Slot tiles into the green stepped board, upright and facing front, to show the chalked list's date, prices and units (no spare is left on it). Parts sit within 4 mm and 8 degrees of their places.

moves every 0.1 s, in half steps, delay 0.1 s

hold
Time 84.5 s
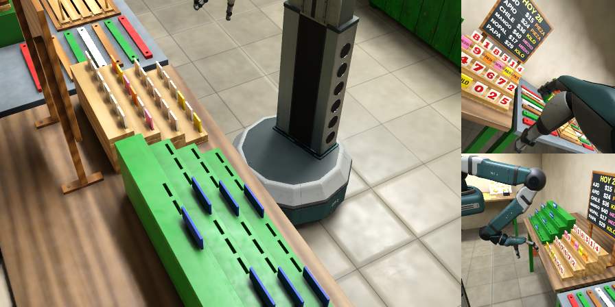C547 R484744645455588488413453486096t515488623i524605624m506606625e470648646

hold
Ri501500500
Ri502500500m501500500
Rm502500500
Rm502500500
hold
Ri501500500
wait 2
B500500502
B501500508
B503500517
B504500526
B505500533
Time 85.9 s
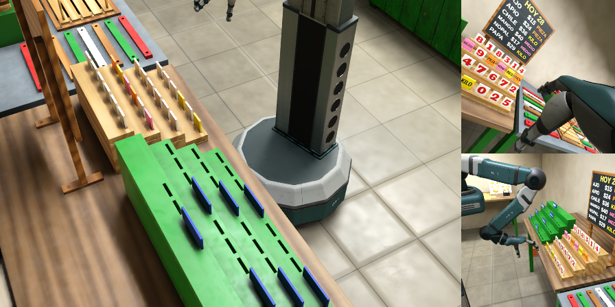C547 R485744641455588486413453482096t515488623i524605624m506606625e471648642

B506500541
B508500548
R500500498 B508500555
B509501561
B510501568
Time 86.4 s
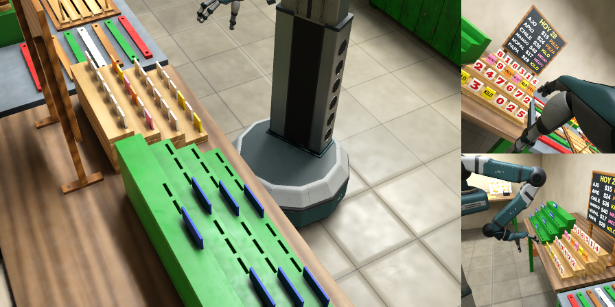C547 R489744624459588478418454467096t515488623i524605624m506606625e476648622

B512501572
B512501576
B512501580
B512501583
B513501585
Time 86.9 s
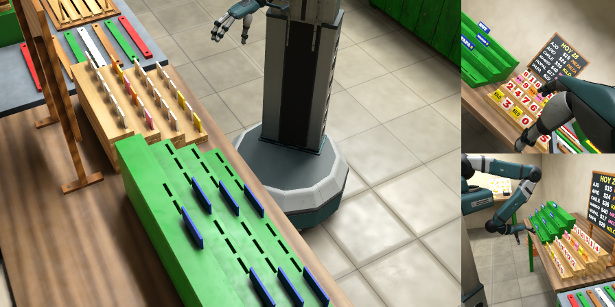C547 R500744603465588469429454448096t515488623i524605624m506606625e486648601

B514501585
B514501586
B513501586
R502500500 B513501585
B512501583
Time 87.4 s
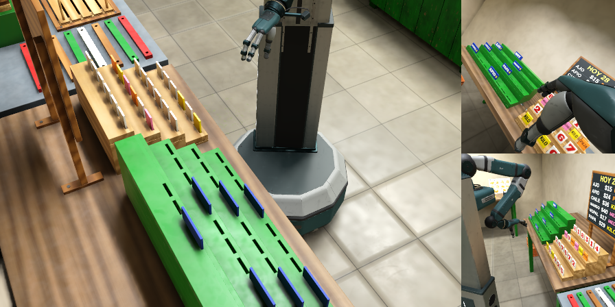C547 R524744579478588459451454427096t515488623i524605624m506606625e513648570

B512501579
R500500498500500500500 B512501576
B511501571
R500500500 B510501566
B509501561
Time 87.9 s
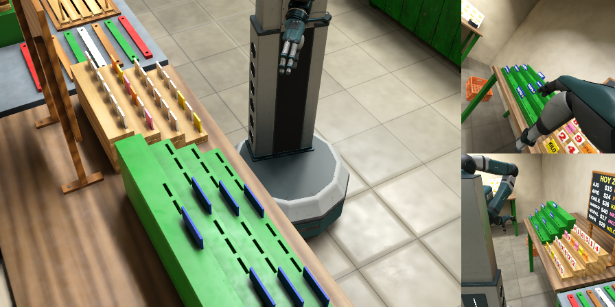C547 R545744568489588455470454417096t515488623i524605624m506606625e534648558

B508501554
B507501547
B506501539
B505501532
B504500524
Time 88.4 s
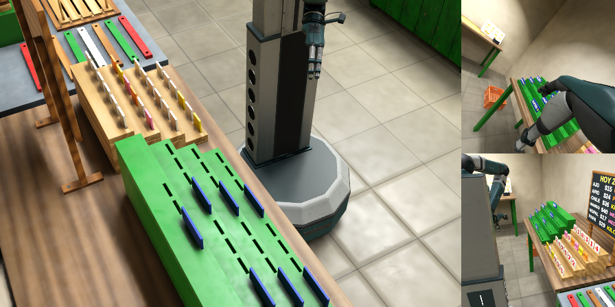C547 R562744563498588453486453413096t515488623i524605624m506606625e556648551

B503500515
R498500500 B502500507
B507500502
B521500500
B536500499
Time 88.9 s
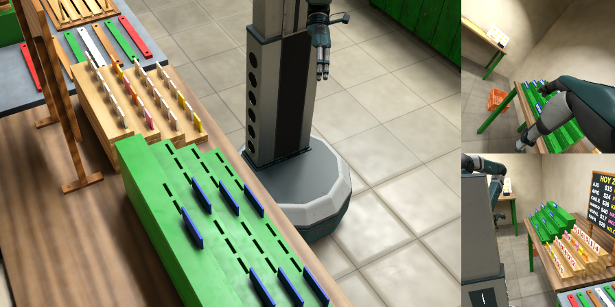C547 R565744561499588453489453412096t515488623i524605624m506606625e560648549

R504502493 B544500498
B541500498
B529500499
hold
hold
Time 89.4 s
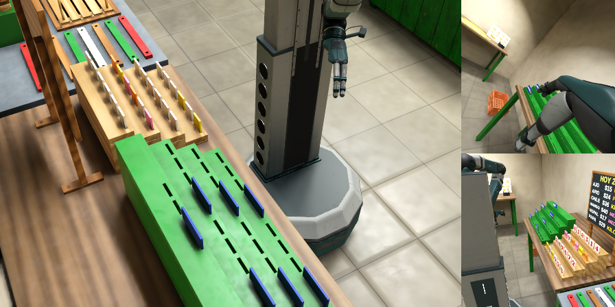C547 R574744544499589454489454412096t515488623i524605624m506606625e569648532

hold
hold
hold
hold
hold
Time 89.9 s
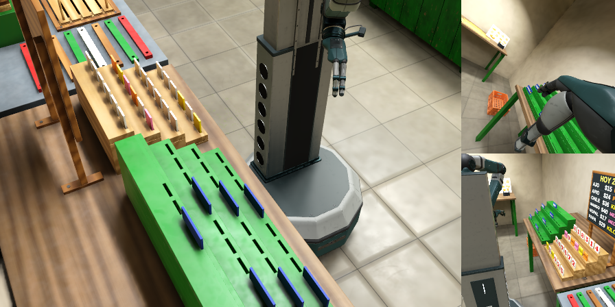C547 R574744545499588453489454412096t515488623i524605624m506606625e568648532

R481500486502506500500t500502501i500497501m500498500
R462502467504514499500t500511501i500485501m500488500
R447502458506518499500t500512501
R439502459508518500500t500512501i500489500m500488500
R433502459508520500500t500508501i500490500m500488500
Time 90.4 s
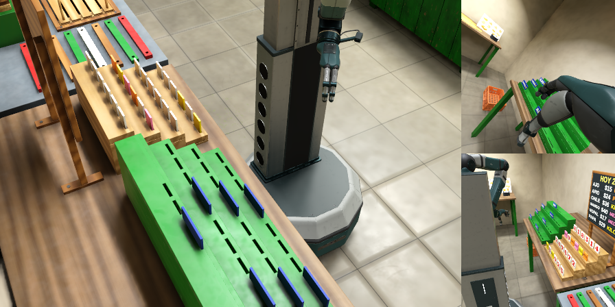C547 R564745538494590457479457412078t515499625i524590626m506594625e559639533

R430504463506520499500t500504499i500489500m500488500
R429504469506520499500t500503498i500489500m500488500
R427504470508520500500t500507499i500489500m500488500
R424506474509518498500t500510500i500488500m500488500
R425506478507518497500t500511500i500487500m500488500
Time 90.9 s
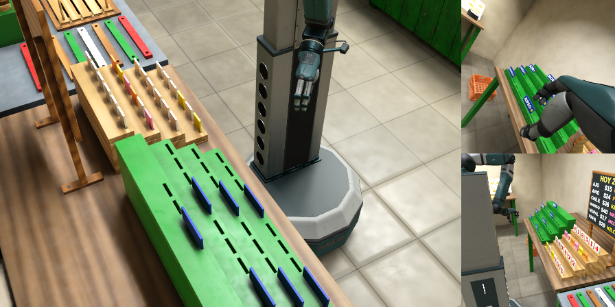C547 R547746530489593464464463414054t515508625i524576626m506577625e547630536

R424506482507518497500t500511500i500493500m500488500
R421506485506518499500t500510500i500494500m500495500
R420508489507518497500t500511500m500495500
R422506492507518497500t500511500
R423508496507516497500t500507498i499495498m500494498
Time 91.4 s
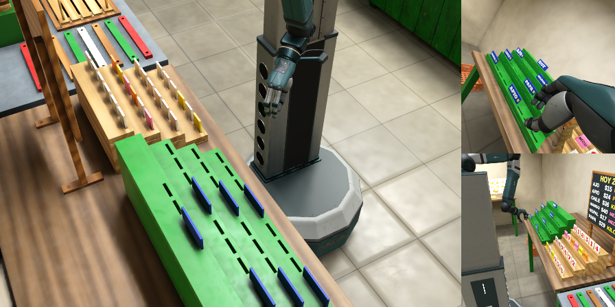C547 R525748525486595473448469420023t515525625i524564626m506564626e532622544

R422508500507516497500t500504500i500499500m500499500
R422508504507516497500t500508498i499496499m500496499
R419508505507516497500t501517495i499493498m500493497
R421510508507516495500t500500501i500502500m500502500
R422510510507516495500t500495502
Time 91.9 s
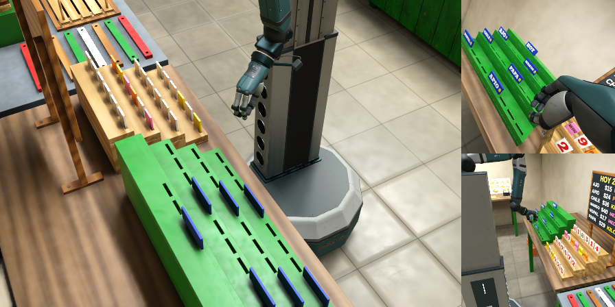C547 R505751526486597481436476427003t516539622i523557624m506558623e522619552

R423510514505516495500
R423510518505516497500
R422510522505516497500
R424510523507514495500
R425512525507514495500
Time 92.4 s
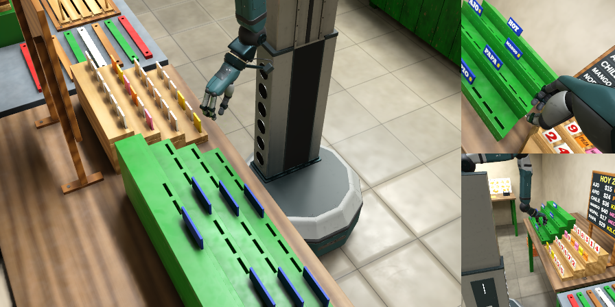C547 R485754531488598488426483435017t515531625i524563625m506563625e513619560

R427512527505514495500
R428514532505514495500
R427514534505514495500
R429516536505514495500
R433518537503514495500
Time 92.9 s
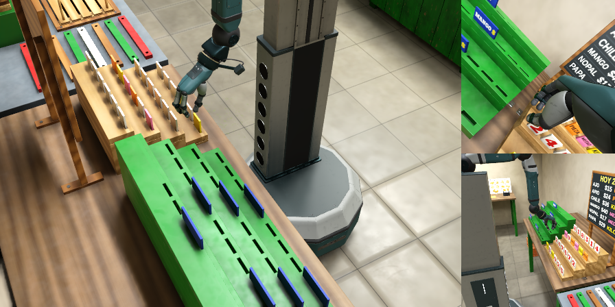C547 R467758538491599494417489445017t515531625i524563625m506563625e506622569

R444518533503512496500
R458516526503508496500
R474512517502504498500
R483508511
R492504507500502500500
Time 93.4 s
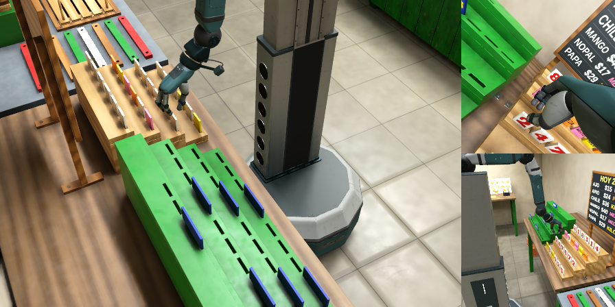C547 R457761544494600496414493450017t515531625i524563625m506563625e502625574

R497502504
hold
hold
R501536506500502500500
R500570510498504500500
R498570508
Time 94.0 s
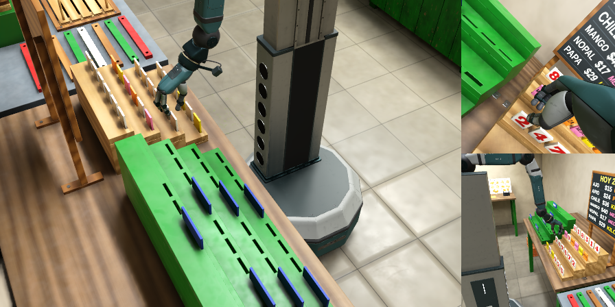C547 R457764545494600496413493451017t515531625i524563625m506563625e502628574

R500546502t500506500i500496500m500496500
R500526500500500500500
R502514500t500506500i500495500m500496500
R500506502t500505500i500495500m500496500
R500504500t500505500i500495500m500496500
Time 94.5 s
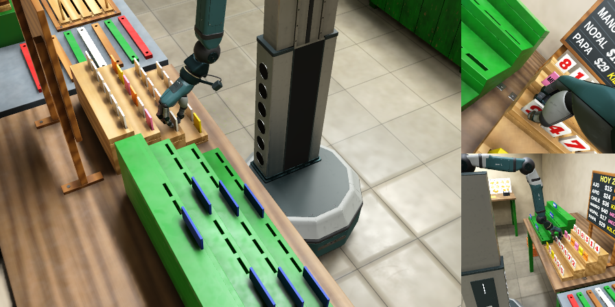C547 R457776546494600496412493453008t516536625i524559625m506560625e501640575

R500502500t500505500i500495500m500496500
R500498500t500500499i500500499m500498500
R500480500t500508498i499497499m500498499
R500456500t501514495i499495498m500496498
R500426500t502518493i498492497m500494496
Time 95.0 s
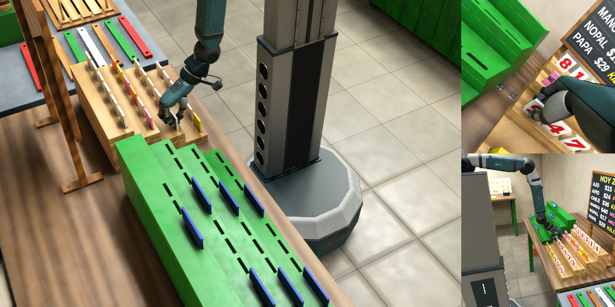C547 R456775546494600496412493453003t515538625i524556625m506556625e501639575

R500404500
R494394499t501516494i498491497m499492496
R485394495
R468402487
R451408479
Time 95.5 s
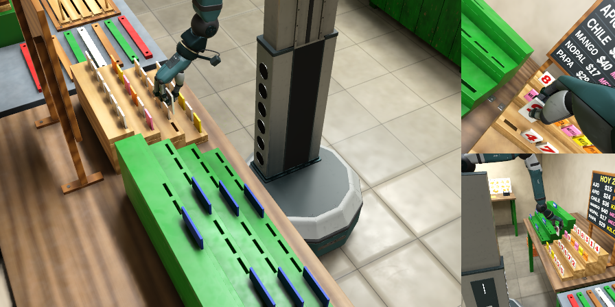C547 R455751545494600496412493453001t515540624i523556626m506556625e503616576

R438422475500502500500
R427430470
R418440464
R414448461502500500500
R413462459
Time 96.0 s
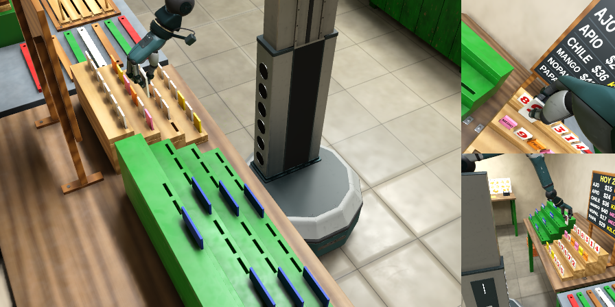C547 R436730537494600496412493453001t515540624i523556626m506556625e505606578

R415474459
R444486474
R480494490
hold
hold
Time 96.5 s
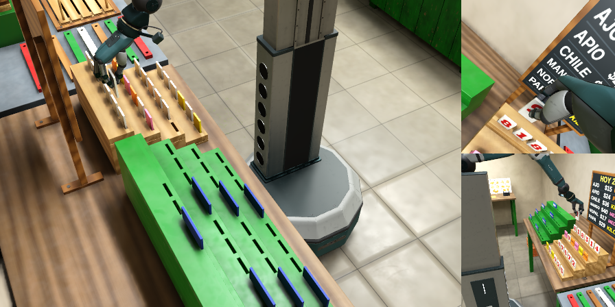C547 R422725530494600497412493453001t515540624i523556626m506556625e503611578

hold
hold
B505500499
B514500499
B525500500
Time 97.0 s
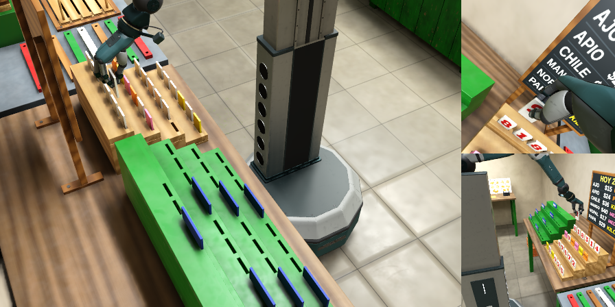C547 R422725530494600496412493453001t515540624i523556626m506556625e504611576

B535500500
B544500500
B552500500
B558500500
B563500500
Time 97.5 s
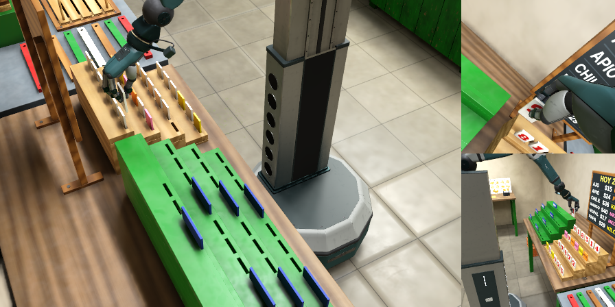C547 R433725510494600496412493453001t515540624i523556626m506556625e515611555

Rt502516494m500493497 B567500500
B571500500
B572500500
B570500500
B568500500
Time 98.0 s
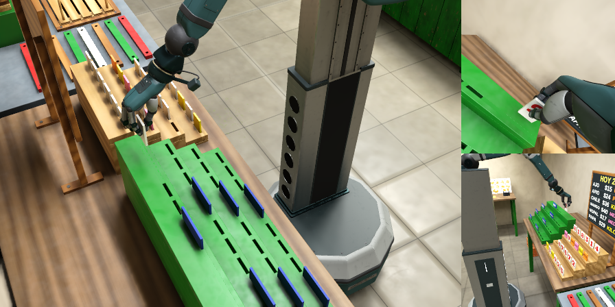C547 R450725478494600497412493453001t515540624i523556626m506556625e532611522

B564500500
B559500500
B552500500
B544500500
B536500500
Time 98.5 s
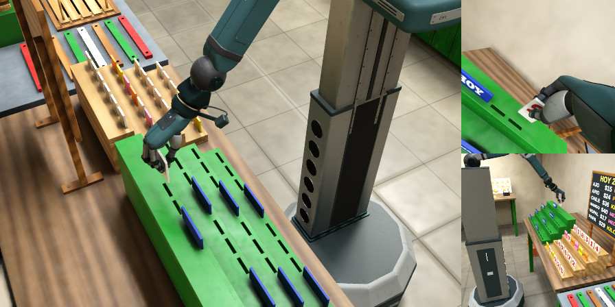C547 R464725451494600497412493453001t515540624i523556626m506556625e546611496

B526500500
B515500500
hold
hold
hold
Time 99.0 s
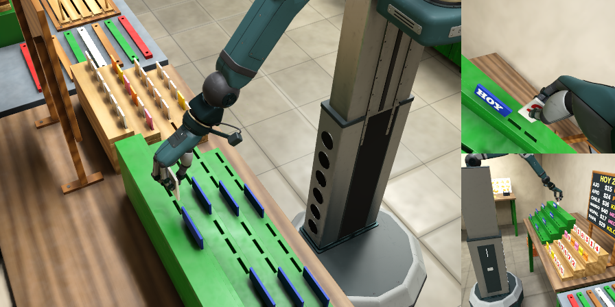C547 R469725443494600497412493453001t515540624i523556626m506556625e549611490

hold
hold
hold
hold
R502528502498502498500
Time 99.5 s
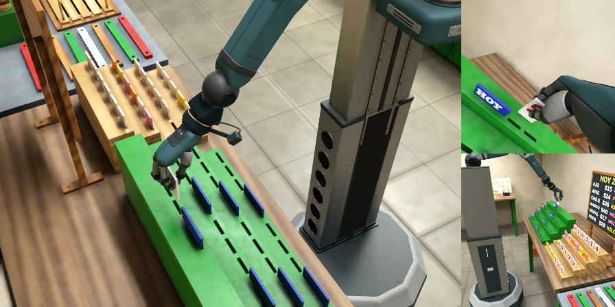C547 R469725443494600497412493453001t515540624i523556626m506556625e549611490

R506554501
R504558499498502498500
R500542498
R500526500
R502514502
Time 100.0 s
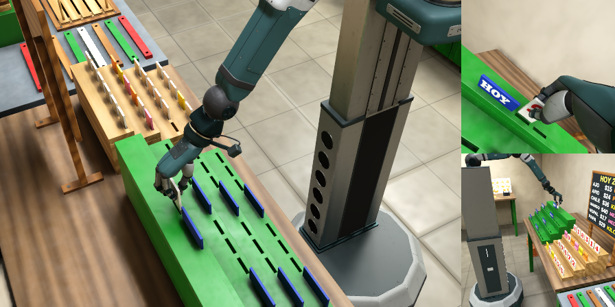C547 R469736443496600496411494455001t515540624i523556626m506556625e548620489

R500506500
Rt503516494i499491496
hold
hold
R500500502
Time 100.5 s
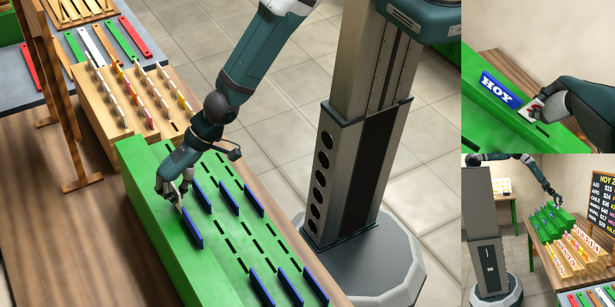C547 R469738443495600496411494455001t516540624i524555625m506556625e548621489

R500504502
R500506502
R500506500
R500508500
R500510500
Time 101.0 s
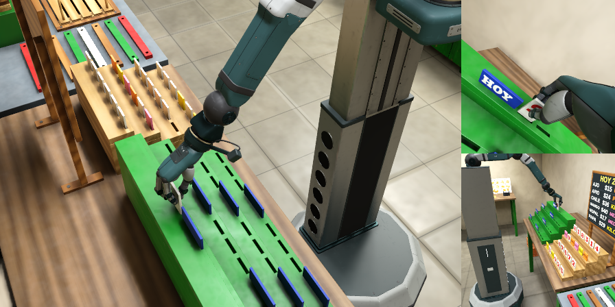C547 R469739443495600496411494455001t516540624i525555625m506556625e547622489

R502512500500500500500
R502516500
R498502498
R502500498
R503500496
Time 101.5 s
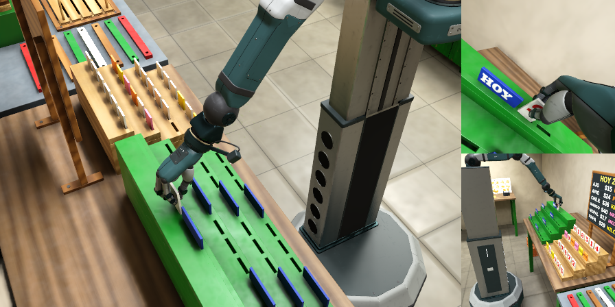C547 R469739443495600496411494455001t516540624i525555625m506556625e547623489

hold
hold
hold
hold
R502496498
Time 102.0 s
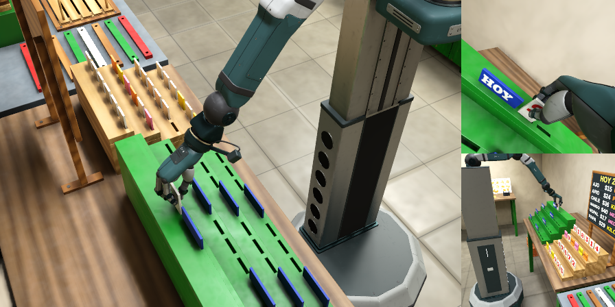C547 R469739443495600496411494455001t516540624i525555625m506556625e547623489

R502492498
R500490498
hold
R500496502
R500496502
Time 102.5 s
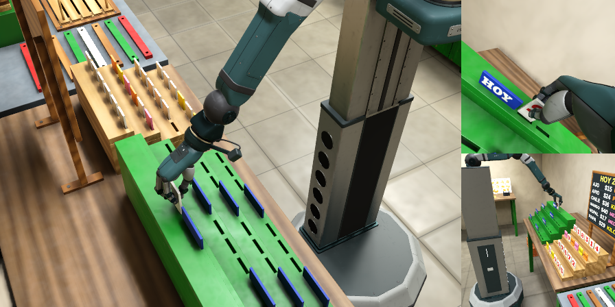C547 R469738443495600496411494455001t516540624i525555625m506556625e548621489

hold
hold
Rt504516494i497491497
hold
hold
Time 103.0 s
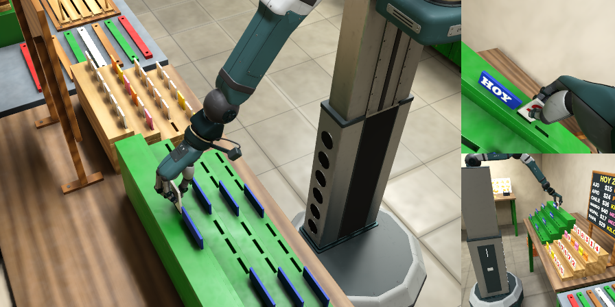C547 R469737443495600496411494455001t516540624i524556625m506556625e548621489

R500500502
R499502504502500498500
R499504504
R500506502
R500508500
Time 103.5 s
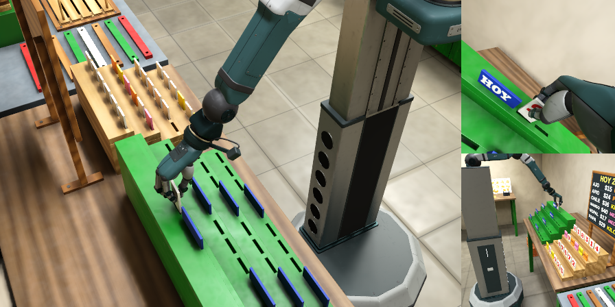C547 R469738444496600497411495455001t516540624i524556625m506556625e547621489

R500508500
R500510500
R500510500
R500512500
R500512498502498502500
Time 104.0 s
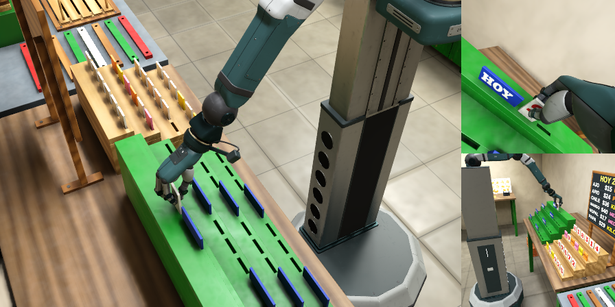C547 R469740444496600497411495455001t516540624i524556625m506556625e547624489

R502512498504496503500
R502510498504494503500
R500510498504496503500
R500512498504496503500
R502510500
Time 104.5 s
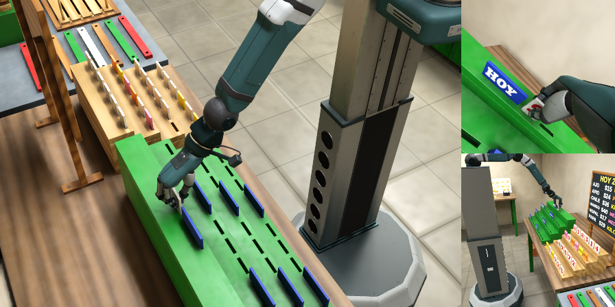C547 R469743443494600499413494451001t516540624i524556625m506556625e547626489

R502504500502498500500
Rt502516494
R500502500500500500500
hold
Rt501508498i499495499m500497499
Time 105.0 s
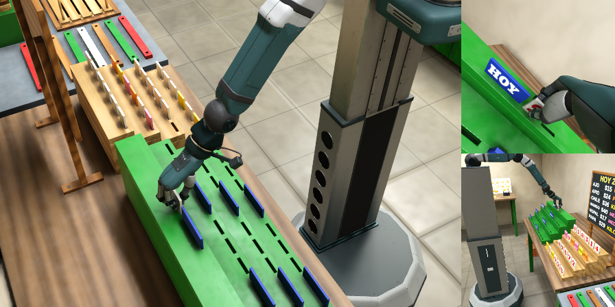C547 R469744443494600500414494450001t516540624i523556625m506556625e547627489

R500504500t501500500i500499500m500499500
R500502500t500498500i500502500m500502500
R500500500t500496500i500504500m500504500
R500484500t500492499i500509500m500509500
R500464500t500492499i500507499m500507500
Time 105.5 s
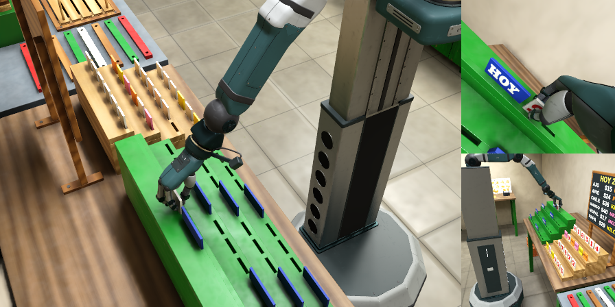C547 R469744443494600500414494450007t516537625i524559626m506559625e547626489

R500446498498502500500t499495499i500503499m500503500
R503436496494504499500t499498500
R503448495494506499500
R501474496
hold
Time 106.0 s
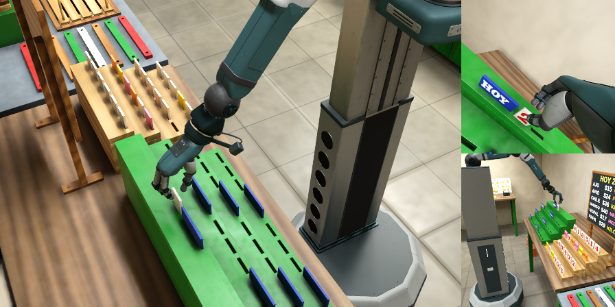C547 R469732442494600497412493452018t515530624i524564625m506563625e548616489

R500500500
hold
hold
B497500500
B490500500
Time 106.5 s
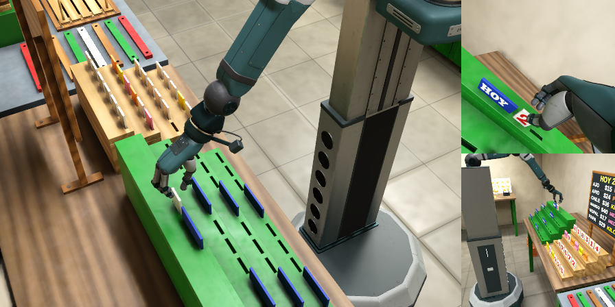C547 R470731442494600497412493453018t515530624i524563625m506563625e549615489

B480500500
B469500501
B459500501
B451500501
B444500501
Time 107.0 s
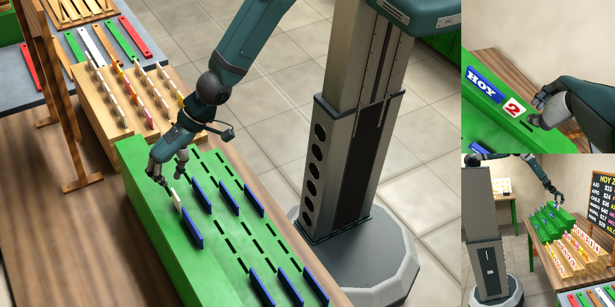C547 R464731453494600497412493453018t515530624i524563625m506563625e543615500

B438500501
B433500502
B430500502
B429500502
B430500501
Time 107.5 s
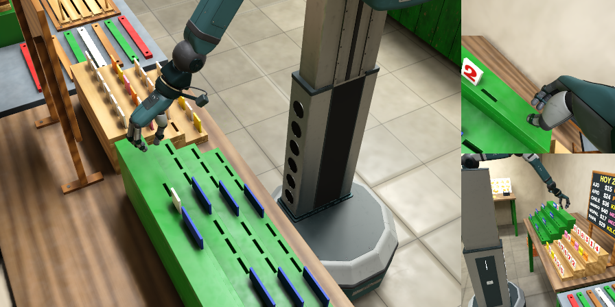C547 R449731481494600497412493452018t515530624i524563625m506563625e528615528

B432500501
B435500501
B440500501
B447500501
B455500501
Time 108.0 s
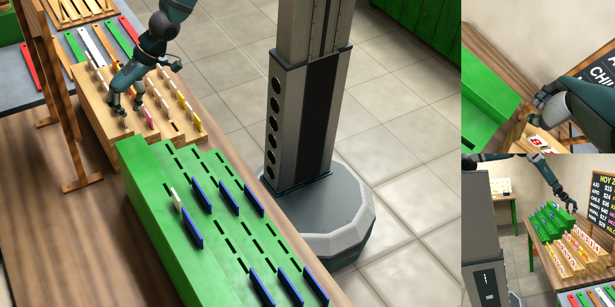C547 R433731512494600497413493452018t515530624i524563625m506563625e512615559

B463500501
B473500501
B483500501
hold
hold
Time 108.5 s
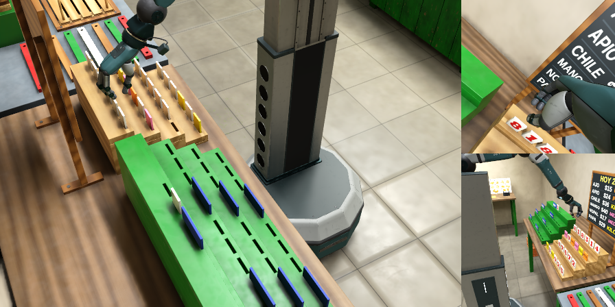C547 R425731527494600496413493452018t515530624i524563625m506563625e503615574

hold
hold
hold
R497540505
R494580507500502500500
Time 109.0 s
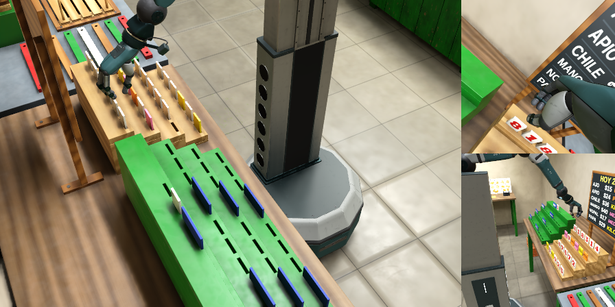C547 R425731526494600497413493452018t515530624i524563625m506563625e503615574

R494604509
R494596507
R499574506
R502548502t500505500i500497500m500496500
R500526500
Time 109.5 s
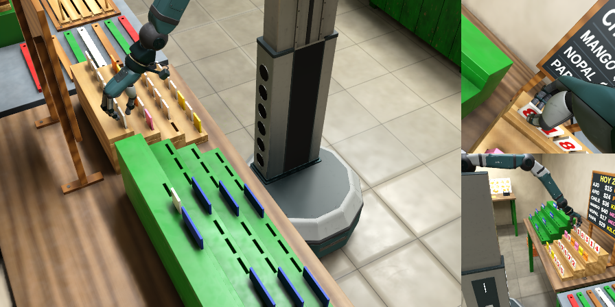C547 R423753528494600497412494453018t515530624i524563625m506563625e501636574

R500514500i500497500m500496500
R500506500t500504500i500497500m500496500
Rt500504500i500497500m500496500
R500502500t500504500i500496500m500496500
R500498500t500504500i500496500m500495500
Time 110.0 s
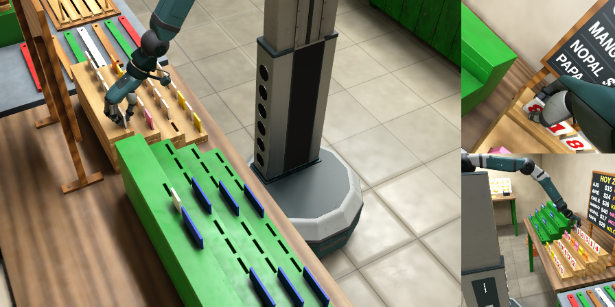C547 R424757528494600497412493453005t515537624i524558625m506557625e501640574

R500480500t500499500i500496500m500501500
R500456500t500501499i500501500m500499499
R500434500t501508497i499499499m500497498
R500420500t501514495i499497498m499494497
R500412500t501516495i499493498m499493497
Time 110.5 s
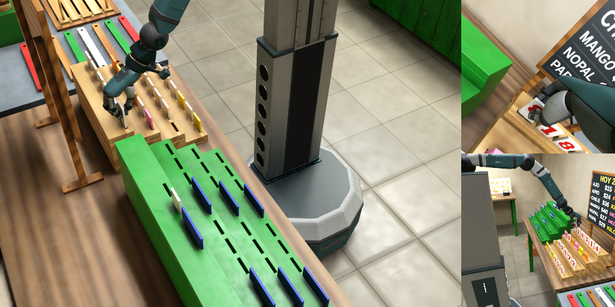C547 R423747528494600497412493453003t515538624i523557625m507556625e501628574

R500418500i499493498m499493497
R500448500
R500480500
Rm500492497
R500500500
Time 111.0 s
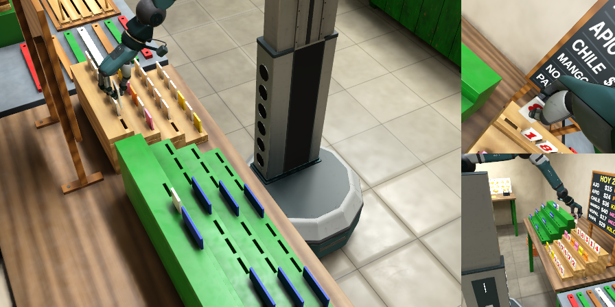C547 R424733528494600497412493453001t515540624i524557625m506555625e502618575

hold
B501500500
B507500500
B517500500
B530500500
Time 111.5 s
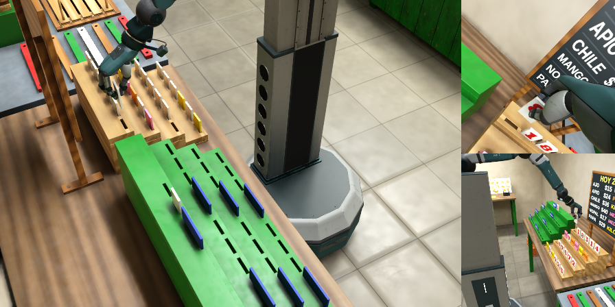C547 R424733528494600497412493453001t515540624i524556625m507555625e503618574

B542500499
B552500499
B560500499
B565500498
B567500498
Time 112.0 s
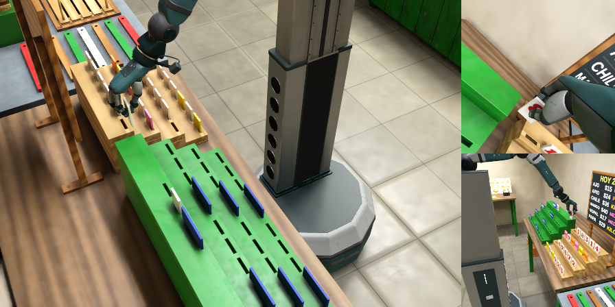C547 R436733505494600497412493453001t515540624i524556625m507555625e517618548

B566500498
B563500499
B558500499
B550500499
B540500499
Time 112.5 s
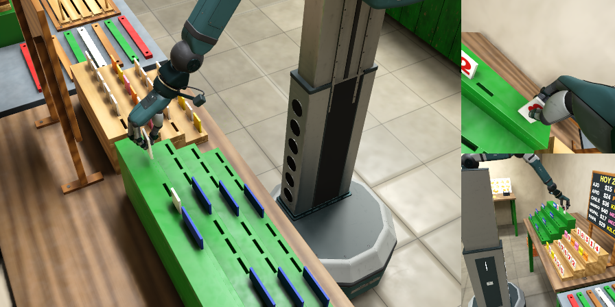C547 R450733479494600497412493453001t515540624i524556625m507555625e529618525

B528500499
B515500500
hold
hold
hold
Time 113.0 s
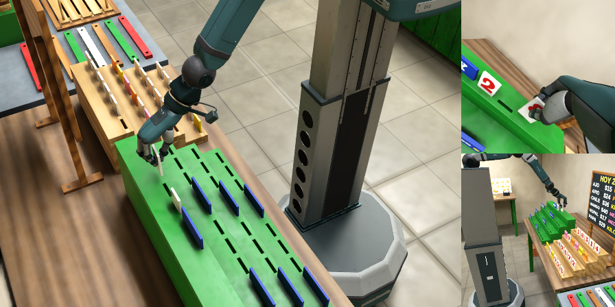C547 R456733468494600497412493453001t515540624i524556625m507555625e535618514

hold
hold
R510500482500496500500
R520500463500494502500
R526500452498492502500
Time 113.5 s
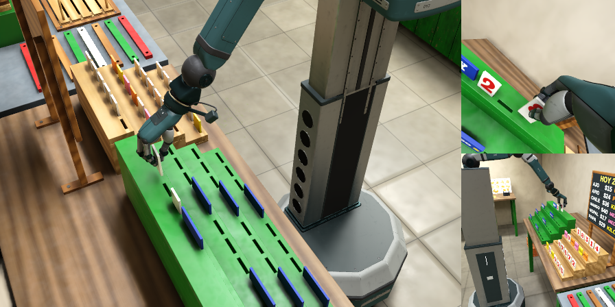C547 R457733466494600497413493452001t515540624i524556625m507555625e536618512

R526504452498492502500
R520514463500494502500
R512522480500496500500
R506520491500498500500
R503512496
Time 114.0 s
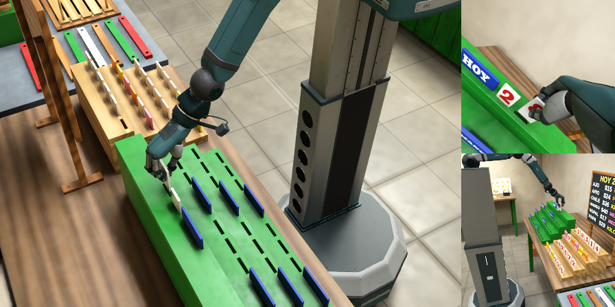C547 R462736457493600496415492447001t515540624i524556625m507555625e538621509

R502506498
R500504500
hold
hold
hold
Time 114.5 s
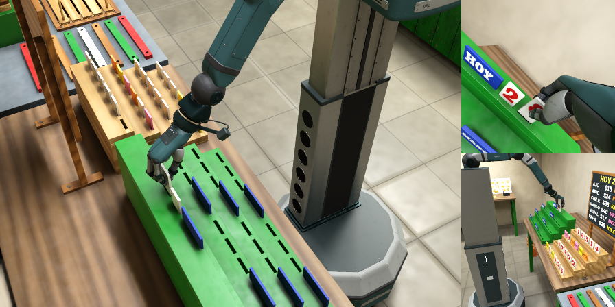C547 R462738457493600495416492447001t515540624i524556625m507555625e538622508

hold
hold
R500498500
hold
Rt502513495m499492495
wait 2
R500500502
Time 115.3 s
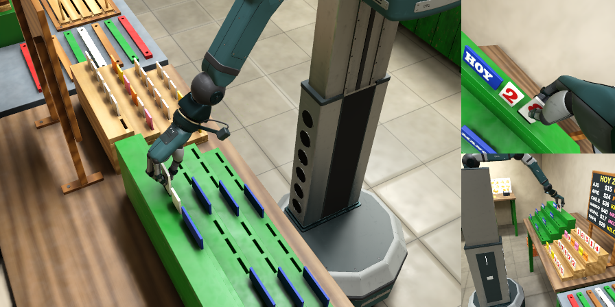C547 R462738456493600495416492447001t516539624i524556625m507555624e538622508

R500502502
R500506500
R500508500
R500508500
R500508500
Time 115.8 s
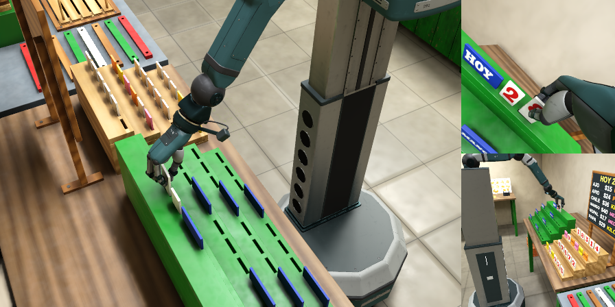C547 R462739457493600496416492447001t516539624i524556625m507555624e537623508

R502510500
R502512500
R500514500
R500512500
R500510500
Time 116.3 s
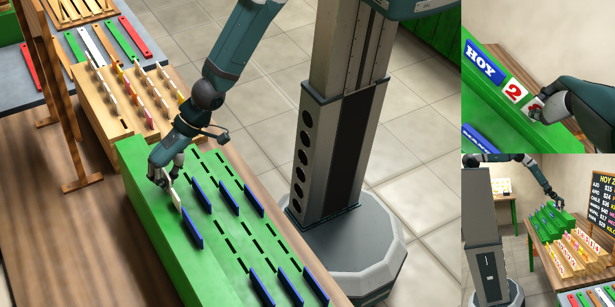C547 R462742457493600495416492447001t516539624i524556625m507555624e537626508

R500512500t500513495i499493497m499493497
R500510500
R500506500
hold
hold
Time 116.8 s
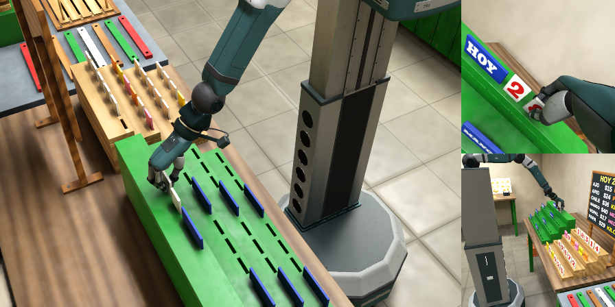C547 R462744457493600495416492447001t516539624i524556625m507555625e537628508

R500500500t501512496i499495498m499494497
Rt500506498i499498499m499497499
R500498500t500499500i500501500m500501500
R500492500t500497500i500502500m500503500
R502474500t500496500i500504500m501504500
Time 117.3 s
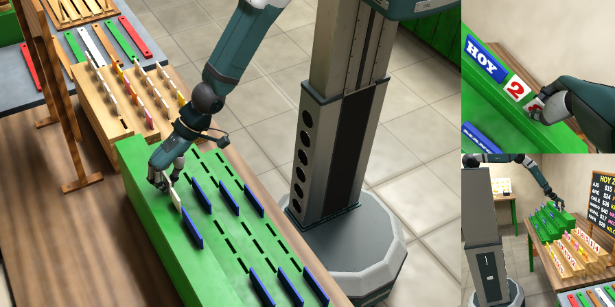C547 R462744457493600495416492447004t515537624i524557625m507556625e537627508

R502452500t500493500i500507500m500507500
R504428503i500505500
R511414504502498500500
R530416511
R554428517500498500500
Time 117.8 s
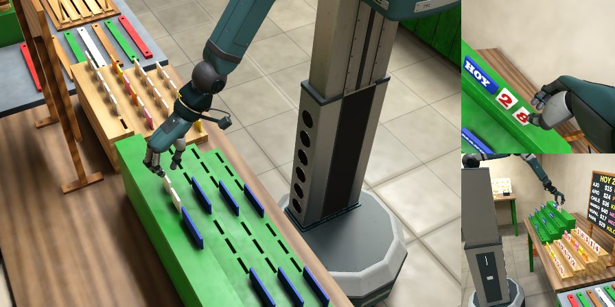C547 R465726458492600496416491446017t515531624i524563625m507563625e540610510

R574448526500498500500
R586466530500496500500i500500501
R589478531503490505500
R593482532504484509500
R593484532506482511500
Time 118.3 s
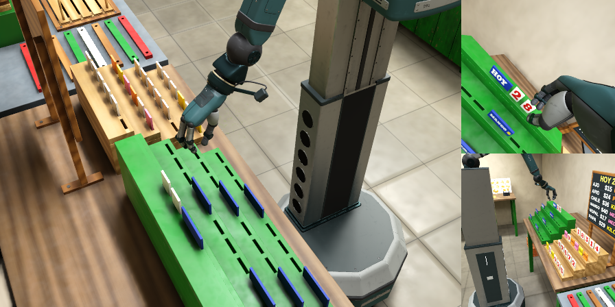C547 R484717465489599496419489442018t515530624i524563626m507563625e547593512

R595484532505482513500
R596486530505482513500
R595492532505480513500
R593504534505482515500
R587516535505482513500
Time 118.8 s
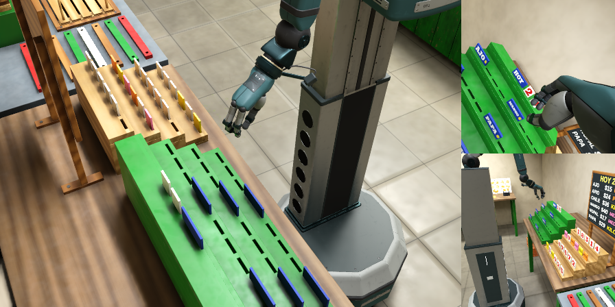C547 R510713474475597497434481428018t515530624i524563626m507563625e556582512

R564520528504486509500
R541518519503492507500
R523512509501496504500
R511508504
hold
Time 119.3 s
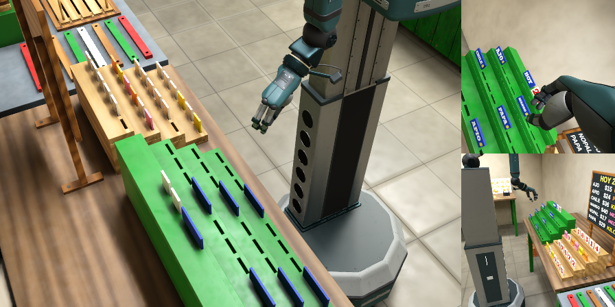C547 R520717479470595497441479422018t515530624i524563626m507563625e556584510

R502502500500500500500
hold
hold
R477500491500504498500
R450502483499508494500
R423504476498514491500
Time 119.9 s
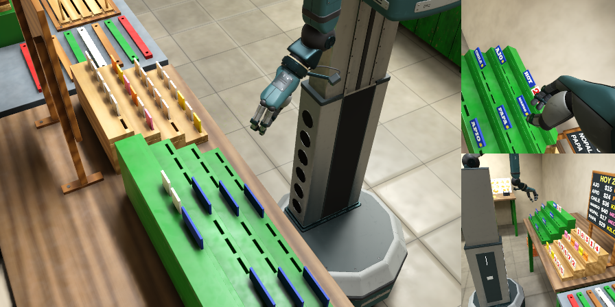C547 R516718478471596498438480424018t515530624i524563626m507563625e555585510

R408508472496516489500
R398510472496518489500
R397512474496518489500
R396512480496518489500
R395514482498518489500
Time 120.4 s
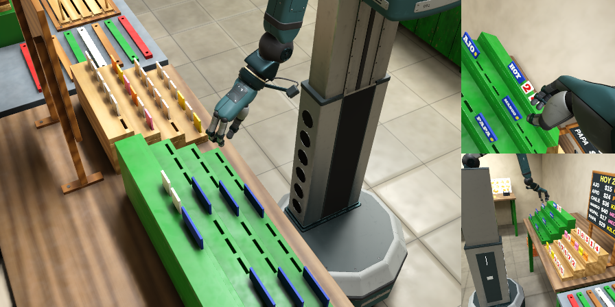C547 R491721471481598498425485435018t515530624i524563626m507563625e548592512

R397518486496516489500
R399520487496516491500
R398524491496518491500
R401528493496516491500
R421526498497514493500
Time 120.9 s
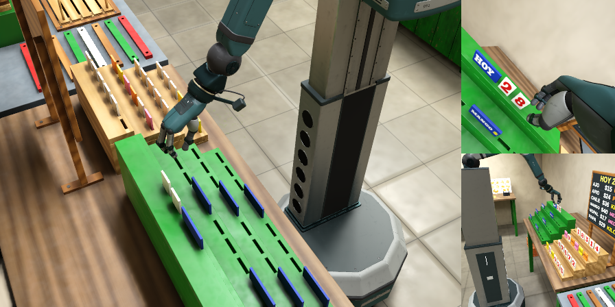C547 R464727467491600498415491448018t515530624i524563626m507563625e539607513

R445522499497510495500
R469516502498506498500
R485512501
hold
hold
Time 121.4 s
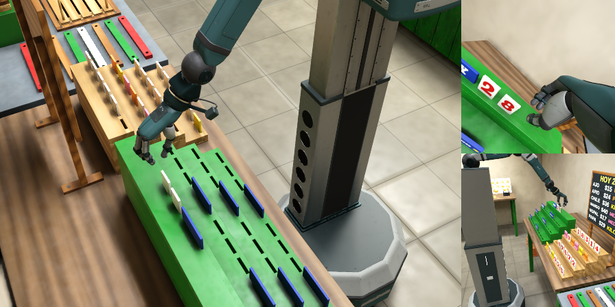C547 R456731467494600497412493452018t515530624i524563626m507563625e536616514

hold
hold
R500500500 B496500499
B488500499
B479500500
B471500500
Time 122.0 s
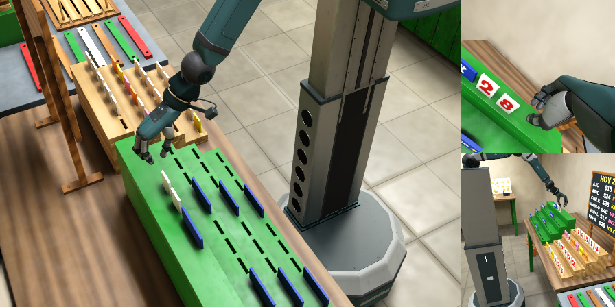C547 R455731469494600497412493452018t515530624i524563626m507563625e534616518

B463500500
B456500500
B450500501
B443500500
B438500500
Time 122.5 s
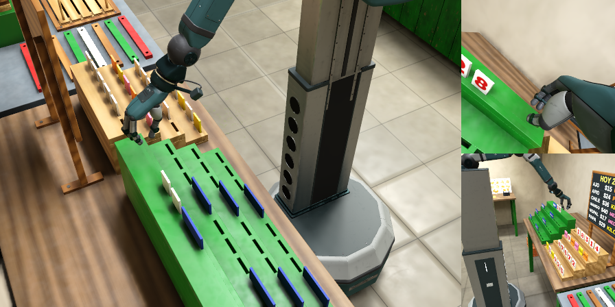C547 R446731486494600497412493452018t515530624i524563626m507563625e525616533

B434500500
B430500500
B428500500
B427500500
B427500500
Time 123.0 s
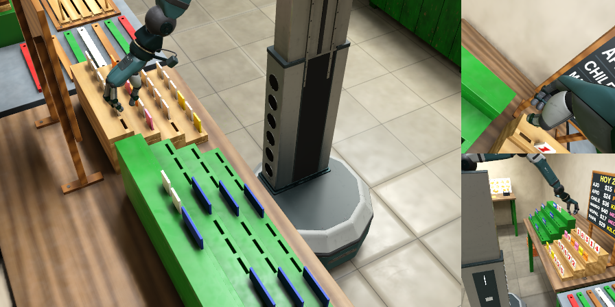C547 R427731521494600497412493452018t515530624i524563626m507563625e505616571

B427500500
B429500500
B432500500
B436500500
B441500500
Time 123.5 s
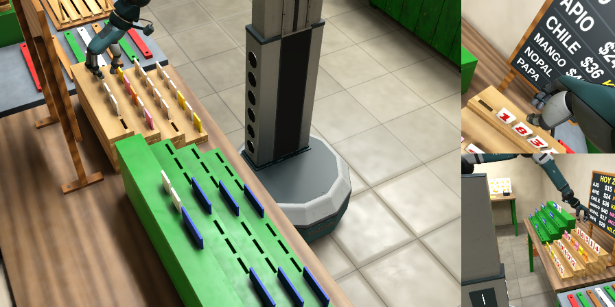C547 R410731554494600497412493452018t515530624i524563626m507563625e488616603

B446500500
B452500500
B459500500
B466500500
B474500500
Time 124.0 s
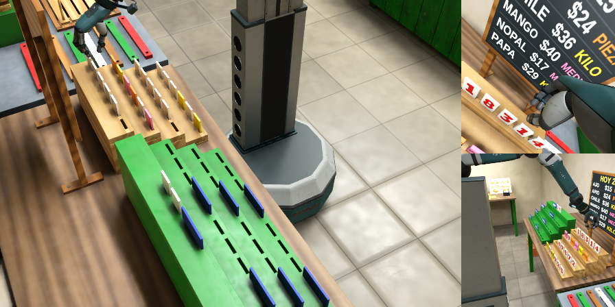C547 R399731575494600497412493452018t515530624i524563626m507563625e478616621

B483500500
B492500500
hold
hold
hold
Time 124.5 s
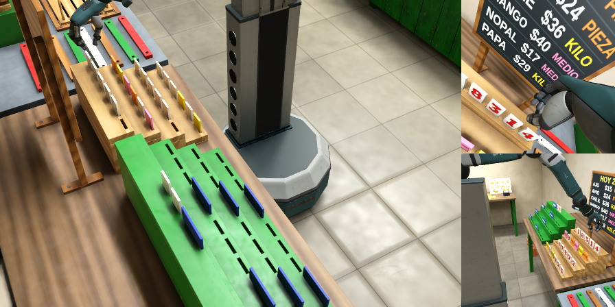C547 R395731582494600497412493452018t515530624i524563626m507563625e475616629

hold
R500540500
R500580498
R501602496
R498596498
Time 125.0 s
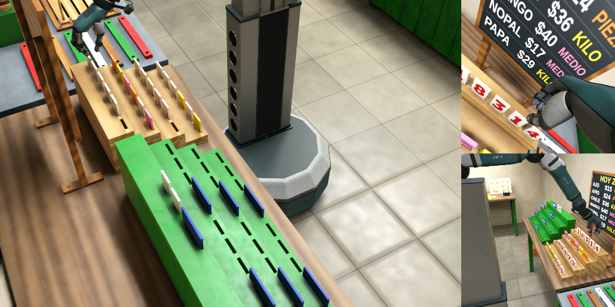C547 R395741581494600497412493452018t515530624i524563626m507563625e473627627

R500574500
R502546500t500505500i500494500m500495500
R502526500
R500516500i500493499m500495500
Rt500504500i500493499m500495500
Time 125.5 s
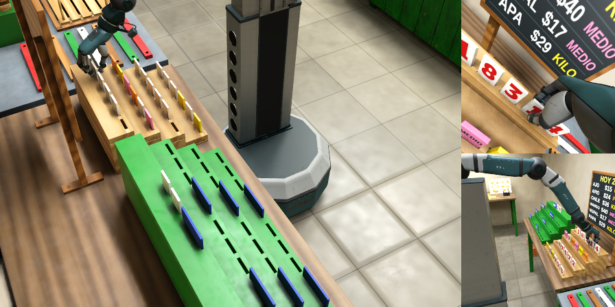C547 R395756581494600497412493452011t516534624i524559626m507560625e473639627

R500504500t500504500i500494500m500495500
Rt500504500m500495500
R502498500t500499500i499501500m500495500
R502480500t500506498i498496498m499498499
R502458500t501512495i498493497m499496497
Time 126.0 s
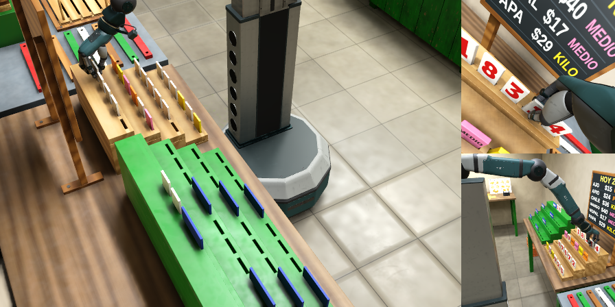C547 R395756581494600497412493452003t515536625i524554626m507554626e473640627

R505432503t501518493i498491496m499495496
R513420507t502516494i498492497
R533428519m499494497
R555448530
R569478539
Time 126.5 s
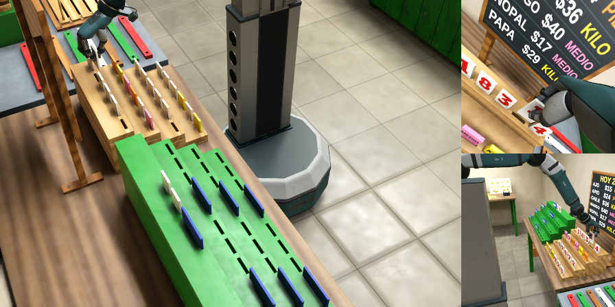C547 R400740584493600497412493452001t515538624i523553625m506554625e475617628

R571502540
R548510524
hold
hold
hold
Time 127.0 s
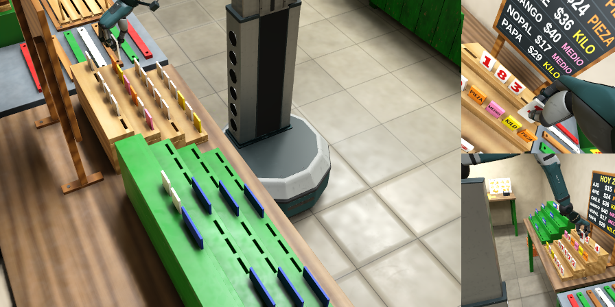C547 R412739590493600497412493452001t515538624i523553625m506554625e476611629

hold
hold
hold
hold
Rt501514495
R502500500
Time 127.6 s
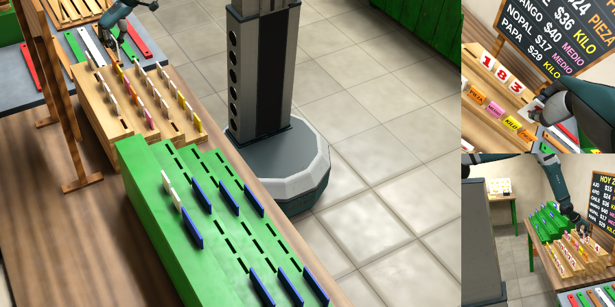C547 R411739590494600497412493452001t515538624i523553625m506554625e476611629

hold
hold
B501500500
B505500500
B511500500
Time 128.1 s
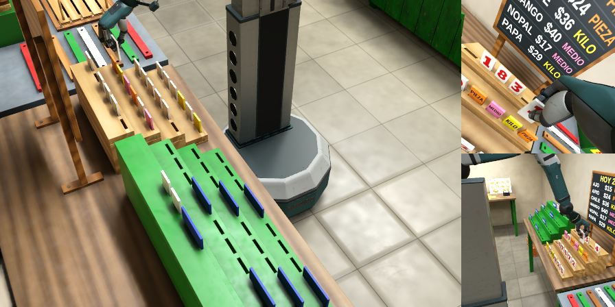C547 R412739590494600497412493452001t515538624i523553625m506554625e476611628

B518500500
B524500500
B530500500
B535500500
B540500500
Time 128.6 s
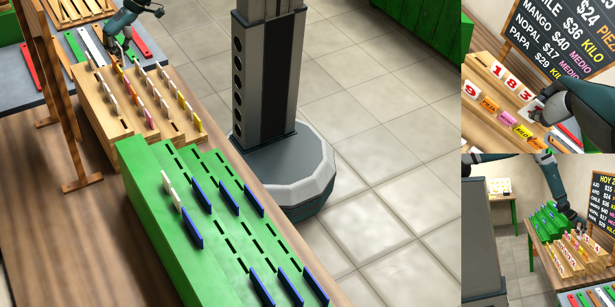C547 R417739580494600497412493452001t515538624i523553625m506554625e481611620

R500500498 B545500500
B550500500
B555500500
B559500500
B563500499
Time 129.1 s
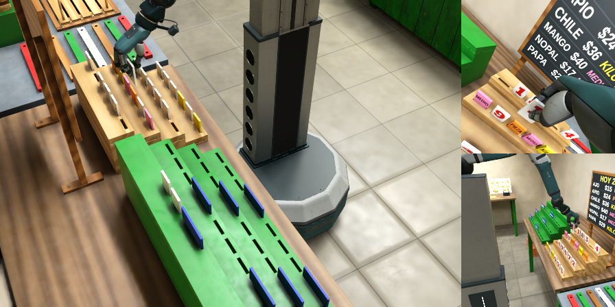C547 R429739557494600497412493452001t515538624i523553625m506554625e492611598

B566500499
B569500500
B571500500
B573500500
B576500500
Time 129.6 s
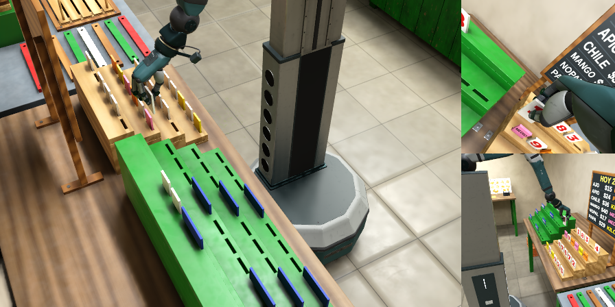C547 R446739525494600497412493452001t515538624i523553625m506554625e508611568

B576500500
B577500499
B576500499
B577500500
B576500500
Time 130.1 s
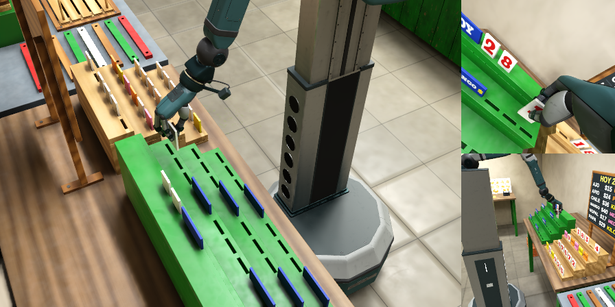C547 R466739487494600497412493452001t515538624i523553625m506554625e531611525

B574500500
B572500500
B570500500
B567500500
B564500499
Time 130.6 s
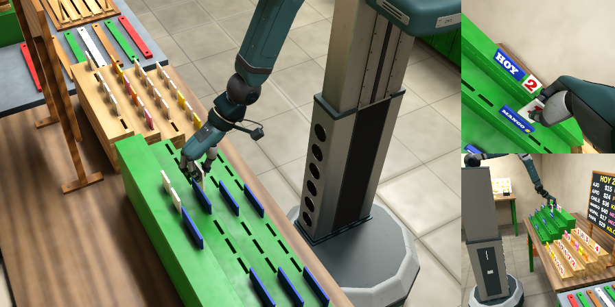C547 R482739456494600497412493452001t515538624i523553625m506554625e545611498

B561500500
B556500500
B552500500
B548500499
B543500500
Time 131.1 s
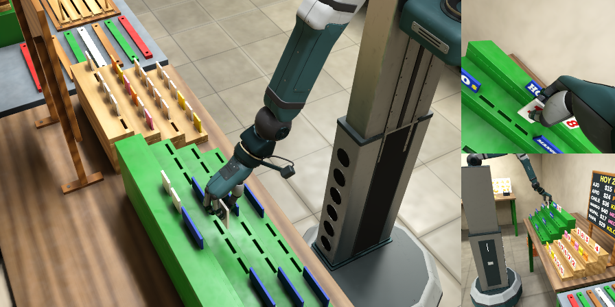C547 R498739428494600497412493453001t515538624i523553625m506554625e562611467

B537500500
B531500500
B526500500
B520500500
B514500500
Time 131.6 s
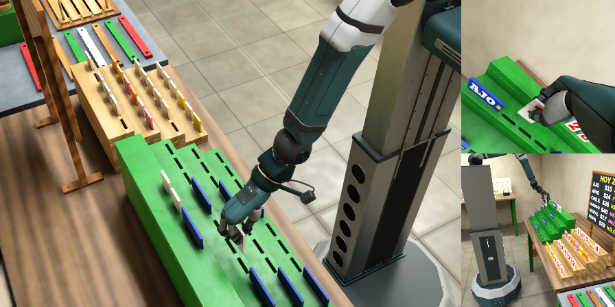C547 R505739414494600497412493453001t515538624i523553625m506554625e569611453

B507500500
hold
hold
Rt500514496i499491497m500493497
hold
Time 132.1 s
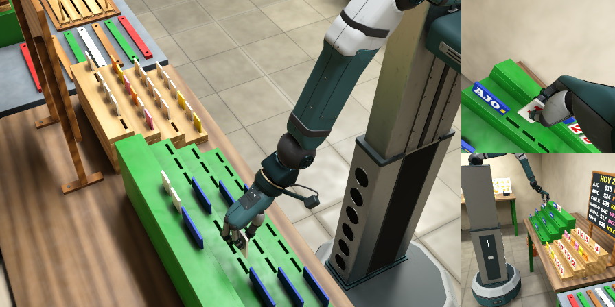C547 R506739413494600497412493453001t515538624i523553625m506554625e570611451

hold
hold
hold
R502528498496504497500
R505552497495506497500t502515495i497494497
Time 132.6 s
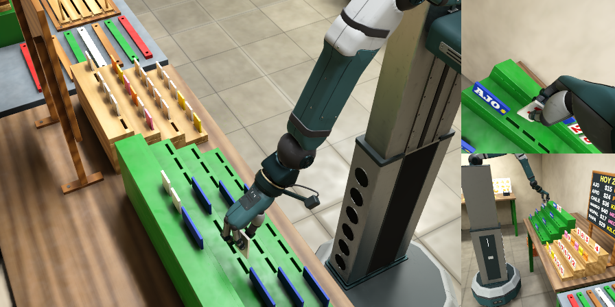C547 R506739413494600497412493453001t514537624i525552625m506555625e570611451

R505556497496506497500
R500542500
R500526502498502500500
R500514502
R500506500
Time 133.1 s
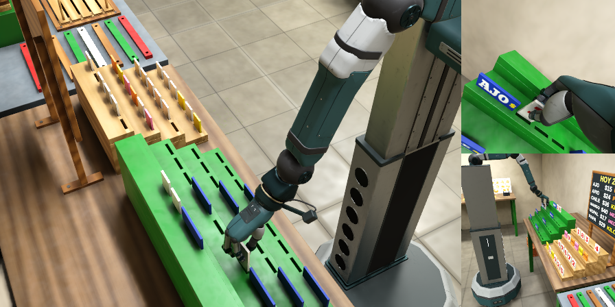C547 R506751412496600494410494457001t514538624i523553625m506554625e568622450

hold
hold
R500500500
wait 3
R500500502499504496500
R499500504498508491500
R497500504500506492500
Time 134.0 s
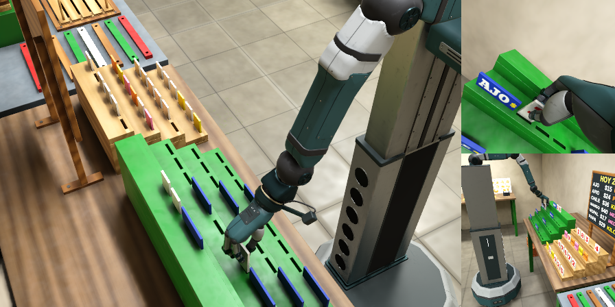C547 R506751412498600494409495458001t514538624i523553625m506554625e568622450

hold
R500504500
R500506500
R500510500
R500510500
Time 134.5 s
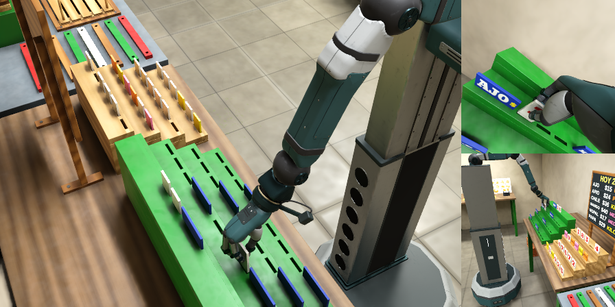C547 R506752413500600494408498460001t514538624i523553625m506554625e568623450

R502512500502498502500
R502512498502496502500
R502512498504494503500
R500510498504494503500
R503512496504492503500
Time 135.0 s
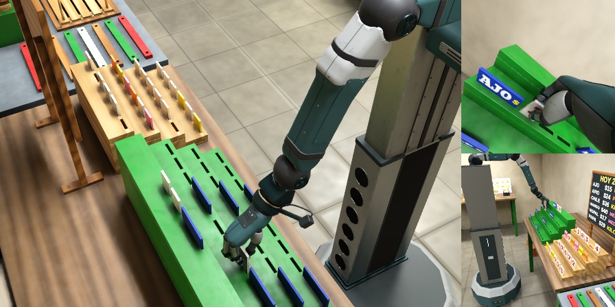C547 R506755412499600496410497457001t514538624i523553625m506554625e568626450

R503512496504492503500
R502510498504494503500
hold
hold
R500500500
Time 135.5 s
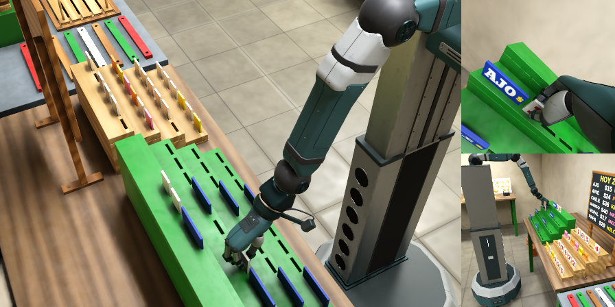C547 R506757412497600498412496453001t514538624i523553625m506554625e568628449

hold
Rt501509497i499495498m500496497
R500502500t500501500i500499500m500499500
Rt500498500i500502500m500502500
R500498500t500496500i500504500m500504500
R500486500t500493500i500509500m500508500
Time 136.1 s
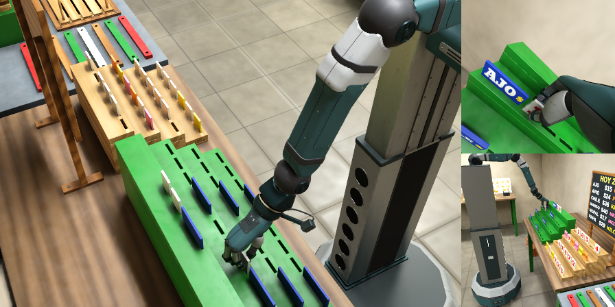C547 R506758412497600498412496453005t514535625i523555626m506556625e568628449

R500466500t500493500i500509500m500508500
R502444500t501497500i500506500m500505500
R506424501i500502500
R517428508
R540466523
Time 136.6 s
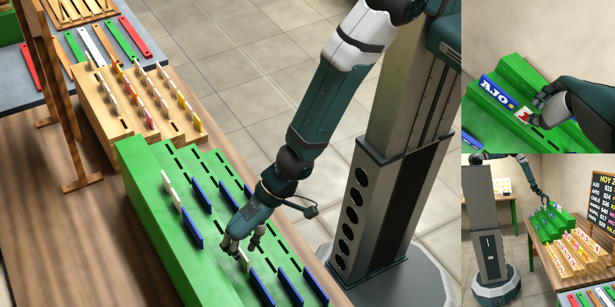C547 R508743413497600498412496453018t515530625i523564626m506563625e570614450

R558510533
R564544536
R562562534500500500500
R560568533500500502500
R560570533
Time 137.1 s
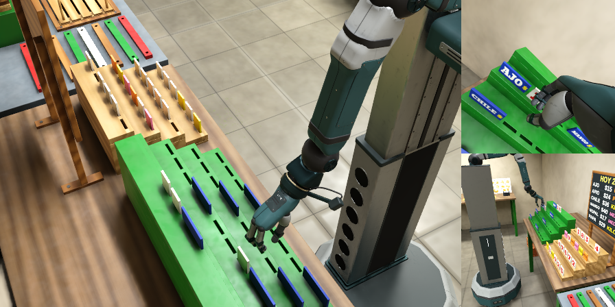C547 R523753421496600498412495453018t515530625i523564626m506563625e569617450

R560568533500500502500i501500500
R560568533500500502500
R560568533500500502500
R551558529500500502500
R529532516
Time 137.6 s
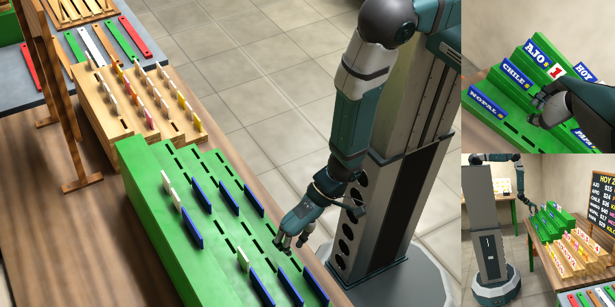C547 R539770430494600497412494453018t515530625i524563626m506563625e567632450

hold
hold
hold
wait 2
B498500500
B494500500
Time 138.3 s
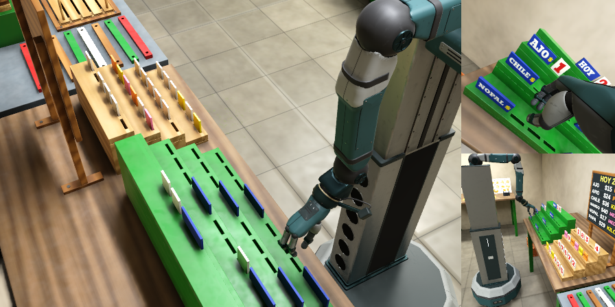C547 R540772430494600497412493453018t515530625i524563626m506563625e567633450

B488500500
B481500500
B476500500
B471500500
B466500500
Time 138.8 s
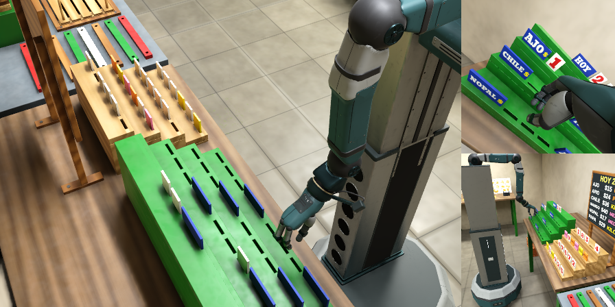C547 R536772437494600497412493453018t515530625i524563626m506563625e564633456

B460500500
B455500500
B451500500
B447500499
B443500499
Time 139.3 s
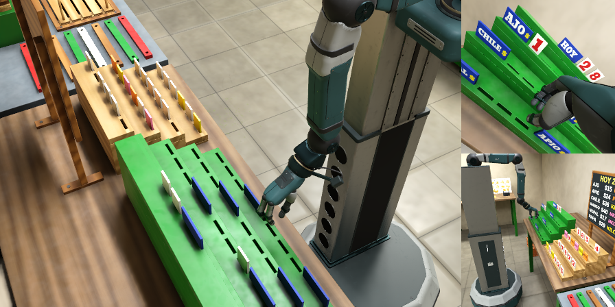C547 R526771456494600497412493453018t515530625i524563626m506563625e554633475

B439500500
B435500500
B432500500
B430500499
B428500500
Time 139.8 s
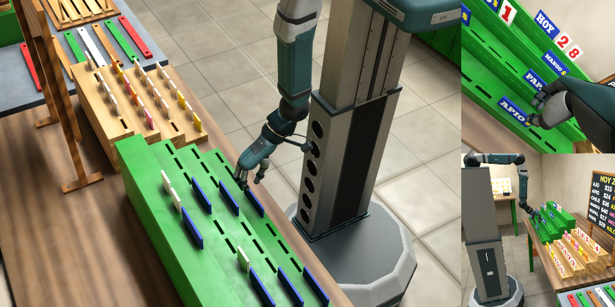C547 R511771485494600497412493453018t515530625i524563626m506563625e539633504

B426500500
B424500500
B423500499
B422500499
B423500500
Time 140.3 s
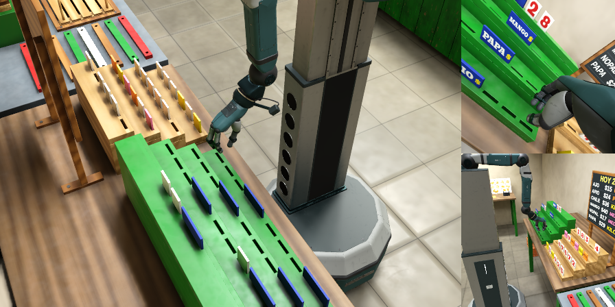C547 R491772523494600497412493453018t515530625i524563626m506563625e517633546

B423500500
B424500500
B425500499
B426500499
B428500500
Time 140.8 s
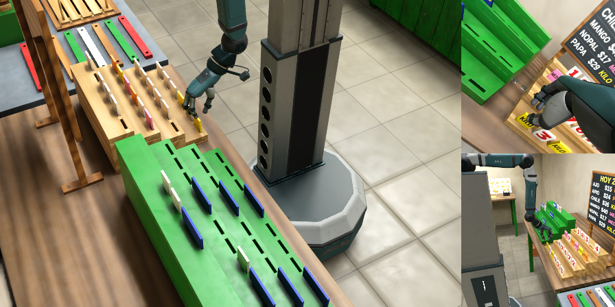C547 R474772555494600497412493453018t515530625i524563626m506563625e502633574

B430500500
B434500500
B437500499
B440500500
B444500500
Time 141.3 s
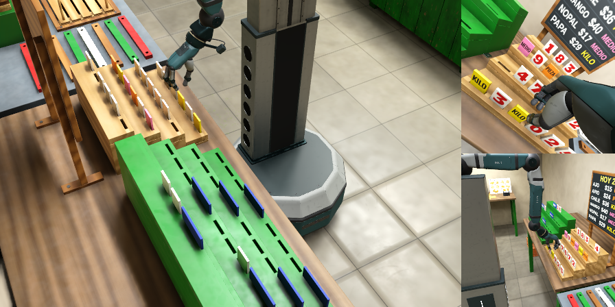C547 R456772590494600497412493453018t515530625i524563626m506563625e482633611

B449500500
B453500500
B457500500
B462500500
B468500499
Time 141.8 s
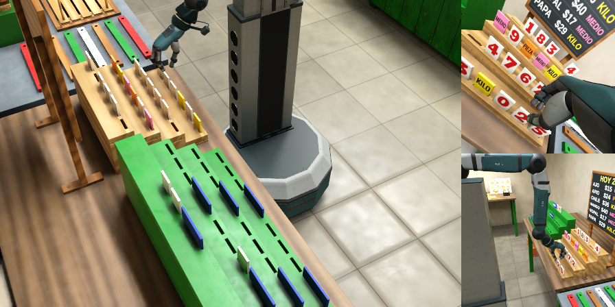C547 R444771612494600497412493453018t515530625i524563626m506563625e471633633

B474500499
B479500500
B484500500
B490500500
hold
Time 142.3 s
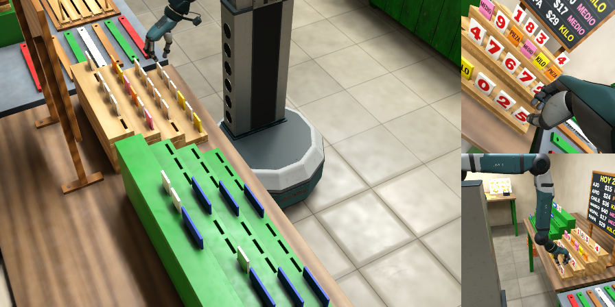C547 R438771623494600497412493453018t515530625i524563626m506563625e466633642

hold
hold
hold
hold
hold
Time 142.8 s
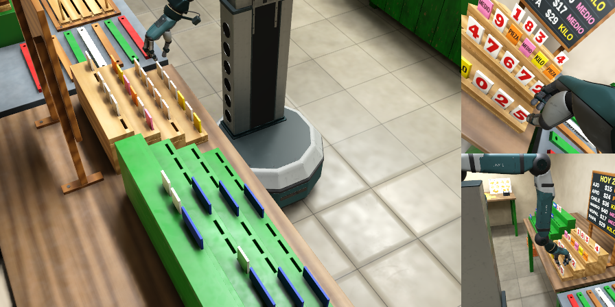C547 R438771623494600497412493453018t515530625i524563626m506563625e466633642

hold
R498538489
R495574485500498500500
R498572489500498500500
R499546494t500506500i500494500m500496500
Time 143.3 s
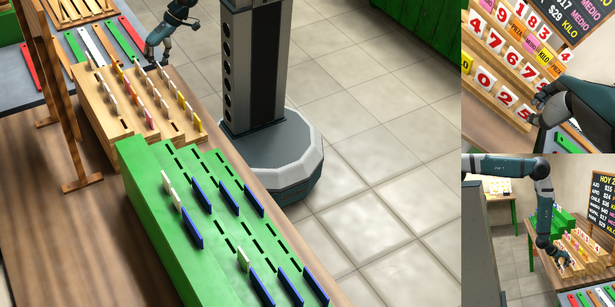C547 R438779621495600497412494453018t515530625i524563626m506563625e467640641

R502526498
R502514500t500506500i500494500m500496501
R500506500t500506499i500494499m500495500
R500504500t500505500i500494500m500495500
Rt500505500i499494500m500494500
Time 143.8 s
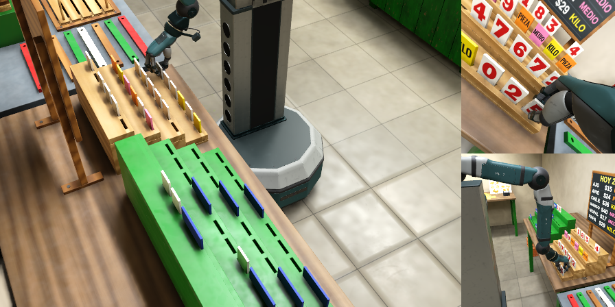C547 R438786621494600497412493452004t515537624i524556626m506557626e468648641

R502498500t500501500i499499500m500499500
R502480500t501507497i498497498m500498498
R498458500t501514495i498494497m500496497
R489432496t502517493i498492496m500494496
R481418492
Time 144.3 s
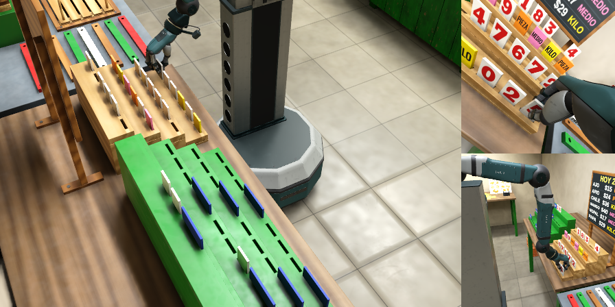C547 R437781621494600497412493452001t515539624i524555626m506556625e467640641

R468414485i498491497m499492497
R459418479
R450422473
R447424472
R447426472
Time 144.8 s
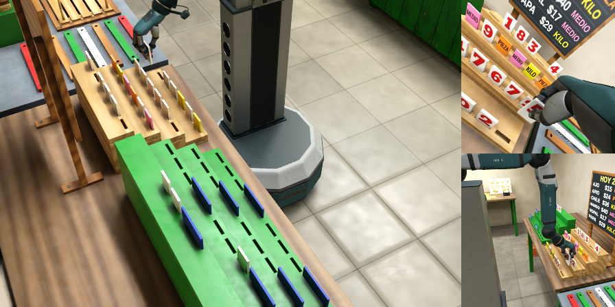C547 R427759616494600497412493452001t515539624i523554626m506555625e468620642

R447426472
R443428472
R439434469
R430454463
R428474462
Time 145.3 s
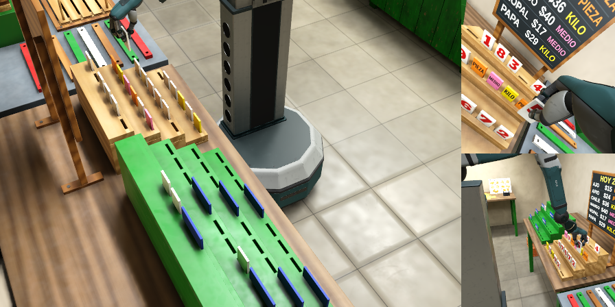C547 R414742609494600497412493453001t515539624i523554626m506555625e470610643

R452490476
R482496490
hold
hold
hold
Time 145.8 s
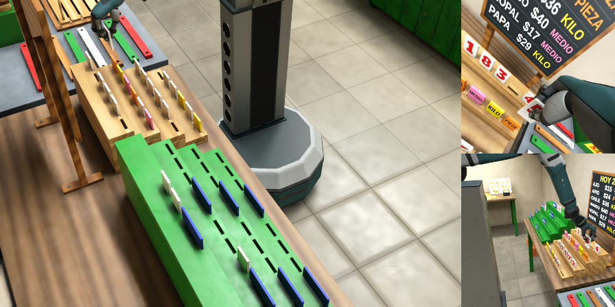C547 R404739603494600497412494453001t515539624i523554626m506555625e469612643

B503500500
B508500500
B515500500
R502500498 B521500500
B527500500
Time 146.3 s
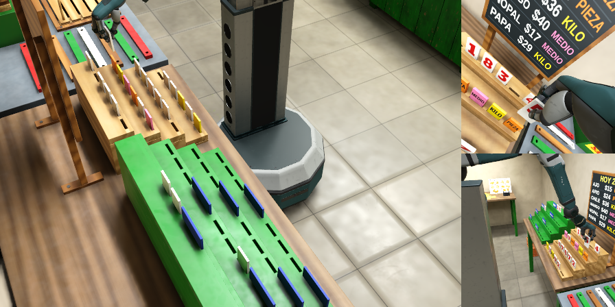C547 R406739600494600497412493453001t515539624i523554626m506555625e472612638

B532500501
B538500501
B543500501
B548500500
B553500500
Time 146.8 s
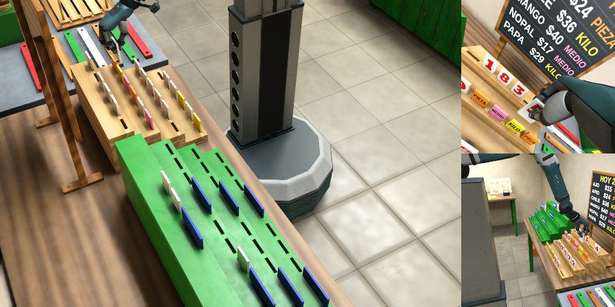C547 R415739583494600497412493452001t515539624i523554626m506555625e481612620

B557500501
B561500501
Rt501515495 B564500501
R500500500 B569500501
B571500501
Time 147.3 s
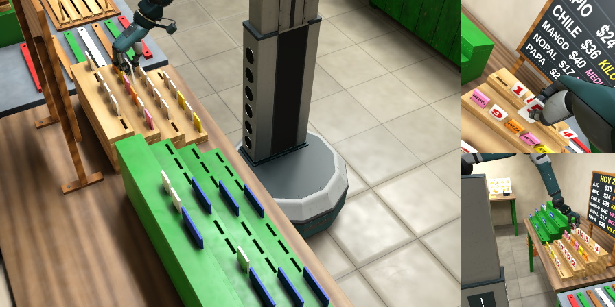C547 R430739555494600497412493452001t515539624i523554626m506555625e497612591

B573500501
B574500501
B575500501
B576500501
B577500501
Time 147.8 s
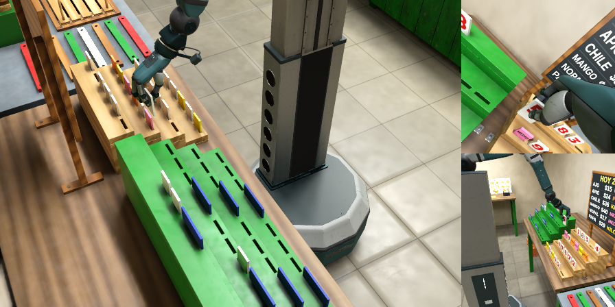C547 R448739520494600497413493452001t515539624i523554626m506555625e515612556

B577500501
B576500501
B574500501
B573500501
B570500501
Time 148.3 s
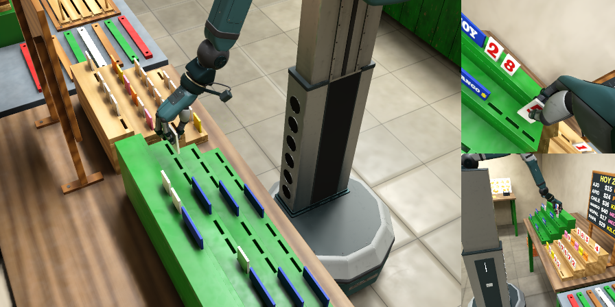C547 R465739488494600497413493452001t515539624i523554626m506555625e530612527

B568500501
B565500501
B562500501
B558500501
B554500500
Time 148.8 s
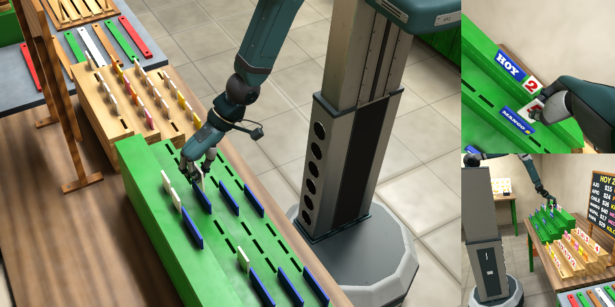C547 R482739456494600497413493451001t515539624i523554626m506555625e547612496

B549500500
B543500500
B538500501
B532500501
B527500500
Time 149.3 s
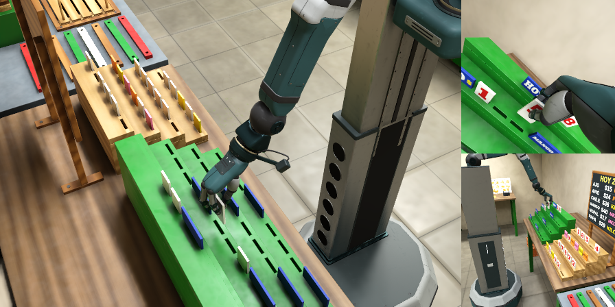C547 R495739432494600497413493451001t515539624i523554626m506555625e560612472

B521500500
B515500500
B509500500
hold
hold
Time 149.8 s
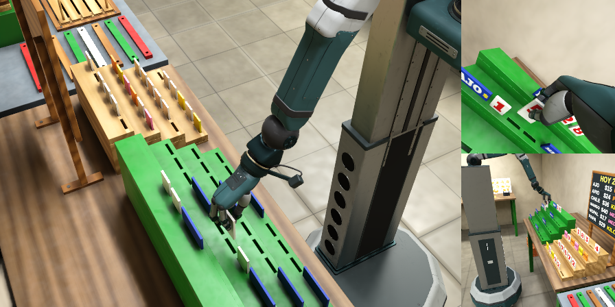C547 R499739425494600497413493451001t515539624i523554626m506555625e563612465

hold
hold
hold
R502526502496504499500
R501552504494508499500
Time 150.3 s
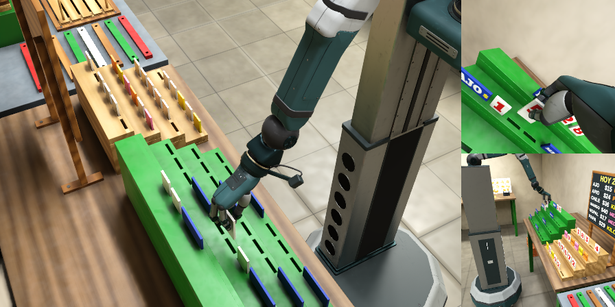C547 R499739425494600497413493451001t515539624i523554626m506555625e563613465

R501556504494506499500
R500542502
R500526502
R500514502
hold
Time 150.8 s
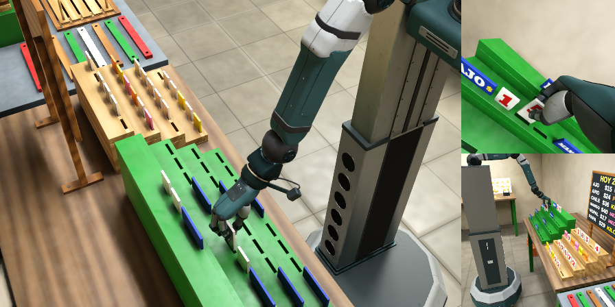C547 R499750425495600494411492455001t515539624i523554626m506555625e561621465

R500502500
hold
hold
hold
R502502500
R502504500498502500500
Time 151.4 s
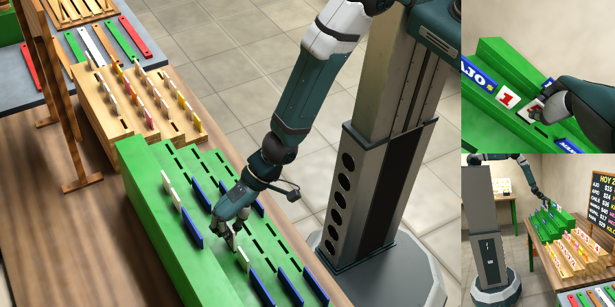C547 R499751426494600494411492455001t515539624i523554626m506555625e561622465

R502506500
R500506502500500500500
R500508502
R500510500
R500512498
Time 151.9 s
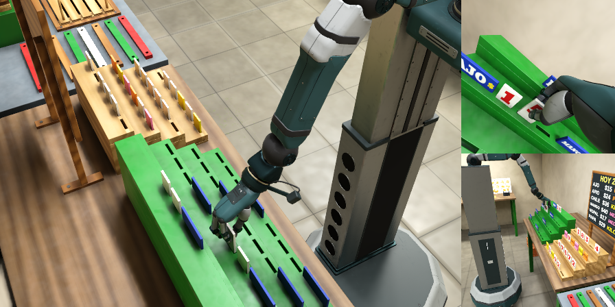C547 R499753426495600494411492455001t515539624i523554626m506555625e561624465

R500512498502498502500
R500510500i499493497
R502510500502498502500
R502512498502496500500
R500512498502496500500
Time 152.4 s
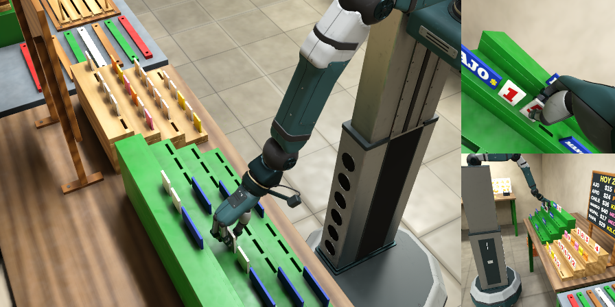C547 R499756426493600494412492454001t515539624i524554626m506555625e561626464

R500510498502498500500
R500506500
hold
hold
Rt501514495m500494497
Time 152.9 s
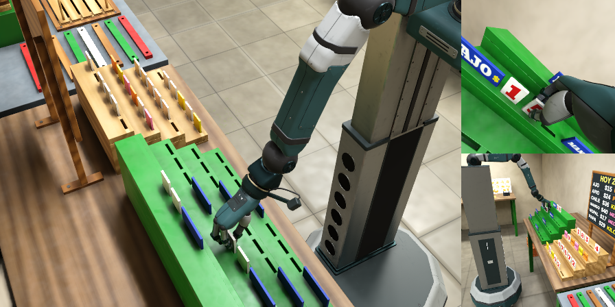C547 R499757425493600495412492452001t515539624i524554626m506555625e561629464

R500502500t500506498i499497499m500497499
R500500500t500499500i500501500m500501500
R500492500t500497500i500503500m500503500
R500474500t500496500i500505500m500505500
R500452498t500493500i500509500m500508500
R496424497i500506500m500506500
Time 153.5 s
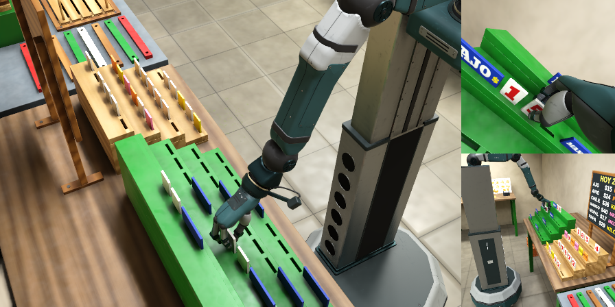C547 R499754425493600495412492452008t515535624i524558626m506559625e561624464

R490408498t500496500m500503500
R469408493
R444422484
R424448472502500498500
R418472464
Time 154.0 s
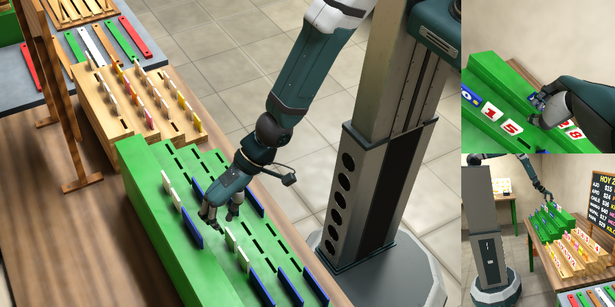C547 R491733423493600496412492453018t515530624i524563626m506563625e563612466

R446490476
R479496492500500500500
hold
hold
hold
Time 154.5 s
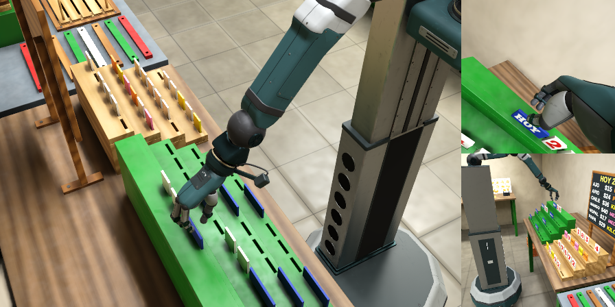C547 R482730419494600497412493453018t515530624i524563626m506563625e562616466

B497500500
B492500500
B485500500
B479500500
B473500500
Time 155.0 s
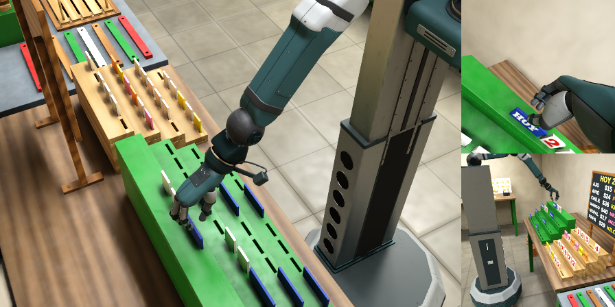C547 R481731421494600497412493453018t515530624i524563626m506563625e560616469

B468500500
B462500500
B457500500
B451500500
B447500500
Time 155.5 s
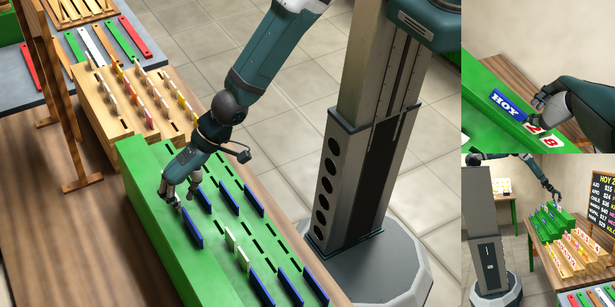C547 R472731437494600497412493453018t515530624i524563626m506563625e552616484

B443500500
B439500500
B435500500
B432500500
B430500500
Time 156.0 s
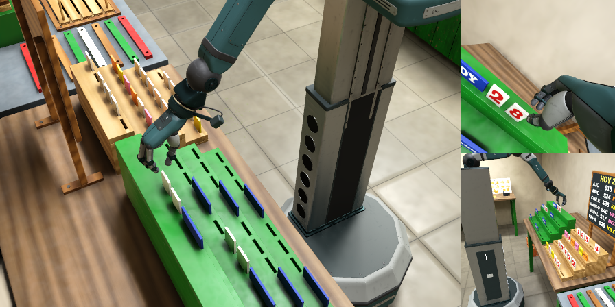C547 R456731467494600497412493453018t515530624i524563626m506563625e534616518

B428500500
B426500501
B424500501
B423500500
B423500500
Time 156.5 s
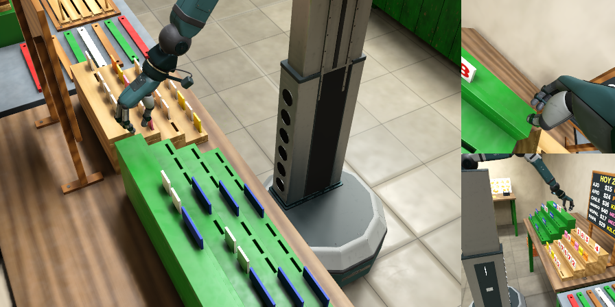C547 R438731501494600497412493453018t515530624i524563626m506563625e516616552

B423500500
B424500500
B426500500
B427500500
B430500500
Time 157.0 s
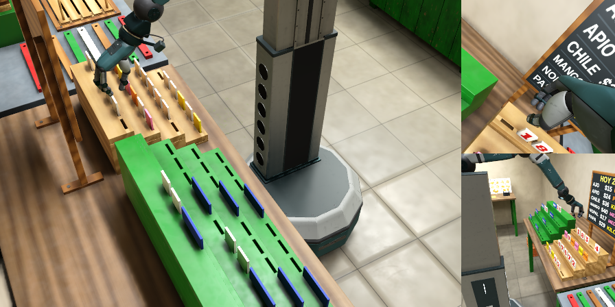C547 R419731536494600497412493453018t515530624i524563626m506563625e497616587

B432500500
B436500500
B439500500
B443500500
B447500500
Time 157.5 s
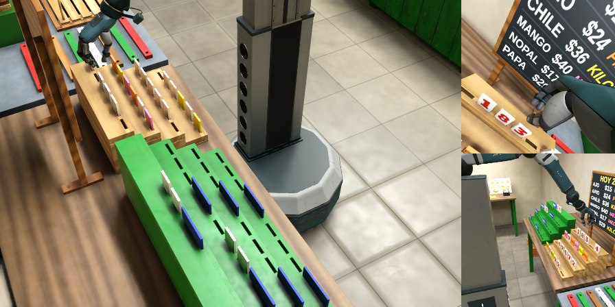C547 R404731563494600497412493453018t515530624i524563626m506563625e484616611

B452500500
B457500500
B462500501
B468500501
B474500500
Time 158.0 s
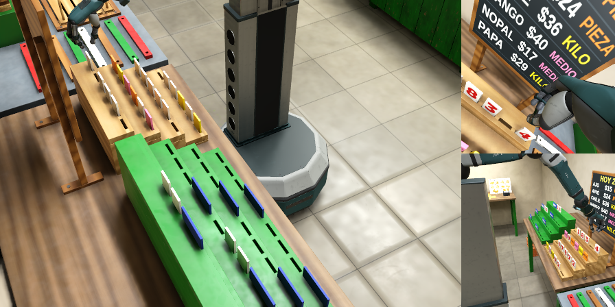C547 R392731585494600497412493453018t515530624i524563626m506563625e472616632

B480500500
B486500500
B491500500
hold
hold
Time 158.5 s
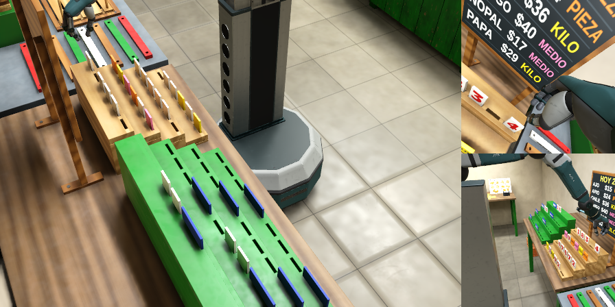C547 R387731594494600497412493452018t515530624i524563626m506563625e467616641

hold
R502540500
R504580503
R503602505
R502596502
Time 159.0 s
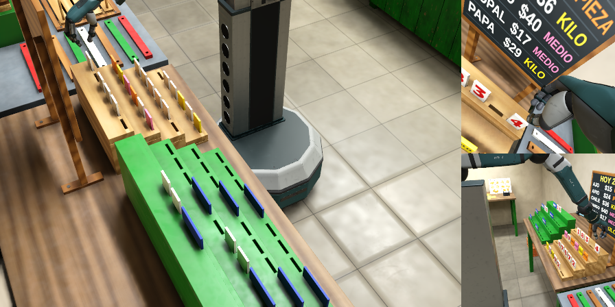C547 R388739594494600497412493452018t515530624i524563626m506563625e466623640

R504576501
R502548500t500505500i500494500m500495500
R502526500
R500514502t500505500i500494500m500494500
R500504500t500505500i500494500m500494500
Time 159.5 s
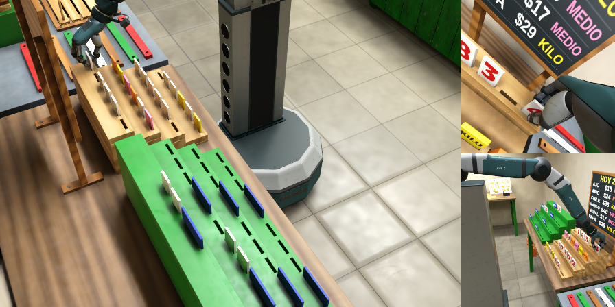C547 R388756594494600497412493452010t515534624i524558626m506559626e466639640

R500502500t500505500i500494500m500494500
R500502500t500505500i500494500m500494500
R500498500t501504499i499497499m500498499
R502482500t501510496i498495497m500497497
R502460500t502516494i497493496m499494496
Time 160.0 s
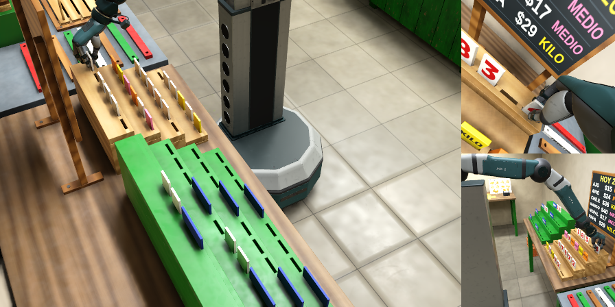C547 R388756594494600497412493453002t515536625i524553627m507554626e466638640

R505432503t502517493i498493496m499494496
R514418509t502517494i498491496m499492496
R535428520
R555448530
R568478537
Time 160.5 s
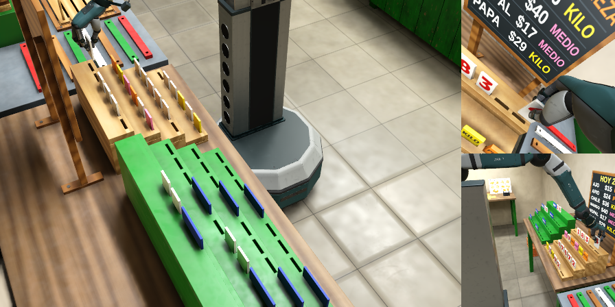C547 R393739597493600497412493453001t515538624i524554626m506554625e467616641

R569502539
R546510526
R518504510
hold
hold
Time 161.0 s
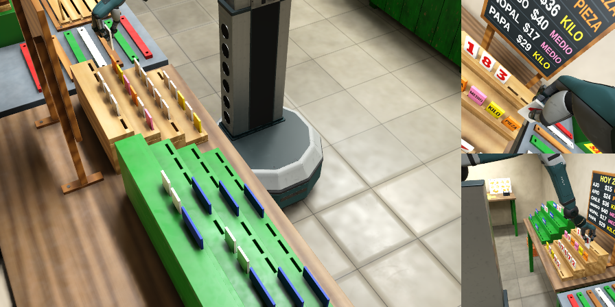C547 R405738603493600497412493453001t515538624i524554626m506554625e468611642

hold
B503500500
B510500500
B519500500
B527500500
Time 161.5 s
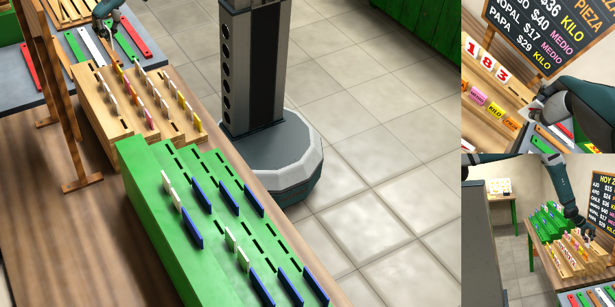C547 R405739602494600497412493453001t515538624i524554626m506554625e469611640

B534500500
B541500500
B548500500
B554500500
B559500500
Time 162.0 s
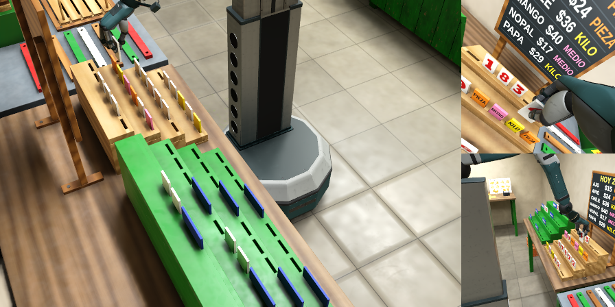C547 R414739586494600497412493453001t515538624i524554626m506554625e478611624

B563500500
B567500500
R500500500 B570500500
B573500500
B574500500
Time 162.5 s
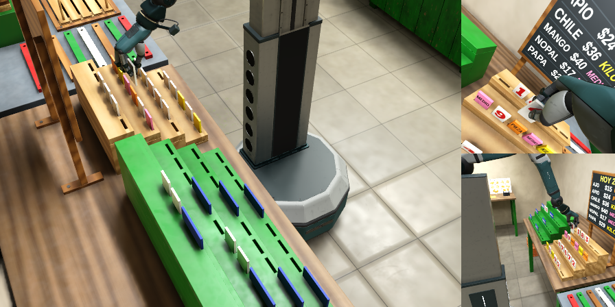C547 R430739556494600497412493453001t515538624i524554626m506554625e494611594

B575500499
B574500499
B573500500
B571500500
B567500500
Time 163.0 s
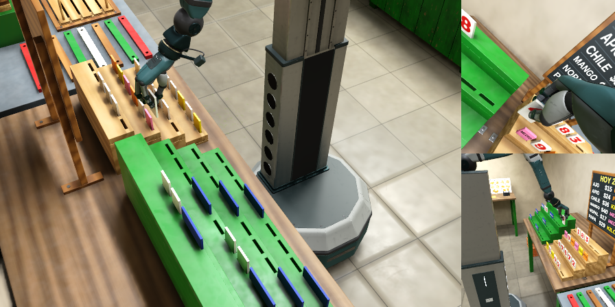C547 R449739522494600497412493453001t515538624i524554626m506554625e513611560

B564500500
B559500500
B554500500
B548500500
B542500500
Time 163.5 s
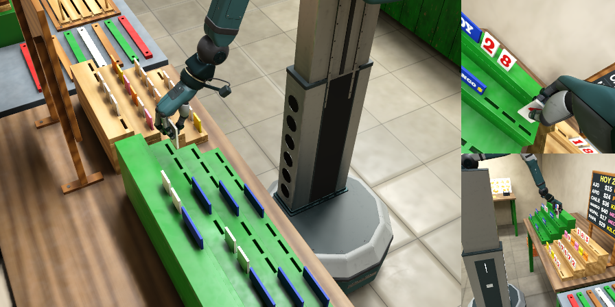C547 R466739491494600497412493453001t515538624i524554626m506554625e530611527

B534500500
B527500500
B520500500
B512500500
hold
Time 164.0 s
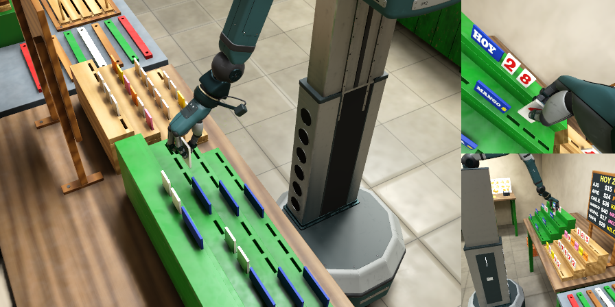C547 R473739477494600497412493453001t515538624i524554626m506554625e537611516

hold
hold
hold
hold
R496528499501502496500
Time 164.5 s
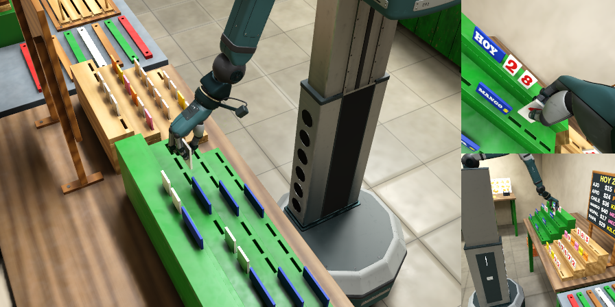C547 R473739477494600497412493453001t515538624i524554626m506554625e537611516

R489552502499504494500
R491556502499504494500
R496540499
R500524500
R502512500
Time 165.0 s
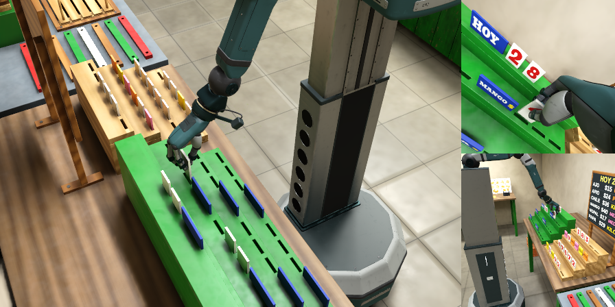C547 R472749477498600497411497455001t515538624i524554626m506554625e535621515

R500506502
R500504500
hold
hold
hold
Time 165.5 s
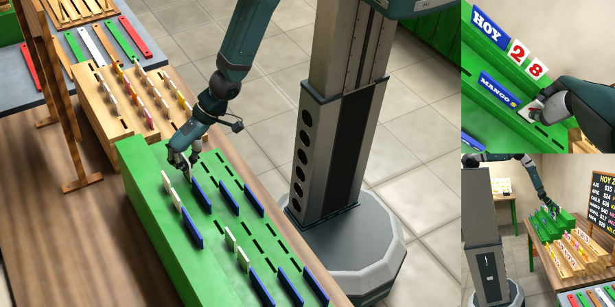C547 R472751477497600497411496455001t515538624i524554626m506554625e534622515

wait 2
R500502500
R500504500
R500506500
R500508500
R502510500
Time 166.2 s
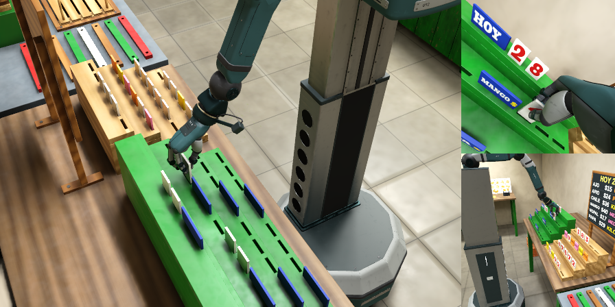C547 R472752477497600497411496455001t515538624i524554626m506554625e534623515

R502512500
R500512500
R500512500502498502500
R500510500
R502510498502498502500
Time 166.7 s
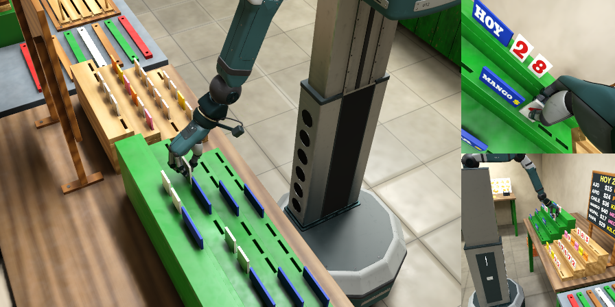C547 R472755477497600497411496454001t515538624i524554626m506554625e534626515

R502512498502496500500
R502512500
R500508500502498500500
hold
Rm499493497
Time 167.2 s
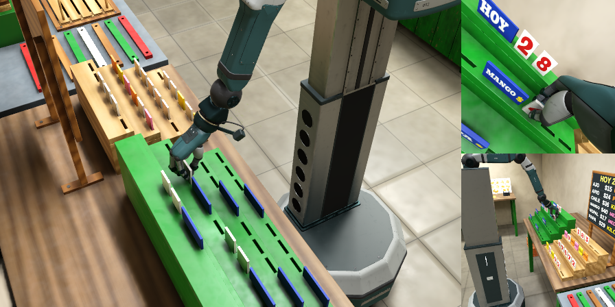C547 R472757477496600499412496452001t515538624i524554626m506554625e534628514

hold
Rt502515495i498491497m500493498
R500502500t501507498i499496499m500497499
Rt500499500i500501500m500500499
R502500500t500498500i500503500m500503500
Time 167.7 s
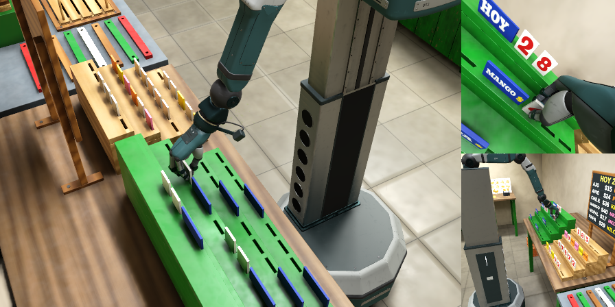C547 R472757477496600499412496452002t515538624i525554626m506554626e534628514

R502496500t500496500i500505500m500505500
R500478500t500493500i501509500m500508500
R500458498t500494500i499507500
R502436500t500497500
R507420504
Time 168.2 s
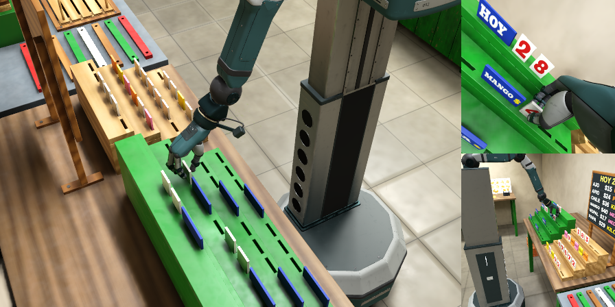C547 R472752477496600499412496452017t515530624i524563626m506563625e535621515

R526440514
R551482527
R565526532500500500500
R563552532
R561566531
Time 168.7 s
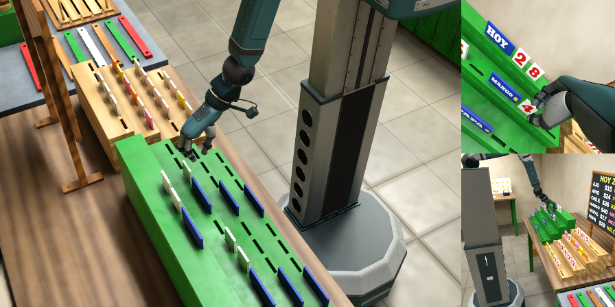C547 R483746482496600498412495452018t515530624i524564626m506563625e536613515

R561570531498500502500
R561568531
R561568531
R561568531498502502500
R559568531
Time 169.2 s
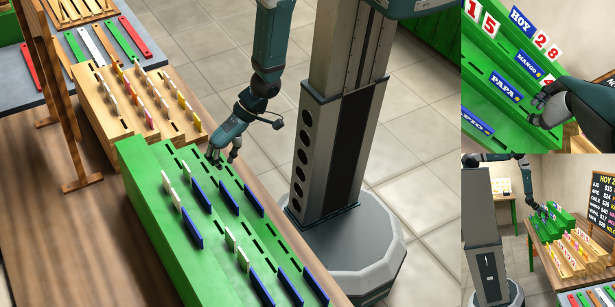C547 R498763491494600497412494452018t515530624i524564626m506563625e534627514

R542548523
R518520510
R504504503
R500500500
hold
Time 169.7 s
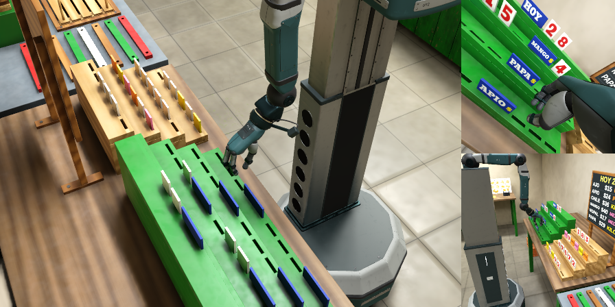C547 R505771494494600497412493453018t515530624i524564626m506563625e534633514

B499500500
B493500500
B484500500
B475500500
B466500499
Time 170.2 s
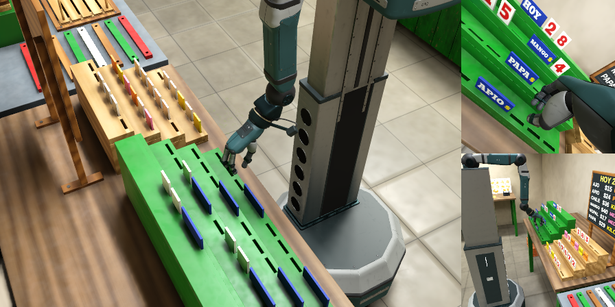C547 R503771498494600497412493453018t515530624i524564626m506563625e531633519

B457500499
B450500499
B444500500
B438500499
B434500499
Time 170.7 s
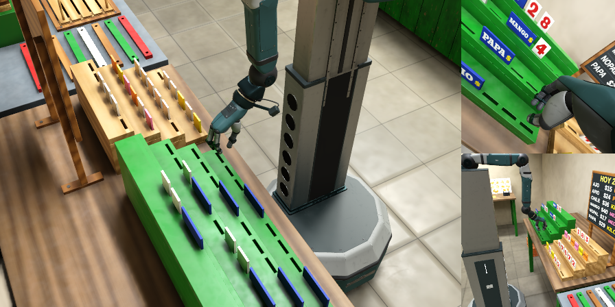C547 R491771520494600497412493453018t515530624i524564626m506563625e518633543

B431500499
B428500499
B427500499
B428500499
B430500500
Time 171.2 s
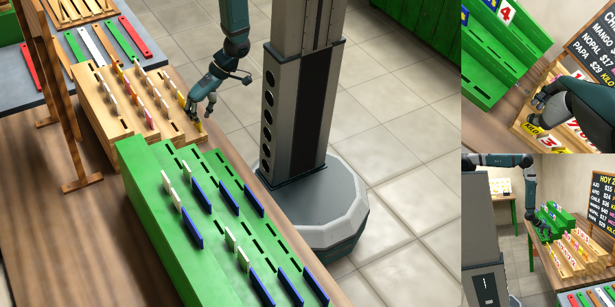C547 R473771553494600497412493453018t515530624i524564626m506563625e500633576

B434500499
B438500499
B444500499
B449500500
B457500500
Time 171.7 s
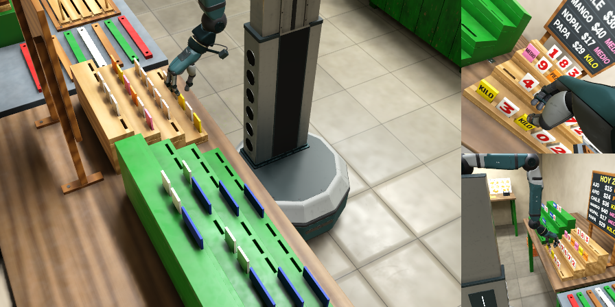C547 R458771582494600497412493454018t515530624i524564626m506563625e486633604

B465500500
B474500499
B483500499
hold
hold
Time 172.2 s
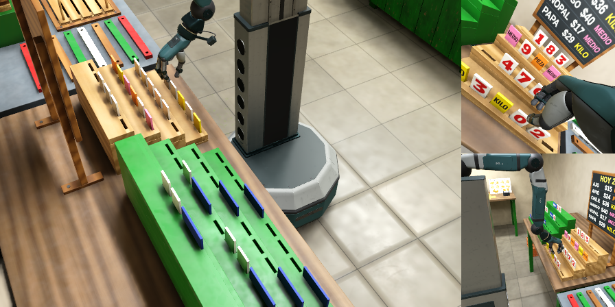C547 R451771596494600497412493454018t515530624i524564626m506563625e480633615

hold
hold
hold
R502538498500498500500
R506574493
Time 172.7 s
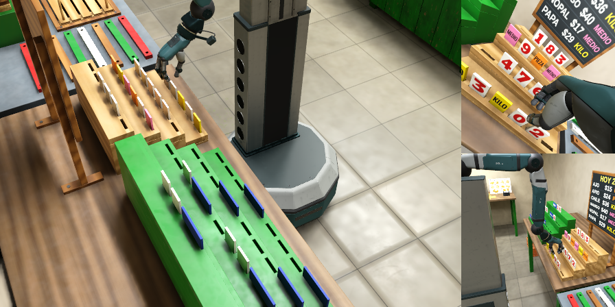C547 R451771595494600497412493454018t515530624i524564626m506563625e480633615

R508574493
R502548498t500506500i500493500m500495500
R500526502
R500514502i500493499m500495500
R500506500t500505500i500492499m500495500
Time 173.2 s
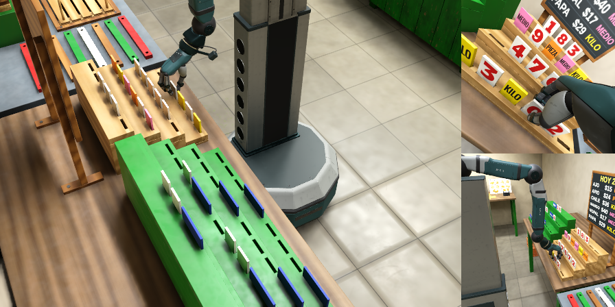C547 R452786594494600497412493453008t515535625i524558626m506559625e481647614

R500504498t500505500m500495500
Rt500503500i500498500m500495500
R502498500m500499499
R502480500t501508497i499495498m500498498
R498458500t502514495i498492497m500495497
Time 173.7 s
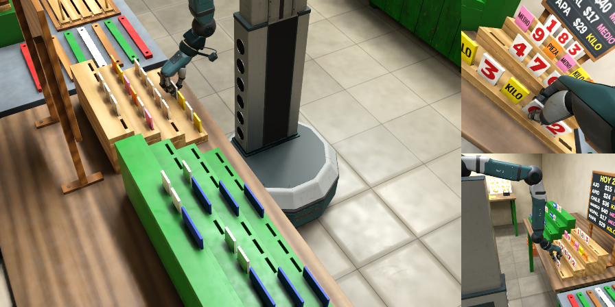C547 R452786594494600497412493453003t515537625i524555626m506555626e481648614

R491430496t502518493i498490496m499493496
R482410490t502516494
R463406480
R447414470m500493497
R438424464
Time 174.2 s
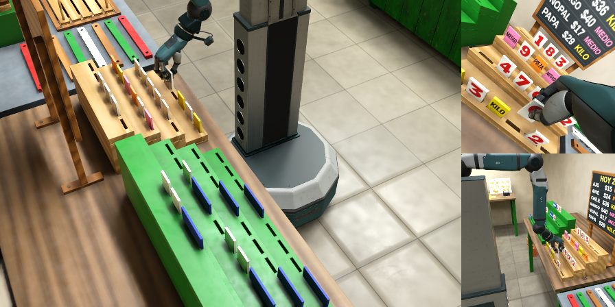C547 R448768592494600496412493453001t515538624i525553626m506555625e480630614

R433426461
R431430461
R427438460
R419456456
R417472456
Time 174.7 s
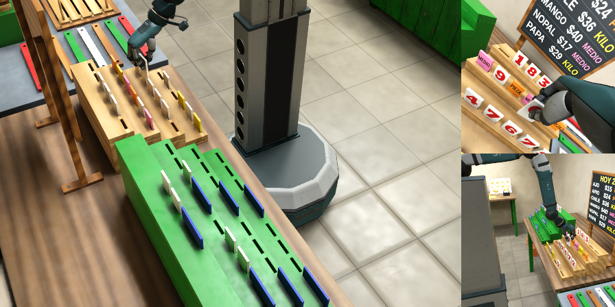C547 R428748581494600497412493453001t515538624i525553625m507555625e482616615

R447488470
hold
R500498500
hold
hold
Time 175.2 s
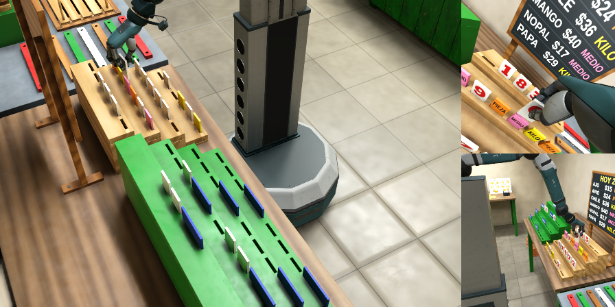C547 R419746576494600497412493453001t515538624i525553625m507555625e482617614

hold
hold
R500500500
hold
hold
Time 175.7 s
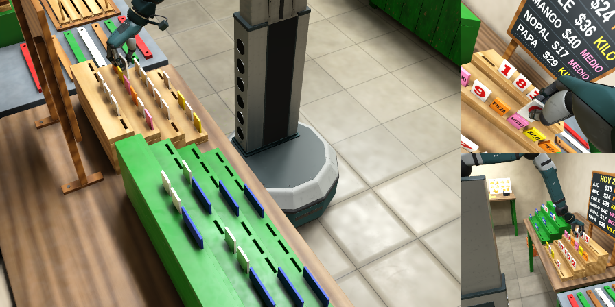C547 R419746576494600497412493453001t515538624i525553625m507555625e482618614

B502500500
R500500500 B509500500
B520500500
B531500500
B540500501
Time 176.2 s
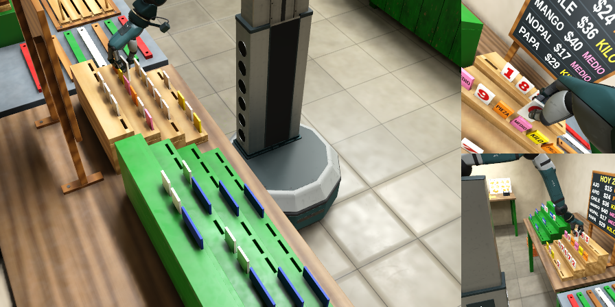C547 R422746570494600496412493453001t515538624i525553625m507555625e485618608

B548500501
B556500501
R500500500t503516494 B562500500
B567500501
B569500501
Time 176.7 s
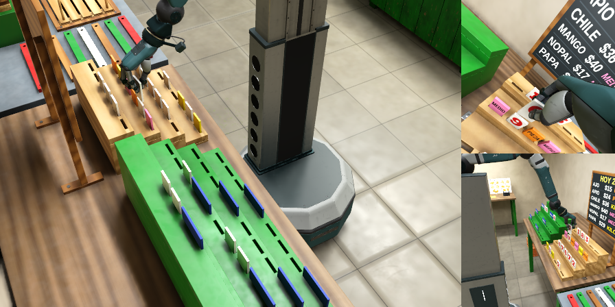C547 R436746543494600497412493453001t515539624i525553625m507555625e499618582

B571500501
B570500501
B568500501
B564500501
B560500500
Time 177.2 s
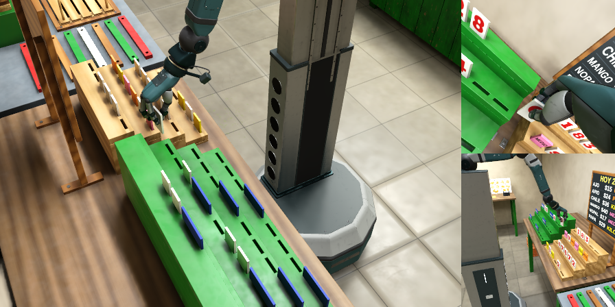C547 R454746511494600497412493452001t515539624i525553625m507555625e516618550

B553500500
B545500500
B536500501
B526500500
B515500500
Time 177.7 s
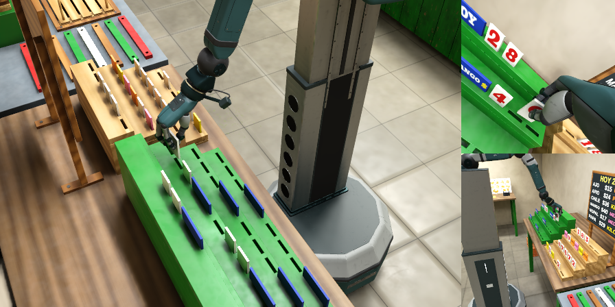C547 R464746492494600497412493452001t515539624i525553625m507555625e526618532

hold
hold
hold
hold
hold
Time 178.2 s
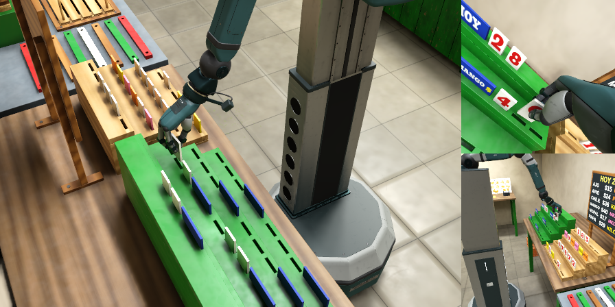C547 R465746491494600497412493452001t515539624i525553625m507555625e527618529

R497514504493510494500
R494526509488520489500
R496524507491516492500
R498512502496506497500
R502508498t504516494i497491496
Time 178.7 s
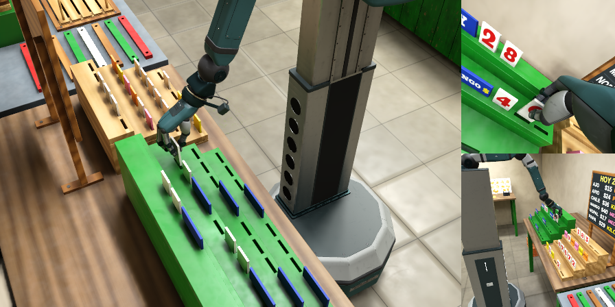C547 R464750491498600491408495461001t515539624i525553625m507555625e526622530

hold
R500500500
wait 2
R500500500
hold
R500502500502498500500
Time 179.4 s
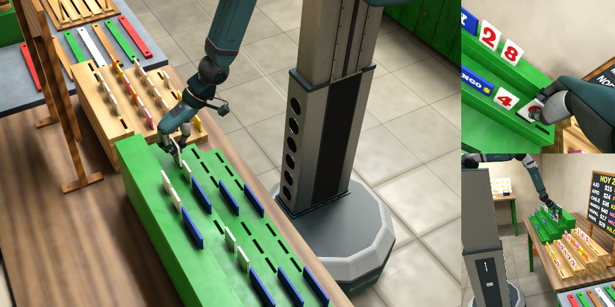C547 R464751491498600491408495461001t515539624i524554625m507555625e526622530

R500504500504496503500
R500506500
R500508500
R500510500500500500500
R500512500
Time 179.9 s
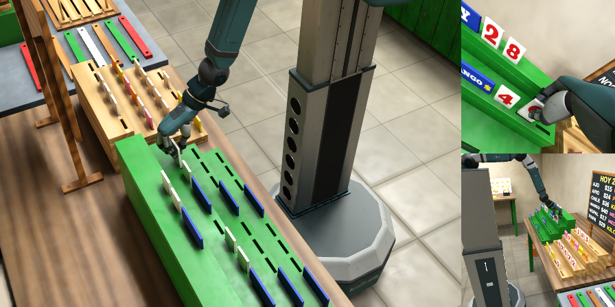C547 R464752491498600493409495460001t515539624i524554625m507555625e526623529

R502514498502498500500
R500500500500500500500
hold
hold
hold
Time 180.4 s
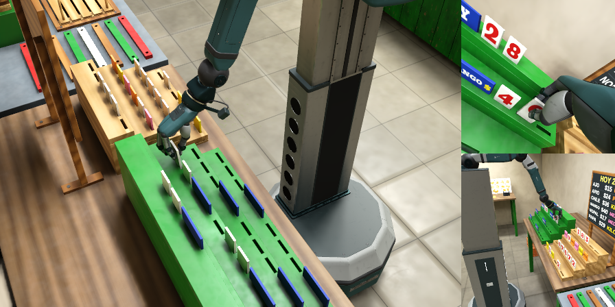C547 R464753491497600492409495460001t515539624i524554625m507555625e526624529

hold
hold
R502500502
R502496502
R502490500
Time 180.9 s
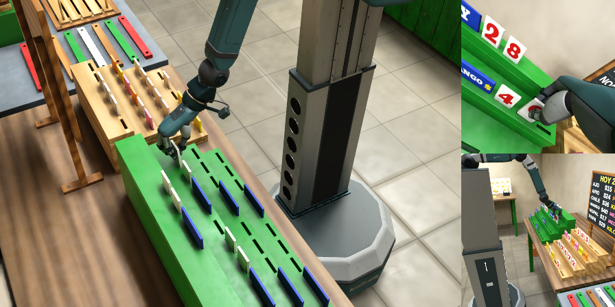C547 R464753491497600492409495460001t515539624i524554625m507555625e526624529

R500490500
R500494500
R500496500
hold
R500498500
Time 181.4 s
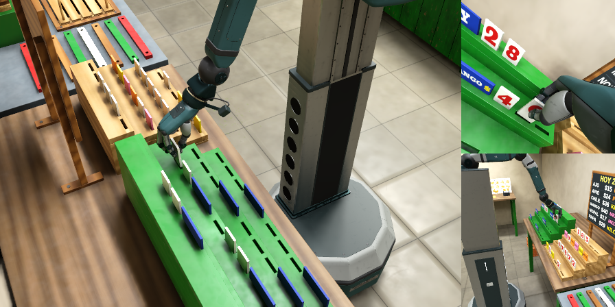C547 R464751491497600492409494460001t515539624i524554625m507555625e526622530

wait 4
R502498500t502515494m499492496
hold
hold
hold
R502502500
R504504499500498502500
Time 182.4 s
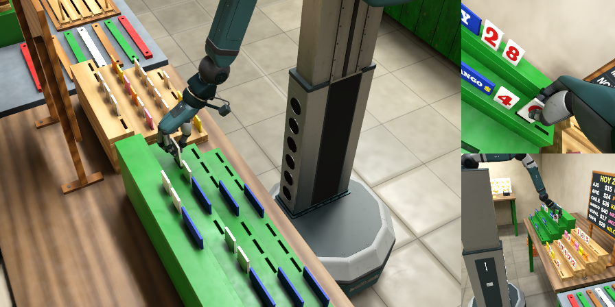C547 R464751491497600492409494460001t515538624i524554625m506555625e526622530

R504506499499498504500
R502508500
R502510500
R500510500
R500510500502498500500
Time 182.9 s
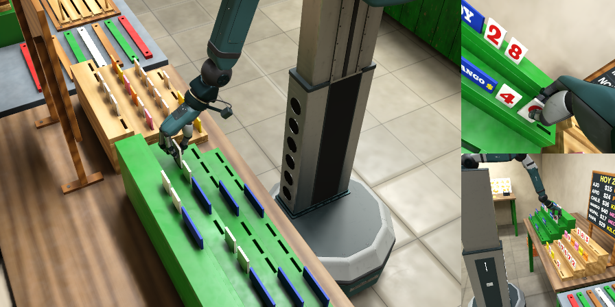C547 R465753491496600492409493459001t515538624i524554625m506555625e526623529

R502512500
R502512498502498500500
R500512498502498502500
R500512500502496502500
R502512500
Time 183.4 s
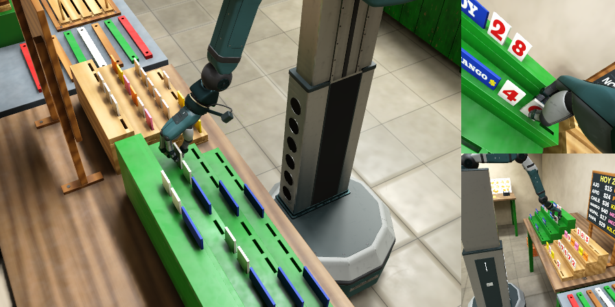C547 R465756491495600494410492456001t515538624i524554625m506555625e526627529

R502510498502498500500
hold
R500502500
hold
hold
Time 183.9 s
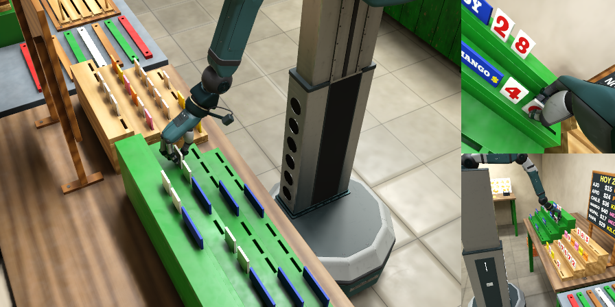C547 R465758491495600494411493455001t515538624i524554625m506555625e526628529

Rt501511497i498494498m500496498
Rt500502500i500499500m500499500
Rt500498500i500502500m500502500
R500492500t500497500i500503500m500504500
R500474500t500494499i501510500m500507499
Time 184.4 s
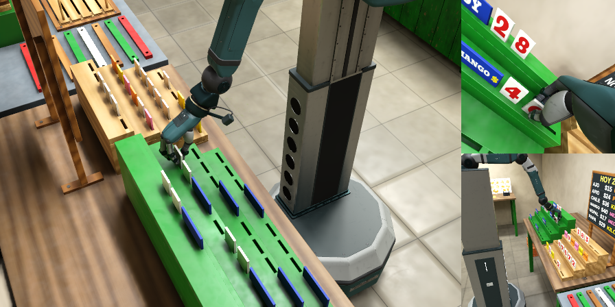C547 R465757491495600494411493455005t515536625i524556626m506557625e526628529

R500452500t500493500i500508500m500507500
R504428501t500496500
R511420504i499501500m500502501
R533450519
R555494532
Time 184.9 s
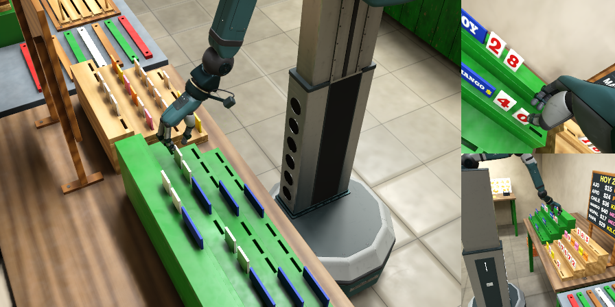C547 R468742493494600494411492455018t515531624i524563626m506564625e528612530

R564536536
R560558533502498500500
R558568533
R558568533502498500500
R560568533502498500500
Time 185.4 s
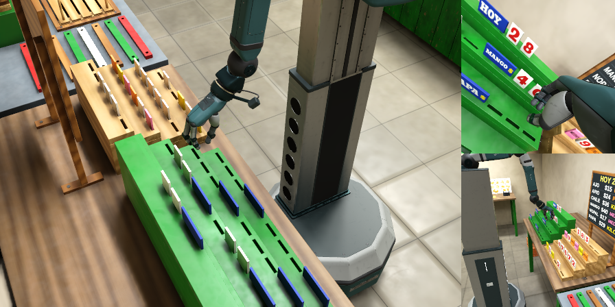C547 R484755502494600495411492454018t515531624i524563626m506563625e527619529

R560568533502498500500
R560568533502498498500
R555562532502498498500
R535540520502498500500
R513516507
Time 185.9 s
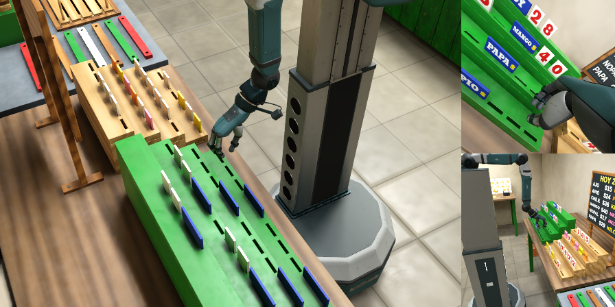C547 R497771509494600497412493453018t515531624i524563626m506563625e526632529

R502502500
hold
hold
B493500500
B482500500
B469500500
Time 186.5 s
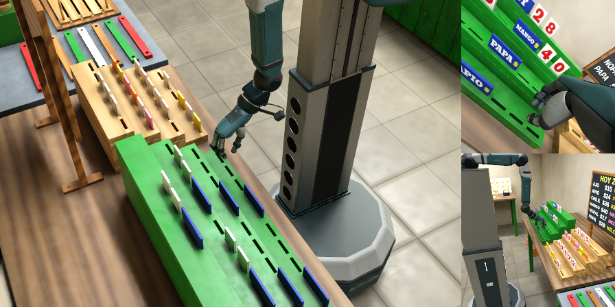C547 R497771510494600497412493452018t515531624i524563626m506563625e524632532

B457500500
B447500499
B440500499
B436500499
B434500500
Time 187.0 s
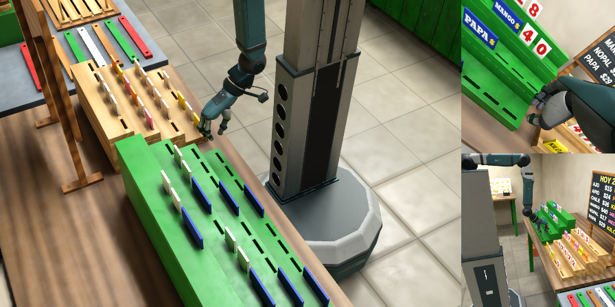C547 R485771533494600497412493453018t515531624i524563626m506563625e511632556

B435500500
B439500500
B446500500
B455500500
B466500500
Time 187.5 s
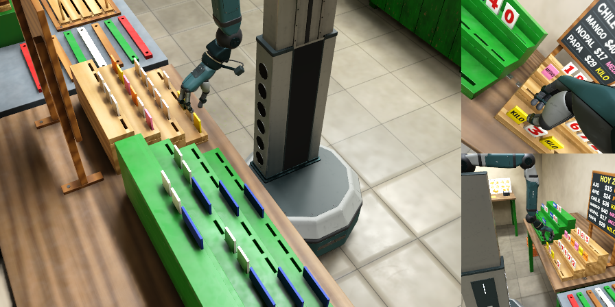C547 R470771562494600497412493453018t515531624i524563626m506563625e497632582

B479500500
B492500500
hold
hold
hold
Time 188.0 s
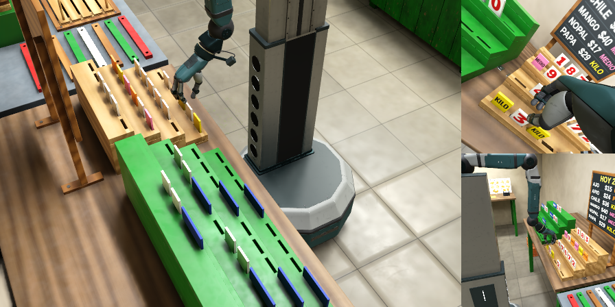C547 R466771568494600497412493453018t515531624i524563626m506563625e494632587

hold
hold
hold
hold
hold
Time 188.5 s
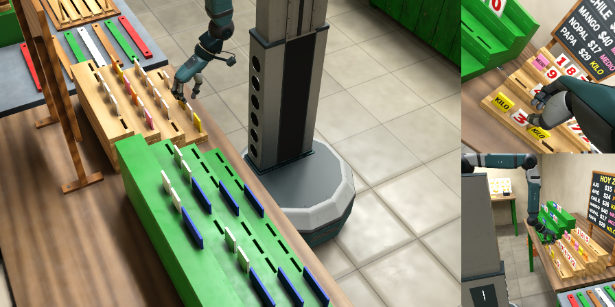C547 R466771568494600497412493453018t515531624i524563626m506563625e494632587

R500506500
R500540500
R500572500
R502570500
R500548500t500505500i500494500m500495500
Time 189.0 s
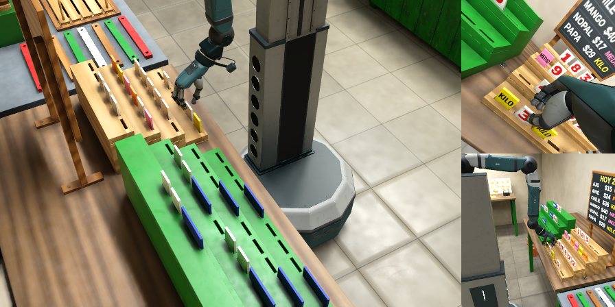C547 R466779568494600497412493453018t515531624i524563626m506563625e495640587

R500526500
R502514500t500505500i500494500m500494500
R500506500t500505500i500494500m500494500
R500504500t500504500i500494500m500494500
Rt500505500i500494500m500494500
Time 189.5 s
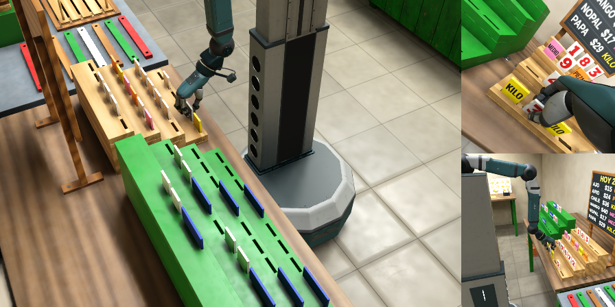C547 R466786568494600497412493453005t515536624i524556626m506557626e495648588

R502498500t500503499i499497499m500498499
R502480500t501510496i498495497m499497497
R500458500t502516494i498493496m499494496
R493432496t502517493i498492496
R487418493i498491497m500493497
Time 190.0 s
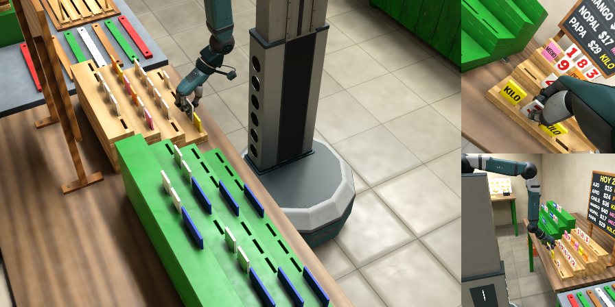C547 R466781568494600497412493453001t515538624i524554625m506555625e495640587

R480410490t502515494
R476412487m499492496
R471414484
R464422478
R447446470
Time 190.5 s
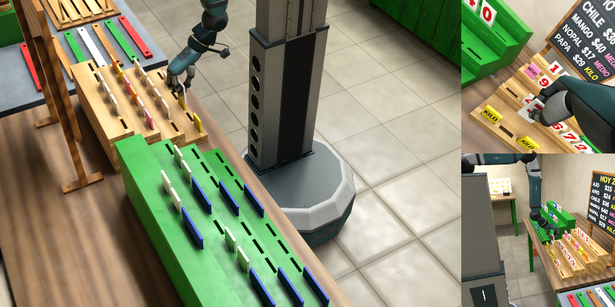C547 R460758564494600497412493453001t515538624i524554626m506555625e496618588

R436474464
R452490474
hold
hold
R502500502
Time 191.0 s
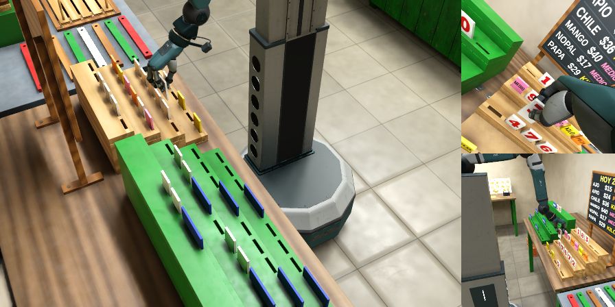C547 R450752559494600497412494453001t515538624i524554626m506555625e496616588

hold
hold
hold
R500502500
hold
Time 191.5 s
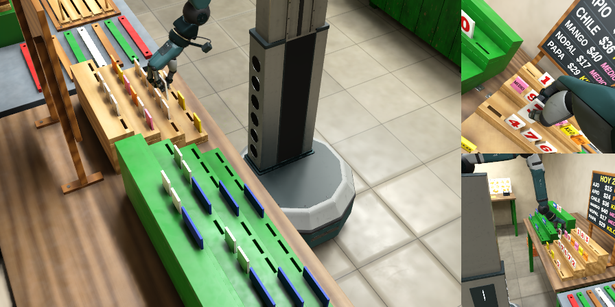C547 R450753559494600497412493453001t515538624i524554626m506555625e496617588

hold
hold
B502500500
B506500500
B514500500
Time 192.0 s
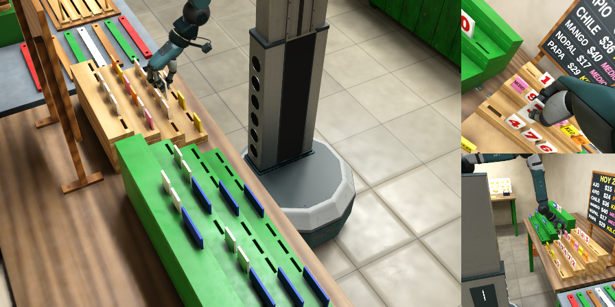C547 R450753559494600497412493453001t515538624i524554626m506555625e496617588

B522500500
B529500500
B535500500
B542500500
B549500500
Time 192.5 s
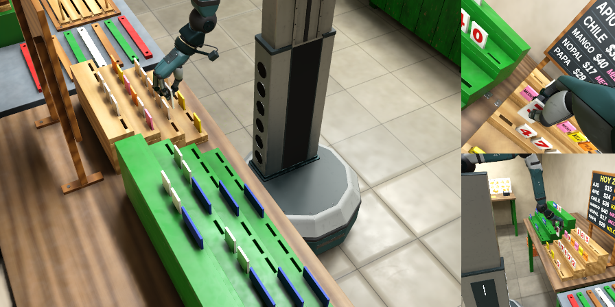C547 R456753546494600497412493453001t515538624i524554626m506555625e504617573

B554500500
B559500501
B563500501
B567500500
B570500500
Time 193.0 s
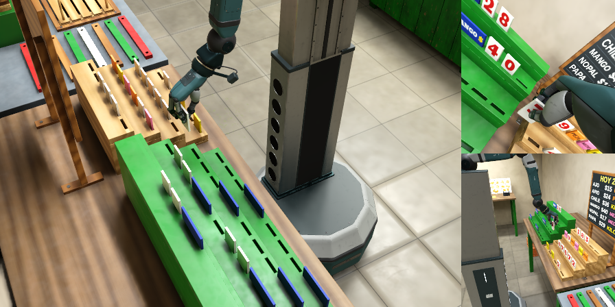C547 R469753522494600497412493452001t515538624i524554626m506555625e515617552

B572500500
B574500501
B576500500
B575500500
B574500500
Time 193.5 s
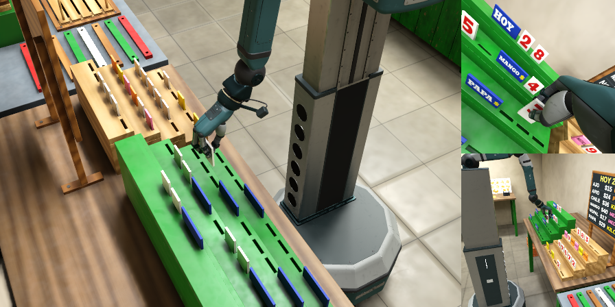C547 R489753485494600497412493452001t515538624i524554626m506555625e537617511

B573500501
B570500501
B568500500
B564500500
B560500500
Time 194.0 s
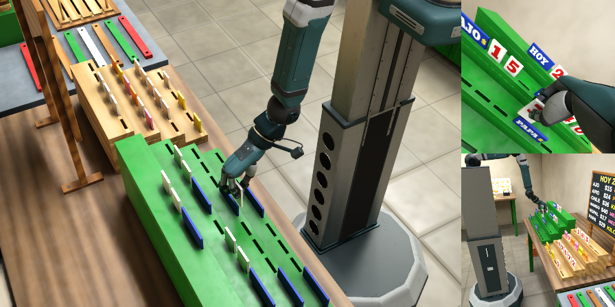C547 R507753453494600497412493452001t515538624i524554626m506555625e554617479

B555500500
B550500500
B543500500
B536500500
B530500500
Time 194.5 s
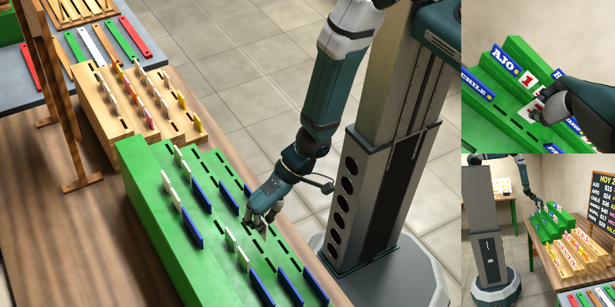C547 R518753431494600497412493452001t515538624i524554626m506555625e565617460

Rt502514495i498490496 B523500500
B516500500
B508500500
hold
hold
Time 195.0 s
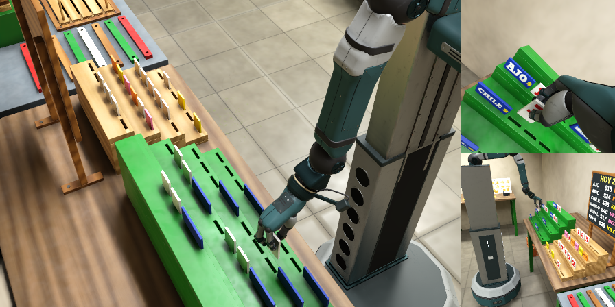C547 R524753421494600497412493452001t515538624i525553626m506555625e570617451

hold
hold
R500504498
R498526502496506499500
R495548503492510498500
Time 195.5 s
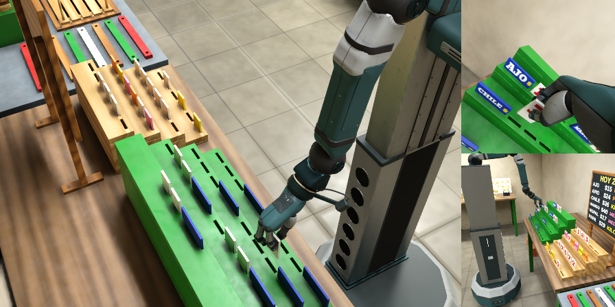C547 R523754421494600497412493453001t515538624i525553626m506555625e569619451

R495552503492510498500
R498542502
R500526500498502500500
R502514500
R500506500
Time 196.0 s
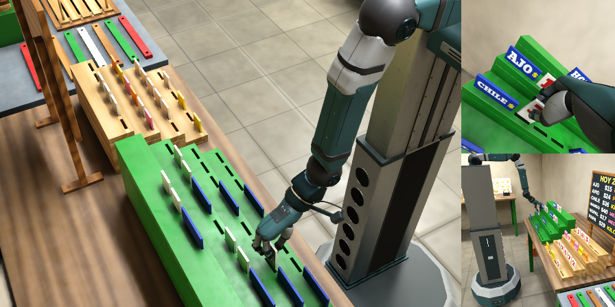C547 R523764421495600493409492458001t515538624i525553626m506555625e568628450

hold
hold
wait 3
R502498500
hold
hold
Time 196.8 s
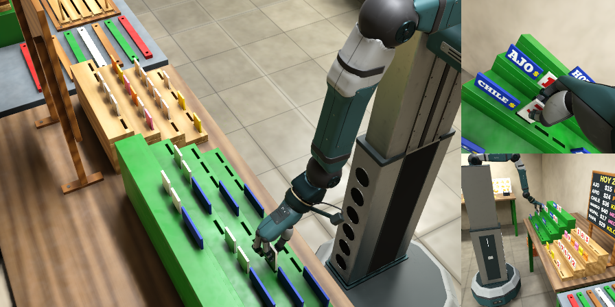C547 R523764422495600493409492458001t515538624i525553626m506555625e568629450

hold
R500502500
R500504500
R500506500
R500506500500500502500
R500508500t503514495i496490495
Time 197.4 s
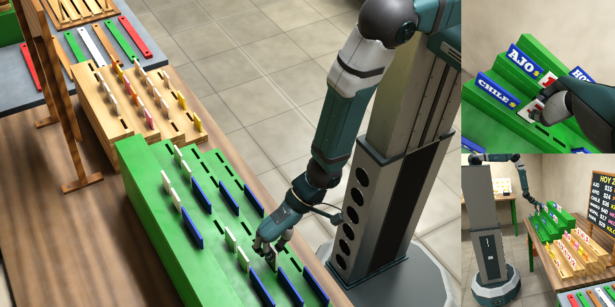C547 R523765422495600493409492458001t515538624i525553626m506555625e568629450

R500510500
R500512500
R500512500502498500500
R500512498504496503500i499490496
R502512498504494503500
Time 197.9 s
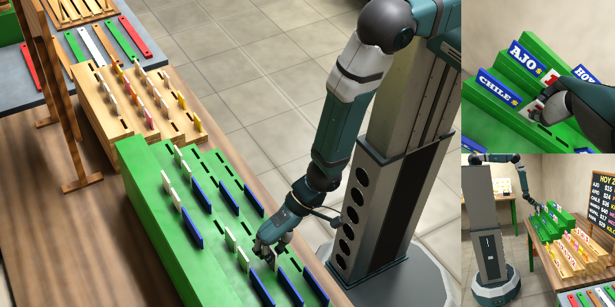C547 R523768422494600493410492457001t515538624i523553625m506554625e568633450

R502512498504494503500
R500510498504496503500
R500510498504496501500
hold
hold
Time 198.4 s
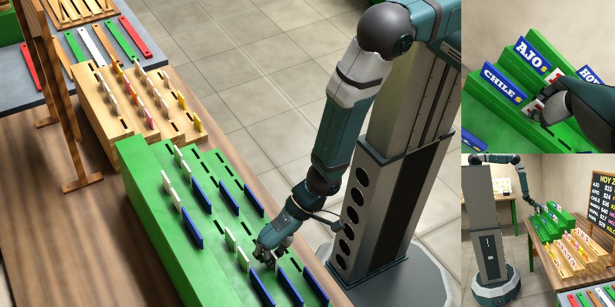C547 R523771421493600496412492453001t515538624i525553625m506554625e568635450

R502500500500500502500
hold
hold
R500502498t501511496i497492497m500495497
Rt500504499i499497499m500498499
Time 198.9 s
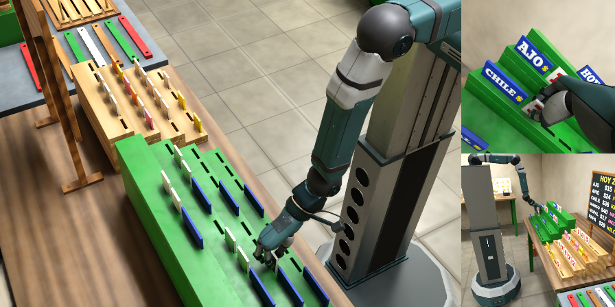C547 R523771421492600496412491453001t515538624i525553625m506554625e568635450

R500498500t500499500i500501500m500501500
R500492500t500497500i501503500m500503500
R500474500t500495500i500505500m500505500
R500454500t500493500i501511500m500508500
R500440500500500498500t500496500i499508500
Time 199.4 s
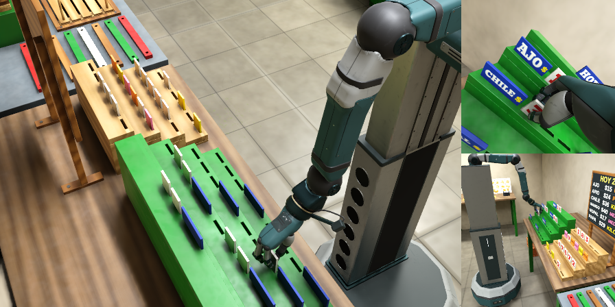C547 R523768421492600496412491453009t515533624i525557625m506558625e568631450

R500442502503500496500i499504500
R500462502503500496500
hold
hold
hold
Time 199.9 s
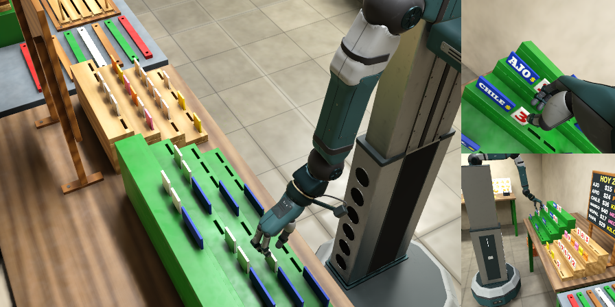C547 R523758422494600497412493453018t515530624i524563625m506563625e569622450

hold
hold
B499500500
B494500500
B488500500
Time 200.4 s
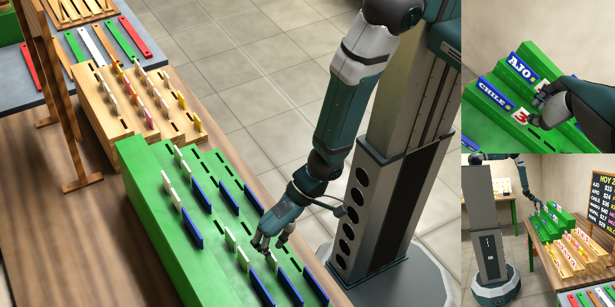C547 R523758422494600497412493453018t515530624i524563625m506563625e568622451

B481500500
B475500500
B468500500
B462500500
B457500500
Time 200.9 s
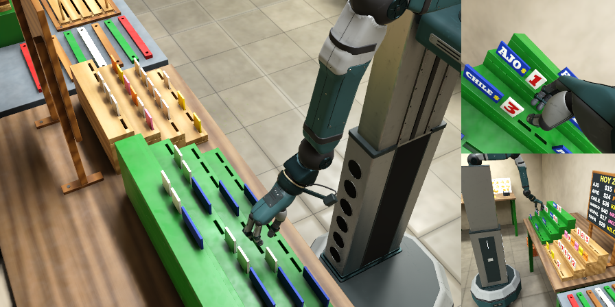C547 R517758433494600497412493453018t515530624i524563625m506563625e562622464

B452500500
B447500500
B442500500
B438500500
B434500500
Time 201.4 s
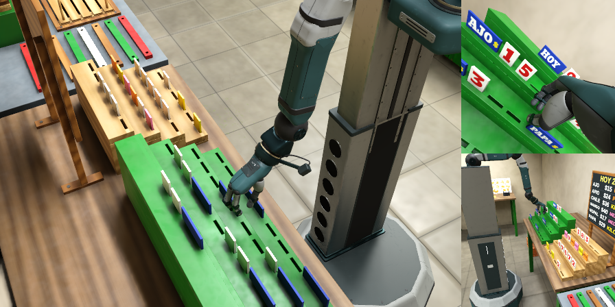C547 R504758457494600497412493453018t515530624i524563625m506563625e548622489

B431500500
B428500500
B426500499
B425500499
B424500500
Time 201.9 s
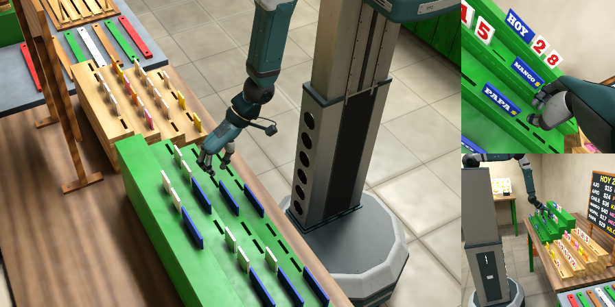C547 R486758490494600497412493453018t515530624i524563625m506563625e530622522

B424500500
B425500500
B425500500
B426500500
B428500500
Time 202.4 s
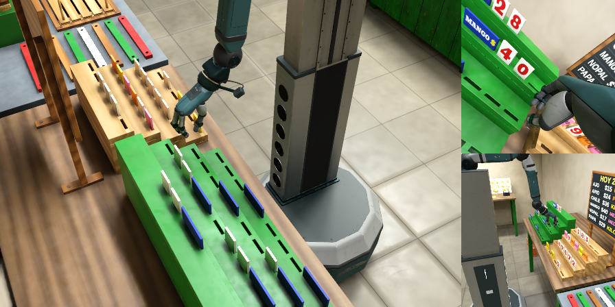C547 R468758524494600497412493453018t515530624i524563625m506563625e512622557

B431500500
B434500500
B437500500
B441500500
B445500500
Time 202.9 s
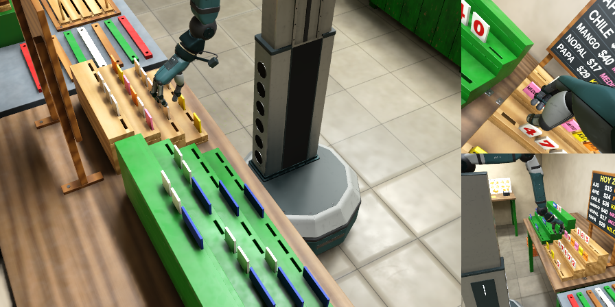C547 R451758555494600497412493453018t515530624i524563625m506563625e495622587

B451500500
B457500500
B462500499
B467500499
B473500500
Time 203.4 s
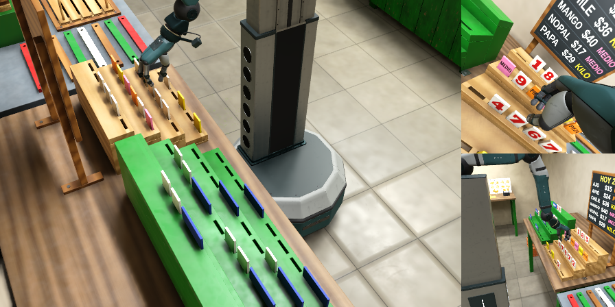C547 R440758576494600497412493453018t515530624i524563625m506563625e485622606

B480500500
B487500500
B493500500
hold
hold
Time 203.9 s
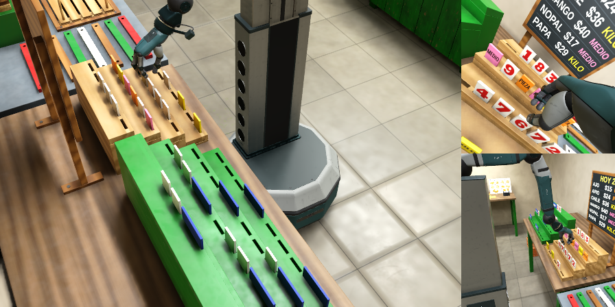C547 R436758583494600497412493453018t515530624i524563625m506563625e482622612

R500504500
R499526506
R497550514
R498562512502500500500
R497562505
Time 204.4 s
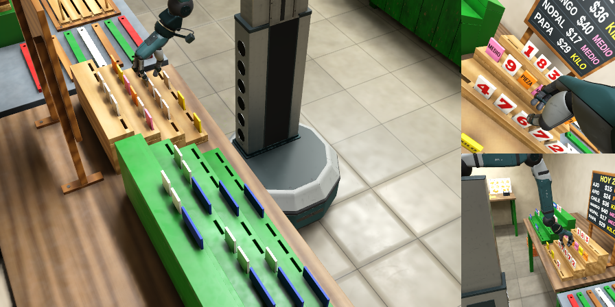C547 R436763584494600497412493453018t515530624i524563625m506563625e481627612

R499552504
R500540502t500504500i500495500m500495500
R500524502
R500514500t500504500i500494500m500495500
R500506500t500504500i500494500m500495500
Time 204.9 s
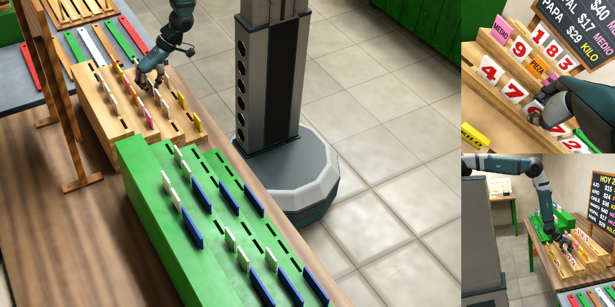C547 R435776585493600498412493453011t515533624i524559626m506559625e481640613

R502504500t500504500i500494500m500495500
Rt500504500i499494500m500495500
R500498500t499500500i499499500m500495500
R500480500t500504499i499497499m500499499
R500458500t501510496i499495497m500497497
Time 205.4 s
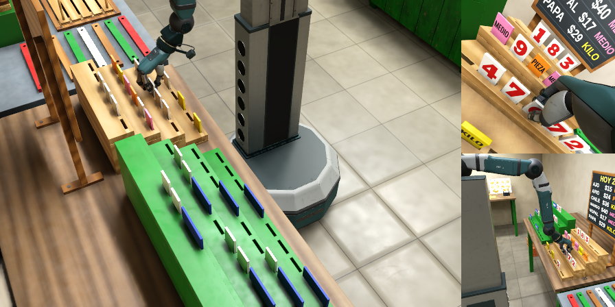C547 R435776585493600498412493453004t515535625i524554626m506553626e481639613

R500432500t502517494i498492497m500495496
R500416498
R504410491498500500500i498492497m499493497
R509420486
R508448489
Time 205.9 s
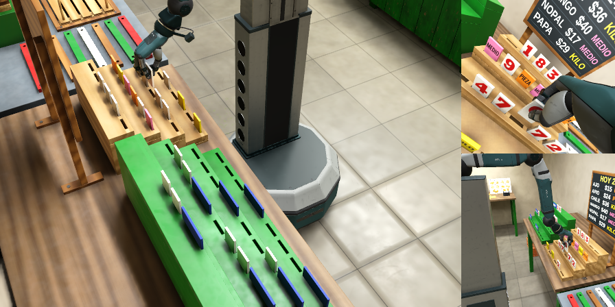C547 R436757584493600497412492453001t515538624i524553626m506554625e482619612

R503482495
hold
hold
R500500500500500500500
hold
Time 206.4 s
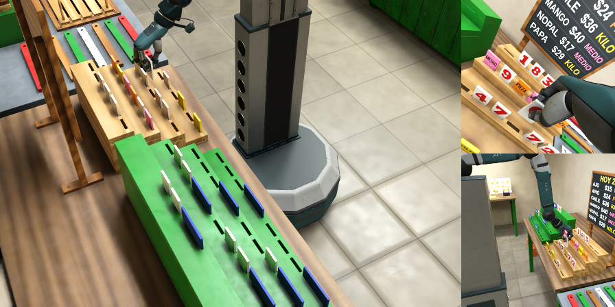C547 R436753583494600497412493453001t515537624i524553626m506554625e483617612

B501500500
B506500500
B512500500
B520500500
R503500496 B527500500
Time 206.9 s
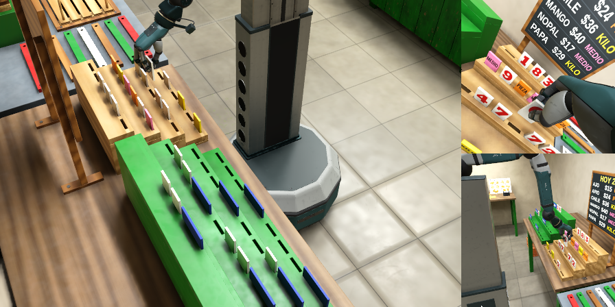C547 R437753581494600496412493453001t515537624i524553626m506554625e484617610

B534500500
B539500500
B545500500
B550500500
B556500500
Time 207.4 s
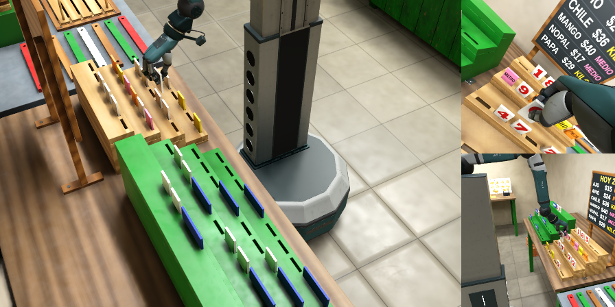C547 R447753563494600496412493453001t515537624i524553626m506554625e495617589

B560500499
B564500499
B568500499
B571500500
B573500500
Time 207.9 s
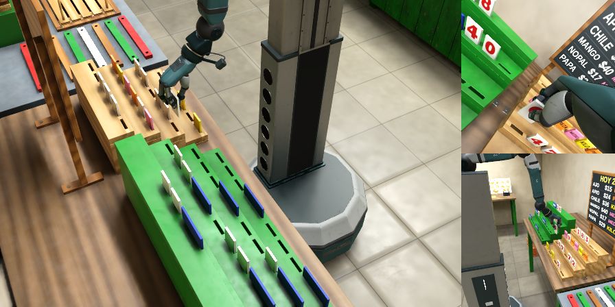C547 R463753534494600497412493453001t515537624i524553626m506554625e511617559

B575500500
B575500500
B576500500
B575500500
B574500499
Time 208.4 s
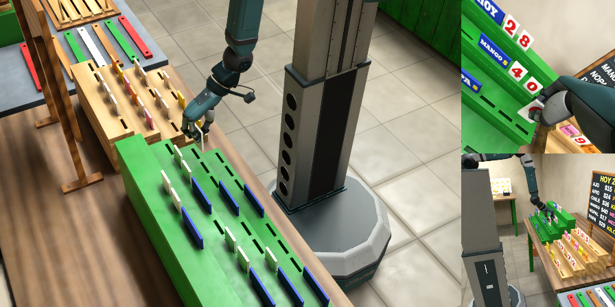C547 R481753499494600497412493453001t515537624i524553626m506554625e530617525

B573500499
B570500500
B568500500
B564500500
B560500500
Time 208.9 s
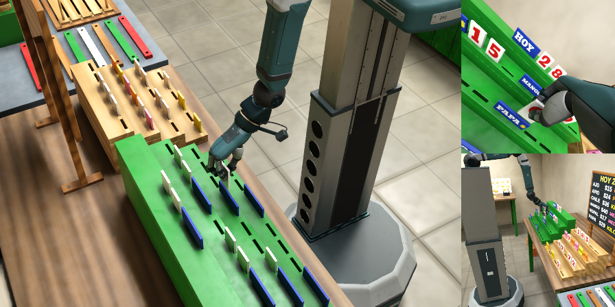C547 R499753466494600497412493453001t515537624i524553626m506554625e547617493

B556500500
B551500500
B545500499
B539500500
B533500500
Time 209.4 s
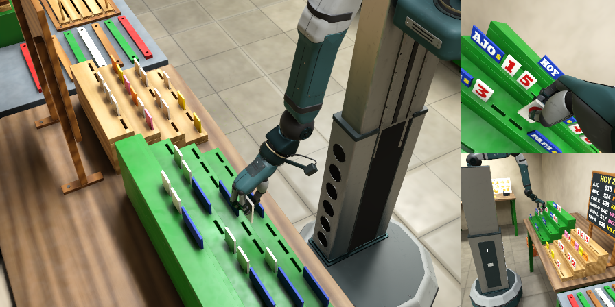C547 R511753442493600497412493453001t515537624i524553626m506554625e559617470

B526500500
B520500500
B513500500
B506500500
hold
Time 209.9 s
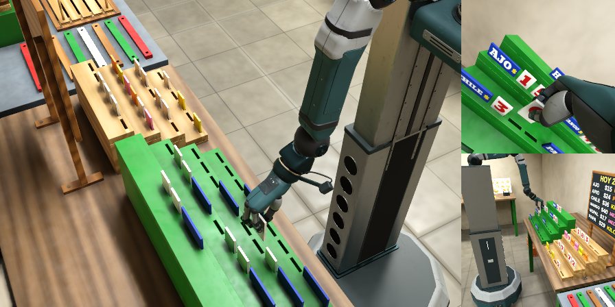C547 R517753433493600497412493453001t515537624i524553626m506554625e563617462

hold
R496526507498502498500
R494552509498506498500
R496556507498504498500
R497542504
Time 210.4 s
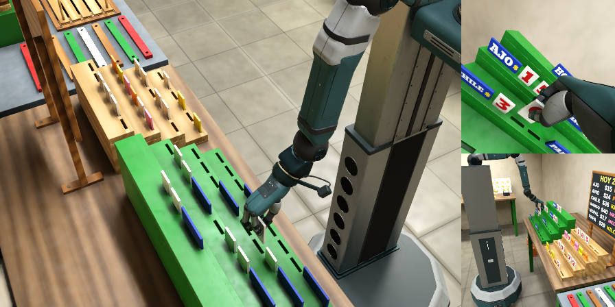C547 R516758434495600496411493455001t515537624i524553626m506554625e562622462

R500526502
R500514502500500500500
R500506500
hold
hold
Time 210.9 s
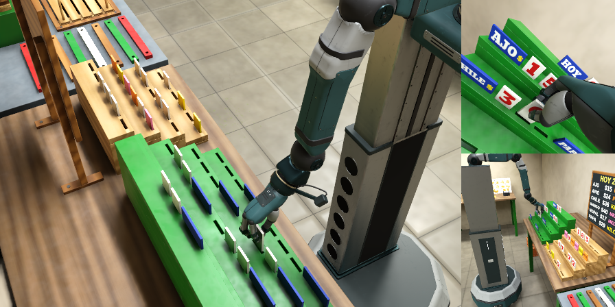C547 R516765434495600496411494456001t515537624i524553626m506554625e561628462

hold
R500502500
R500504500500502498500
R500506500
R500506500
R502508500
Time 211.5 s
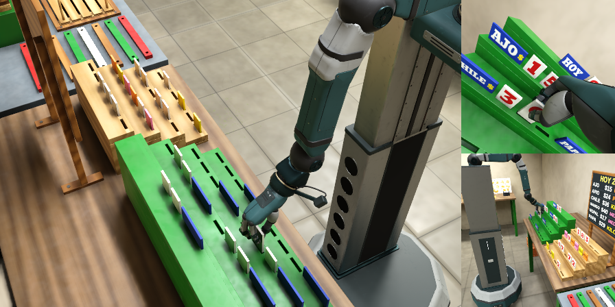C547 R516766434496600496410495456001t515537624i524553626m506554625e561629462

R500510500
R500510500500500502500
R500510498500498502500
R502512498502498500500
R502512500502498500500
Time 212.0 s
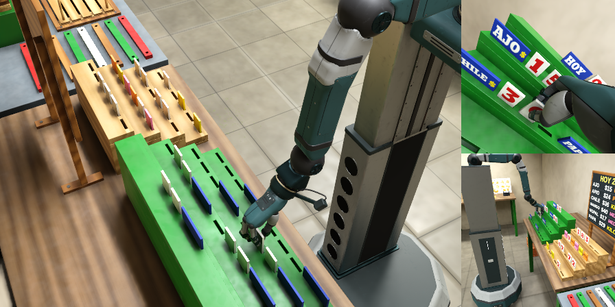C547 R516769434495600496411494455001t515537624i524553626m506554625e561632462

R500512500502498500500
R500512498502496502500
R500510498
R502506500
hold
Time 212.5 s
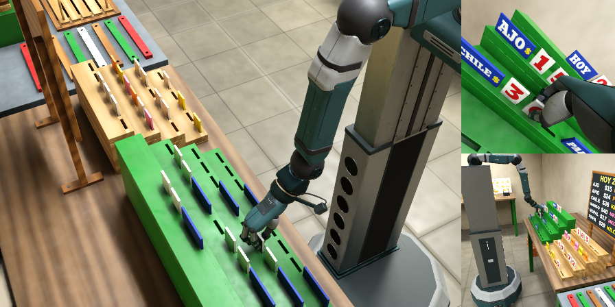C547 R516771434494600498412494453001t515537624i524553626m506554625e561635462

hold
R500500500t501513495i498494497m500494497
R500502500t500506498i499497499m500497499
R500498500t500499500i500501500m500501500
R500492500t500497500i500502500m500503500
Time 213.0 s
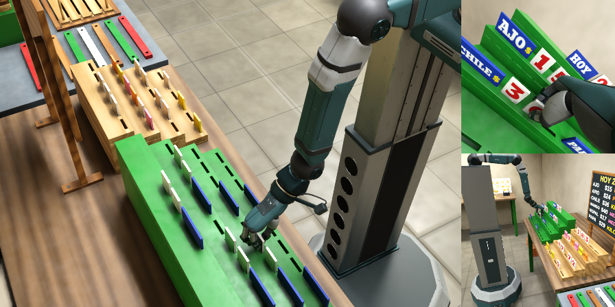C547 R516771434494600498412494453002t515537624i524554626m506554625e561635462

R500474500t500496500i500504500m500505500
R502456498t500493500i501511500m500508500
R504440493t500495500i500508500
R508440489498498500500t500498500m500504500
R506460491
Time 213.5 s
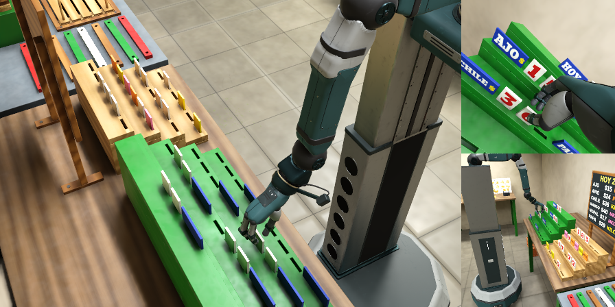C547 R517760433494600497412493453018t515530624i524563626m506563625e562624461

hold
R500500500500500500500
hold
R500500500
B498500500
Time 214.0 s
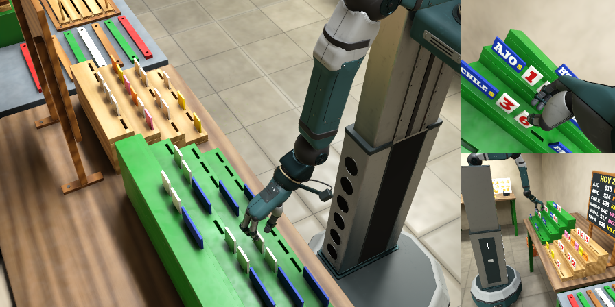C547 R517758432494600497412493453017t515531624i524563626m506563625e562622461

B493500500
B486500500
B479500500
B473500500
B468500500
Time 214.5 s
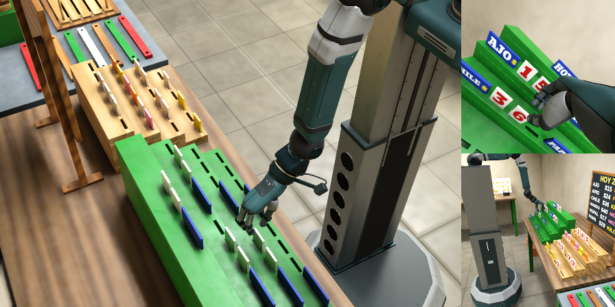C547 R513758440494600497412493453017t515531624i524563626m506563625e558622468

B463500500
B458500500
B453500500
B448500500
B443500501
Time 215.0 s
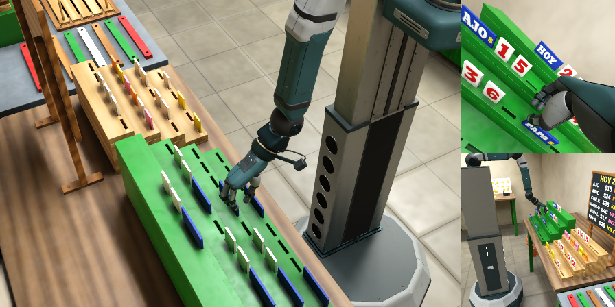C547 R503758460494600497412493453017t515531624i524563626m506563625e548622488

B440500501
B436500500
B433500500
B430500500
B428500500
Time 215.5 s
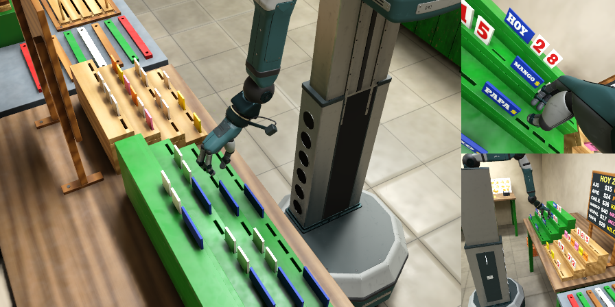C547 R487758489494600497412493453017t515531624i524563626m506563625e532622518

B426500500
B425500501
B423500501
B423500500
B423500500
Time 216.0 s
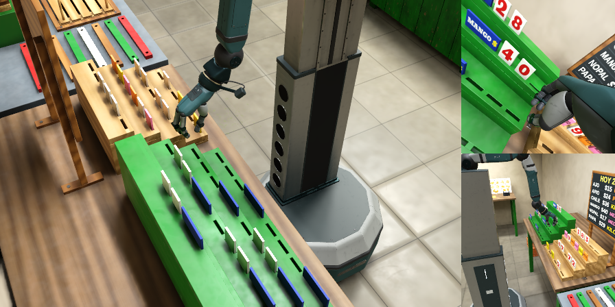C547 R468758524494600497412493453017t515531624i524563626m506563625e513622553

B424500500
B425500500
B427500500
B428500501
B430500501
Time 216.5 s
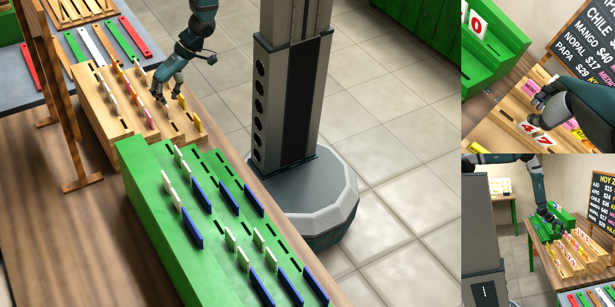C547 R450758559494600497412493453017t515531624i524563626m506563625e495622587

B432500500
B437500500
B439500500
B444500500
B448500500
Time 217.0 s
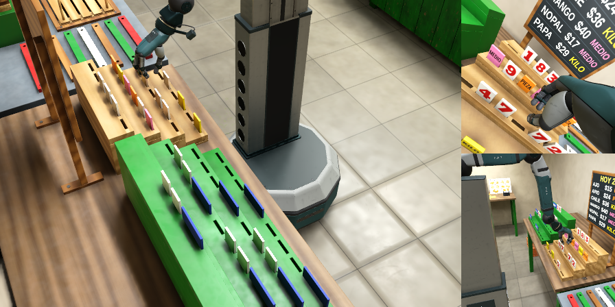C547 R434758588494600497412493453017t515531624i524563626m506563625e480622616

B453500500
B458500500
B463500500
B468500501
B474500501
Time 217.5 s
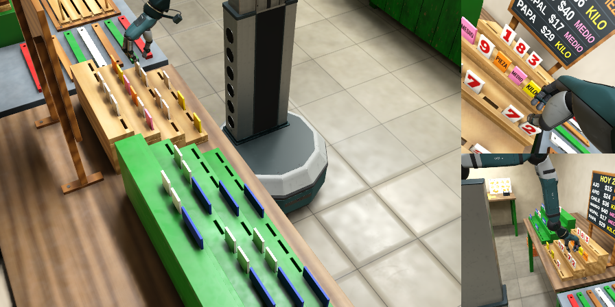C547 R424758607494600497412493453017t515531624i524563626m506563625e469622635

B480500500
B486500500
B492500500
hold
hold
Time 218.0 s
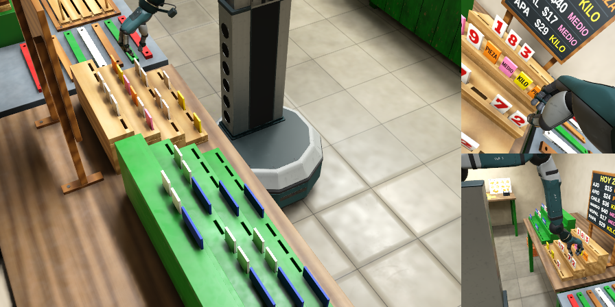C547 R421758612494600497412493452017t515531624i524563626m506563625e466622641

hold
hold
hold
R500526500
R498552498
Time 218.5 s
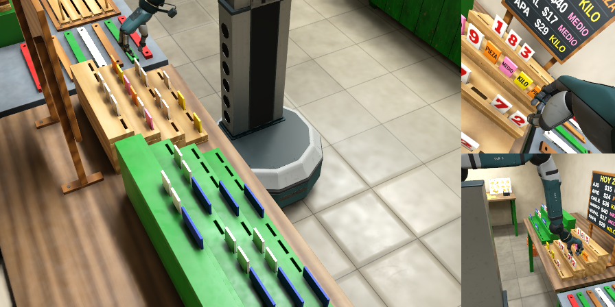C547 R421760612494600497412493452017t515531624i524563626m506563625e466624641

R500566500
R498562500
R500552500
R502540500t500504500i500495500m500495500
R500524500
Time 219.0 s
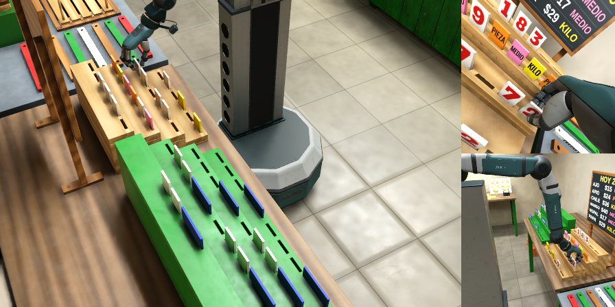C547 R421775612494600497412493452016t515531624i524563626m506562625e466638641

R500514500i500494500m500495500
Rt500503501i500494500m500495500
R500504500t500503501i500494500m500495500
R500502500t500504500i500494500m500495500
R500498500t500504500i500495500m500495500
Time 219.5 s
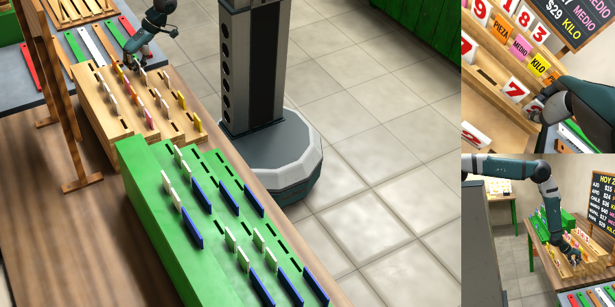C547 R421777612494600497412493452004t515536625i524554626m506554626e466641641

R500478500t501507498i499497499m500498499
R500456500t501513495i498494497m500496497
R502434500t502518493i498492496m499494496
R500418502i498494496
R500412502i499496497
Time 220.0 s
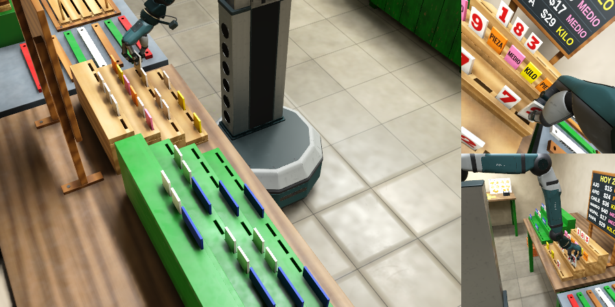C547 R421766612494600496412493452001t514536625i524550626m506554625e466632640

R499416504
R500448502
R500482502
R500500500
Rt502515495i498492497
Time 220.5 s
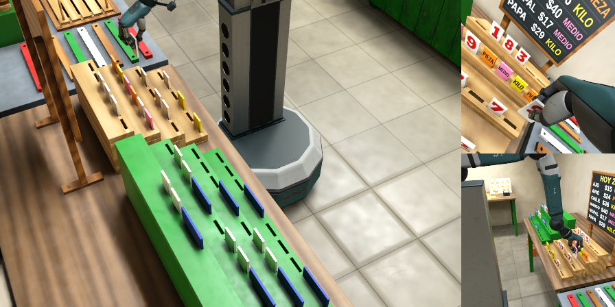C547 R421753612494600497412493453001t515538624i524553625m506554625e467617642

hold
hold
B502500500
B507500500
B514500500
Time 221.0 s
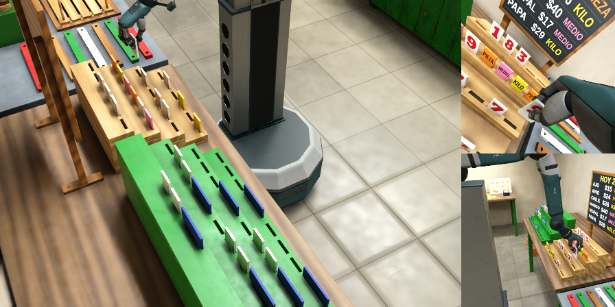C547 R421753612494600497412493453001t515538624i524553625m506554625e467617641

B523500500
B531500500
B538500500
B544500500
B551500500
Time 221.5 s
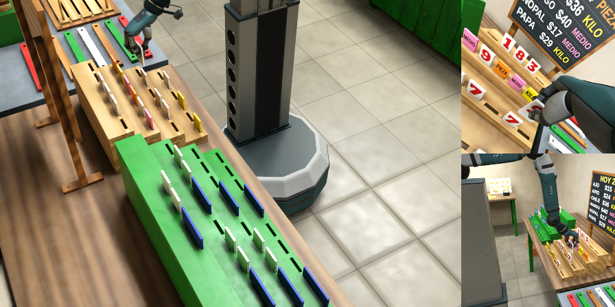C547 R429753597494600497412493453001t515538624i524553625m506554625e476617626

B557500499
B562500499
B565500500
B569500500
B572500500
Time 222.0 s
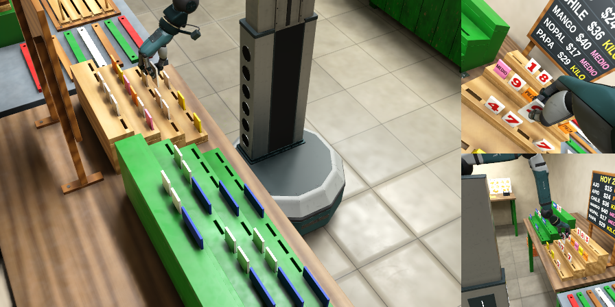C547 R445753568494600497412493453001t515538624i524553625m506554625e491617597

B573500500
B574500500
B574500499
B574500499
B572500500
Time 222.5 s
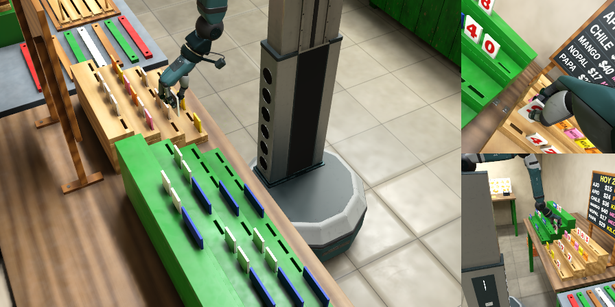C547 R463753534494600497412493453001t515538624i524553625m506554625e509617563

B569500500
B565500500
B561500499
B556500500
B551500500
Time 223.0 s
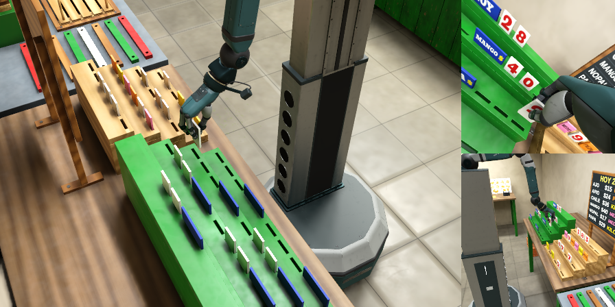C547 R478753505494600497412493453001t515538624i524553625m506554625e525617534

B545500500
B538500500
B530500500
B522500500
B514500500
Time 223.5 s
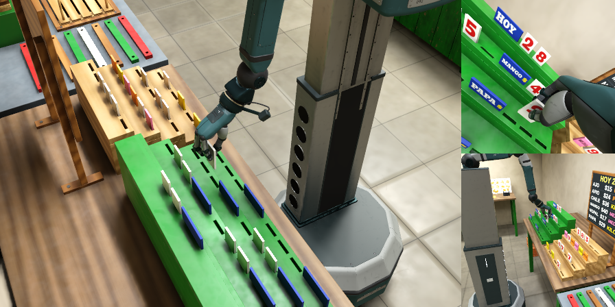C547 R487753489494600497412493453001t515538624i524553625m506554625e533617519

B507500500
hold
hold
hold
hold
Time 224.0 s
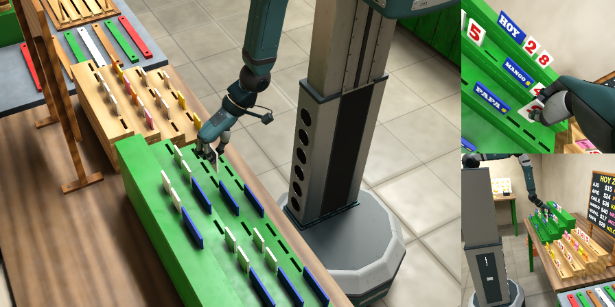C547 R488753487494600497412493453001t515538624i524553625m506554625e534617516

R500528498498502498500
R500554498499504494500
R500558498
R498542498
R500524500
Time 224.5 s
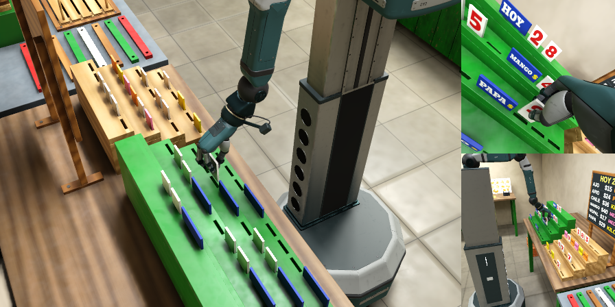C547 R488763486497600497411496454001t515538624i524553625m506554625e533626515

R500512500
R500506500t503514495i497491497m500493496
R500504500
hold
hold
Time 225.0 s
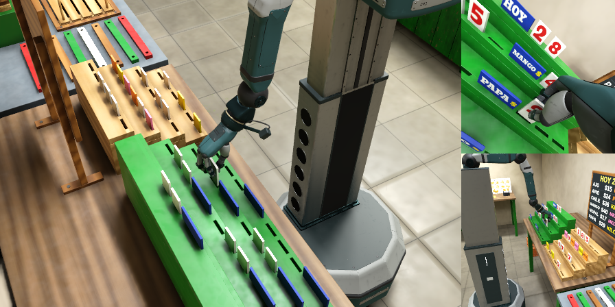C547 R488765486497600497411496454001t515537624i523553626m506553625e533628515

hold
R500502502500502500500
R500504502
R500506500
R500508500500500500500
R502510500
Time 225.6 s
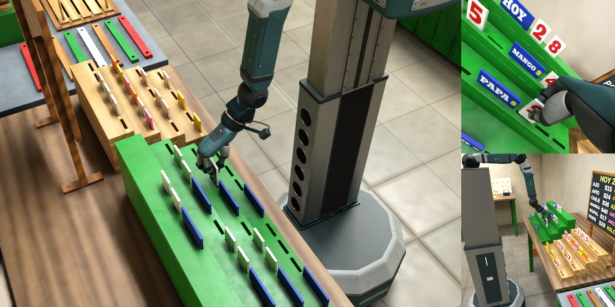C547 R488766486497600496411496455001t515537624i523553626m506553625e533630515

R502510500
R502512500
R500516500502498500500
R500498502500500500500t500514495i499491496m500495498
hold
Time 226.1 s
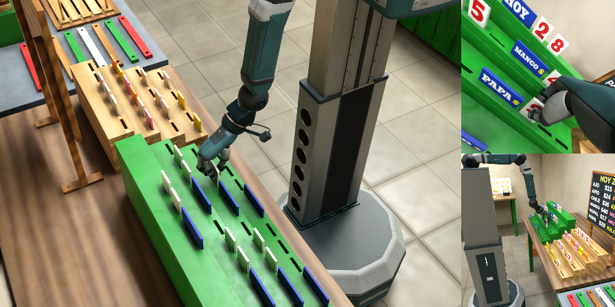C547 R488769486497600497411496454001t516537624i523553626m506553624e533631515

hold
hold
hold
hold
R500492502
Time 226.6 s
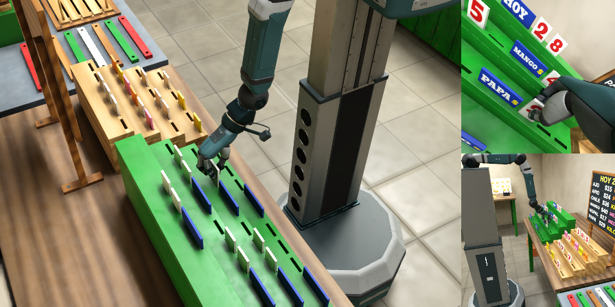C547 R488767486497600496411495455001t516537624i524553625m507554625e533630515

R500486502
R500488500
R500494498
R500496500i498492497m499493497
hold
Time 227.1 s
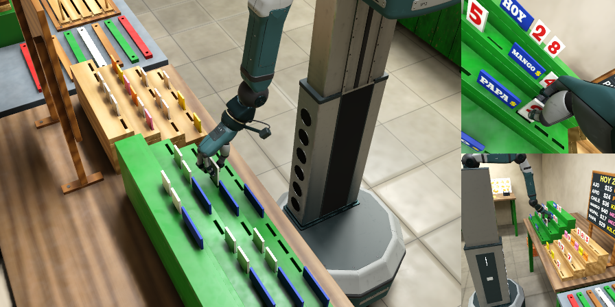C547 R488765486497600496411495455001t516537624i524553625m507554625e533628515

R500498500
hold
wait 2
R500500500498502498500
R500500500499504496500
R500502500499504496500
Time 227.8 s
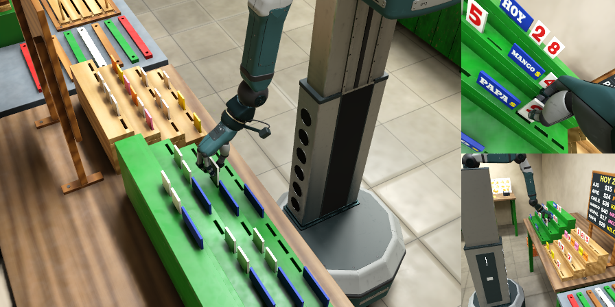C547 R488765486497600496411496456001t516538624i524553626m507554625e533628515

R500506500
R500510500
R500510500
R500508500
R500508500
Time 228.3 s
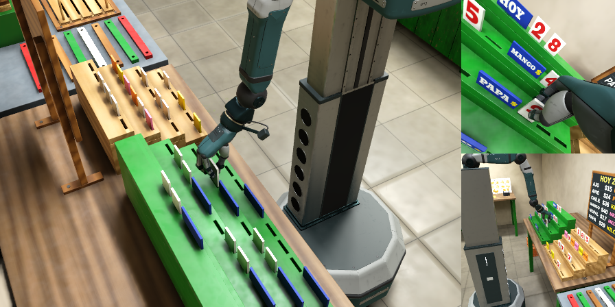C547 R488766486499600495410497457001t516538624i524553626m507554625e533630515

R500510500
R500512500
R500512500
R500512500
R500512500
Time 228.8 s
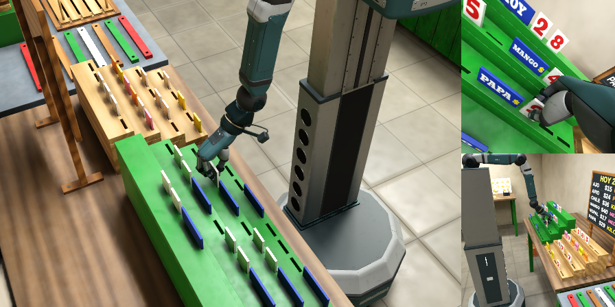C547 R488769486499600495410497457001t516538624i524553626m507554625e533633515

R500510500502498500500
R500510500
hold
R502502500
hold
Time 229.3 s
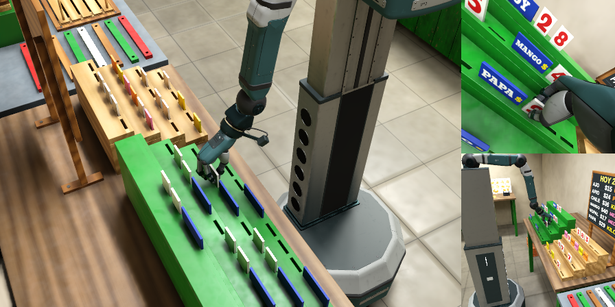C547 R488772486499600496410497456001t516538624i524553626m507554625e533635515

hold
Rt499509497i498495498m499495497
R500502500t500502499i500499499m500499499
R500500500t500498500i500502500m500502500
R500492500t500497500i500504500m500504500
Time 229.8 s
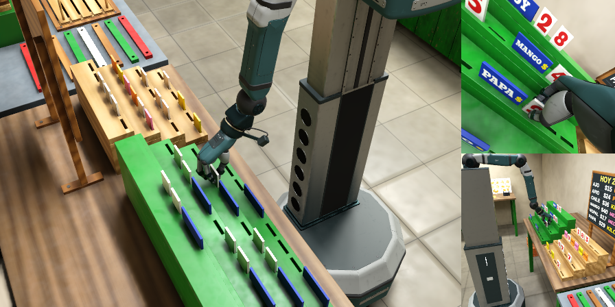C547 R488772486499600496410497456002t515537624i524553625m506554625e533635515

R500472500t500494500i500508500m500508500
R500452500t500493500i500509500m500508500
R496426497t500497500i500506500m500505500
R491408494
R472408486500498502500
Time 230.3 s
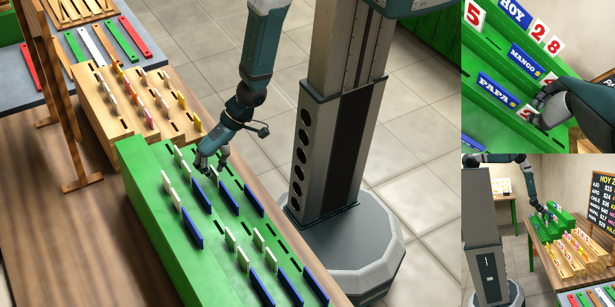C547 R487760486499600496410497456018t515530624i524563625m507563625e534621516

R450420475501496504500
R430446463501494506500
R423470457501494506500
R447488470
hold
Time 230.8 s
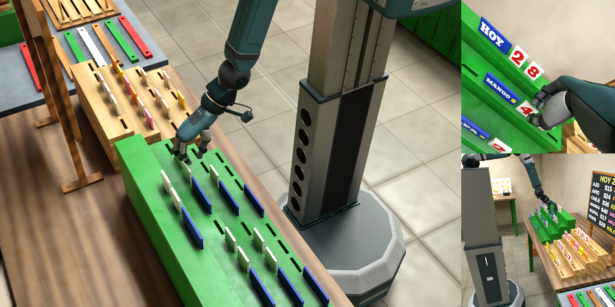C547 R474745479495600497412494453017t515531624i524563625m506563625e535615516

hold
hold
hold
R500500500500500500500 B497500500
B489500500
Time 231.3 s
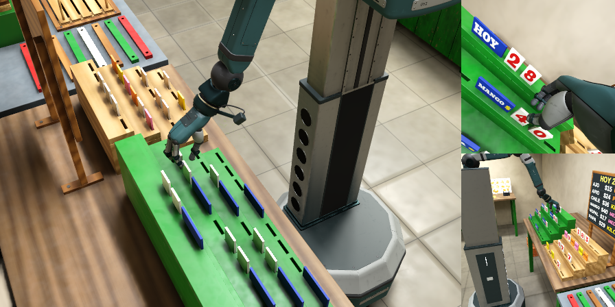C547 R471744478494600497412493453017t515531624i524563625m506563625e534616516

B477500500
B465500501
B455500501
B447500501
B440500500
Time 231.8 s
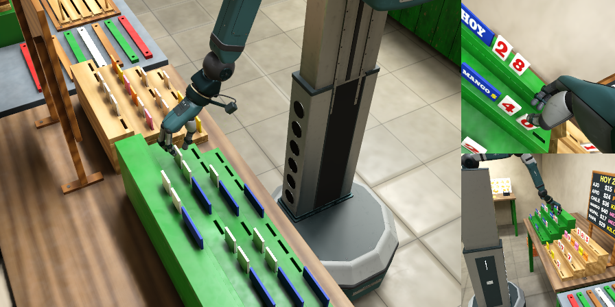C547 R464744492494600497412493453017t515531624i524563625m506563625e526616533

B435500501
B432500501
B431500501
B432500500
B436500500
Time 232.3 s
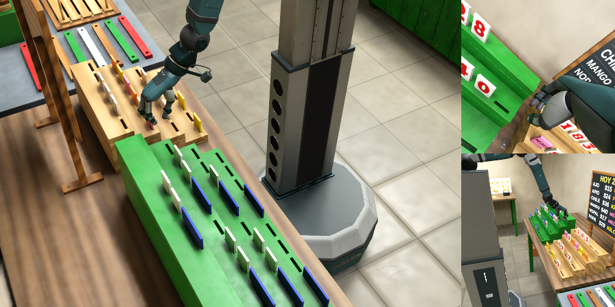C547 R448744522494600497412493453017t515531624i524563625m506563625e509616564

B441500501
B449500501
R500500498 B458500501
B468500500
B479500500
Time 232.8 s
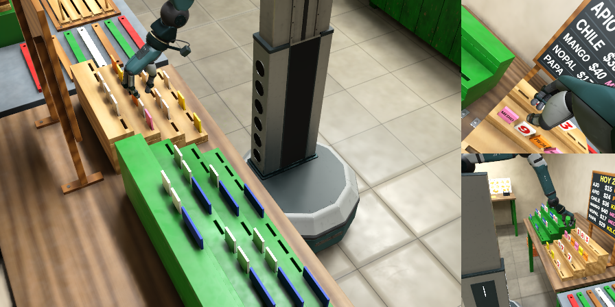C547 R435744546494600496412493452017t515531624i524563625m506563625e497616585

B490500500
hold
hold
hold
hold
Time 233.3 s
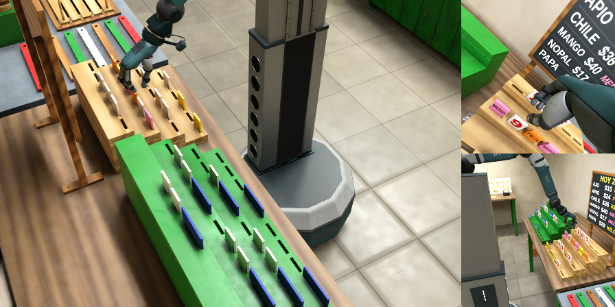C547 R433744549494600497412493452017t515531624i524563625m506563625e496616588

hold
hold
hold
R499534504
R496566507
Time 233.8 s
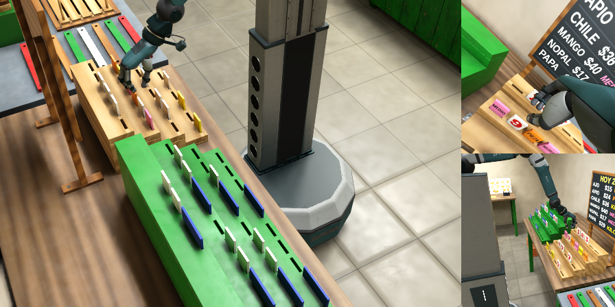C547 R433745549494600497412493452017t515531624i524563625m506563625e496618588

R497584505
R497580504
R500562502
R502544502t500505500i500495500m500496500
R500524500
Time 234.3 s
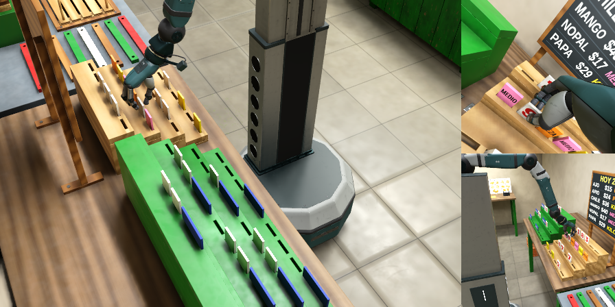C547 R433763550494600497412494453017t515531624i524563625m506563625e494635587

R500514500t500505500i500495500m500496500
R500506500t500504500i500494500m500496500
R502504500500500500500t500504500i500495500m500496500
R500502500t500504500i500494500m500496500
R500498500t499500500i499499499m500495500
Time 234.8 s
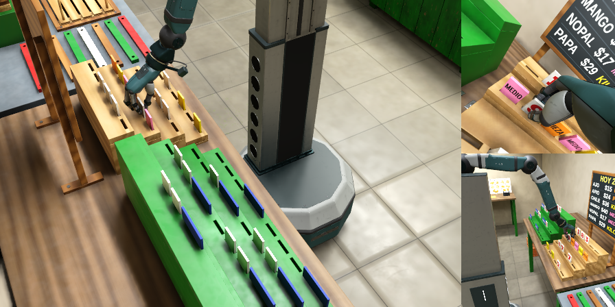C547 R433766550494600497412493453004t516537625i525555626m507557625e494637587

R502480500t500502499i499497499m500499500
R502458500t500508497i498496498m500498498
R505434503t501515495i499493498m499497497
R512428509t502518494i498492497m499494497
R537452520t502516494
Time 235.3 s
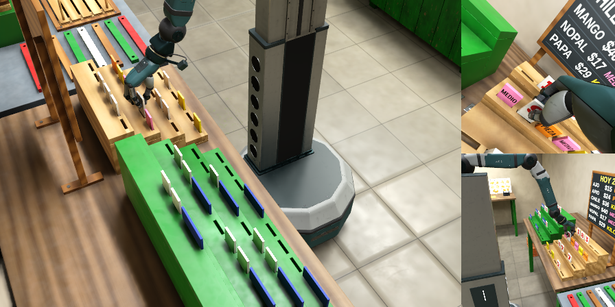C547 R433757551494600497412493453001t515538624i524554626m506556625e495625588

R561486531i498492497m500493497
R572512536
R568522535
R543518521
R517508508
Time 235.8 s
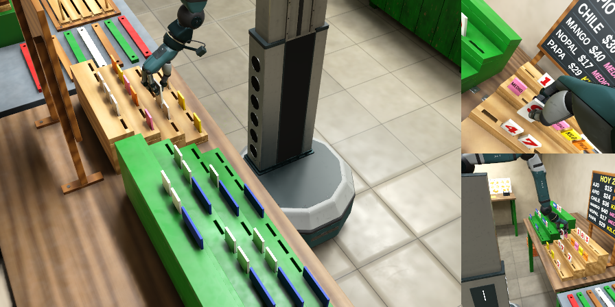C547 R449755559494600497412493453001t515539624i524554626m507555625e495620588

hold
R500500500
B501500500
B507500500
B518500500
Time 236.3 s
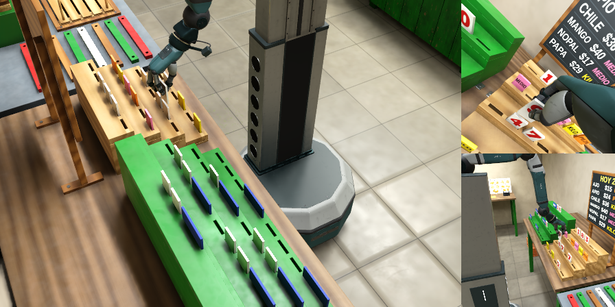C547 R449756559494600497412493453001t515539624i524554626m507555625e496620587

B531500500
B543500499
B552500499
B559500499
B564500499
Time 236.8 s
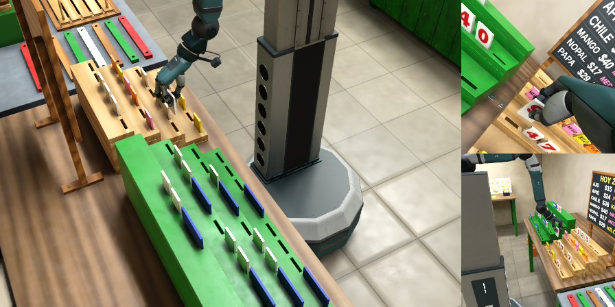C547 R459756541494600497412493453001t515539624i524554626m507555625e506620567

B567500499
B566500499
B561500499
B554500499
B546500500
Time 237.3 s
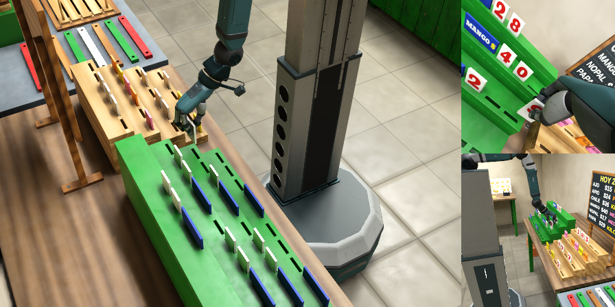C547 R473756514494600497412493453001t515539624i524554626m507555625e519620543

B535500500
B522500500
B509500500
Rt503515495m499492496
hold
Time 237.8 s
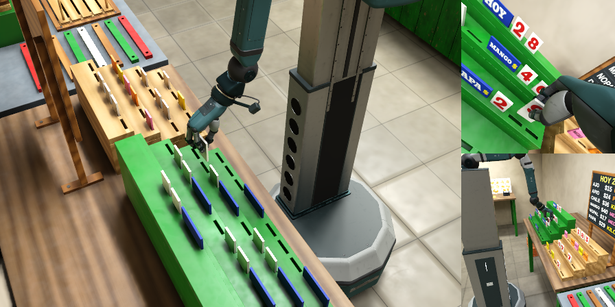C547 R481756500494600497412493453001t515539624i524554626m507555625e527620529

hold
hold
hold
hold
hold
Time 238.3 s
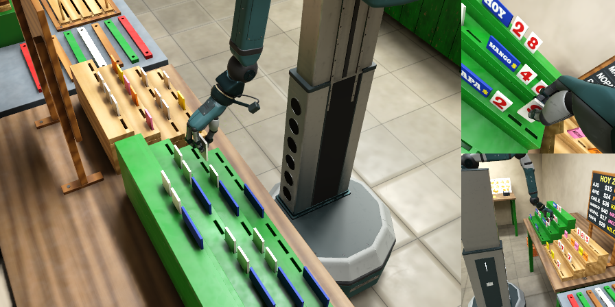C547 R481756501494600497412493453001t516538624i524554626m507555625e527620529

hold
hold
R500514498498504498500
R501528496495506495500
R503536496495506495500
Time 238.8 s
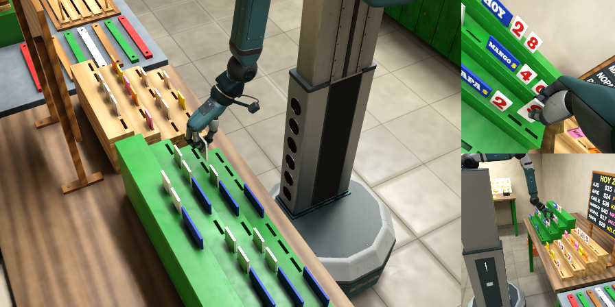C547 R481758500495600496411494455001t516538624i524554626m507555625e526623529

R500534498496506497500
R500524500
R500514500
R500506500
R500504500
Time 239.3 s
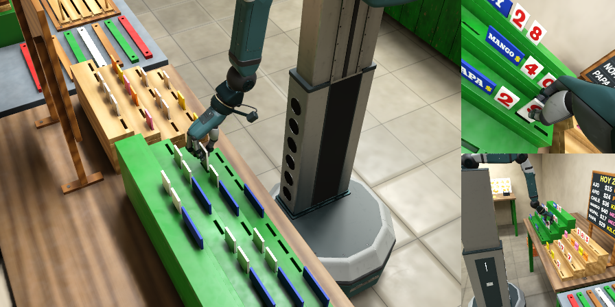C547 R481764500497600494410495458001t516538624i524554626m507555625e526628529

hold
hold
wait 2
R502502500
R502506500
R500508500
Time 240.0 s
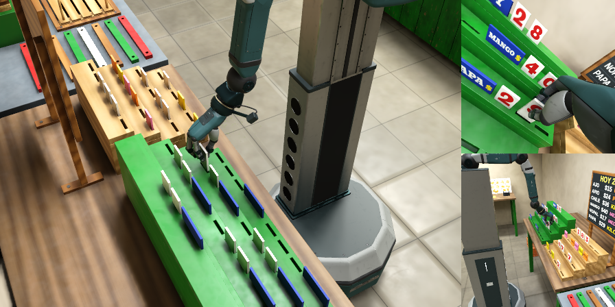C547 R481765500497600494410495458001t516538624i524554626m507555625e526628529

R500510500
R500510500
R500510498
R500510498
R500512500502498500500
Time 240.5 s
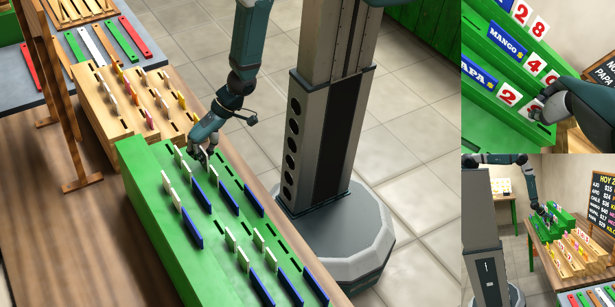C547 R481768500497600494410495457001t516538624i524554626m507555625e526631529

R500512500
R500512498502498502500
R502510498502498502500
R502510500502498502500
hold
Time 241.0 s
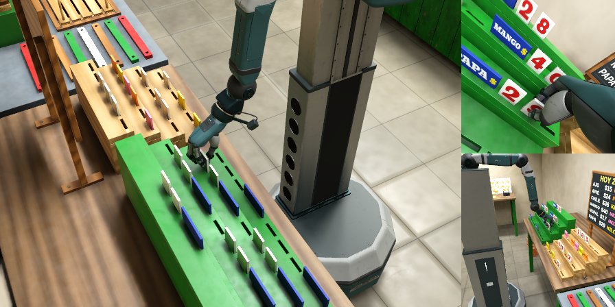C547 R481770500496600495411494456001t516538624i524554626m507555625e526634528

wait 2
R500500500t502510497i499495498m499495498
R500502500t500502500i500499500m500499500
R500500500t500499500i500502500m500502500
R500492500t500497500i500504500m500504500
R500474500t500494499i501508499m500507499
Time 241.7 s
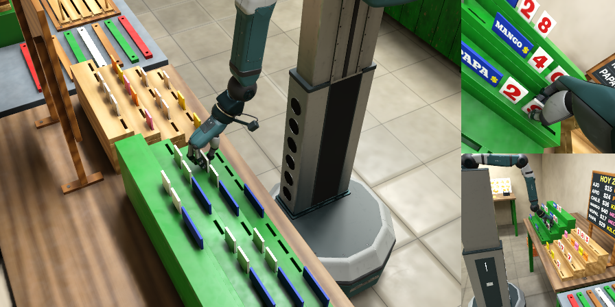C547 R481771500496600495411494455004t515537625i525555626m507556625e526634528

R500452498t500492499i499509499m500507500
R498428498t500495500i499506500m500504501
R493412494i499502500
R472412486
R454424476
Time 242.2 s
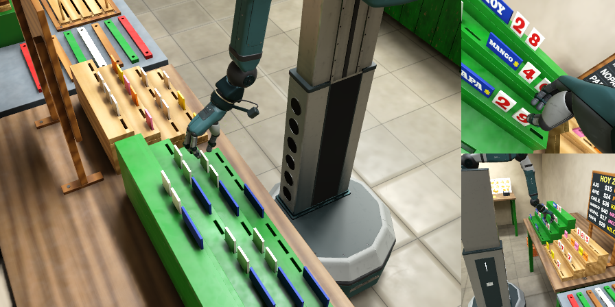C547 R480755499495600495411494455019t515530624i524564625m507563626e527618529

R434444466502498500500
R423462459
R415474456
R415480456502498502500
R415488456
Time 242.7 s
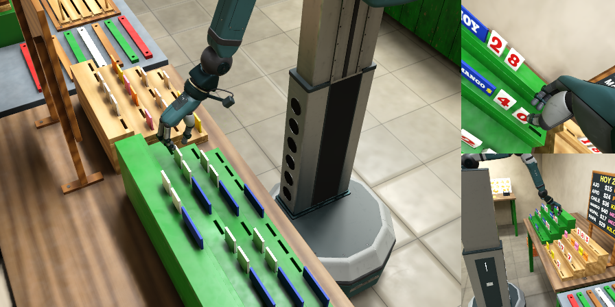C547 R461743489496600496411494454018t515530624i524563625m507563626e527618529

R419492456502498502500
R449496471
R482498490
hold
R502500502500500502500
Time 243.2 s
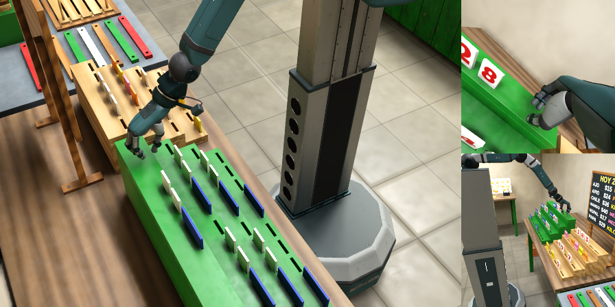C547 R448742482495600497412494453018t515530624i524563625m507563626e526625529

R500500500
B499500500
B492500500
B480500500
B466500500
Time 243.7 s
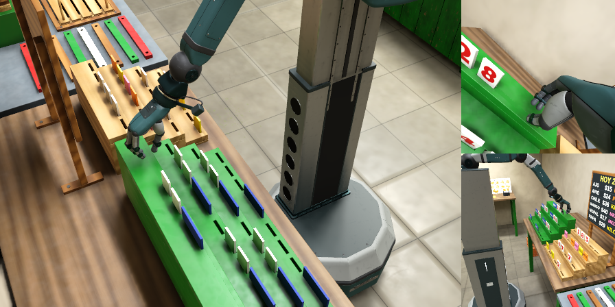C547 R447742483494600497412494453018t515530624i524563625m507563626e525625532

B454500500
B445500500
B439500500
B436500500
B434500500
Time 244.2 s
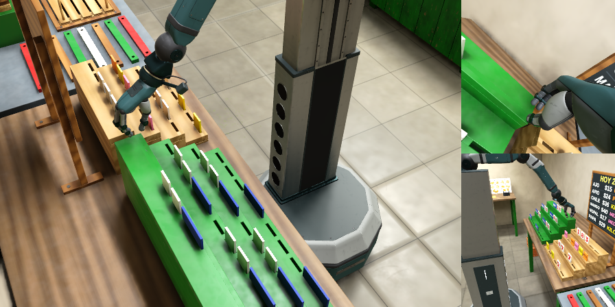C547 R434742507494600497412494453018t515530624i524563625m507563626e511625557

B435500501
B440500501
B447500500
B457500500
B468500500
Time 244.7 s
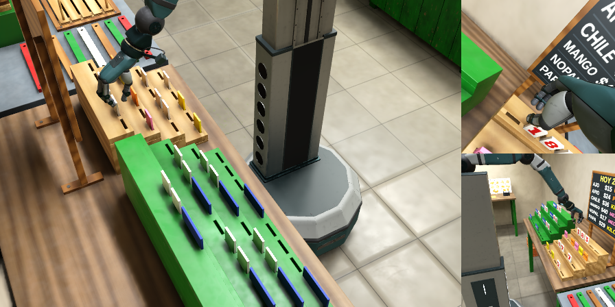C547 R421741533494600497412494453018t515530624i524563625m507563626e499625579

B480500500
hold
hold
hold
hold
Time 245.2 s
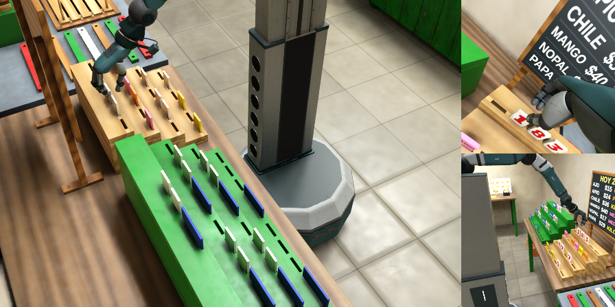C547 R416742541494600497412494453018t515530624i524563625m507563626e495625587

hold
hold
hold
R502538498
R502574500
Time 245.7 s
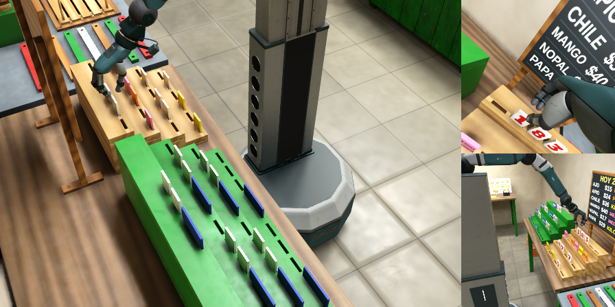C547 R416742541494600497412494453018t515530624i524563625m507563626e495625587

R502574500
R500548498t500506500i500496500m500494500
R500526500
R502516502t500506500i500496501m500494500
R500506500t500505500i500496500m500494499
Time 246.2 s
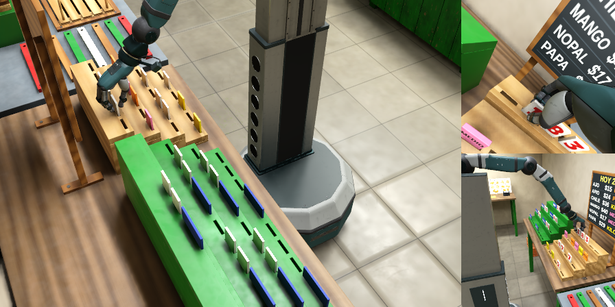C547 R417756541494600497412494453009t516535625i524560625m507558626e494639587

R500504500t500505500i500495500m500494500
Rt500505500i500494500m500497500
R502498500t500500499i500495500m500500499
R502480500t500504499i500498500m499497499
R500458500t500510497i499497498m499494497
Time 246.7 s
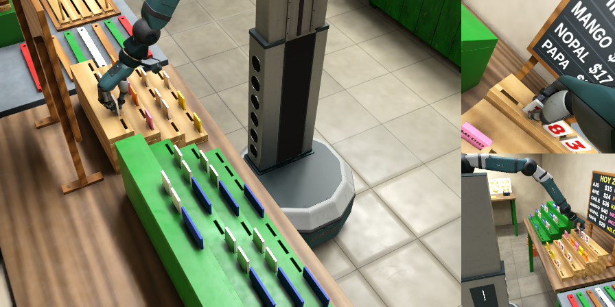C547 R417756541494600497412494453003t515536625i524555626m507555626e494638587

R505432503t501517495i498495497m499491497
R518422510500500500500t502520493i498493497m499491496
R544444524i498492497
R566482536t501517493m499490495
R577518541
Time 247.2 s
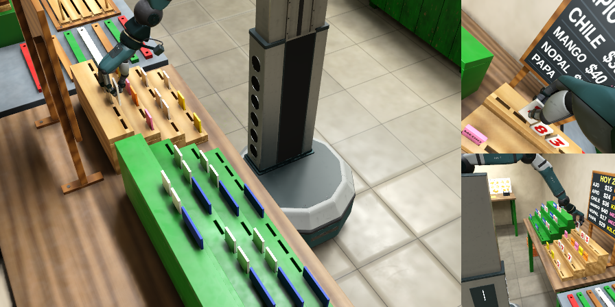C547 R421742543494600497412493453001t516539625i524555626m506554626e495622588

R577536541t501517494
R577544541
R575544540
R575544540
R575544540
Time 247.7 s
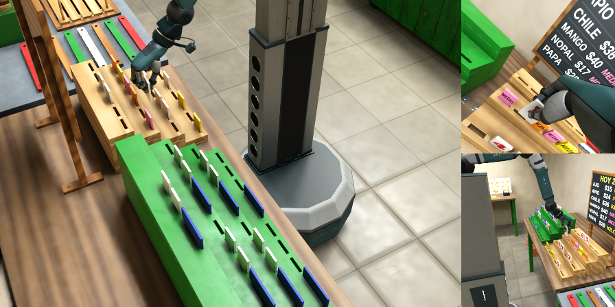C547 R443751555494600497412493453001t515539625i524555626m506554626e496618588

R577548541
R575550540
R573548540
R568546537
R544530524
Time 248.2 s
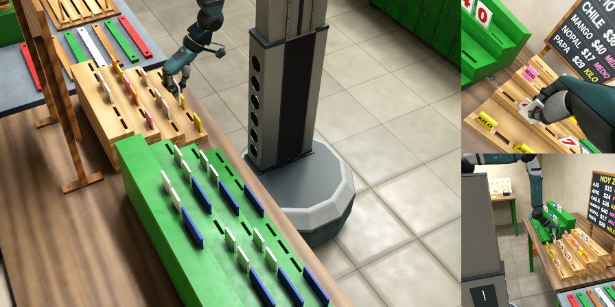C547 R461762565494600497412493453001t515539625i524555626m506554626e495624587

hold
hold
hold
R500500500
hold
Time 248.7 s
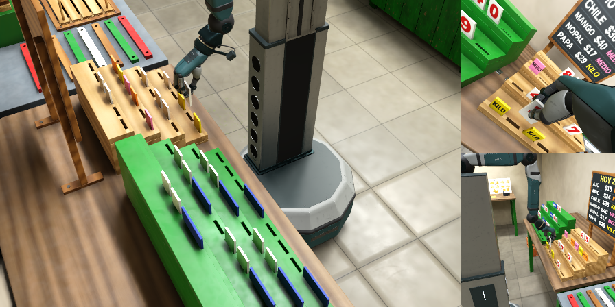C547 R466766568494600497412493453001t515539625i524555626m506554626e495627587

B504500500
B510500500
B518500500
B525500500
B532500500
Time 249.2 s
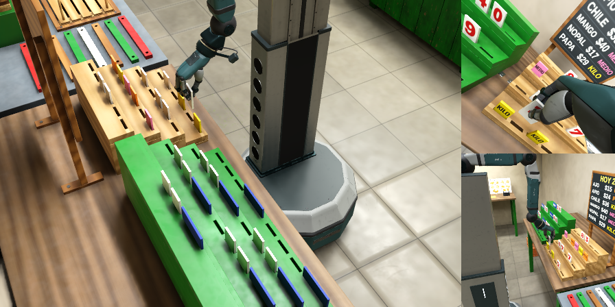C547 R469766563494600497412493453001t515539625i524555626m506554626e496627584

B538500500
B545500499
B551500499
B556500500
B560500500
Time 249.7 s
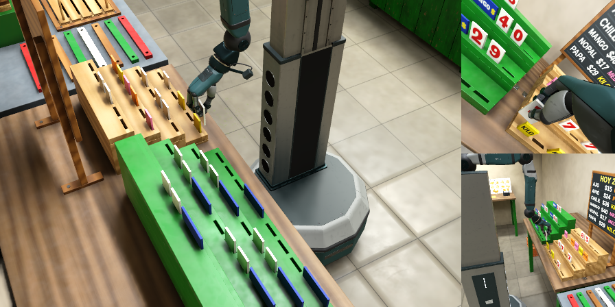C547 R479766543494600497412493453001t515539625i524555626m506554626e506627565

B565500500
B568500500
B571500500
B573500499
Rt500517494m500491496 B575500499
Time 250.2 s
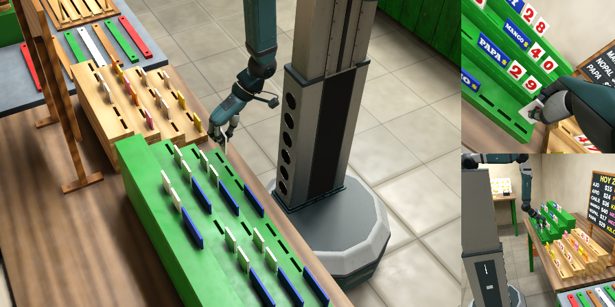C547 R498766509494600497412493453001t515539625i524555626m506554626e526627528

B575500500
B575500500
B574500500
B572500499
B570500500
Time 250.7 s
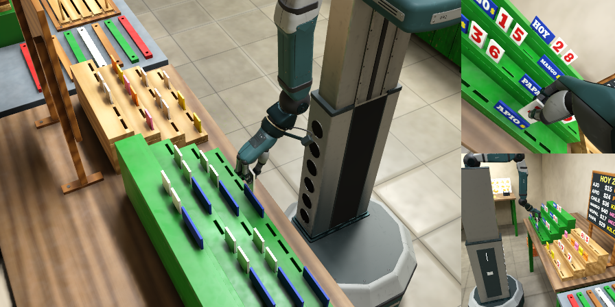C547 R516766475494600497412493453001t515539625i524555625m507554626e544627494

B567500500
B563500500
B558500499
B553500500
B548500500
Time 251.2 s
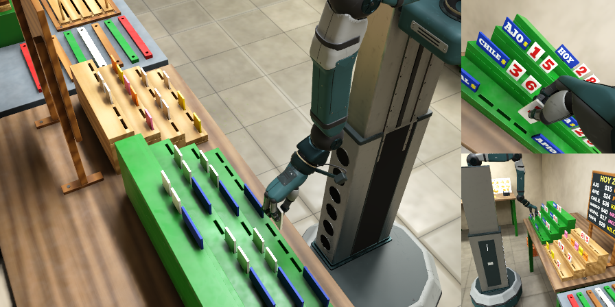C547 R531766446494600497412493453001t515539625i524555625m507554626e559627466

B542500500
B535500500
B528500500
B521500500
B514500500
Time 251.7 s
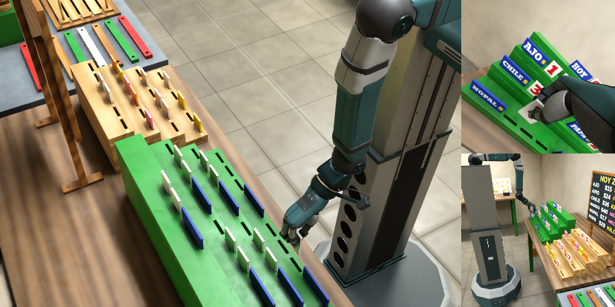C547 R539766432494600497412493453001t515539625i524555625m507554626e566627452

B506500500
hold
hold
R502528500502496500500
R503556496506492501500
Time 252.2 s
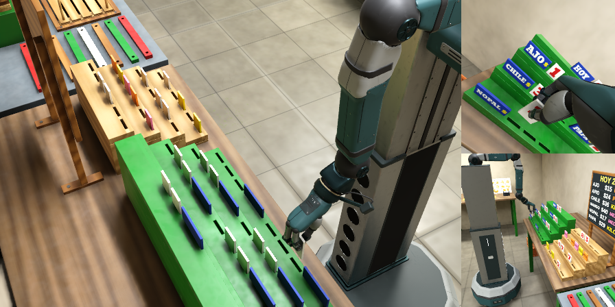C547 R539766430494600497412493453001t515539625i524555625m507554626e568627449

R502558498
R500542500502498500500
R502526502
R502514500
hold
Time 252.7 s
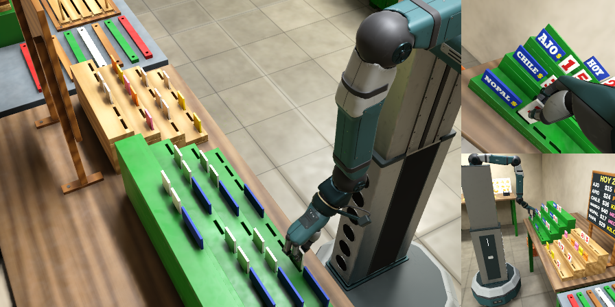C547 R540778430494600500414494450001t515539625i524555625m507554626e568638449

R500502500
hold
hold
R500500500
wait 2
R500502500502498500500
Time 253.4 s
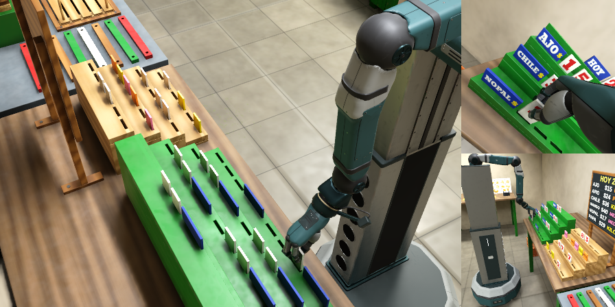C547 R540778430494600499414494450001t515539625i524555625m507554626e568639449

R500506500
R500508500
R500508500
R500508500
R500510500
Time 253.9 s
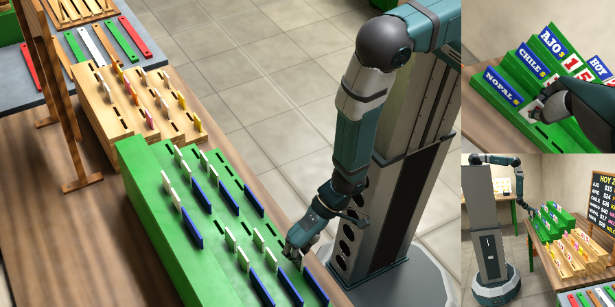C547 R540780430494600500414495449001t515539625i524555625m507554626e568641449

R500510500
R500512500
R500512500
R502512500498502500500
R500510500
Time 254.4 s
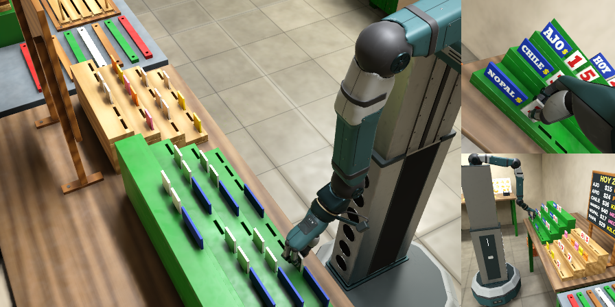C547 R540783430494600500414494449001t515539625i524555625m507554626e569644449

R500510500
R500508500
hold
hold
R500502500t501515494i498493497
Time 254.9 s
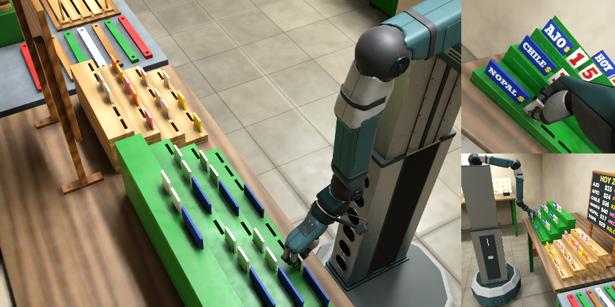C547 R540785430494600499414494450001t515539625i524555625m507554626e569646449

Rt500507498i499497499m499496498
R502498502t500499500i500501500m500501500
R500492502t500498500i500503500m500503500
R500474500t500496500i500505500m500505500
R500452500t500492499i500509500m500510499
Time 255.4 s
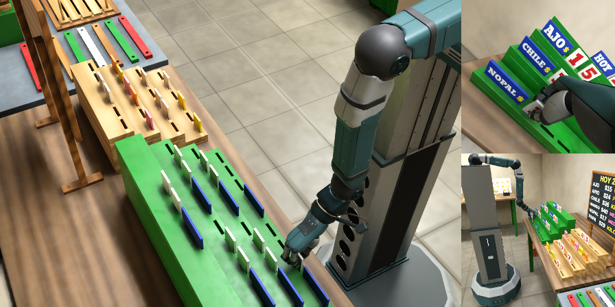C547 R540784430494600500414494450005t515536625i524557625m507556626e569645449

R496426497i500506500m500508499
R489410494t500496500i500503500m500504499
R471410484498502500500t500499500
R450422473
R430448463496504497500t500501500
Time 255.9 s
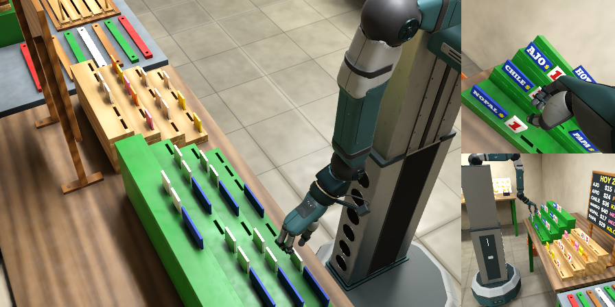C547 R534762426494600499413494451019t515530624i523563625m507564625e569623449

R421472457496504499500m499499500
R445488470
hold
hold
hold
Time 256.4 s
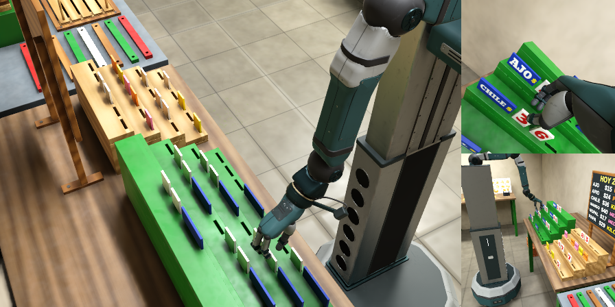C547 R523758420494600497412493452018t515531625i523563625m506563625e569622449

hold
hold
R500502500
hold
hold
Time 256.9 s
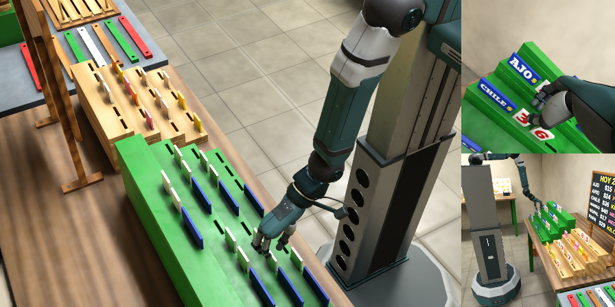C547 R523758420494600497412493452018t515531625i523563625m506563625e569622449

hold
hold
B497500500
R500500500 B491500500
B484500500
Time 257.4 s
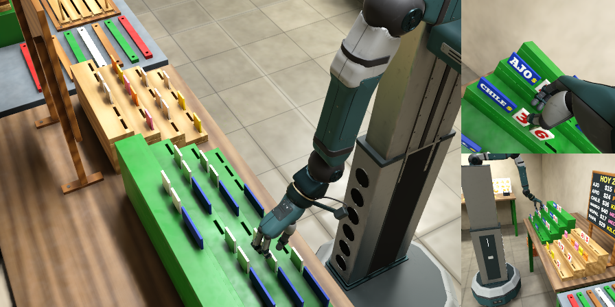C547 R523758421494600497412493452018t515531625i523563625m506563625e568622450

B477500500
B470500500
B463500500
B457500500
B452500501
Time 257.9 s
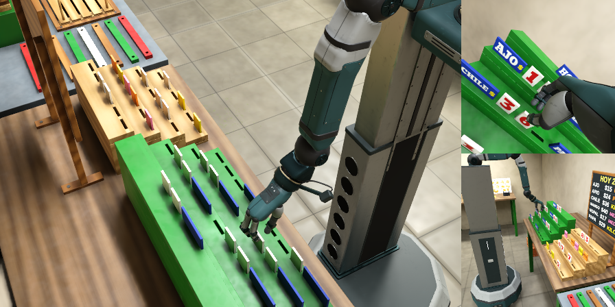C547 R516758434494600497412493452018t515531625i523563625m506563625e562622461

B447500501
B442500501
B437500500
B433500500
B431500500
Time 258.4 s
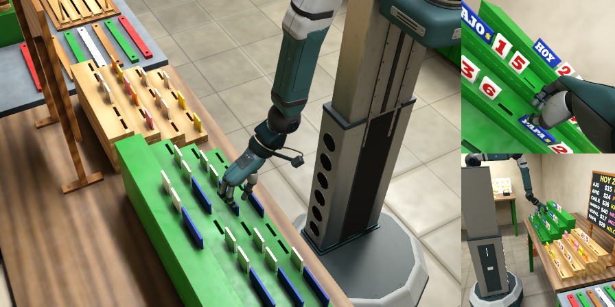C547 R500758464494600497412493452018t515531625i523563625m506563625e546622492

B429500500
B426500500
B425500501
B424500501
B425500501
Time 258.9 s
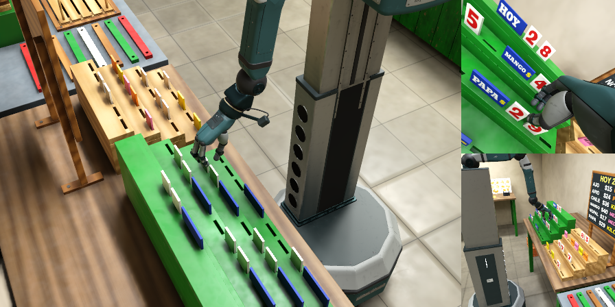C547 R484758494494600497413493452018t515531625i523563625m506563625e531622519

B425500500
B426500500
B428500500
B431500501
B434500501
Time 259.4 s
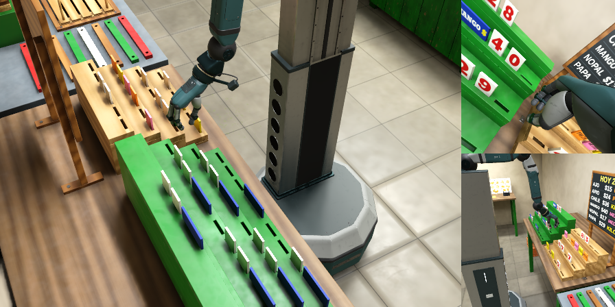C547 R464758531494600497413493452018t515531625i523563625m506563625e510622560

B439500500
B443500500
B447500500
B452500501
B458500500
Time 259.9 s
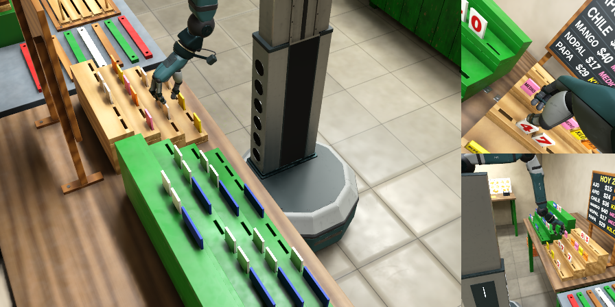C547 R450758557494600497413493452018t515531625i523563625m506563625e496622586

B464500500
B471500500
B478500500
B485500500
B491500500
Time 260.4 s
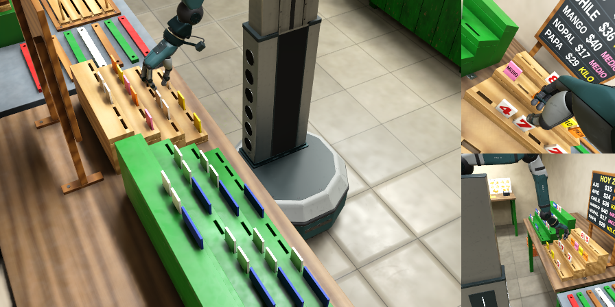C547 R444758570494600497413493452018t515531625i523563625m506563625e489622598

hold
hold
hold
R497526505
R494552511500502500500
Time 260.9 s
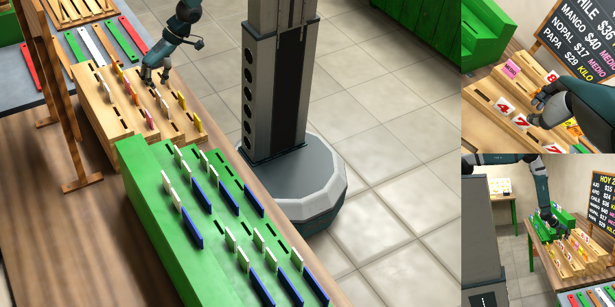C547 R443760570494600497413493452018t515531625i523563625m506563625e488624599

R496564509
R497562504
R500552502
R500540502t500506500i500495500m500495500
R500524502
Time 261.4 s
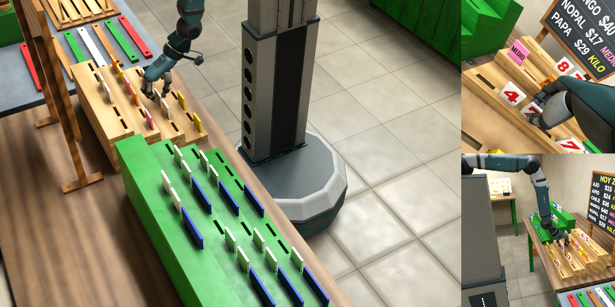C547 R442774572494600497412493453017t515531625i523563625m506563625e487637600

R500514500i500495500m500495500
R500506500t500505500i500494500m500495500
R500504500t500505500i500495500m500495500
Rt500505500i500494500m500495500
R500498500t500504499i500498499m500499499
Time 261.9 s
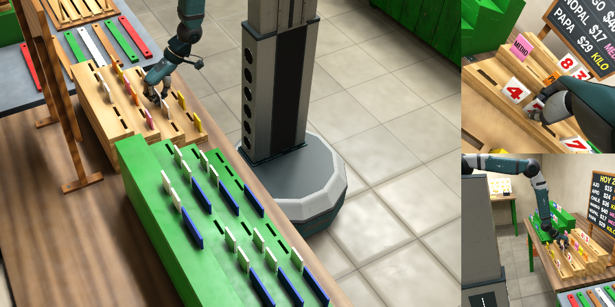C547 R442777572494600497412493453003t515537625i524555626m506555626e488641600

R500480500t501510496i499496498m500497498
R502458500t501516494i498494497m500494496
R506436501t502517493i498492497m500493496
R515428505i498491497m499492496
R537450516
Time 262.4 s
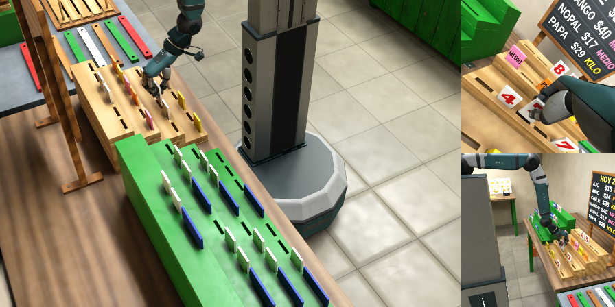C547 R444765572493600497412493453001t515539624i524555626m507555625e488629600

R562486527
R575514534
R570524535
R544518524
R516508510
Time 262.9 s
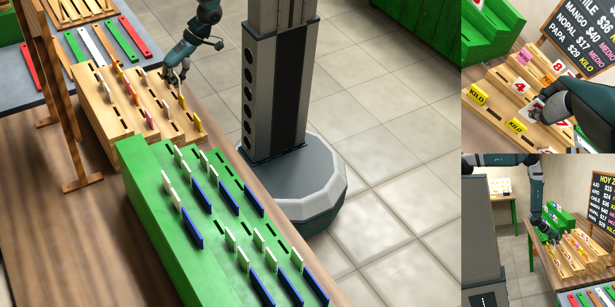C547 R459766580494600497412493452001t515539624i524555626m506555625e488627599

hold
hold
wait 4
R500498500
hold
hold
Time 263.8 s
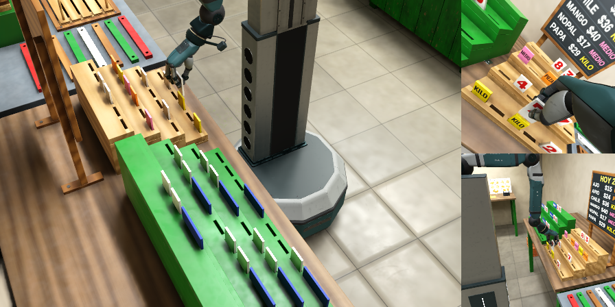C547 R459766580494600497412493452001t515539624i524555626m506555625e488627599

hold
B501500500
B506500500
B514500500
R500500498 B522500500
B529500500
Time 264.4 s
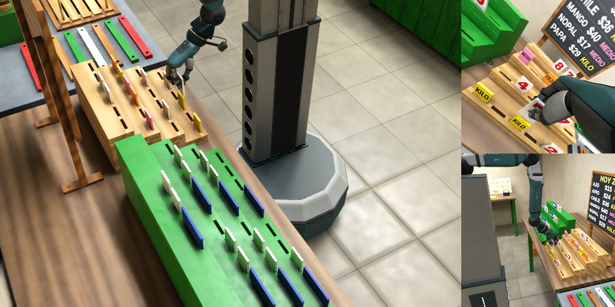C547 R461766577494600497412493452001t515539624i524555626m506555625e490627595

B536500500
B542500500
B548500500
B554500500
B559500500
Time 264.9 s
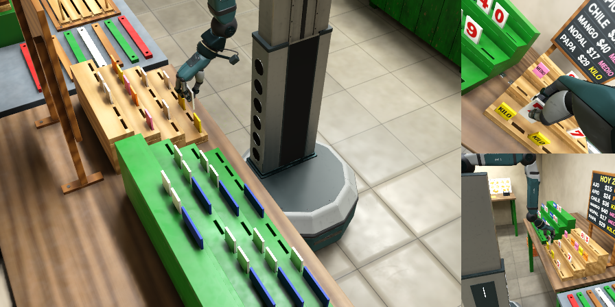C547 R471766558494600497412493452001t515539624i524555626m506555625e501627575

B564500500
B567500500
B570500500
B572500500
B574500500
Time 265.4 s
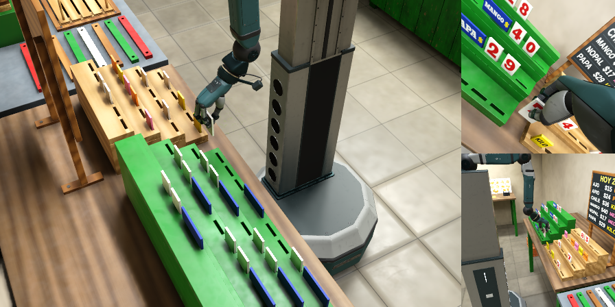C547 R487766528494600497412493452001t515539624i524555626m506555625e518627544

B575500500
B575500500
B574500500
B573500500
B570500500
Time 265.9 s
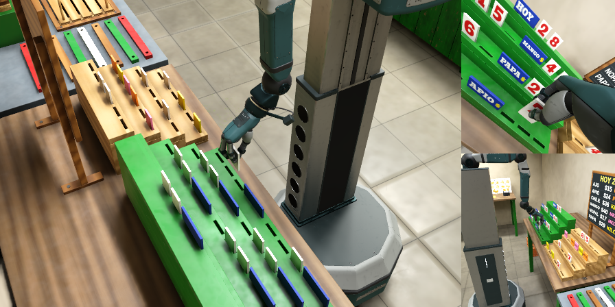C547 R506766493494600497412493452001t515539624i524555626m506555625e536627509

B567500500
B563500500
B559500500
B554500500
B548500500
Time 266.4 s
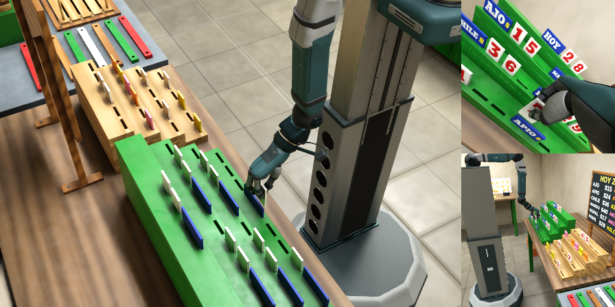C547 R522766464494600497412493452001t515539624i524555626m506555625e552627481

B542500500
B536500500
B529500499
B522500499
B514500500
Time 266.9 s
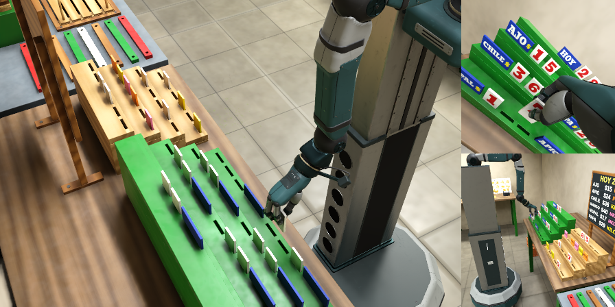C547 R531766447494600497412493452001t515539624i524555626m506555625e559627467

hold
Rt501515495i498491496m500493497
hold
hold
hold
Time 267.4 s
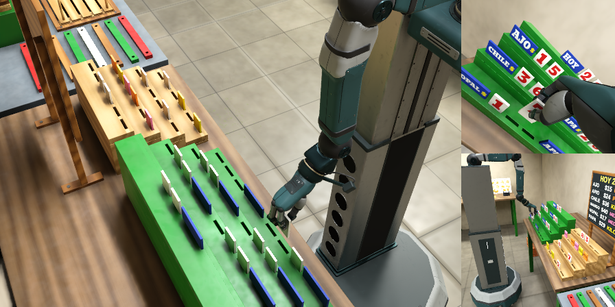C547 R532766445494600497412493453001t515539624i523554625m506555625e561627464

hold
hold
R501530496498502498500
R502556492497506495500
R504558493
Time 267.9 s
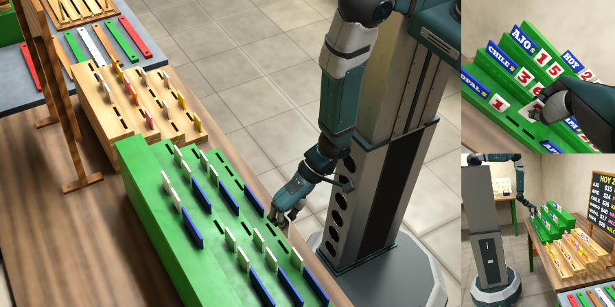C547 R532770444495600496412494453001t515539624i523554625m506555625e561633464

R500542498498504500500
R500526500498502500500
R500514502
R500506500
hold
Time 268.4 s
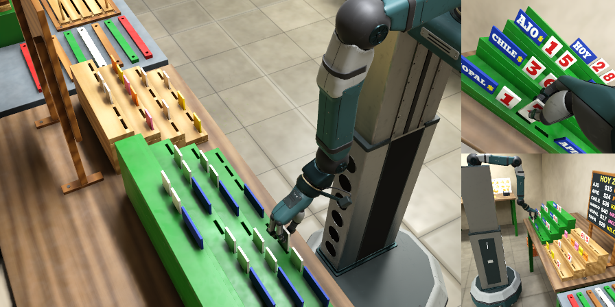C547 R532778443496600495411495456001t515539624i523554625m506555625e561639463

Rt502516494
R500500500
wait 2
R500502500
R502504502
R502506502
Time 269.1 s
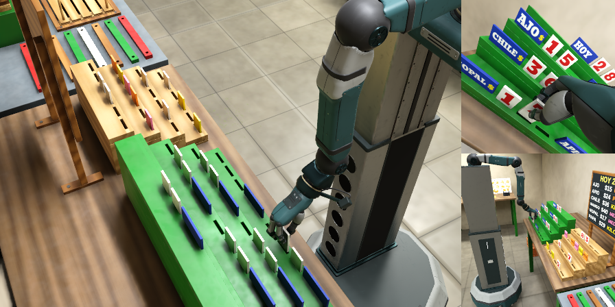C547 R533779443496600495411494456001t515539624i523554625m506555625e561640464

R500506502
R500508500
R500510500
R500512500
R500512500502498502500
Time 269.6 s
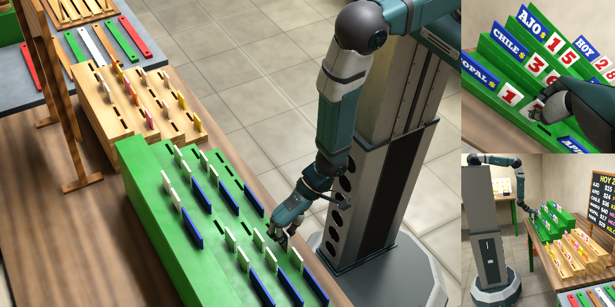C547 R532781443496600495411494456001t515539624i523554625m506555625e561643464

R502512498502496502500
R502510498504494503500
R502510498504494501500
R500512498504496501500
R500512498502496502500
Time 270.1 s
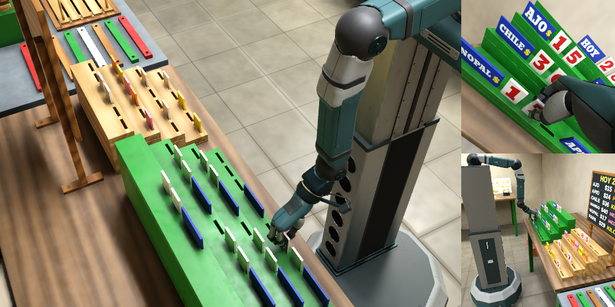C547 R533784443495600497413494452001t515539624i523555625m506555625e562645463

R502508500502496502500
hold
hold
Rt502512496i499493498m499494498
Rt501504499i500498499m500498499
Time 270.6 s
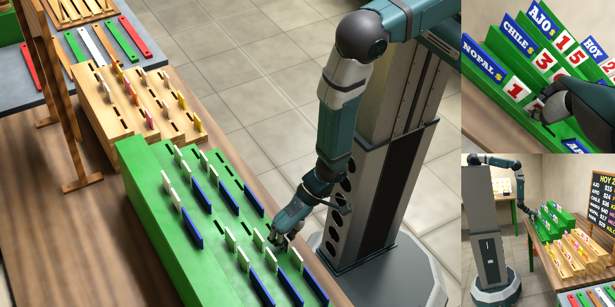C547 R533785443494600498414494450001t515539624i524555625m506555625e562647463

R500498500t500499500i500501500m500501500
R500492500t500497500i500503500m500503500
R500474498t500495500i500505500m500505500
R500454500t500492500i500508500m500508500
R497438504498504500500t500494500i500505500m500506500
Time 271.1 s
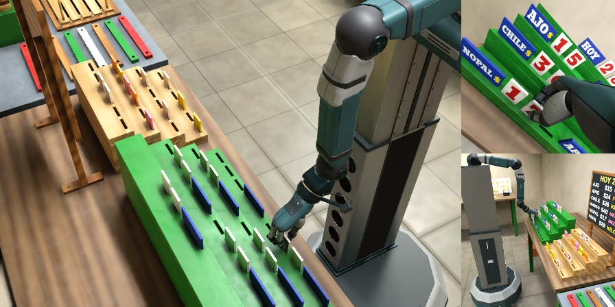C547 R533782443494600498414494450009t515535625i524559625m506559625e562644463

R494436509498506500500t500497500m500503500
R496458507498504500500
R500484502
hold
hold
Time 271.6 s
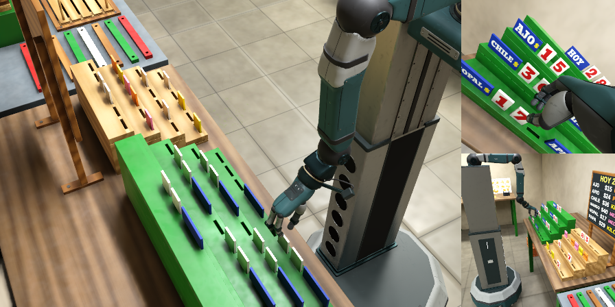C547 R532771444494600497412493453018t515530625i524563626m506563625e561633464

hold
B497500500
B491500500
B484500500
R497500504 B478500500
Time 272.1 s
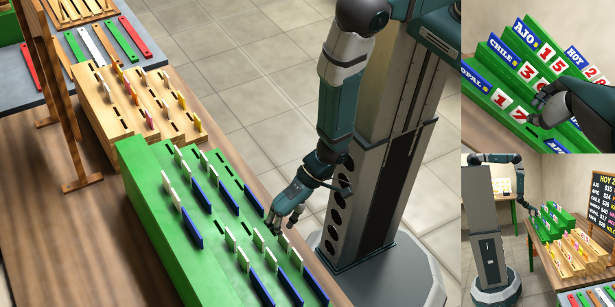C547 R531771446494600497412493453018t515530625i524563626m506563625e560633465

B472500500
B466500500
B460500500
B454500500
B449500500
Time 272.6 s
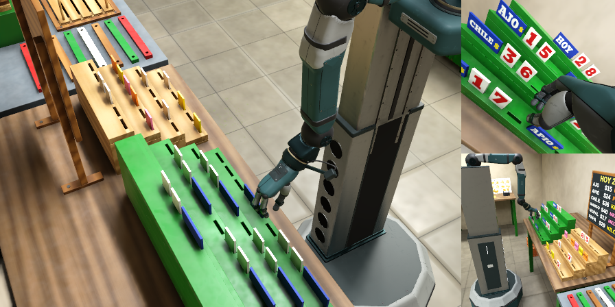C547 R522772463494600497412493453018t515530625i524563626m506563625e550633483

B445500500
B440500500
B436500500
B433500500
B430500500
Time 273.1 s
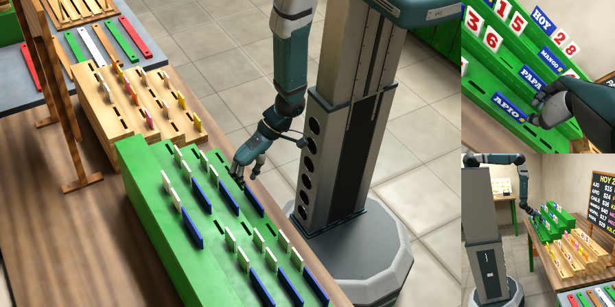C547 R507772491494600497412493453018t515530625i524563626m506563625e535633511

B428500501
B426500501
B424500500
B424500500
B424500500
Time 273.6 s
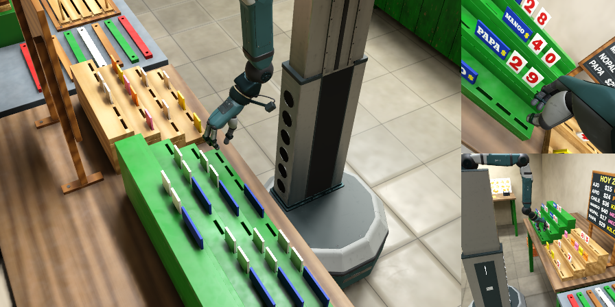C547 R488771526494600497412493453018t515530625i524563626m506563625e517633545

B424500500
B425500500
B427500500
B429500500
B432500500
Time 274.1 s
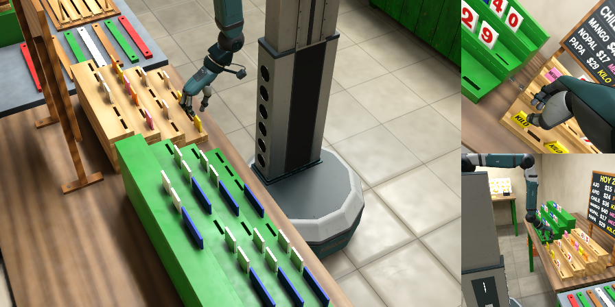C547 R471772557494600497412493453018t515530625i524563626m506563625e502633573

B435500500
B438500500
B443500500
B447500500
B452500500
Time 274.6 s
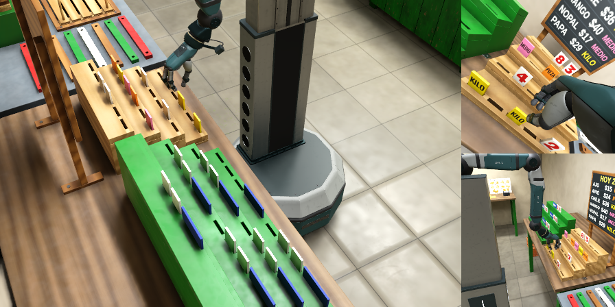C547 R456771585494600497412493452018t515530625i524563626m506563625e486633603

B457500500
B463500500
B469500500
B475500500
B481500500
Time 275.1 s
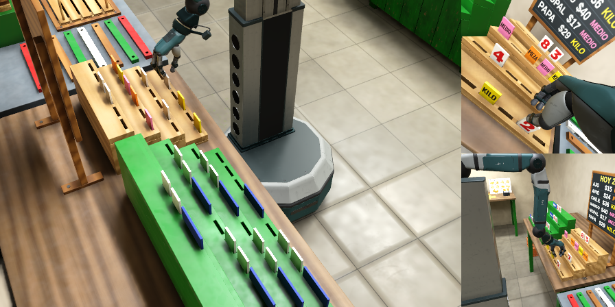C547 R446771603494600497412493453018t515530625i524563626m506563625e476633621

B488500500
B494500500
hold
hold
hold
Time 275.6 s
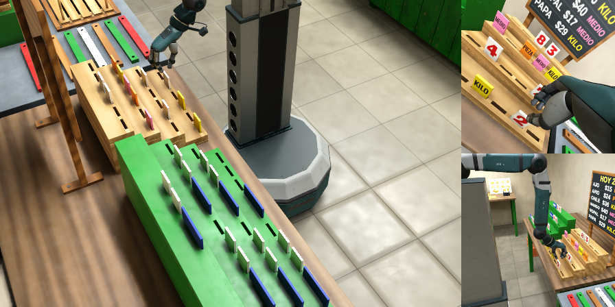C547 R445772607494600497412493452018t515530625i524563626m506563625e473633626

hold
R500538502
R501574504
R503574505
R502548502t500507500i500494500m500495500
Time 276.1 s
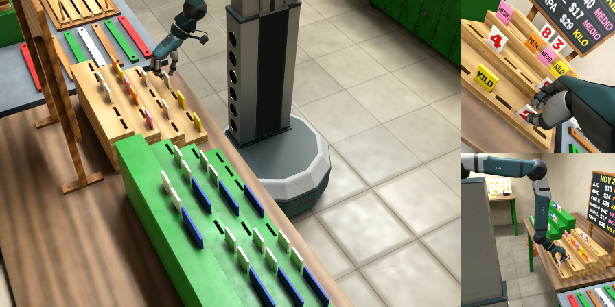C547 R445782607494600497412493453018t515530625i524563626m506563625e473644627

R500526500
R500514500t500507500i500494500m500495500
R500506500t500506500i500494500m500495500
Rt500505500i500494500m500495500
R500502500t500501500i500499500m500494500
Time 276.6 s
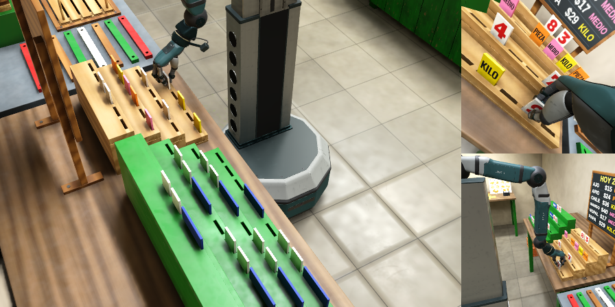C547 R445786607494600497412493453003t515538625i525555626m506556626e474648627

R500500500t500506498i499496499m500498499
R502482500t501513495i498494497m500497497
R500458500t501519493i498492497m499495496
R500440500t502519493i498491496m499493496
R500432500t502517494
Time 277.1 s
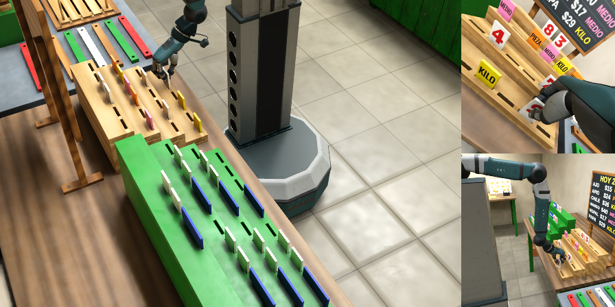C547 R445781607494600497412493453001t515539625i524555626m506556625e473644627

R500428498
R501432496
R502456498
hold
hold
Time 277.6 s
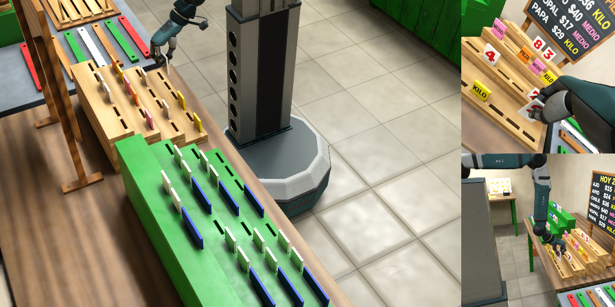C547 R445766607494600497412493452001t515539625i525554626m506556625e473627627

hold
hold
hold
B504500500
B512500500
B521500500
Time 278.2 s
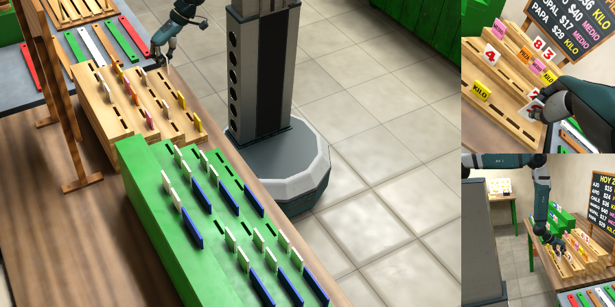C547 R445766607494600497412493452001t515539625i525554626m506556625e474627625

B529500500
B537500500
B545500500
B552500500
B558500500
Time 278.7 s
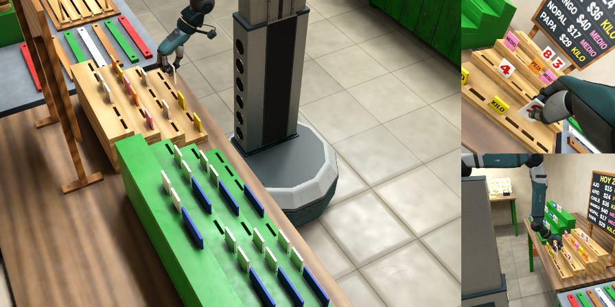C547 R453766593494600497412493452001t515539625i525554626m506556625e481627612

B563500500
B566500500
B570500500
B573500500
B574500500
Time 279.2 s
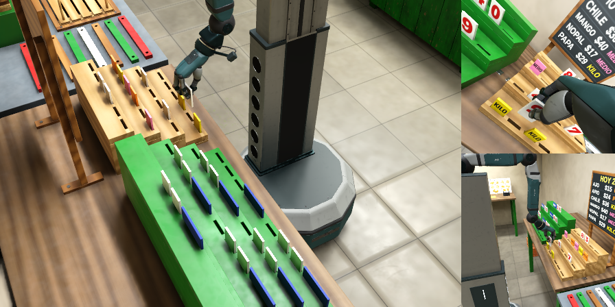C547 R468766563494600497412493452001t515539625i525554626m506556625e497627583

Rt503517494 B573500500
B572500500
B570500500
B568500500
B564500500
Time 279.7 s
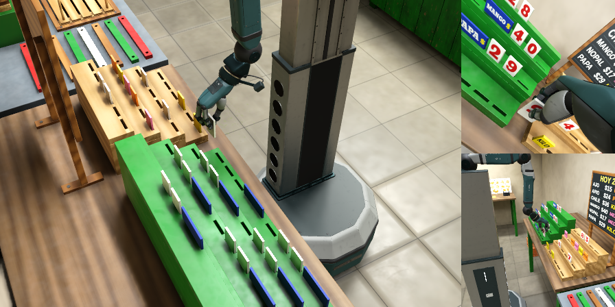C547 R488766527494600497412493452001t515539625i525554626m506556625e518627543

B559500500
B552500500
B546500500
B538500500
B531500500
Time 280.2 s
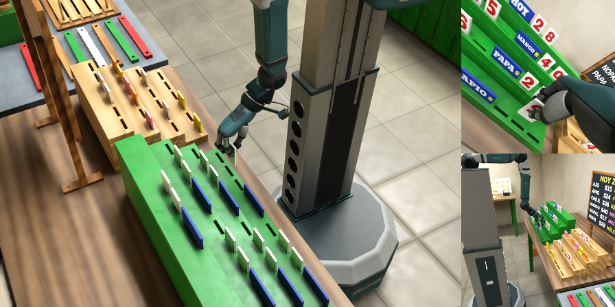C547 R502766502494600497412493452001t515539625i525554626m506556625e531627520

B522500500
B514500500
hold
hold
hold
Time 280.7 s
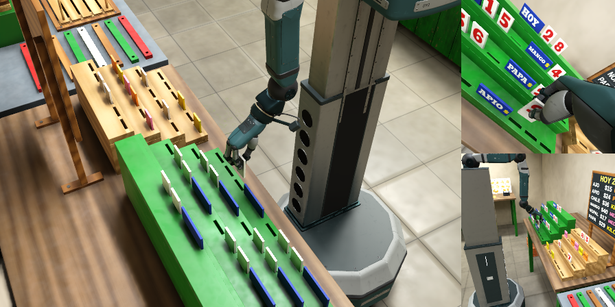C547 R506766494494600497412493452001t515539625i525554626m506556625e534627514

hold
hold
R497528504496506497500
R494556509493512494500
R496558509495510497500
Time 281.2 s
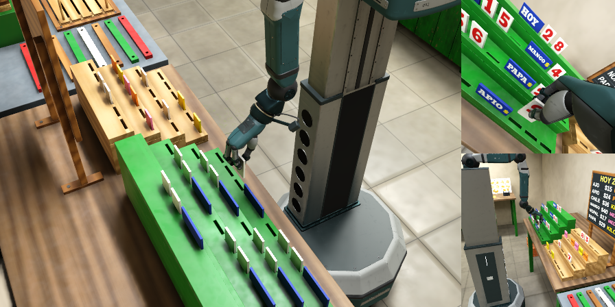C547 R505770495495600496411494455001t515539625i525554626m506556625e533633515

R497542504496506499500t504517493
R500526502
R502514502
R500506502
R500504500
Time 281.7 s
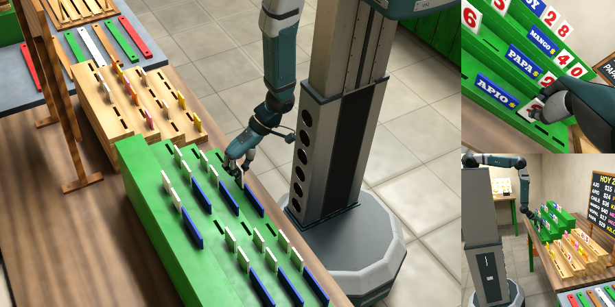C547 R505778496496600493409493459001t516540624i525555626m506556625e533639515

hold
hold
hold
hold
R500502500502498502500
R500504498
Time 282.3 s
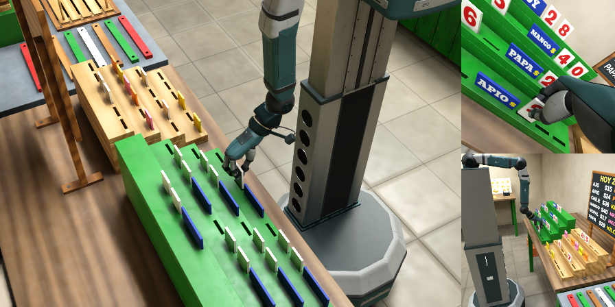C547 R505779496495600494409493458001t516540624i525555626m506556625e533640515

R500506498
R500506498
R500510500
R500510500
R502512500502498500500
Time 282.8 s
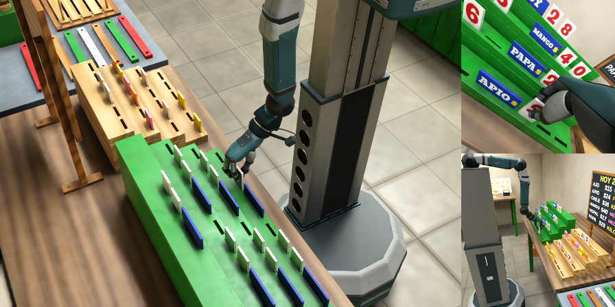C547 R505781495495600494410493458001t516540624i525555626m506556625e534642515

R502512500
R500512498502498502500t503517494i497490496m500492496
R500510498502498502500
R502510500
R502512500502498500500
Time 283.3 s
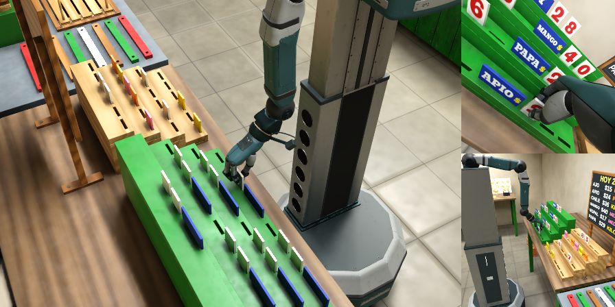C547 R505784495494600495411492456001t516539625i524555626m507556625e534646515

hold
R500504498
hold
R500500500
Rt503516495i498491497m499493497
Rt501507498i499496499m499497499
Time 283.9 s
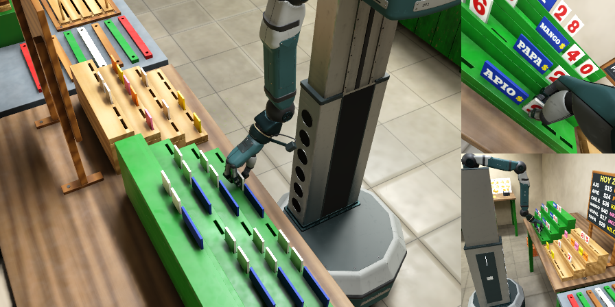C547 R505785495494600495411493455001t516539625i524555626m507556625e534647515

R500502500t500499500i500501500m500501500
R500500500t500497500i500503500m500502500
R500496500t500496500i500505500m501504500
R500480500t500492500i501509500m500508500
R500460500i499506500m500506500
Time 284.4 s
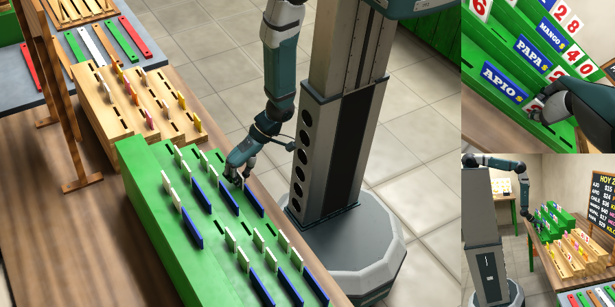C547 R505785495494600495411493455008t516536625i525559626m507559625e534645515

R498432498t500496500m499503500
R495410495
R479406485502498500500
R457416472502496500500
R435440460
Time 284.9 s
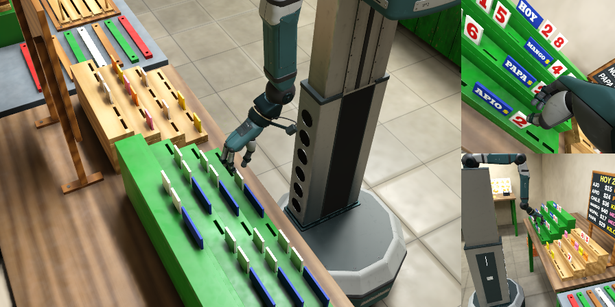C547 R503767494494600495411492455018t515530625i524564626m507564625e534629515

R420464452502496500500
R438484464
R471494484
R495498497500500500500
hold
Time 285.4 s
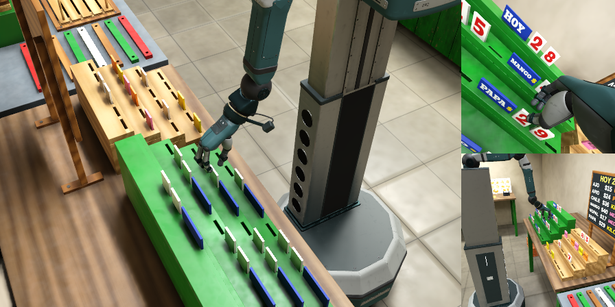C547 R488758485494600497412493452018t515530625i524564626m507564625e535622514

hold
B496500500
B488500500
B476500500
R499500506 B465500499
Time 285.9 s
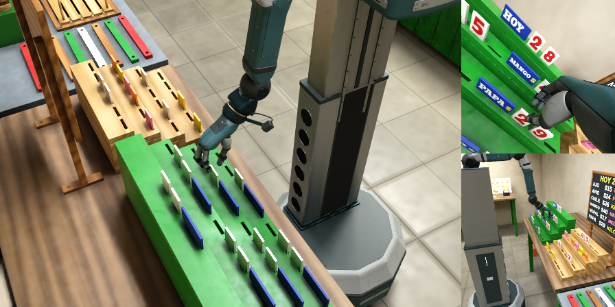C547 R487758488494600497412493452018t515530625i524564626m507564625e532622519

B455500499
B446500499
B439500500
B434500499
B432500499
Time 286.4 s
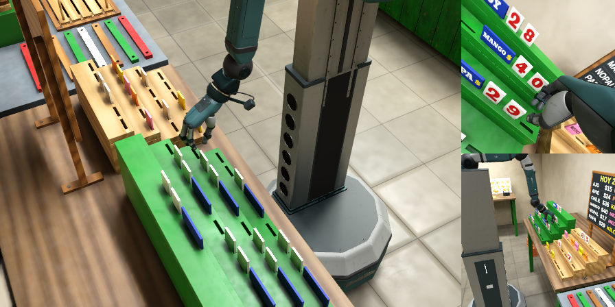C547 R474758512494600497412493453018t515530625i524564626m507564625e519622544

B431500499
B432500499
B435500499
B441500499
B448500500
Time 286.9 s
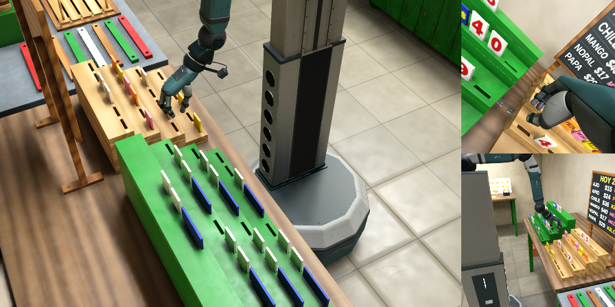C547 R459758541494600497412493453018t515530625i524564626m507564625e505622569

B457500500
B467500500
B479500500
B490500500
hold
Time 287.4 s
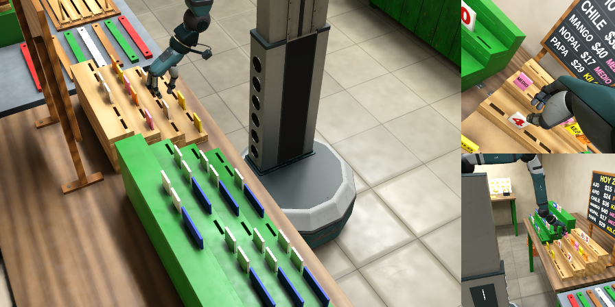C547 R449758560494600497412493453018t515530625i524564626m507564625e495622588

hold
hold
hold
R500526500
R503552496
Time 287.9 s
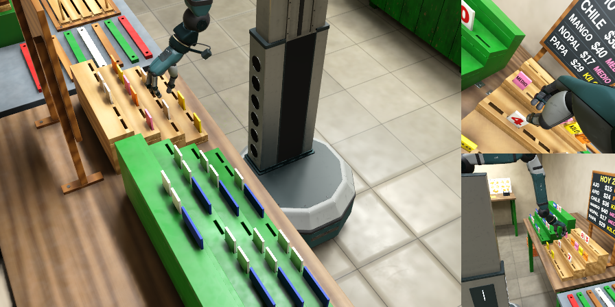C547 R449758559494600497412493453018t515530625i524564626m507564625e495624588

R505566497
R502562500
R500552502
R500540500t500508499i500493499m500495500
R500526500
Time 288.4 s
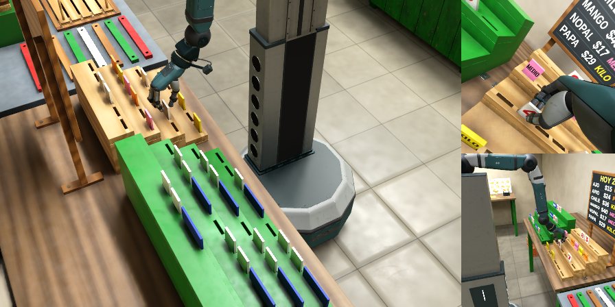C547 R449773559494600497412493453018t515531625i524564626m507563625e494638587

R500514500i500494500m500495500
R500506500t500504500i500495500m500495500
Rt500503500i500495500m500495500
R500502500t500498500i500499500m500495500
R500498500t500503499i499498499m500499499
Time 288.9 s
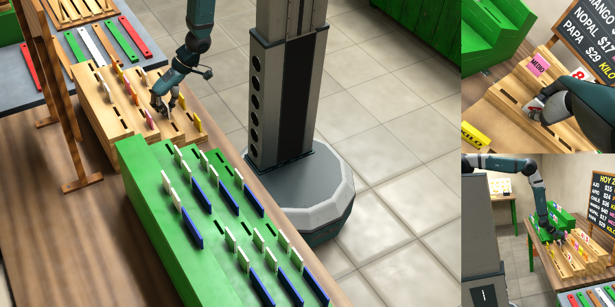C547 R449776559494600497412493453003t515538625i524556626m507556626e495640587

R502480500t501510497i499496498m499497498
R502458500t501516494i499493497m499495497
R506436501t502517494i499492497m499494497
R515428507m500493496
R537450518i498492497
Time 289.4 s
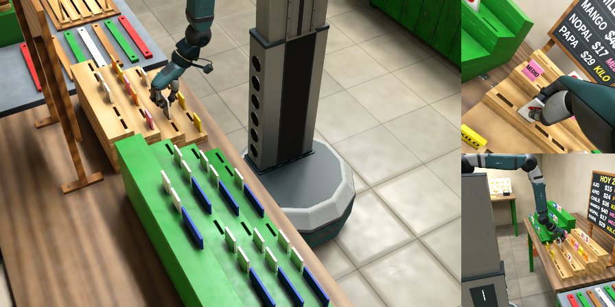C547 R450769559494600497412493453001t515539624i524555625m506556625e494633587

R561486529t501515495
R572514536m499493497
R568524535
R544518524
hold
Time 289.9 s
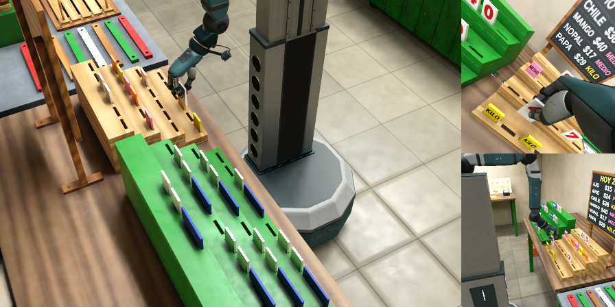C547 R465766567494600497412493453001t515539624i524555625m506556625e495627587

R502502500
hold
hold
hold
B503500500
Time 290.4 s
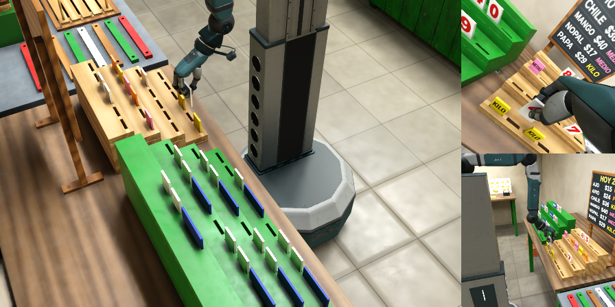C547 R466766568494600497412493453001t515539624i524555625m506556625e495627587

B512500500
B524500500
B537500501
B548500501
B557500501
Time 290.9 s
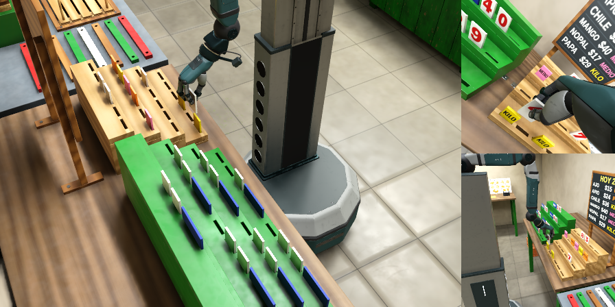C547 R473766555494600496412493453001t515539624i524555625m506556625e502627574

B563500501
B567500502
B566500502
B563500501
B558500501
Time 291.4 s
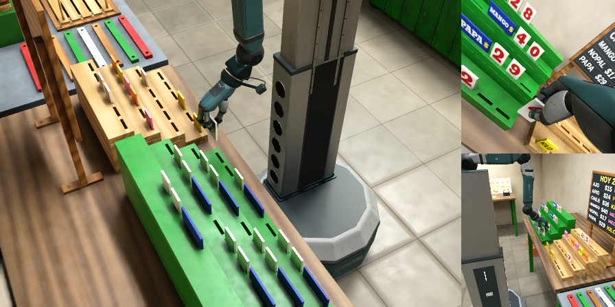C547 R489766524494600497412493452001t515539624i524555625m506556625e518627545

R500500502500500500500 B551500501
Rt502515494 B541500501
B529500500
R497498504 B516500500
hold
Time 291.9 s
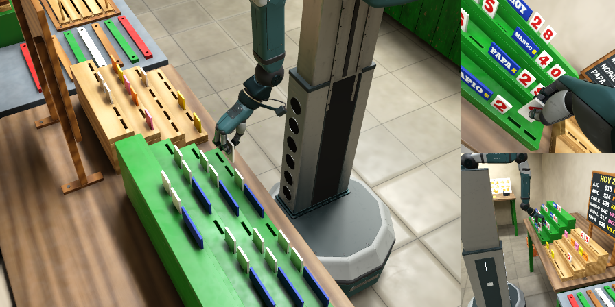C547 R499766507494600497413493452001t515539624i524555625m506556625e527627528

hold
hold
hold
hold
R497528505498504498500
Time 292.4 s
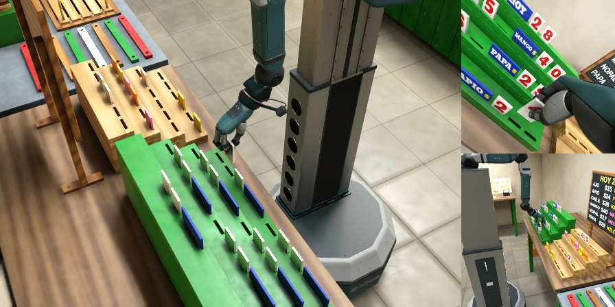C547 R498766508494600497413493452001t515539624i524555625m506556625e527627528

R491556512497508495500
R494558509496508497500
R498542502
R502526500
R502514502
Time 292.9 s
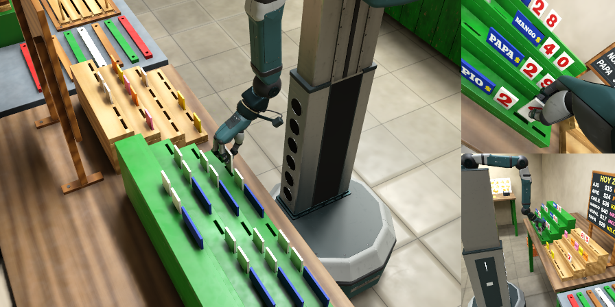C547 R497778509496600495410494456001t515539624i524555625m506556625e526639529

R500506502
hold
hold
R500500500
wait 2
R500500498
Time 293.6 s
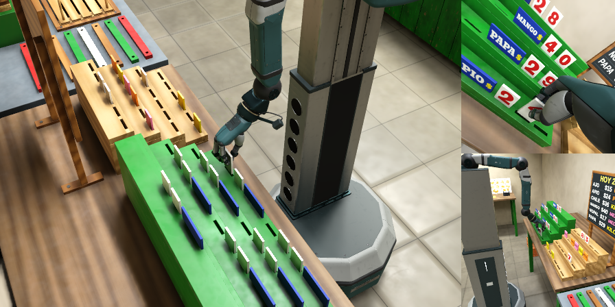C547 R497778509495600495410494456001t515539624i524555625m506556625e526640529

R503500496
R502502498
R502504500
R500506500
R500508498
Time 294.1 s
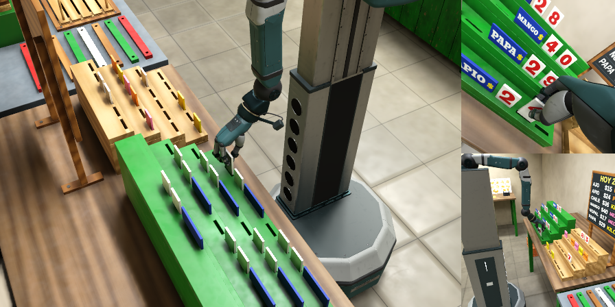C547 R498779509495600495410494456001t515539624i524555625m506556625e526640529

R500508498
R500510500
R500510500
R502512500502498500500
R502512500
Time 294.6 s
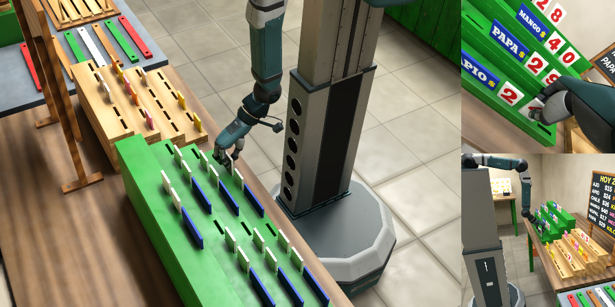C547 R498782509496600495411494456001t515539624i524555625m506556625e527643529

R500512498502498500500
R500510498502498500500
R500510498502496500500
R502510500
hold
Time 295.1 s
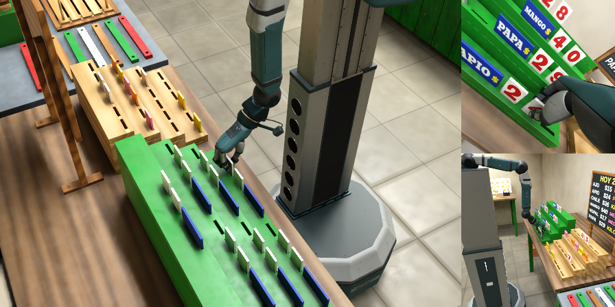C547 R498785508495600497412494453001t515539624i524555625m506556625e527646528

R500502500
R500500500
hold
Rt502510497i498494498m500495498
R500502500t500502499i500499499m500499499
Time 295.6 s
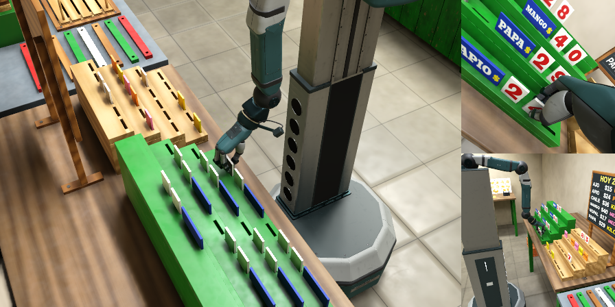C547 R498785509495600497412494453001t516539624i524555625m506556625e527646529

Rt500498500i500501500m500502500
R500498500t500497500i500504500m500504500
R500490500t500494500i500507500m500507500
R500470500t500493500i500507500
R500446500t500495500
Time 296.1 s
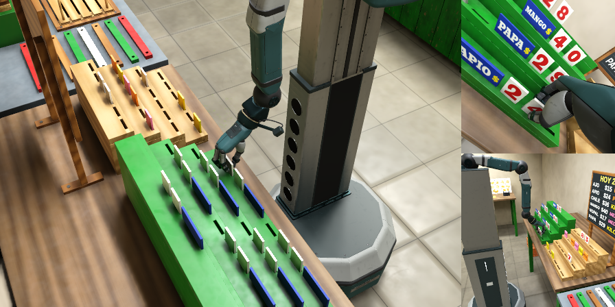C547 R498783509495600497412494453013t515533624i524562625m507562625e527643528

R496418497i500502500
R487402493
R471402484
R454412476500500500500
R436422466
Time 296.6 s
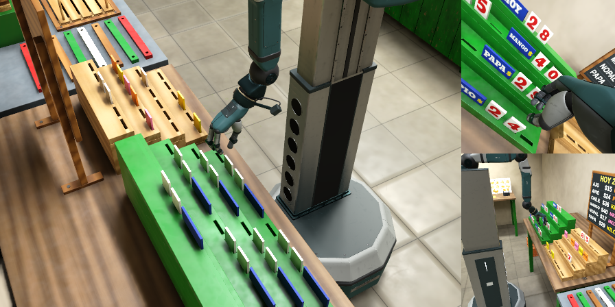C547 R492760505495600497412494453017t515531624i524563625m507563625e527621529

R425434460
R418444454500498500500
R416454454500498502500
R410464450
R419478456
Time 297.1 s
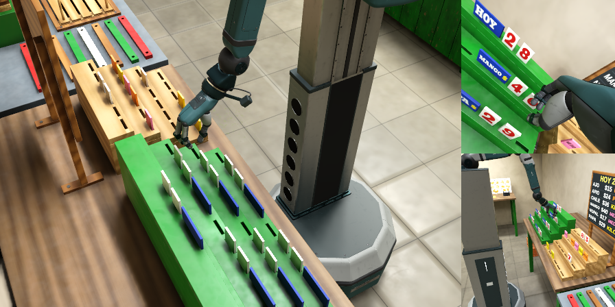C547 R471746494494600497412493453017t515531624i524563625m507563625e528614529

R452490476
R485496493
R500498500
hold
hold
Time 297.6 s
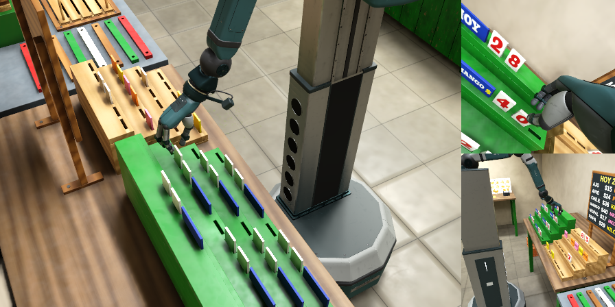C547 R465744490494600497412493453017t515531624i524563625m507563625e528616529

B498500500
B492500500
B481500500
R499500504500500500500 B469500500
B458500500
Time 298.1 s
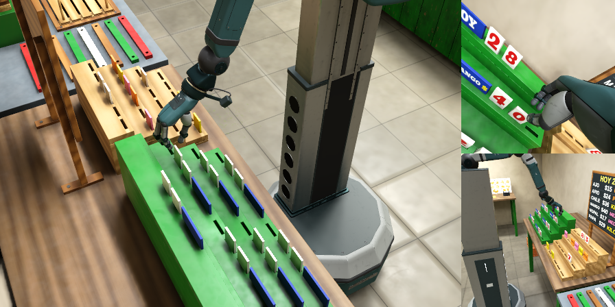C547 R463744494494600497412493453017t515531624i524563625m507563625e526616532

B449500499
B441500499
B436500499
B433500499
B431500499
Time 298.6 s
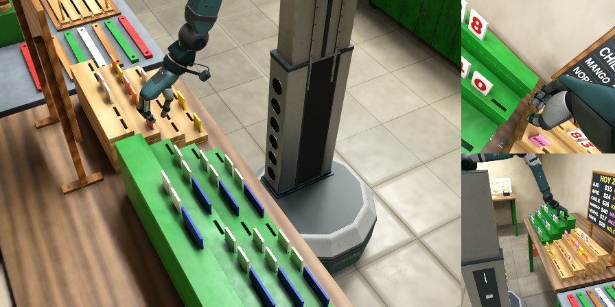C547 R447744524494600497412493453017t515531624i524563625m507563625e510616562

B431500499
B434500499
B439500499
B447500500
B455500500
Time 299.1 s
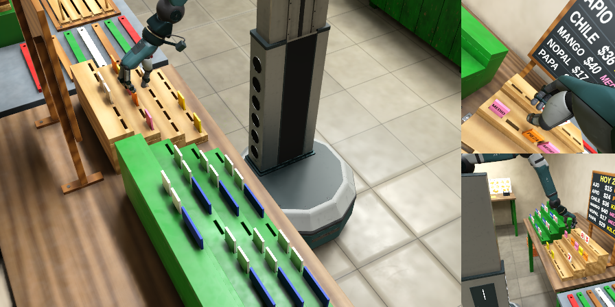C547 R432744552494600497412493453017t515531624i524563625m507563625e497616587

B465500500
B476500499
B487500500
hold
hold
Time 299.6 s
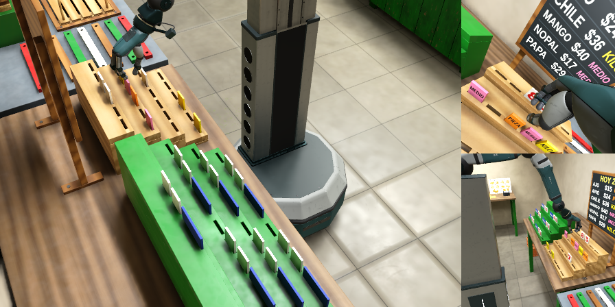C547 R425744564494600497412493453017t515531624i524563625m507563625e489616602

hold
hold
hold
hold
hold
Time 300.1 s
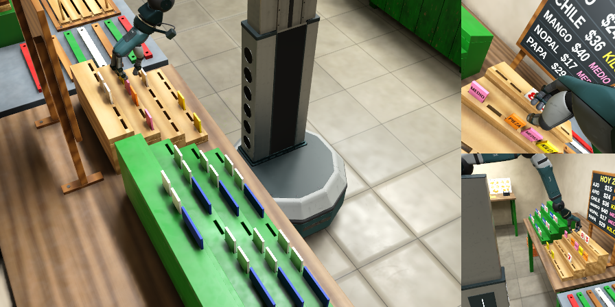C547 R425744563494600497412493453017t515531624i524563625m507563625e489616601

R502532500
R502566500
R502584500
R500578500
R502564500
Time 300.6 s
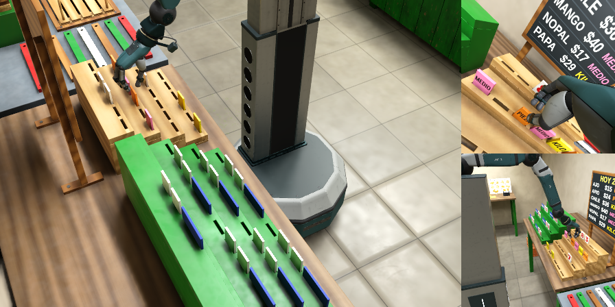C547 R426757563494600497412494453017t515531624i524563625m507563625e488626601

R502544500t500504500i500495500m500495500
R502524500
R500514500t500504500i499495500m500495500
R500506500t500504500i499495500m500495500
R500504500i500495500m500495500
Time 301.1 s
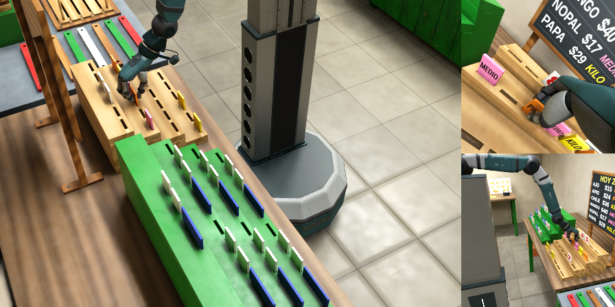C547 R426766563494600497412493453007t516535624i524558625m507558625e487637600

Rt500504500i500495500m500495500
R500498500t499500500i500494500m500497500
R502480500t500504499i499498499m500499499
R502458500t501510497i499496498m499496498
R500438500t502517494i498495497m499494497
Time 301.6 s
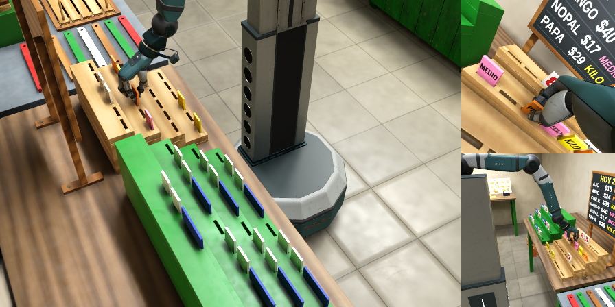C547 R426762563494600497412493453002t515536624i524554626m507554625e487633600

R500428500m499494496
R500422500t501516494i498492497m500492496
R500422500t501515495
R500422498
R502428498
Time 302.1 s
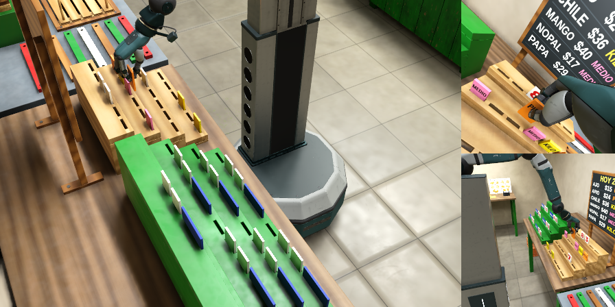C547 R426743563494600497412493453001t516538624i524554626m507554625e489614602

R502454498
hold
R500500498
hold
hold
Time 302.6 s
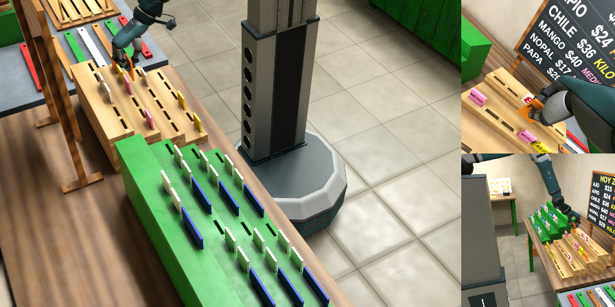C547 R426737563494600497412493453001t516538624i524554626m507554625e491609602

hold
B502500500
B507500500
B515500500
B523500500
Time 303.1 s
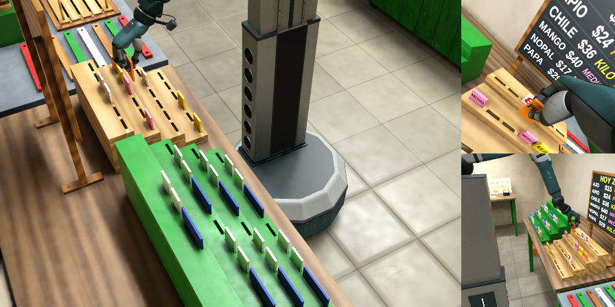C547 R427737562494600496412493453001t516538624i524554626m507554625e491609601

B531500500
B538500500
B545500500
B551500500
B557500500
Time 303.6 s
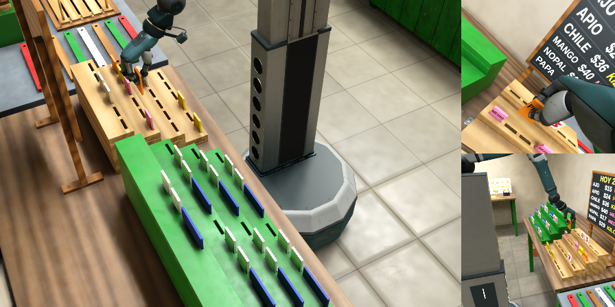C547 R437737542494600496412493453001t516538624i524554626m507554625e502609581

B562500500
B566500500
B570500500
B572500500
B574500500
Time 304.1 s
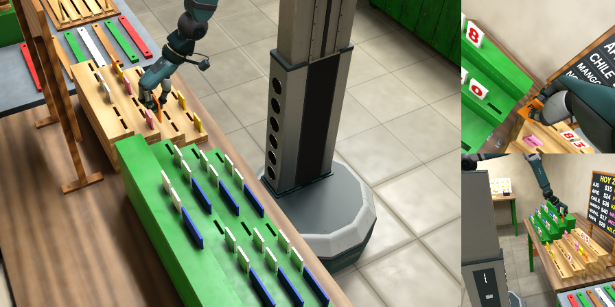C547 R454737511494600497412493453001t516538624i524554626m507554625e518609550

B574500500
B574500500
B573500499
B571500499
B568500500
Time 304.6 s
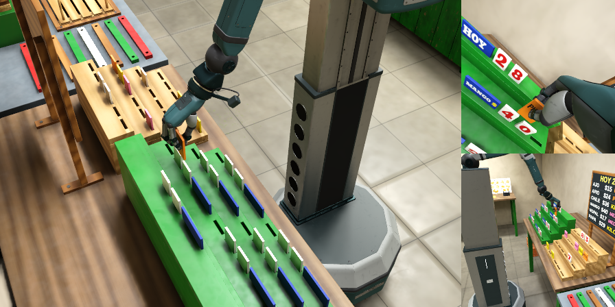C547 R470737481494600497412493453001t516538624i524554626m507554625e533609523

B564500500
B560500500
B555500500
B549500500
R500500502500500500500 B542500500
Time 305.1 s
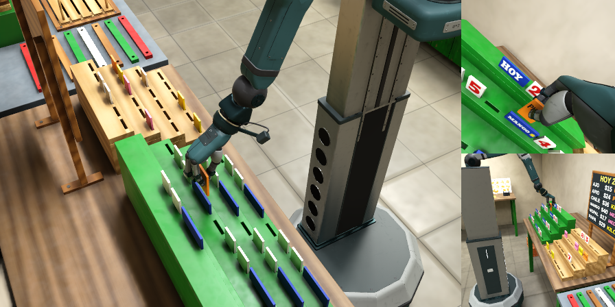C547 R486737450494600497412493453001t516538624i524554626m507554625e551609490

B535500500
B528500500
B520500500
B512500500
hold
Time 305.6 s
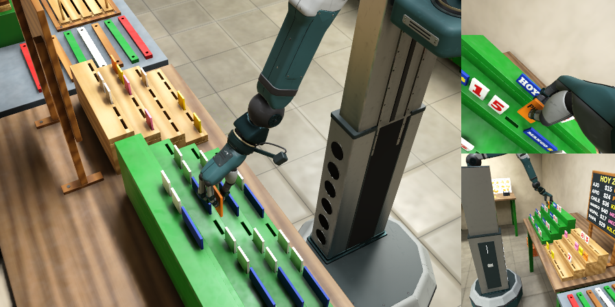C547 R493737439494600497412493453001t516538624i524554626m507554625e557609478

hold
hold
hold
hold
R500534498502500498500
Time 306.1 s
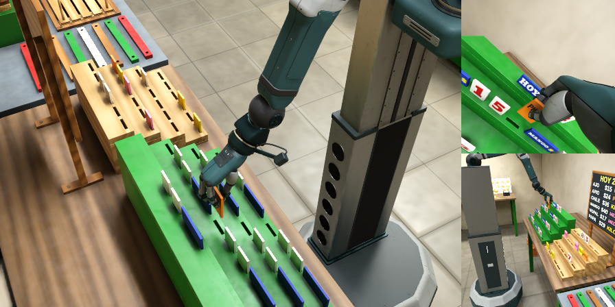C547 R492737439494600497412493453001t516538624i524554626m507554625e557609478

R498566500502498498500t502515494
R498568500502498498500
R498546500
R500524500
R502512500
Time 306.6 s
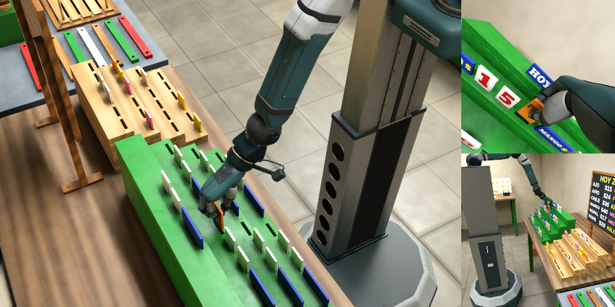C547 R492750439495600498412495452001t516538624i524554626m507554625e555621476

R502506500
R500504500
hold
hold
hold
R500500500
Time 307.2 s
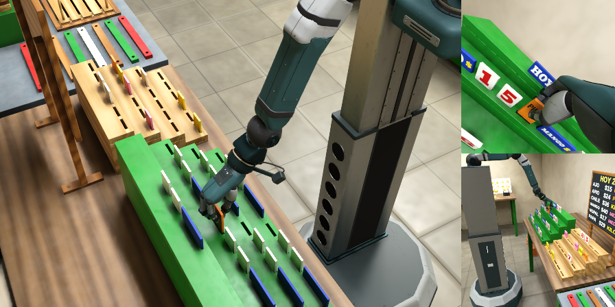C547 R492751439495600498412495452001t516538624i524554626m507554625e555622476

R500502498500498502500
R500506498
R502508500
R500508500
R500508500
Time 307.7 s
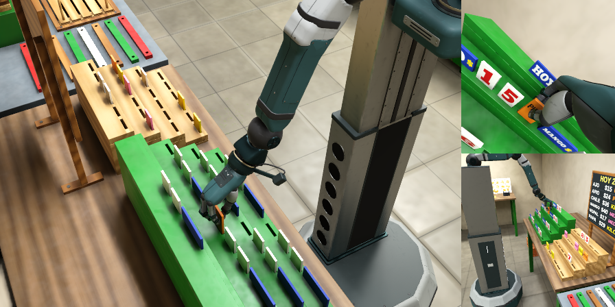C547 R492752439494600498413494452001t516538624i524554626m507554625e554623476

R500510500
R500512500
R500512502498502500500
R500512502
R500512502
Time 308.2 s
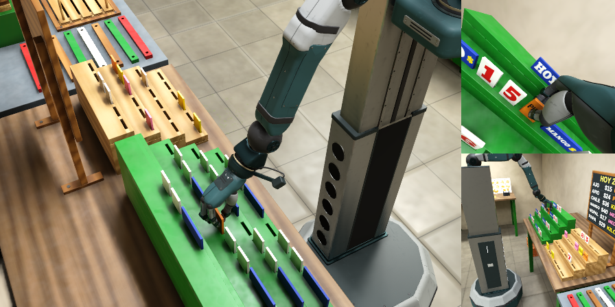C547 R492755439494600497412494452001t516538624i524554626m507554625e554626476

R500512500498502500500
R500510500
hold
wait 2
Rt501510497i499495498m499495498
R500502500t500502500i500499500m500499500
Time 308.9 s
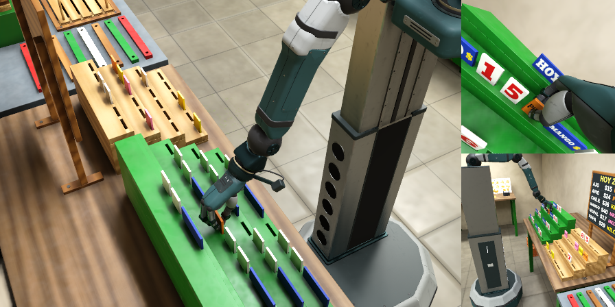C547 R492757439495600497412494453001t516538624i524554626m507554625e554628476

R500498500t500498500i500502500m500501500
R502492500t500497500i500504500m500504500
R500474500t500494499i500508499m500508499
R500454500t500493500i500508500m500509500
R500442500t500496500i500505500m499506500
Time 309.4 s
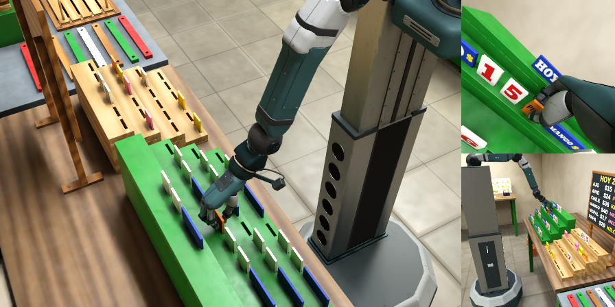C547 R492754439494600497412494453011t516533624i524560625m507560625e554623476

R502442498500498502500m499502500
R502462498
R500484498
R500498500t499500500
hold
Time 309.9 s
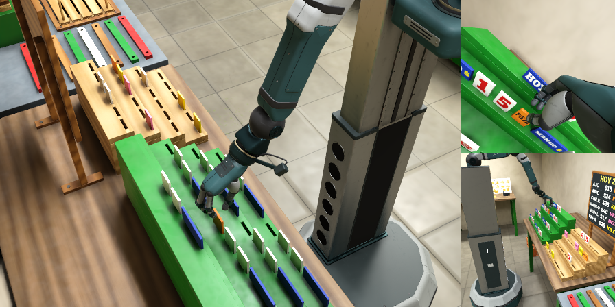C547 R493744439493600497412493453018t516530624i524563625m506564625e556616477

hold
hold
B499500500
B495500500
B487500500
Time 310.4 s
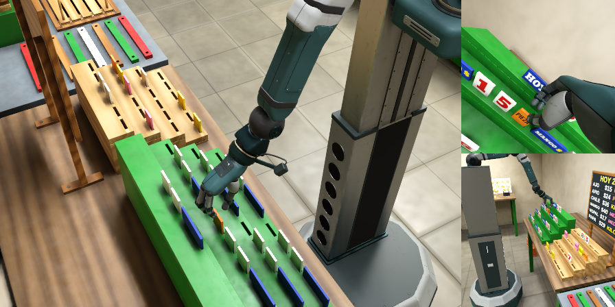C547 R492744439494600497412493453018t515530624i524563625m506564625e555616477

B477500500
B467500500
B458500500
B451500500
B444500500
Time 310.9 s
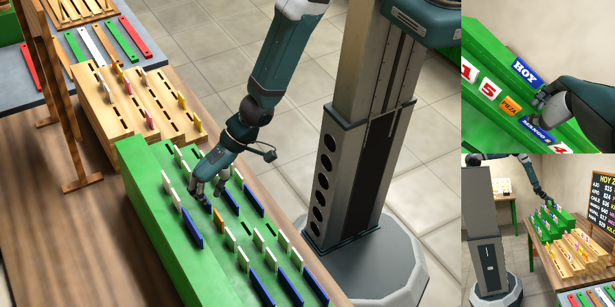C547 R485744453494600497412493453018t515530624i524563625m506564625e547616493

B439500500
B434500501
B430500501
B428500501
B428500500
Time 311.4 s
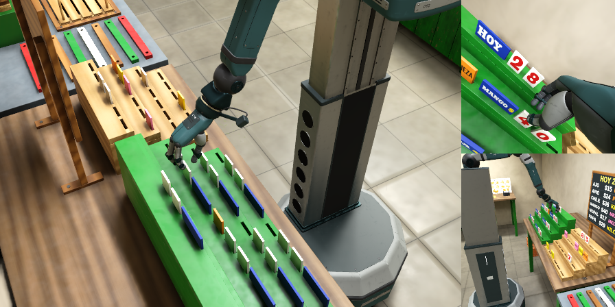C547 R469744482494600497412493453018t515530624i524563625m506564625e530616524

B429500500
B430500500
B433500500
B437500500
B442500500
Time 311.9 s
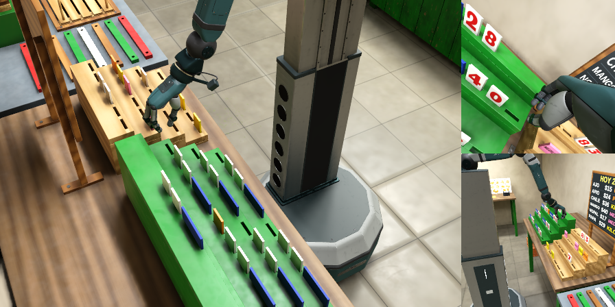C547 R452744514494600497412493453018t515530624i524563625m506564625e514616555

B449500500
B457500500
B465500501
B473500501
B483500500
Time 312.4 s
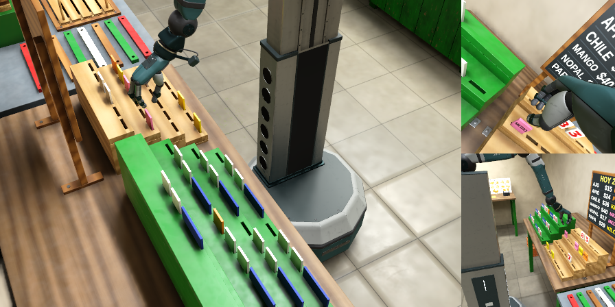C547 R441744535494600497412493452018t515530624i524563625m506564625e504616574

B493500500
hold
hold
hold
hold
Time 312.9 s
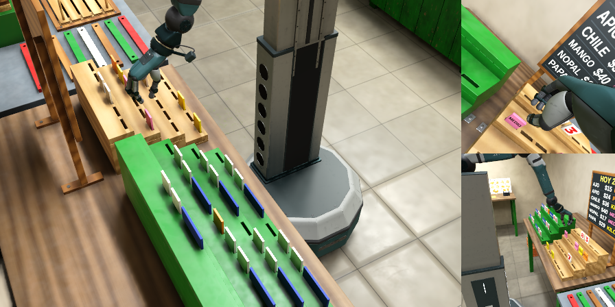C547 R440744537494600497412493452018t515530624i524563625m506564625e503616576

hold
hold
hold
hold
hold
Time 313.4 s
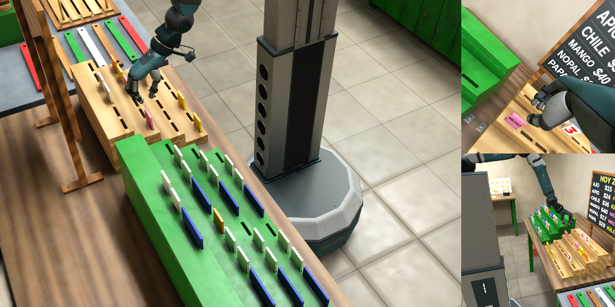C547 R440744537494600497412493452018t515530624i524563625m506564625e503616576

R500534498
R503566496
R502584498
R500580500
R500562500
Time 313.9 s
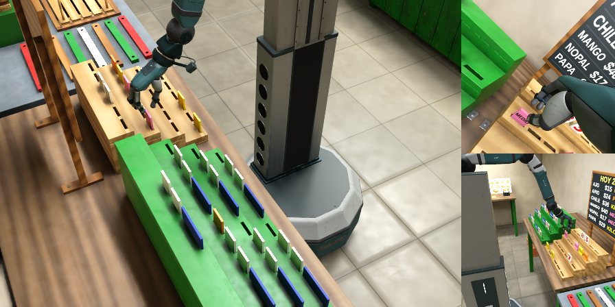C547 R440755537494600497412493452018t515530624i524563625m506564625e501626575

R500542500t500504500i500495500m500496500
R500526500
R500516500t500504500i500495500m500496500
R500506500t500504500i500494500m500495500
Rt500504500i500495500
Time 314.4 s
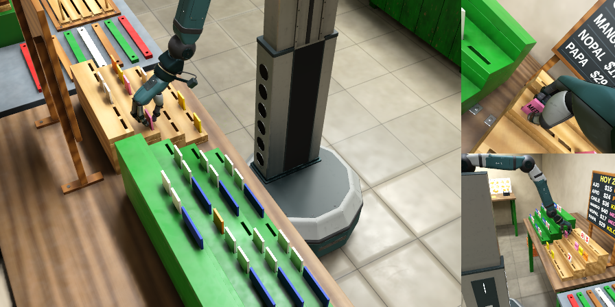C547 R440766537494600497412493452010t515534624i524559626m506560625e501637575

Rt500504500i500494500m500495500
R500498500t500504500i500497500m500495500
R500480500t500499500i500499499m500495500
R500458500t500504498i499496498m500499499
R500440500t501511496i498494498m499498498
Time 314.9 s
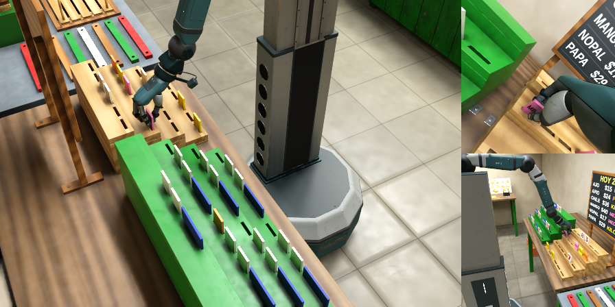C547 R440764537494600496412493452004t515535625i524554626m507554626e501633575

R500434502t502518494i498492498m499496497
R499430504i498492497m499494496
R496434507
R497458505m500493497
Ri498491497m500493497
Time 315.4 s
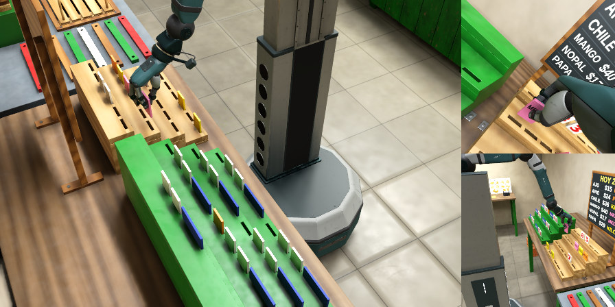C547 R440748538493600497412492452001t515538624i524553626m506555625e502620576

hold
hold
R500500500500500500500
B501500500
B509500500
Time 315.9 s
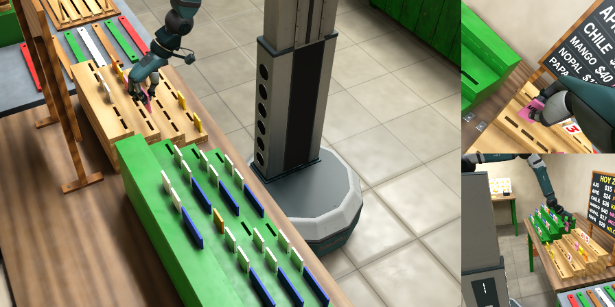C547 R439747538494600497412493452001t515538624i524553626m507555625e502618576

B523500500
B538500500
B550500500
B557500500
B558500500
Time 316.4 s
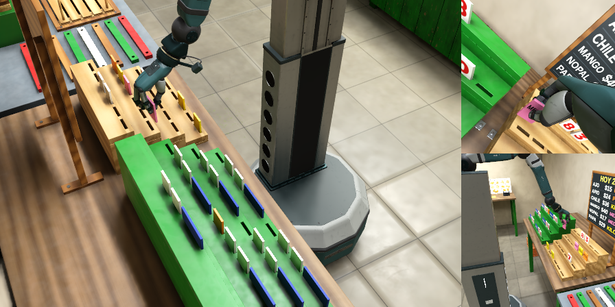C547 R446747526494600497412493452001t515538624i524553626m507555625e509618564

B552500500
B542500500
B528500500
hold
hold
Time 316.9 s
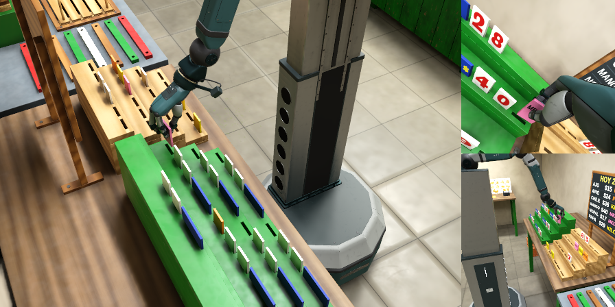C547 R458747504493600497412493452001t515538624i524553626m507555625e520618542

hold
hold
hold
hold
hold
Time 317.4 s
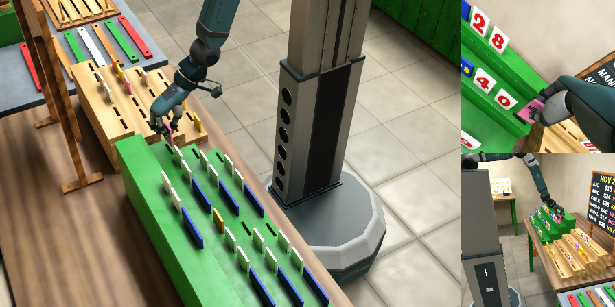C547 R458747504493600497412493452001t515538624i524553626m507555625e520618542

R500502502498502500500
R500510502492510498500
R500520502484518499500
R498520502488514499500
R498514502
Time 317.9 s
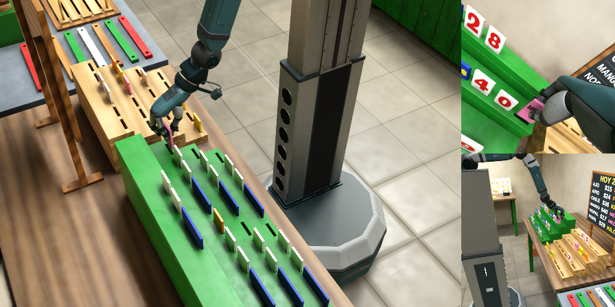C547 R458749504494599492409491459001t515538624i524553626m507555625e520620542

hold
R502502500
hold
R500500500
hold
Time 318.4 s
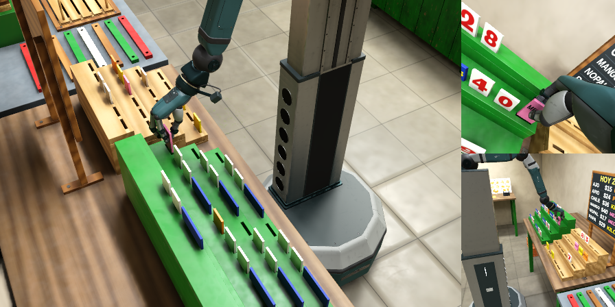C547 R457751504494599490408490461001t515538624i524553626m507555625e520622542

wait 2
R500502500
R500506500
R500508500
R500508500
R500510500
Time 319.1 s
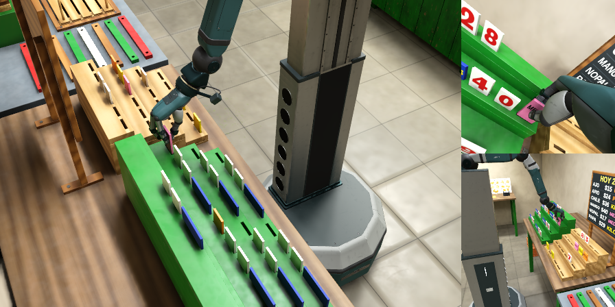C547 R457752504494599490408490461001t515538624i524553626m507555625e519624542

R500510500t504515495
R500510500
R500510500
R500512498502498500500
R500512498
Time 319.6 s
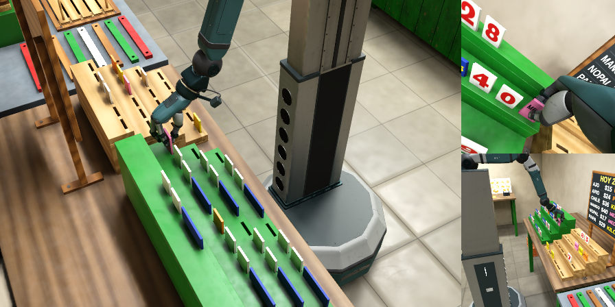C547 R457755504494599490409490460001t515538624i524553626m507554625e519626542

R502512498502498502500
R502512500502498502500
hold
R500504500
hold
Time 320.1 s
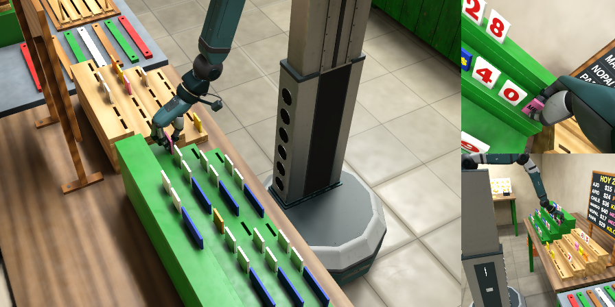C547 R457757504493599491409490459001t515538624i524553626m507554625e519629542

hold
Rt502514496i498492497
Rt501506498i499496498m500497498
Rt500499500i500501500m500501500
R500494500t500497500i500503500m500503500
R500474500t500496500i500505500m500505500
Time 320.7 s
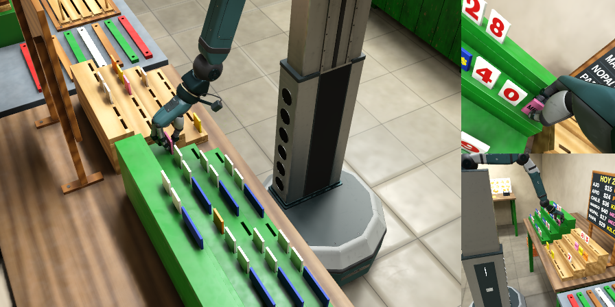C547 R457757504493599491409490459003t515536625i525554626m507555625e519628542

R500452500t500493500i500511500m500508500
R504428501t500495500i499509500m500506501
R511420504t500498500i499505500
R533452517m500501500
R557498530
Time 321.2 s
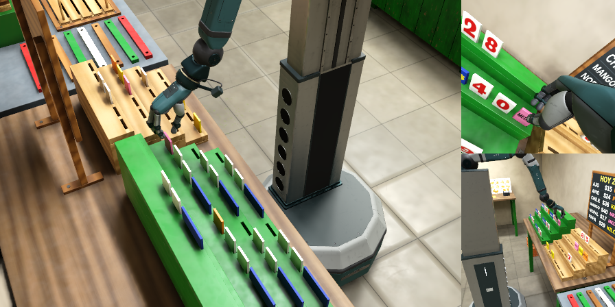C547 R459742505492599491409489459018t515530624i524564626m507563626e521613543

R566538534502498498500
R563558532504496499500
R559568531504496499500
R559568531504496501500
R561568531504496501500
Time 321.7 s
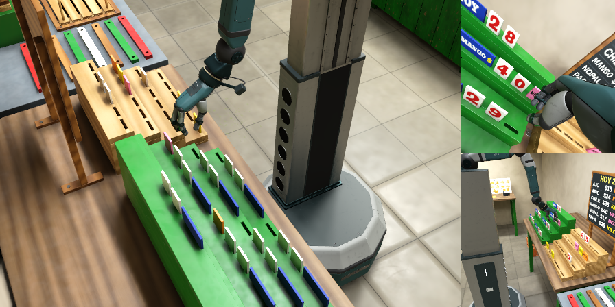C547 R475754513493600493410491457018t515531624i524563626m507563625e520620542

R561568531504496499500
R559566531504496499500
R555562528504496499500
R535540518
R513514507502498500500
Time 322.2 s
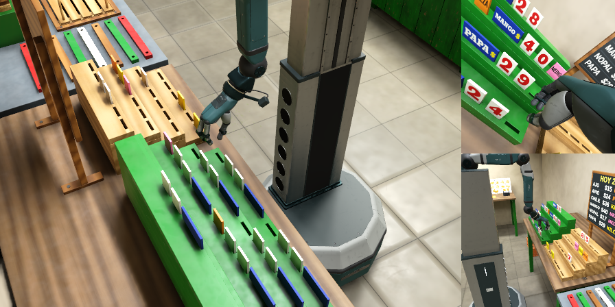C547 R489770521494600496412493453018t515531624i524563626m507563625e519631541

hold
hold
B499500500
B491500500
R500500500 B477500500
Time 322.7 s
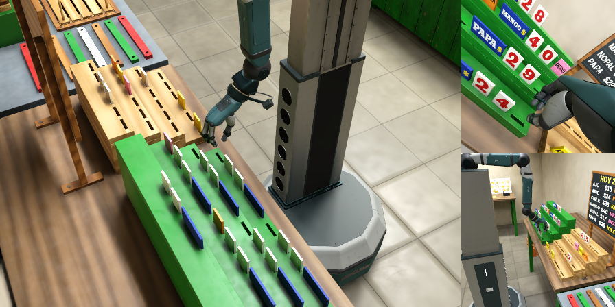C547 R491772522494600497412493453018t515531624i524563626m507563625e519633541

B462500500
B450500500
B444500500
B443500500
B449500500
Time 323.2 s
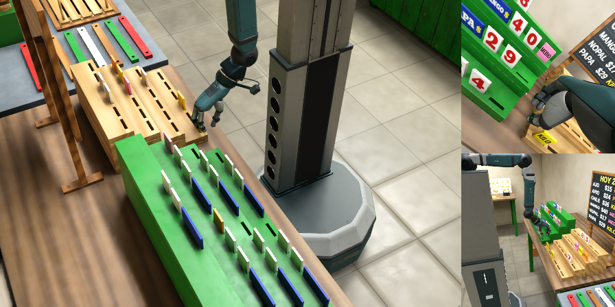C547 R479772542494600497412493453018t515531624i524563626m507563625e507633564

B460500500
B475500500
hold
hold
hold
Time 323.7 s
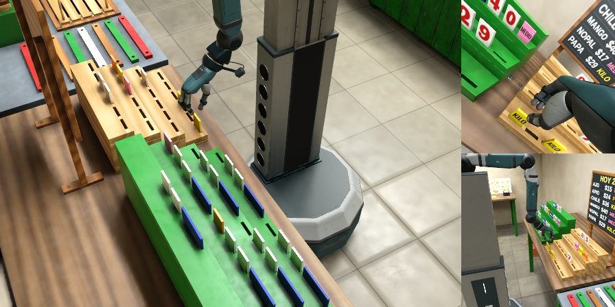C547 R473772555494600497412493453018t515531624i524563626m507563625e501633574

hold
hold
hold
hold
R502538498
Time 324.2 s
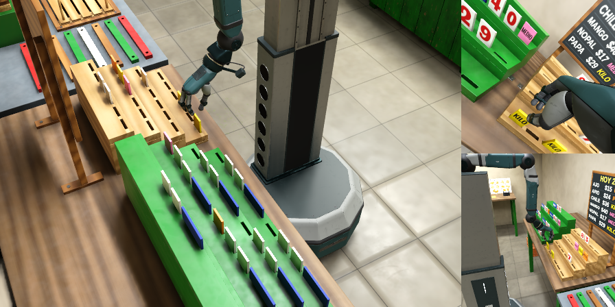C547 R473772555494600497412493453018t515531624i524563626m507563625e501633574

R500574500
R502574500
R500548500t500506500i500493500m500495500
R502526500
R502514500i500493499m500495500
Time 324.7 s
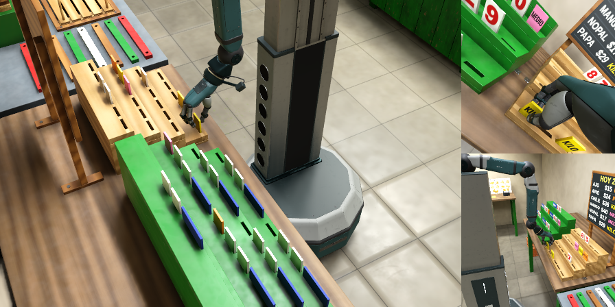C547 R473785554494600497412493452016t515532625i524562626m507562625e502646574

R500506500t500505500i500493499m500495500
Rt500505500i500494500m500495500
R500502500t500500499i500499500m500495500
R500498500t500502499i500498499m500499499
R500480500t501509497i499495498m499497498
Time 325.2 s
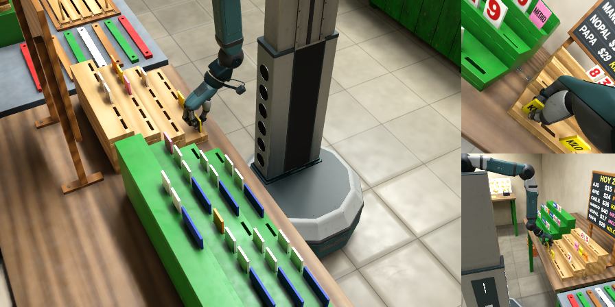C547 R473786554494600497412493453003t515537625i524554626m507555626e502648575

R500456500t501516495i498493497m499496497
R495432497t502518494i498491497m499493497
R489414494
R480406490
R474408486
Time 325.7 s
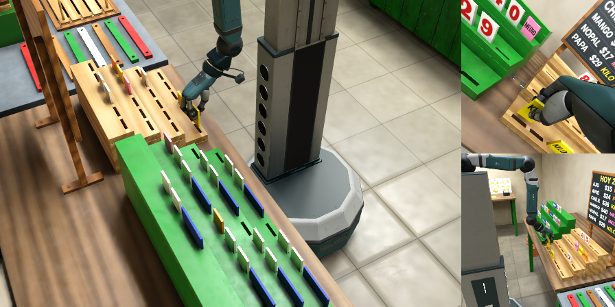C547 R471771554494600497412493453001t515538624i525554626m506555625e501630574

R470410486
R465416482
R449440473
R434470464
R450490473
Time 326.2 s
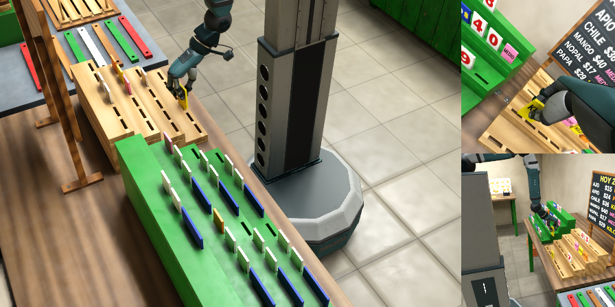C547 R463752549494600497412493453001t515538624i525553626m506555625e503615575

R480496490
R498498500
hold
hold
hold
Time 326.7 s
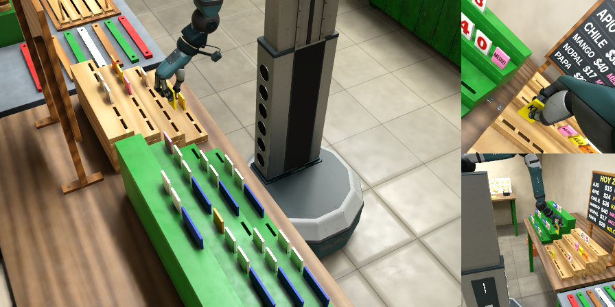C547 R456750546494600497412493453001t515538624i525553626m506555625e503615575

R500502498
hold
hold
hold
B502500500
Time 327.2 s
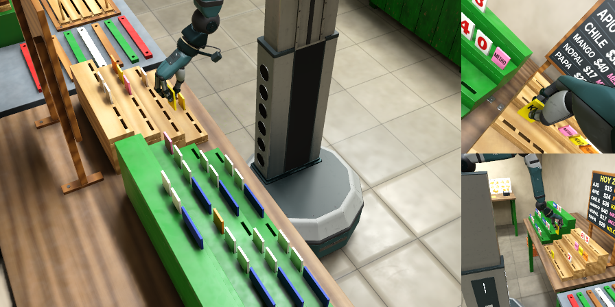C547 R456751546494600497412493453001t515538624i525553626m506555625e503615575

Ri497491496 B508500500
B517500500
B527500500
B535500500
B543500500
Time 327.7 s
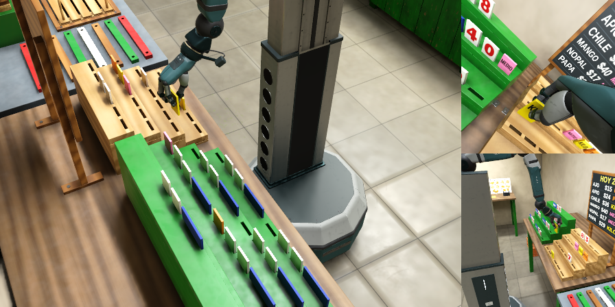C547 R461751537494600497412493453001t515538624i524553626m506555625e508615566

B551500500
B558500499
B563500499
B566500499
B569500500
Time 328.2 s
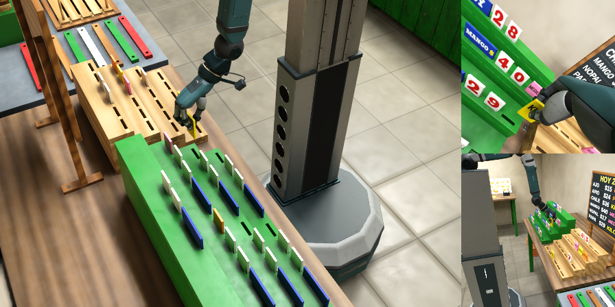C547 R476751510494600497412493453001t515538624i524553626m506555625e522615539

B572500500
B573500500
B572500500
B570500500
B568500499
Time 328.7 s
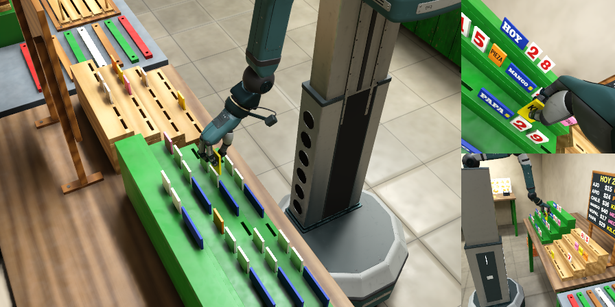C547 R493751477494600497412493453001t515538624i524553626m506555625e540615506

B564500499
B559500499
B553500500
B545500500
B537500500
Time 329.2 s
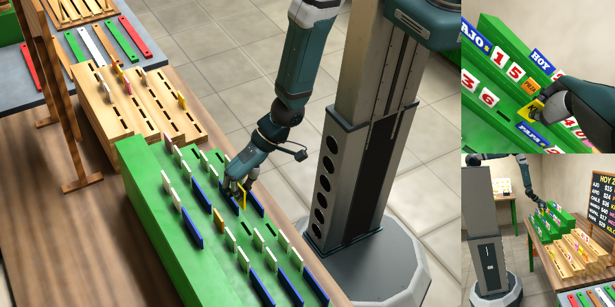C547 R507751451494600497412493453001t515538624i524553626m506555625e554615480

B529500500
R500500502 B520500500
B511500500
hold
hold
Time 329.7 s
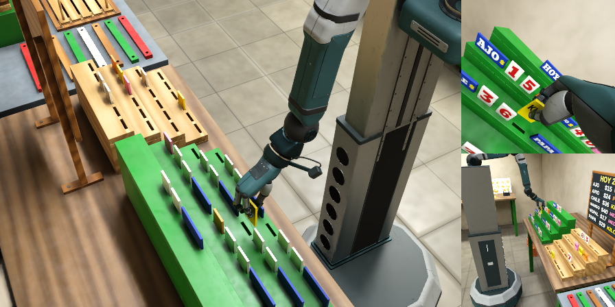C547 R511751443494600497412493453001t515538624i524553626m506555625e558615472

hold
hold
hold
R490510518498506500500
R482522535498510498500
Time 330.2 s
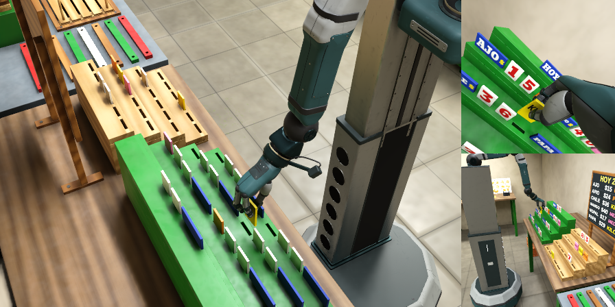C547 R511752444494600497411493454001t515538624i524553626m506555625e558616473

R486540528498510498500
R494550511498506498500
R500550502
R500540502
R500526502
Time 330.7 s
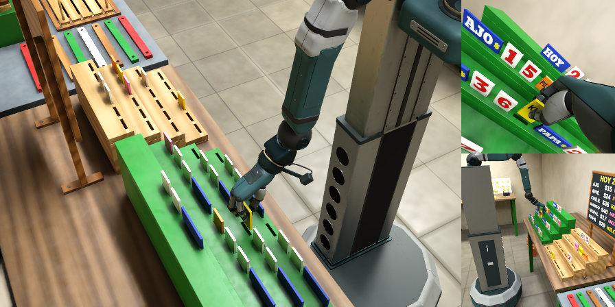C547 R509763448495600496409494459001t515538624i524553626m506555625e555626474

R500514502
hold
R500502500
R502502500t503516494m499492496
hold
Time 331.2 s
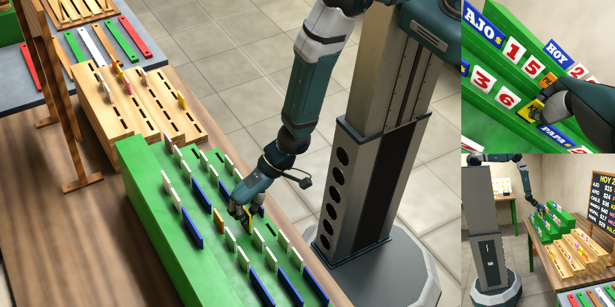C547 R509765448495600496409494459001t515538624i524553626m506555625e555629474

hold
hold
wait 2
R500498500
hold
hold
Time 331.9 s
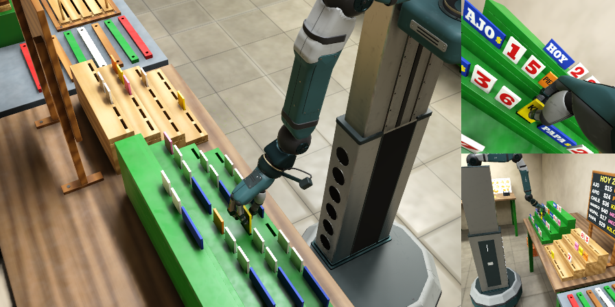C547 R509765448495600496409494459001t515538624i524553626m506555625e555628474

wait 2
R500504500500498502500
R502506498
R502508498
R500508500
R500510500
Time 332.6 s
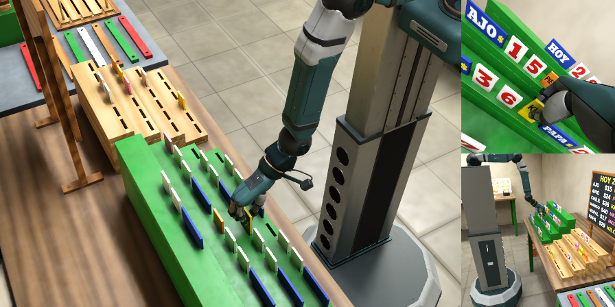C547 R509766448494600496409493458001t515538624i524553626m506555625e555630474

R500510500
R500510500502498500500
R500512500
R500512500
R500512500500498502500
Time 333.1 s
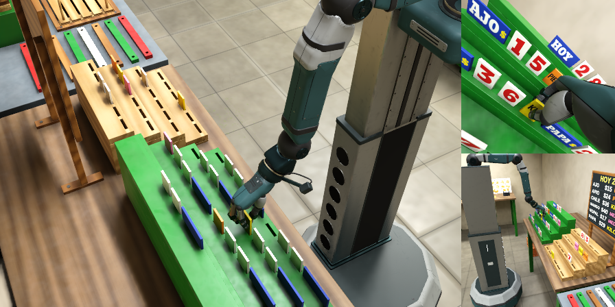C547 R509769448494600497410494457001t515538624i524554626m506555625e555633474

R500510500
R500510498
hold
R502502500
hold
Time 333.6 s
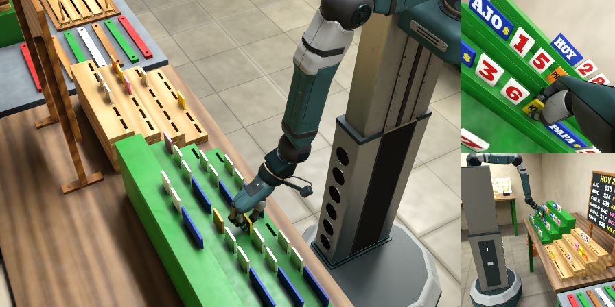C547 R509771447493600497410493457001t515538624i524554626m506555625e555635474

hold
R500500500t501510497i498493498m500495498
R500502500t500502499i500498499m500499499
R500498500t500498500i500501500m500502500
R500492500t500497500i500504500m500504500
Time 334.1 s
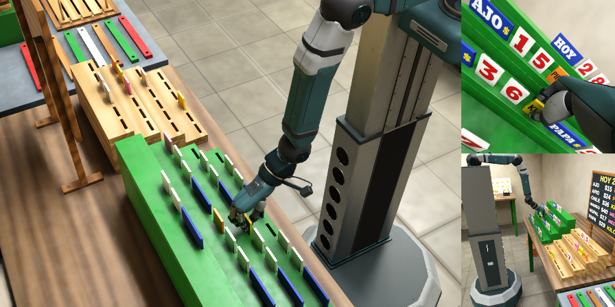C547 R509771447493600497410493457002t515537625i524554626m506555625e555635474

R500474500t500494500i500508500m500507500
R500454500t500493500i500509500m500507500
R502434500t501496500i500506500m500504500
R510428502
R531458507502498498500m501500500
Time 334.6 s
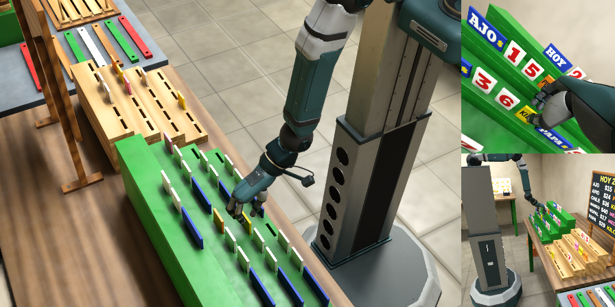C547 R510759448493600496410492457018t515530625i524563626m506563625e556623474

R553498511502496498500
R561534513500496500500
R557554512
R555564512500496500500
R551562509
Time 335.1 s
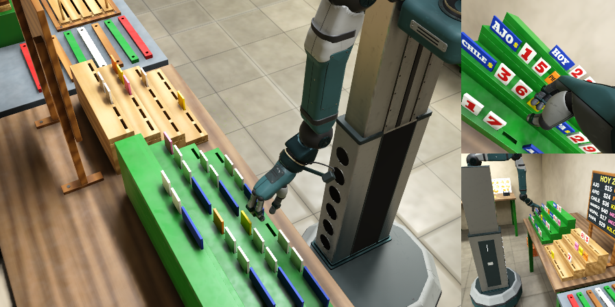C547 R522765450494600497411493454018t515530625i524563626m507563625e556625472

R534538505
R514514501
R502502500
hold
hold
hold
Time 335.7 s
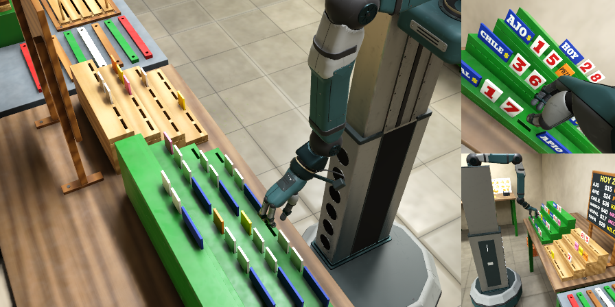C547 R528772452494600497412493453018t515530625i524563626m507563625e556633471

B498500500
B493500500
B486500500
B478500500
B470500500
B462500500
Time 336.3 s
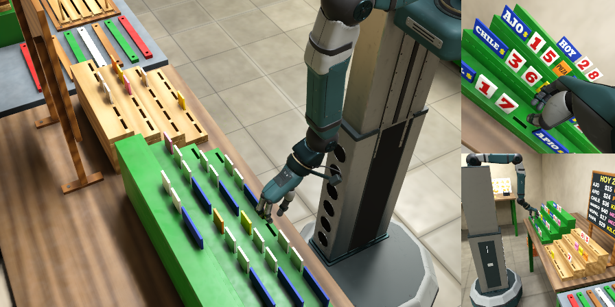C547 R525772457494600497412493453018t515530625i524563626m507563625e552633479

B456500500
B450500500
B444500500
B439500500
B435500499
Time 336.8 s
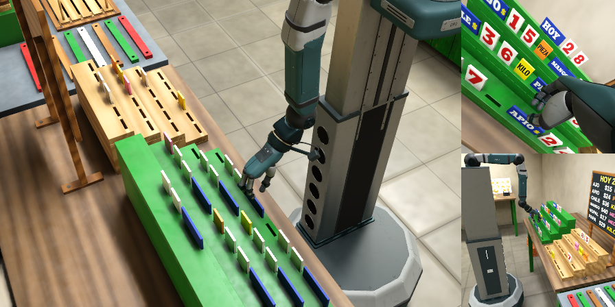C547 R515772477494600497412493453018t515530625i524563626m507563625e543633497

B431500499
B429500500
B427500500
R500498500500500500500 B426500500
B426500500
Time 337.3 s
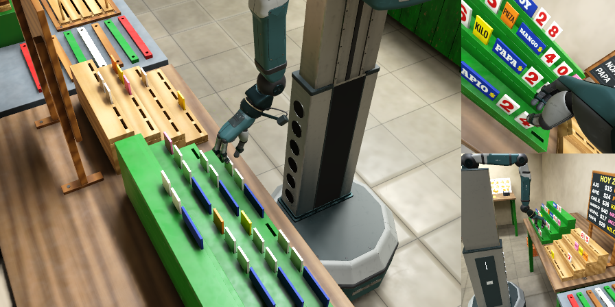C547 R497772509494600497412493453018t515530625i524563626m507563625e526633529

R500500500 B426500500
B427500500
B430500500
B433500500
B437500500
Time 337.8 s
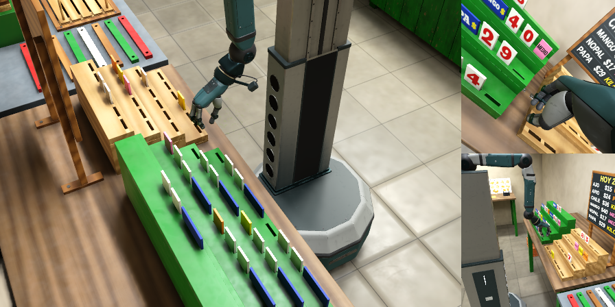C547 R478771546494600497412493453018t515530625i524563626m507563625e505633569

B442500500
B447500500
B453500499
B459500499
B466500500
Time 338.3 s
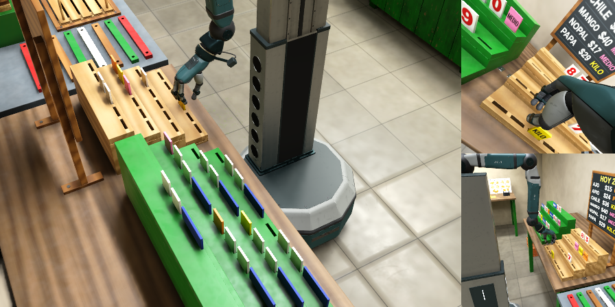C547 R464771571494600497412493453018t515530625i524563626m507563625e492633592

B473500500
B480500500
B488500500
hold
hold
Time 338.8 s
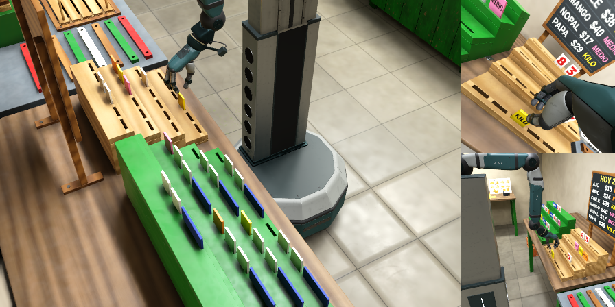C547 R459771581494600496412493453018t515530625i524563626m507563625e488633600

hold
hold
hold
R498538502
R498574500
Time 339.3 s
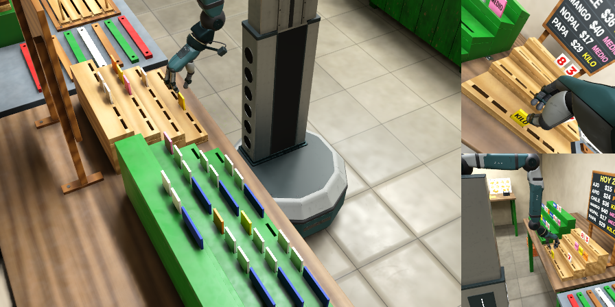C547 R459772581494600497412493453018t515530625i524563626m507563625e488635600

R500574500
R498548500t500505500i500494500m500495500
R500526500
R502514500t500505500i500493500m500495500
R500506500t500505500i500493500m500495500
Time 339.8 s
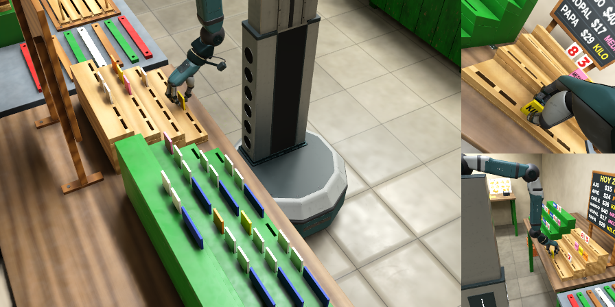C547 R459786581494600497412493453009t515534625i524558626m507559625e489647601

Rt500505500i500493500m500495500
R500502500t500505500m500495500
R502498500t500502499m500499499
R502480500t500508497i498494497m499497498
R498458500t501515495i497492497m499495497
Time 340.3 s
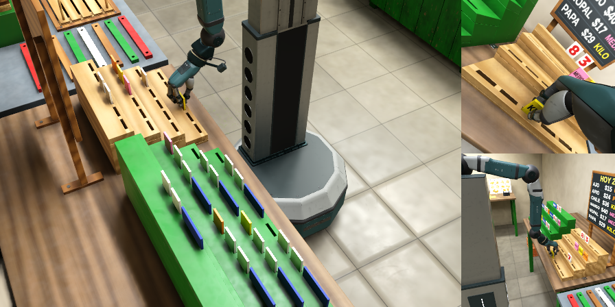C547 R459786581494600497412493453003t515536625i525553627m507555625e488646601

R491432494t502518493i497491496m499494497
R482414488
R470406479i498490496m499493497
R457416472
R438442464
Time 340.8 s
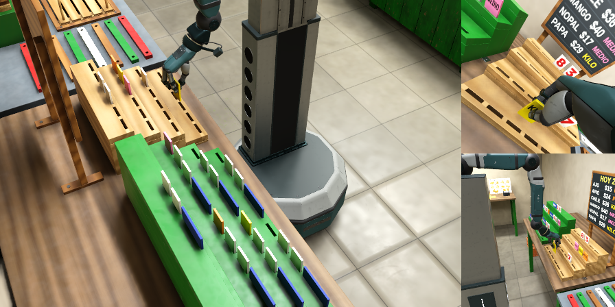C547 R455768579493600496412493453001t515538624i524553626m506554625e488630600

R429470460
R449488473
R480496490
hold
hold
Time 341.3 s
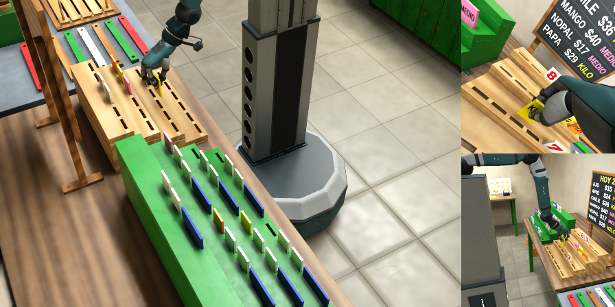C547 R443760571494600497412493453001t515538624i525553626m506554625e488624600

R500462500
R500430500
R502442500
R502478500
hold
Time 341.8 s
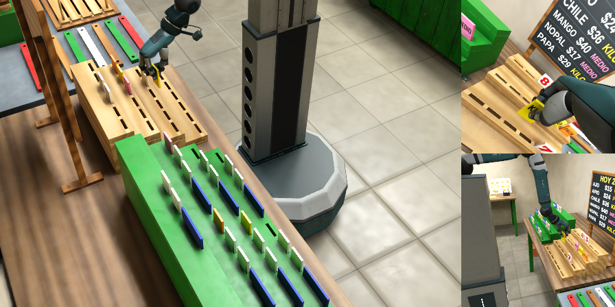C547 R443750572494600496412493453001t515538624i525553626m506554625e490615601

hold
hold
hold
B503500500
B511500500
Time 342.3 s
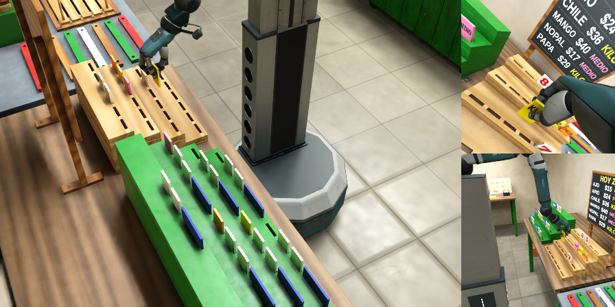C547 R443750572494600496412493453001t515538624i525553626m506554625e490615601

B522500500
B535500501
B545500501
B554500501
B561500501
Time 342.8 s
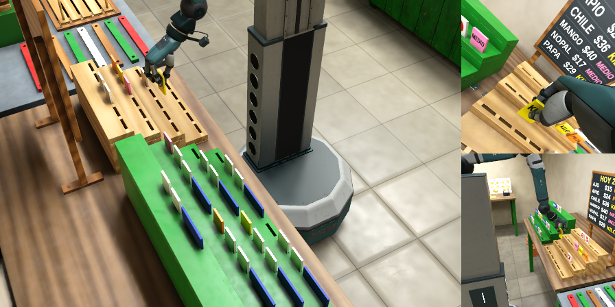C547 R450750557494600496412493453001t515538624i525553626m506554625e499615584

B566500501
B568500501
B568500501
B565500501
B560500501
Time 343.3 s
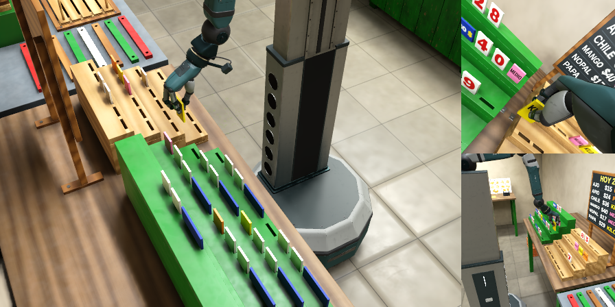C547 R467750526494600496412493453001t515538624i525553626m506554625e516615553

B553500501
B545500501
B535500501
B524500501
B511500500
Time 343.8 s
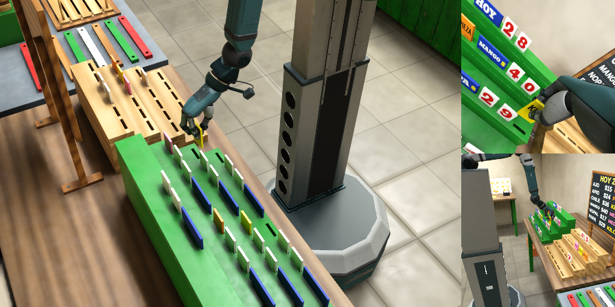C547 R479750504494600497412493452001t515538624i525553626m506554625e526615534

hold
hold
R487500522500504500500i497489496m500492496 B500500500
R480502537500508500500
R477512542500510502500
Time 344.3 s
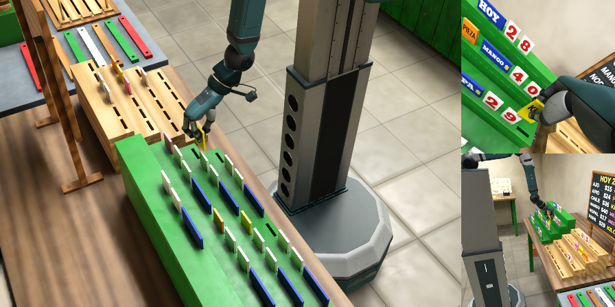C547 R478750506494600497412493454001t515538624i525552626m506554625e525615535

R480526539500508502500
R489542524
R496550507
R500548500
R500538500
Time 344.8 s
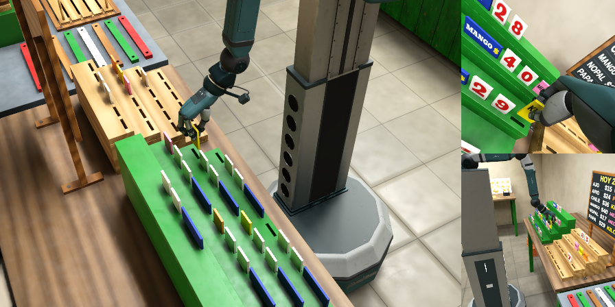C547 R474760512493600497410492458001t515537624i525552626m506554625e522625538

R500524502
R502514500
R500506500
hold
R500502500
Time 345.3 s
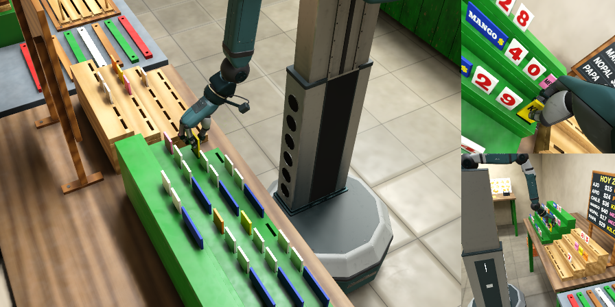C547 R474764512493600497410492458001t515537624i525552626m506554625e522629538

hold
hold
hold
hold
hold
R499500504496504499500
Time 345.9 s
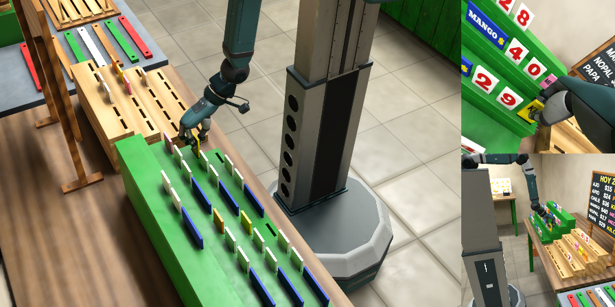C547 R474765512493600497410492458001t515537624i525552626m506554625e522629538

R497500505495508497500t504517494
R497502505496506497500
hold
R500506502
R500508500
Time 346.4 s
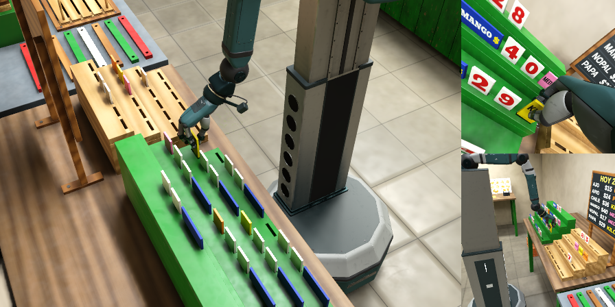C547 R474765513494600495408492462001t515537624i525552626m506554625e521629538

R500510500
R500510500
R500510500
R502510500502498500500
R502512498
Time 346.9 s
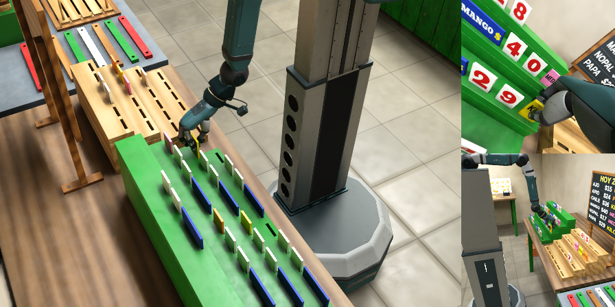C547 R474768513494600495408492461001t515537624i525552626m506554625e521632538

R502512498502498502500
R500512498502498502500
R500512498502496502500
Ri496489495
R502504500
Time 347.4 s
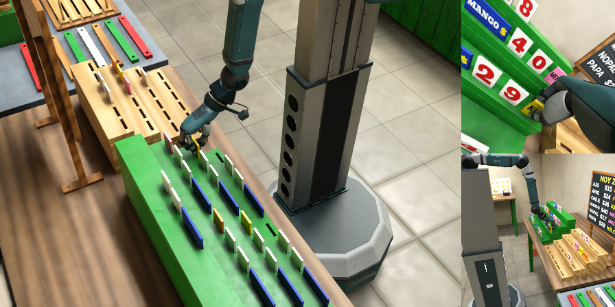C547 R474771512492600496409492459001t515537624i525552626m506554625e521635538

hold
R500500500
hold
hold
hold
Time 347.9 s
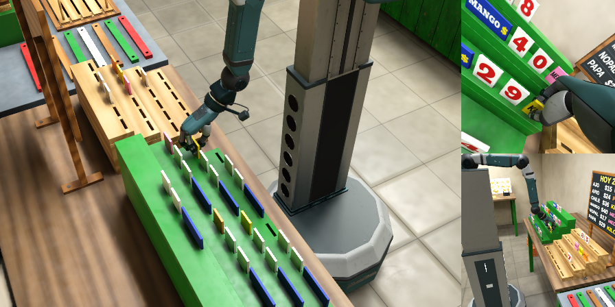C547 R474771512492600496409491459001t515537624i524552626m506554625e521635538

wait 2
Rt502511497i498493498m500496498
R500500498t501503499i500498499m500499499
R500498498t500499500i500501500m500502500
R500492500t500497500i500504500m500504500
R500474500t500494499i500508499m500507500
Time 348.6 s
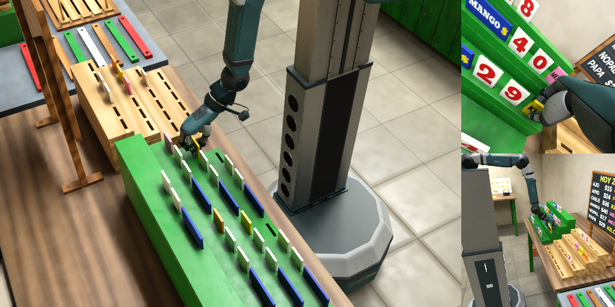C547 R474771512492600496409491459004t515535625i524554626m506555625e521635538

R500452500t500492499i499511499m500508500
R499426494t500496500i500508500m500505501
R495408483500496500500i500504500
R487408456500492498500
R475424435500490498500t500501500
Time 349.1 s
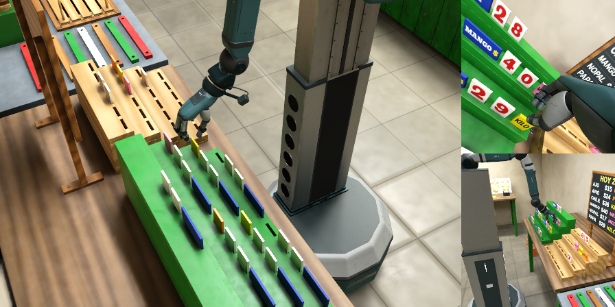C547 R473752508492600496410491456019t515529624i524564625m507563626e524617537

R450450428500492498500
R434472435
R451486459500498498500
hold
R500500498
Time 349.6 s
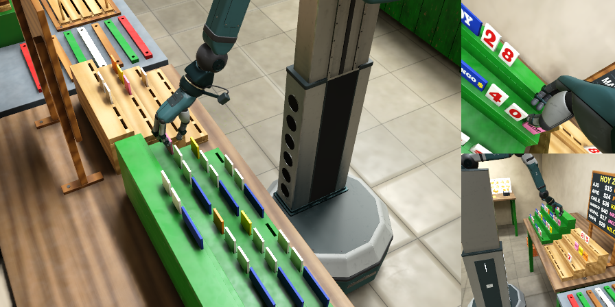C547 R462744495494600497412493453018t515530624i524564625m507563626e526616534

hold
hold
B498500500
B491500500
R500498500 B480500500
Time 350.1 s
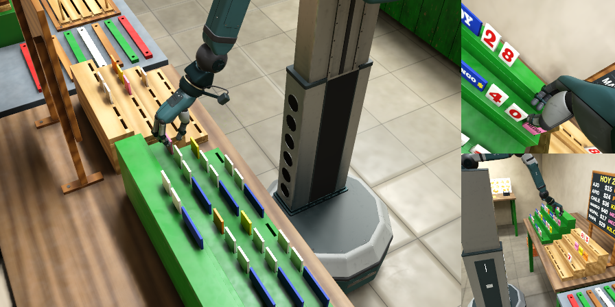C547 R462744496494600497412493453018t515530624i524564625m507563626e525616535

B469500500
B459500500
B450500499
B442500499
B437500499
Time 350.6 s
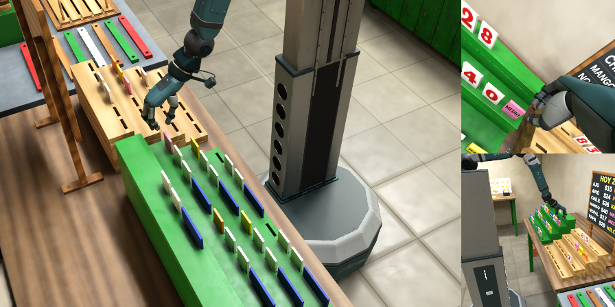C547 R452744513494600497412493453018t515530624i524564625m507563626e517616549

B432500500
R500500502 B430500500
B430500500
B431500499
B434500499
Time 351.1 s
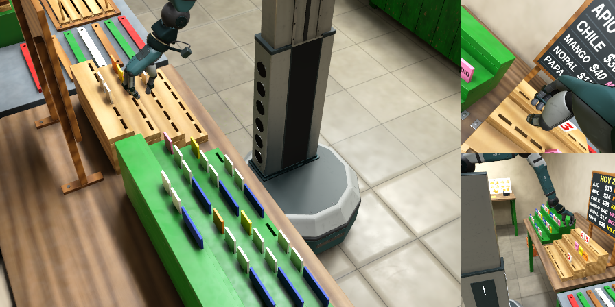C547 R435744545494600497412493453018t515530624i524564625m507563626e501616580

B439500499
B445500500
B452500500
B462500500
B472500499
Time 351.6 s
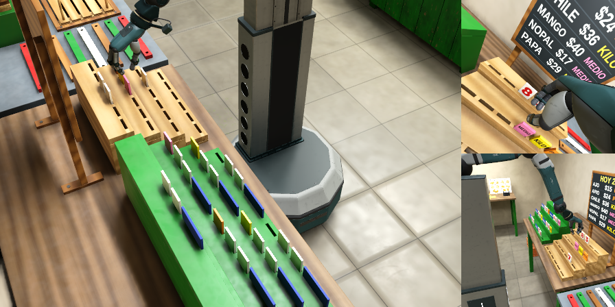C547 R420744573494600496412493453018t515530624i524564625m507563626e484616611

B483500500
hold
hold
R502506498 B500500500
R502534500
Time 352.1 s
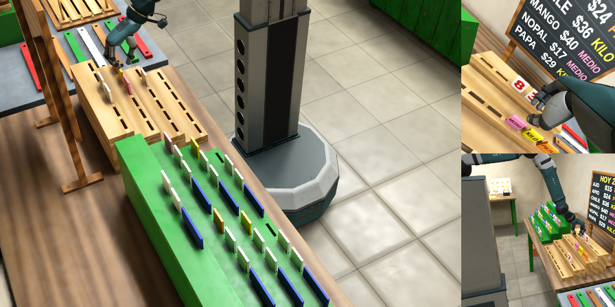C547 R419745576494600497412493453018t515530624i524564625m507563626e482616614

R499562504
R500580502
R500580498
R502564500
R502542502t500505500i500496500m500494499
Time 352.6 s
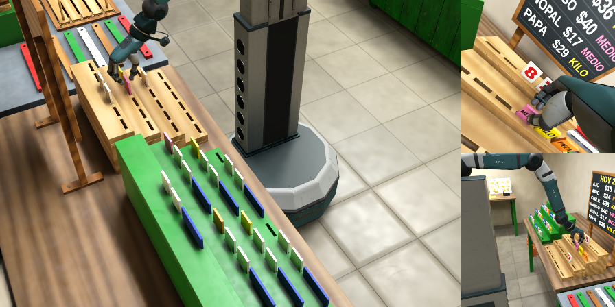C547 R419761576494600497412493453018t515530624i524564625m507563626e480630614

R500524502
R500514500i500495500m500494500
R500506500t500504500i500495500m500495500
R502504500t500504500i500495500m500495500
Rt500504500i500495500m500495500
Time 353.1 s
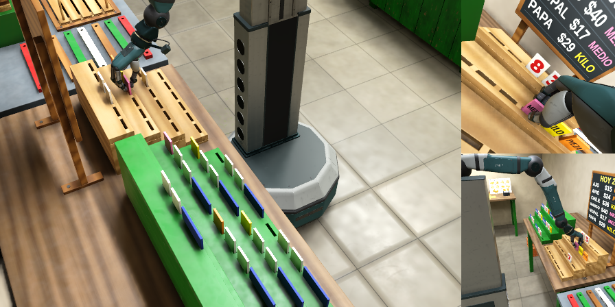C547 R419766577494600497412493453005t515536624i524557625m507555626e480637614

R500498500t500499500i500495500m500500499
R500480500t500501500m500498499
R502458500t501508498i499498499m499496498
R507432504t501515495i499497498m499493498
R517422508t502518493i498495497m499492496
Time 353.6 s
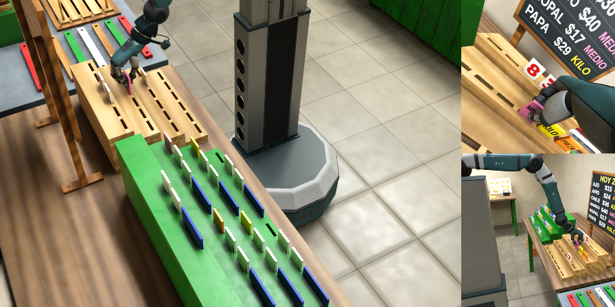C547 R419761577494600497412493453002t515536625i524554626m506554625e480633614

R541444521i498493497
R565480532i498492497m499491496
R576514538t501515495
R576532538
R576542538
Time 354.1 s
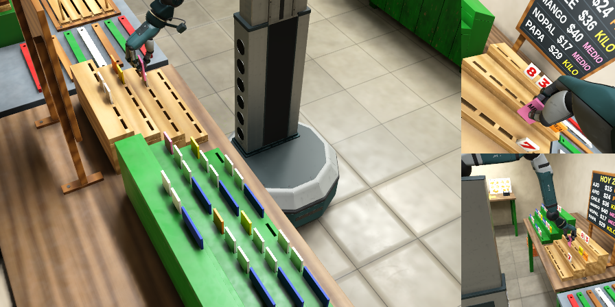C547 R435754585494600496412493453001t515538624i524554625m505553626e482619614

R576542536
R576544536
R570540535
R543524521
R516510510
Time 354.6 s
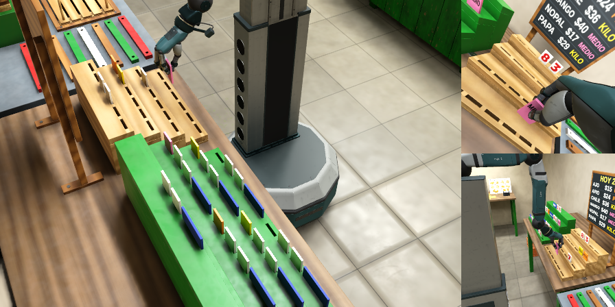C547 R451764593494600496412493453001t515538624i524554625m505553626e481625614

R502502500
hold
hold
B504500500
R500500500500500500500 B510500500
B518500500
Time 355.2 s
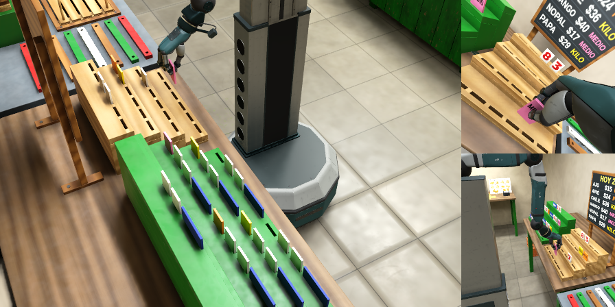C547 R452764593494600496412493453001t515538624i524554625m505553626e481626613

Rt500516494m500493496 B525500500
B533500500
B540500500
B546500500
B551500500
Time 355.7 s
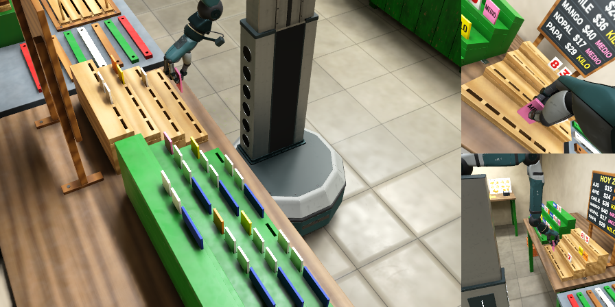C547 R460764579494600496412493453001t515538624i524554625m506553625e490626596

B557500500
B562500500
B566500501
B569500501
B572500500
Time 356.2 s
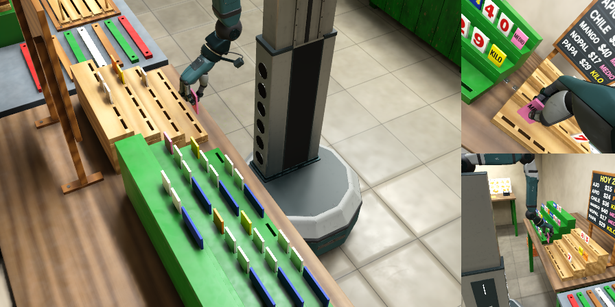C547 R473764554494600496412493453001t515538624i524554625m506553625e502626574

B573500500
B575500500
B576500500
B575500500
B573500500
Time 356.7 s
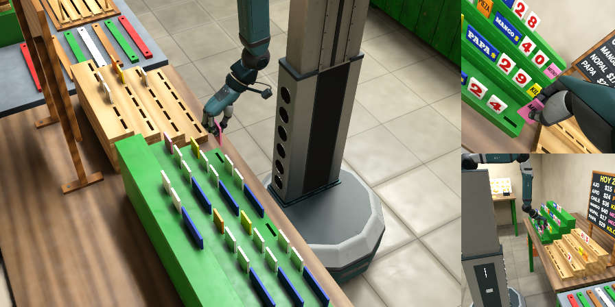C547 R493764516494600496412493453001t515538624i524554625m506553625e524626533

B571500500
B569500500
B565500500
B560500500
B556500500
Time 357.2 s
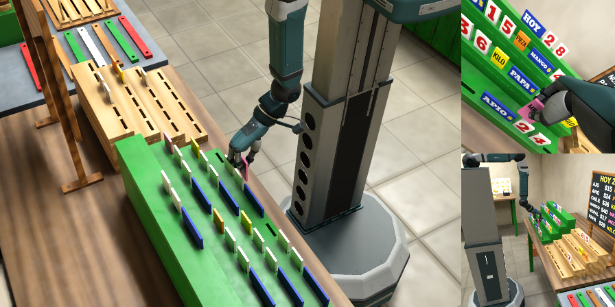C547 R511764484494600496412493453001t515538624i524554625m506553625e541626502

B551500500
B544500500
B537500500
B531500501
B524500501
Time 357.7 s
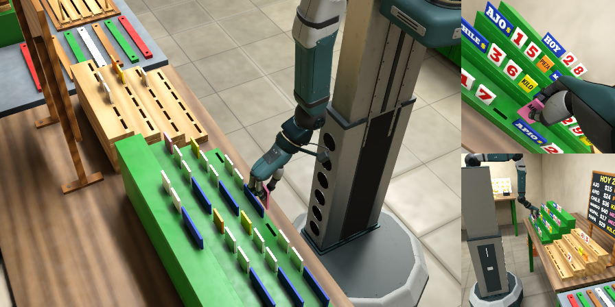C547 R522764463494600496412493453001t515538624i524554625m506553625e551626482

B517500500
B509500500
hold
hold
hold
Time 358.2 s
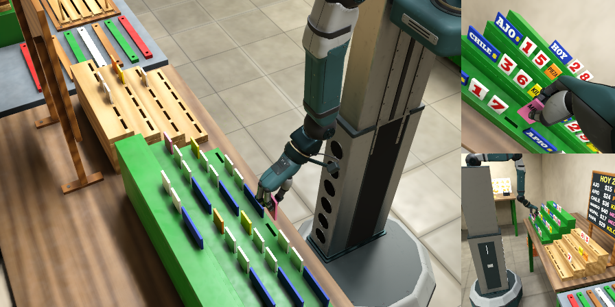C547 R525764458494600496412493453001t515538624i524554625m506553625e554626478

hold
hold
R502534492502496500500
R505566487504490503500
R504566489504492503500
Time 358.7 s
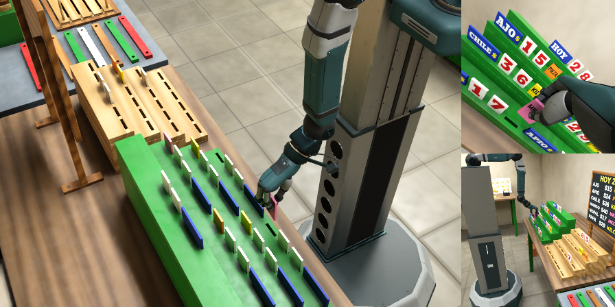C547 R525769457494600497413493451001t515538624i524554625m506553625e554632477

R501544494
R500524498
R502514500
R500506500
R500504500
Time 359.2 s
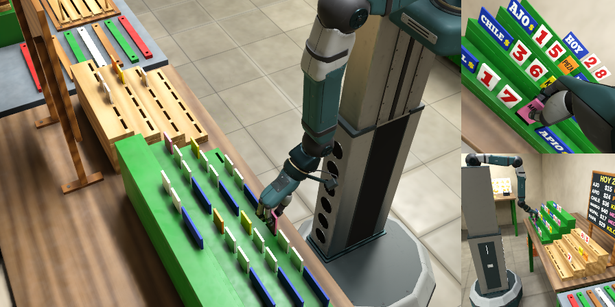C547 R525778456493600498414493449001t515538624i524554625m506553625e554639476

hold
hold
hold
Rt499515494
R500504500502498500500
R502506500
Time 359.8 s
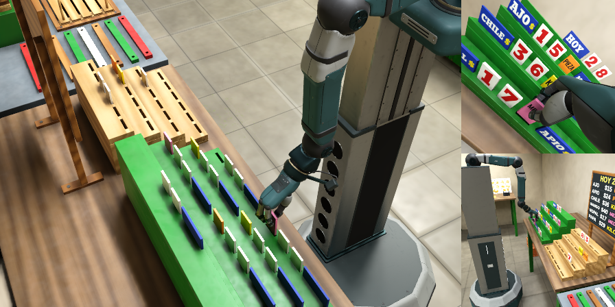C547 R525778456493600498414493449001t514538624i524554625m506553626e554640476

R502508500
R500508500
R500508500
R500510500
R500512500
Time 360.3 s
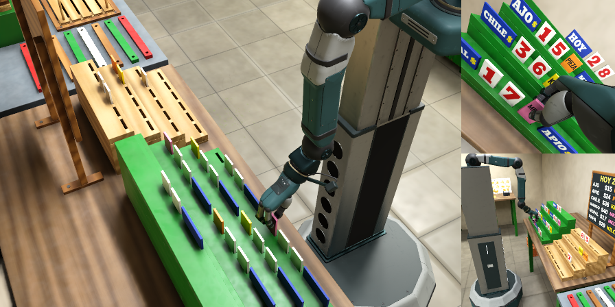C547 R525780456493600499415493448001t514538624i523554625m506553625e554642476

R500512500
R500510500
R500510500
R500512500
R500510500
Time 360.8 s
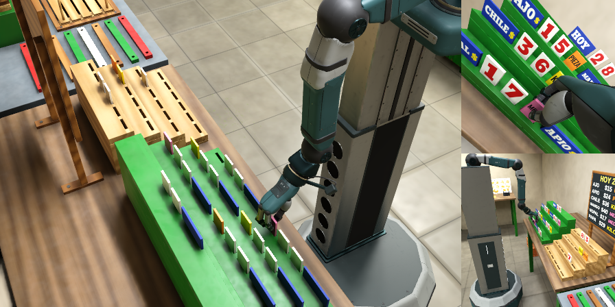C547 R525783456493600499415493448001t514538624i523554625m506553625e554645477

R502506502
hold
R500500500
hold
Rt500510497i499495498m500495498
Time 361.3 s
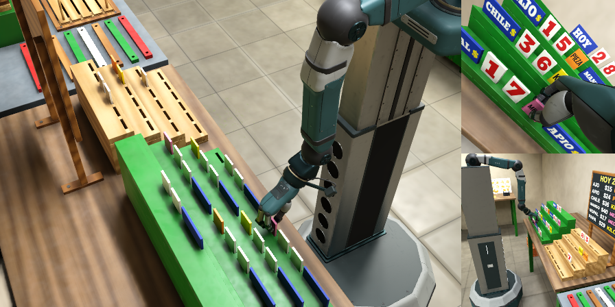C547 R525785456493600499415493448001t514538624i523554625m506553625e555646477

R500500500t500502500i500499500m500499500
Rt500498500i500502500m500502500
R500498500t500497500i500504500m500504500
R500490500t500494499i500508500m500509499
R500470500t500493500i500508500m500509500
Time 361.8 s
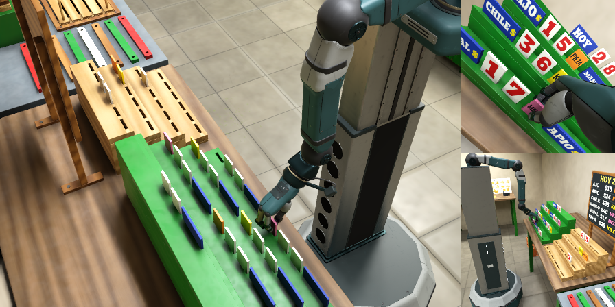C547 R525785456493600499415493448005t514535624i524556625m506555626e555646477

R500446500t501496500i500505500m500506500
R495420497m500502500
R485406493500502500500
R466406485
R447416479500502500500
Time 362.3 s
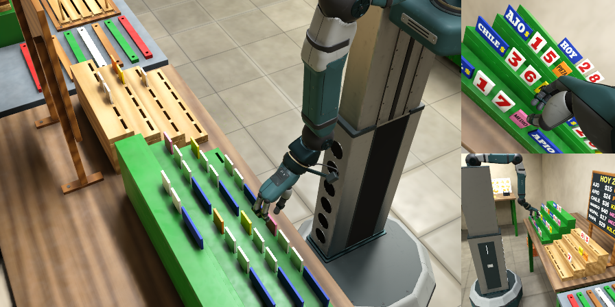C547 R523766455492600498415493448018t515530624i524563625m506563625e554626477

R432426471498504500500
R423434467
R419440467498504498500
R416448464498504498500
R413464459498504500500
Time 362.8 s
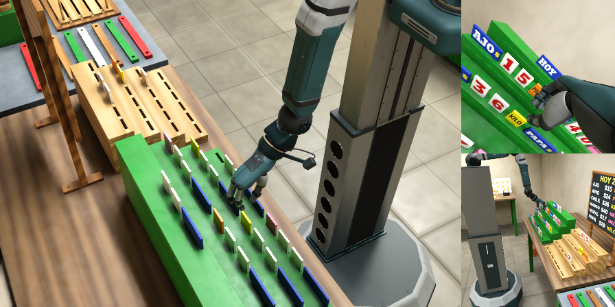C547 R504748447493600497413493451018t515530624i524563625m506563625e555614479

R418476460498502500500
R452488476
R483496492
hold
hold
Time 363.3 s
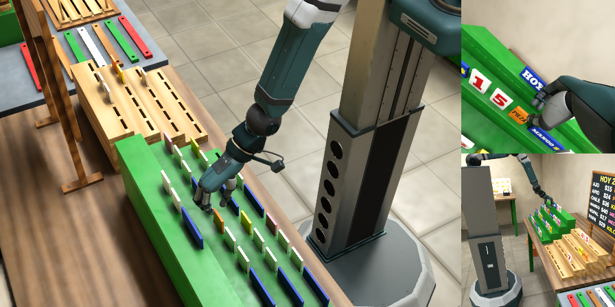C547 R491744441494600497412493453018t515530624i524563625m506563625e555616479

hold
hold
R502502500
R502502502
hold
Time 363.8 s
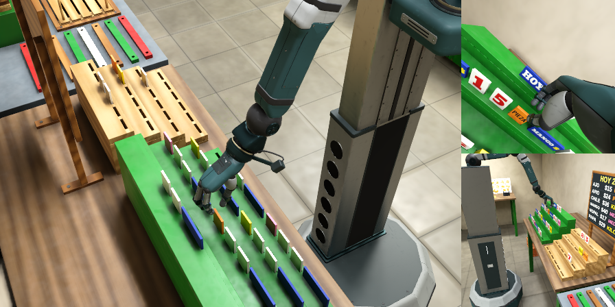C547 R491744441494600497412493453018t515530624i524563625m506563625e555616479

hold
hold
hold
B496500500
B490500500
B483500500
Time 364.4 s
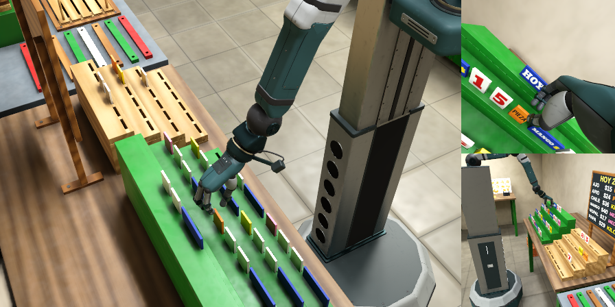C547 R491745442493600497412493453018t515530624i524563625m506563625e554616481

B477500500
B470500500
B464500500
B459500500
B454500500
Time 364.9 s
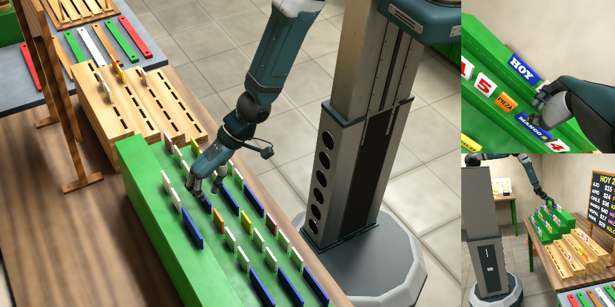C547 R484745455493600497412493453018t515530624i524563625m506563625e546616495

B448500500
R500500500 B443500500
B439500500
B436500500
B433500500
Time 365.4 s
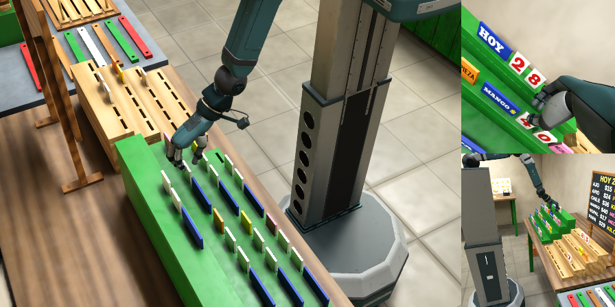C547 R470745480494600497412493453018t515530624i524563625m506563625e532616521

B430500500
B427500500
B425500500
B424500499
B424500499
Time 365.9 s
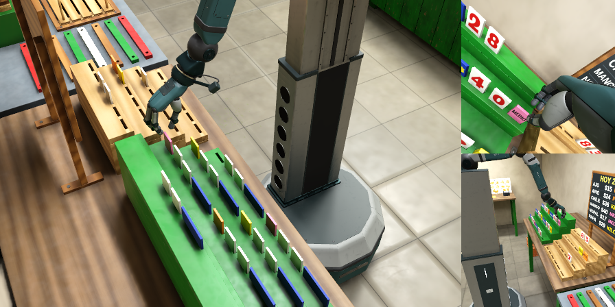C547 R452745513494600497412493453018t515530624i524563625m506563625e514616555

B425500500
B424500500
B425500500
B427500500
B430500500
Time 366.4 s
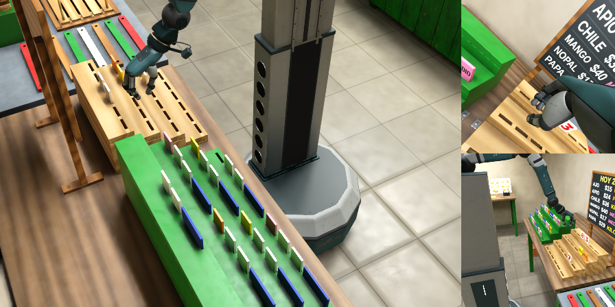C547 R435745545494600497412493453018t515530624i524563625m506563625e499616583

B432500500
R500500498500500500500 B435500500
B439500500
B443500500
B448500500
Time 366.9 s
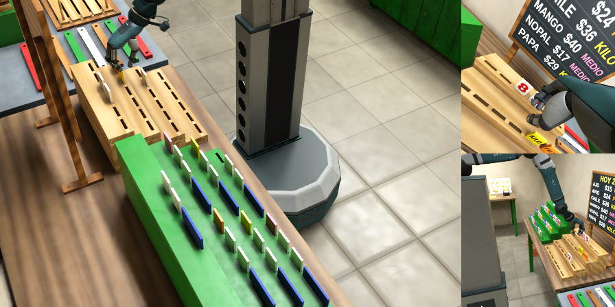C547 R417745579494600497412493453018t515530624i524563625m506563625e479616619

B454500500
B459500500
B464500500
B470500500
B476500500
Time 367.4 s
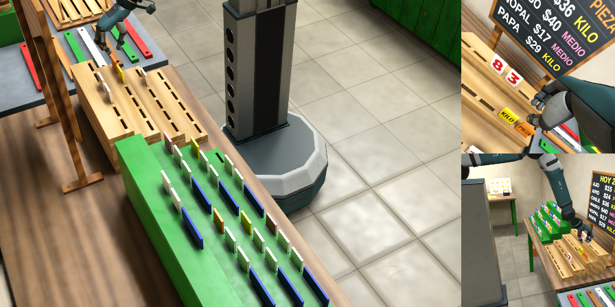C547 R407745598494600497412493453018t515530624i524563625m506563625e469616638

B483500500
B489500500
hold
hold
hold
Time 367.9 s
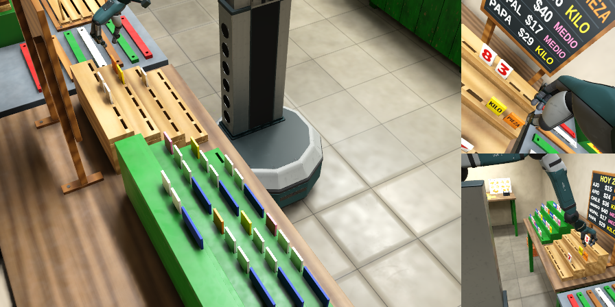C547 R404745604494600497412493453018t515530624i524563625m506563625e467616642

R503532496
R505566495
R506584493
R503580495500500500500
R502562498
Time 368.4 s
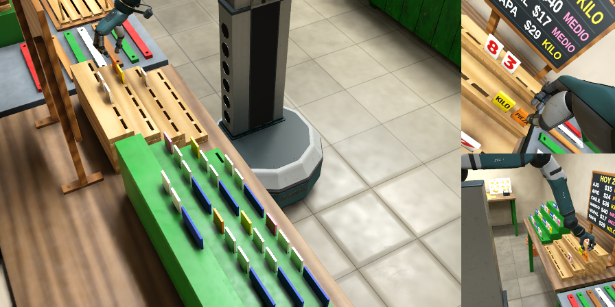C547 R404756603494600496412493453018t515530624i524563625m506563625e466626641

R502544500t500505500i500496500m500495500
R500524500
R500514500t500505500i500495500m500495500
R500506500t500504500i500495500m500495500
R502504500t500504500i500495500m500495500
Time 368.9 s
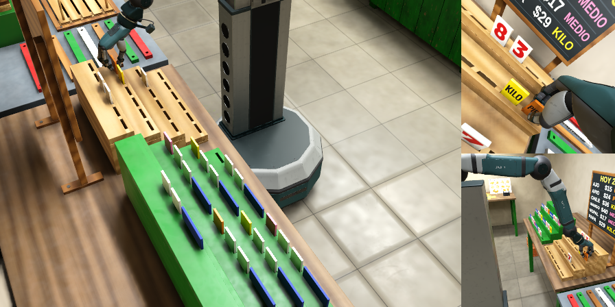C547 R405766602494600496412493452008t515535624i524558625m506558625e466637640

R500502500t500504500i500495500m500495500
R500498500t500501500i500495500m500495500
R500480500t500503499i500498499m500498499
R502458502t501510496i499497498m500497497
R509432506t502517494i498495497m500495496
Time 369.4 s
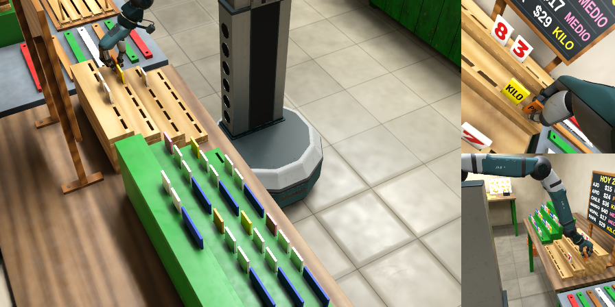C547 R405765602494600496412493452003t515535625i524554626m506554626e466636640

R522422513m499494496
R544458526i498493497m499493497
R565508538t501514495
R575542542i499492497
R573556542
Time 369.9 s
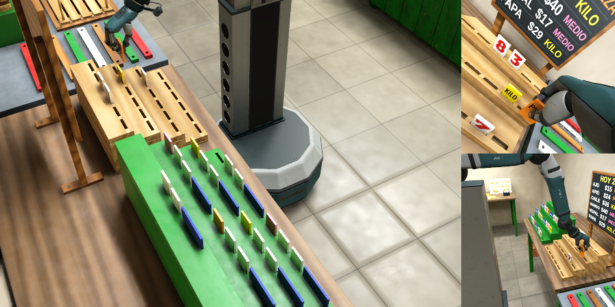C547 R415755609494600496412493453001t515538624i523555625m506554625e466622641

R571562540
R571564540
R569562539
R565558538
R542536525
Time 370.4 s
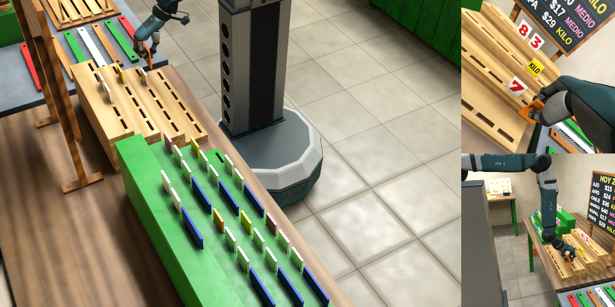C547 R434771619494600497412493453001t515538624i524554625m506554625e466634641

hold
hold
hold
hold
hold
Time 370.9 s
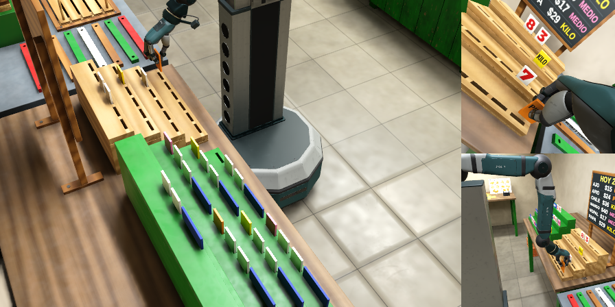C547 R437774621494600497412493453001t515538624i524554625m506554625e465636641

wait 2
B501500500
R500498502 B507500500
B517500500
R500500498 B528500500
B537500500
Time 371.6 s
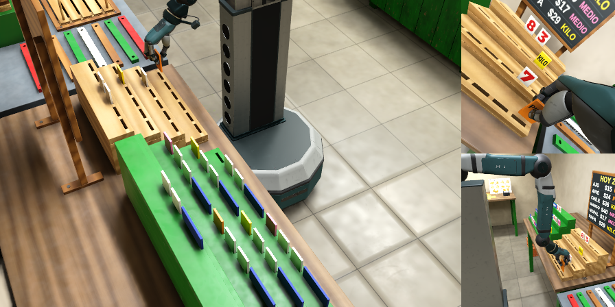C547 R439774618494600497412493453001t515538624i524554625m506554625e468635636

B544500500
B551500499
B558500499
B563500499
B567500500
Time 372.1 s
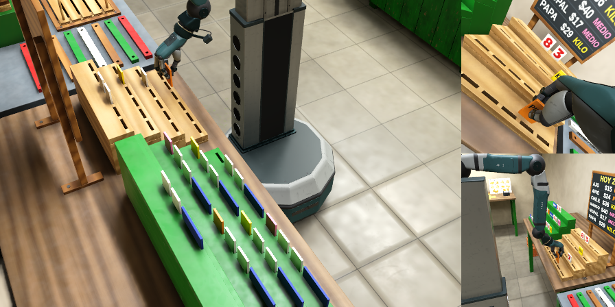C547 R449774598494600497412493453001t515538624i524554625m506554625e478636617

B570500500
R500500500500500500500 B572500500
R500500500 B573500499
B572500499
B570500500
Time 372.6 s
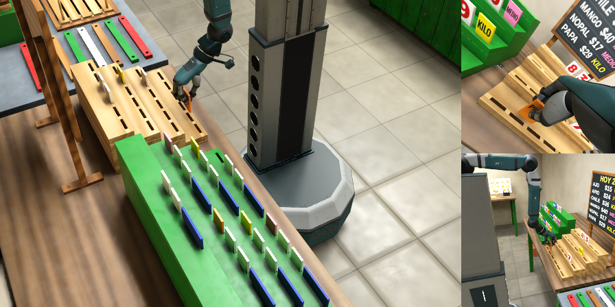C547 R469774562494600497412493453001t515538624i524554625m506554625e499636578

B566500500
B561500500
B556500499
B550500500
B541500500
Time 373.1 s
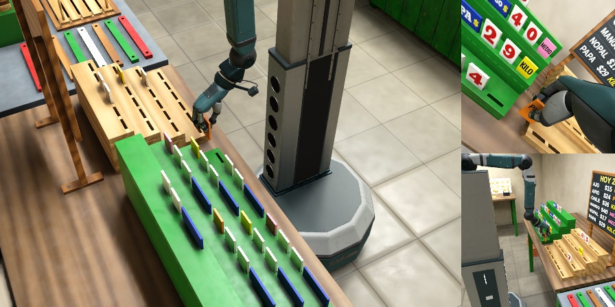C547 R484774533494600497412493453001t515538624i524554625m506554625e514636551

B533500500
B524500499
B515500500
hold
hold
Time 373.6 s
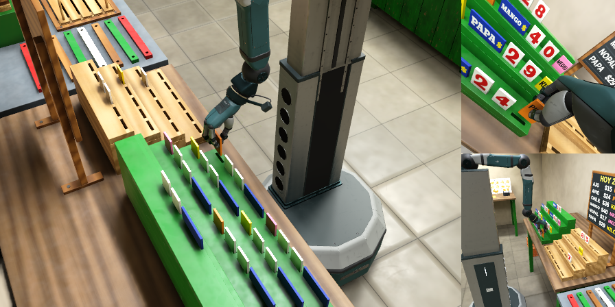C547 R490774522494600497412493453001t515538624i524554625m506554625e519636541

hold
hold
hold
R503512496
R505524497500498500500
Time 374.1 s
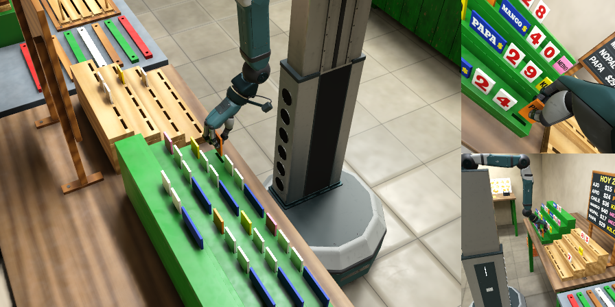C547 R490774521494600497412493453001t515538624i524554625m506554625e519636541

R504522499
R502514498
R500506500
R500504500
hold
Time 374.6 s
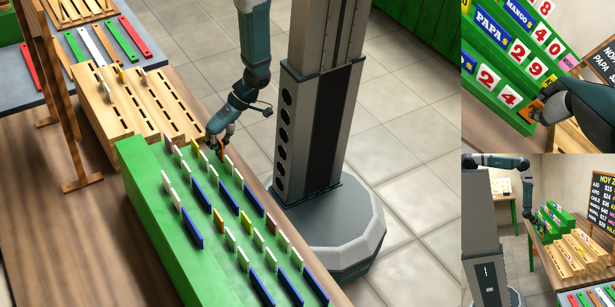C547 R491779521494600497412493452001t515538624i524554625m506554625e519640541

hold
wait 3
R502502500
R502504500
R500508500502498500500
R500508500
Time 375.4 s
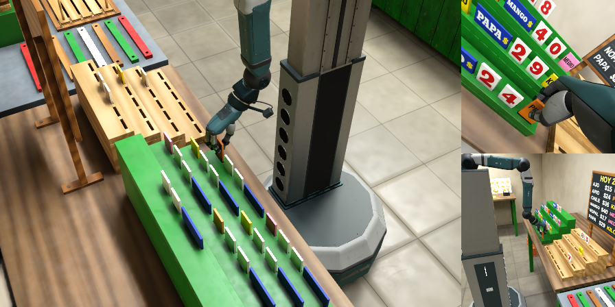C547 R491779521494600497412493452001t515538624i524554625m506554625e519641541

R500508500500500500500
R500508500
R500510500
R502512500
R500512500
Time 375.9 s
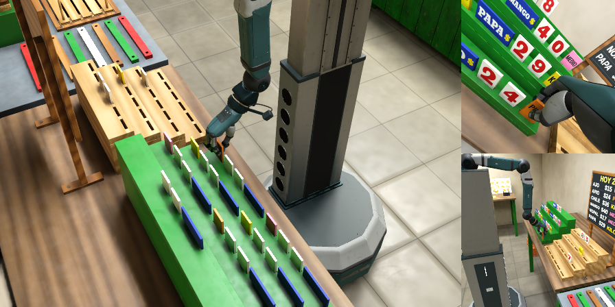C547 R491782521494600497413493452001t515538624i524554625m506554625e519643541

R500512500
R500512500
R500512500
R500508500
hold
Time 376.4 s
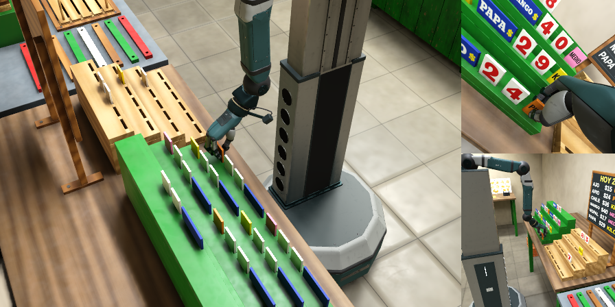C547 R491785521494600497413493452001t515538624i524554625m506554625e520646541

hold
R500500500t502513496
Rt501506498i499497499m500497499
R500498500t500499500i500501500m500501500
R500492500t500498500i500503500m500503500
R500474500t500496500i500505500m500505500
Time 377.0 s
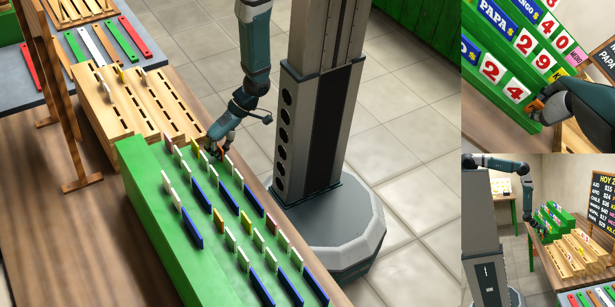C547 R491785521494600497413493452004t515537624i524555625m506555625e520646541

R500452500t500493500i500508500m500508500
R502426500t500495500i500506500m500506500
R505404503
R509394506
R516402510
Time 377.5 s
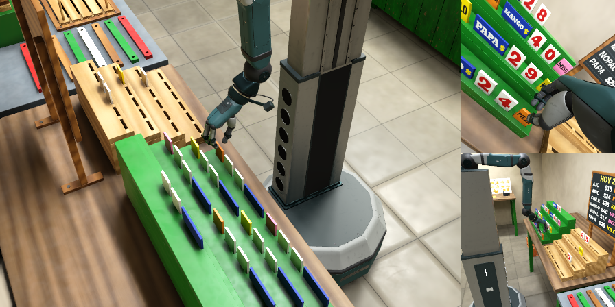C547 R491767521494600497413493452017t515531624i524563625m506563625e519626541

R542432523
R564468536500502500500
R550490527
R520498510
hold
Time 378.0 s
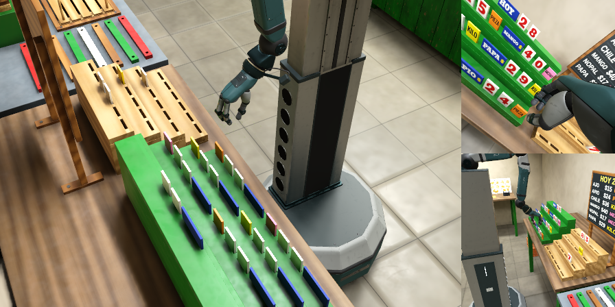C547 R501755527493600497412493453017t515531624i524563625m506563625e520617541

hold
R500500500500500500500
hold
hold
hold
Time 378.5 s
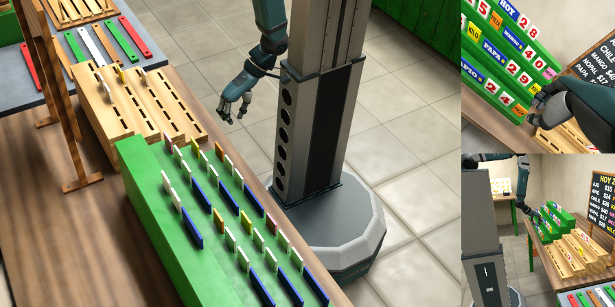C547 R502755527493600497412493452017t515531624i524563625m506563625e520617541

hold
hold
hold
hold
hold
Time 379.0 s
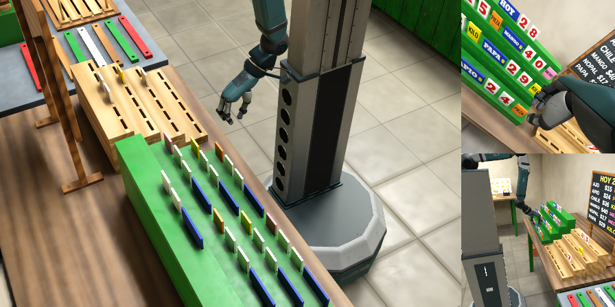C547 R502755527493600497412493452017t515531624i524563625m506563625e520617541

hold
hold
hold
hold
hold
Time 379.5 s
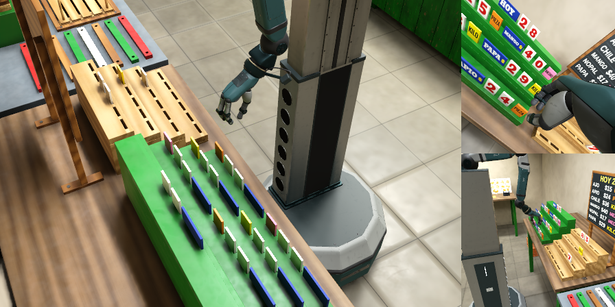C547 R502755527493600497412493452017t515531624i524563625m506563625e520617541

done
